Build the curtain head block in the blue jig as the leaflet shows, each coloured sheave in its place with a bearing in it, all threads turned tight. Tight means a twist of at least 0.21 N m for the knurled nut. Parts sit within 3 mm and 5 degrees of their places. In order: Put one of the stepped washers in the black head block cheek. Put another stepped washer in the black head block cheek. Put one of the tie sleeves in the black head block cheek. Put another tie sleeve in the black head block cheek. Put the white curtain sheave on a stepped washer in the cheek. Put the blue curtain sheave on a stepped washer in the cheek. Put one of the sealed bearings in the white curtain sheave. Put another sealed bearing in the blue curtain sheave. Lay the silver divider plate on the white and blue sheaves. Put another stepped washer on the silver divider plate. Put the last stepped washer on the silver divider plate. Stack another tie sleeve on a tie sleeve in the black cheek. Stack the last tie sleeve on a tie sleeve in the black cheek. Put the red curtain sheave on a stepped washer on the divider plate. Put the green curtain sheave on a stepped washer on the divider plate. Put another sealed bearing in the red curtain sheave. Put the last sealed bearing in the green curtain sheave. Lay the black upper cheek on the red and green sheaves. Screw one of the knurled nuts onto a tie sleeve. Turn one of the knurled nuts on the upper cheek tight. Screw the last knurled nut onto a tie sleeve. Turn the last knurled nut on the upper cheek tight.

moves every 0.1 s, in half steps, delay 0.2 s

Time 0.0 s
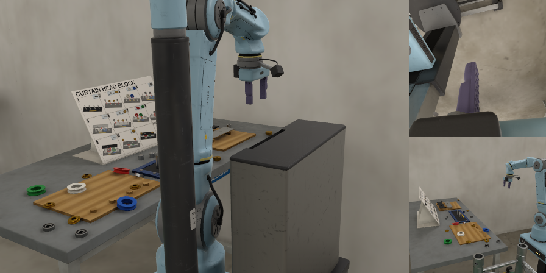C516 R527570562500600500556500583072e494508487

hold
B500497498
B500490493
B500480486
B500470479
B501461472
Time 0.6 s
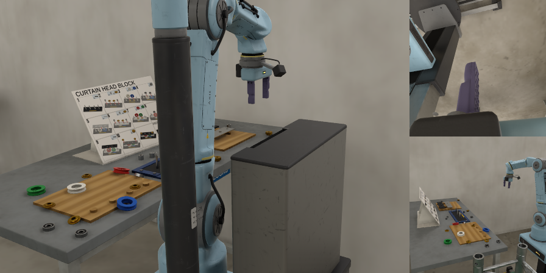C516 R531570564500600501558500582072e497508491

B502454467
B503447462
B505441459
B508436456
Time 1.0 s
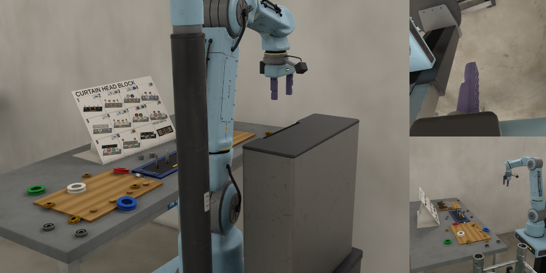C516 R552570577500600501566500575072e511508507

B511434454
B512434452
B514435453
B517437454
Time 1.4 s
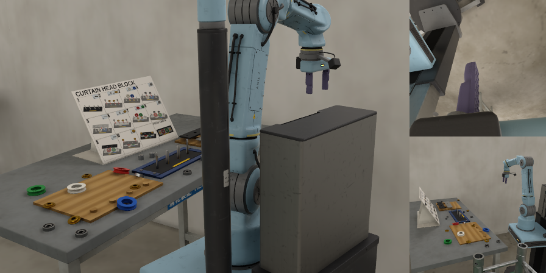C516 R582570595500600500575500566072e531508531

B518441457
B518448461
B517455466
B516462471
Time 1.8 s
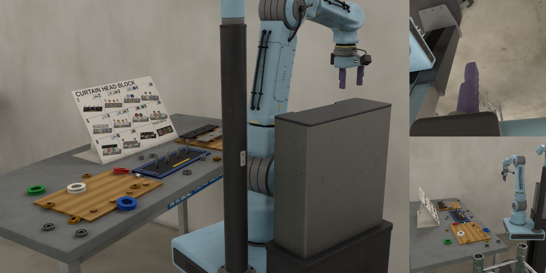C516 R609570609500600500584500555072e550509553

B514470476
B510478483
B506487490
hold
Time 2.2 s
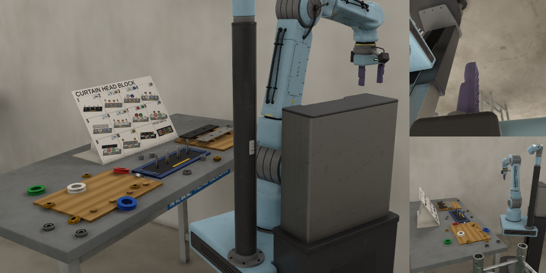C516 R623570617500600500587500549072e561509565

hold
hold
hold
hold
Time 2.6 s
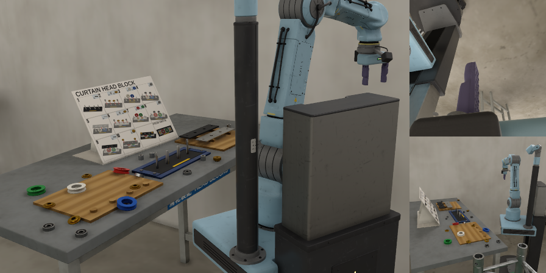C516 R624570617500600500588500548072e561508566

hold
R495488507
R488476517500502500500
R472474544500504500500
R455480571500506500500
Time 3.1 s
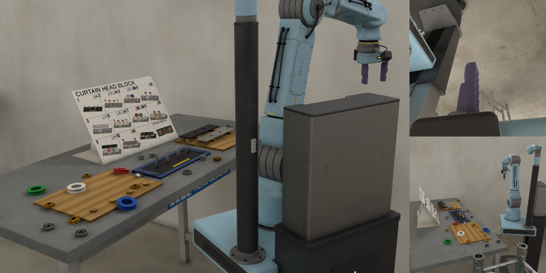C516 R623567619500600500588500548072e561508566

R439490589500508500500
R427498591500510500500
R415506588500510500500
R408510581500510500500
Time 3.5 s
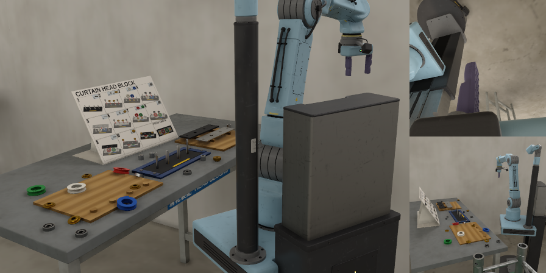C516 R611565637500600500591500542072e561509572

R401514571500510500500
R397516564500510500500
R394514556500510500500
R391514550500510500500
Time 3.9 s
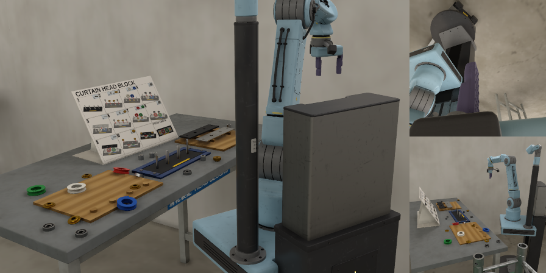C516 R589568653500600500594500535072e557510578

R387516541501510502500
R385516533501512502500
R383514524500512500500
R380514518500512500500
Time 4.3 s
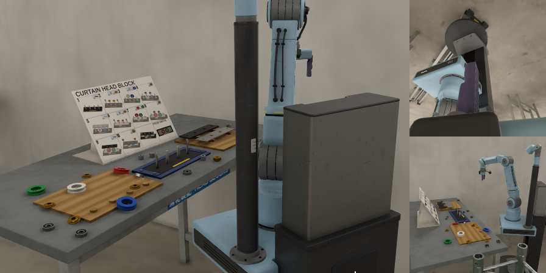C516 R565571663500600500596500527072e552511582

R380514508500512500500
R379516501500512500500
R380516492500512500500
R381514487501512502500
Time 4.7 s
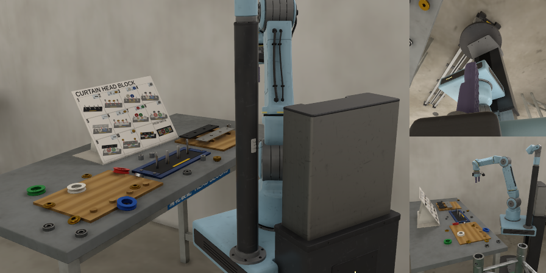C516 R538574665500600500598500518072e546512584

R383514480501512502500
R383516474500514500500
R384516469500514500500
R386514465500512500500
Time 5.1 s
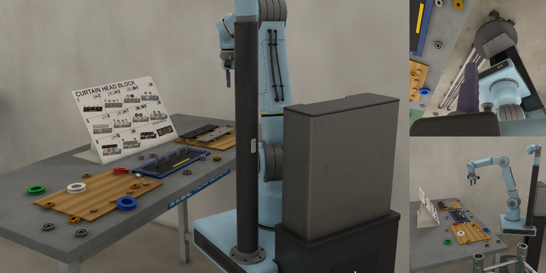C516 R512578661500600500600500508072e539512585

R389514459500512500500e473504504
R388514455501512502500
R393514448501512502500
R396514443500512500500
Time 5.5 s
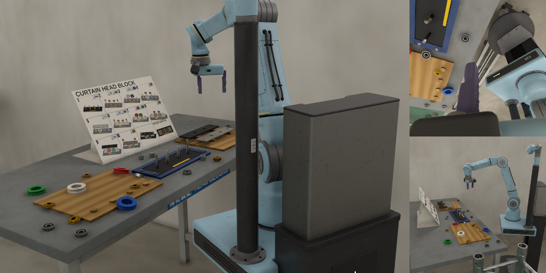C516 R487581652500600500600500498072e532513586

R401514436500512500500
R403516432498512501500
R409514427498512501500
R412514422501512502500
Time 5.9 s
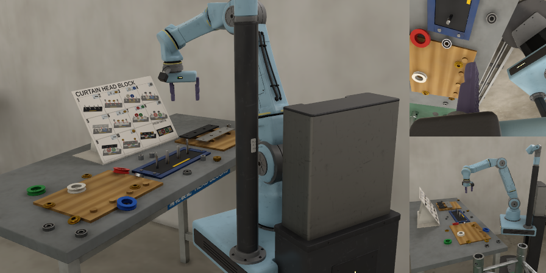C516 R465584639500600500599500489072e523514585

R417514415501512502500
R422516409500512500500
R427522408500512500500
R435526406498510501500
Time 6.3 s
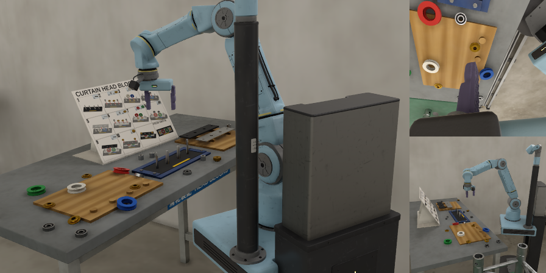C516 R446587620500600500598500480072e515515582

R443538405498510501500
R449550407500510500500
R460562419500508500500
R471570433498508501500e466516500
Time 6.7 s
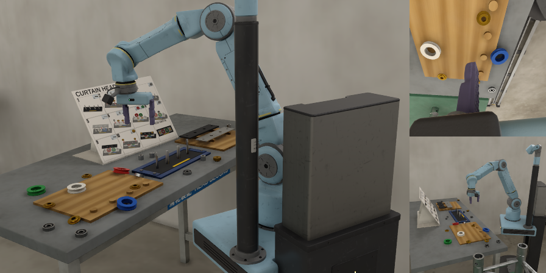C516 R433596600500600500596500472072e507517578

R483570457498506501500
R491562476500504500500
R497544490
R500526497500502500500
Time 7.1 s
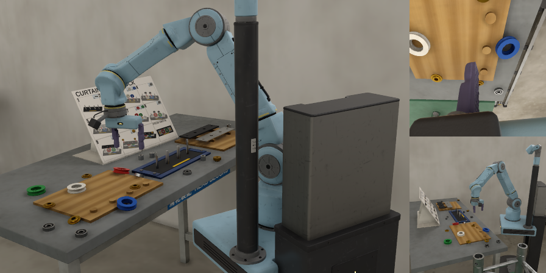C516 R428610589500600500594500467072e499521578

R501512502
hold
R500500500
hold
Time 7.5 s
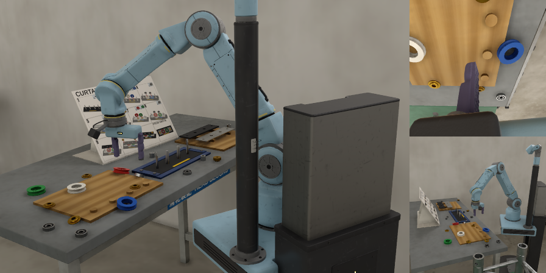C516 R428614589500600500594500466072e498522579

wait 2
R501488504500500500472
R503480510
R509484526
R513496541
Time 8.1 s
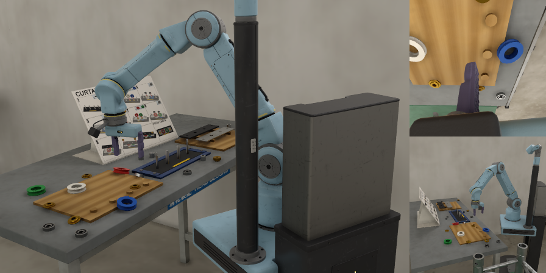C516 R428612590500600500594500466064e499521578

R516522544
R513548538
R509570526
R508582516501498502500
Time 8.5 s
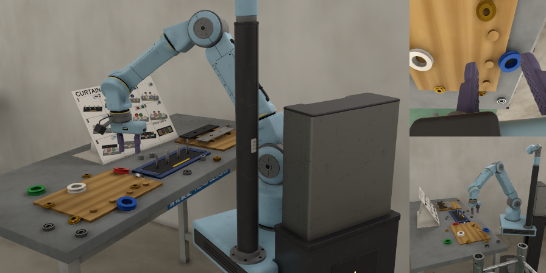C516 R431616599500600500594500466044e499523582

R505574506
R503558503500500500500
R501538502
R502522499
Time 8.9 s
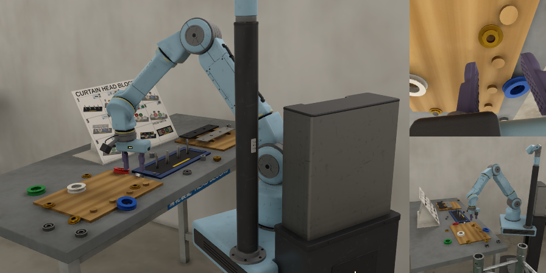C516 R432632601500600500594500467044e493528587

R502510499
hold
hold
hold
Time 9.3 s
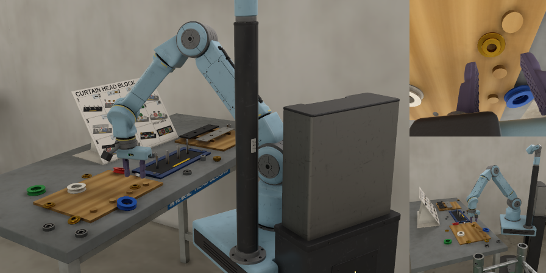C516 R433635601500600500594500467044e492529587

R498514501
R498528501e489516515
R498536501
R500534500
R499524498
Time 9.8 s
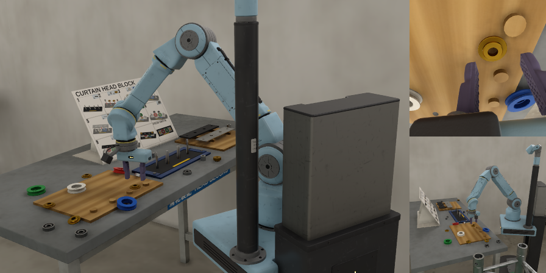C516 R432639601500600500594500467044e490532590

R500516500
hold
R500502500
hold
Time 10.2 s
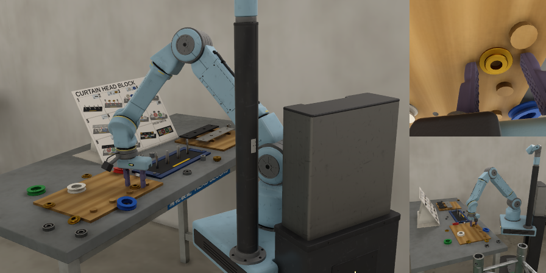C516 R432644601500600500594500467044e488534590

hold
R500500500500500500460
R500500500500500500460
R500500500500500500460
R500500500500500500464
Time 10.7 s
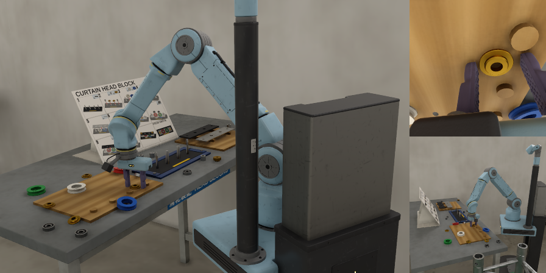C516 R432644601500600500594500467040e488534590

hold
hold
R500492500
R500480500
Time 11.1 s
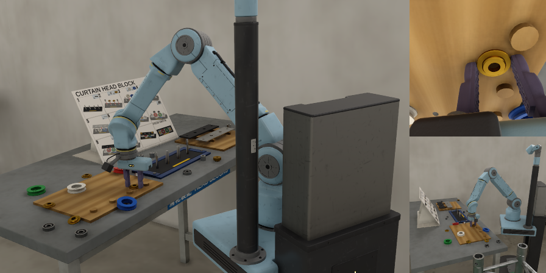C516 R432644601500600500594500467035e488534590

R505460509
R509440524500498500500
R518432547500496500500
R530440574500496500500
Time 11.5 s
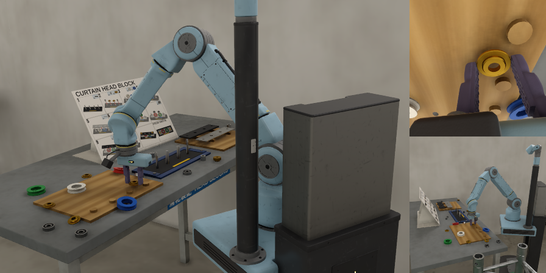C516 R433638603500600500594500467035e493530589

R538456593500496500500
R541470603500496500500
R542484605500496500500
R543492609500496500500
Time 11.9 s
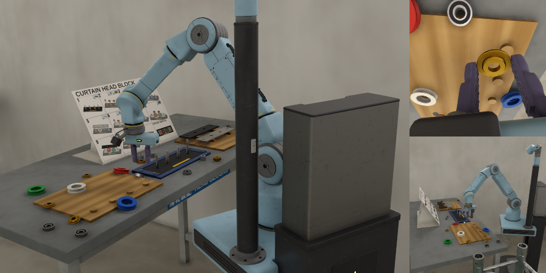C516 R440626619500600500595500470035e502527595

R542496605500496500500e528518552
R540500599500496500500
R534508586500496500500
R525512565
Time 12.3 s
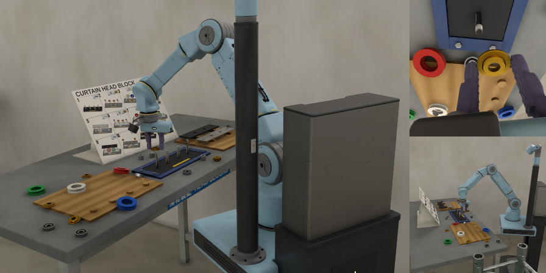C516 R450624643500600500596500473035e508530606

R516516544
R510516525
R503512510
R503506503
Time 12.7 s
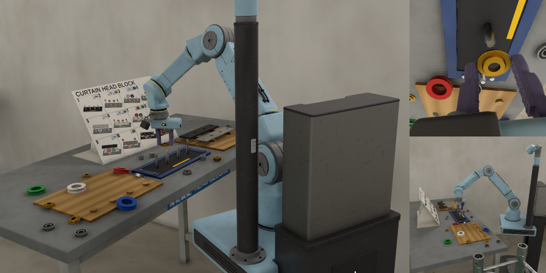C516 R455627655500600500597500474035e510534611

hold
hold
R499500498500498500500
hold
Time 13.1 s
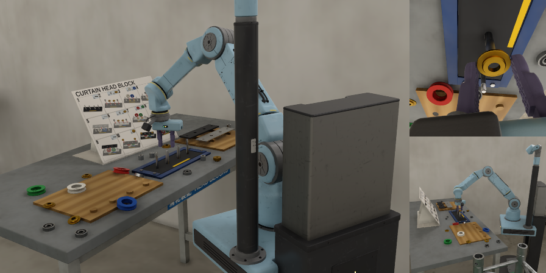C516 R455628656500600500597500474035e510534612

R500500500
R500504500
R500514503
R500524503
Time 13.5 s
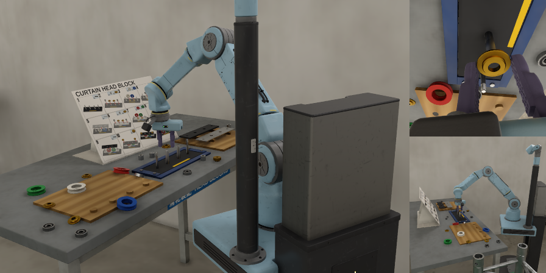C516 R455628656500600500597500475035e509535612

R498528501
R499532498
R500540500
R500544500
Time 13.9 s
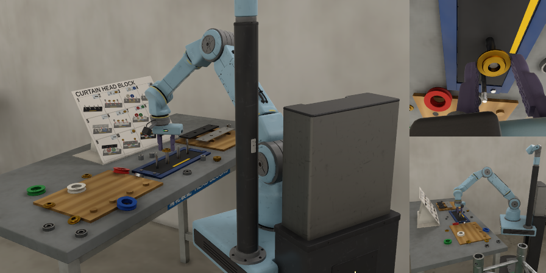C516 R455633656500600500597500475035e508537614

R500538500
R500530500
R500520500
R500510500
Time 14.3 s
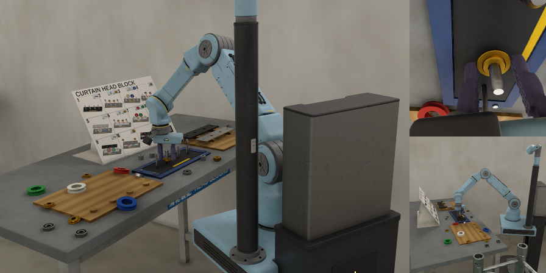C516 R455642657500600500597500475035e506541617

hold
hold
hold
R500500500500500500510
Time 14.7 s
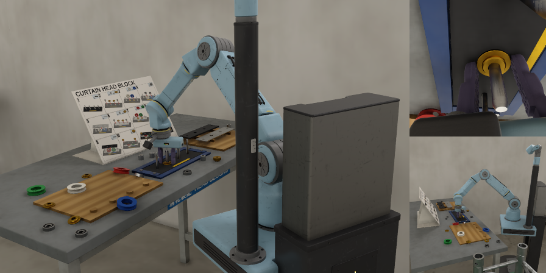C516 R455644657500600500597500475035e505542617

hold
hold
hold
R500492500
R497478500
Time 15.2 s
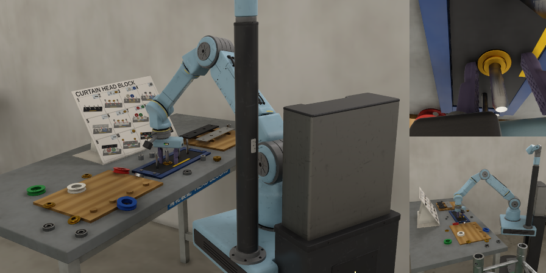C516 R455644657500600500597500475045e505542617

R497456500
R498434501
R493428498500498500500e519474482
R482438494500490500500
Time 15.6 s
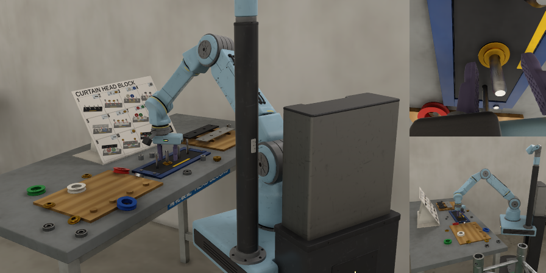C516 R454637657500600500597500475045e507537614

R458460483499472498500
R424476467500450500500
R399492456500430500500
R391502452500416500500
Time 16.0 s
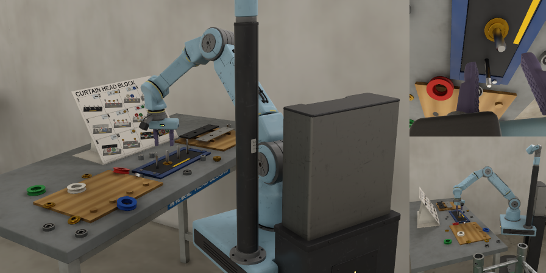C516 R448625654500600500600500490045e505537612

R391510452500410500500
R394514453500410500500
R395518451500408500500
R397520453501406502500
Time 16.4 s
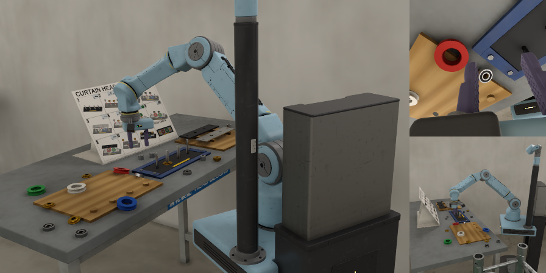C516 R424626644500600500586500551045e491546612

R402520456501412502500
R410522463500420500500
R421526467500432500500
R437530474498448501500
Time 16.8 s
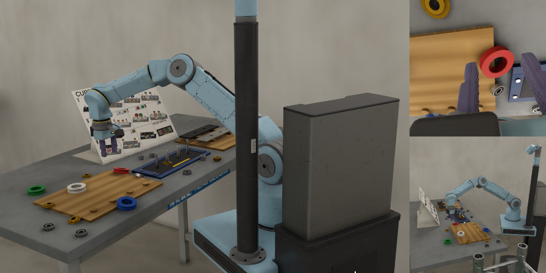C516 R402630634500600500535500594045e476561609

R459526485498466501500
R478522495501482502500
R490514498501492502500
hold
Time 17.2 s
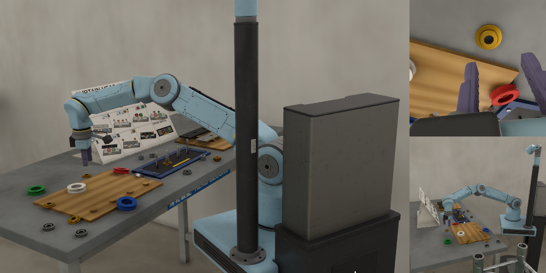C516 R390636629500600499500501600045e467572605

hold
hold
R500510500
R502520499
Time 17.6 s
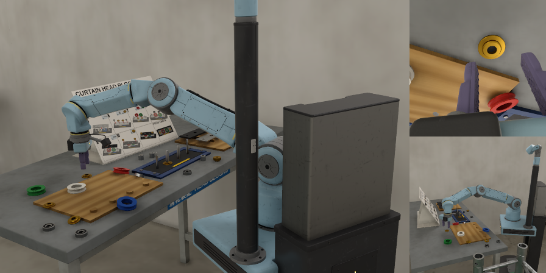C516 R390637629500600500498500600045e467572605

R502528499
R503530500
R502530499e502514512
R500524500
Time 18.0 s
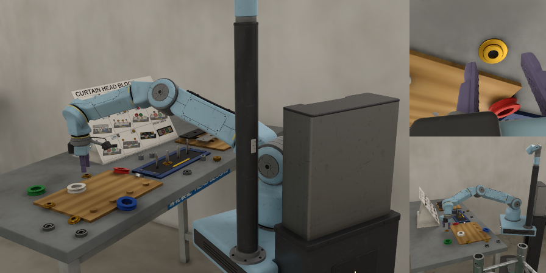C516 R390642629500600500498500600045e467574606

R500516500
R500508500
hold
hold
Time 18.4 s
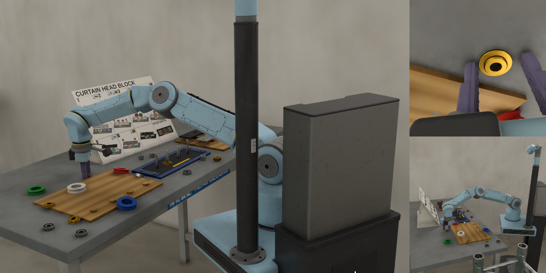C516 R390647629500600500498500600045e467576608

R500500500500500500460
R500500500500500500460
R500500500500500500460
R500500500500500500465
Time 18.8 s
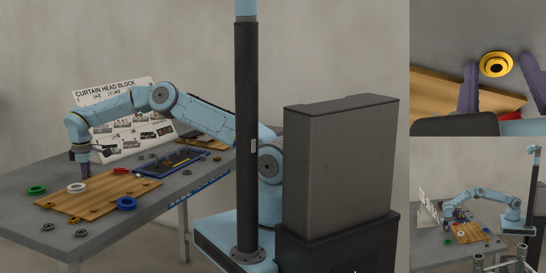C516 R390647629500600500498500600036e467576608

hold
hold
R500498500
R501488502
R505472503
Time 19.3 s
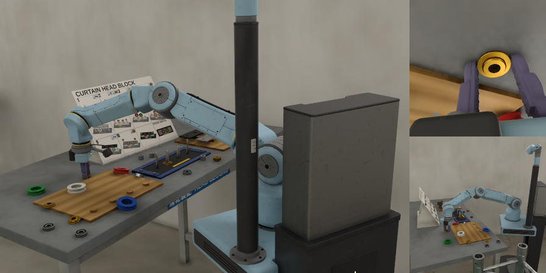C516 R390647629500600500498500600035e467576608

R523456512
R546446522
R571448533
R591456542
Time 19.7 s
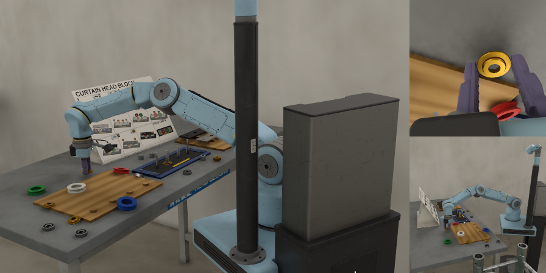C516 R393640630500600500498500600035e472568609

R601468547
R602476548e585444534
R603482547e585452531
R603484547e582456524
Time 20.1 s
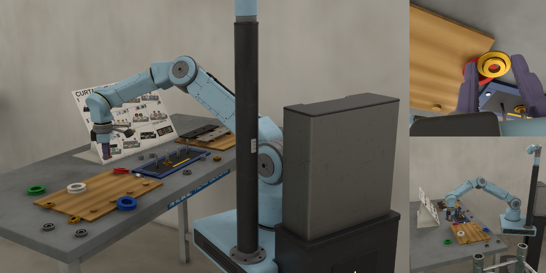C516 R413631640500600500498500600035e490553617

R602484548e579460518
R603484550e580462515
R603486550e577468512
R602488548e574472509
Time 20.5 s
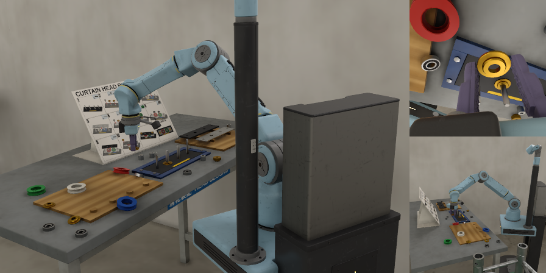C516 R436627650500600500498500600035e508544621

R596492545e569478508
R587496540
R572504534
R556510527
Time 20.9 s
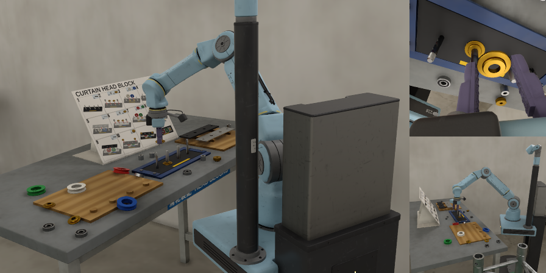C516 R458625660500600500498500600035e523539622

R532514517
R515514509
R504508502
hold
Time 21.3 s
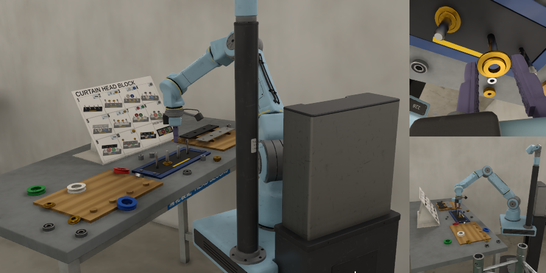C516 R468628665500600500498500600035e528539624

hold
R500500500
hold
R500506500
R501514502
R501524502
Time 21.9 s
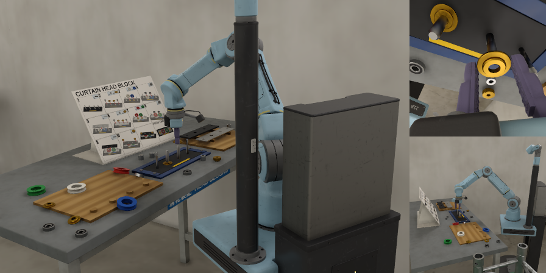C516 R469628665500600500498500600035e528539624

R500528500
R500532500
R500542500
R500544500
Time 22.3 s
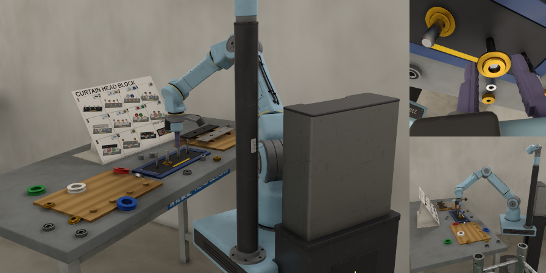C516 R469634665500600500498500600035e527541626

R500540500
R500530500
R500518500
R500510500
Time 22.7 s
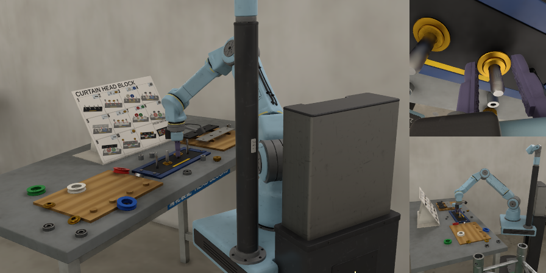C516 R469643665500600500498500600035e525545629

hold
hold
hold
hold
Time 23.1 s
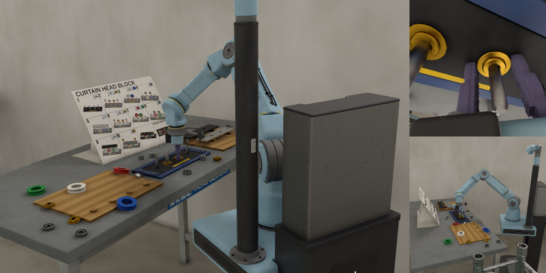C516 R469645665500600500498500600035e525546629

R500500500500500500510
hold
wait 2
R500498500
R500486497
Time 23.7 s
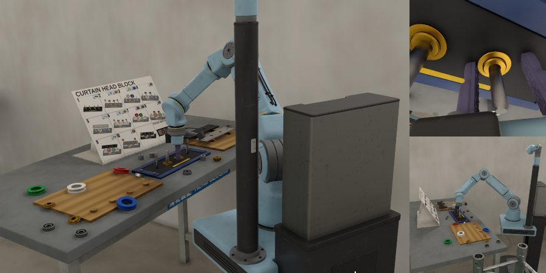C516 R469645665500600500498500600045e525546629

R500468497
R500444497e514476483
R498426501500502500500e515470477
R491428505500508500500e503474479
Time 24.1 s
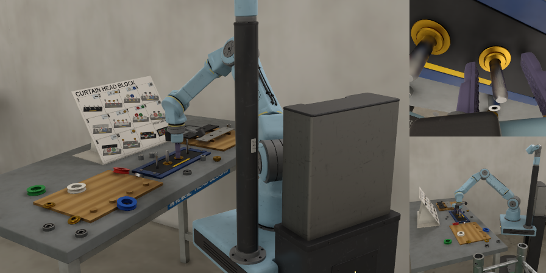C516 R469640665500600500498500600045e527542627

R475444510500516500500
R447472523500536500500
R421496536500558500500
R406518543500570500500
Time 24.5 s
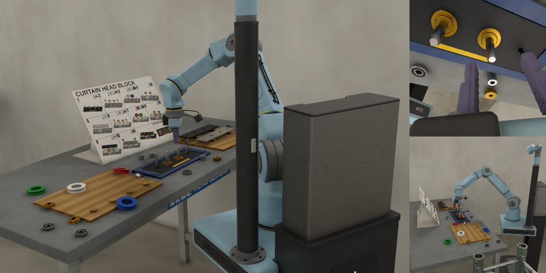C516 R465626667500600500508500600045e523540624

R408530542500574500500
R427538534500562500500
R448540525500546500500
R471532516500526500500
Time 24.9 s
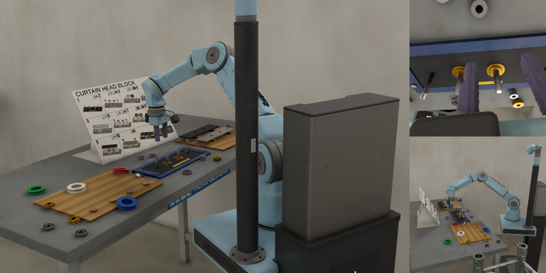C516 R446630675500600500557500582045e505554628

R488522507500512500500
R497510503
hold
hold
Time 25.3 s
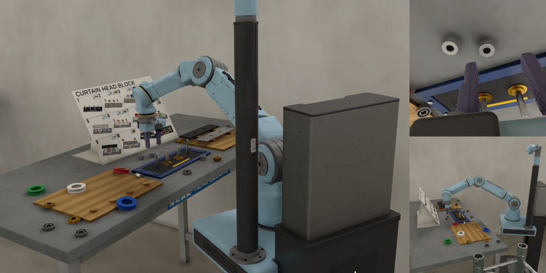C516 R440636678500600499570500571045e500560629

R502500499
hold
R500502500500500500484
R500510500
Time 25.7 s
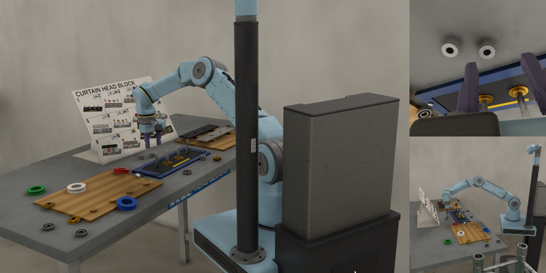C516 R440636678500600500570500571045e500560629

R501518502
R501526502
R500530500
R500530500
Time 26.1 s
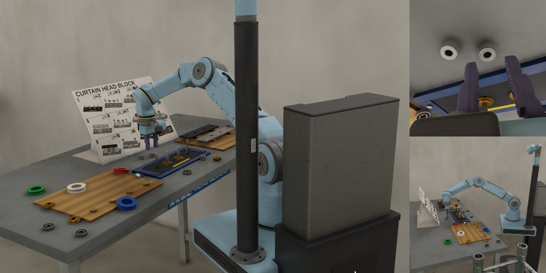C516 R440639679500600500570500571029e500561630

R500524500
R500514500
R500508500e505506506
hold
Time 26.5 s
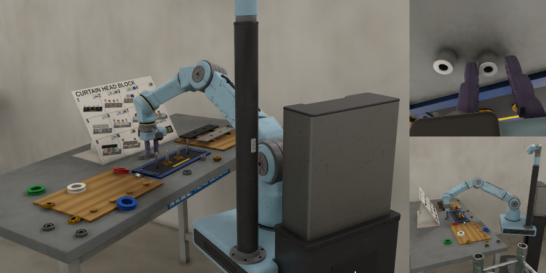C516 R440645679500600499570500571029e500564631

hold
hold
hold
hold
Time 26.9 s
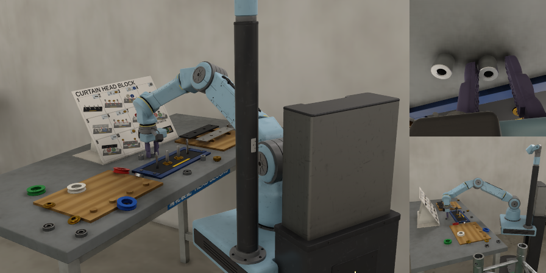C516 R440645679500600500570500571029e500564632

R500500500500500500471
hold
hold
hold
hold
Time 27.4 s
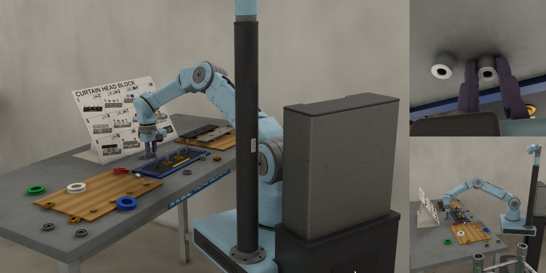C516 R440645679500600500570500571019e500564632

hold
R500492500
R500476500
R502450490
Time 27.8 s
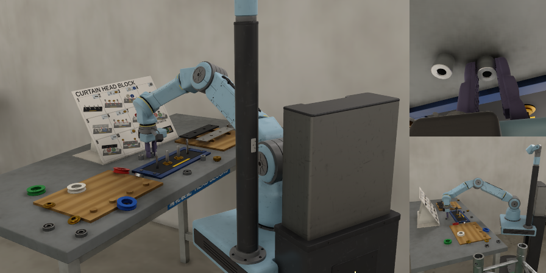C516 R440645679500600499570500571019e500564631

R507424474
R514414447
R521424418
R526442399
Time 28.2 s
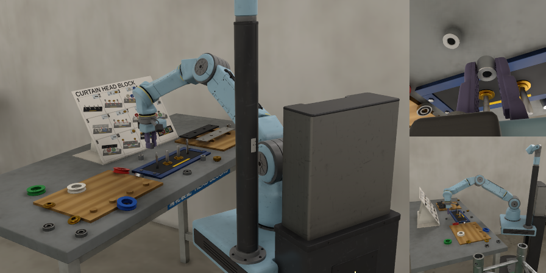C516 R442630673500600500570500571019e504552626

R528460392500500500500
R525478402e533438449
R521494415e525458461
R516506440
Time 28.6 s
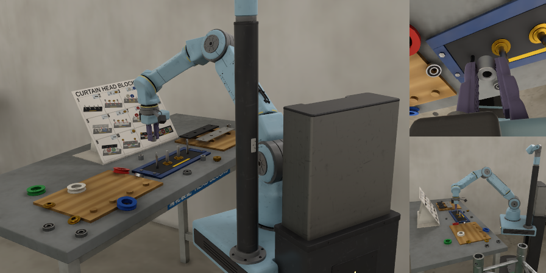C516 R447621651499600500570500571019e512535613

R507514468
R503514487
hold
R500502500
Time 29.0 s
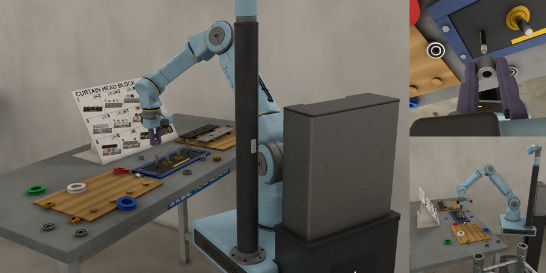C516 R449623642500600500570500571019e513531610

hold
hold
hold
R500510500
R500522500
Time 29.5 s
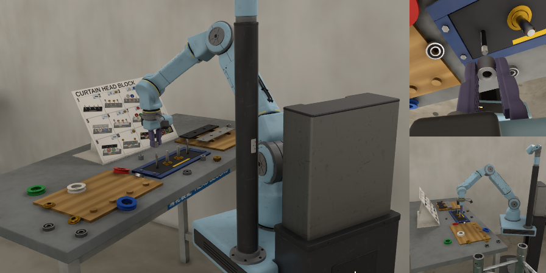C516 R449623642500600500570500571019e513531610

R502526499
R502526499
R500532500
R498540501
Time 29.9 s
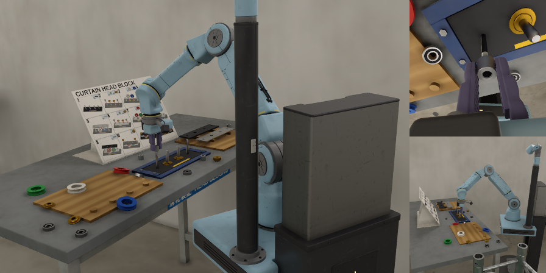C516 R450628642500600500570500571019e512533612

R499544498
R500544500
R500540500
R500534500
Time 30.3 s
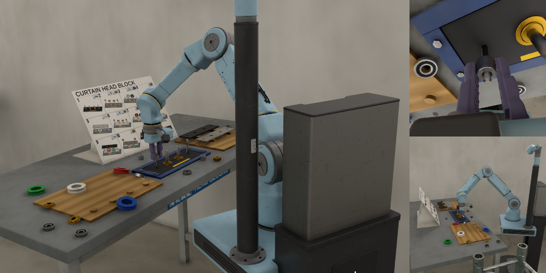C516 R449638642500600500570500571019e509537615

R500522500
R500512500
R500506500
hold
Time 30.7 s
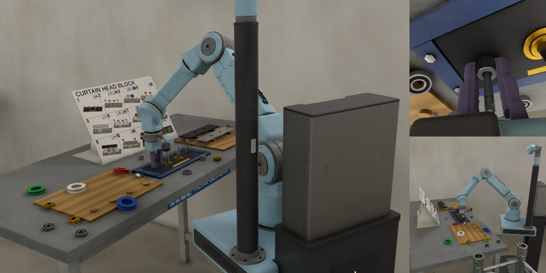C516 R449643642500600500570500571019e507540616

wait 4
R499500498
hold
hold
R500500500500500500510
hold
hold
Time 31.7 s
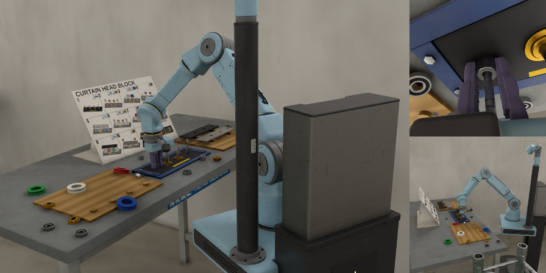C516 R449643642500600500570500571019e507540616

hold
R500498500
R499486498
R499470498
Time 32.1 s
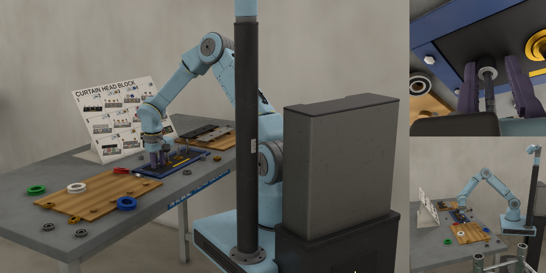C516 R449643642500600500570500571029e507540616

R499442498
R500420500e526468478
R501414502
R507424505
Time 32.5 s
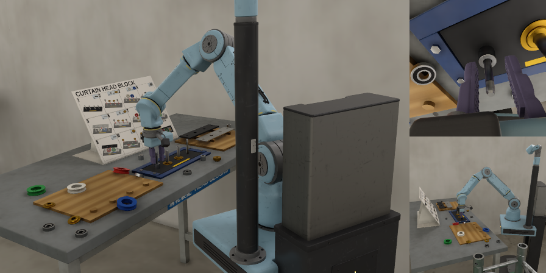C516 R449634642500600500570500571029e511534612

R524446514500496500500
R547468526500494500500
R573494541499492498500
R589516551499490498500
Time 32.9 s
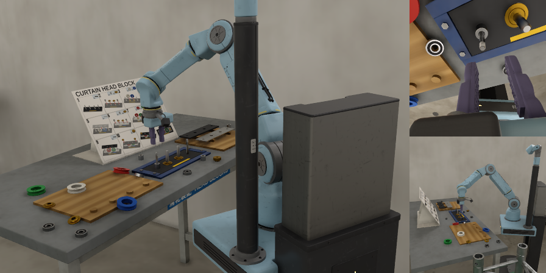C516 R453619644500600500569500572029e517529609

R597530555500488500500
R594538552500488500500
R587542550500488500500e551514533
R578544545500490500500
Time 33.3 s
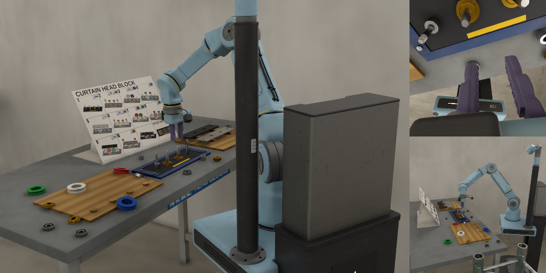C516 R472623654500600500563500578029e528529613

R562542534500492500500
R543538524
R525530515500498500500
R511520507
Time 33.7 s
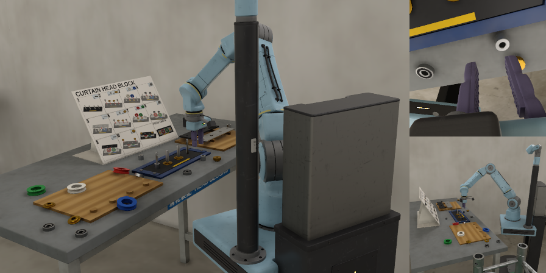C516 R488632663500600500557500582029e536532619

R503510500
hold
hold
hold
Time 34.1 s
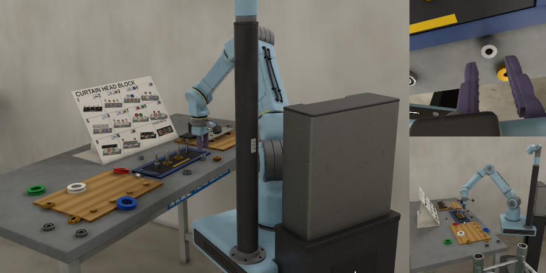C516 R490636664500600500557500582029e537534620

R500514503
R501528504
R501536504
R501534502
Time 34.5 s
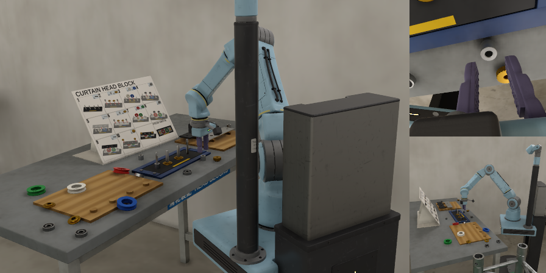C516 R490639665500600500557500582029e536535622

R500526500
R500514500
R500506500
hold
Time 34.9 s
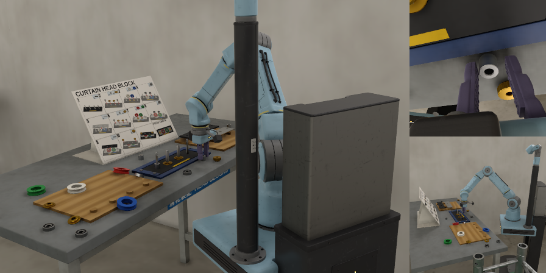C516 R490645665500600500557500582029e535538625

hold
hold
R500500500500500500471
hold
hold
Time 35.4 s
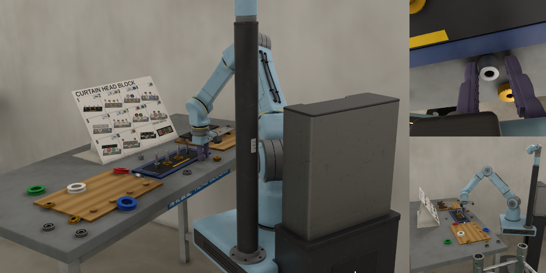C516 R490645665500600500557500582028e535538625

hold
hold
hold
R500494500
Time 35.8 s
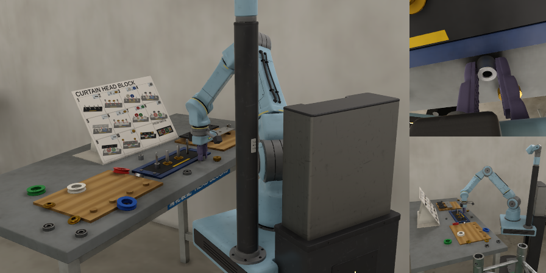C516 R490645665500600500557500582019e535538625

R500482500
R498460501500502500500
R495434504500506500500
R489420512500510500500
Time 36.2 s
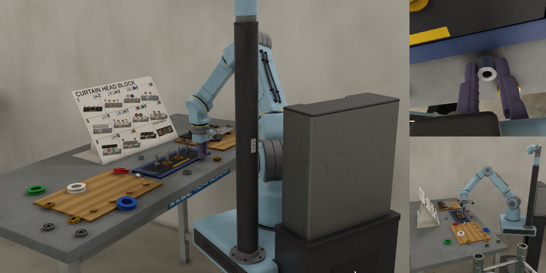C516 R490641665500600500557500582019e535536623

R478418521500514500500
R465434534500514500500
R453458544500512500500e476520517
R451484548500510500500
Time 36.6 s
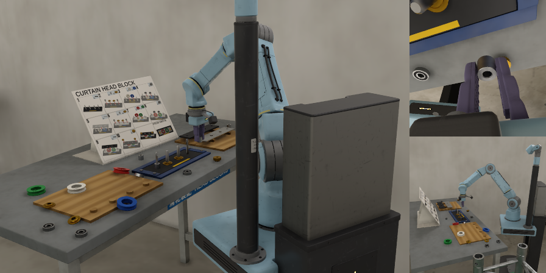C516 R486624670500600500565500576019e534532618

R456498544500510500500
R466504531
R480510519500504500500
R492510509
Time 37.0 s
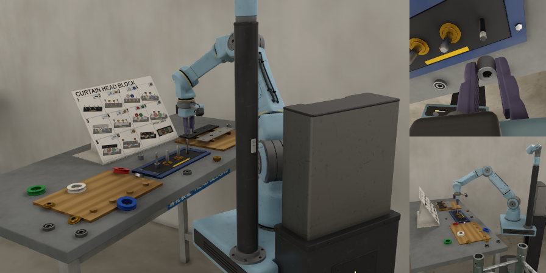C516 R476622679500600500569500572019e528538624

hold
hold
hold
R498510501
R498522501
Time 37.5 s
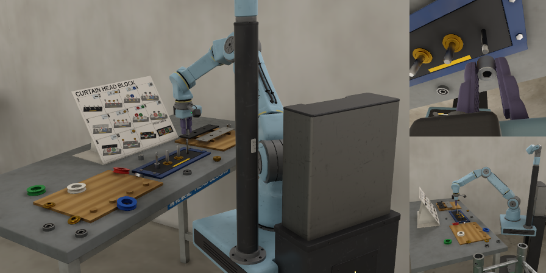C516 R475623680500600500570500571019e527540625

R498526501
R500526500
R500532500
R500540500
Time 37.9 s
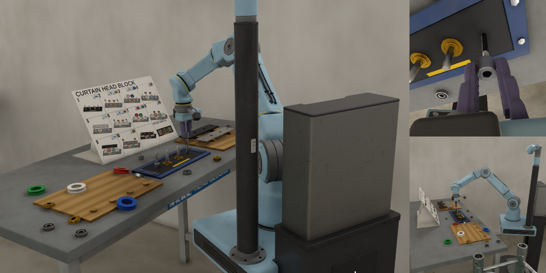C516 R475628680500600500570500571019e526542626

R500544500
R500544500
R500538500
R500532500
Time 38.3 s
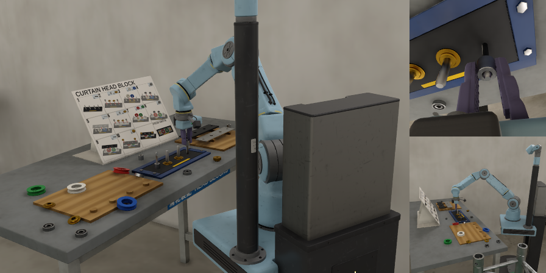C516 R475637680500600500570500571019e525546629

R500522500
R500514500
hold
hold
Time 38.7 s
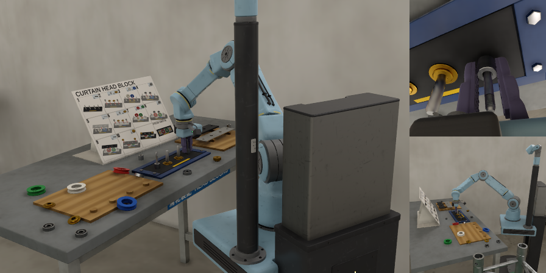C516 R475643680500600500570500571019e524548631

hold
R500500500500500500540
R500500500500500500540
R500500500500500500540
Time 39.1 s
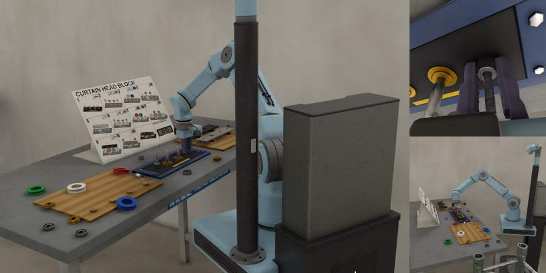C516 R475643680500600500570500571020e524548631

R500500500500500500537
hold
hold
hold
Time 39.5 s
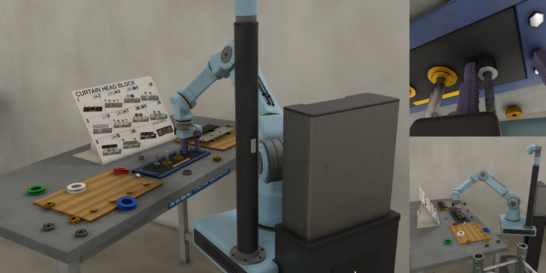C516 R475643680500600500570500571067e524548631

hold
R500492500
R499478498
R496458495
R493434495500498500500e509472480
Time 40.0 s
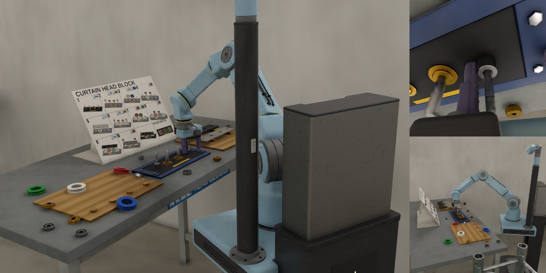C516 R475641680500600500570500571067e524547630

R479426481500494500500e504468473
R460434458500492500500
R438454434500490500500
R424472420500488500500
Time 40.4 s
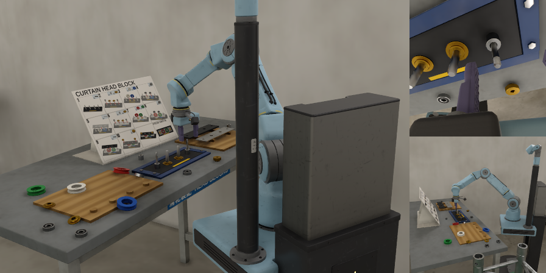C516 R470627675500600500568500574067e524540624

R416488414499486498500
R415498412499484498500
R415504412500484500500
R414508411500484500500e451504478
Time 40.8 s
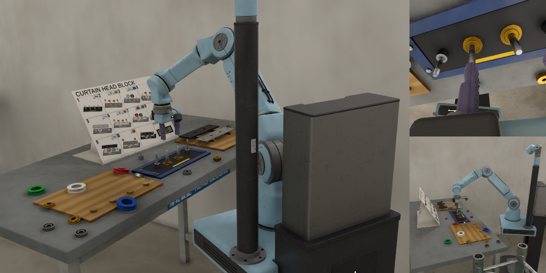C516 R452623657500600500560500580067e514537617

R414510408500484500500e447508479
R415510409500484500500e444510476
R415508409500484500500e442514473
R415508409500484500500
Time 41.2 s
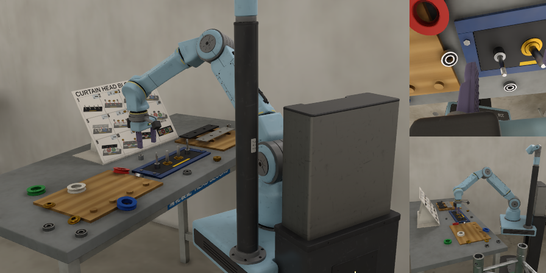C516 R434625637500600500550500587067e503538612

R416508411500484500500
R416508411500486500500
R418510412498486501500
R416510411500484503500
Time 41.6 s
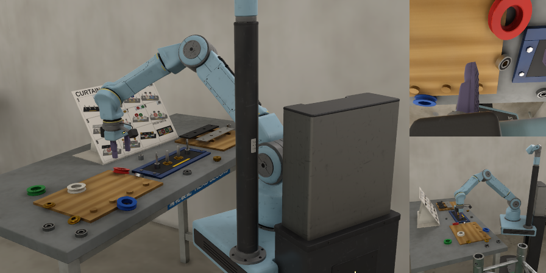C516 R415627618501600500539500592067e488542605

R422512414501486502500
R426516419500488500500
R436520431500490500500e445544468
R450522445500492500500
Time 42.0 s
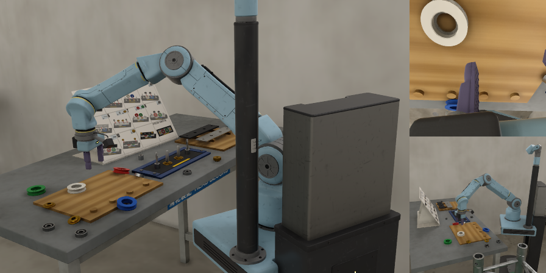C516 R397629599500600500529500596067e474550596

R467522463
R481520480
R492514494498498501500
hold
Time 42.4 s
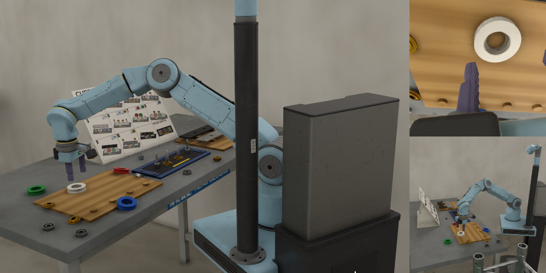C516 R389634590501600500526500597067e467557591

R500500500
hold
hold
R500514500
R500530500
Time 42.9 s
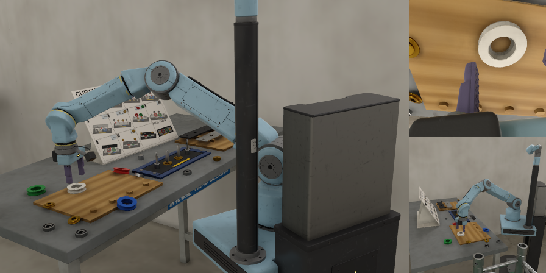C516 R389635590500600500525500597067e467557591

R500538500
R500534500
R502526499
R500516500
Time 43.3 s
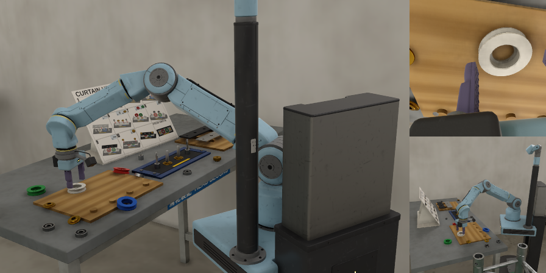C516 R389641590500600499525500597067e465560592

R500508500
hold
R500500500
hold
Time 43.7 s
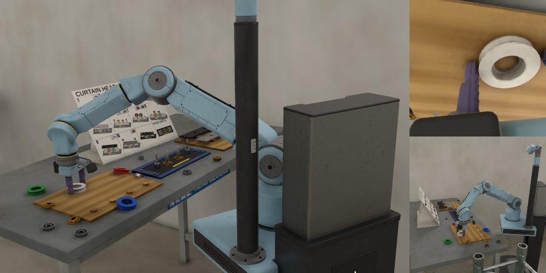C516 R389644590500600500525500597067e465561592

R500500500501500502460
R500500500501500502460
R500498500500500500460
R500500500499500498460
R500500500500500500490
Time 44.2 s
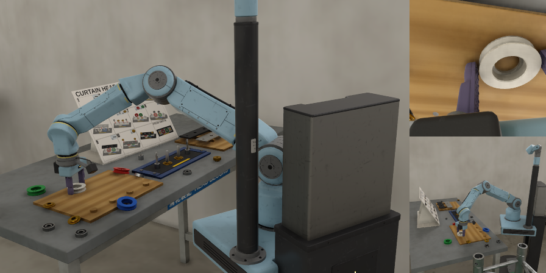C516 R389644590499600500525500597058e465561592

R500500500500500500490
R500498500500500500490
R501488502
R507474505
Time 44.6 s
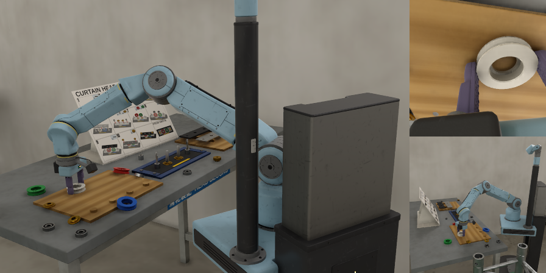C516 R389644590500600500525500597057e465561592

R524462519
R545458538
R567462559500498500500
R580470569502496499500e569450547
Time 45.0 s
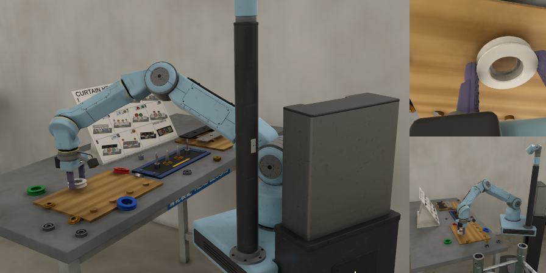C516 R392638593500600500525500597057e470554595

R587476574500496497500
R588478575499496498500
R588482575500496500500
R589484577500496500500
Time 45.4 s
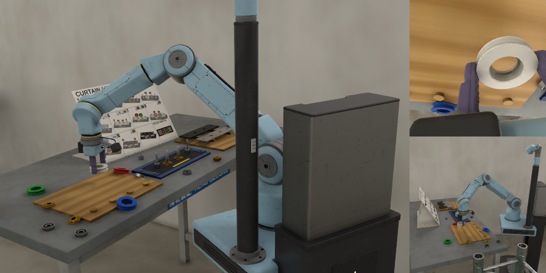C516 R410631608500600500522500597057e486544604

R589484577
R589484577500496500500
R588484575e571480527
R588486575500496497500
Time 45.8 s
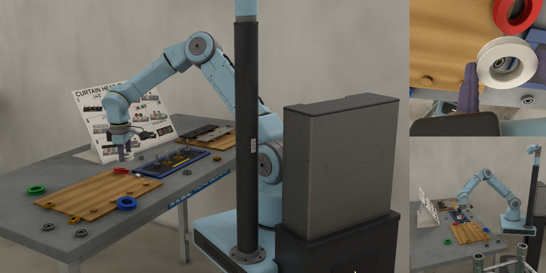C516 R430628625500600500520500598057e502537610

R584490574
R575496566500498500500
R563502554
R547508542500498500500
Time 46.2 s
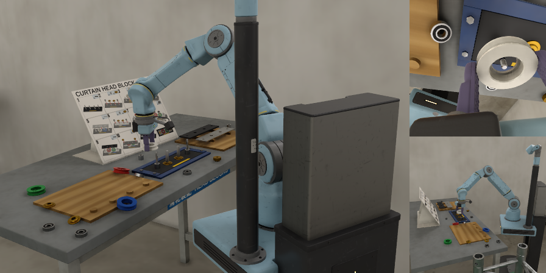C516 R448625641500600500517500598057e516534614

R529514526
R515516511
R504510505
R501502502
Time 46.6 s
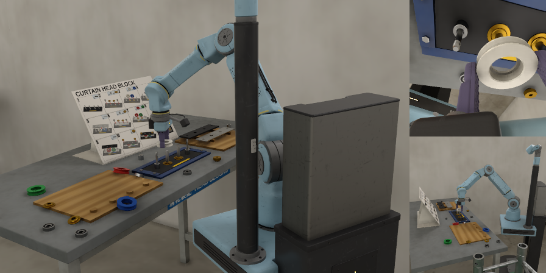C516 R458627648500600500516500599057e520534617

hold
hold
R499512498
R499526498
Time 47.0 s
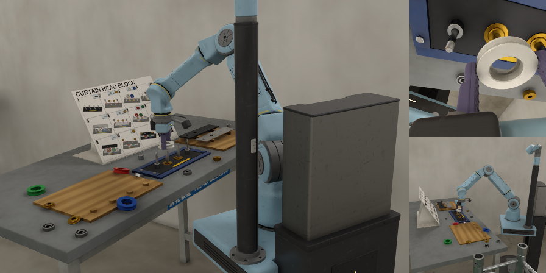C516 R458628649500600500516500599057e520534617

R500536500
R500542500
R500542500
R500536500
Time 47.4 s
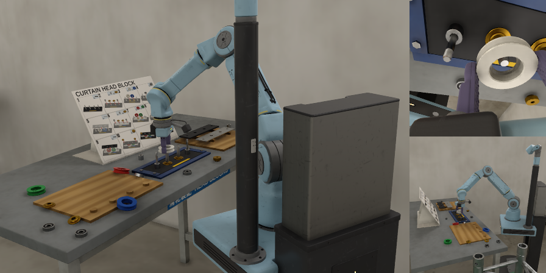C516 R458634648500600500516500599057e518537619

R502528499e497516515
R500522500
R500514500
R500510500
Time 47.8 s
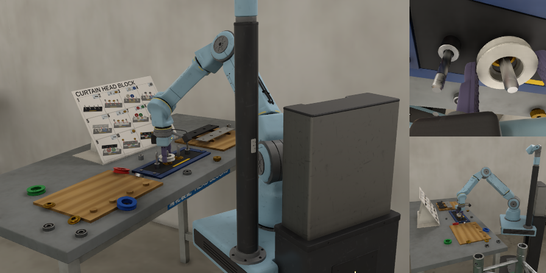C516 R458641648500600500516500599057e517541622

hold
hold
hold
R500500500500500500510
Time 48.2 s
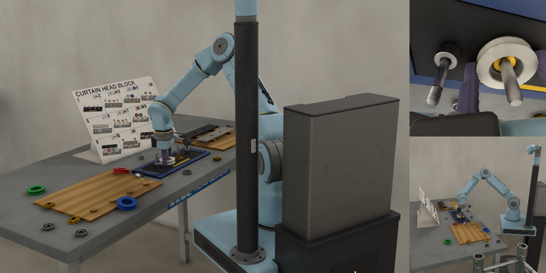C516 R458643649500600500516500599057e517541623

hold
hold
hold
R500498500
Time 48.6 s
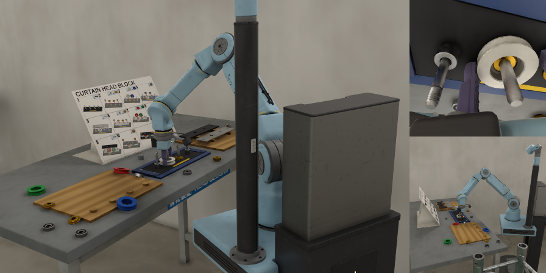C516 R458643649500600500516500599067e517541623

R499484498
R500466497
R500442497
R500426497
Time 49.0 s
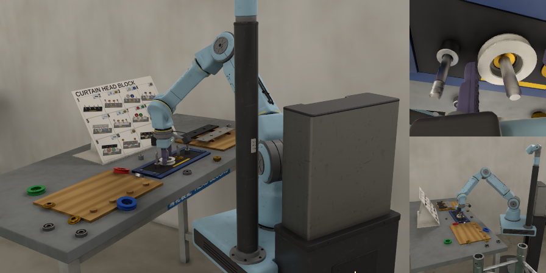C516 R458640648500600500516500599067e518539621

R496430483500502500500
R490448462501504502500
R480468428503508503500
R473484398502512506500
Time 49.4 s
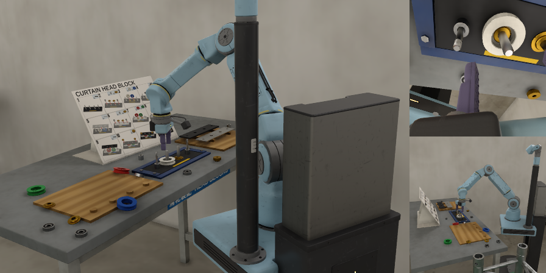C516 R457626644499600501518499598067e521532614

R469496383502516506500
R469506383504518507500
R468510382504518507500
R468512379504518507500e468482446
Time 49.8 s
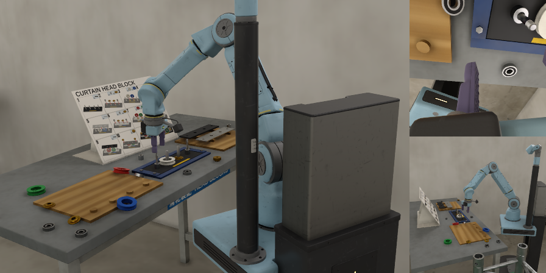C516 R450624620495600504529498596067e516524601

R468512379504518507500
R468512382502518509500
R466514380502518509500
R469514383502518509500
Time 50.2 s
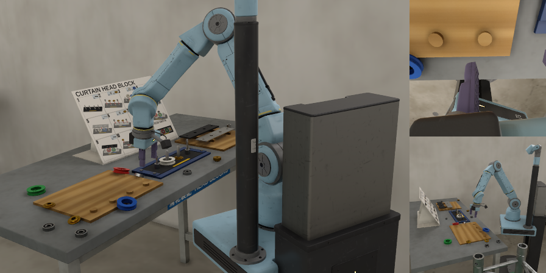C516 R443627594490599507542498591067e508521589

R470516388502516509500
R472520396501514507500
R477524415501512504500
R484524436501508504500
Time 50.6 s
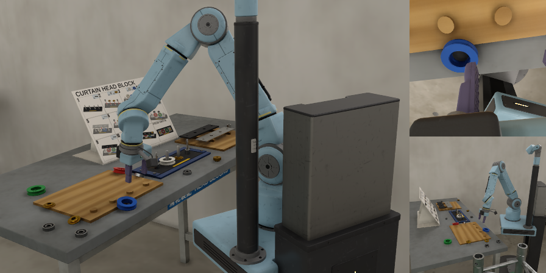C516 R436631569485598510553499585067e499521575

R490522459500506503500
R495518481
R498510494
R500504500
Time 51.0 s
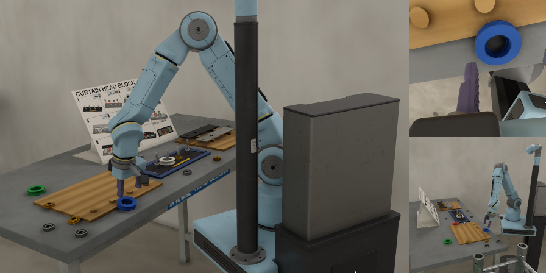C516 R433635559484598512557500582067e492523569

hold
hold
R498508501
R494518502500500503500
R491526502
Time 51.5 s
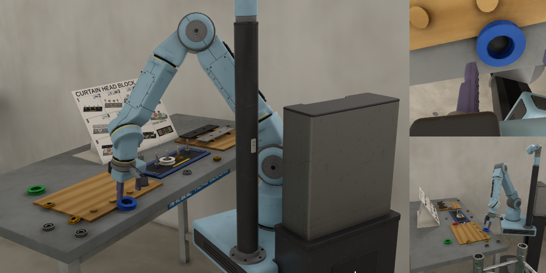C516 R433636559484598512557500582067e491523569

R494528502
R495528504
R494522502
R497514503
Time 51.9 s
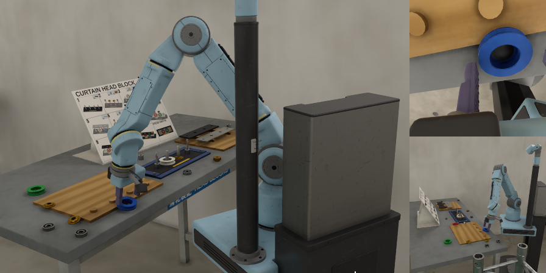C516 R431642560483598511557500582067e487526568

R498508501
hold
hold
hold
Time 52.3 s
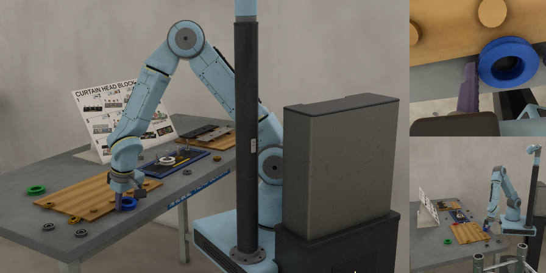C516 R431645560483598512557500582067e485528568

R500500500500500500460
R500500500500500500460
R500500500500500500460
R500500500500500500460
R500500500500500500490
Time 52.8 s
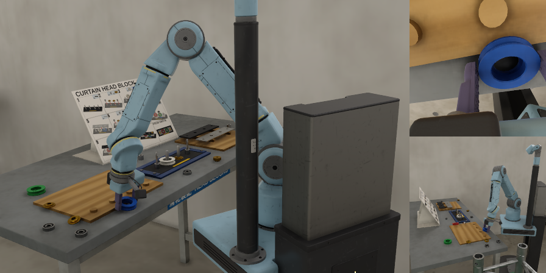C516 R431645560483598512557500582057e485528568

R500500500500500500490
R500492500500500500490
R501478502
R507462518500496500500
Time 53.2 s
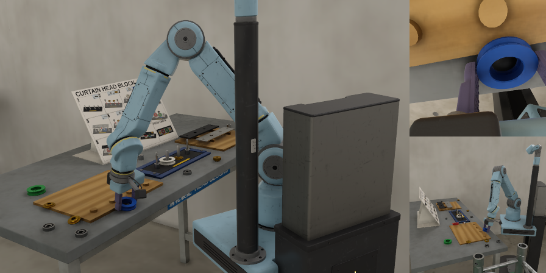C516 R431644560483598512557500582057e485527568

R516448544499490498500
R526448569498486494500e562478563
R532460590498484494500e563484570
R537472604496480495500
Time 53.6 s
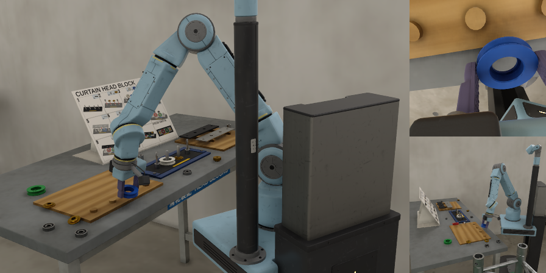C516 R434634569484598510551500586057e496522576

R542480611498478494500
R541484613498478494500
R540488612496476493500
R543490615498474491500
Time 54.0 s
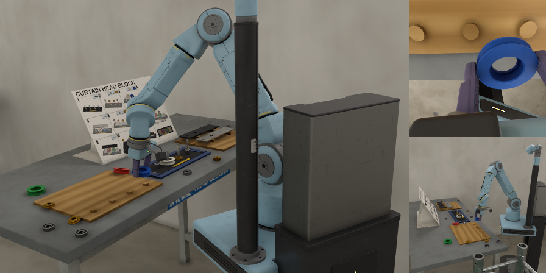C516 R443629593486599505537500593057e509521590

R543490615499474493500
R543490615499476493500
R543490615499476493500e544524560
R541490616499476493500
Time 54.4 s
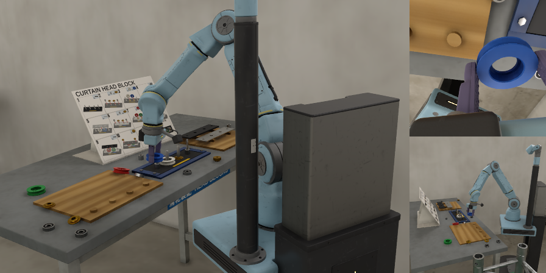C516 R453627618491600501519500598057e520524604

R541490616499476493500
R540492615499478493500
R539496610501480494500
R535502596502484496500
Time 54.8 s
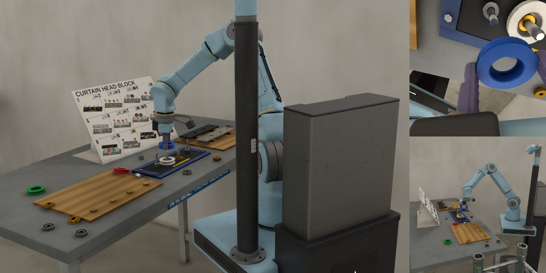C516 R462624643497600499502501600057e528531615

R528510578502486496500
R519514554502490496500
R510516531
R504512515
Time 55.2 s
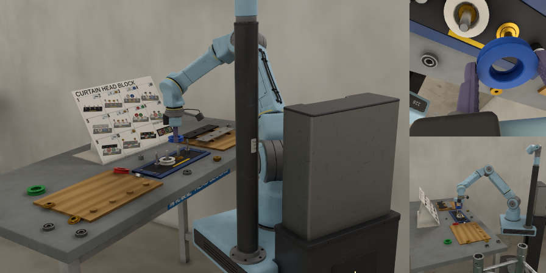C516 R469626661500600499491500600057e530537622

hold
R500502500
hold
R500500500500498500500
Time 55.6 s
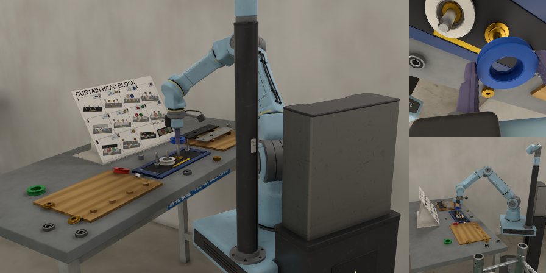C516 R469628663500600500491500600057e530538624

hold
R500500500500500500500
R500506500
R500518500
R500530500
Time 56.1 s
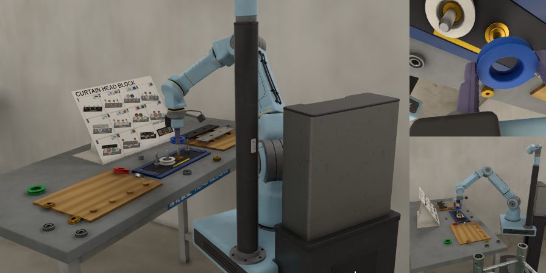C516 R469628663500600500490500600057e530538624

R499538498
R499542498e498522520
R500540500
R501534502
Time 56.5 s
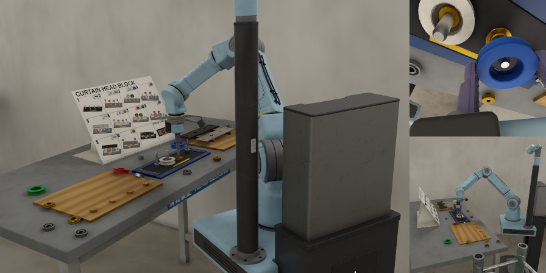C516 R469635662500600500490500600057e529542627

R499526498
R500518500
R500512500
R500508500
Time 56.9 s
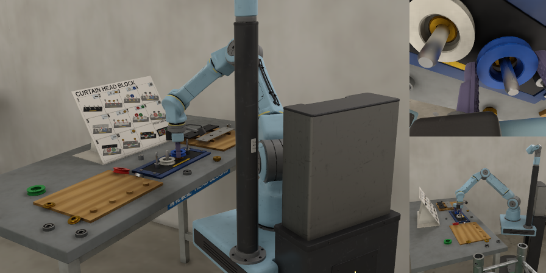C516 R469642662500600500490500600057e528545629

hold
hold
hold
R500500500500500500510
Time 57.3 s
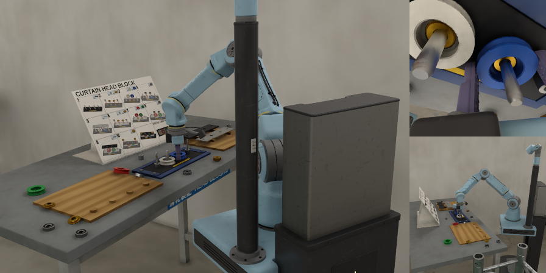C516 R469643662500600500490500600057e528545630

hold
hold
hold
R500494500
R502482499500502500500
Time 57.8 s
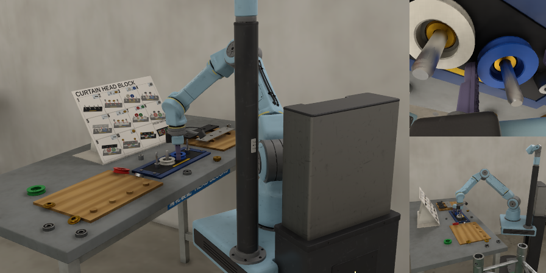C516 R469643662500600500490500600067e528545630

R501460494500512500500
R498436488500526500500
R498426476500536500500
R503436456500542500500
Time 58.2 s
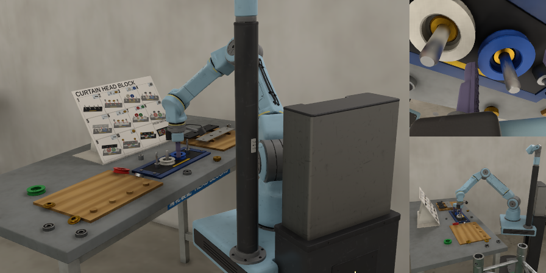C516 R469637662500600500497500600067e529540625

R509460436500548500500
R515488418500556500500
R519512412500558500500
R520526414500552500500
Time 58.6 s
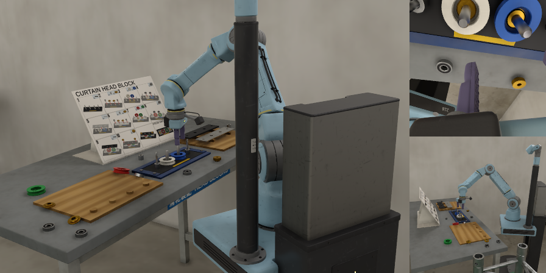C516 R470626650500600500531500595067e529529613

R518532428498544501500e493482472
R514534445497536500500e490492485
R509530464499524498500e486500493
R505524481500512500500
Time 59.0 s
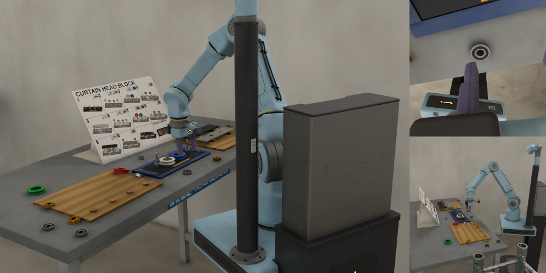C516 R474631633499600500564500577067e527524606

R504516492
R502508499
hold
hold
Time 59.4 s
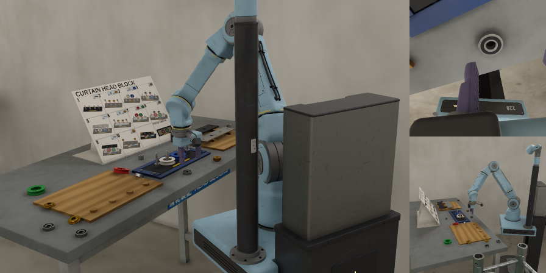C516 R475636629500600500570500571067e526524606

R498514501500500500473
R498528501
R498536501
R501534502
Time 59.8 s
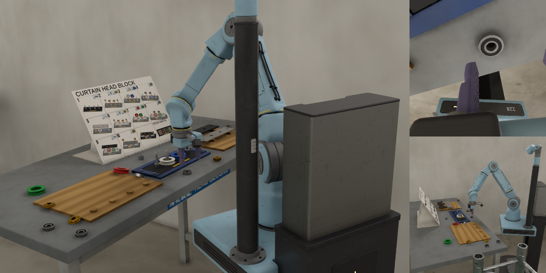C516 R475638630500600500570500571064e524526608

R501524502
R500514500
R500506500
hold
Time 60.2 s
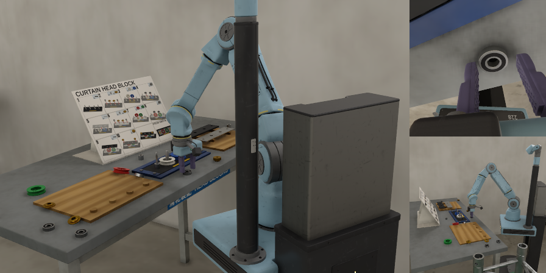C516 R475644630500600500570500571040e522529610

hold
R500500500500500500460
hold
hold
hold
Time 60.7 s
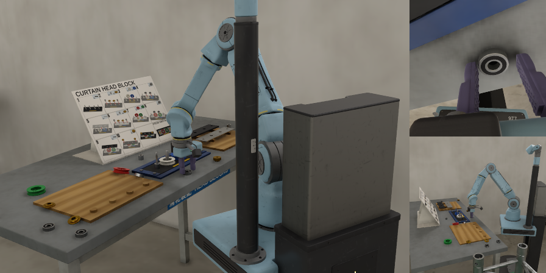C516 R475645630500600500570500571037e521529611

hold
hold
R499498498
R500486500
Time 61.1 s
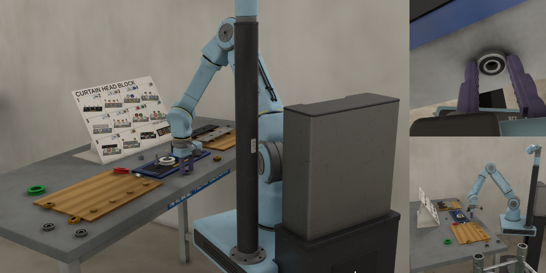C516 R475645630500600500570500571031e521529611

R498470501
R494444508500502500500
R485424520500504500500
R468416539500506500500
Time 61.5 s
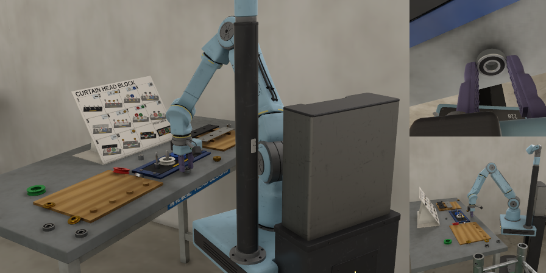C516 R475640630500600500570500571031e524526607

R450426559500508500500
R442446571499508498500
R440464572500506500500e472532538
R450484562500504500500e472536538
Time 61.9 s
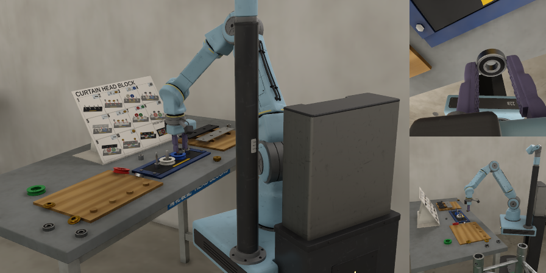C516 R467623640500600500574500568031e524526607

R460500549500504500500e473534533
R476512530
R489514515
R497510503
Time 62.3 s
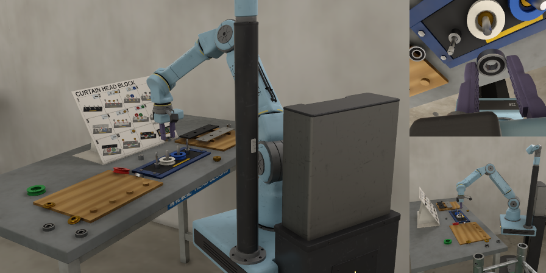C516 R457620652500600499576500565031e518533614

hold
hold
hold
R500512500
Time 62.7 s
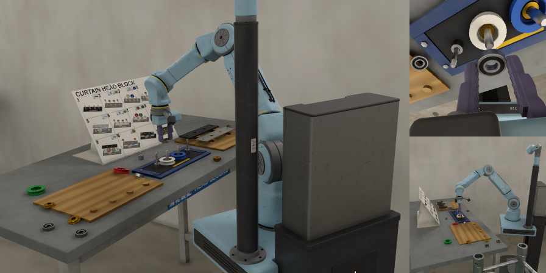C516 R456622653500600500576500565031e518533615

R501526502
R501532502
R502532499
R500530500
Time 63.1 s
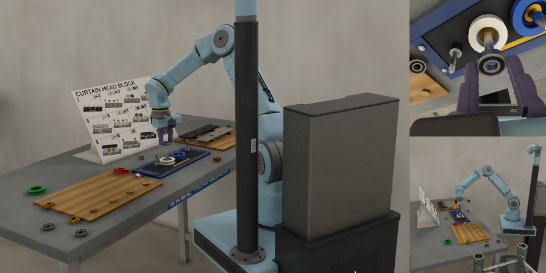C516 R456627653500600499576500565031e517535616

R500530500
R499532498
R499536498
R500532500
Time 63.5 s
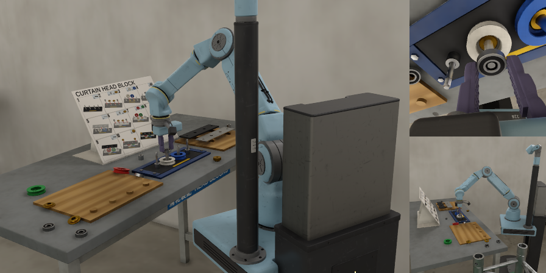C516 R456634653500600500576500565031e515538619

R500526500
R500518500
R500512500
hold
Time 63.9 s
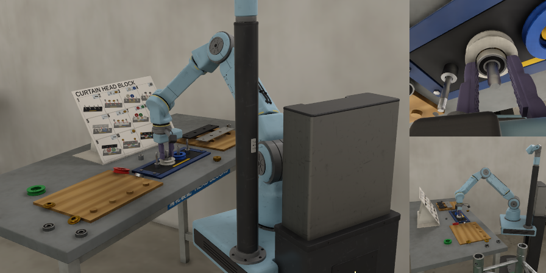C516 R456640653500600500576500565031e514540621

hold
R500500500500500500510
hold
hold
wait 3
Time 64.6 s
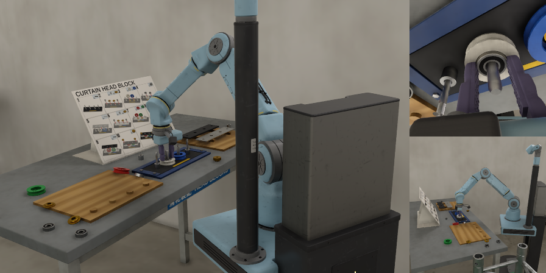C516 R456640653500600500576500565031e514541621

hold
hold
R500498500
R499488498500502500500
R496472498498508501500
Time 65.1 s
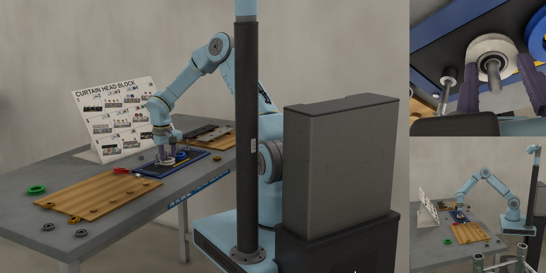C516 R456640653500600500576500565041e514540621

R493448495491522505500
R488428492484536508500e528480490
R479430478479546509500
R467448463476550509500
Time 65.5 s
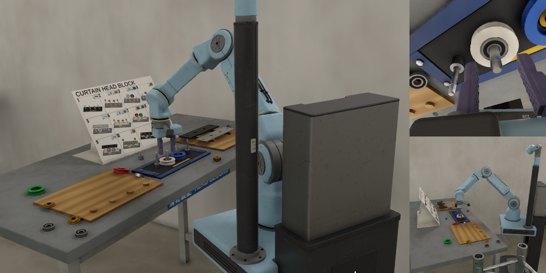C516 R455630652496600494585507552041e517537618

R453480446472554507500
R445506434468560505500
R446526431466558502500
R452536438467552501500
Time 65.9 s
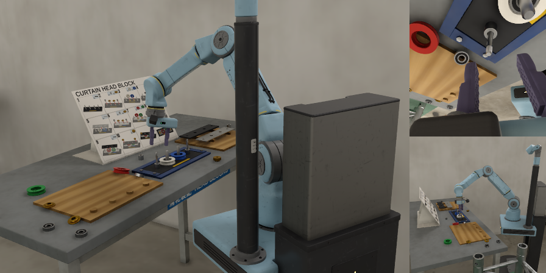C516 R445624641484596478598518510041e516536617

R463540452473542499500
R475538466480528498500
R486530480487516500500
R494522492
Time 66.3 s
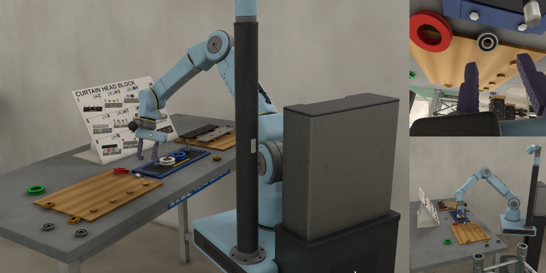C516 R437632630476591465596516476041e511540619

R499512498497502500500
hold
hold
hold
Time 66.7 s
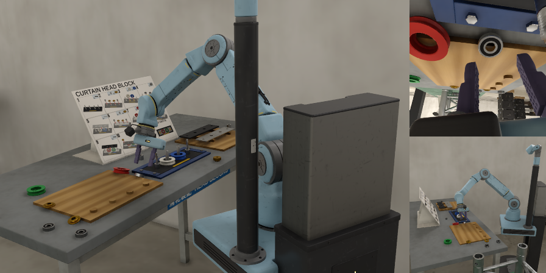C516 R436635629474589463595515472041e510542620

R496514495497498503500
R494526489495498504500
R493532488495500504500e498524523
R491528486495500504500
R494522492
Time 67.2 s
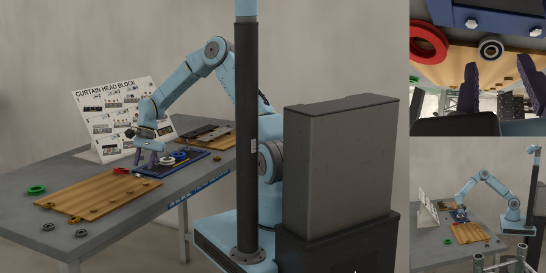C516 R435638628473588461595516472041e510545623

R495514494
hold
hold
hold
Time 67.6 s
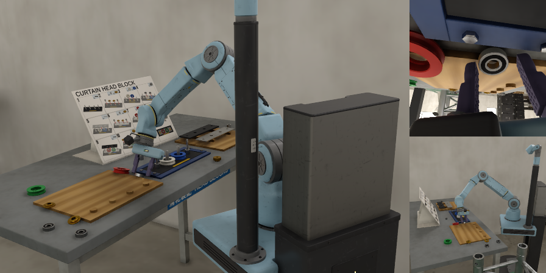C516 R433642626472587459594517472041e509548625

R500500500500502500460
hold
hold
hold
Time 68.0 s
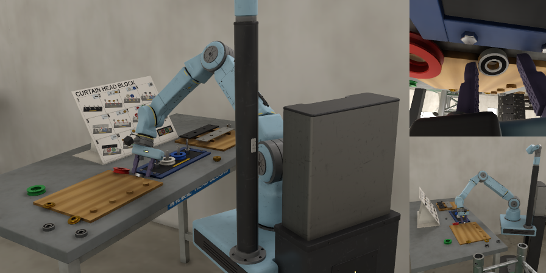C516 R433642626472587460594517471041e509548625

hold
hold
hold
hold
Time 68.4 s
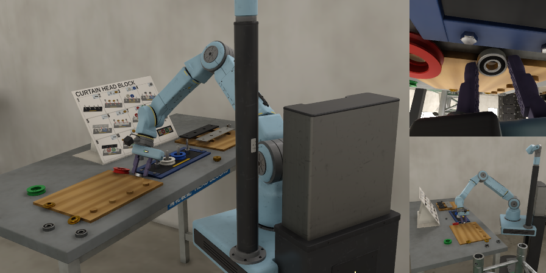C516 R433642626472587460594517471031e509548625

R500494500
R500482500
R504460507503500497500
R512438518508502494500
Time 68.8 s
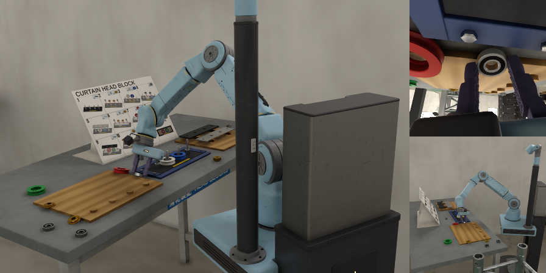C516 R433641626472587460594517471031e509547624

R525430537514504489500
R540436558518506488500
R551448575521508485500
R560460585523510481500
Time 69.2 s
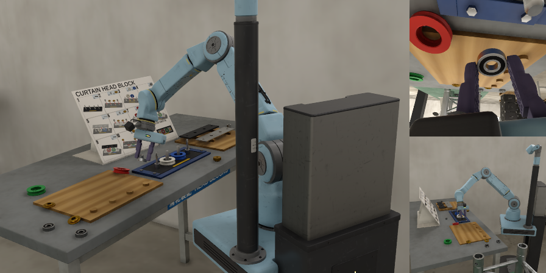C516 R439627634477592469594513470031e512537617

R560474588523510481500
R561482590523510481500e509496498
R561488590522510482500e508502504
R559494584519510485500
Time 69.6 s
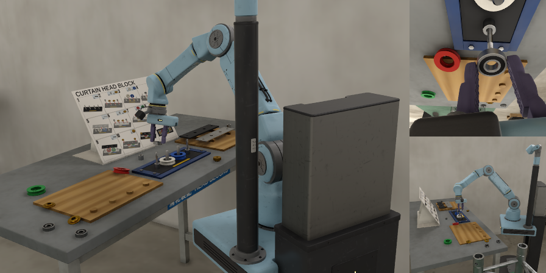C516 R452620653489598486593506465031e515533613

R548500572515508487500
R539506556511506488500
R526514538506504492500
R515516521505502496500
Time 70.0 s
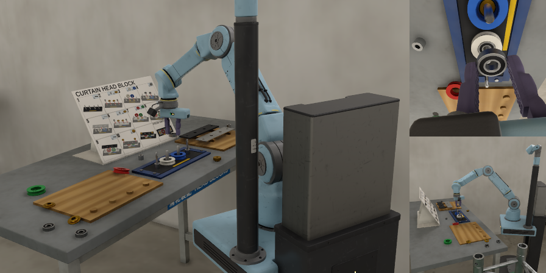C516 R463620668498600498591501459031e515535615

R505512509
R501506502
R500502500
hold
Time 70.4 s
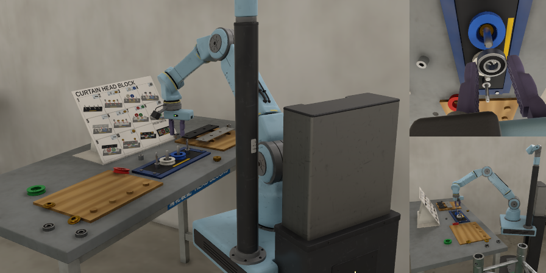C516 R465622671500600500591500459031e515536616

hold
R500512500
R500526500
R500534500
R500532500
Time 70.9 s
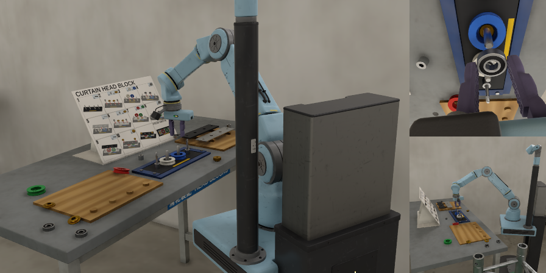C516 R465624671500600500591500459031e514537617

R500530500
R500528500
R500532500
R500536500
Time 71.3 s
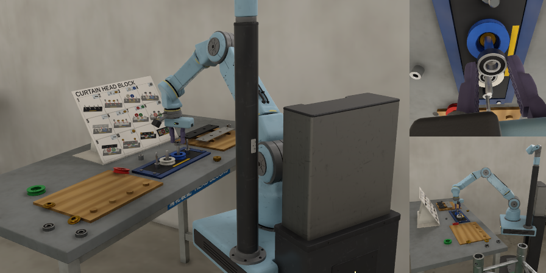C516 R465631671500600500591500459031e513539619

R500532500
R500524500
R500518500
R500512500
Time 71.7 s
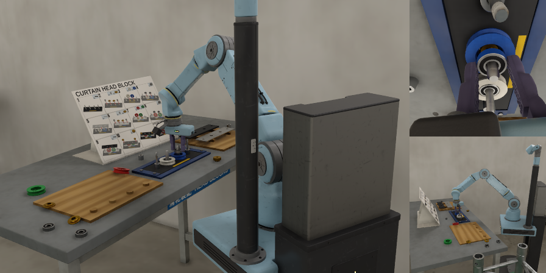C516 R465638671500600500591500459031e512542621

hold
hold
R500500500
hold
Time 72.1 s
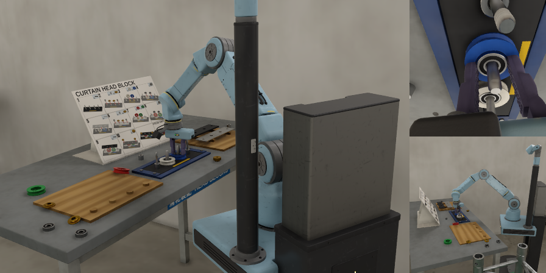C516 R465640671500600500591500459031e512543622

R500500500500500500510
hold
hold
hold
R500498500
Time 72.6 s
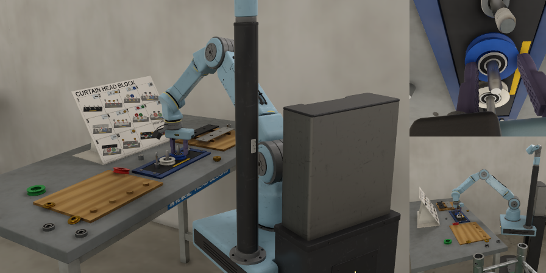C516 R465640671500600500591500459041e512543622

R500486500
R497470500
R497444500
R498424501e518470480
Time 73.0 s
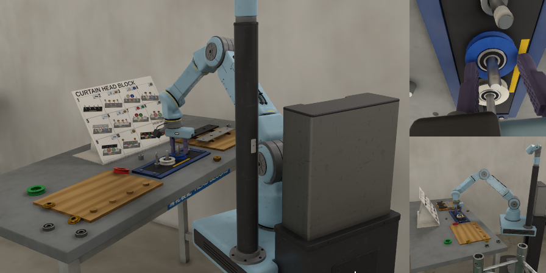C516 R465637671500600500591500459041e512541621

R501422502
R501436502
R499456498
R499472498
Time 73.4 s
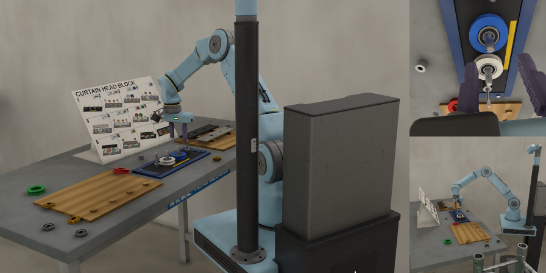C516 R465621671500600500591500459041e515536616

R500488500
hold
hold
hold
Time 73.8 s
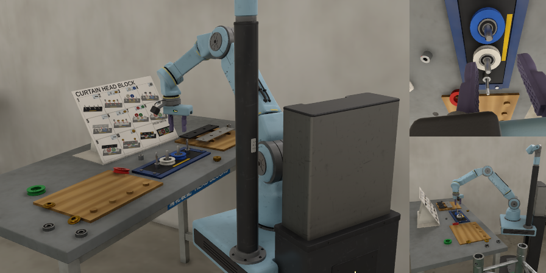C516 R465618671500600500591500459041e515534615

B500500496
B500500484
B500500468
B500500453
B500500441
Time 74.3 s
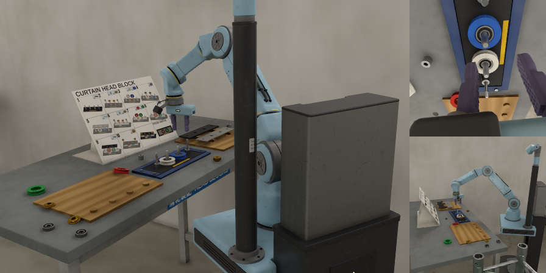C516 R471618675500600500589500454041e519534617

B500500434
B500500432
B500500436
B500499445
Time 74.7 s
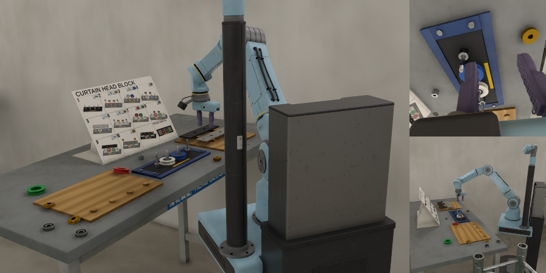C516 R499618688500600500578500438041e535534622

B500499457
B501500472
B500501488
hold
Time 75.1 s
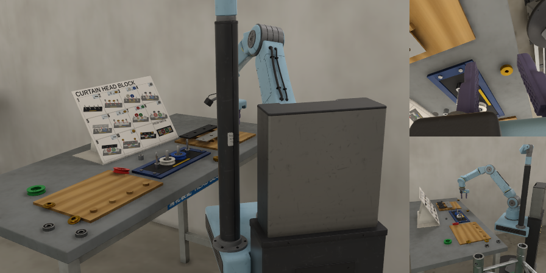C516 R520618694500600500569500428041e547534624

hold
hold
hold
hold
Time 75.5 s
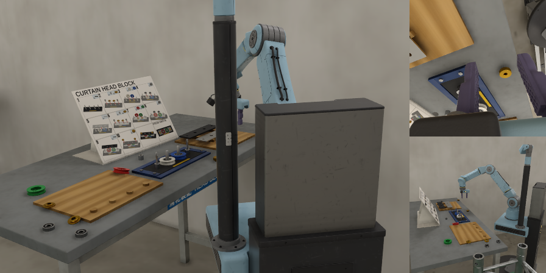C516 R521618694500600500569500428041e547534623

R498488504502500499526
R493478514503498497500
R481480539506496492500
R471492568513494487500
R458510591520490481500
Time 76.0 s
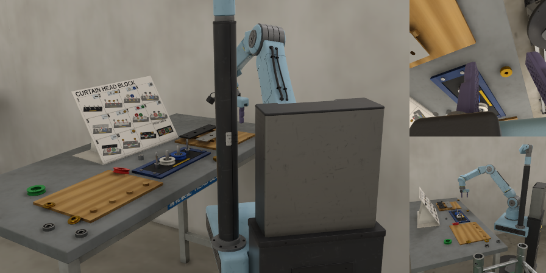C516 R520615696501600502570500428063e544536625

R453524603527488476500
R448538607531488475500
R450544603531488475500
R454550595531488477500
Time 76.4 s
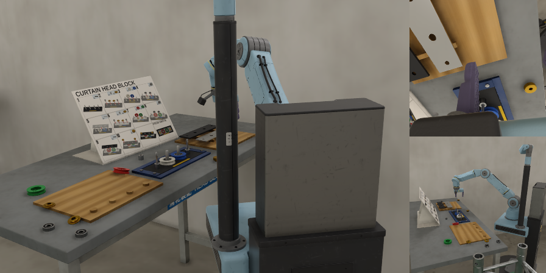C516 R510618717516597518575500434067e530551635

R459554583528490480500
R471554563521492485500
R480552542515494490500
R491538523511496494500
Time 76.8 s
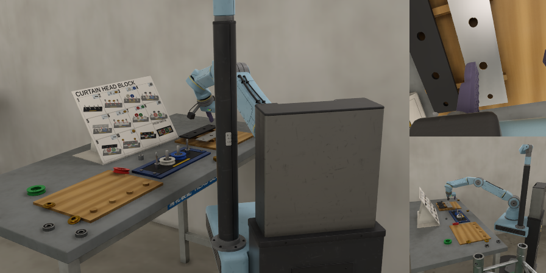C516 R501629736529588538580499440067e517572642

R498524510507498496500
R498512501
hold
hold
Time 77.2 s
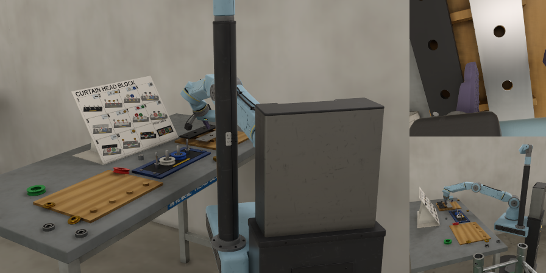C516 R499636740532584544581500442067e515577643

hold
hold
R501510502
R503518500498502501500
R503522500
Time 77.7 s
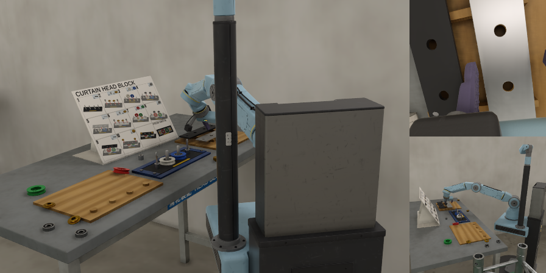C516 R499637740532584545581500442067e515578643

R500520500500500500500
R500516500
R500510500
hold
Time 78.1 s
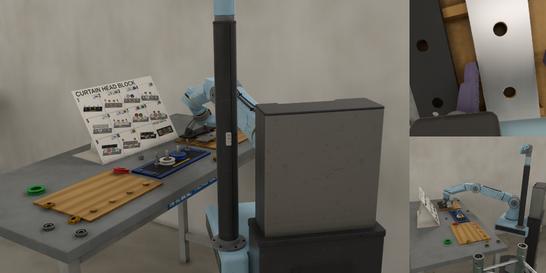C516 R500641740532584544581500442067e514580644

hold
hold
R500500500500500500460
R500500500500500500460
R500500500500500500460
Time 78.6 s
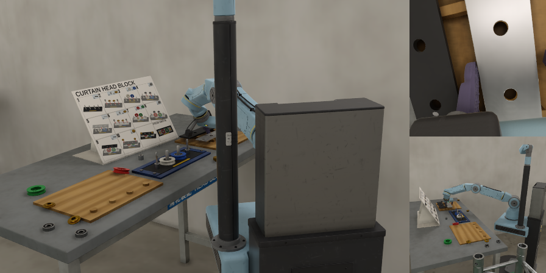C516 R500642740532584544581500442066e515580644

R500500500500500500460
R500500500500500500490
R500500500500500500490
R500492500500500500490
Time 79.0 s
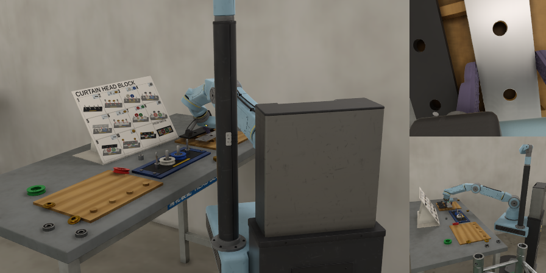C516 R500642740532584544581500441058e514580644

R498480501
R505470496497506503500
R510466484489516509500
R519464464478528518500
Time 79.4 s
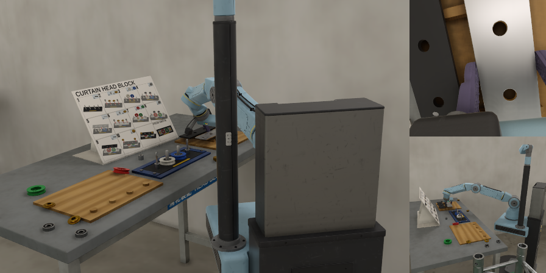C516 R500638740532585543580500440057e515579644

R530462439467540529500
R535458430463550540500
R531456433465556549500e575450503
R522462448470554548500e577460502
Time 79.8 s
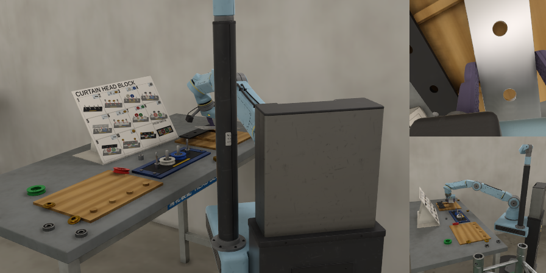C516 R506630728520596516560501420057e523571644

R515466467477548545500
R506474485484538537500
R503480495489530530500
R503482503493526526500
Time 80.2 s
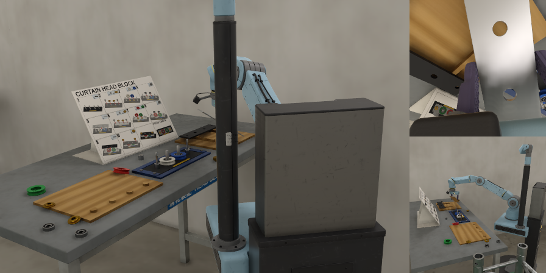C516 R509623721490599497528500404057e536564644

R502482506496524524500
R503482513498524525500
R504478520497530531500
R508472538500540541500
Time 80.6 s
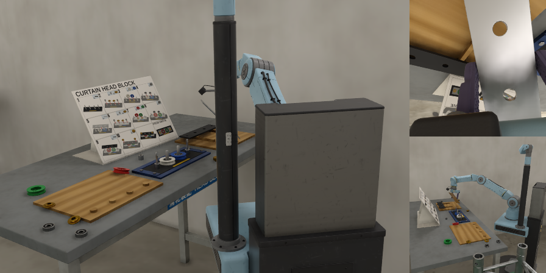C516 R509619722470595498509500400057e543563644

R514462561506550555500
R525458583513556559500
R534460601518560560500
R541468606523556556500
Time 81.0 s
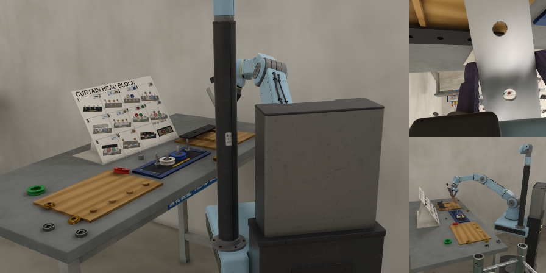C516 R512611735440578517473500404057e556565645

R545476602527550548500
R546484597527546540500
R544490591529544536500
R542500582530540530500
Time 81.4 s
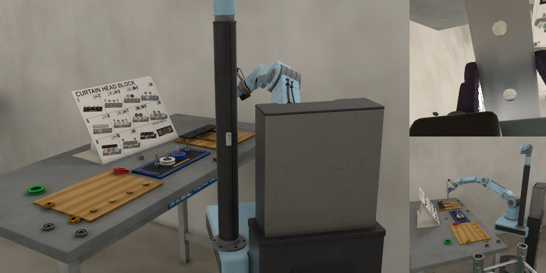C516 R522606757430547554438500421057e566574648

R537508573527536524500
R528514562524530519500
R519516549520524515500
R513518531513518510500
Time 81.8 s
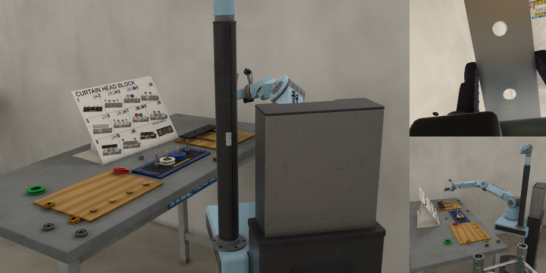C516 R530607772441522578420500440057e568588651

R506518513509510505500
R503512503507506502500
hold
hold
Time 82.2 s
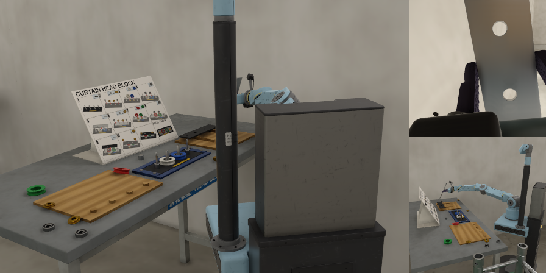C516 R532610777449513585415500448057e569596653

hold
R499510498
R499522498
R500530500
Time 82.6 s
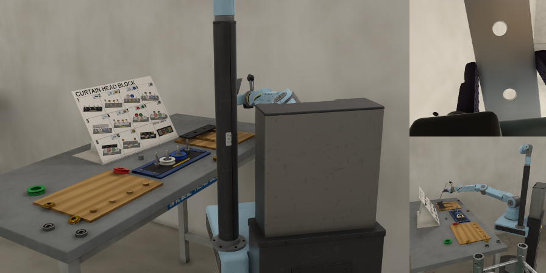C516 R532611776449513585414500448057e569596652

R500532500501500502500
R500528500
R502524499498498501500
R506510495500496500500
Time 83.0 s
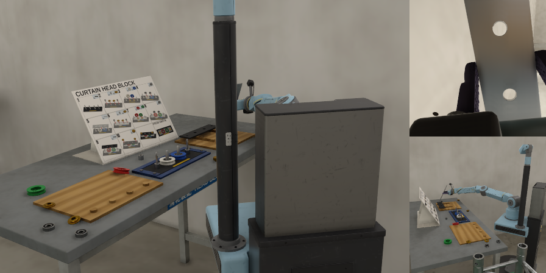C516 R532618776449512585414500448057e570601653

R511504488500492500500
R514500483500492500500
R516498479500492500500
R519498476500492500500e547496488
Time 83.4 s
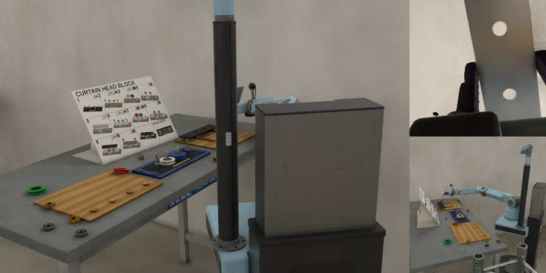C516 R534620774445512583417500444057e574601652

R521498475500494500500
R522498474498494501500
R522500474500490500500
R524500475500488500500
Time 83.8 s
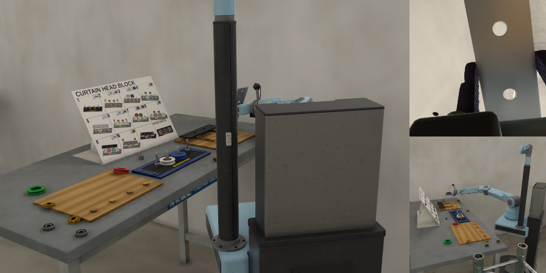C516 R538620769441512580420500440057e584599649

R523500478500486500500
R522500479500482500500
R527502483500480500500
R527500483498480501500
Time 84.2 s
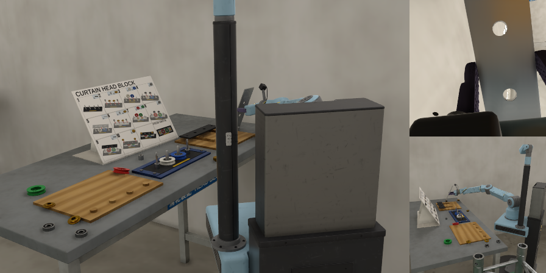C516 R543620764433512573427500432057e589598647

R524500483498482501500
R524500483498486501500
R527500483498488501500
R529498482500490500500
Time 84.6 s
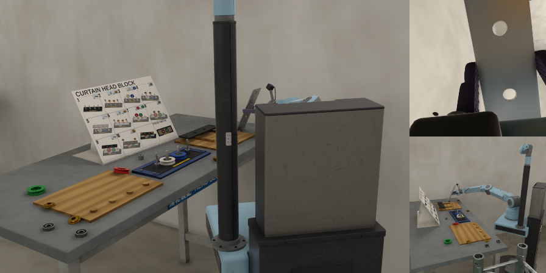C516 R549620760424512564436500423057e589600647

R528500480500492500500
R528498480498494501500
R528500480498494501500
R524500483497494500500
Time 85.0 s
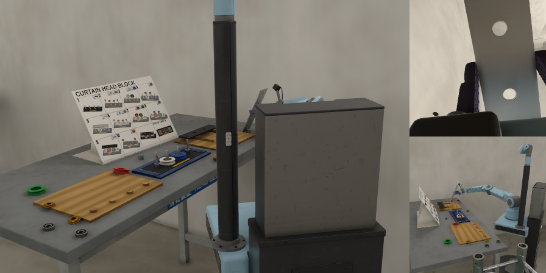C516 R555620756420512559441500420057e593600645

R521500485
R518498488498498501500
R512500490
R506500495500498500500
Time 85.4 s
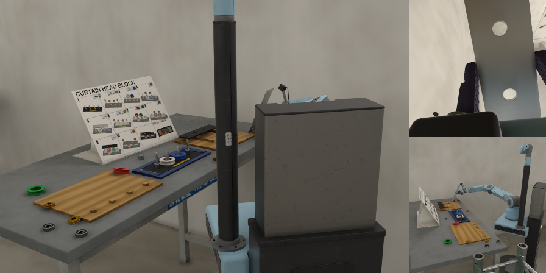C516 R560620753419512557443499418057e597599643

hold
hold
hold
R497486497
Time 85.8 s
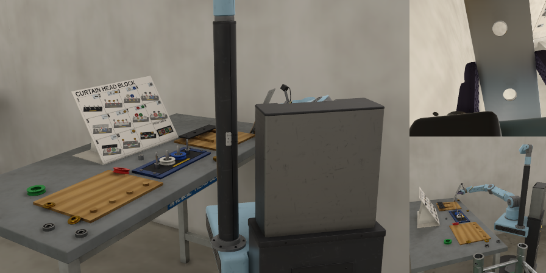C516 R561620752418512556443500418057e597599643

R492472491499498498500
R472466472493490488500
R448472449487480477500
R426482429482468466500
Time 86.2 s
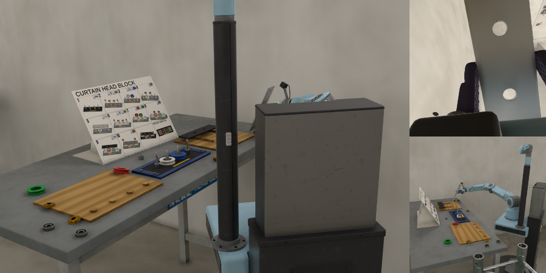C516 R558615749417517553446500416057e598592642

R415494415479460455500
R407502408480458447500
R405506407483456444500e425410494
R405508407487452441500e412420494
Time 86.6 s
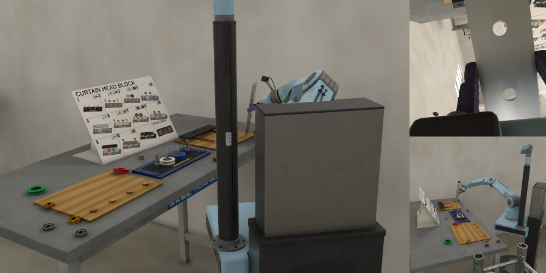C516 R540613732417549526471501404057e590571639

R405510407492450437500e397424491
R404508405498450434500
R406508404506450435500
R404508403512450436500
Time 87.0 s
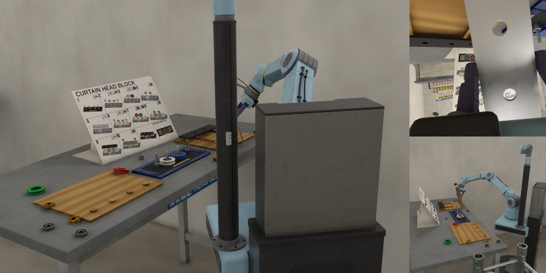C516 R519615712444583497507500400057e569554637

R403508401518450436500
R403508401523450440500e379438441
R407506400528452443500e387448435
R409508402532454448500e390454430
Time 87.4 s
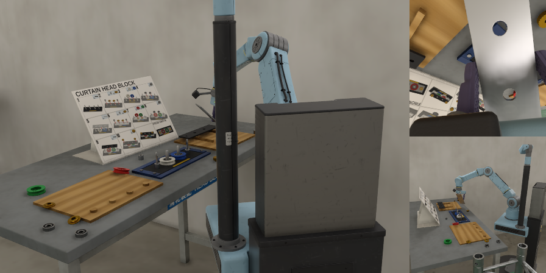C516 R499618691490599496543501410057e544538627

R409508402534456454500e393464427
R413512406534460459500e400474429
R417516408533462465500e409486433
R429520423530468473500e424496446
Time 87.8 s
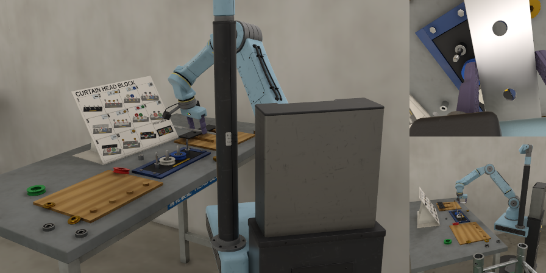C516 R479620670522595523570500429057e521530612

R446522441523478481500
R468522464515486490500
R483520480506492495500
R494512492
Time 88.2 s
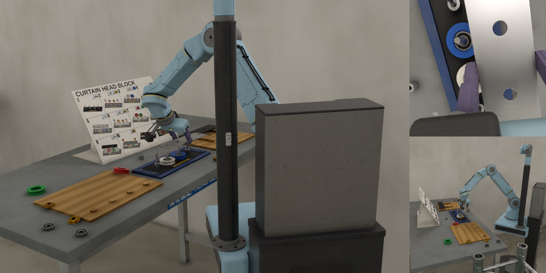C516 R467625657530585544582500443057e508530603

R497504497500500500500
hold
hold
R490500510
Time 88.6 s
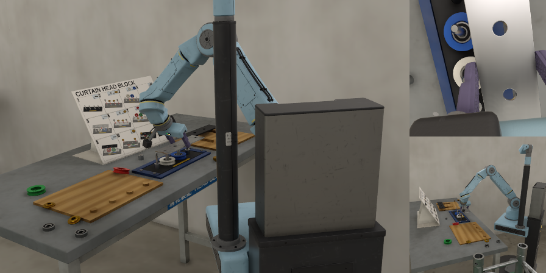C516 R467626656530584545583500444057e507531603

R479500522
R471502531502500499500
R471504534
R473506533
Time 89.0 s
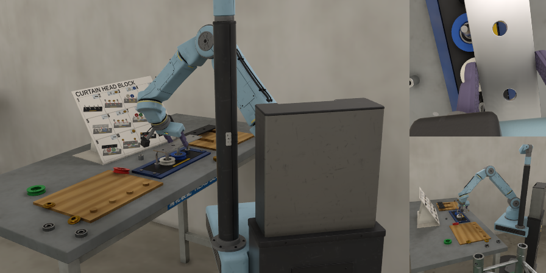C516 R463626660531584545583500444057e504534605

R479508525
R487508516
R492506509
hold
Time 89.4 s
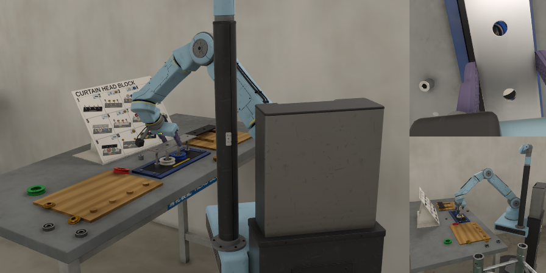C516 R458628666531584545583500444057e501538608

hold
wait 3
R500502500
R500504500
R500506500
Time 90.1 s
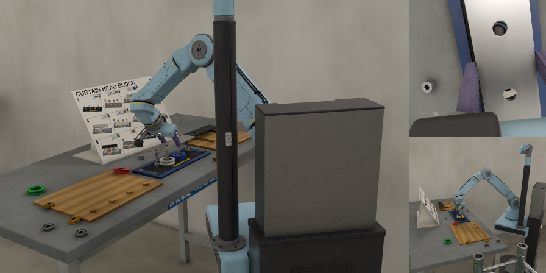C516 R458628666531584545583500444057e500539609

R500508500
R500510500
R500512500
R502510499
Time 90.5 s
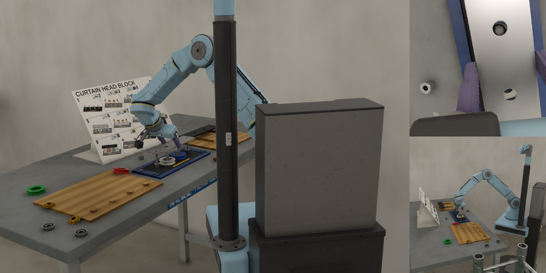C516 R458630666531584545583500444057e500540609

R502510499
R499510498
R499512498
R500512500
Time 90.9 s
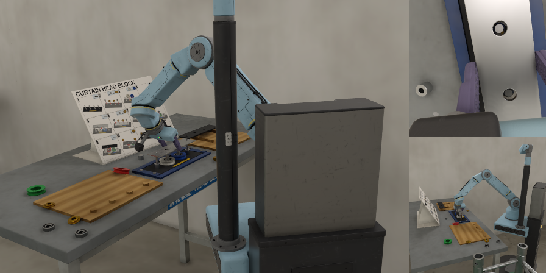C516 R458633666531584545583500444057e499541610

R500510500
R500510500
R500510500
R500510500
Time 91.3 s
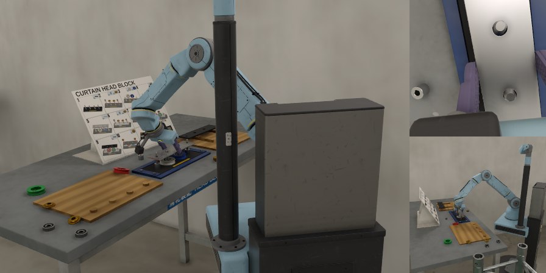C516 R458635666531584545583500444057e498542610

R499510498
R500510497
R502512499
R500510500
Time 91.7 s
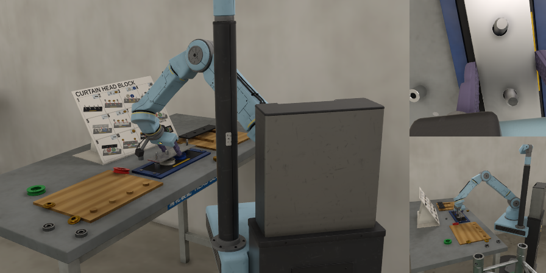C516 R458638666531584545583500444057e497543611

R500510500
hold
hold
hold
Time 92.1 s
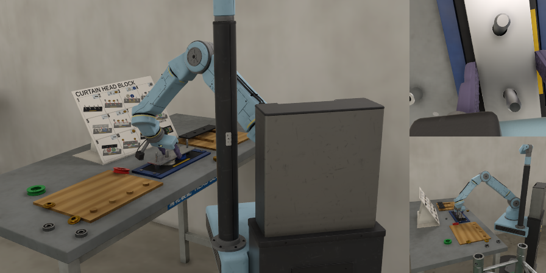C516 R458640666531584545583500444057e497544612

hold
R500500500500500500510
hold
hold
hold
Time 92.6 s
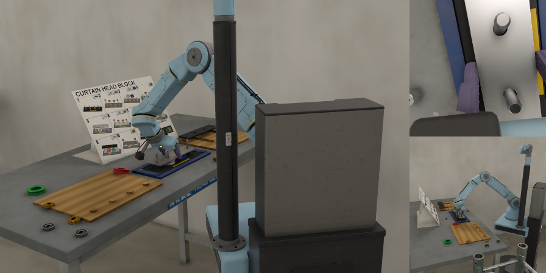C516 R458640666531584545583500444066e497544612

R500498500
R497488500
R495476497498500501500
R481468480496492501500
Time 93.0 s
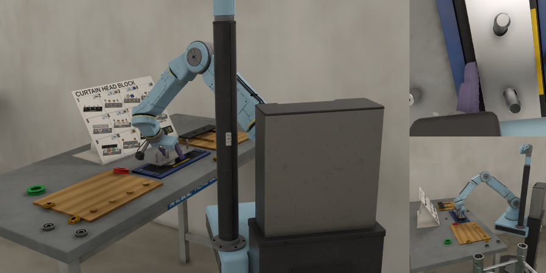C516 R458639666531584545583500444068e497544611

R463468458496480501500
R441474432493468504500
R429482413489458506500e502478475
R421490404487450506500e501484479
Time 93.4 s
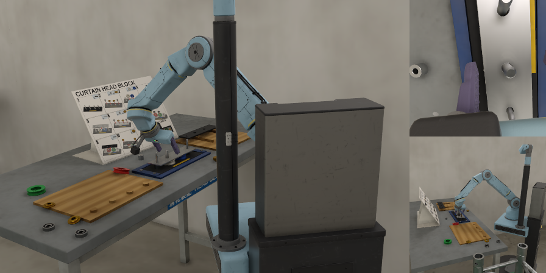C516 R450633657523586546590500456068e497539606

R422494401485446504500e495490481
R423496400486444501500e492494484
R425498399484442500500
R426500400483440498500
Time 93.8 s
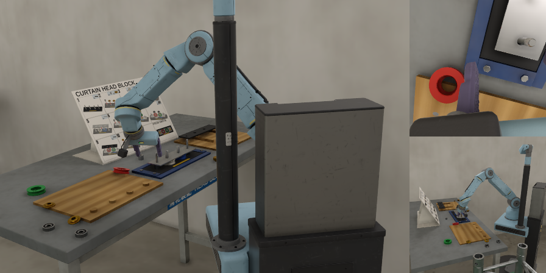C516 R433631636503591541600500495068e497537602

R427500402482440497500
R427498402483438496500
R430500405485438494500
R430498405485438491500
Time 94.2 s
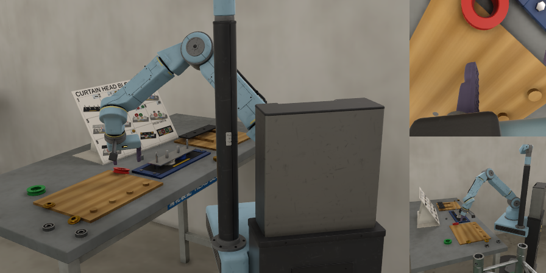C516 R416631615489596527592499540068e492539601

R431498407487440490500e455544498
R431500407488440489500
R431500409490440488500
R431500409491442486500
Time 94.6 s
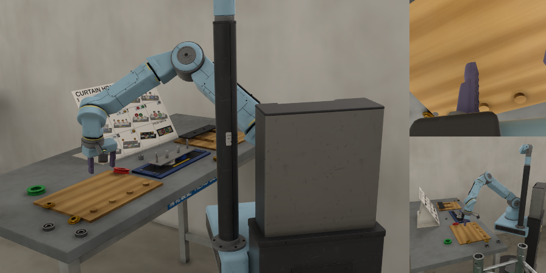C516 R401630594487599511564499577068e482548599

R432502411493446488500
R436506418495452488500
R442510429497458490500
R452514441498466491500
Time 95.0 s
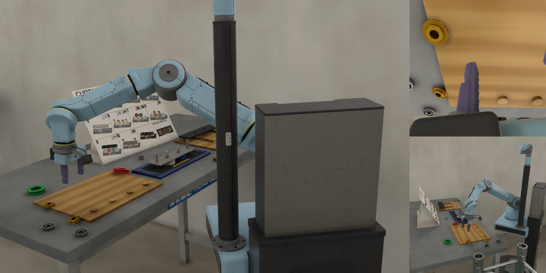C516 R386631575495600502528500596068e467561588

R463518455499474493500
R477518475499484496500
R487516487
R496508495
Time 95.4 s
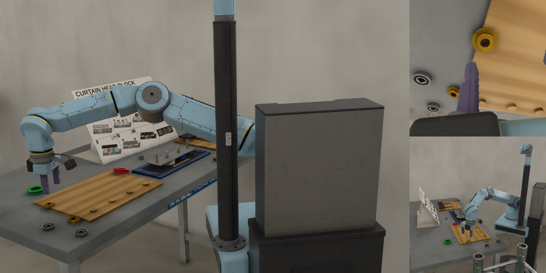C516 R378634565500600500508500600068e458573577

hold
hold
hold
R500510500500498500477
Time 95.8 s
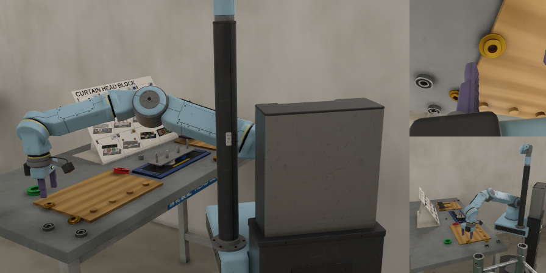C516 R377635564500600500508500600068e457574576

R500520500
R501530502500500500500
R503532500
R500528500
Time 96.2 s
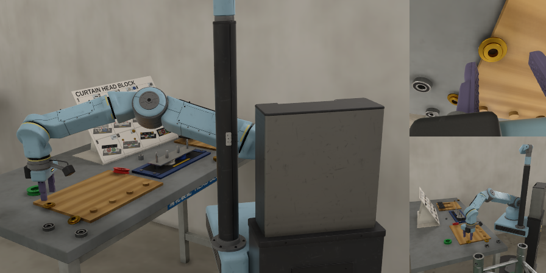C516 R377639564500600500507500600045e457575577

R500522500
R500516500
R500510500
hold
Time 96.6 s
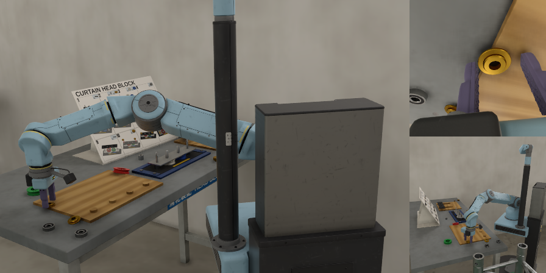C516 R377644564500600500507500600045e457577578

hold
R500502500500500500460
R500500500500500500460
R499500498500500500460
R500502497500500500464
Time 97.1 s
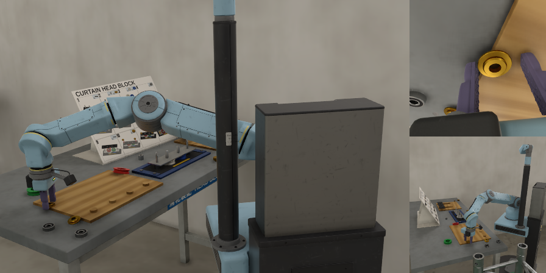C516 R377645564500600500508500600041e457577577

hold
hold
R501494502e502502509
R503480503
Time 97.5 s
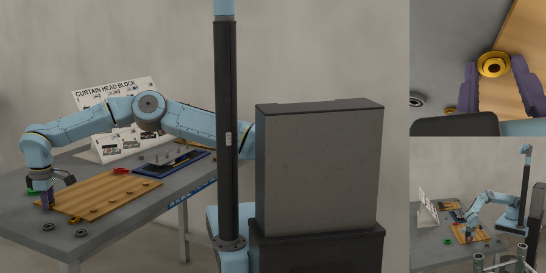C516 R378645564500600501508499600035e457577577

R513468515498502501500
R532460536500506500500
R552462561500510500500
R568466576500514500500
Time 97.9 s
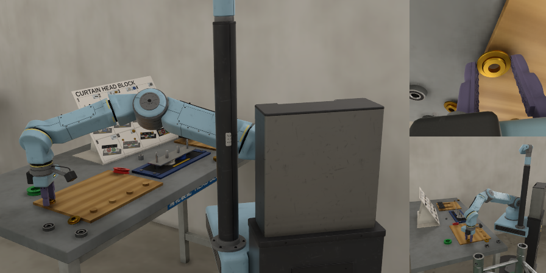C516 R380640566500600500509500600035e460572582

R575474586500516500500
R575482586499516498500
R577484587499518498500e569454568
R580486587500520500500e570458564
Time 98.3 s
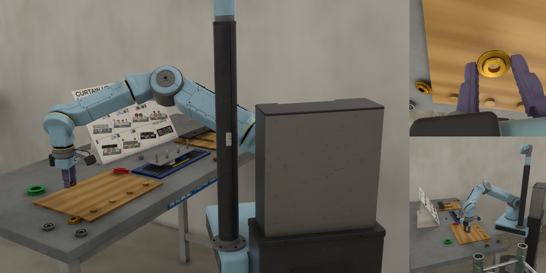C516 R394633583499600500520500598035e474558598

R580486587500518500500e574460556
R578486589499518498500e572464547
R578486589499520498500e570468541
R577488587502520499500e572470537
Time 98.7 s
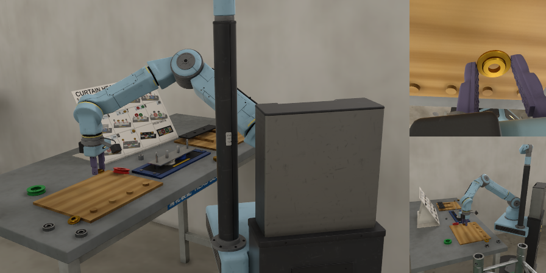C516 R412630602499600500533500594035e490549610

R577486587502520499500
R577486587500518500500
R576488590500518500500
R578488589500518500500
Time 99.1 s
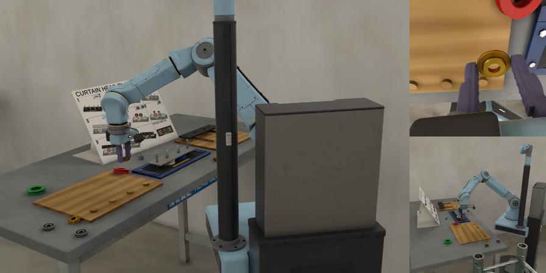C516 R429627621500600500547500588035e506543617

R575492586500516500500
R572494581500514500500e556496524
R561502571500512497500e547502523
R549508556500510497500
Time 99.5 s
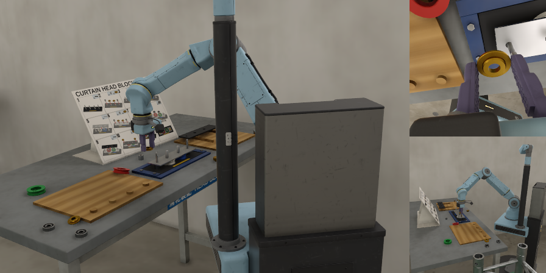C516 R446625640499600500558500581035e520540622

R533512537500506500500
R519516520500504500500
R509514511500502500500
hold
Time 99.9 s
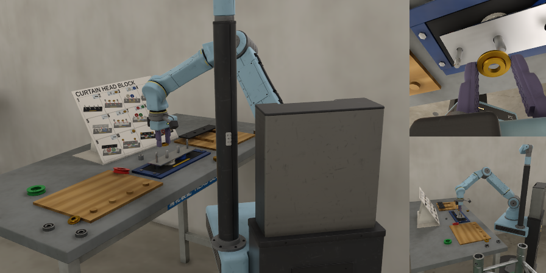C516 R456627651500600500563500578035e525541625

hold
hold
R500510500
R501520502
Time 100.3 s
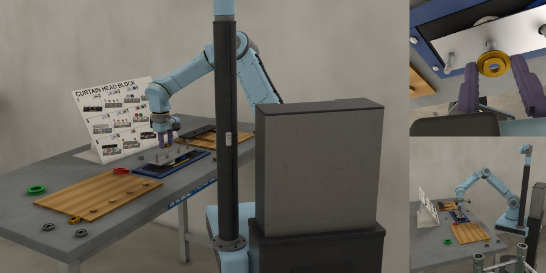C516 R456628652500600500563500577035e525541626

R501526502
R500526500
R500530500
R500532500
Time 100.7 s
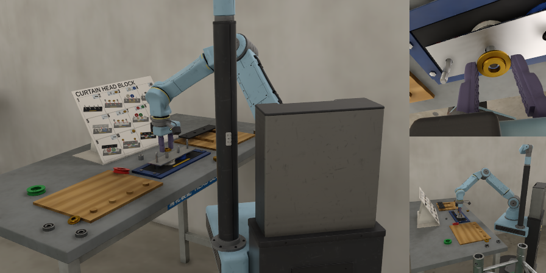C516 R456633652500600500563500577035e524544627

R500524500
R500514500
hold
hold
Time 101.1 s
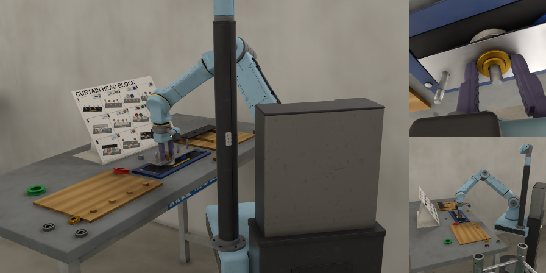C516 R456639652500600500563500577035e523546629

R500500500
hold
hold
R500500500500500500510
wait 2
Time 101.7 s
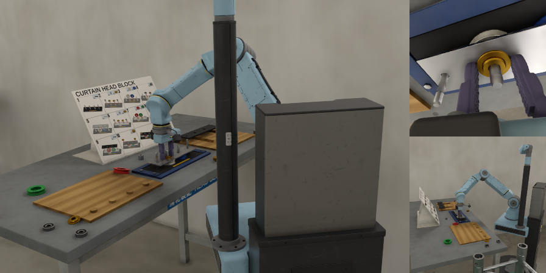C516 R456639652500600500563500577037e523546629

hold
R500496500
R499482498
R499462498
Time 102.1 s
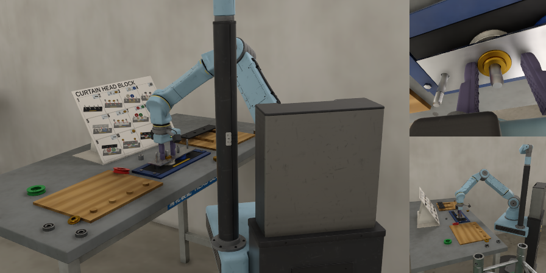C516 R456639652500600500563500577045e523546629

R499442498
R495436488500498500500e512472480
R484450461502488499500
R469472434503478497500
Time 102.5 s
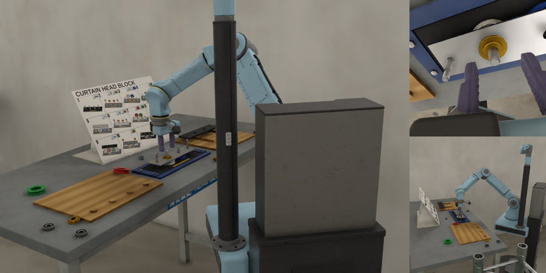C516 R456627651500600500563500578045e525541625

R457488406505468496500
R451496390503460495500
R449504384503454495500e452496470
R450510386503452495500e447502471
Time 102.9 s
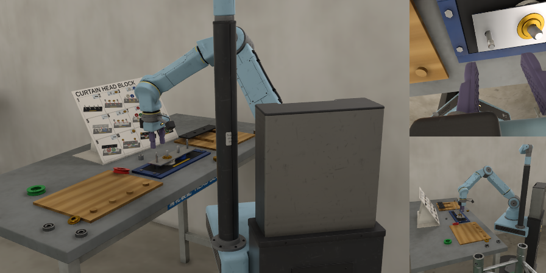C516 R447623632502600503543496590045e518536618

R453510386505450493500e442504467
R450510386504448492500
R451512387504448492500
R453512389504448492500
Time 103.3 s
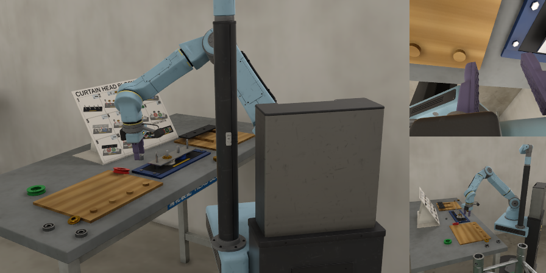C516 R436626607505600508506492599045e506537611

R454508390502448490500
R451508390501448489500
R450510391501450489500e428532450
R451510393501452489500e429534445
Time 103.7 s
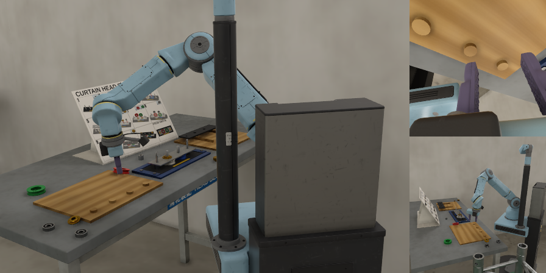C516 R425628583509599513467491594045e490541600

R451510393501452489500e431536435
R452512394501454489500e434538430
R452516397500458490500e438542427
R455518410501464492500e446540431
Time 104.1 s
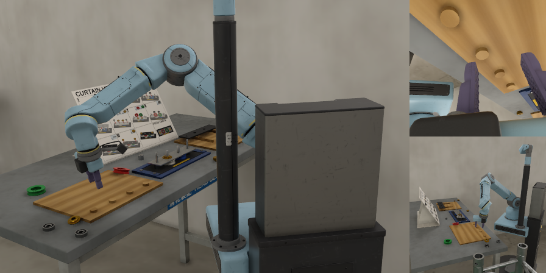C516 R414630559512598517434495575045e475549586

R463520427499472493500
R474522446501480494500
R485522469500488497500
R492518484
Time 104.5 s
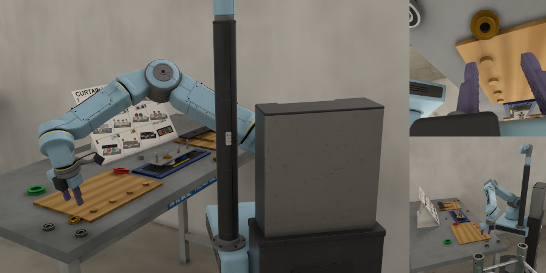C516 R406635543514597520419500559045e464557573

R497510497500498500500
hold
hold
hold
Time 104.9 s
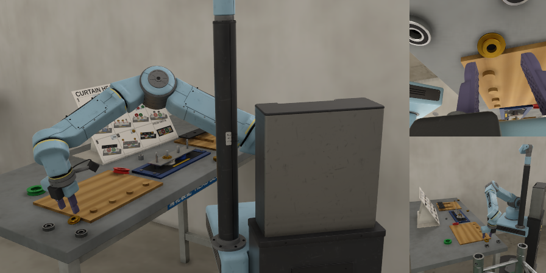C516 R405637541514597521418500557045e463559571

R503512500
R504526502502500499500
R505536506
R505534506502500499500
R504524505
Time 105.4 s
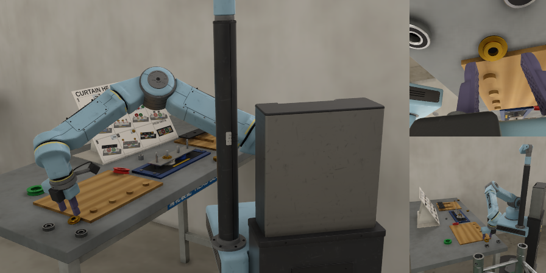C516 R406641541515597521418500557045e462561572

R503514503
hold
hold
hold
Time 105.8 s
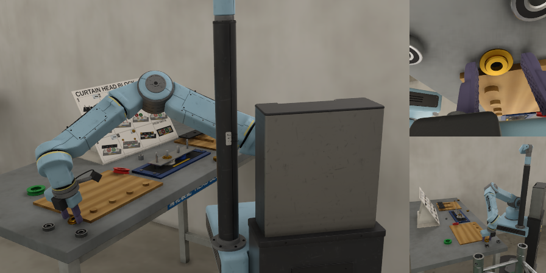C516 R407645542515596522418500557045e461563572

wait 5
R500500500500500500460
R500500500500500500460
R500500500500500500460
R500502500500500500464
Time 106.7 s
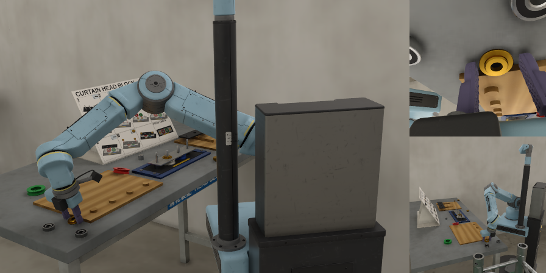C516 R407645542515596522418500557036e461563572

hold
hold
R502494499
R503480500
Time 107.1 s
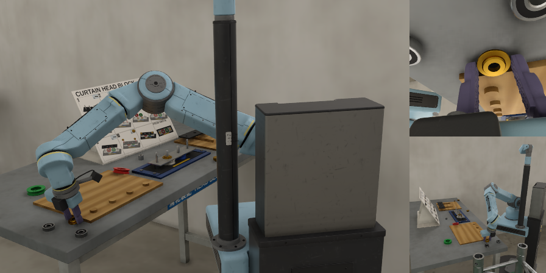C516 R406645542515596522418500557035e461563572

R507464515500506500500
R516450536498514501500e528466531
R530448558497524503500e540458555
R540458581497530503500e550456570
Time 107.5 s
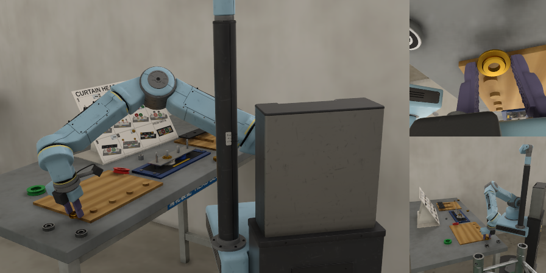C516 R408638546515597521420500561035e465558575

R547470596495534504500
R550482599495536504500
R548486600495540504500
R548490600497540505500
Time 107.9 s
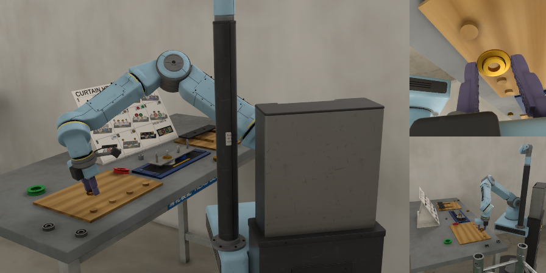C516 R418631565517598514438500578035e477548591

R550490602497540505500
R550490602497542505500e568480561
R547492601497542505500e567484556
R547492601499544506500e568484548
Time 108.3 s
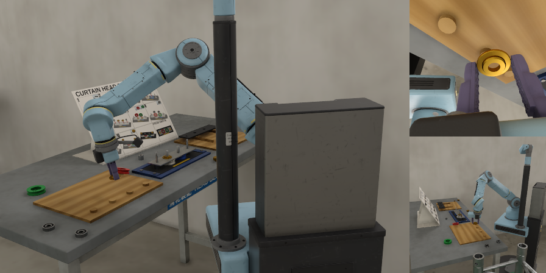C516 R429629587515599506465500594035e492543605

R547492601499542506500
R548492603499542506500
R547492604501542507500
R548492606501544507500
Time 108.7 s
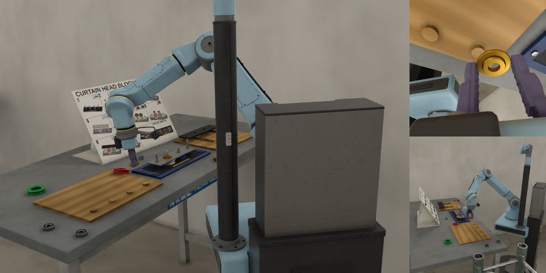C516 R440627610512599500497500600035e507539614

R547492604501542507500
R546490607502540506500e555500530
R548492606502540506500
R548494606502538506500
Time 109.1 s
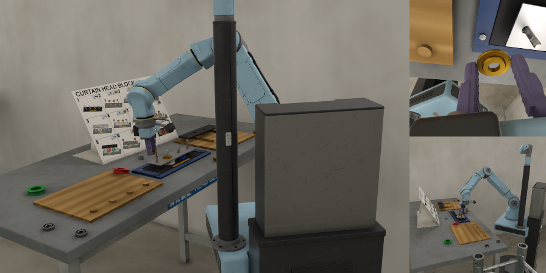C516 R451625633506600498529500596035e520538620

R547496601504536505500
R544500598504532505500
R539506585503526503500
R532512567503520503500
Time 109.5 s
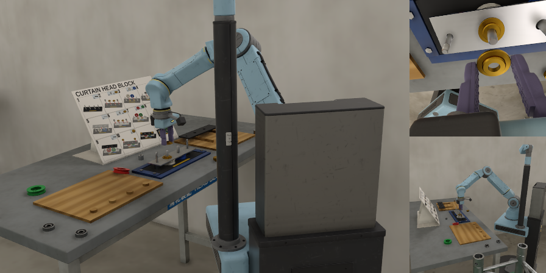C516 R461625655502600499554500584035e528539625

R520514543503514503500
R510516525501508502500e510516515
R503512510
R501506504
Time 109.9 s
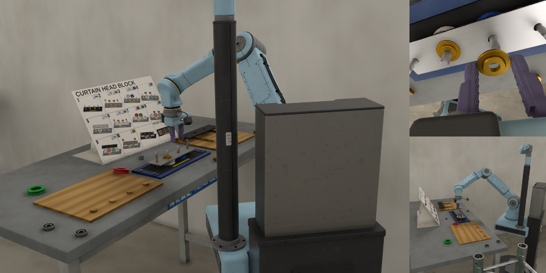C516 R466628666500600500563500577035e531543629

hold
R500500500
hold
R500504500
R500514500
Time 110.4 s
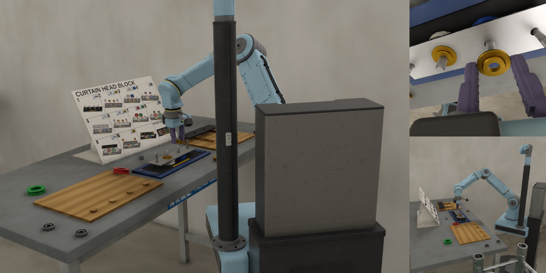C516 R466628666500600500563500577035e531543629

R500522500
R500526500
R500528500
R500532500
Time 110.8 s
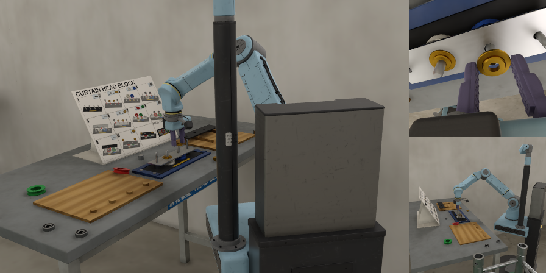C516 R466633666500600500563500577035e531545631

R500528500
R500518500
R500508500
hold
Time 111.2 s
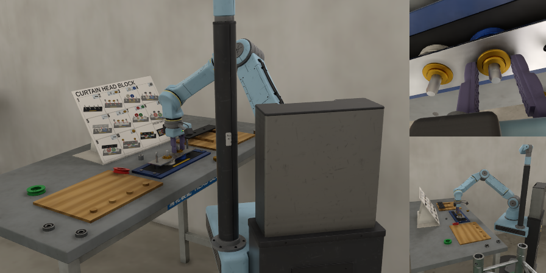C516 R466638666500600500563500577035e530548632

hold
R500500500
hold
R500500500500500500510
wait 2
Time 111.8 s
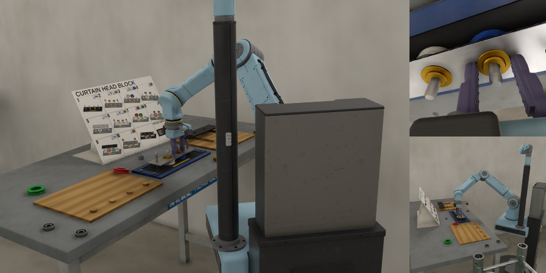C516 R466639666500600500563500577036e530548633

hold
R498494501
R494482499
R478470502500502500500
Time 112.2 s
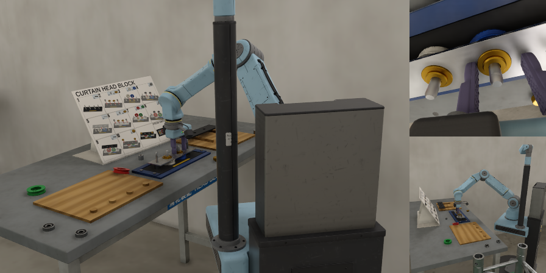C516 R466638666500600500563500577045e530548633

R457464507500504500500
R429470512500506500500
R407482517500506500500
R396496518500506500500e414558506
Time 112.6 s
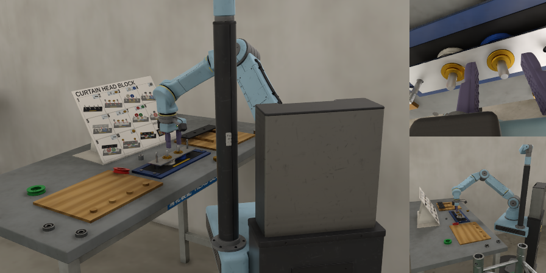C516 R457631668500600500566500576045e523549631

R400506517500508500500
R419514515500506500500
R438520512500504500500
R458524509
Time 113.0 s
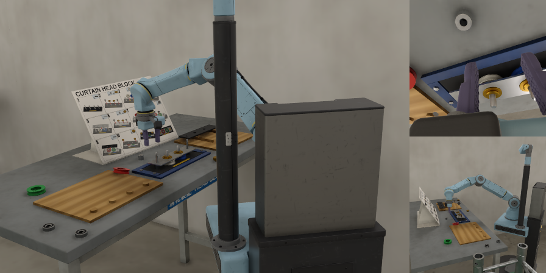C516 R436632671500600500569500572045e505561631

R480520504
R494512502
R498506501
hold
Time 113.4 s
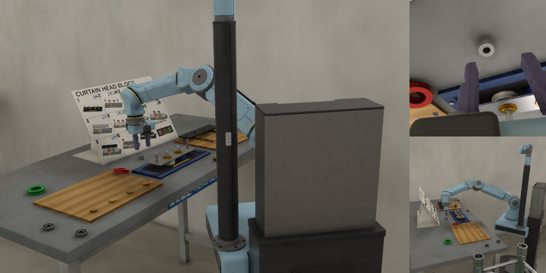C516 R431636673500600500570500572045e499568631

hold
hold
R501514502500502500484
R503530500
R502538499500500500500
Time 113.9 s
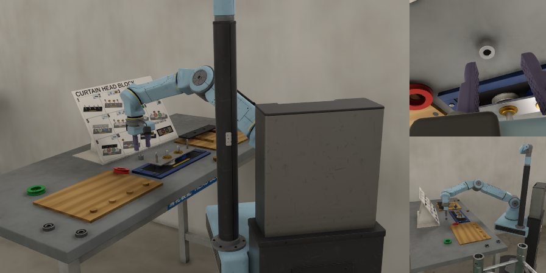C516 R430636673500600500570500572045e499568631

R500534500
R500526500
R500516500
R500506500
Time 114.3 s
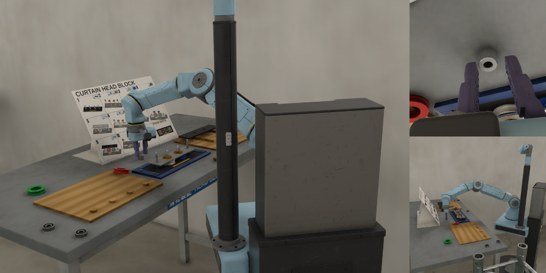C516 R431644673500600500570500571029e498571633

hold
hold
hold
R500500500500500500471
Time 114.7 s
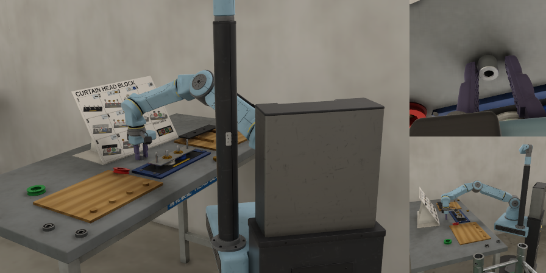C516 R431646673500600500570500571029e498572633

hold
hold
hold
hold
hold
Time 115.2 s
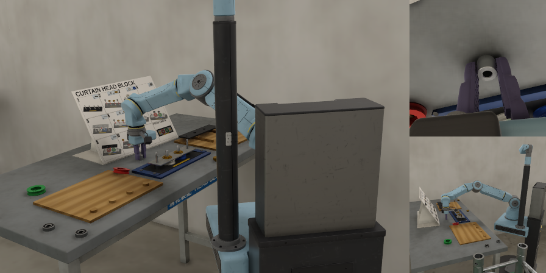C516 R431646673500600500570500571019e498572633

R500490500
R500476500
R505452493
R513426479
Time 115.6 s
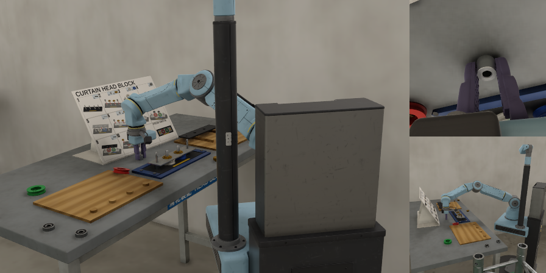C516 R431644673500600500570500571019e499571632

R527416457e543422483
R544422430e562406478
R554442414e568406470
R558460406
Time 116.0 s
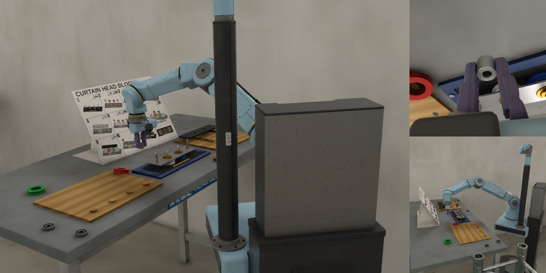C516 R435629666500600500570500571019e507554628

R554480414
R544496430
R531506449
R517514473
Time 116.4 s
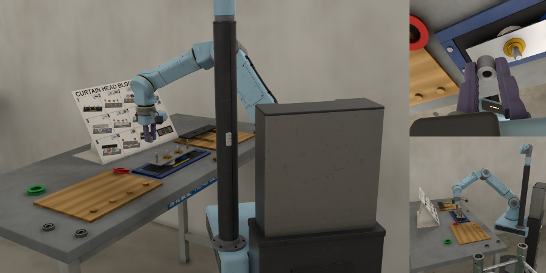C516 R446621647500600500570500571019e519539621

R507514489
hold
R502502499
hold
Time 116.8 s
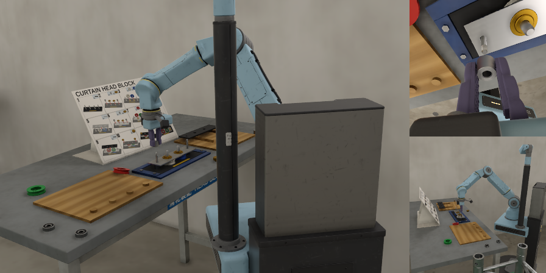C516 R450623642500600500570500571019e520537620

hold
R500512500
R500522500
R498526501
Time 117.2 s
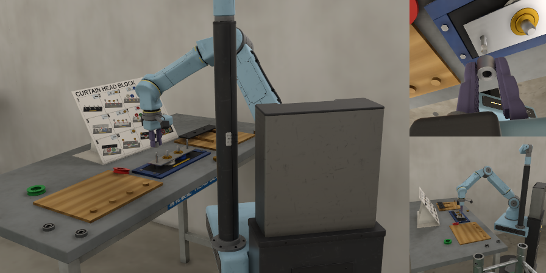C516 R450624642500600500570500571019e520538620

R500524500
R500530500
R500536500
R500536500e496518517
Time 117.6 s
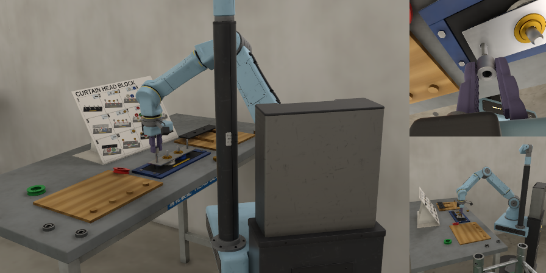C516 R450630642500600500570500571019e519540622

R500530500
R500522500
R500512500
R500504500
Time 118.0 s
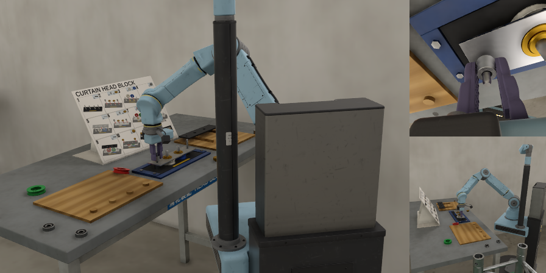C516 R449637642500600500570500571019e517543625

hold
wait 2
R501500502500500500510
hold
hold
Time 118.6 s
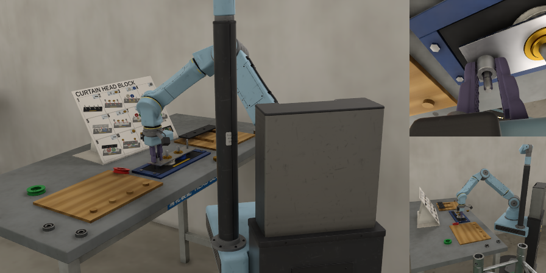C516 R449638642500600500570500571019e517544625

hold
R500494500
R499480498
R499458498
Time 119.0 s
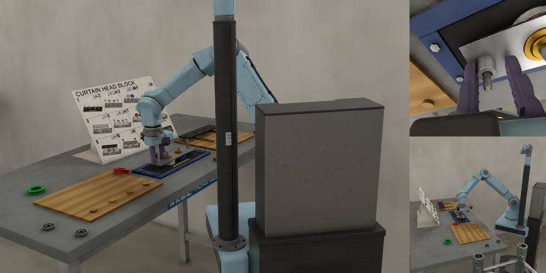C516 R449638642500600500570500571029e517543625

R500438500
R512438511501502502500
R528454531501504502500
R549474556503508503500
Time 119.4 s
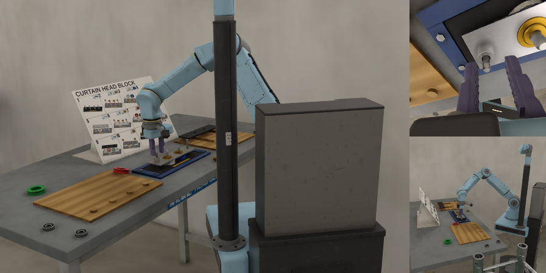C516 R450627642500600500570500571029e520538621

R567488575504512505500e555494514
R578498586505514503500e561500520
R581504592507516505500
R579508590507516505500
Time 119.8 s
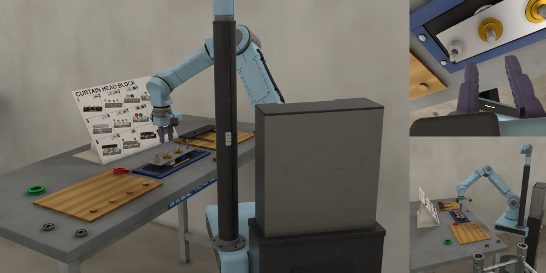C516 R462622655497600503575500566029e532536623

R581508589507516505500
R579510590507518505500
R581510592507518505500
R581510592509518505500
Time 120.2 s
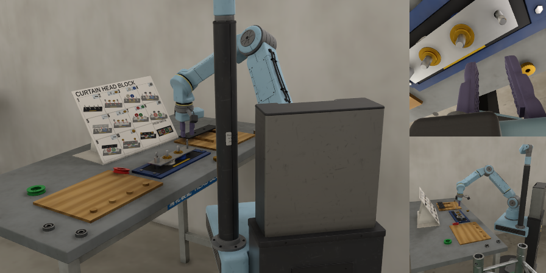C516 R479624675494600508583500556029e542538627

R581510592509518505500e545524523
R581510589508518504500e543530524
R581510592508520504500e537530524
R579508590508520504500e533532525
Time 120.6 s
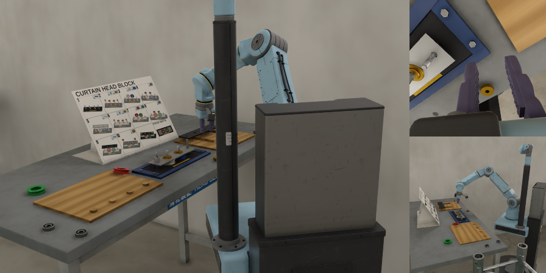C516 R498626695492599515590500544029e552543632

R581508592510518502500
R579510590510518502500
R579510590510518502500
R581510592510518502500
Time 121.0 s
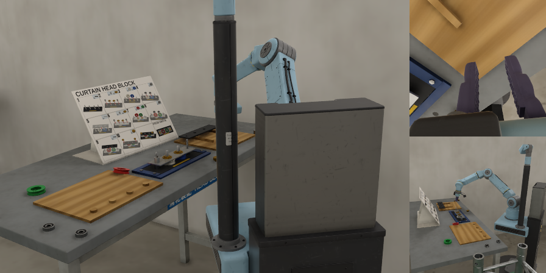C516 R515628715493597522595500531029e558551637

R581510592510516502500
R578514589507516502500
R573516582507514502500
R562520573508512501500
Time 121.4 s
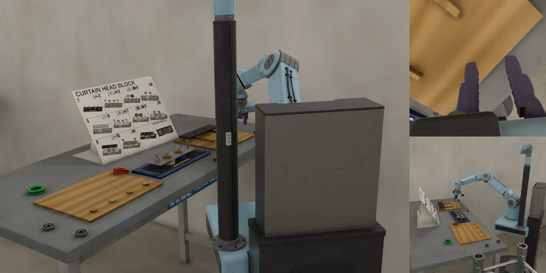C516 R534630734494595529598500519029e561565645

R550522557506510501500
R532522539503506500500
R518520522
R509514511502502499500
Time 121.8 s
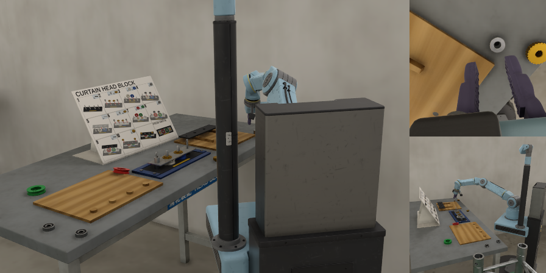C516 R546635748496594533599500511029e559581651

hold
hold
hold
hold
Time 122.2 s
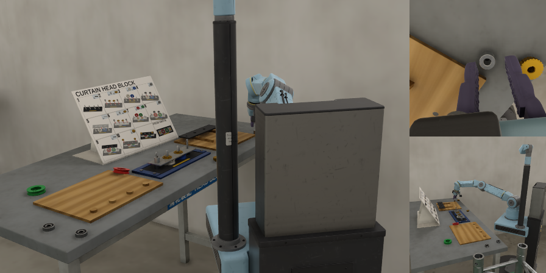C516 R548637750497594534600500510029e558584652

hold
R498512501
R498526501
R498534501
R500530500
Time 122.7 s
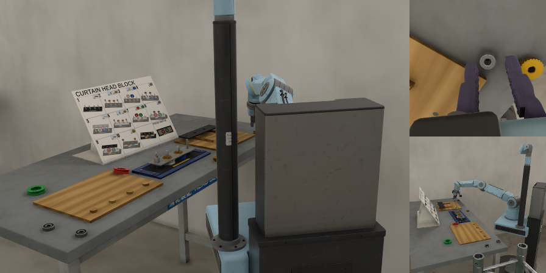C516 R548639750497594534600500510029e558585652

R500524500
R500514500
hold
hold
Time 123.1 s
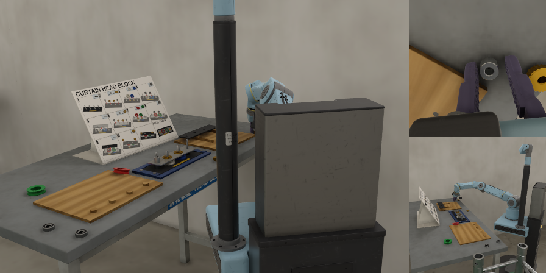C516 R548645750497594534600500510029e559587652

R500500500
hold
R500500500501500502471
hold
hold
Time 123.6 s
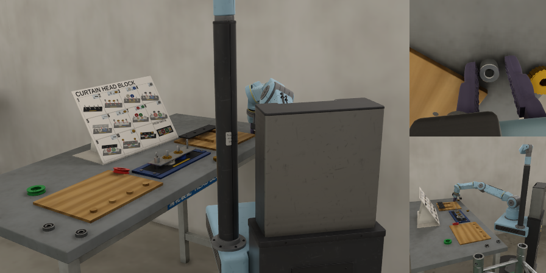C516 R548645750497594534600500509027e559587652

hold
hold
hold
R500498500
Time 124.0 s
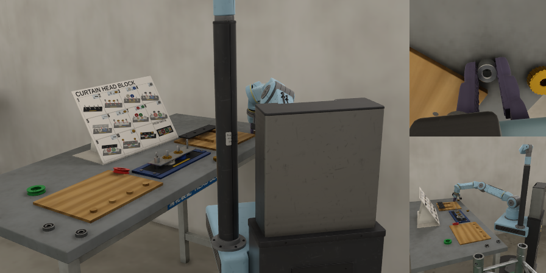C516 R548645750496594534600500509019e560587652

R500486500
R497472497500498500500
R482456481500492500500e513454487
R464446462499486498500e519426476
R444448445499482498500
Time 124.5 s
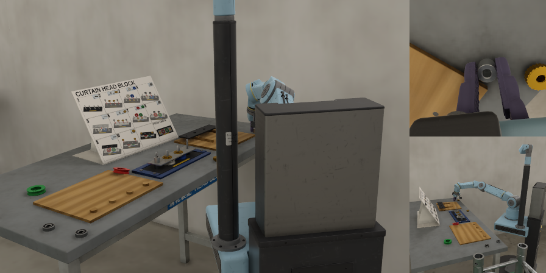C516 R547641750496594534599500511019e561582651

R433460434500478500500
R425470424500474500500
R421476420500472500500
R414482418498470501500
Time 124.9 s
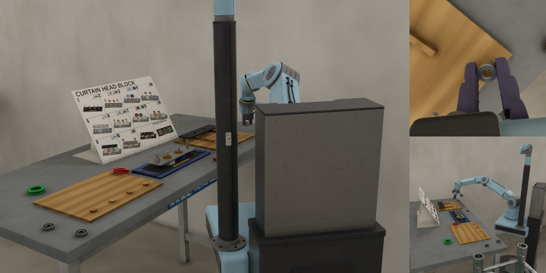C516 R534631737492594534597500525019e563562643

R417484418498468501500e500452472
R418484420500468500500e497458474
R417484418500468500500e490462475
R417484418498470501500e485466476
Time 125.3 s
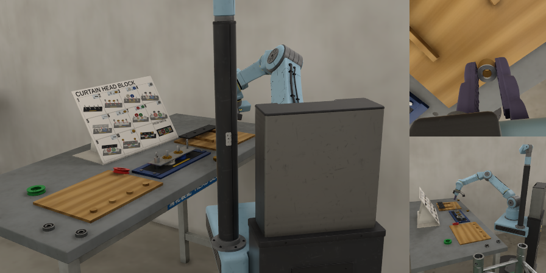C516 R516627720484594531588500547019e563550636

R417484418498470501500e482470478
R417486418500470500500e479472481
R417488418500470500500
R422492424499474498500
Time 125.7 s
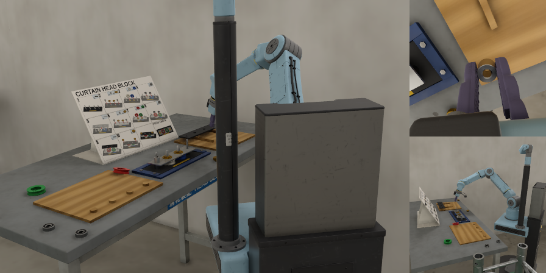C516 R498623702477594526575500566019e559543631

R429496429500476500500
R439502441498480501500
R453506453498486501500
R470512470500492500500
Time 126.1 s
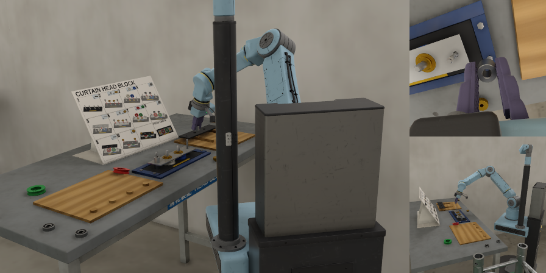C516 R481622686473594521561499579019e553540628

R484514484500496500500
R495512494
R499506498
hold
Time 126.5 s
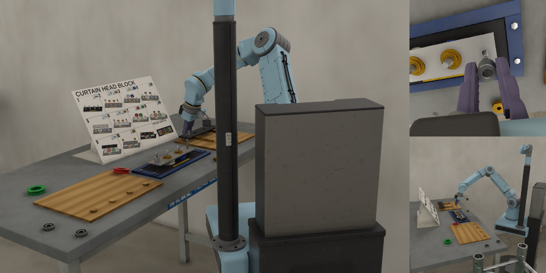C516 R475624680472594519557500582019e550540629

hold
R500508503
R500516503
R500520503
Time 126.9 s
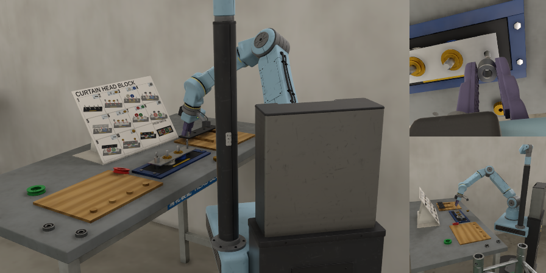C516 R475625680472594519557500582019e550540629

R500522500
R500528500
R498536501e497518515
R500534500
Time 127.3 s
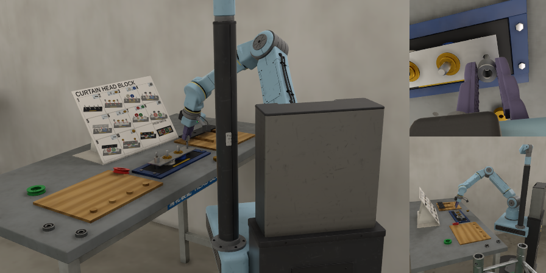C516 R475630680472594519557500582019e549542631

R500526500
R499516498
R500512500
hold
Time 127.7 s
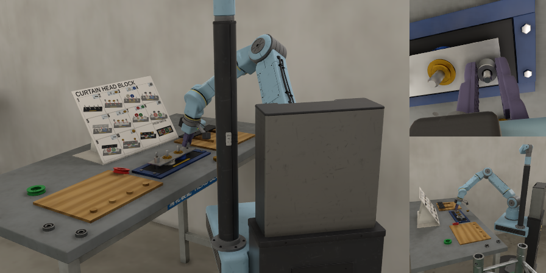C516 R475636680472594519557500582019e548545633

hold
hold
R500500500500500500540
R500500500500500500540
R500500500500500500540
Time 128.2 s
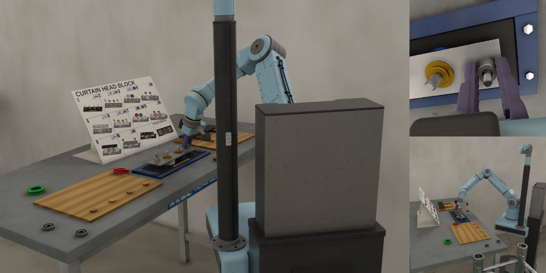C516 R475637680472594519557500582019e548545633

R500500500500500500539
hold
hold
hold
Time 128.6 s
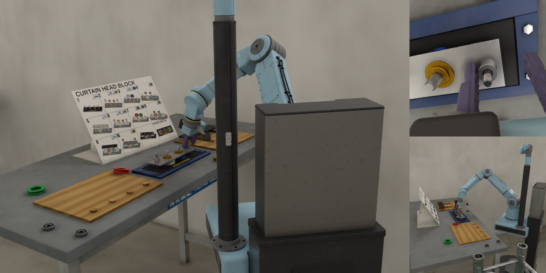C516 R475637680472594519557500582062e548545633

hold
R500492500
R497480497500498500500
R490464488497492500500
R477448475492482496500
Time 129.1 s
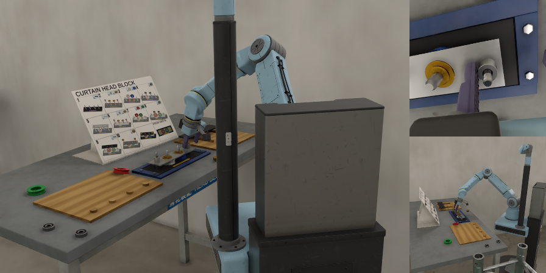C516 R475636680472594519556500583067e548544633

R457446460489474496500
R436458441486466496500
R422474427486460496500
R417490418486456496500e450524515
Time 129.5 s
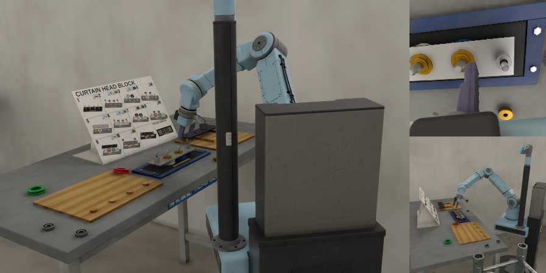C516 R468626674471595509543504590067e546543632

R419504417489454496500e444532517
R421510420490454498500
R420514418492454496500
R422516421493454498500
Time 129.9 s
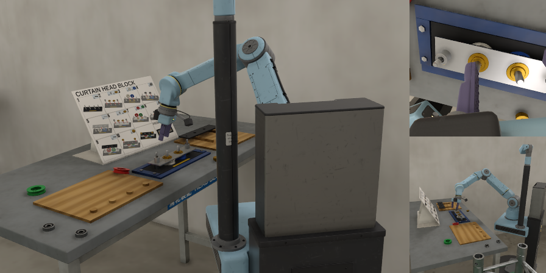C516 R450624656474596491511512599067e534549635

R426520426494458499500
R435520434498464501500
R446522444501470502500
R457524457501478502500
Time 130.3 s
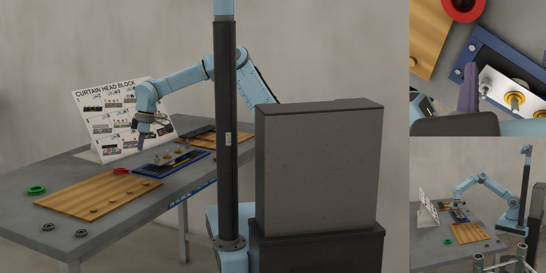C516 R433628639481596479479517596067e518556634

R472524472498486501500
R484520484498492501500
R493514495e494514505
R499506498e498508504
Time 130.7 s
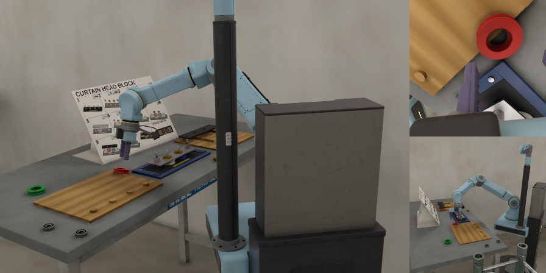C516 R425633631483596476464517592067e511560634

Re501502502
hold
hold
R497514497
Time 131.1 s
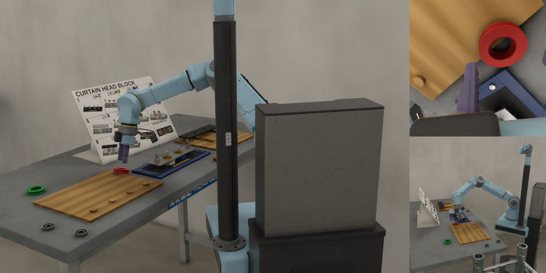C516 R424634630483596476464517592067e511561634

R495528494
R494536492
R495532494498500501500
R496524495
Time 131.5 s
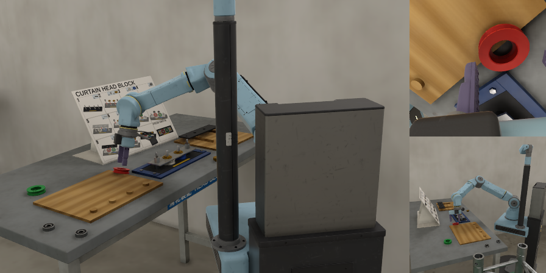C516 R424638630483596476464517592067e509564635

R497516497
hold
hold
hold
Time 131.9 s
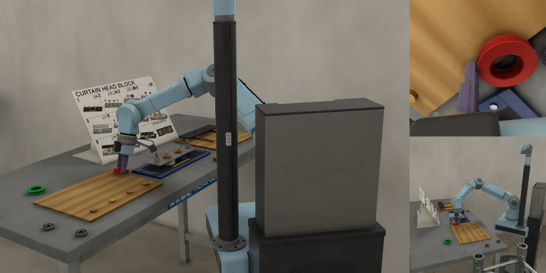C516 R423643629483595475464517592067e508566635

R500500500500500500460
R500500500500500500460
R500500500500500500460
R500500500500500500460
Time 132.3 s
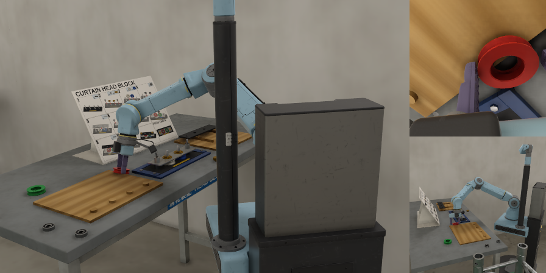C516 R423643629483595475464517592058e508566635

R500500500500500500490
R500500500500500500490
R500492500500500500490
R500480500
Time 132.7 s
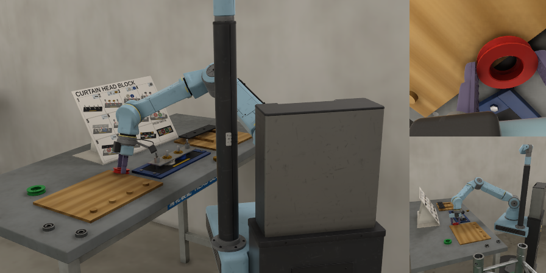C516 R423643629483595475464517592057e508566635

R507460502503504497500
R515438509506514495500e517454483
R534430519509522492500e532440479
R557440531512528490500e543432477
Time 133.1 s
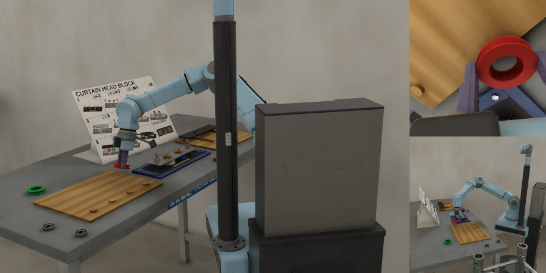C516 R424634629483596478469516594057e510560633

R575456544514534486500e551434477
R586472551514536483500e551444477
R586488551513534484500
R582498549511530485500
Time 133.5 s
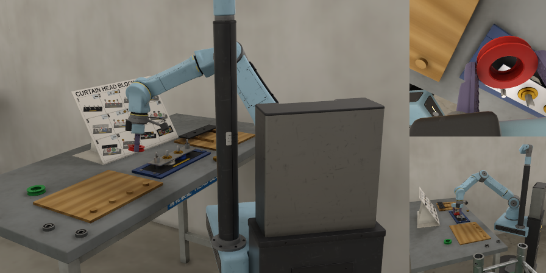C516 R440624638489599492493508599057e521546628

R572506544509526485500
R558514535505520488500
R539516522504512492500
R519518510502506496500
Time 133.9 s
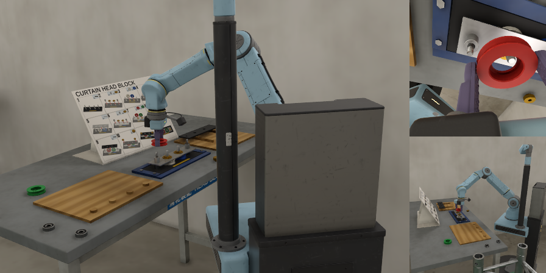C516 R455625647498600499514501599057e528540626

R507514505
hold
hold
hold
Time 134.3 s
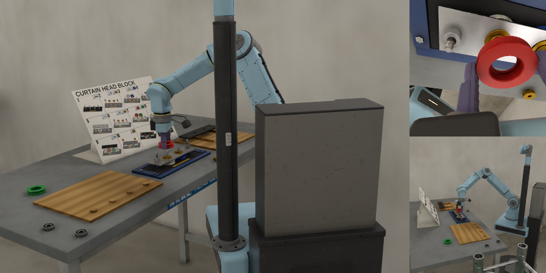C516 R458628649500600500517500599057e528541626

R500512497
R500524497
R500530497
R500532497
R500528500
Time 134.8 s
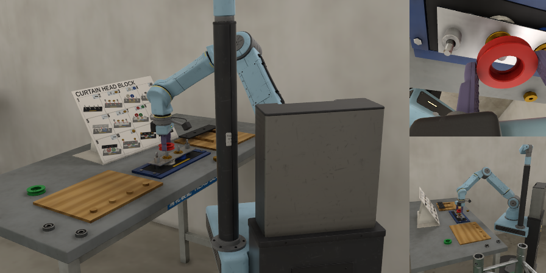C516 R458631649500600500517500599057e527542627

R498520501e500512513
R500512500
R500510500
R500506500
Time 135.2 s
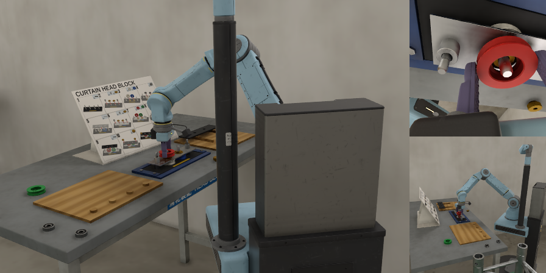C516 R458637648500600500516500599057e527545630

hold
hold
R500500500500500500510
hold
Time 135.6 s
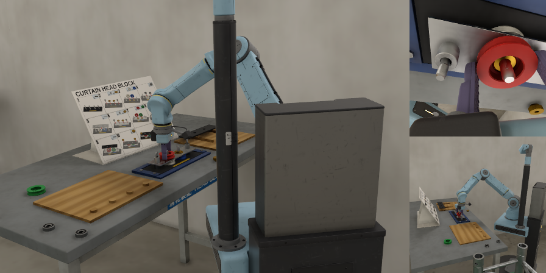C516 R458638648500600500516500599057e526545630

hold
hold
R500498500
R500488500
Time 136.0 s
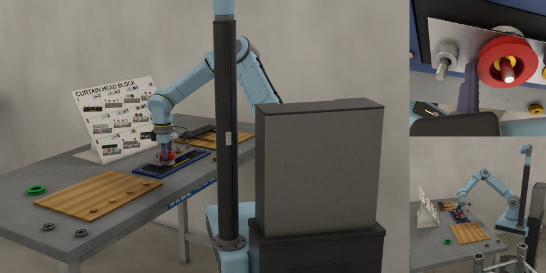C516 R458638648500600500516500599067e526545630

R500474497
R500454497
R499440498
R482444491500500503500
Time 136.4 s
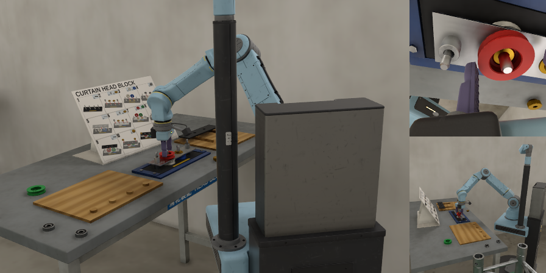C516 R458632648500600500516500599067e527542628

R461460478501498504500
R431480463502496506500
R410494450502494509500e445518493
R397504444500492510500
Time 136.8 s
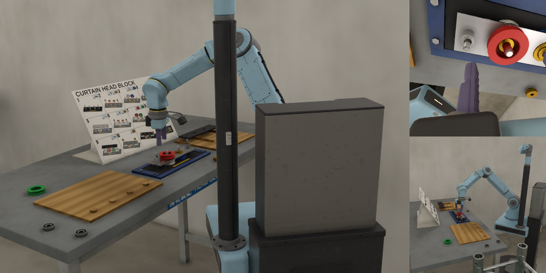C516 R450623644497600501515499599067e524539623

R397508444500492513500
R398512442501492514500
R398514442501492514500
R396514443501492514500
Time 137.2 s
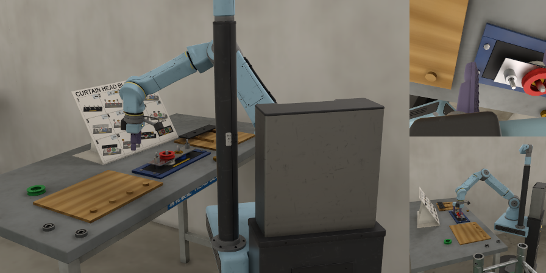C516 R427624631488599501509500600067e509545621

R396514443500492516500e433540485
R396514443500492516500e432544483
R395514444500492516500e431544476
R396512443500492516500e431546469
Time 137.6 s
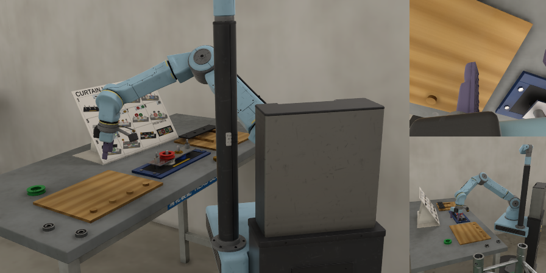C516 R404627619478597501503500600067e494553618

R396514443500492516500e430550465
R396514443500492516500e429554457
R397516444500492516500e428560453
R402518446500492513500
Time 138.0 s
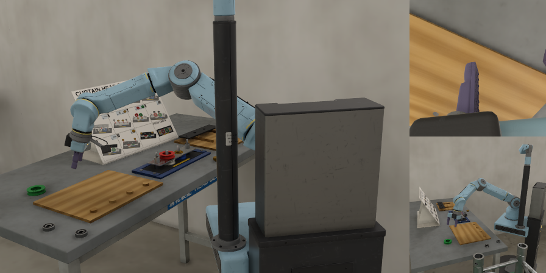C516 R382630607467595499497500600067e478564610

R408520451499494511500
R424522461500496510500
R442526470501496507500
R465524482499498506500
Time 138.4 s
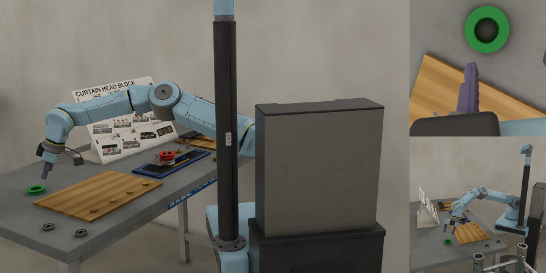C516 R362635596460592497492500600067e464578597

R481520492
R492510499
hold
hold
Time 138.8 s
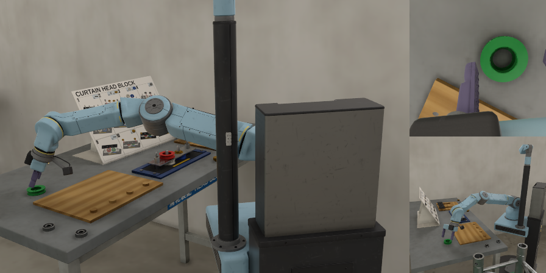C516 R357639593458591496491500600067e460585592

hold
R501510502
R503522503
R501528502
R500526500
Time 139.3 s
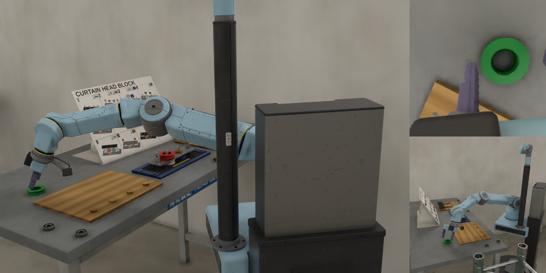C516 R357641593458591496491500600067e460586593

R500520500
R500512500
R500504500
hold
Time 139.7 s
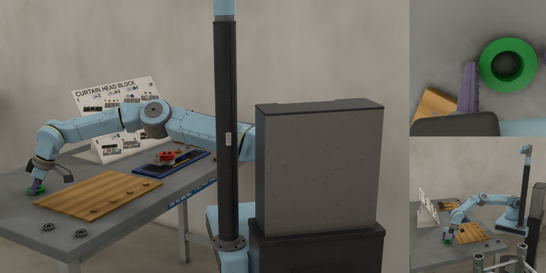C516 R357646594458591496491500600067e459587594

hold
R500500500500500500460
R500500500500500500460
R500500500500500500460
R500500500500500500460
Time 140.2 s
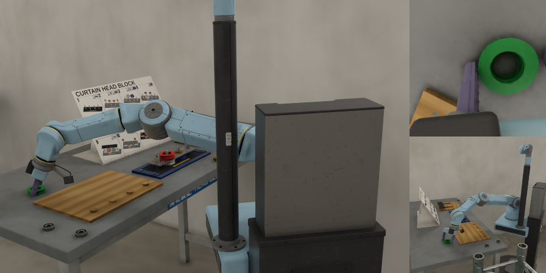C516 R357646594458591496491500600061e459588594

R500500500500500500490
R500500500500500500490
R500492500500500500490
R501480502
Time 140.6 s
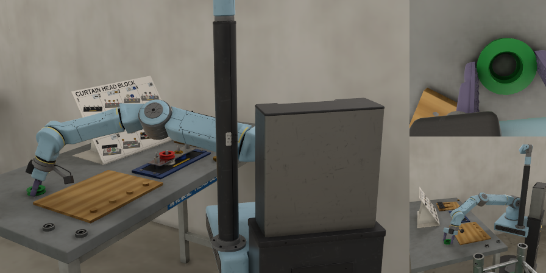C516 R357646594458591496491500600057e459588594

R515462509
R536448522500498500500
R563444539e559428568
R584456552500498500500
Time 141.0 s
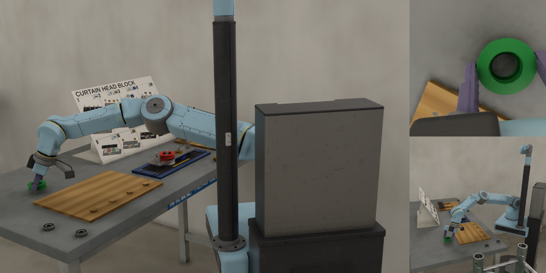C516 R361638596458591496490500600057e463580597

R596468561
R603476563499498498500
R603482563499496498500
R602486564e593460563
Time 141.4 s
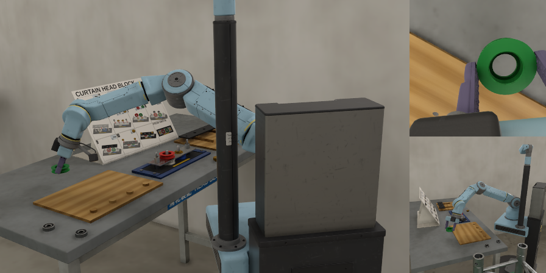C516 R381630608458591496490500599057e482564614

R602488564500496500500
R602488564
R605486564
R602488564499498498500
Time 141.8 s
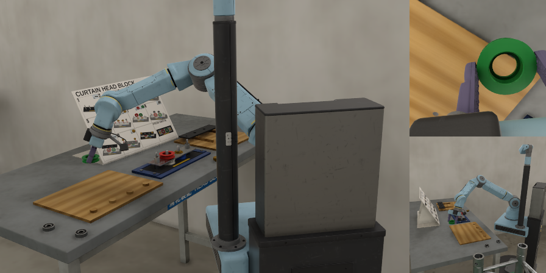C516 R403627622458590495487499599057e503555626

R602488564499496498500e597484537
R600488562e599490532
R602488564500498500500e600492527
R602488564500496500500
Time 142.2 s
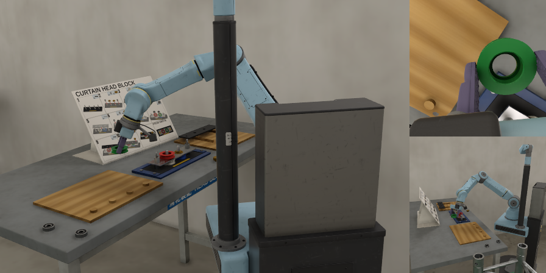C516 R425624635458590494486500599057e524551633

R600488562
R600488562499498498500
R598492562499498498500
R594496560e583512510
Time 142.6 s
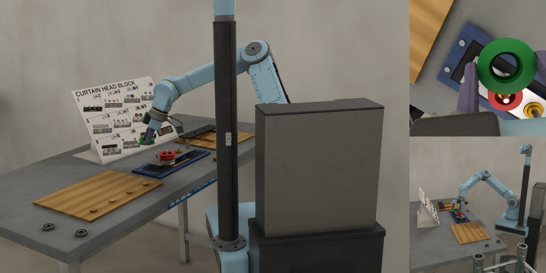C516 R448622649458590493484500599057e545549636

R580502551500498500500
R564508540
R543514527
R524516517
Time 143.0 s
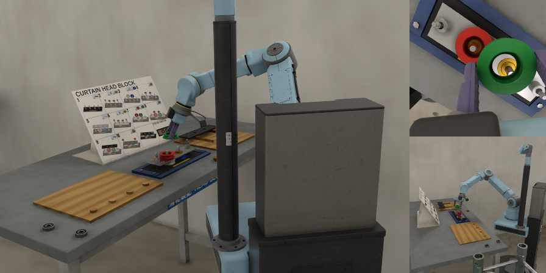C516 R466622660458590493482500598057e561552637

R509512508
R501506502
hold
R500500500
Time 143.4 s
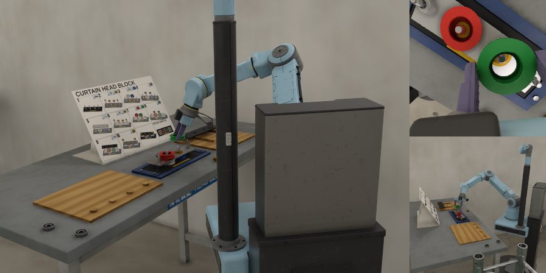C516 R469624662458591493482500598057e563553638

hold
R500504500
R501514502
R501526502
R500534500
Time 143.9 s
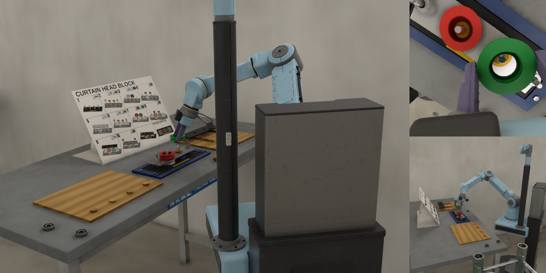C516 R469626662458591493482500598057e563554638

R500536500
R500534500
R500526500
R500518500
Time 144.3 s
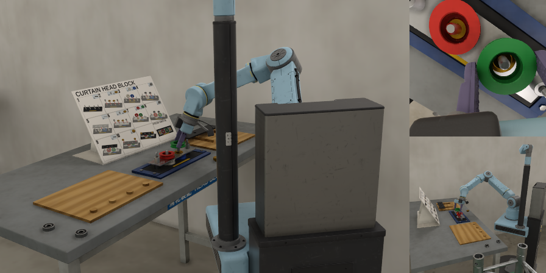C516 R469633663458591493482500598057e562557640

R500514500
R500510500
R500506500
hold
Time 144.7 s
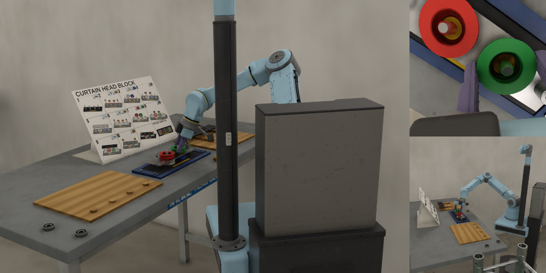C516 R469637663458591493482500598057e562558641

hold
hold
R500500500500498500510
hold
R500500500500500500500
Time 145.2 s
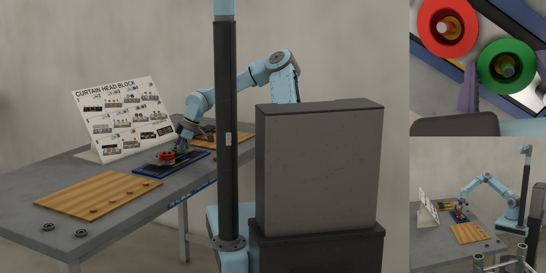C516 R469637663458591492482500598057e562559641

hold
R500492497
R501480494e506492495
R496460485500500497500e503478487
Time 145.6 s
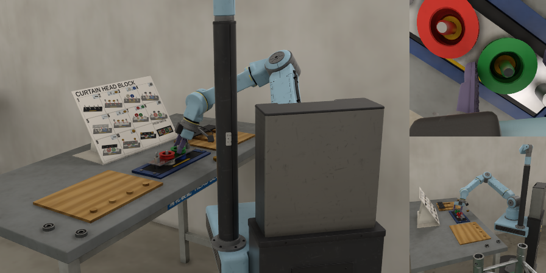C516 R469636662458591492482500598067e562558641

R487442469502500496500
R477440441501500494500
R470454416501500492500
R462472400501500492500
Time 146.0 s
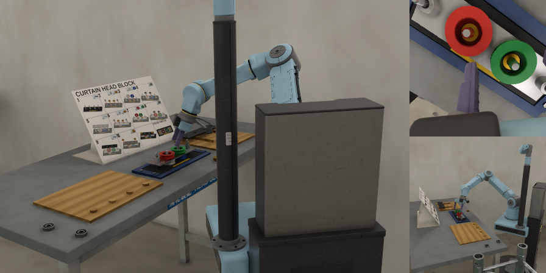C516 R467625655461592493482500598067e560550636

R459490394501500492500
R459502394501500492500e438462466
R458506392502500490500e432468465
R458508392502500490500
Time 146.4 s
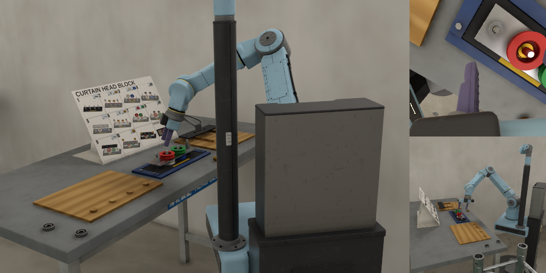C516 R458622632467594494482500598067e548539628

R458508392502500490500
R459508394502500490500
R459508394502500490500
R458508392501500489500e420492459
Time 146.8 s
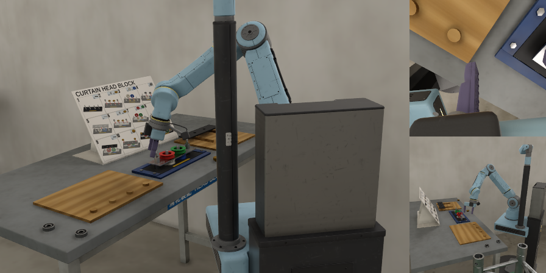C516 R448624609474596496482499598067e531532618

R458508392501500489500
R458508392501500492500
R457508391501500492500
R456508393502500490500
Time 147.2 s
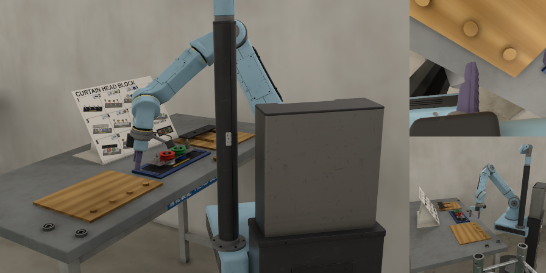C516 R439626585481598497482500598067e513531609

R456508393502500490500e418518451
R458508392502500490500e420524449
R458508392502500490500
R457510391501500492500
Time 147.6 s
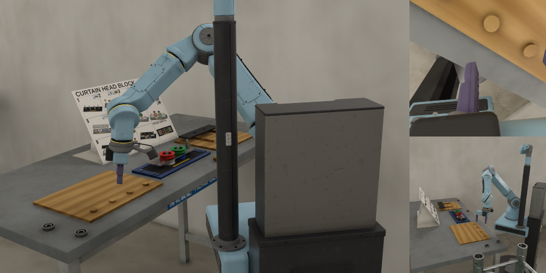C516 R429628561489599498483500598067e495535597

R457510391501500492500
R459512397501500492500
R463514401502500493500
R468518417501500494500e447540445
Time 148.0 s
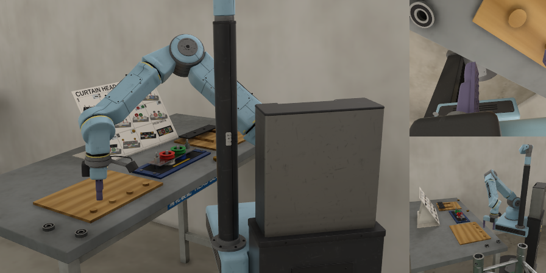C516 R420630538496600499483500598067e479541583

R474522436500500497500e457538457
R482522456500500497500
R491518474
R497514490
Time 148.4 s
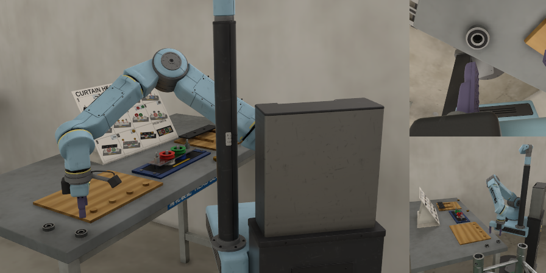C516 R414634523500600500483500599067e470549572

hold
hold
R498500501
hold
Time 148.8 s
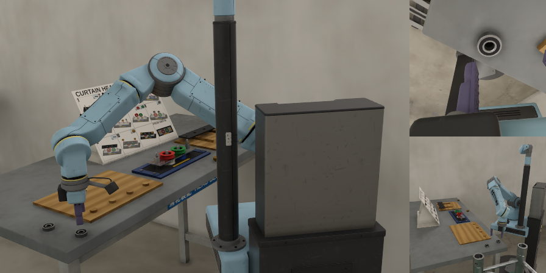C516 R413636522500600500483500598067e469550571

R499508498500500500474
R499520498
R499532498
R499536498
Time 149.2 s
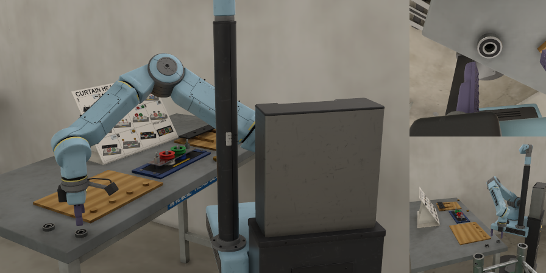C516 R413638521500600500483500599054e468551571

R499530498
R500520500
R502510499
R502504499
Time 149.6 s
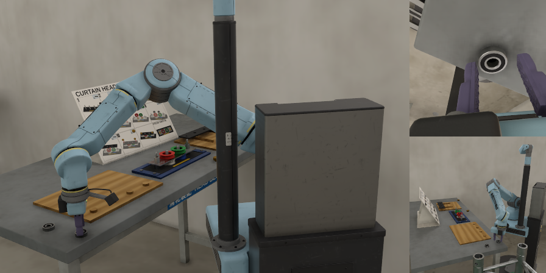C516 R413645521500600500483500599041e466555571

hold
hold
R498500501500500500460
hold
R500500500
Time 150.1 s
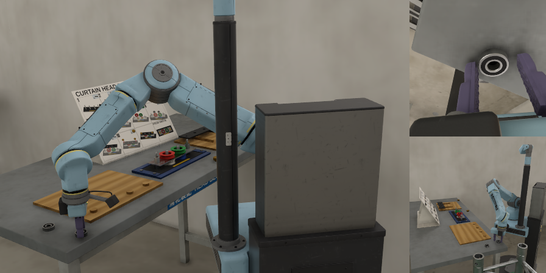C516 R413645521500600500483500598041e465555571

hold
hold
hold
R500498500
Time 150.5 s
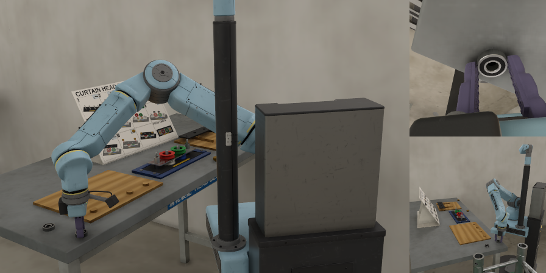C516 R413645521500600500483500598031e465555571

R501484502
R504468507
R510452531500506500500
R518444560500512500500e542458545
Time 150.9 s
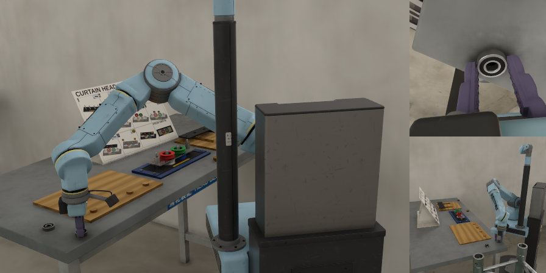C516 R413643521500600500483500599031e467553571

R530450590500514500500e552454563
R536462607500516500500e560454570
R539472613500518500500
R538480616500520497500
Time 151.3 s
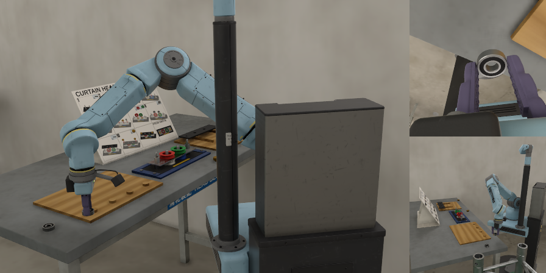C516 R418632536499600500491500600031e478543583

R538484616500520497500
R537486617500522500500
R537486617500522500500e564480553
R540486618500522500500e565484550
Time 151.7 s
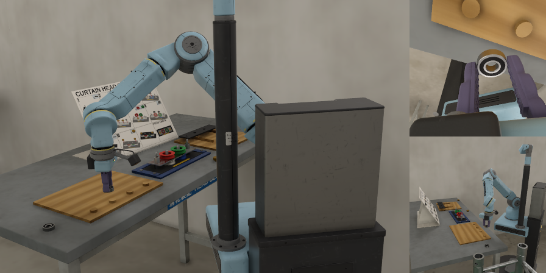C516 R427628562500600500507500600031e492536595

R538486619500522500500e564486543
R538486616502522499500e559488537
R537486617502522499500
R538486619500522500500
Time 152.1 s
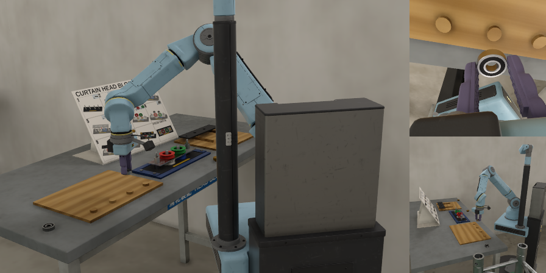C516 R435625588500600500524500597031e506533605

R538486619500522500500
R538486619500520500500
R538486619500520500500e544506534
R540488618500520500500e539512535
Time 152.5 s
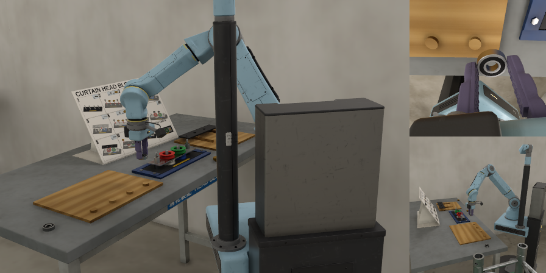C516 R444621614500600500539500592031e517532612

R536492613502518499500e532514533
R534496607502516499500
R528504588500512500500
R523510569500510500500
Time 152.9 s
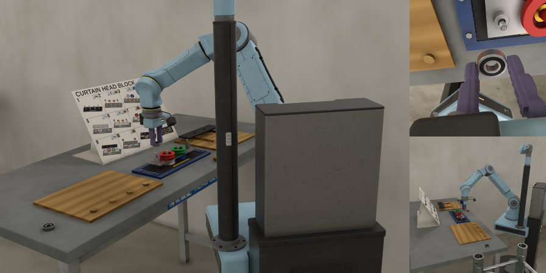C516 R452619639500600500552500586031e525535619

R514514543
R507514521500504500500
R502510509
hold
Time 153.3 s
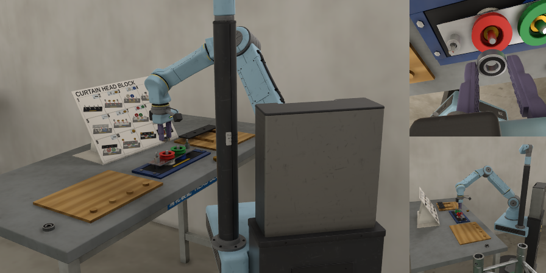C516 R457621652500600500557500582031e526538623

hold
hold
R499512498
R499524498
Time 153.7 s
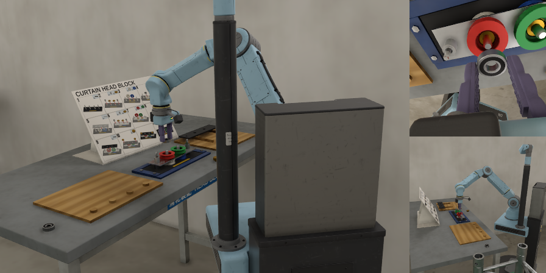C516 R457622653500600500558500582031e526538623

R499532498
R499532498
R500528500
R500524500
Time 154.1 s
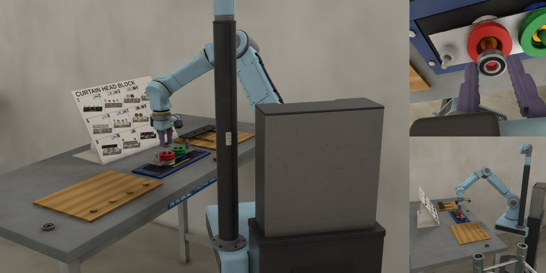C516 R457628652500600499558500582031e525541625

R500520500
R500520500
R500516500
R500510500
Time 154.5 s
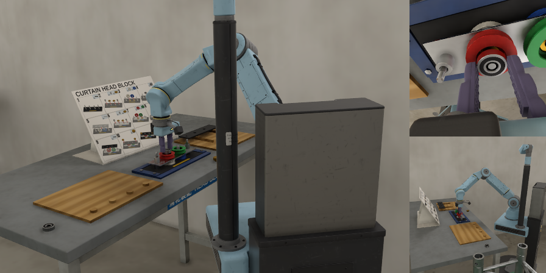C516 R457633652500600499558500582031e524543627

hold
hold
R500500500501500502510
hold
hold
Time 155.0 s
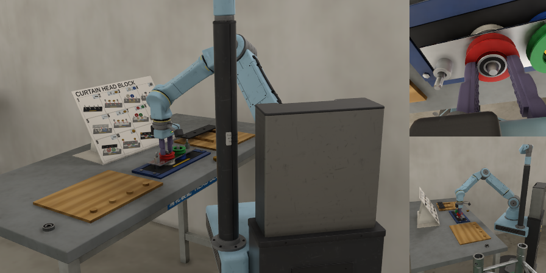C516 R457635652500600500558500582031e524543627

hold
R500498500
R499488498
R496474495
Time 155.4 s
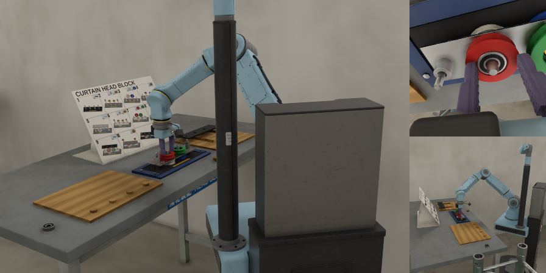C516 R457634652499600500558500582041e524543627

R490460485500498500500e501484486
R481456467499496498500e496482480
R465464438499494498500e483480473
R452478413500490500500e469482469
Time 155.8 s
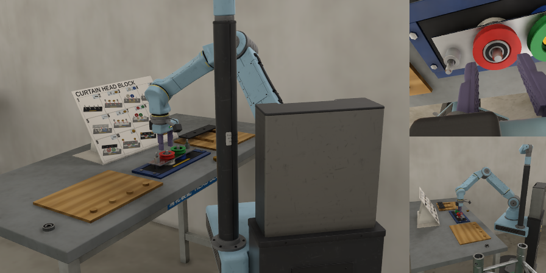C516 R455627649500600500556500583041e524540624

R444492401500488500500e461488468
R442500398500488500500e453494468
R442504398500488500500e449498469
R443506396500486500500e446502469
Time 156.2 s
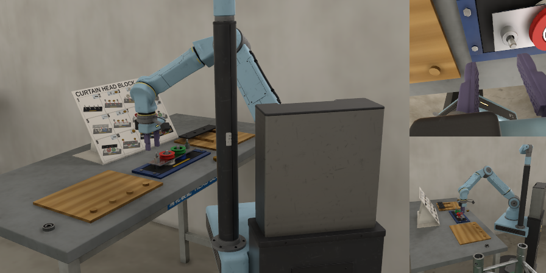C516 R443624628500600500550500587041e516537617

R442506395500486500500e443508469
R442508398500486500500
R443508399500486500500
R442506398500486500500
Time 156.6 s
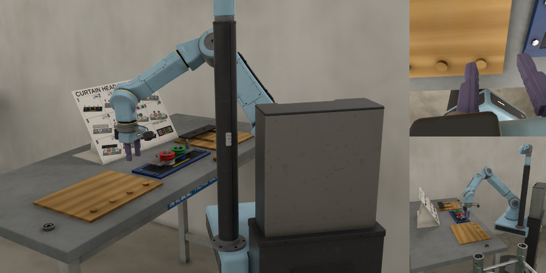C516 R430626606500600500540500592041e503538610

R442506398500486500500
R442508398500486500500
R443508399498486501500e439526457
R442506398498486501500e439530454
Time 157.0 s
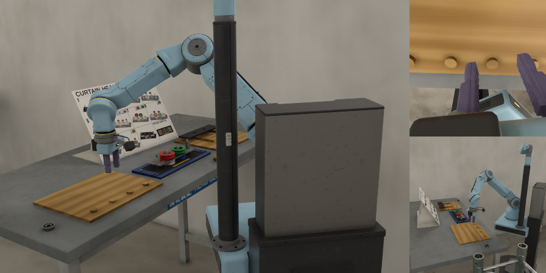C516 R417627583501600500530499595041e489542600

R442506398500486500500e437534446
R441508396501486502500e438536437
R441510396501486502500e440538433
R442510398500486500500
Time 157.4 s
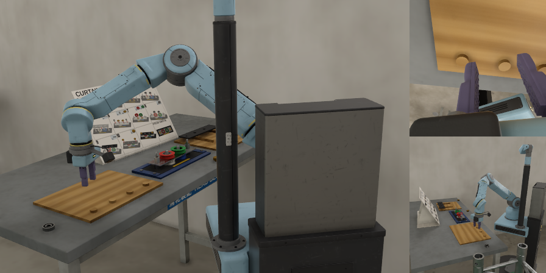C516 R404629561500600500520500598041e476549588

R447512404498488501500
R452516413498490501500
R460520429500494500500
R470522447500496500500
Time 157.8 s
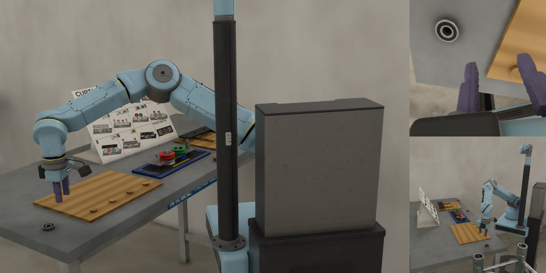C516 R392631540500600500511500599041e464558573

R480520470
R490516485500498500500
R498510494
hold
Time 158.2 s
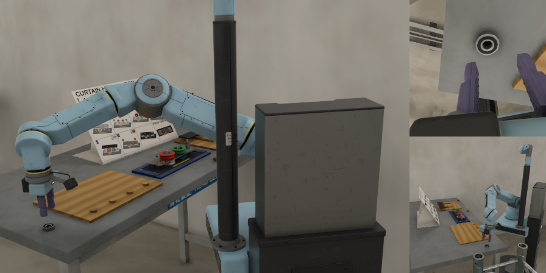C516 R387636532501600500508500600041e459565565

hold
hold
hold
R500514500
R500530500
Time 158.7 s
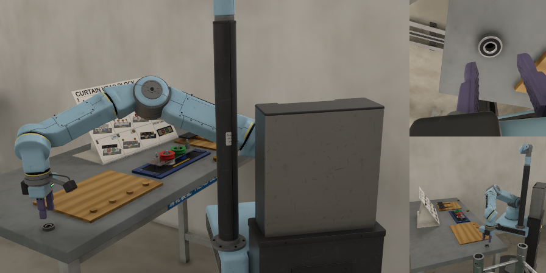C516 R387636532500600500508500600041e459565565

R500538500
R500534500
R500524500
R500516500
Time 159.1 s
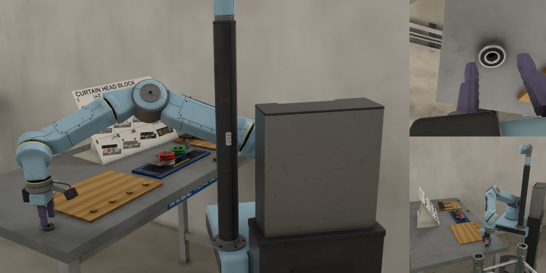C516 R387643531501600500508500600041e458568566

hold
hold
R500500500
hold
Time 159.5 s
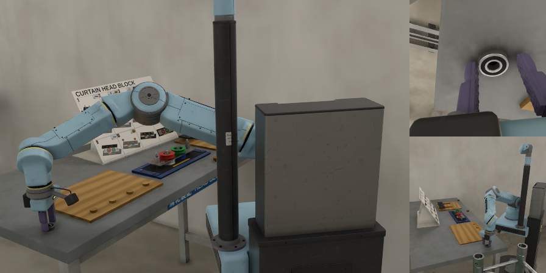C516 R387645531500600500508500600041e457569566

R500500500498500501460
hold
hold
hold
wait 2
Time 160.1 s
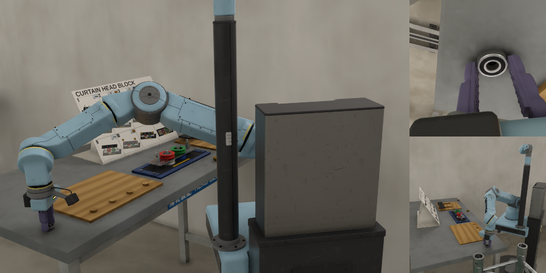C516 R387645531500600500508500600031e457569566

R500498500
R500486500
R502472506e507486505
R515454524e517468524
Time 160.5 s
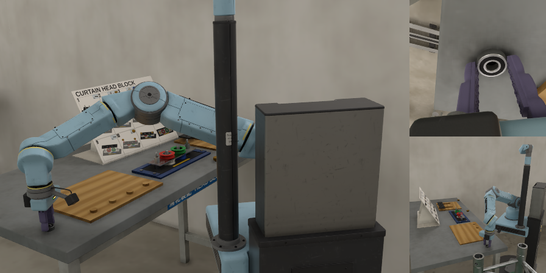C516 R387645531500600500508500600031e458568566

R529446548e531450544
R545450574500498500500e544440563
R554462591e554442575
R558472600502498499500e559448578
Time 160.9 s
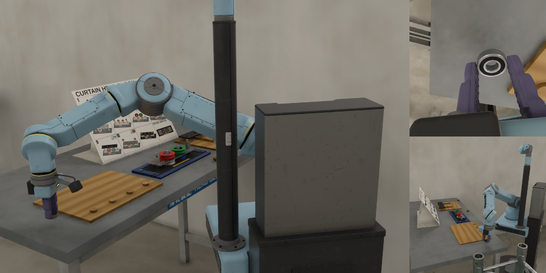C516 R392635539499600500508500600031e464558575

R563480601502498499500
R563486601
R561488603500498500500
R561488603
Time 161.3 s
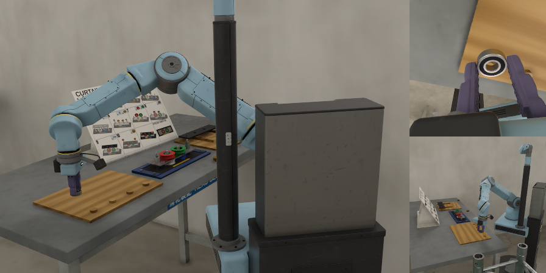C516 R405629560500600500506500600031e478548591

R561488603499498498500
R561488603e567478556
R561488603502498499500e569480552
R560488601502496499500
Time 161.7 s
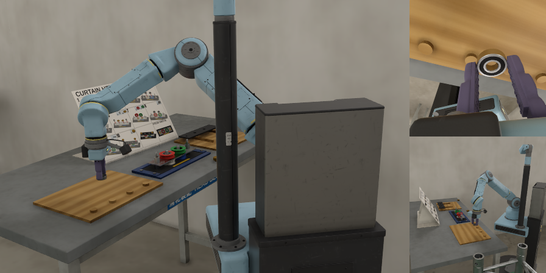C516 R419627583500600500505500600031e493541604

R560488601
R560488601
R560488601500498500500
R561488603
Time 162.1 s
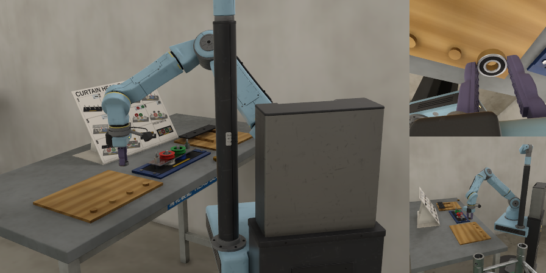C516 R432624605500600500503500600031e508537613

R561488603500498500500e564498533
R560488601e561502533
R560488601500498500500
R561490603
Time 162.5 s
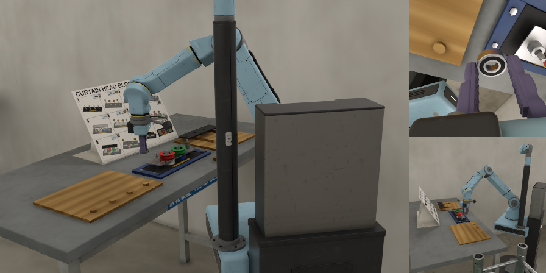C516 R446621628500600500501500600031e522536619

R560490601
R556494596502498499500
R552498589
R544506573e529520526
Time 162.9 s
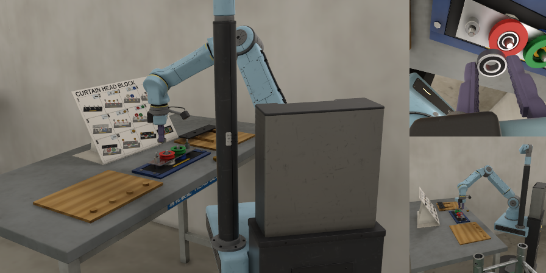C516 R459619650499600500500500600031e532538624

R533512556500500500500
R519514533
R510514518
R502510506
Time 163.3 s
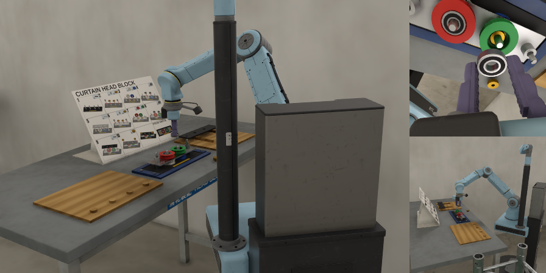C516 R468621665500600500500500600031e537542629

hold
hold
hold
R500510500
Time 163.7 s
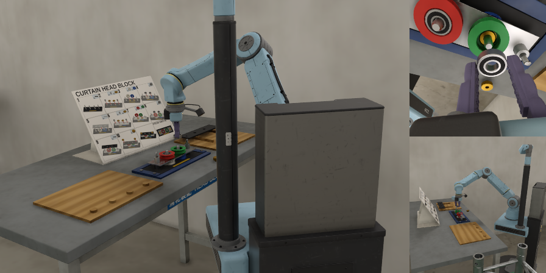C516 R469622666500600500500500600031e537542630

R500522500
R500530500
R500532500
R500530500
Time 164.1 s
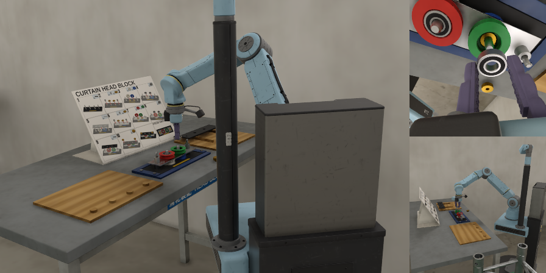C516 R469626666500600500500500600031e536544631

R500524500
R500520500
R500518500
R500516500
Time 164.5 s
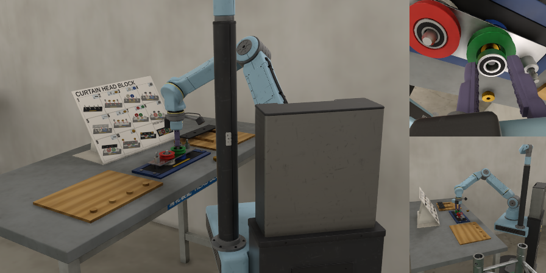C516 R469631666500600500500500600031e535546633

R500510500
hold
R500502500
hold
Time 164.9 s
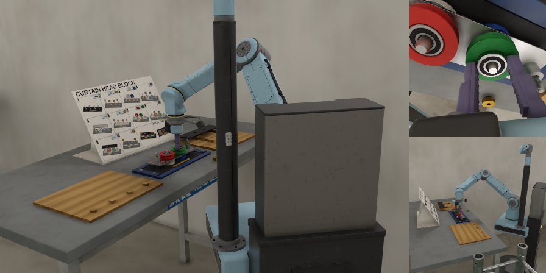C516 R469634666500600500500500600031e535547633

hold
R500500500500500500536
hold
hold
hold
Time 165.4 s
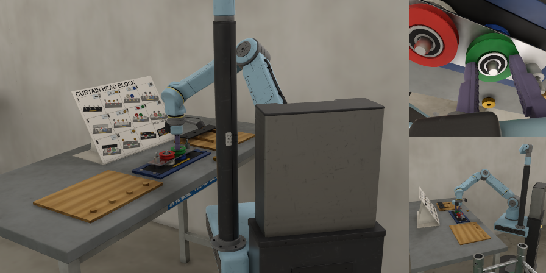C516 R469635666500600500500500600043e535547633

hold
hold
R500498500
R499486498
R499474498
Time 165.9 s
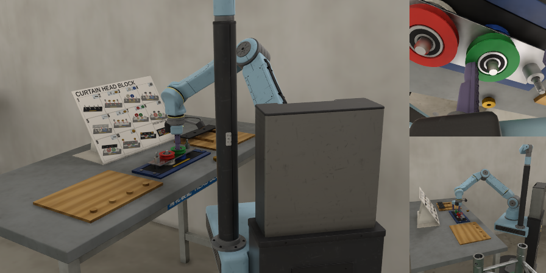C516 R469635666500600500500500600067e535547633

R504468507500498500500
R508468522500496497500
R512476550500488490500
R520486574500476482500
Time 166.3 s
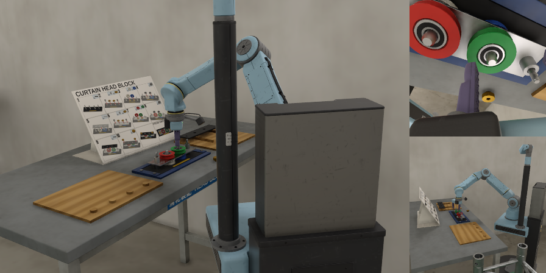C516 R469629667500600500499500600067e536545632

R526496595504468476500
R530498602507464474500e457548523
R531500607507460471500e454552522
R535504609510458468500e453552518
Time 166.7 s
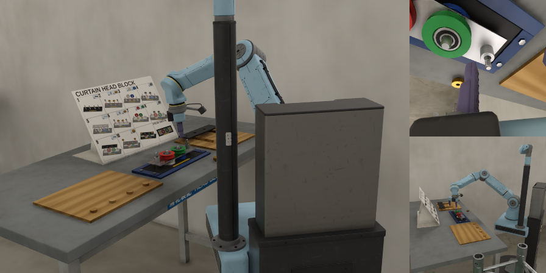C516 R474626684514599503480499598067e528553635

R536504610514458470500
R537504612517458470500
R537504612520458474500
R536506613521458475500
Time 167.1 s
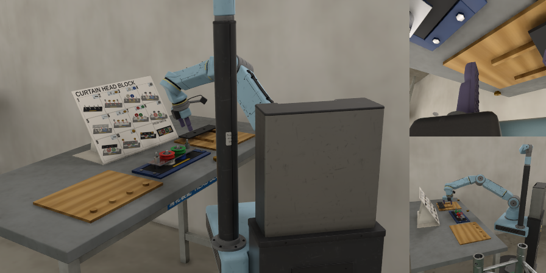C516 R482627708532593518451500587067e519564639

R536508610521462478500
R531512601519466482500
R525516581515474487500
R520520562511482491500
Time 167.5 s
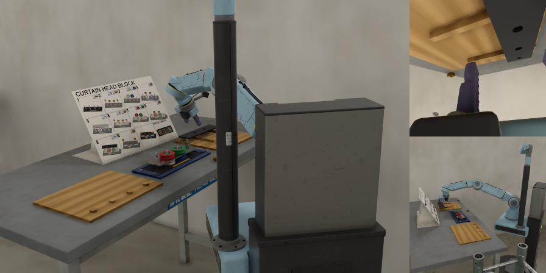C516 R490628731539583541428500569067e516577644

R510518538509488495500
R504516520
R501508507
hold
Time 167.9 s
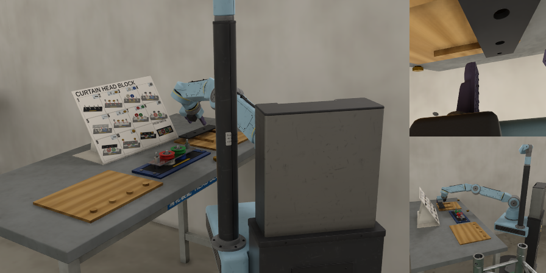C516 R494632742538577551420500560067e515585646

hold
R503514500
R503530497
R503538497
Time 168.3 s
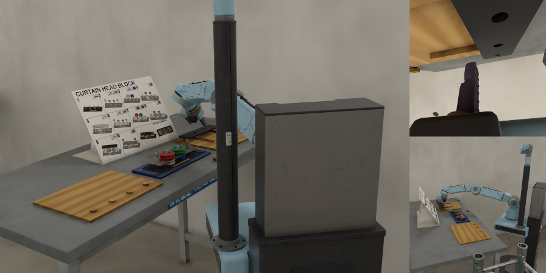C516 R494633743538577552420500560067e515585646

R502534499
R500526500
R500516500
hold
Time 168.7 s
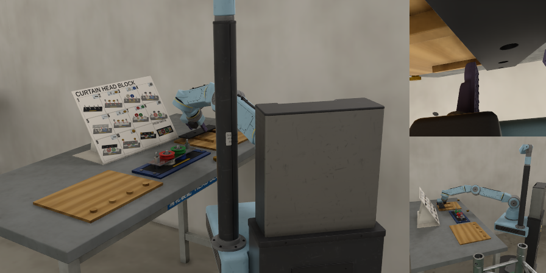C516 R495640742538577551420500560067e516587647

hold
hold
R497500500500500500460
R498500501500500500460
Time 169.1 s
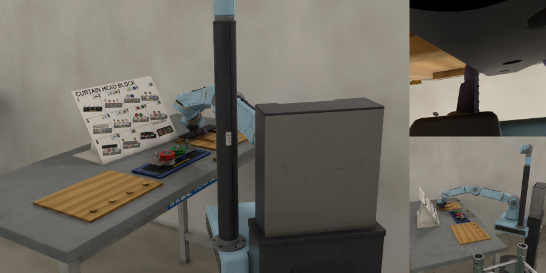C516 R495642742538577551420500560067e516588647

R500500500500500500460
R502500499500500500460
R502500499500500500490
R500500500500500500490
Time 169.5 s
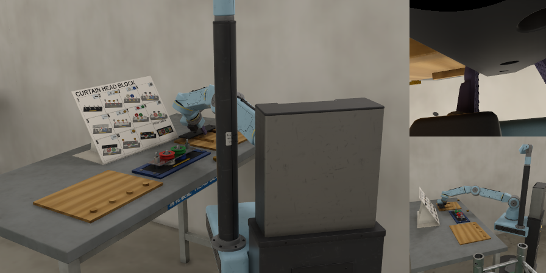C516 R494642742538577551420500560058e516588647

R500492500500500500490
R500478497
R492462481e512460495
R479454455
R467454431
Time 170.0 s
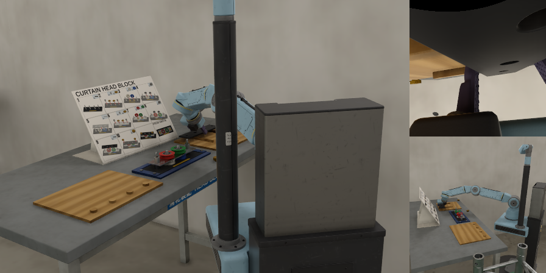C516 R494639742539577551420500560058e517584646

R459458409
R455466398500498500500
R450472391e497422458
R449476387
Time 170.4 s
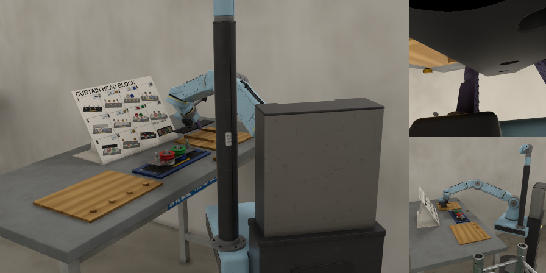C516 R487631725538577551420500560058e518564639

R450478386501498502500
R449480387
R447480385
R449482387500498500500e477462457
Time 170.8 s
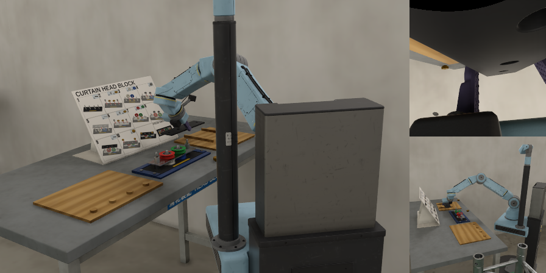C516 R476626701537577552419500558058e515550629

R450486391e478470461
R456492402
R461500418
R472506438
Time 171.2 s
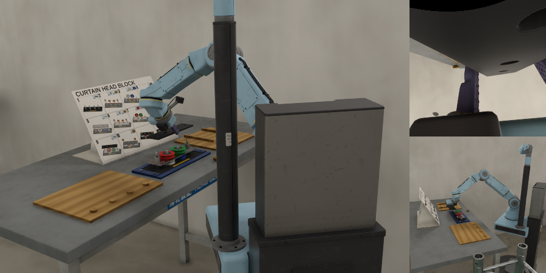C516 R465623678537577552418500557058e510543620

R484512464
R490512482
hold
R499500498501498502500
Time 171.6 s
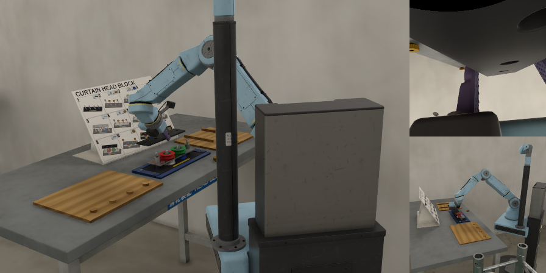C516 R459625666537577552418501557058e506543617

hold
R500496500503500500500
R499496498
hold
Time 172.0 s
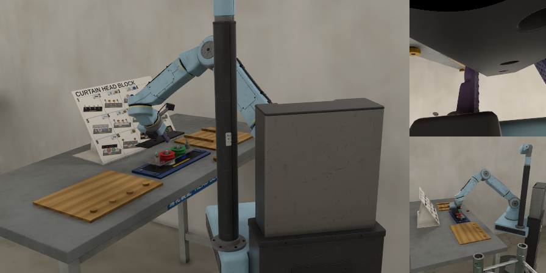C516 R459626666536577553418500557058e506543617

R505498496
R514498489
R524498483
R534498475
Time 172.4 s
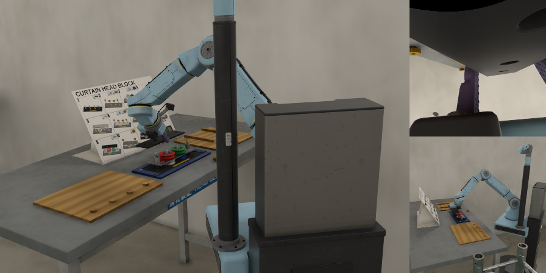C516 R460626665537576553418500557058e507542617

R536502471
R532504473
R523504481
R514506489e512498505
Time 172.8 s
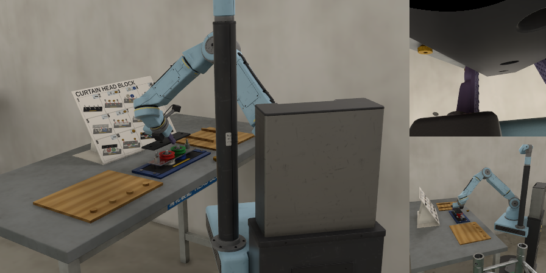C516 R467627660537576553418500557058e511538615

R508504494e506502508
Re503500503
hold
hold
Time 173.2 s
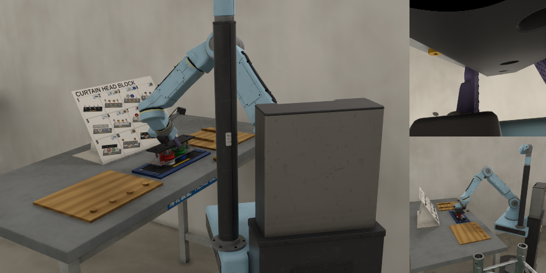C516 R470629658537576553418500557058e513537616

hold
R500498500
R500500503
R500504503
R500506500
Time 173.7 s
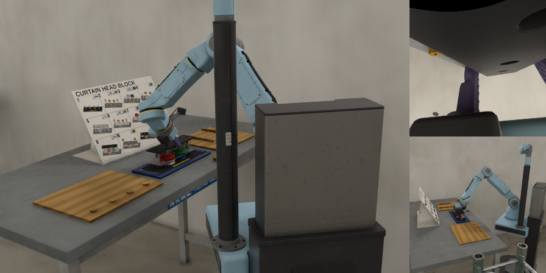C516 R470629658537576553418500557058e513538616

R499508498
R499508498501500502500
R499506498
R500506500
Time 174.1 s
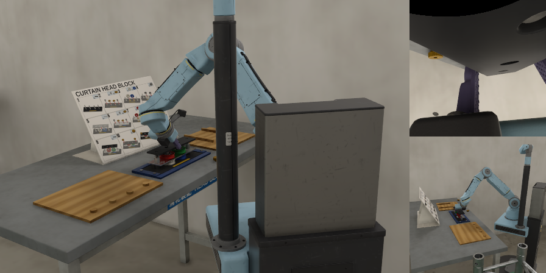C516 R470631658536577553418500557058e512539617

R500508500
R499506498
R499506498
R500508500
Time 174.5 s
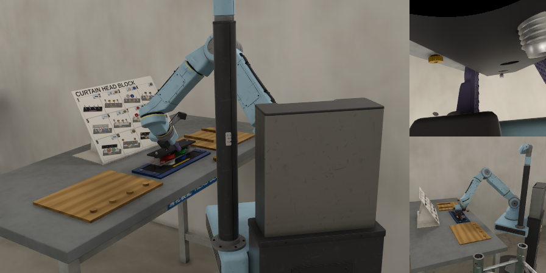C516 R470633658536577553418500557058e512540618

R500508500
hold
R500498500500500500500
hold
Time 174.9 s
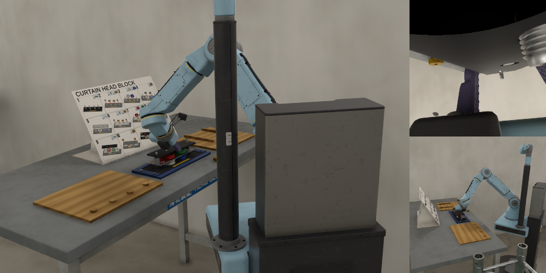C516 R470634658535577554418498557058e512540618

hold
R499498498500500500500
hold
hold
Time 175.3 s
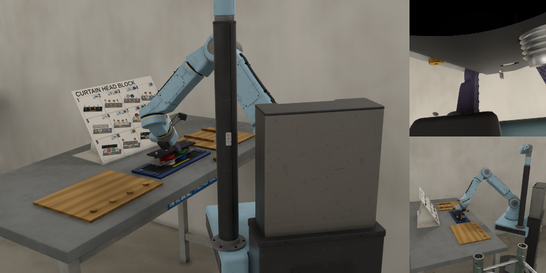C516 R470634658536577553418499557058e512540618

R500498500500500500500
R500500500
R500502500
R499504498
R499506498
hold
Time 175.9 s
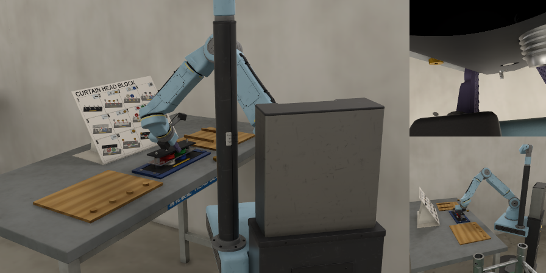C516 R470634658536577553418499557058e511540618

hold
R500502500
R500500500
R500498500499498498500
R502496499
R500498500
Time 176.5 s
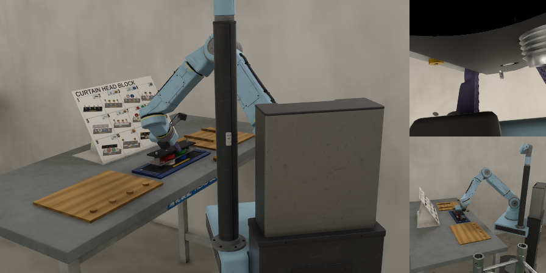C516 R470634658536577553418499557058e511540618

R500500500
R500502500
R500504500
R500504500
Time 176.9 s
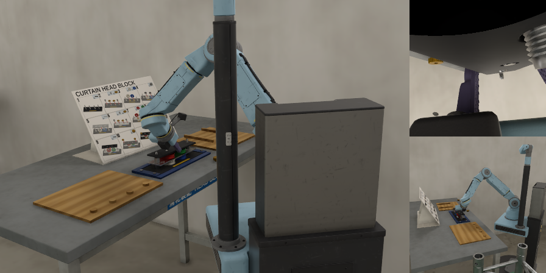C516 R470634658536576554417500556058e511540618

R500504500
hold
hold
R500498500500500500500
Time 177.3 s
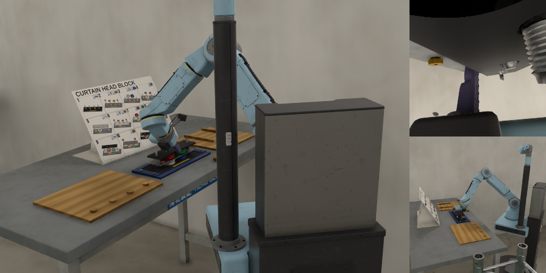C516 R470634658536576554417499556058e511540618

hold
hold
R500498500501500502500
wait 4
R500500500500500500510
hold
hold
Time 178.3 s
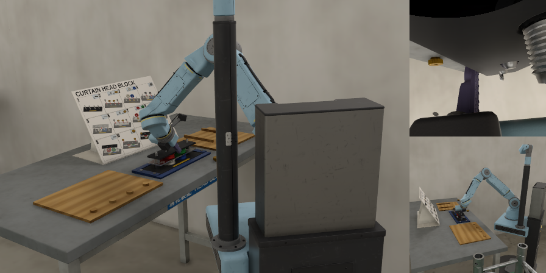C516 R470634658536576554417499556058e511540618

hold
R500498500
R504486499496500501500
R513472500491500505500
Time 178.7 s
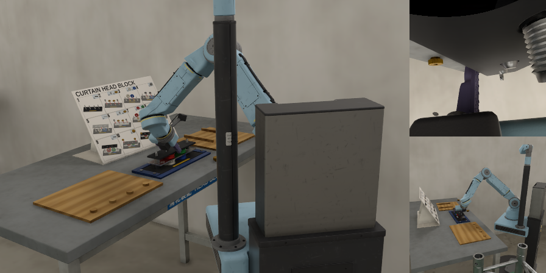C516 R470634658536576554417499556068e511540618

R534462503483500511500
R559462506474500516500
R586480510462502523500e605454489
R601502510455502527500e603458483
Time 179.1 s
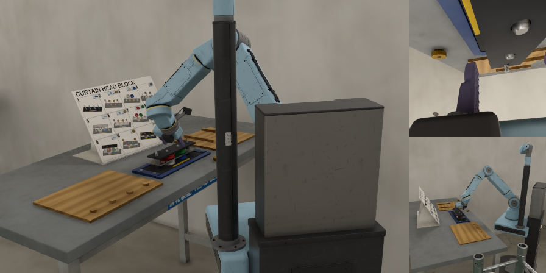C516 R477627659530585544417500556068e524533617

R605518512453502531500e596474491
R601526513456500531500e589492504
R584532511463500525500e575508519
R563534508473502517500e560520529
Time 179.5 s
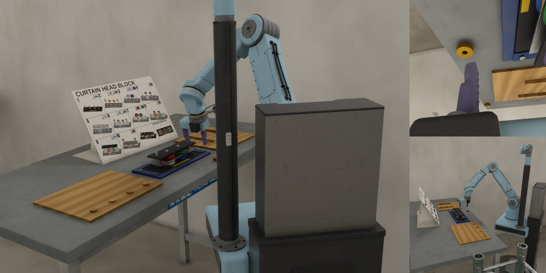C516 R499630661510599513417500556068e544527615

R536530506483502511500
R518522503
R506514501498500501500
hold
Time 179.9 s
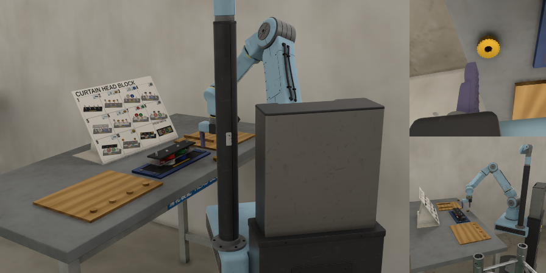C516 R508636662501600500418500557068e553531620

hold
hold
R500514500500500500470
R501528502
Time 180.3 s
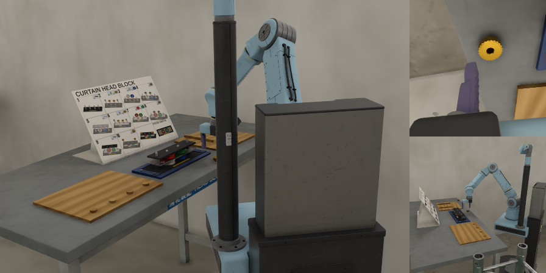C516 R508636662500600500418500557068e553531620

R501536502
R500532500
R499524498
R500514500
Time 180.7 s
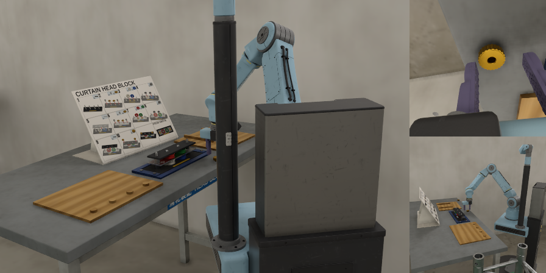C516 R508643662500600500418500557038e552535624

R500506500
hold
hold
R500500500498500501462
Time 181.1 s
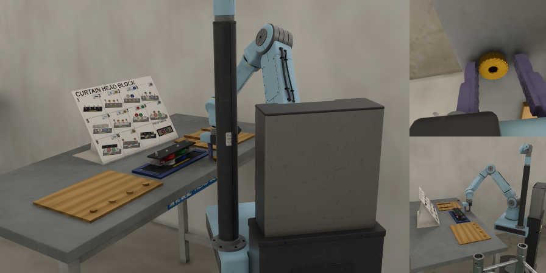C516 R508645662500600500418500557038e552536625

hold
R500500500500500500500
hold
hold
hold
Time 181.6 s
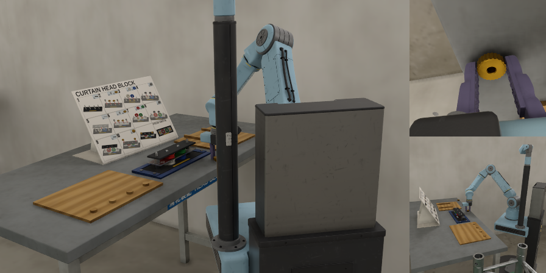C516 R508645662500600500418500557029e552536625

R500498500
R500486500
R497470500500498500500
R486446496500486500500
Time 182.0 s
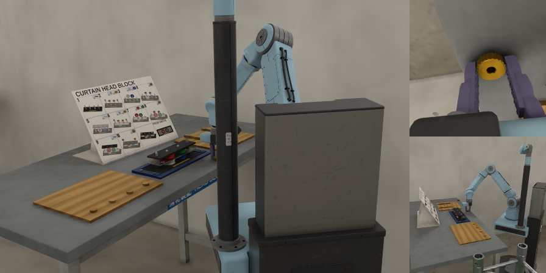C516 R508644662500600500417500556028e552535624

R468428490500474500500
R442426480500462500500
R422436474499454498500
R406450471499450498500
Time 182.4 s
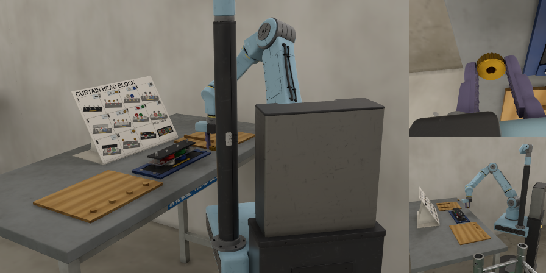C516 R501630660500600500408500540028e551530618

R398462467500448500500
R394470465500446500500
R396474464498448501500
R400482466498452501500
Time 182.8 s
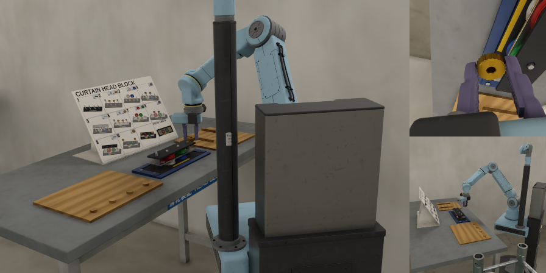C516 R479621653501600500400501502028e542530618

R408488470500458500500
R423496475501468502500
R439504480501476502500
R464510488500486500500
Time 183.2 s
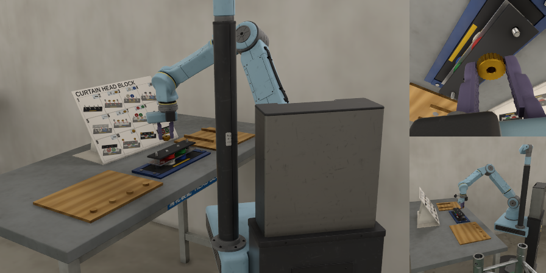C516 R459618647500600500404500471028e530534620

R482514494
R493508498
hold
hold
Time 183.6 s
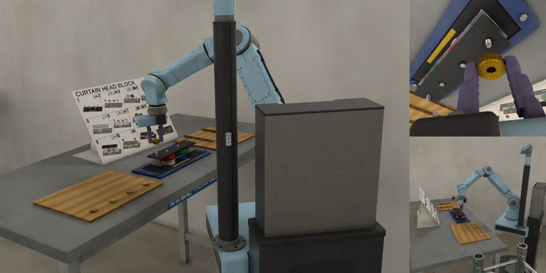C516 R454620645501600500406500465028e525537621

hold
hold
R502512499500498500500
R502524499
R501530502
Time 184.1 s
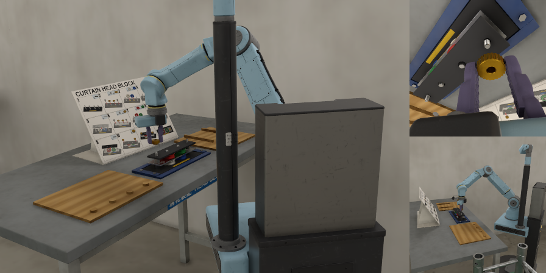C516 R454621645500600500407500464028e525537622

R500530500
R502526499
R502522499
R500516500
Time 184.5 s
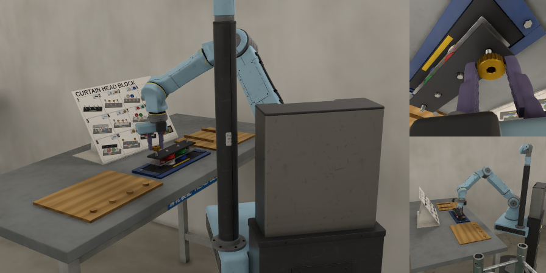C516 R454628645501600500407501464028e524540624

R500512500498506501500
R501504494498532501500e500500500
R501502492500562500500
R501504489500584500500
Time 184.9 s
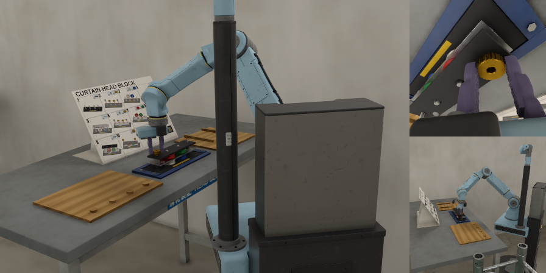C516 R454630644500600500403500474028e524540624

R500504487500596500500
R497504487500600500500
R494504487500604500500
R493504488500606500500
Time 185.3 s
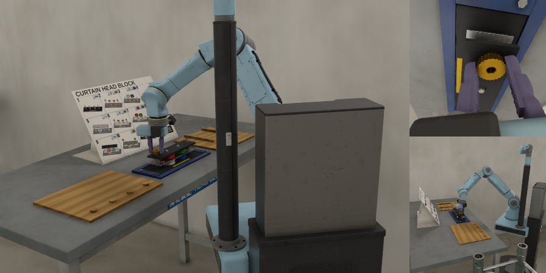C516 R454630642500600499409500541028e521537619

R490504490500606500500
R489504493500606500500
R488504495499610498500
R487504497499612498500
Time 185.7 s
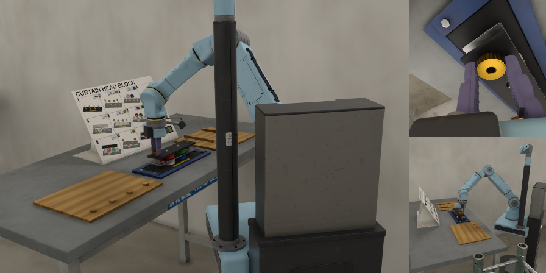C516 R452630640499600500466500594028e515534613

R487504500500614500500e472498482
R488504505499616498500
R488504507499616498500
R490504510499616498500
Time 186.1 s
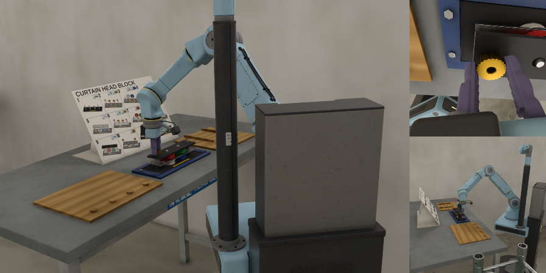C516 R449630640500600500548500588028e509533608

R495504512500616500500
R496504514500616500500
R499504514499618498500
R503504516499618498500
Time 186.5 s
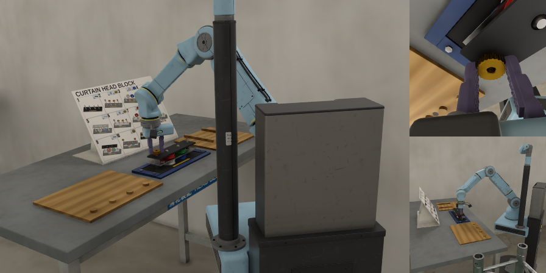C516 R447630643500600500598500519028e503533603

R506504513500616500500
R510504512500616500500
R512504511499618498500
R515504509499618498500
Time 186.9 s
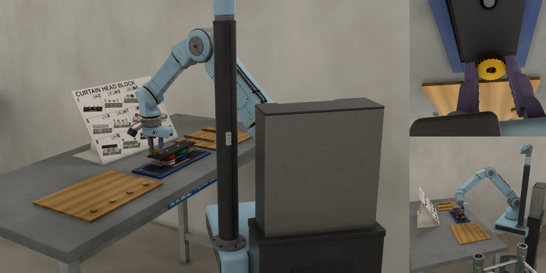C516 R448630646499600500577500437028e498533599

R515504506499618498500
R517504502499616498500
R517504499499616498500
R517504496499618498500
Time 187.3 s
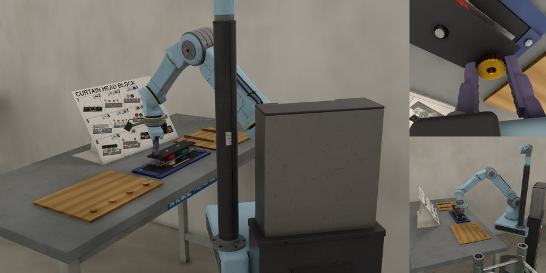C516 R451630647499600500501500400028e493534593

R515504493499616498500e479506471
R514504491499616498500e477508469
R511504488499616498500e471510464
R510504487499608498500e464514460
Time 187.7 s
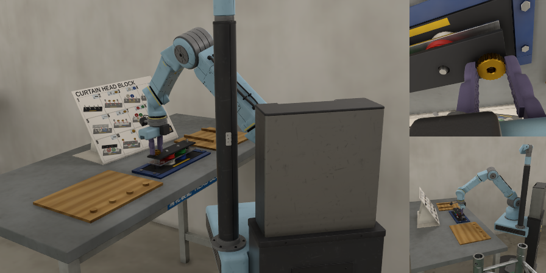C516 R453630646499600500423499436028e488535586

R508506491499584498500e448530449
R506506492497564497500e431550441
R503504495500548497500e433556444
R503504497500524497500
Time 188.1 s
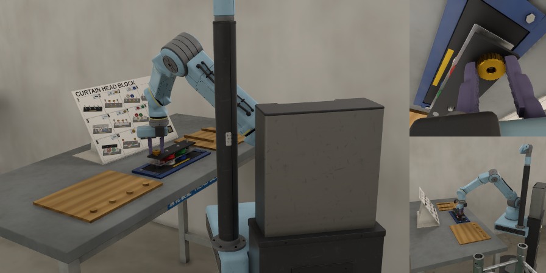C516 R454630643499600499400499496028e477541575

hold
hold
R500500500500500500500
hold
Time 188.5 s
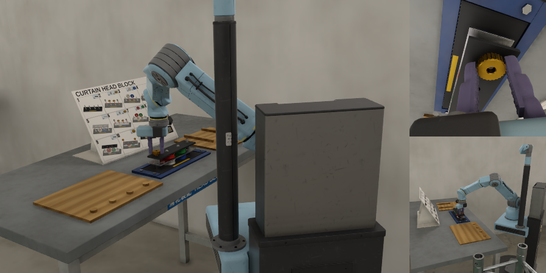C516 R454630643499600499400499507028e473544572

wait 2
R501500502500500500511
hold
R500500500
hold
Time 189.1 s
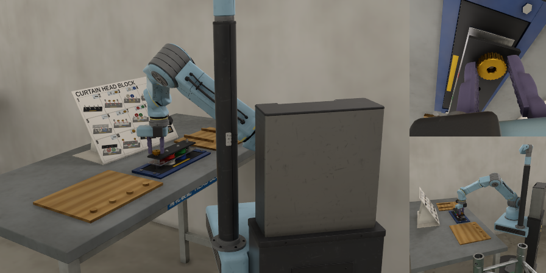C516 R454630643499600499400499508040e473544572

R500500500500498500500
R506502501500496500500
R510504502500486497500e492508496
R508502506500456497500e486516496
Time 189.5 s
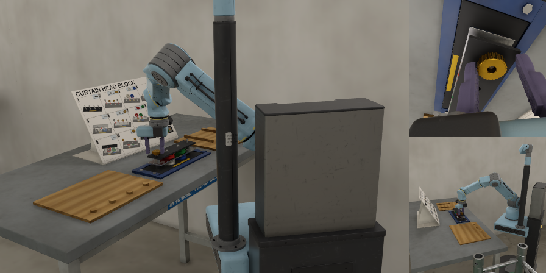C516 R455630643499600499400499506039e474544572

R499502511500426500500e500504510
R496502514498404501500e521484529
R493500516498392501500
R489498515500388500500
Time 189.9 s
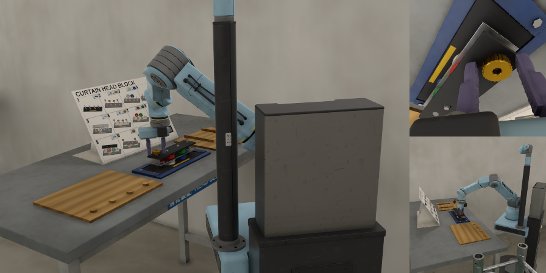C516 R455631645500600499410500457039e474544574

R486498511501386502500
R484498508498386501500
R483498504498388501500
R480500501500388500500
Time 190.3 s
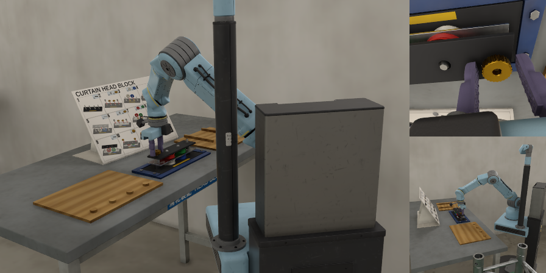C516 R452631648500600500473500404039e481540583

R482500497500390500500
R484500493498388501500
R485500489498388501500
R489498486500388500500
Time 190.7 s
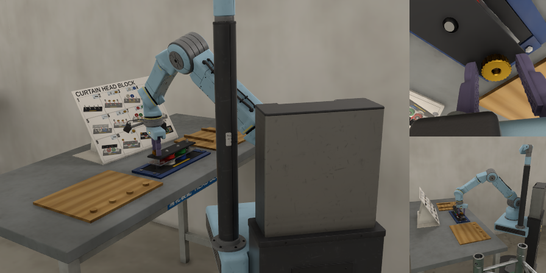C516 R449631647500600499556499417039e487537589

R490500485500388500500
R494500484498388501500
R499500483498388501500
R503500482500388500500
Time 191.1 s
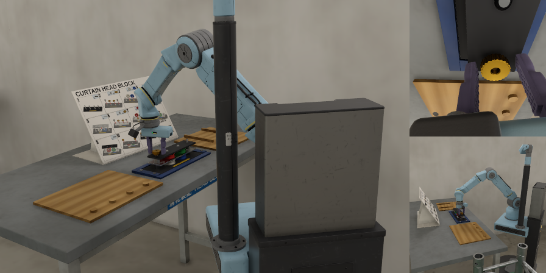C516 R446630644500600499599500488039e493535594

R506500482500390500500
R509500482500388500500
R511500485500386500500
R514500491498388501500
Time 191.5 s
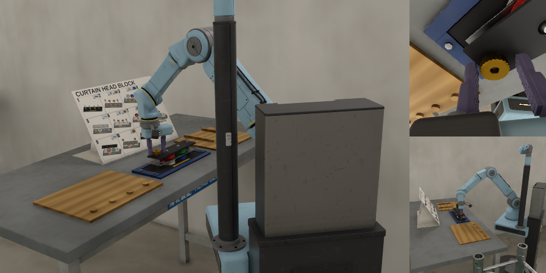C516 R448631640500600500574500567039e499532598

R516500494498388501500
R519500498500388500500
R517498499500390500500
R517500504498390501500e529498523
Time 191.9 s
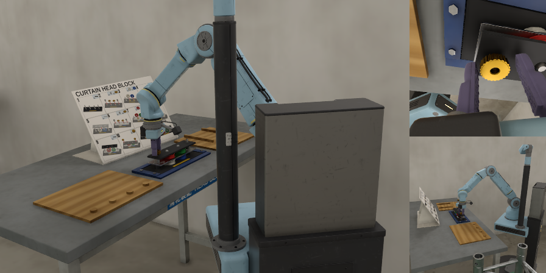C516 R451631639500600500498500600039e506531603

R518500509498388501500
R513500510500390500500
R511500514500392500500
R507500515498392501500
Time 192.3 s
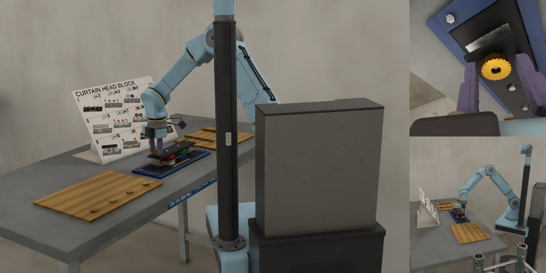C516 R455630640500600500425501566039e513531608

R504500517498394501500
R501502517500402500500
R499502514500414500500
R495500507500444500500e513514523
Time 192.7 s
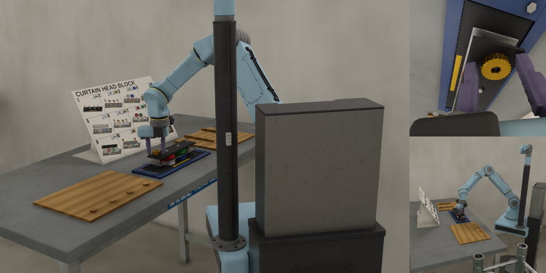C516 R456630644500600500400500492039e518534616

R493498501500474500500e506510513
R494500499
hold
hold
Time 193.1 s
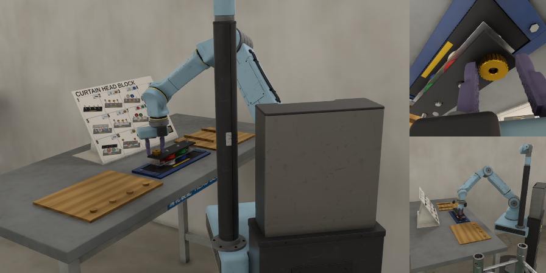C516 R455630645500600500406500466039e519537619

R500500500498500501461
hold
hold
hold
hold
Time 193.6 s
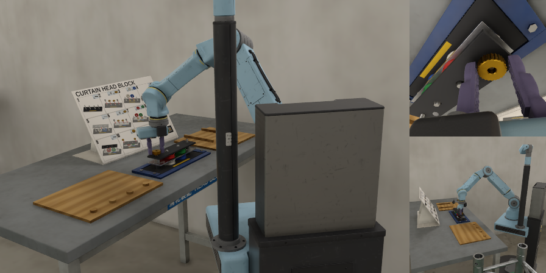C516 R455630645500600499406500466029e520537619

hold
R502500499500504500500
R500500497500530500500
R501502494502560499500
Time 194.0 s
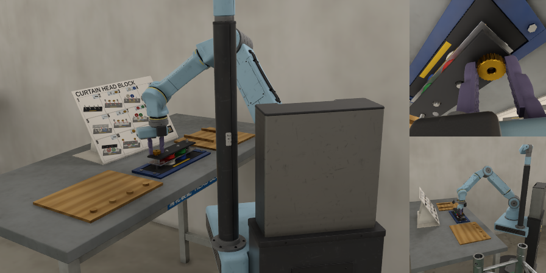C516 R454630645500600499406500466028e520537619

R500502490502584499500
R498502488500598500500
R497502490500604500500
R494502489502608499500
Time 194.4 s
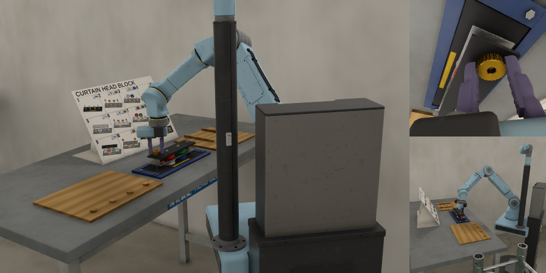C516 R455630643500600499401500515028e517534614

R491502492502610499500
R489502493500610500500
R489502496500610500500
R489502499500614500500
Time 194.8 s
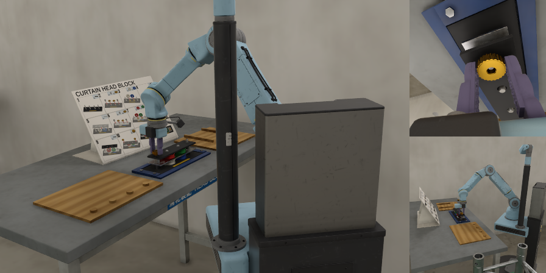C516 R453630641500600500443500582028e511532608

R487502503499616498500
R488502505499616498500
R488502507502616499500
R490502510500616497500
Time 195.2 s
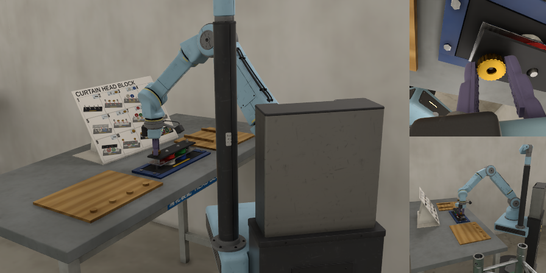C516 R450630640500600500526501597028e504532602

R493502514499616498500
R496502514500614500500
R500502516502616499500
R503502516502614499500
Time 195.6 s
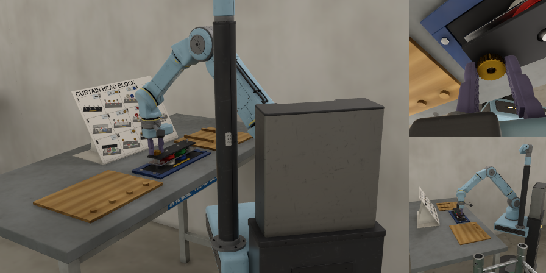C516 R448630642500600499591501542028e498533597

R506502516500614500500
R507502515499614498500
R511502514500616497500e466512471
R512502511500616497500
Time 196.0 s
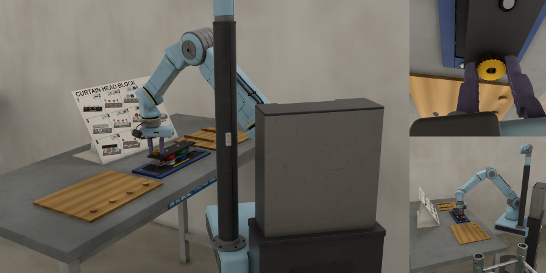C516 R448631645499600500591501458028e492535593

R515502509500616497500
R515502506499616498500
R517502502499614498500
R516502500499616498500
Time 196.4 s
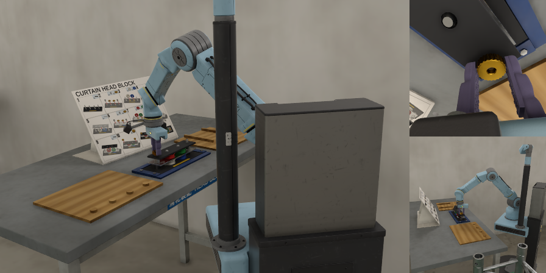C516 R450631647499600500525500403028e485537586

R516502497500616497500
R513502494500614497500
R512502493499614498500
R511502491502614499500
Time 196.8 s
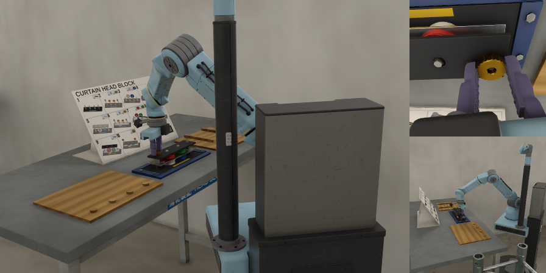C516 R453631646500600500441499419028e479540579

R508502491502608499500e460534458
R506502492500590497500e446556454
R505502496500562497500e449558459
R503502500502528499500
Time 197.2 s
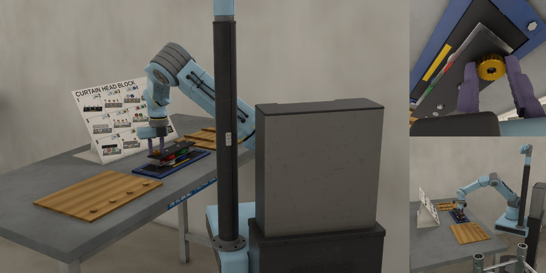C516 R454631644499600499401499487028e470548570

hold
hold
R500500500500500500500
hold
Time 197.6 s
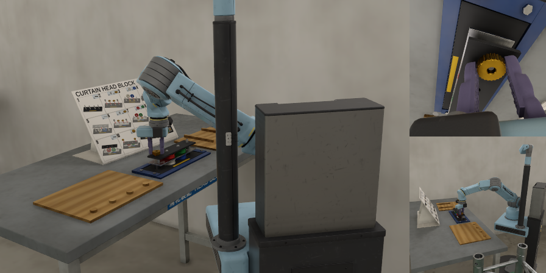C516 R454631643499600499400499508028e467552568

hold
hold
R501500502500500500510
hold
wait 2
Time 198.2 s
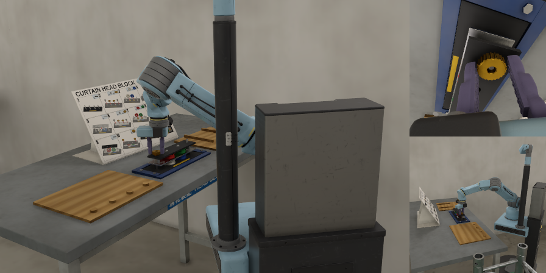C516 R454631643499600499400499508039e467552568

hold
R503502500500496500500
R510502502502490499500e496506498
R509500508502466499500e497506503
R503500510500434500500e510488518
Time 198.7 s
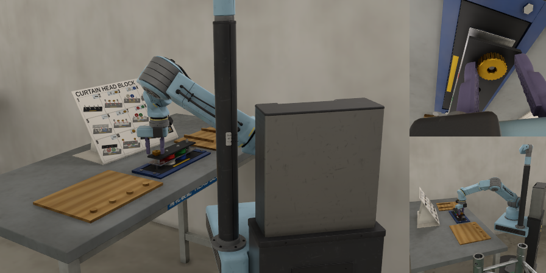C516 R455631643499600499400499505039e467552567

R499502514500408500500
R493500516500394500500
R487500513500390500500
R486498511498388501500
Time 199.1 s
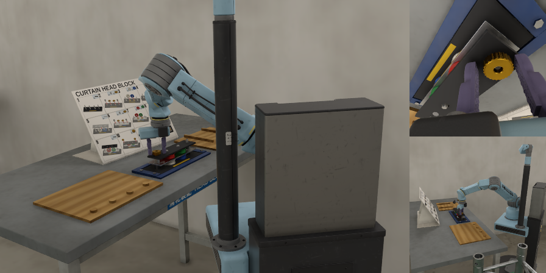C516 R455631646500600500412500453039e471548573

R484498508498386501500
R482500507500388500500
R481500502500388500500
R483500498498388501500
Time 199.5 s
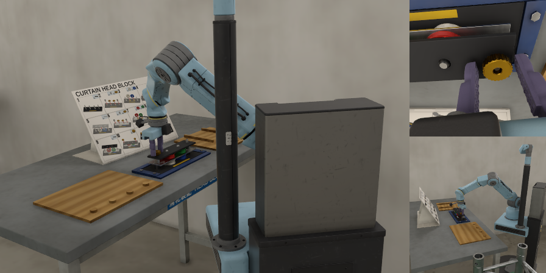C516 R452631648500600500478500403039e478542581

R484498493498388501500
R484500490500388500500
R487500487500388500500
R490500485500388500500
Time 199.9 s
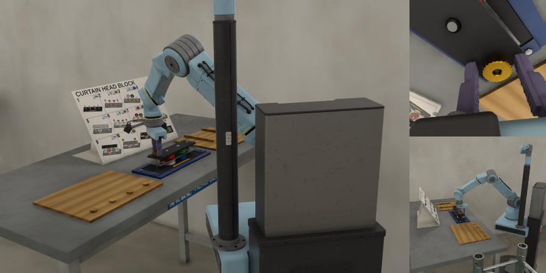C516 R449631647500600500558500419039e484538587

R494498484500388500500
R498500481498388501500
R500500482498388501500e525488515
R504500483500388500500
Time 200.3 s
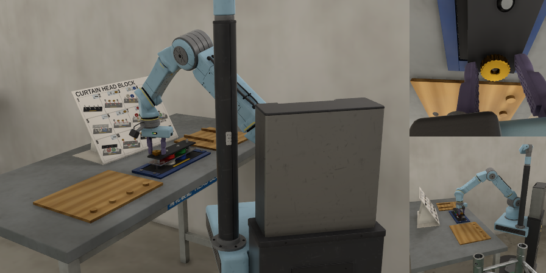C516 R447631644500600500600500491039e491535592

R507500484500386500500
R513500487500388500500
R514500489500388500500
R515500490500390500500
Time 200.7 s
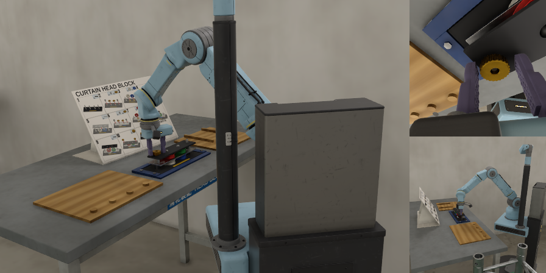C516 R448631641500600500572500570039e497532595

R517498496498388501500
R518500500498388501500
R517500504500388500500
R515500506500388500500
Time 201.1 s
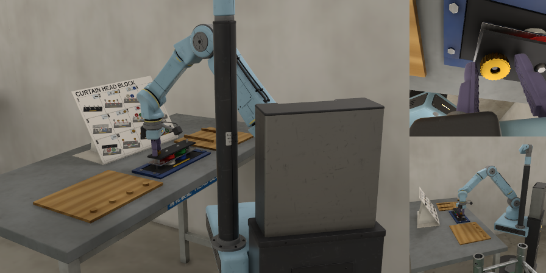C516 R451631639500600499495501600039e505530601

R515500509498390501500
R511502514498392501500
R508500516500392500500
R506500516500392500500e522510526
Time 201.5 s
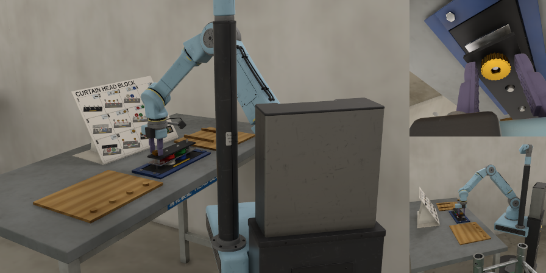C516 R455631641500600499422500563039e512531608

R503500516498400501500e521512529
R499500514498408501500e522516533
R498500510500434500500e516514526
R493500504500466500500
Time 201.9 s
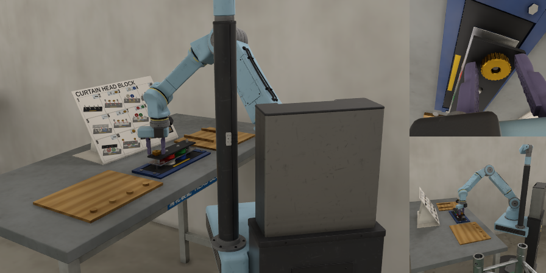C516 R456631644500600499401500489039e517534614

R493500501500488500500
hold
hold
R500500500500502500462
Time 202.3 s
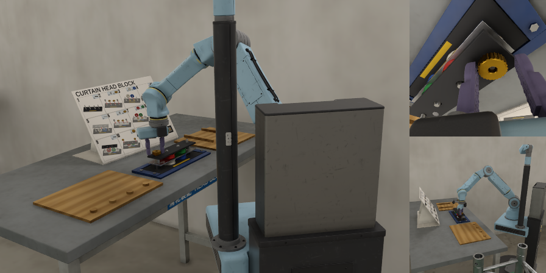C516 R455631645500600500406500465039e517535616

hold
hold
hold
hold
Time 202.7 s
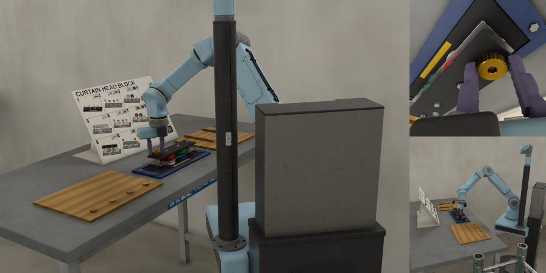C516 R454631645500600500406500466029e517535616

R503500497500520500500
R502500493500550500500
R501500489500578500500
R500500487500598500500
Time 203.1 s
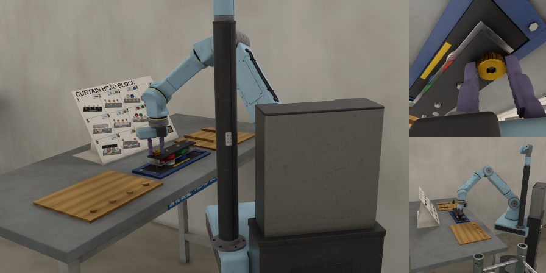C516 R455631645500600500403500477029e516534615

R497500487500608500500
R494500489500610500500
R492500491502610499500
R489500493502610499500
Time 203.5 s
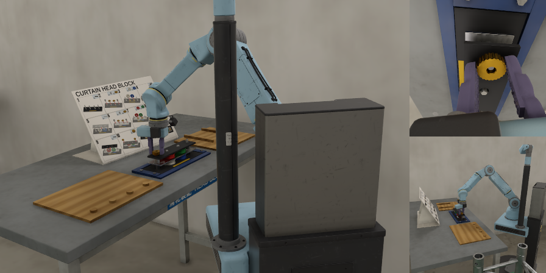C516 R454631642500600499412500548029e512532609

R488500495500612500500
R486500499500612500500
R486500501500616500500
R485500504500616500500
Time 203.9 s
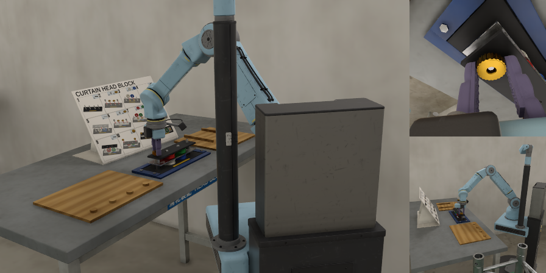C516 R452631640500600500478500598028e506531602

R486500509499614498500e460506471
R489500512499616498500e462510472
R491500515502614499500
R494502515502614499500
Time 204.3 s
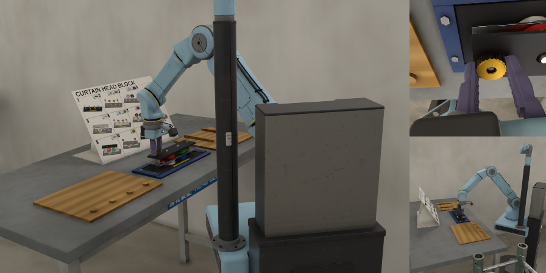C516 R449631640500600499561501579029e498532596

R497502518502616499500
R500502518502618499500
R504502517500616497500
R508502516500614497500
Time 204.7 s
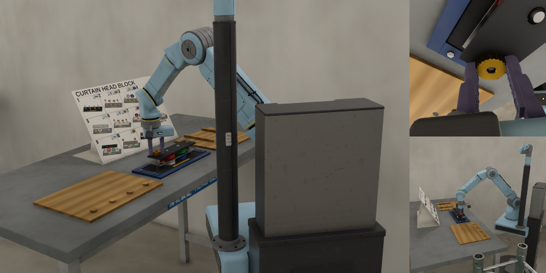C516 R447631643499600500600501504029e491534591

R511502517500614497500
R514502514500616497500
R516502510500616497500
R518502509499616498500
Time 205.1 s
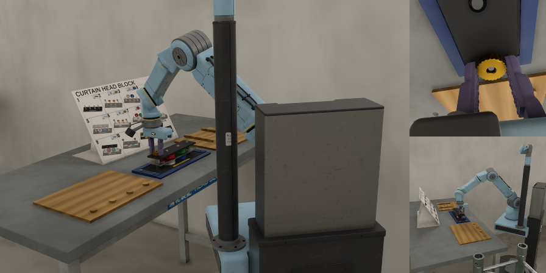C516 R448631646499600500567500426029e485537587

R519502505499614498500
R520502502499614498500e464522465
R519502498500616497500e461526462
R517502496500616497500e464528465
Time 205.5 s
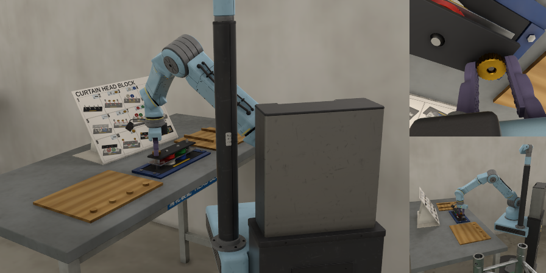C516 R451631647499600500487500401029e479541580

R515502493499616498500
R512502490499616498500
R510502490500608497500
R506502492500594497500e462544466
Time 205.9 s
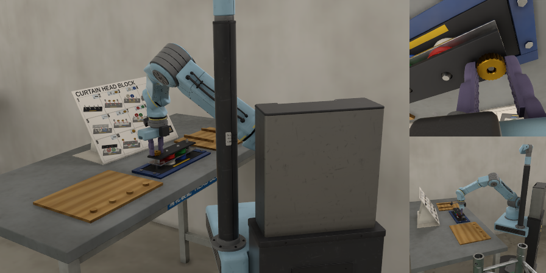C516 R454631645499600500415499448029e471547572

R505502493500570497500e462550469
R503500497500536497500e475536482
hold
hold
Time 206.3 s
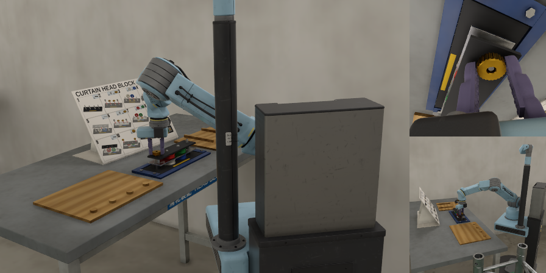C516 R454631643499600500400499506029e464555566

R503500503502498499510
hold
R503502500499500498500
R502502499
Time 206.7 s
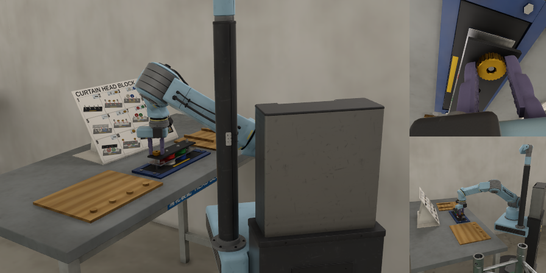C516 R454631643499600500400499507033e464555566

hold
R503500500500496500500
R507500502500490500500
R507500505500466500500
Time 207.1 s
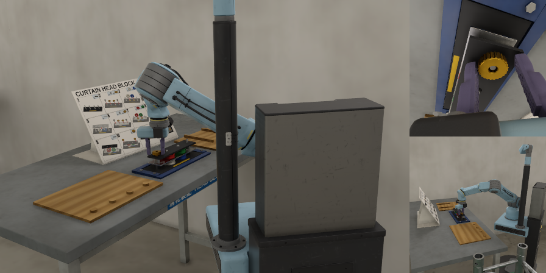C516 R455631643500600500400500507039e464555566

R503500510500434500500
R496500514500410500500
R491500515500396500500
R489500515498388501500
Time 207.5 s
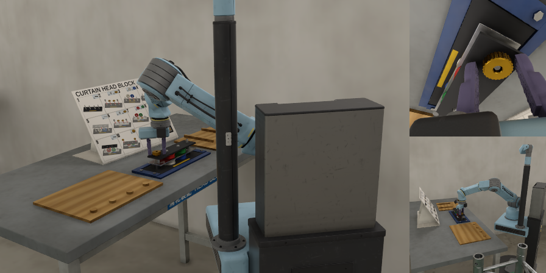C516 R456631645500600500404500472039e469550571

R487500513498388501500
R484498508500388503500
R483498504501386502500
R483498501500386500500
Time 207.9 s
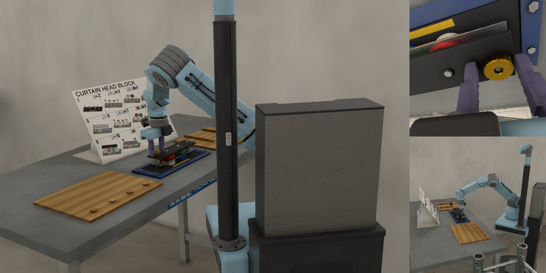C516 R453631648500600500457500410039e476543579

R482500497500388500500
R482500494500388500500
R484500490498388501500e521488522
R487500487498388501500
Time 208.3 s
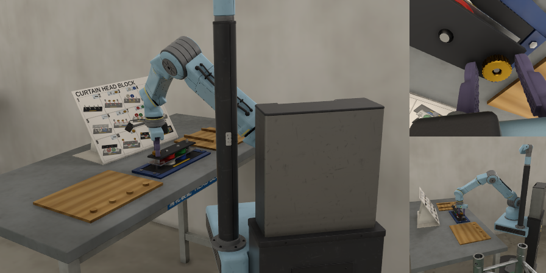C516 R449631648500600500540500408039e483539585

R490500485500388500500
R494500484500388500500
R496500483500388500500
R502500483500388500500
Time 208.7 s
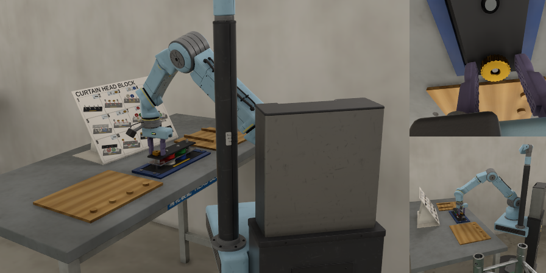C516 R447631645500600500596500471039e488536590

R504498483500388500500
R509500485500388500500
R510500484500388500500
R514500489500388500500
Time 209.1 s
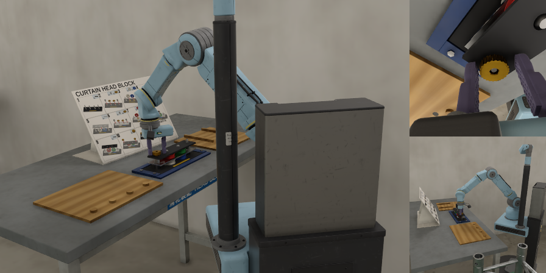C516 R447631641500600500585500553039e495533594

R516500492500388500500
R517500496500388500500
R517500499498388501500
R517500504498390501500e530498524
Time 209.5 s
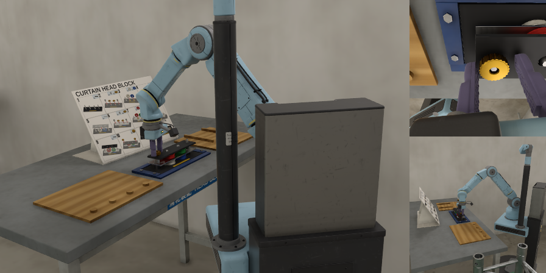C516 R450631639500600500516500599039e503531599

R516500507500390500500
R515500509500390500500
R513500513500390500500
R508500516500392500500
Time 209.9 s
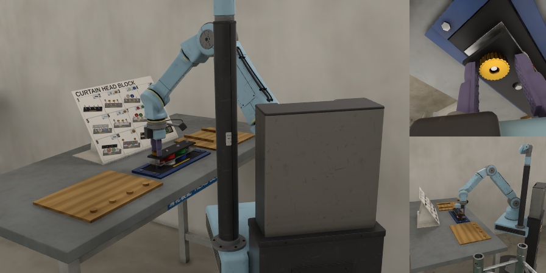C516 R454631640500600500436500577039e509531605

R504500515498394501500
R503500516498400501500
R500500516500408500500
R496500511500432500500
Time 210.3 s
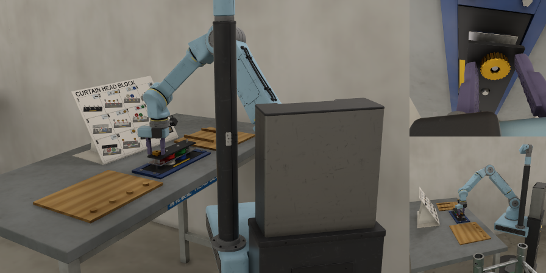C516 R456631643500600500400500507039e515533612

R493502504500468500500
R494500499500488500500
hold
R500500500
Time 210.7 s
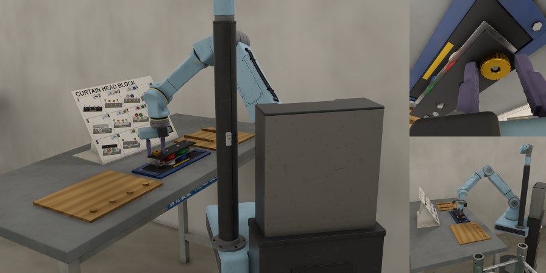C516 R455631645500600500406500467039e516535615

hold
R500500500500502500462
hold
R500500500500500500500
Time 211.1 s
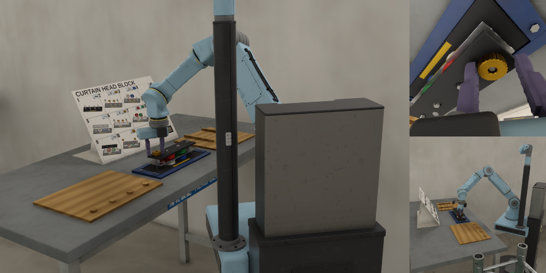C516 R455631645500600500406500466038e516535615

hold
hold
hold
hold
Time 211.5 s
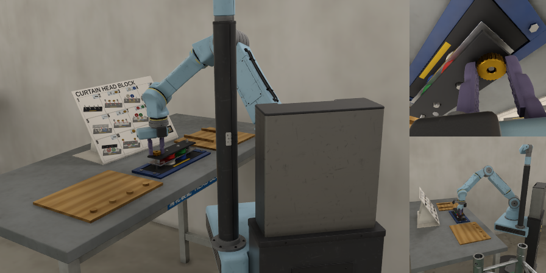C516 R454631645500600500406500466029e516535615

R502500499500520500500
R501500494500550500500
R500500490500578500500
R498500488500598500500
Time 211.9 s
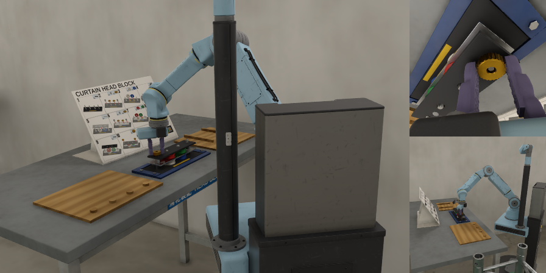C516 R455631644500600500401500483029e515534614

R495500488500608500500
R494500489500610500500
R490500490500610500500e468492464
R488500492500614500500
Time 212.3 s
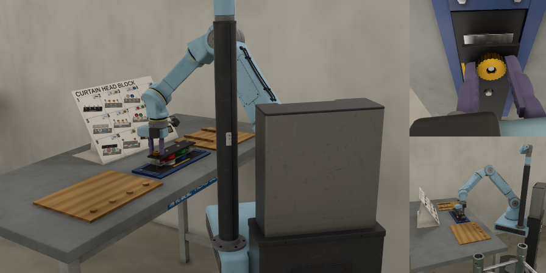C516 R454631642500600500418500558028e511532608

R486500496502614499500
R486500499502616499500
R486500501500616500500
R485500504500616500500
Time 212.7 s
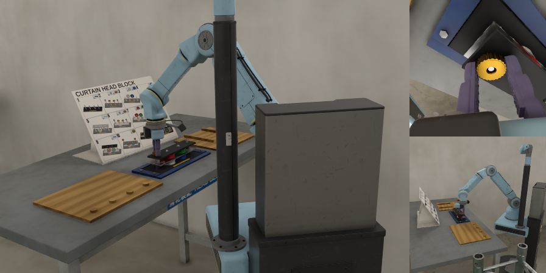C516 R452631640500600500491500600028e504531600

R486502509500616500500
R489502512500616500500
R491502515500614500500
R493502516499614498500
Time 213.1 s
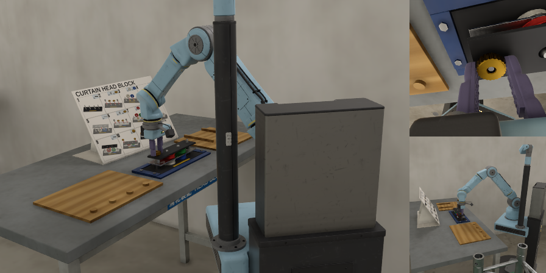C516 R449631641499600500571501570028e497532595

R497502518499616498500e463516474
R500502518502616499500
R504502517502616499500
R507502518502616499500
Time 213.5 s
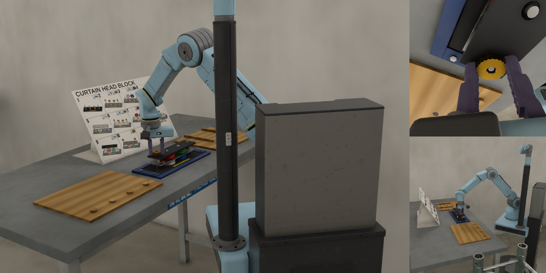C516 R447631643499600499600501491029e490535590

R510502515500614497500
R514502514500616497500
R516502510500616497500
R516502507500614497500
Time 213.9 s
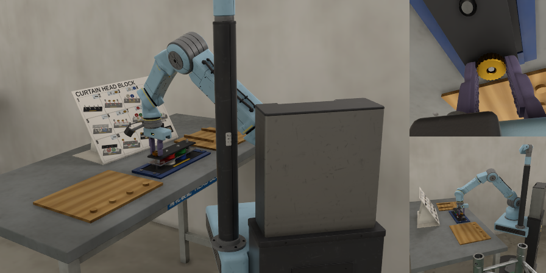C516 R449631646499600500557500418029e483538585

R518502503499614498500
R518502500499616498500
R517502496500618497500
R513502494502616499500e460534461
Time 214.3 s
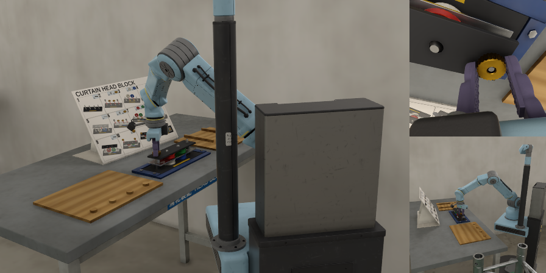C516 R452631647500600499474499404029e477542579

R509502492502618499500
R508502491500620500500
R505502491500610500500
R505502491500594497500
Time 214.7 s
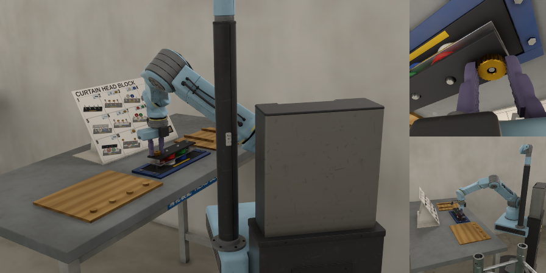C516 R454631645499600500409499459029e469550571

R501502492500568500500e470540476
R500502497500532500500
hold
hold
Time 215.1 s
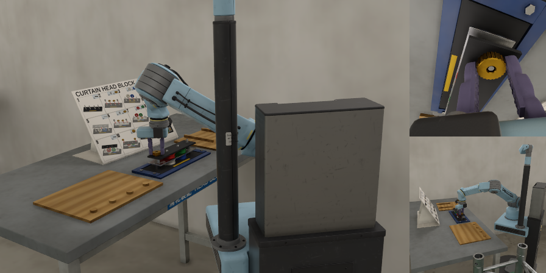C516 R454631643499600500400499506029e463557566

R502502499500502500510
R503502500500502500509
hold
hold
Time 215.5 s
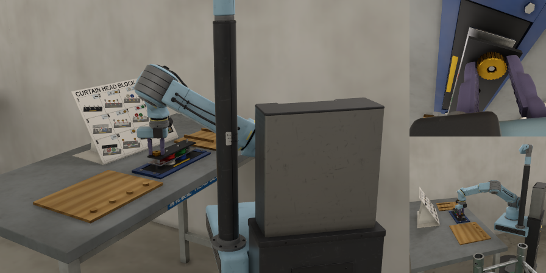C516 R455631643499600500400499507038e463557566

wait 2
R500494500
R503480500
R513470510499492498500
R534468532497478500500
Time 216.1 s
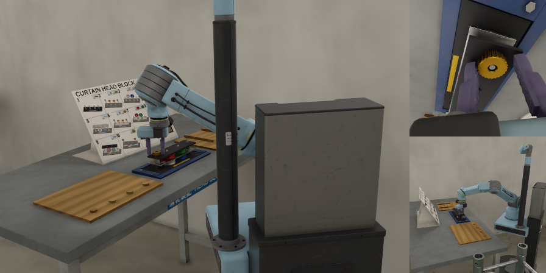C516 R455630643500600500400500507038e464556566

R557476557496462501500
R576486577494444499500
R585498588493430498500
R589504593493424498500
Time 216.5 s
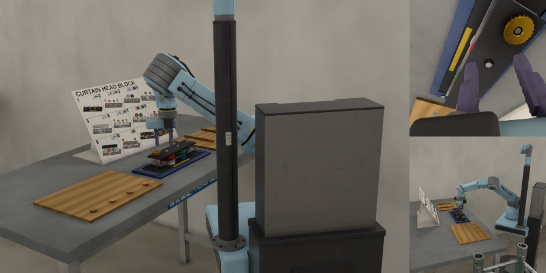C516 R466624655501600497402500479038e472549579

R589504593493420498500
R586506592493416495500
R583508592495414494500
R582508590496412493500
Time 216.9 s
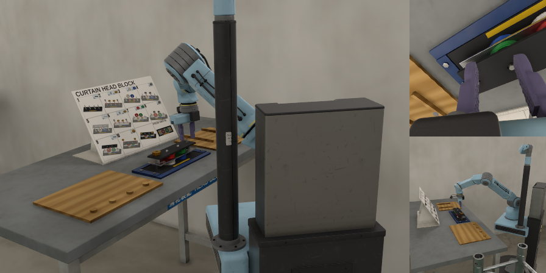C516 R486626675506600494432500427038e485547602

R582508588496410493500
R582508588498408491500
R581508586501408492500
R580508585502408490500
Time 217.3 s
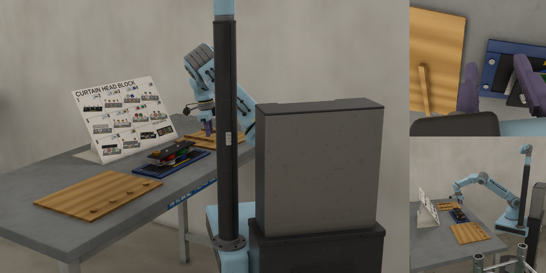C516 R504627694515599499493500400038e498549618

R580510582504408492500
R580510582504408492500
R582508580506410492500
R580508579508412494500
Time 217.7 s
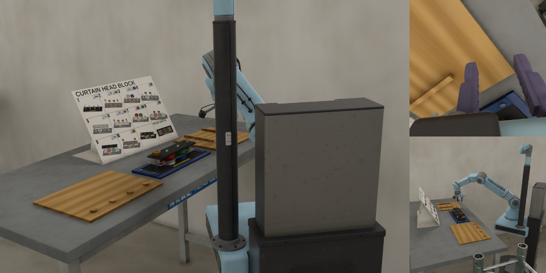C516 R522629713518598512559500419038e513552629

R581508576507414496500
R583508576509418498500
R584512574510422500500
R580516569508428501500
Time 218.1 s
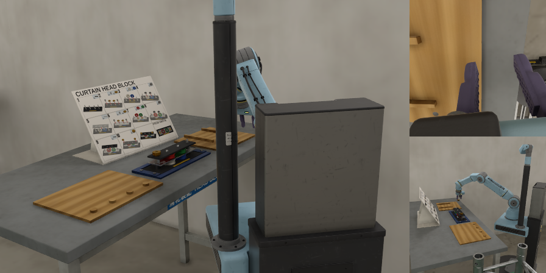C516 R541631730508596527596500471038e534555639

R572518562507438502500
R559522550506452501500
R541524534504468502500
R521522519503482503500
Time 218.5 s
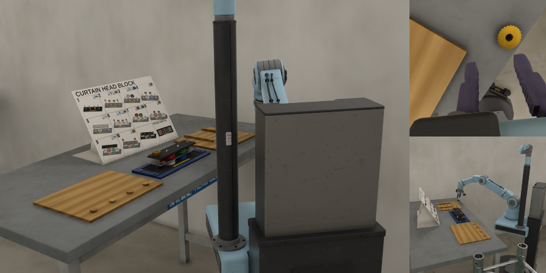C516 R557635743495595532598500518038e555568647

R510516510501492502500
R501508504
hold
hold
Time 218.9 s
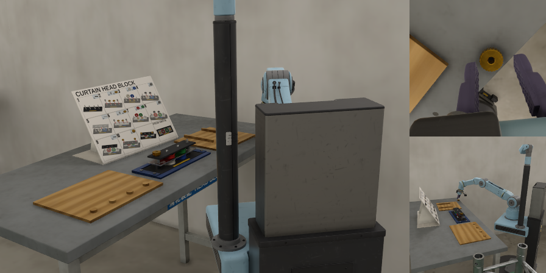C516 R560638746491594532596501526038e559574649

hold
R499512498
R499522498502498499500
R499528498
R500526500500500500500
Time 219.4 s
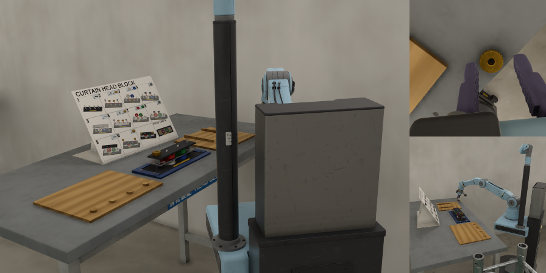C516 R560640745491594533596500526038e559575649

R500520500
R500510500
R500504500
hold
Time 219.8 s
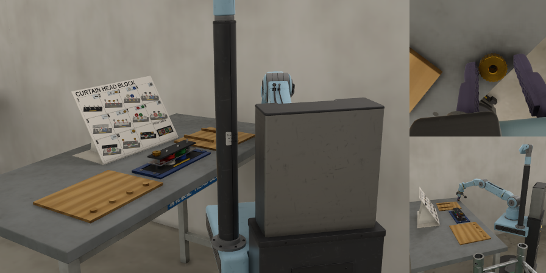C516 R560645745491594533596500527038e559576650

hold
hold
R500498500500500500463
hold
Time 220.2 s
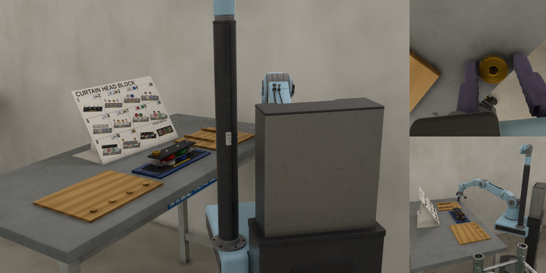C516 R560645745491594533596500527038e559577650

R500500500
hold
hold
hold
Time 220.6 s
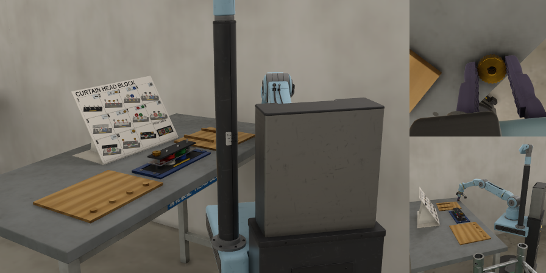C516 R560645745491594533596500527029e559576650

R500492500
R497478500
R485460489500488500500
R463446468500466500500
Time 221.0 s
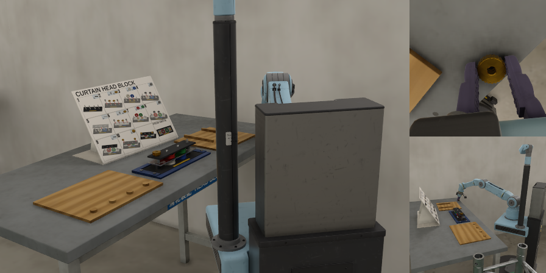C516 R560643745491594533596500527028e559575649

R441444447500446500500
R423454431500432500500
R412466422498422501500
R409474417498414501500
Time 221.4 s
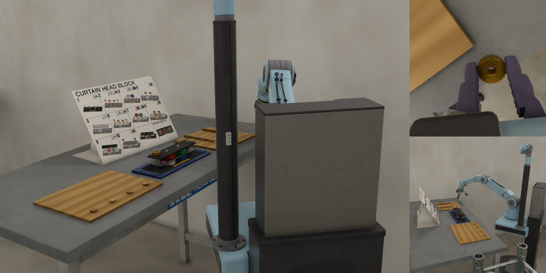C516 R548632735480594528580500560028e559560643

R409480417500410500500
R410484419500408500500e489474483
R411486420497408500500e484484490
R412486422497408500500e482492497
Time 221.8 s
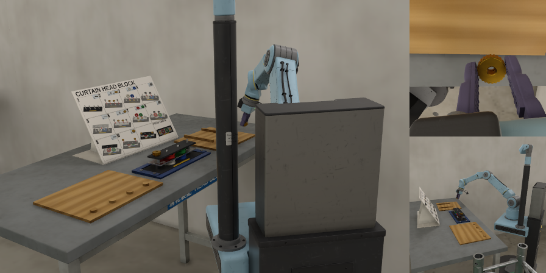C516 R529627718467594510526499597028e559551637

R412486425498406501500
R413486426498406501500
R413486429500408500500
R412486430500412500500
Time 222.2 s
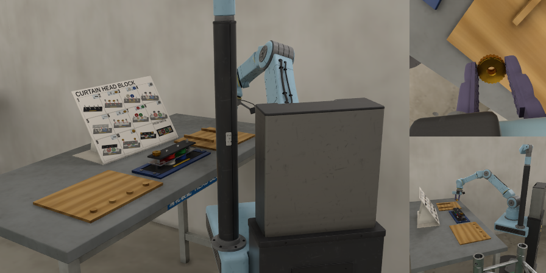C516 R509624701469594486458500591028e554549636

R411490433499418498500
R415494438497426500500
R427500446498438501500
R442506457500454500500
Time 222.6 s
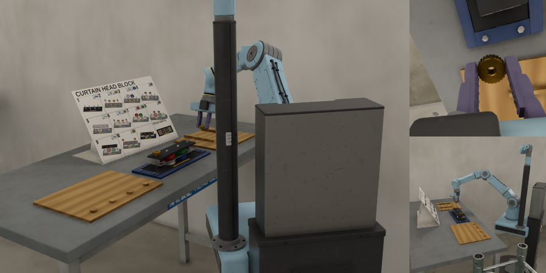C516 R490622687484594470412500548028e542550636

R457512470500468500500
R476516483500484500500
R492512494500494500500
hold
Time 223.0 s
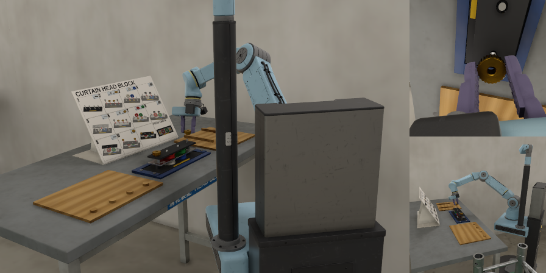C516 R481624680492594467403500524028e535552637

hold
R500500500
hold
R498504501
R498512501
R498518501
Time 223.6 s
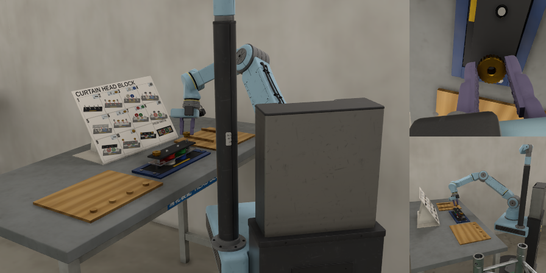C516 R480625680492594467403500524028e535552637

R500520500
R500518500
R500514500
R499508498500516500500
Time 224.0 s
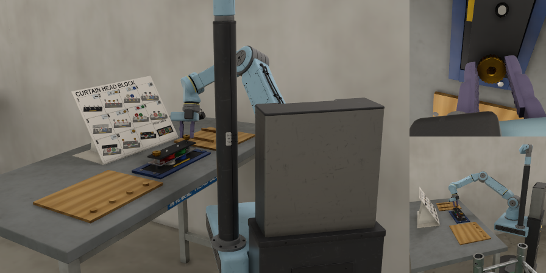C516 R480629680492594467403500524028e535554638

R496502495500544500500
R492502494500570500500
R489502493500586500500
R488502495500594500500
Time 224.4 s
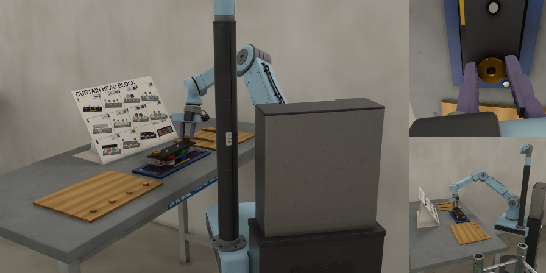C516 R479630679482594471414500552028e538551636

R486502496500598500500
R486502499500600500500
R487502500500598500500
R487504503499598498500
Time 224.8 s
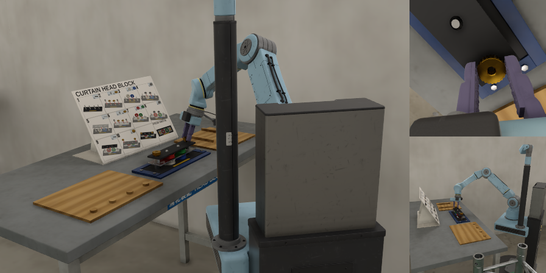C516 R477630678467594490471500596028e539541629

R489504506499596498500
R491504508499592498500
R492504509499592498500
R495504512499590498500
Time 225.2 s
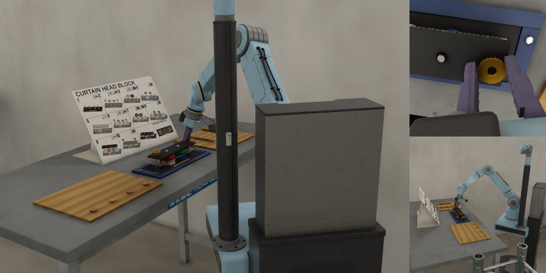C516 R474630679469594515542500591028e528533618

R497504513499588498500e406500448
R500504513500588500500e403510448
R501504514500590500500
R506504516499594498500
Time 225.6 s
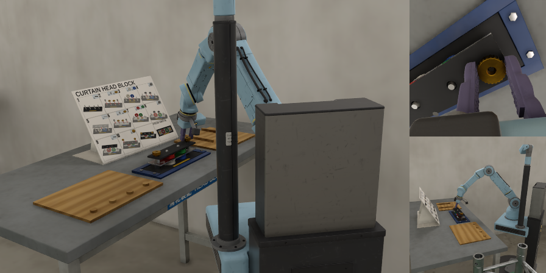C516 R473630681485594531590500544028e509532607

R508504516499602498500
R511504517500608500500
R513504515500610500500
R516504513502610499500
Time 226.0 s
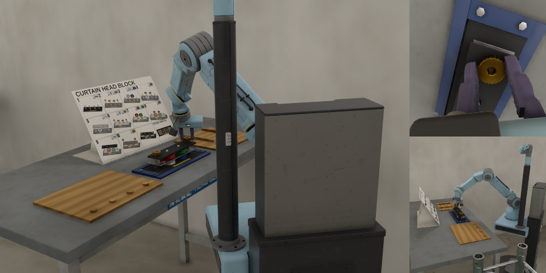C516 R474630684510594532596500470028e488542598

R517502512502612499500
R520502509502612499500
R521502506502612499500
R520502502502610499500
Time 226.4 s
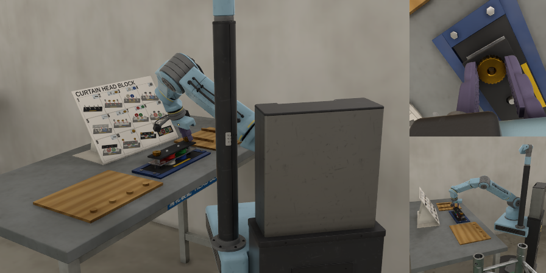C516 R476630685530594514542500409028e477558602

R519502498502610499500
R517502496500610497500
R515502493500612497500
R512502490500612497500
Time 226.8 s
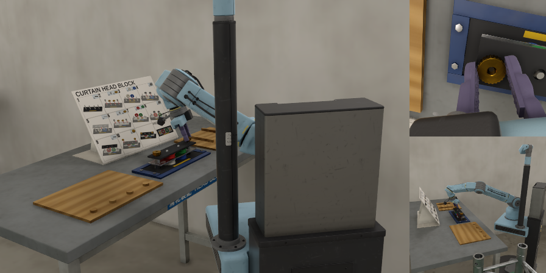C516 R479630684530594486460499408028e477569612

R510502490500610497500
R505502488500610497500e499522511
R503502487500612497500
R500502490500606497500
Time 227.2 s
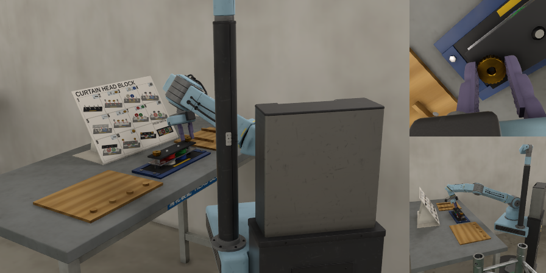C516 R480630681510594467405499469028e479573617

R498502491500592497500
R498502494499566498500
R499502498499532498500
hold
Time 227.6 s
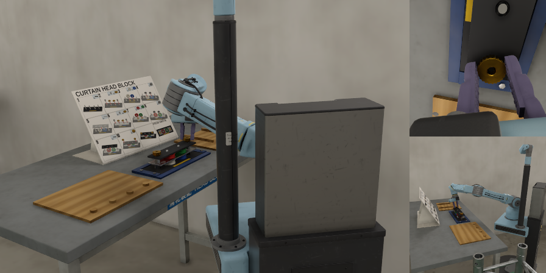C516 R480630679487594468406499534028e476577615

hold
R500500500500500500500
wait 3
R501500502500500500510
hold
hold
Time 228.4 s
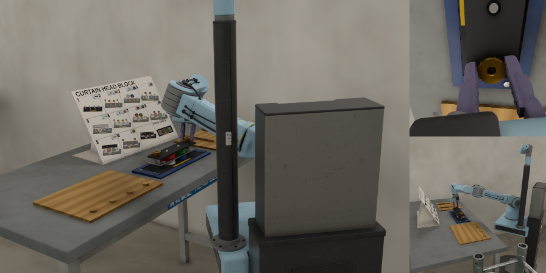C516 R480630679486594468407499538028e476577615

hold
R500500500500498500500
R504502499499496498500
R508502501499486498500
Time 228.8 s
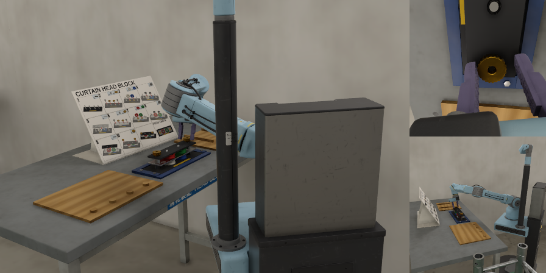C516 R480630679486594468407499537039e476577615

R509502505502456499500
R508500509504424499500
R504498515506404501500
R501498520510392502500
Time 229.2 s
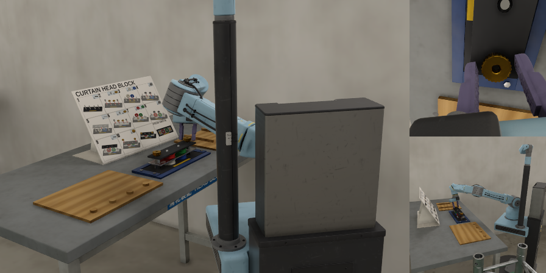C516 R481631680495594467401500515039e478575616

R497500521511390504500
R493500516511392507500
R490500516509394511500
R486500511509394514500e496464470
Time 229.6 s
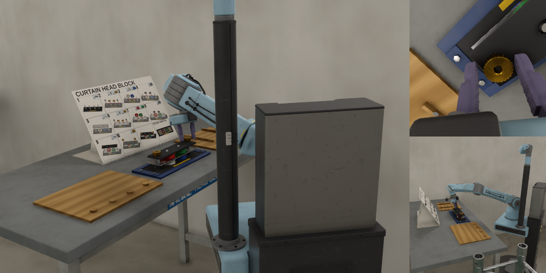C516 R481631684516596479421500439039e478569613

R484500508506396516500
R481500505503396516500
R481498502500394516500
R481500495497392515500
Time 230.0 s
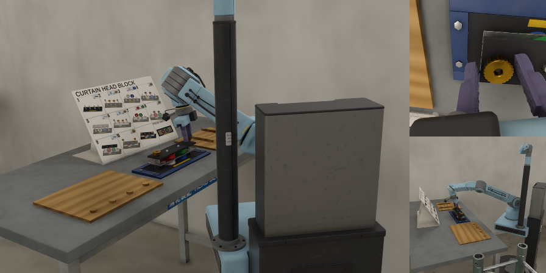C516 R478631686515599498489499401039e479560608

R482498491495392512500
R484498490492390509500e537466511
R486500486492390506500
R490500482494386505500
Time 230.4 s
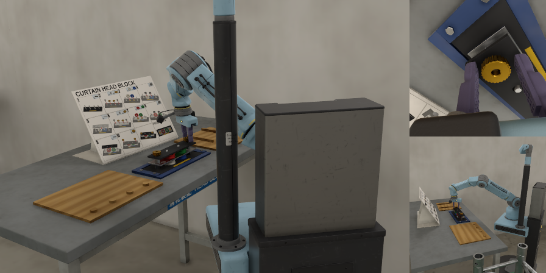C516 R474630685503600503565500424039e488550609

R495498481496384501500
R499498483498384501500
R502500483500386500500
R507500484500386500500
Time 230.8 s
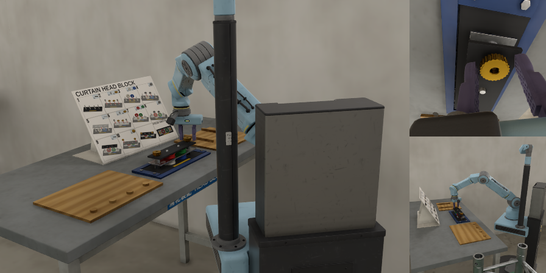C516 R472630682500600500600500502039e496544611

R510500484500384500500e534480506
R513500487500384500500
R515500490500384500500
R519498495500386500500
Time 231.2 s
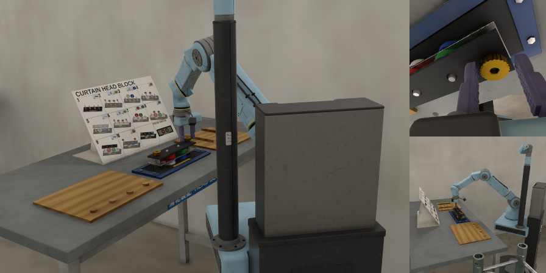C516 R474630678500600500563500578039e504540613

R519500498500386500500
R516500500500390500500
R515500506498390501500
R516500510498390501500
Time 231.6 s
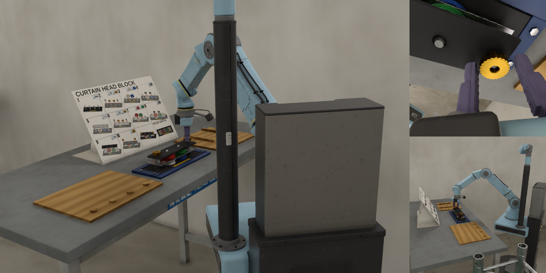C516 R478630677500600500481500598039e514537617

R513500513500390500500e531504521
R509500514500390500500e526508520
R507500515500398500500
R506500516500410500500
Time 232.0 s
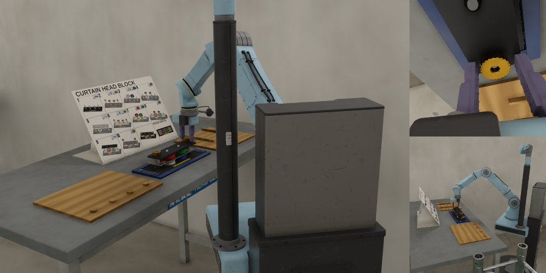C516 R481630679500600500414500551039e522538621

R498500510498438501500
R493502504498472501500
R496500501500492500500
hold
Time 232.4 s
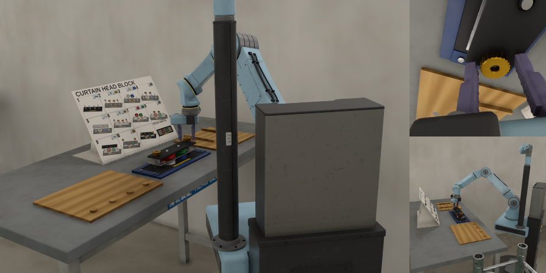C516 R481630682500600500400500497039e525540625

hold
hold
R500500500500500500462
hold
hold
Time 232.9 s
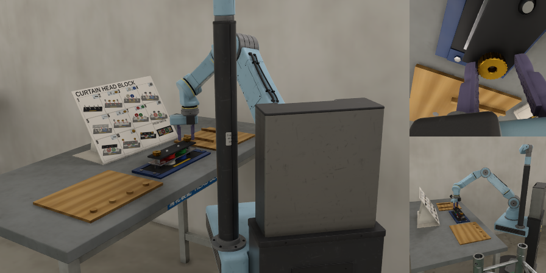C516 R481630682500600500400500495039e525540625

hold
R500500500
hold
R500500497500512500500
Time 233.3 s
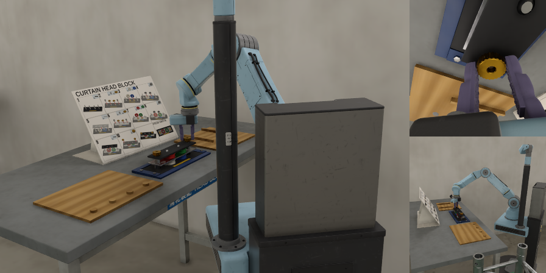C516 R481630682500600500400500495029e525540625

R499500496500542500500
R498500491500570500500
R497500490500592500500
R494500489500606500500
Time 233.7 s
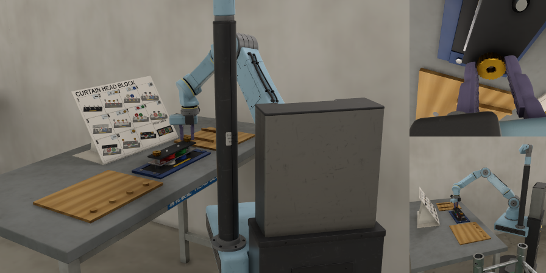C516 R481630681500600500401500517028e523539623

R490500490500610500500
R488500492500612500500e458496475
R486500496500614500500
R486502499502616499500
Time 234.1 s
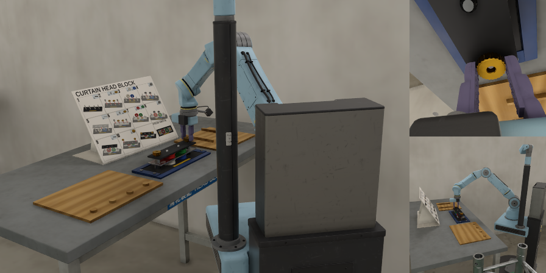C516 R479630679500600500442500582028e516538618

R486502501502614499500
R485502504500614500500
R486502509500614500500
R489502512502616499500
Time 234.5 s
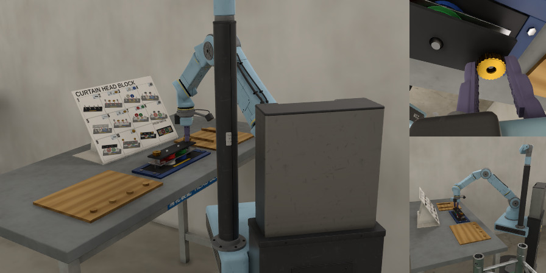C516 R476630678500600500526500597028e507539614

R491502515500616500500
R494502515500616500500e456522487
R498502517502614499500
R501502517502616499500
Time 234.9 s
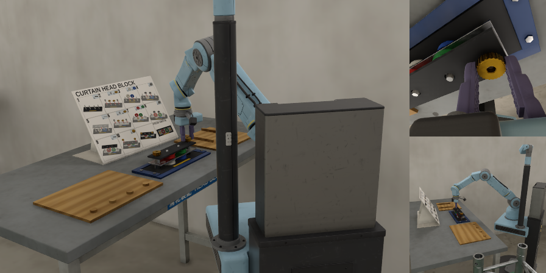C516 R474630680500600500591501542028e499543611

R504502517500616500500
R508502516499618498500
R511502514500616497500
R513502513500616497500e464530491
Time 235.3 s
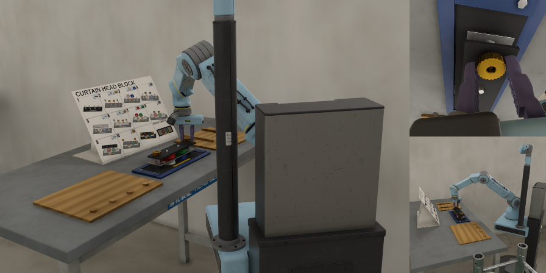C516 R474630683499600500590501457028e491548610

R516502510500616497500e464532491
R518502506500614497500e467532491
R518502503500616500500e466532490
R518500500500616500500
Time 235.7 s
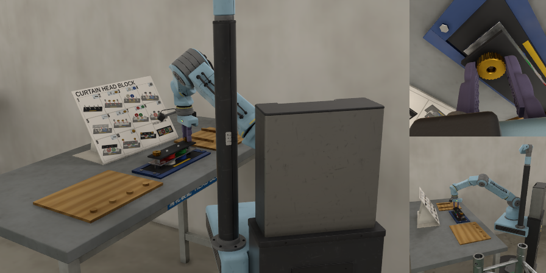C516 R476630685500600500525500403028e484554608

R519500498499616498500
R516500494499616498500
R514500491499616498500
R512500490500616497500
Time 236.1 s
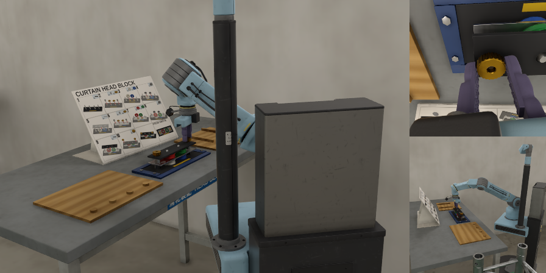C516 R479630684499600500441500419028e476561605

R510500490500616497500
R507500489500612500500e467550485
R502500490502598499500
R502500493500574497500
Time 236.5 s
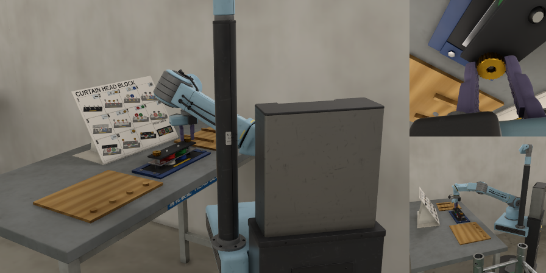C516 R480631682499600500400499493028e469570602

R503500497499542498500
R503500500500514500500
hold
hold
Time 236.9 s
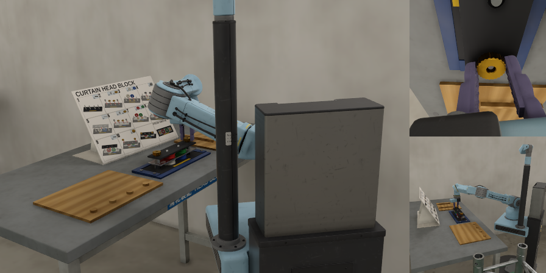C516 R480631680499600500407500538028e467575600

R500500500
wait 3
R500500500500500500510
hold
R500500500
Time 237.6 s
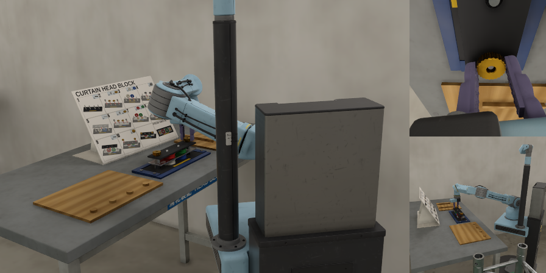C516 R480631680499600500408500538029e467575600

hold
hold
R504500502500496500500
R508500501502488499500
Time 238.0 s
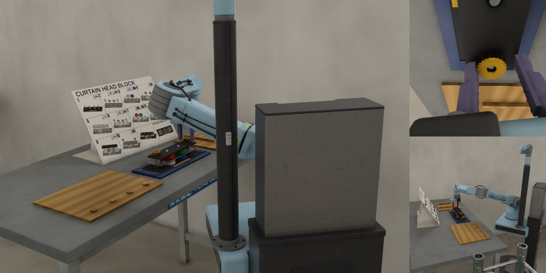C516 R480631680500600500408500538039e467575600

R509500505502462499500
R505500509500432500500
R503500516500408500500
R500500518500394500500
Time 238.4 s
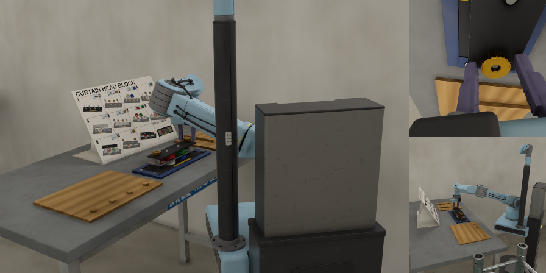C516 R481631681500600500401500510039e469571601

R494500515500388500500
R491500515500386500500
R487498513498388501500e531470519
R483498511498388501500
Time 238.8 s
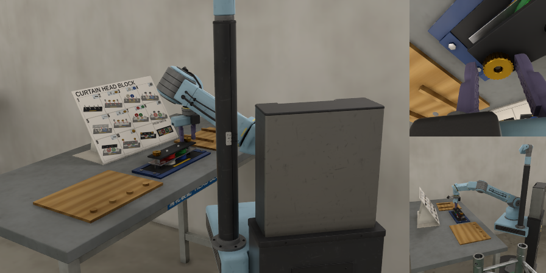C516 R481631685500600500425500433039e476561605

R482500507500388500500
R483500504500386500500
R482500500500386500500
R482500494500388500500
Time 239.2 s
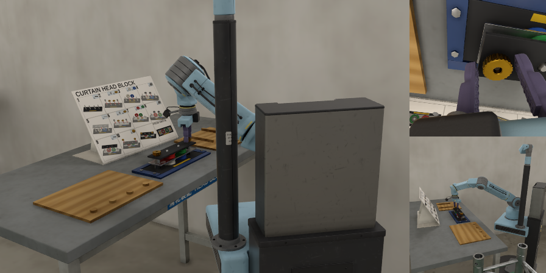C516 R477631687500600500502500400039e483555609

R484498490500388500500
R485500489500386500500e525478505
R490500485500388500500e524480504
R492500484499388498500
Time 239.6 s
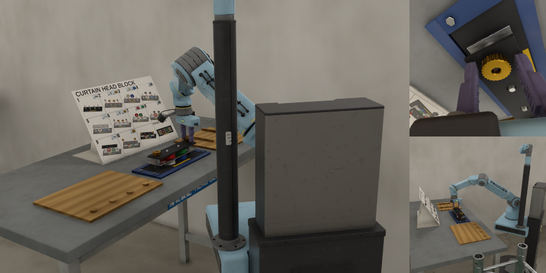C516 R474631685500600500577500436039e490550610

R496498483500388500500
R500500482498388501500
R503500482500388500500
R504500483500386500500
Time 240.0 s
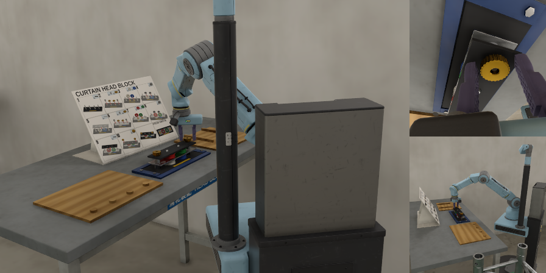C516 R473631681500600500599500516039e497544611

R510500484500386500500
R514498489500388500500e535480508
R515500490500388500500
R516500494500388500500
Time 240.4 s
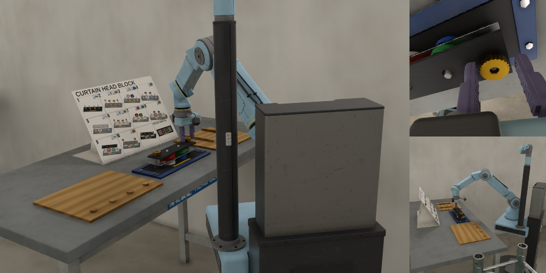C516 R475631678500600500553500585039e505539613

R520500499500388500500
R517500502500388500500
R515500506500388500500
R516500510500388500500
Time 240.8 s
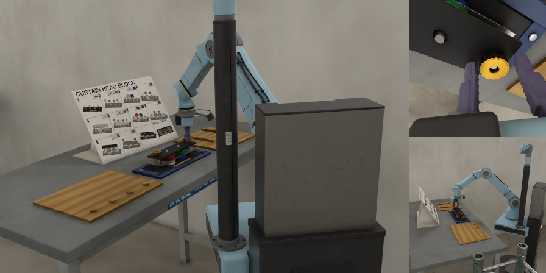C516 R478631677500600500470500595039e514537617

R513500513498390501500
R509500514498392501500e528510521
R504500515500402500500e521510519
R503500513500412500500
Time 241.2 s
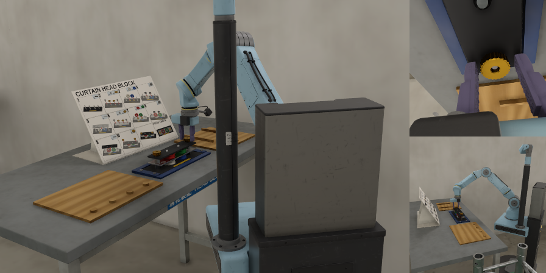C516 R481631680500600500409500541039e522538622

R500500510500440500500
R495500504500472500500
R493500501500492500500
R498500501500498500500
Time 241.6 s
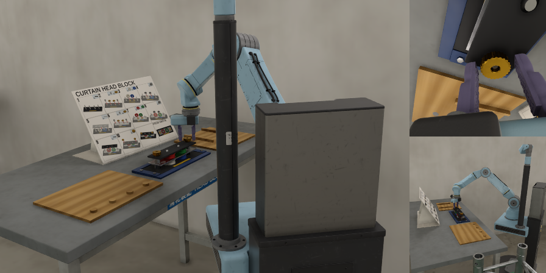C516 R481631682500600500400500496039e525540625

R500500500
hold
R500500500500500500462
hold
hold
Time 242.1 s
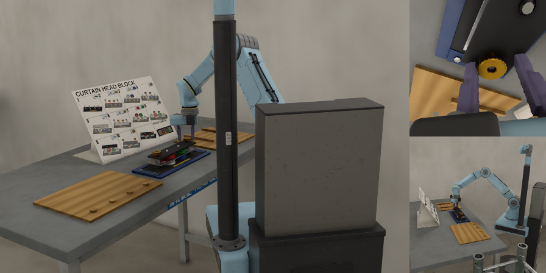C516 R481631682500600500400500495039e525540625

hold
hold
hold
R500500500500502500500
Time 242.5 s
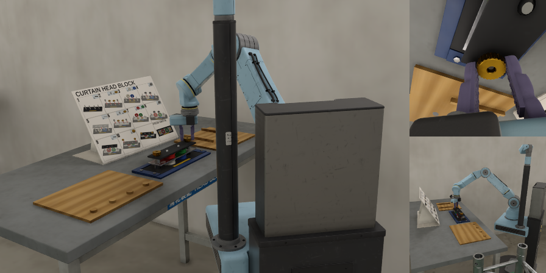C516 R481631682500600500400500495028e525540625

R500500497500526500500
R499500493500558500500
R497500490500584500500
R494500489500600500500
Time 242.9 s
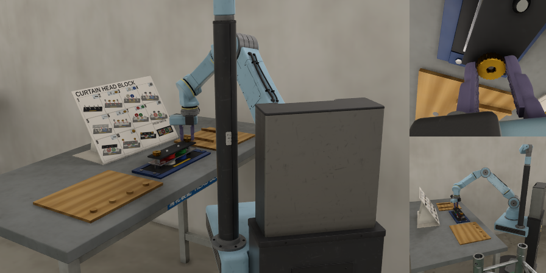C516 R481631681500600500401500516028e524540624

R491500489500608500500
R490500490500610500500
R488500495500612500500e457498476
R486500496500614500500
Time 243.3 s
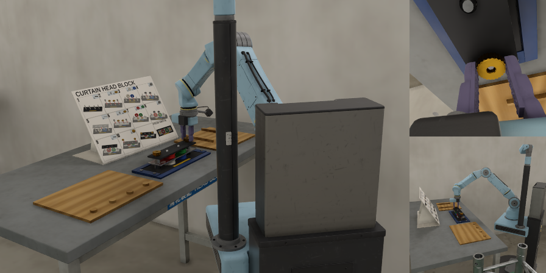C516 R479631679500600500442500582028e518538620

R486500499502616499500
R487500503500614497500
R487502506500616500500
R488502510500616500500
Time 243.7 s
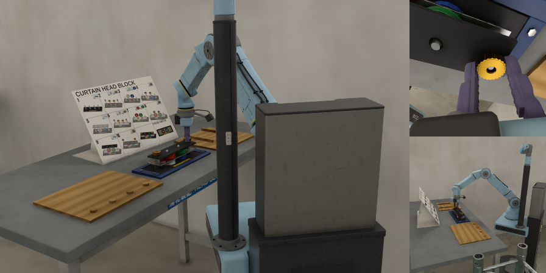C516 R476631678500600500525500597028e508539615

R492502512500616500500
R493502514502616499500
R497502515502614499500e456524487
R500502516500614500500e456528490
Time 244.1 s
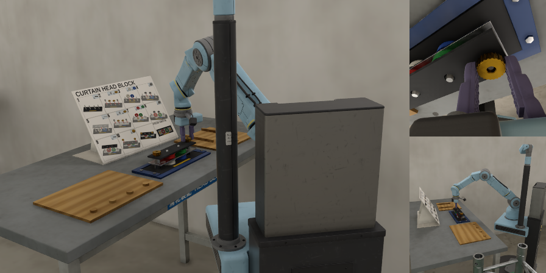C516 R474631680500600500591500542028e500542612

R504502517500616500500e462528492
R507502518500616497500
R510502515500616497500
R513502513502616499500
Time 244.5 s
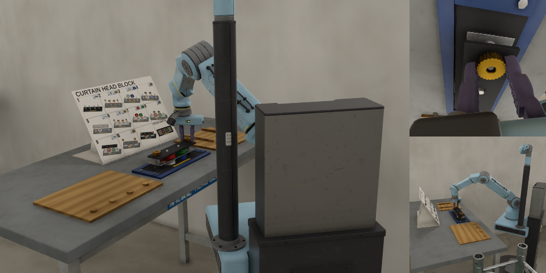C516 R474631683500600500590500457028e492548610

R515502511502616499500
R518500509500614500500
R518500506500616500500
R518500503500618497500e463534489
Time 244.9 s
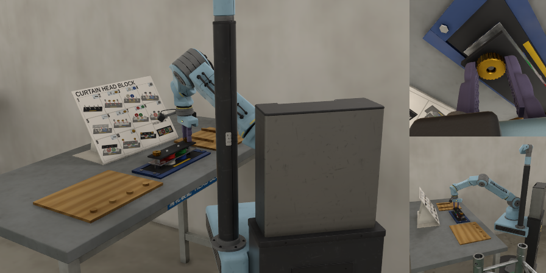C516 R476631685499600500525500403028e485553608

R517500499500616497500e460536486
R517500496500616500500e465536485
R515500493500614500500
R514500491500616497500
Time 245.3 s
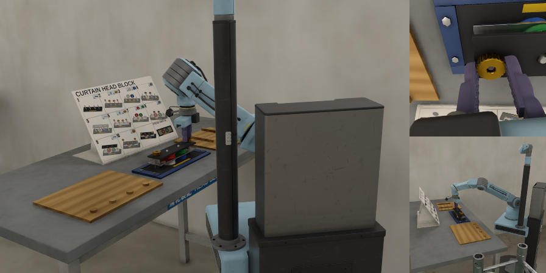C516 R479631684499600500441500419028e477560605

R510500490500618497500
R508500488502616499500
R505500491502606499500
R504500492502588499500
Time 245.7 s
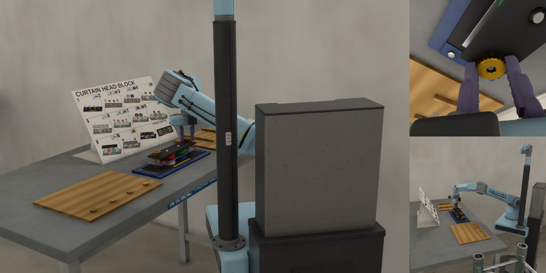C516 R480631682500600500400499494028e470569602

R502500496500558500500
R503500500500526500500
hold
hold
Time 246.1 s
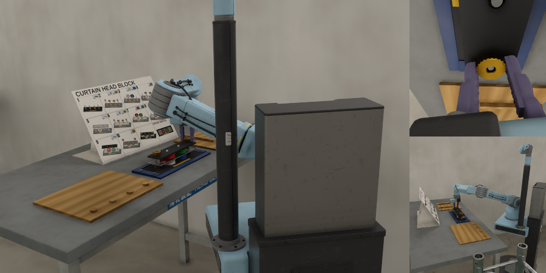C516 R480631680499600500407500537028e467574600

R500500500
hold
hold
hold
R501500502500500500511
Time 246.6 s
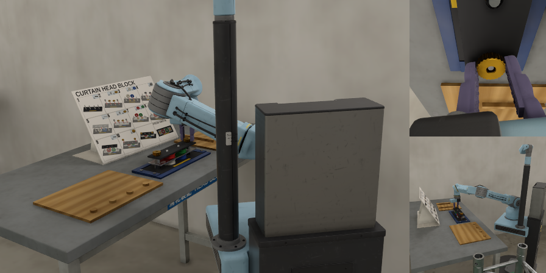C516 R480631680499600500407500538028e467574600

hold
hold
hold
hold
R504500499500496500500
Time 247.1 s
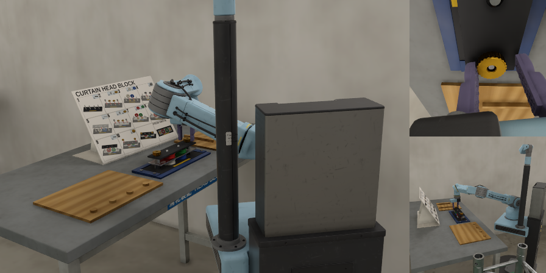C516 R480631680500600500407500538039e467574600

R508500501500490500500
R509500505500464500500
R506500511500432500500
R501500514500406500500
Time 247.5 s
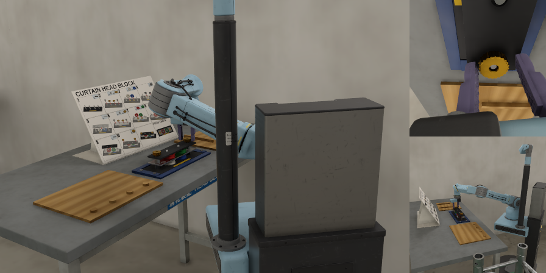C516 R481631681500600500405500531039e468572601

R498500517500392500500
R494500515500388500500
R491500515500388500500
R487500513500388500500e530472517
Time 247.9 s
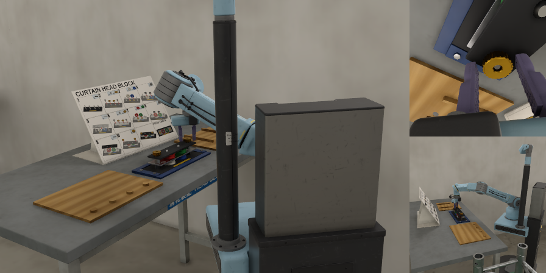C516 R481631684500600500408500461039e475563605

R485498510500388500500e528474516
R482498507500388500500e530474514
R483500504500388500500e530474514
R482500500498386501500e529476513
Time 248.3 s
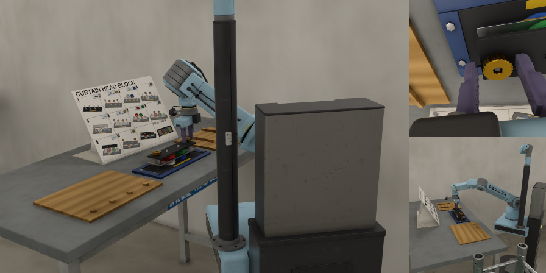C516 R479631686500600500469500405039e482557608

R482500494498386501500
R485500491500388500500
R485500489500386500500
R489500486500388500500
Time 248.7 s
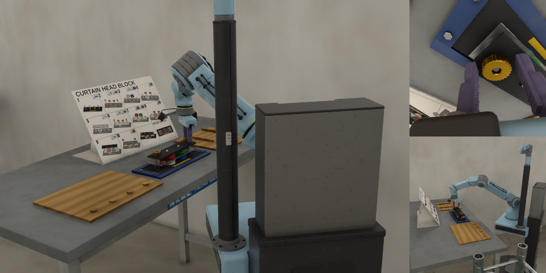C516 R475631686500600500553500415039e488551610

R492500484500388500500
R496498483500388500500
R500500482500388500500
R503500482500388500500e531478503
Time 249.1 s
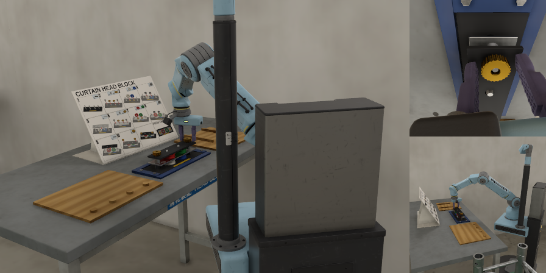C516 R473631683500600500599500484039e496545612

R506498482500388500500e531478503
R510500484500388500500
R514500489500388500500
R515500493500388500500
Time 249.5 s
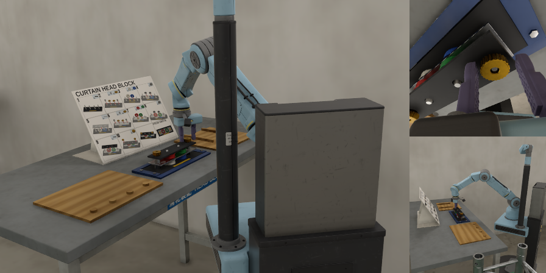C516 R473631679500600500576500564039e503540613

R516500494500388500500
R519500498500388500500
R517500502500388500500
R515500506500388500500
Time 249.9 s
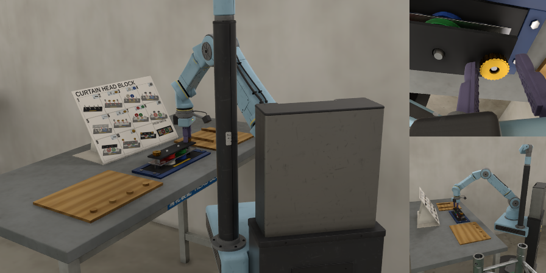C516 R477631677500600500501500600039e513538616

R515500509498388501500e532502520
R513500513498390501500e531506521
R510500515500394500500
R507500515500400500500
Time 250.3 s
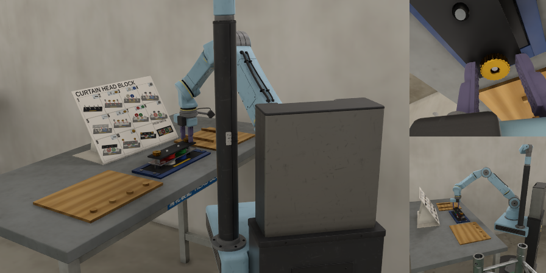C516 R481631679500600500425500567039e521538621

R503500513500412500500
R498500510500440500500
R494500505500472500500
hold
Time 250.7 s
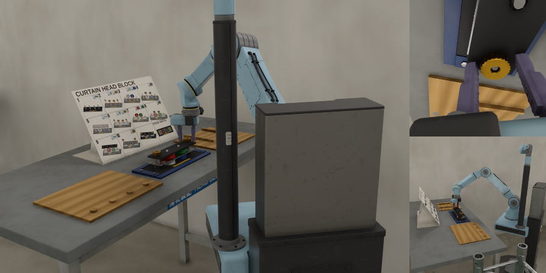C516 R482631682500600500400500503039e526540625

hold
R500500500500500500500
hold
R500500500500500500461
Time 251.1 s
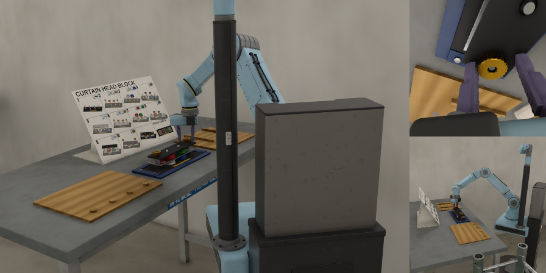C516 R481631682500600500400500495039e526541626

hold
hold
hold
hold
hold
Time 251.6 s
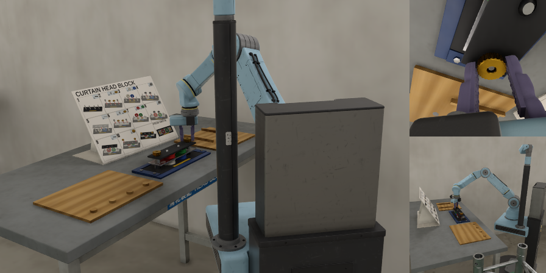C516 R481631682500600500400500495029e526541626

R500500500500502500500
R500500497500526500500
R499500493500558500500
R497500490500584500500
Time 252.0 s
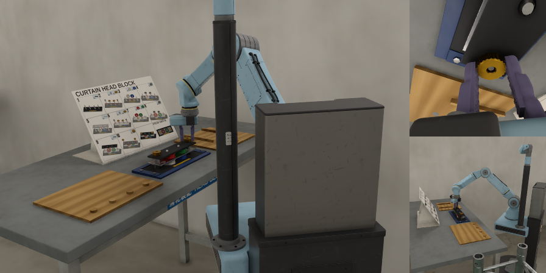C516 R481631682500600500400500498028e525540625

R494500489500600500500
R491500489500608500500
R491500492500608500500
R488500495500612500500
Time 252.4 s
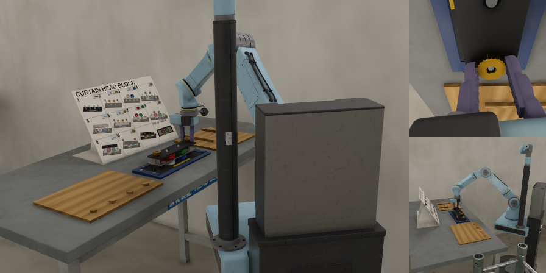C516 R480631680500600500420500560028e520538621

R486500496500616500500e454502476
R484500500502616499500
R485500504500614497500
R487500506500616500500
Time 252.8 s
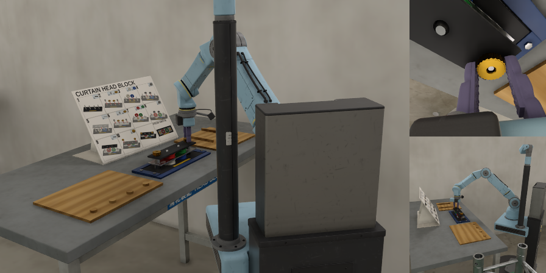C516 R477631678499600500493500600028e511538616

R488500510500616500500
R490500513500616500500
R494500515502616499500
R496500517502618499500
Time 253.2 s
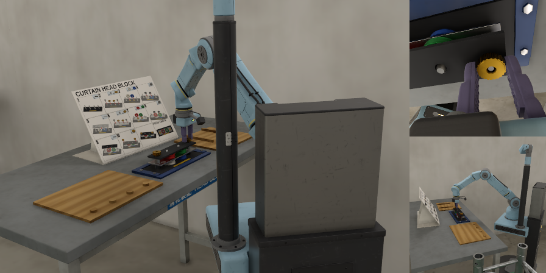C516 R475631679500600500572501570028e503541613

R500500518502616499500e457524489
R504500517500614497500e458526490
R507500518500614497500e462526492
R510500515502616499500e464528494
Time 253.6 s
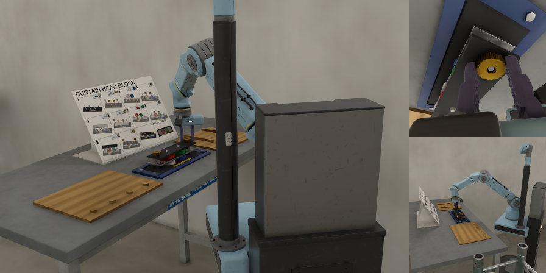C516 R473631682499600500599501488028e494546611

R514500514502616499500
R515500511500616497500
R518500509500614497500
R518500506499616498500
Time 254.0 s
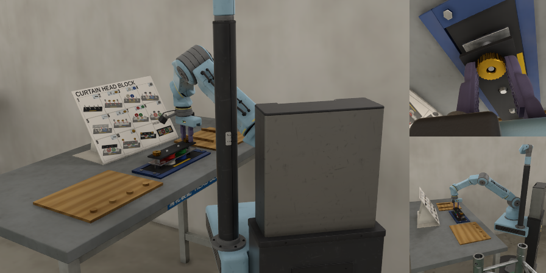C516 R475631684499600500555500416028e487551609

R520500502499616498500
R517500499500616497500e465534485
R516500494500618497500e460538483
R514500491502616499500e463536484
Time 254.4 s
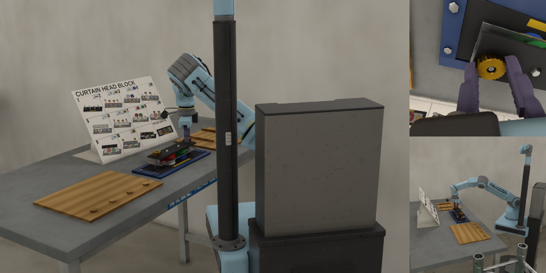C516 R478631685499600500471500404028e480557607

R512500490502616499500e465538482
R510500490500618500500e465544482
R504500489500618500500
R501500489499606498500
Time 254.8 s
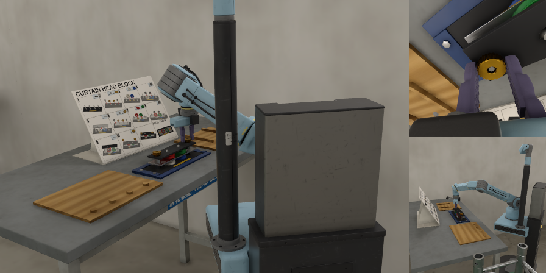C516 R480631683500600500408500461029e472566603

R500502490499590498500
R499502493500560500500
R499502496502528499500
hold
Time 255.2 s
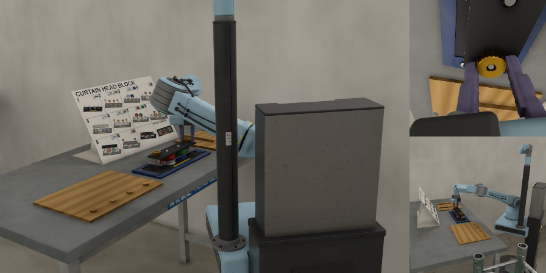C516 R480631681500600500405500532029e468573601

R500502500
R500502500500500500510
R500502500500500500509
hold
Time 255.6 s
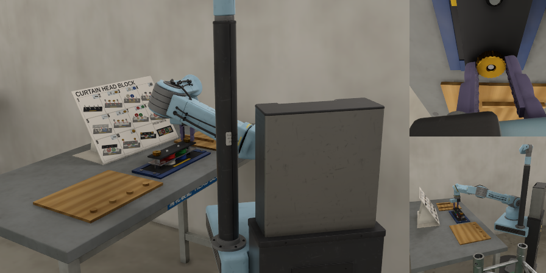C516 R480631681500600500407500538029e467574600

R502500499
hold
R501492502
R503482500
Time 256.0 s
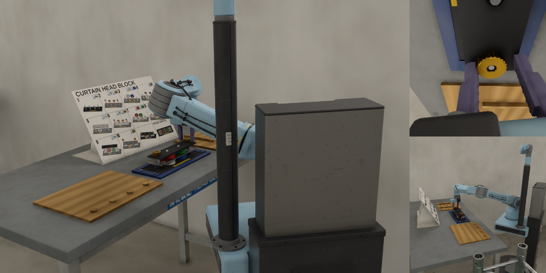C516 R480631680500600500407500538038e467574600

R503462500
R502440499
R500424500
R500418500
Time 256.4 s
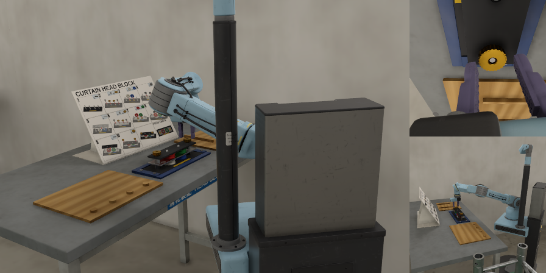C516 R481625680500600500407500538038e469569600

R500428500
R501440502
R501458502
R500474500
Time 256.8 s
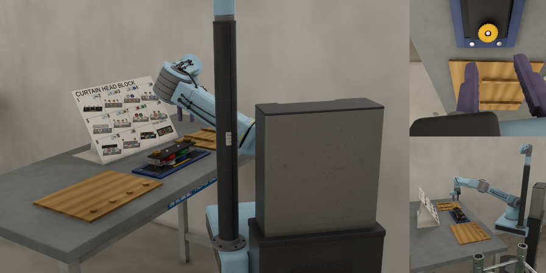C516 R481609680500600501407500538038e474560599

R500488500
R500496500
hold
hold
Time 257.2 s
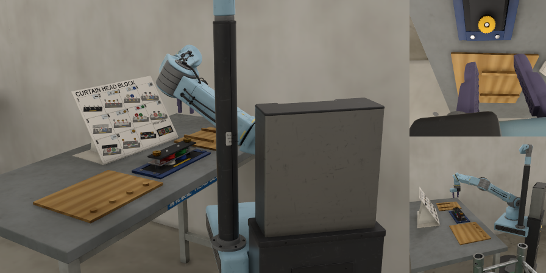C516 R481604681500600501407500538038e475558599

hold
hold
hold
hold
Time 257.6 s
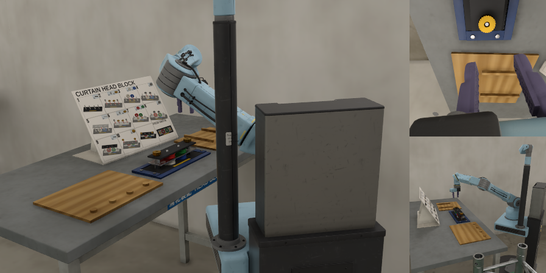C516 R481604680500600500407500538038e475558599

hold
hold
hold
hold
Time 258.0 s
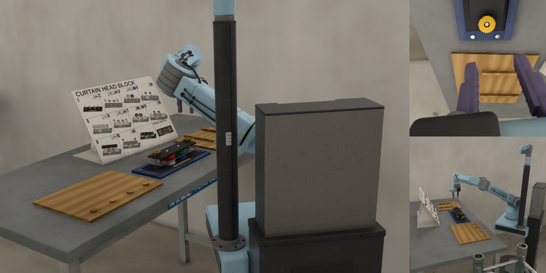C516 R481604680500600500407500538038e475558599

done
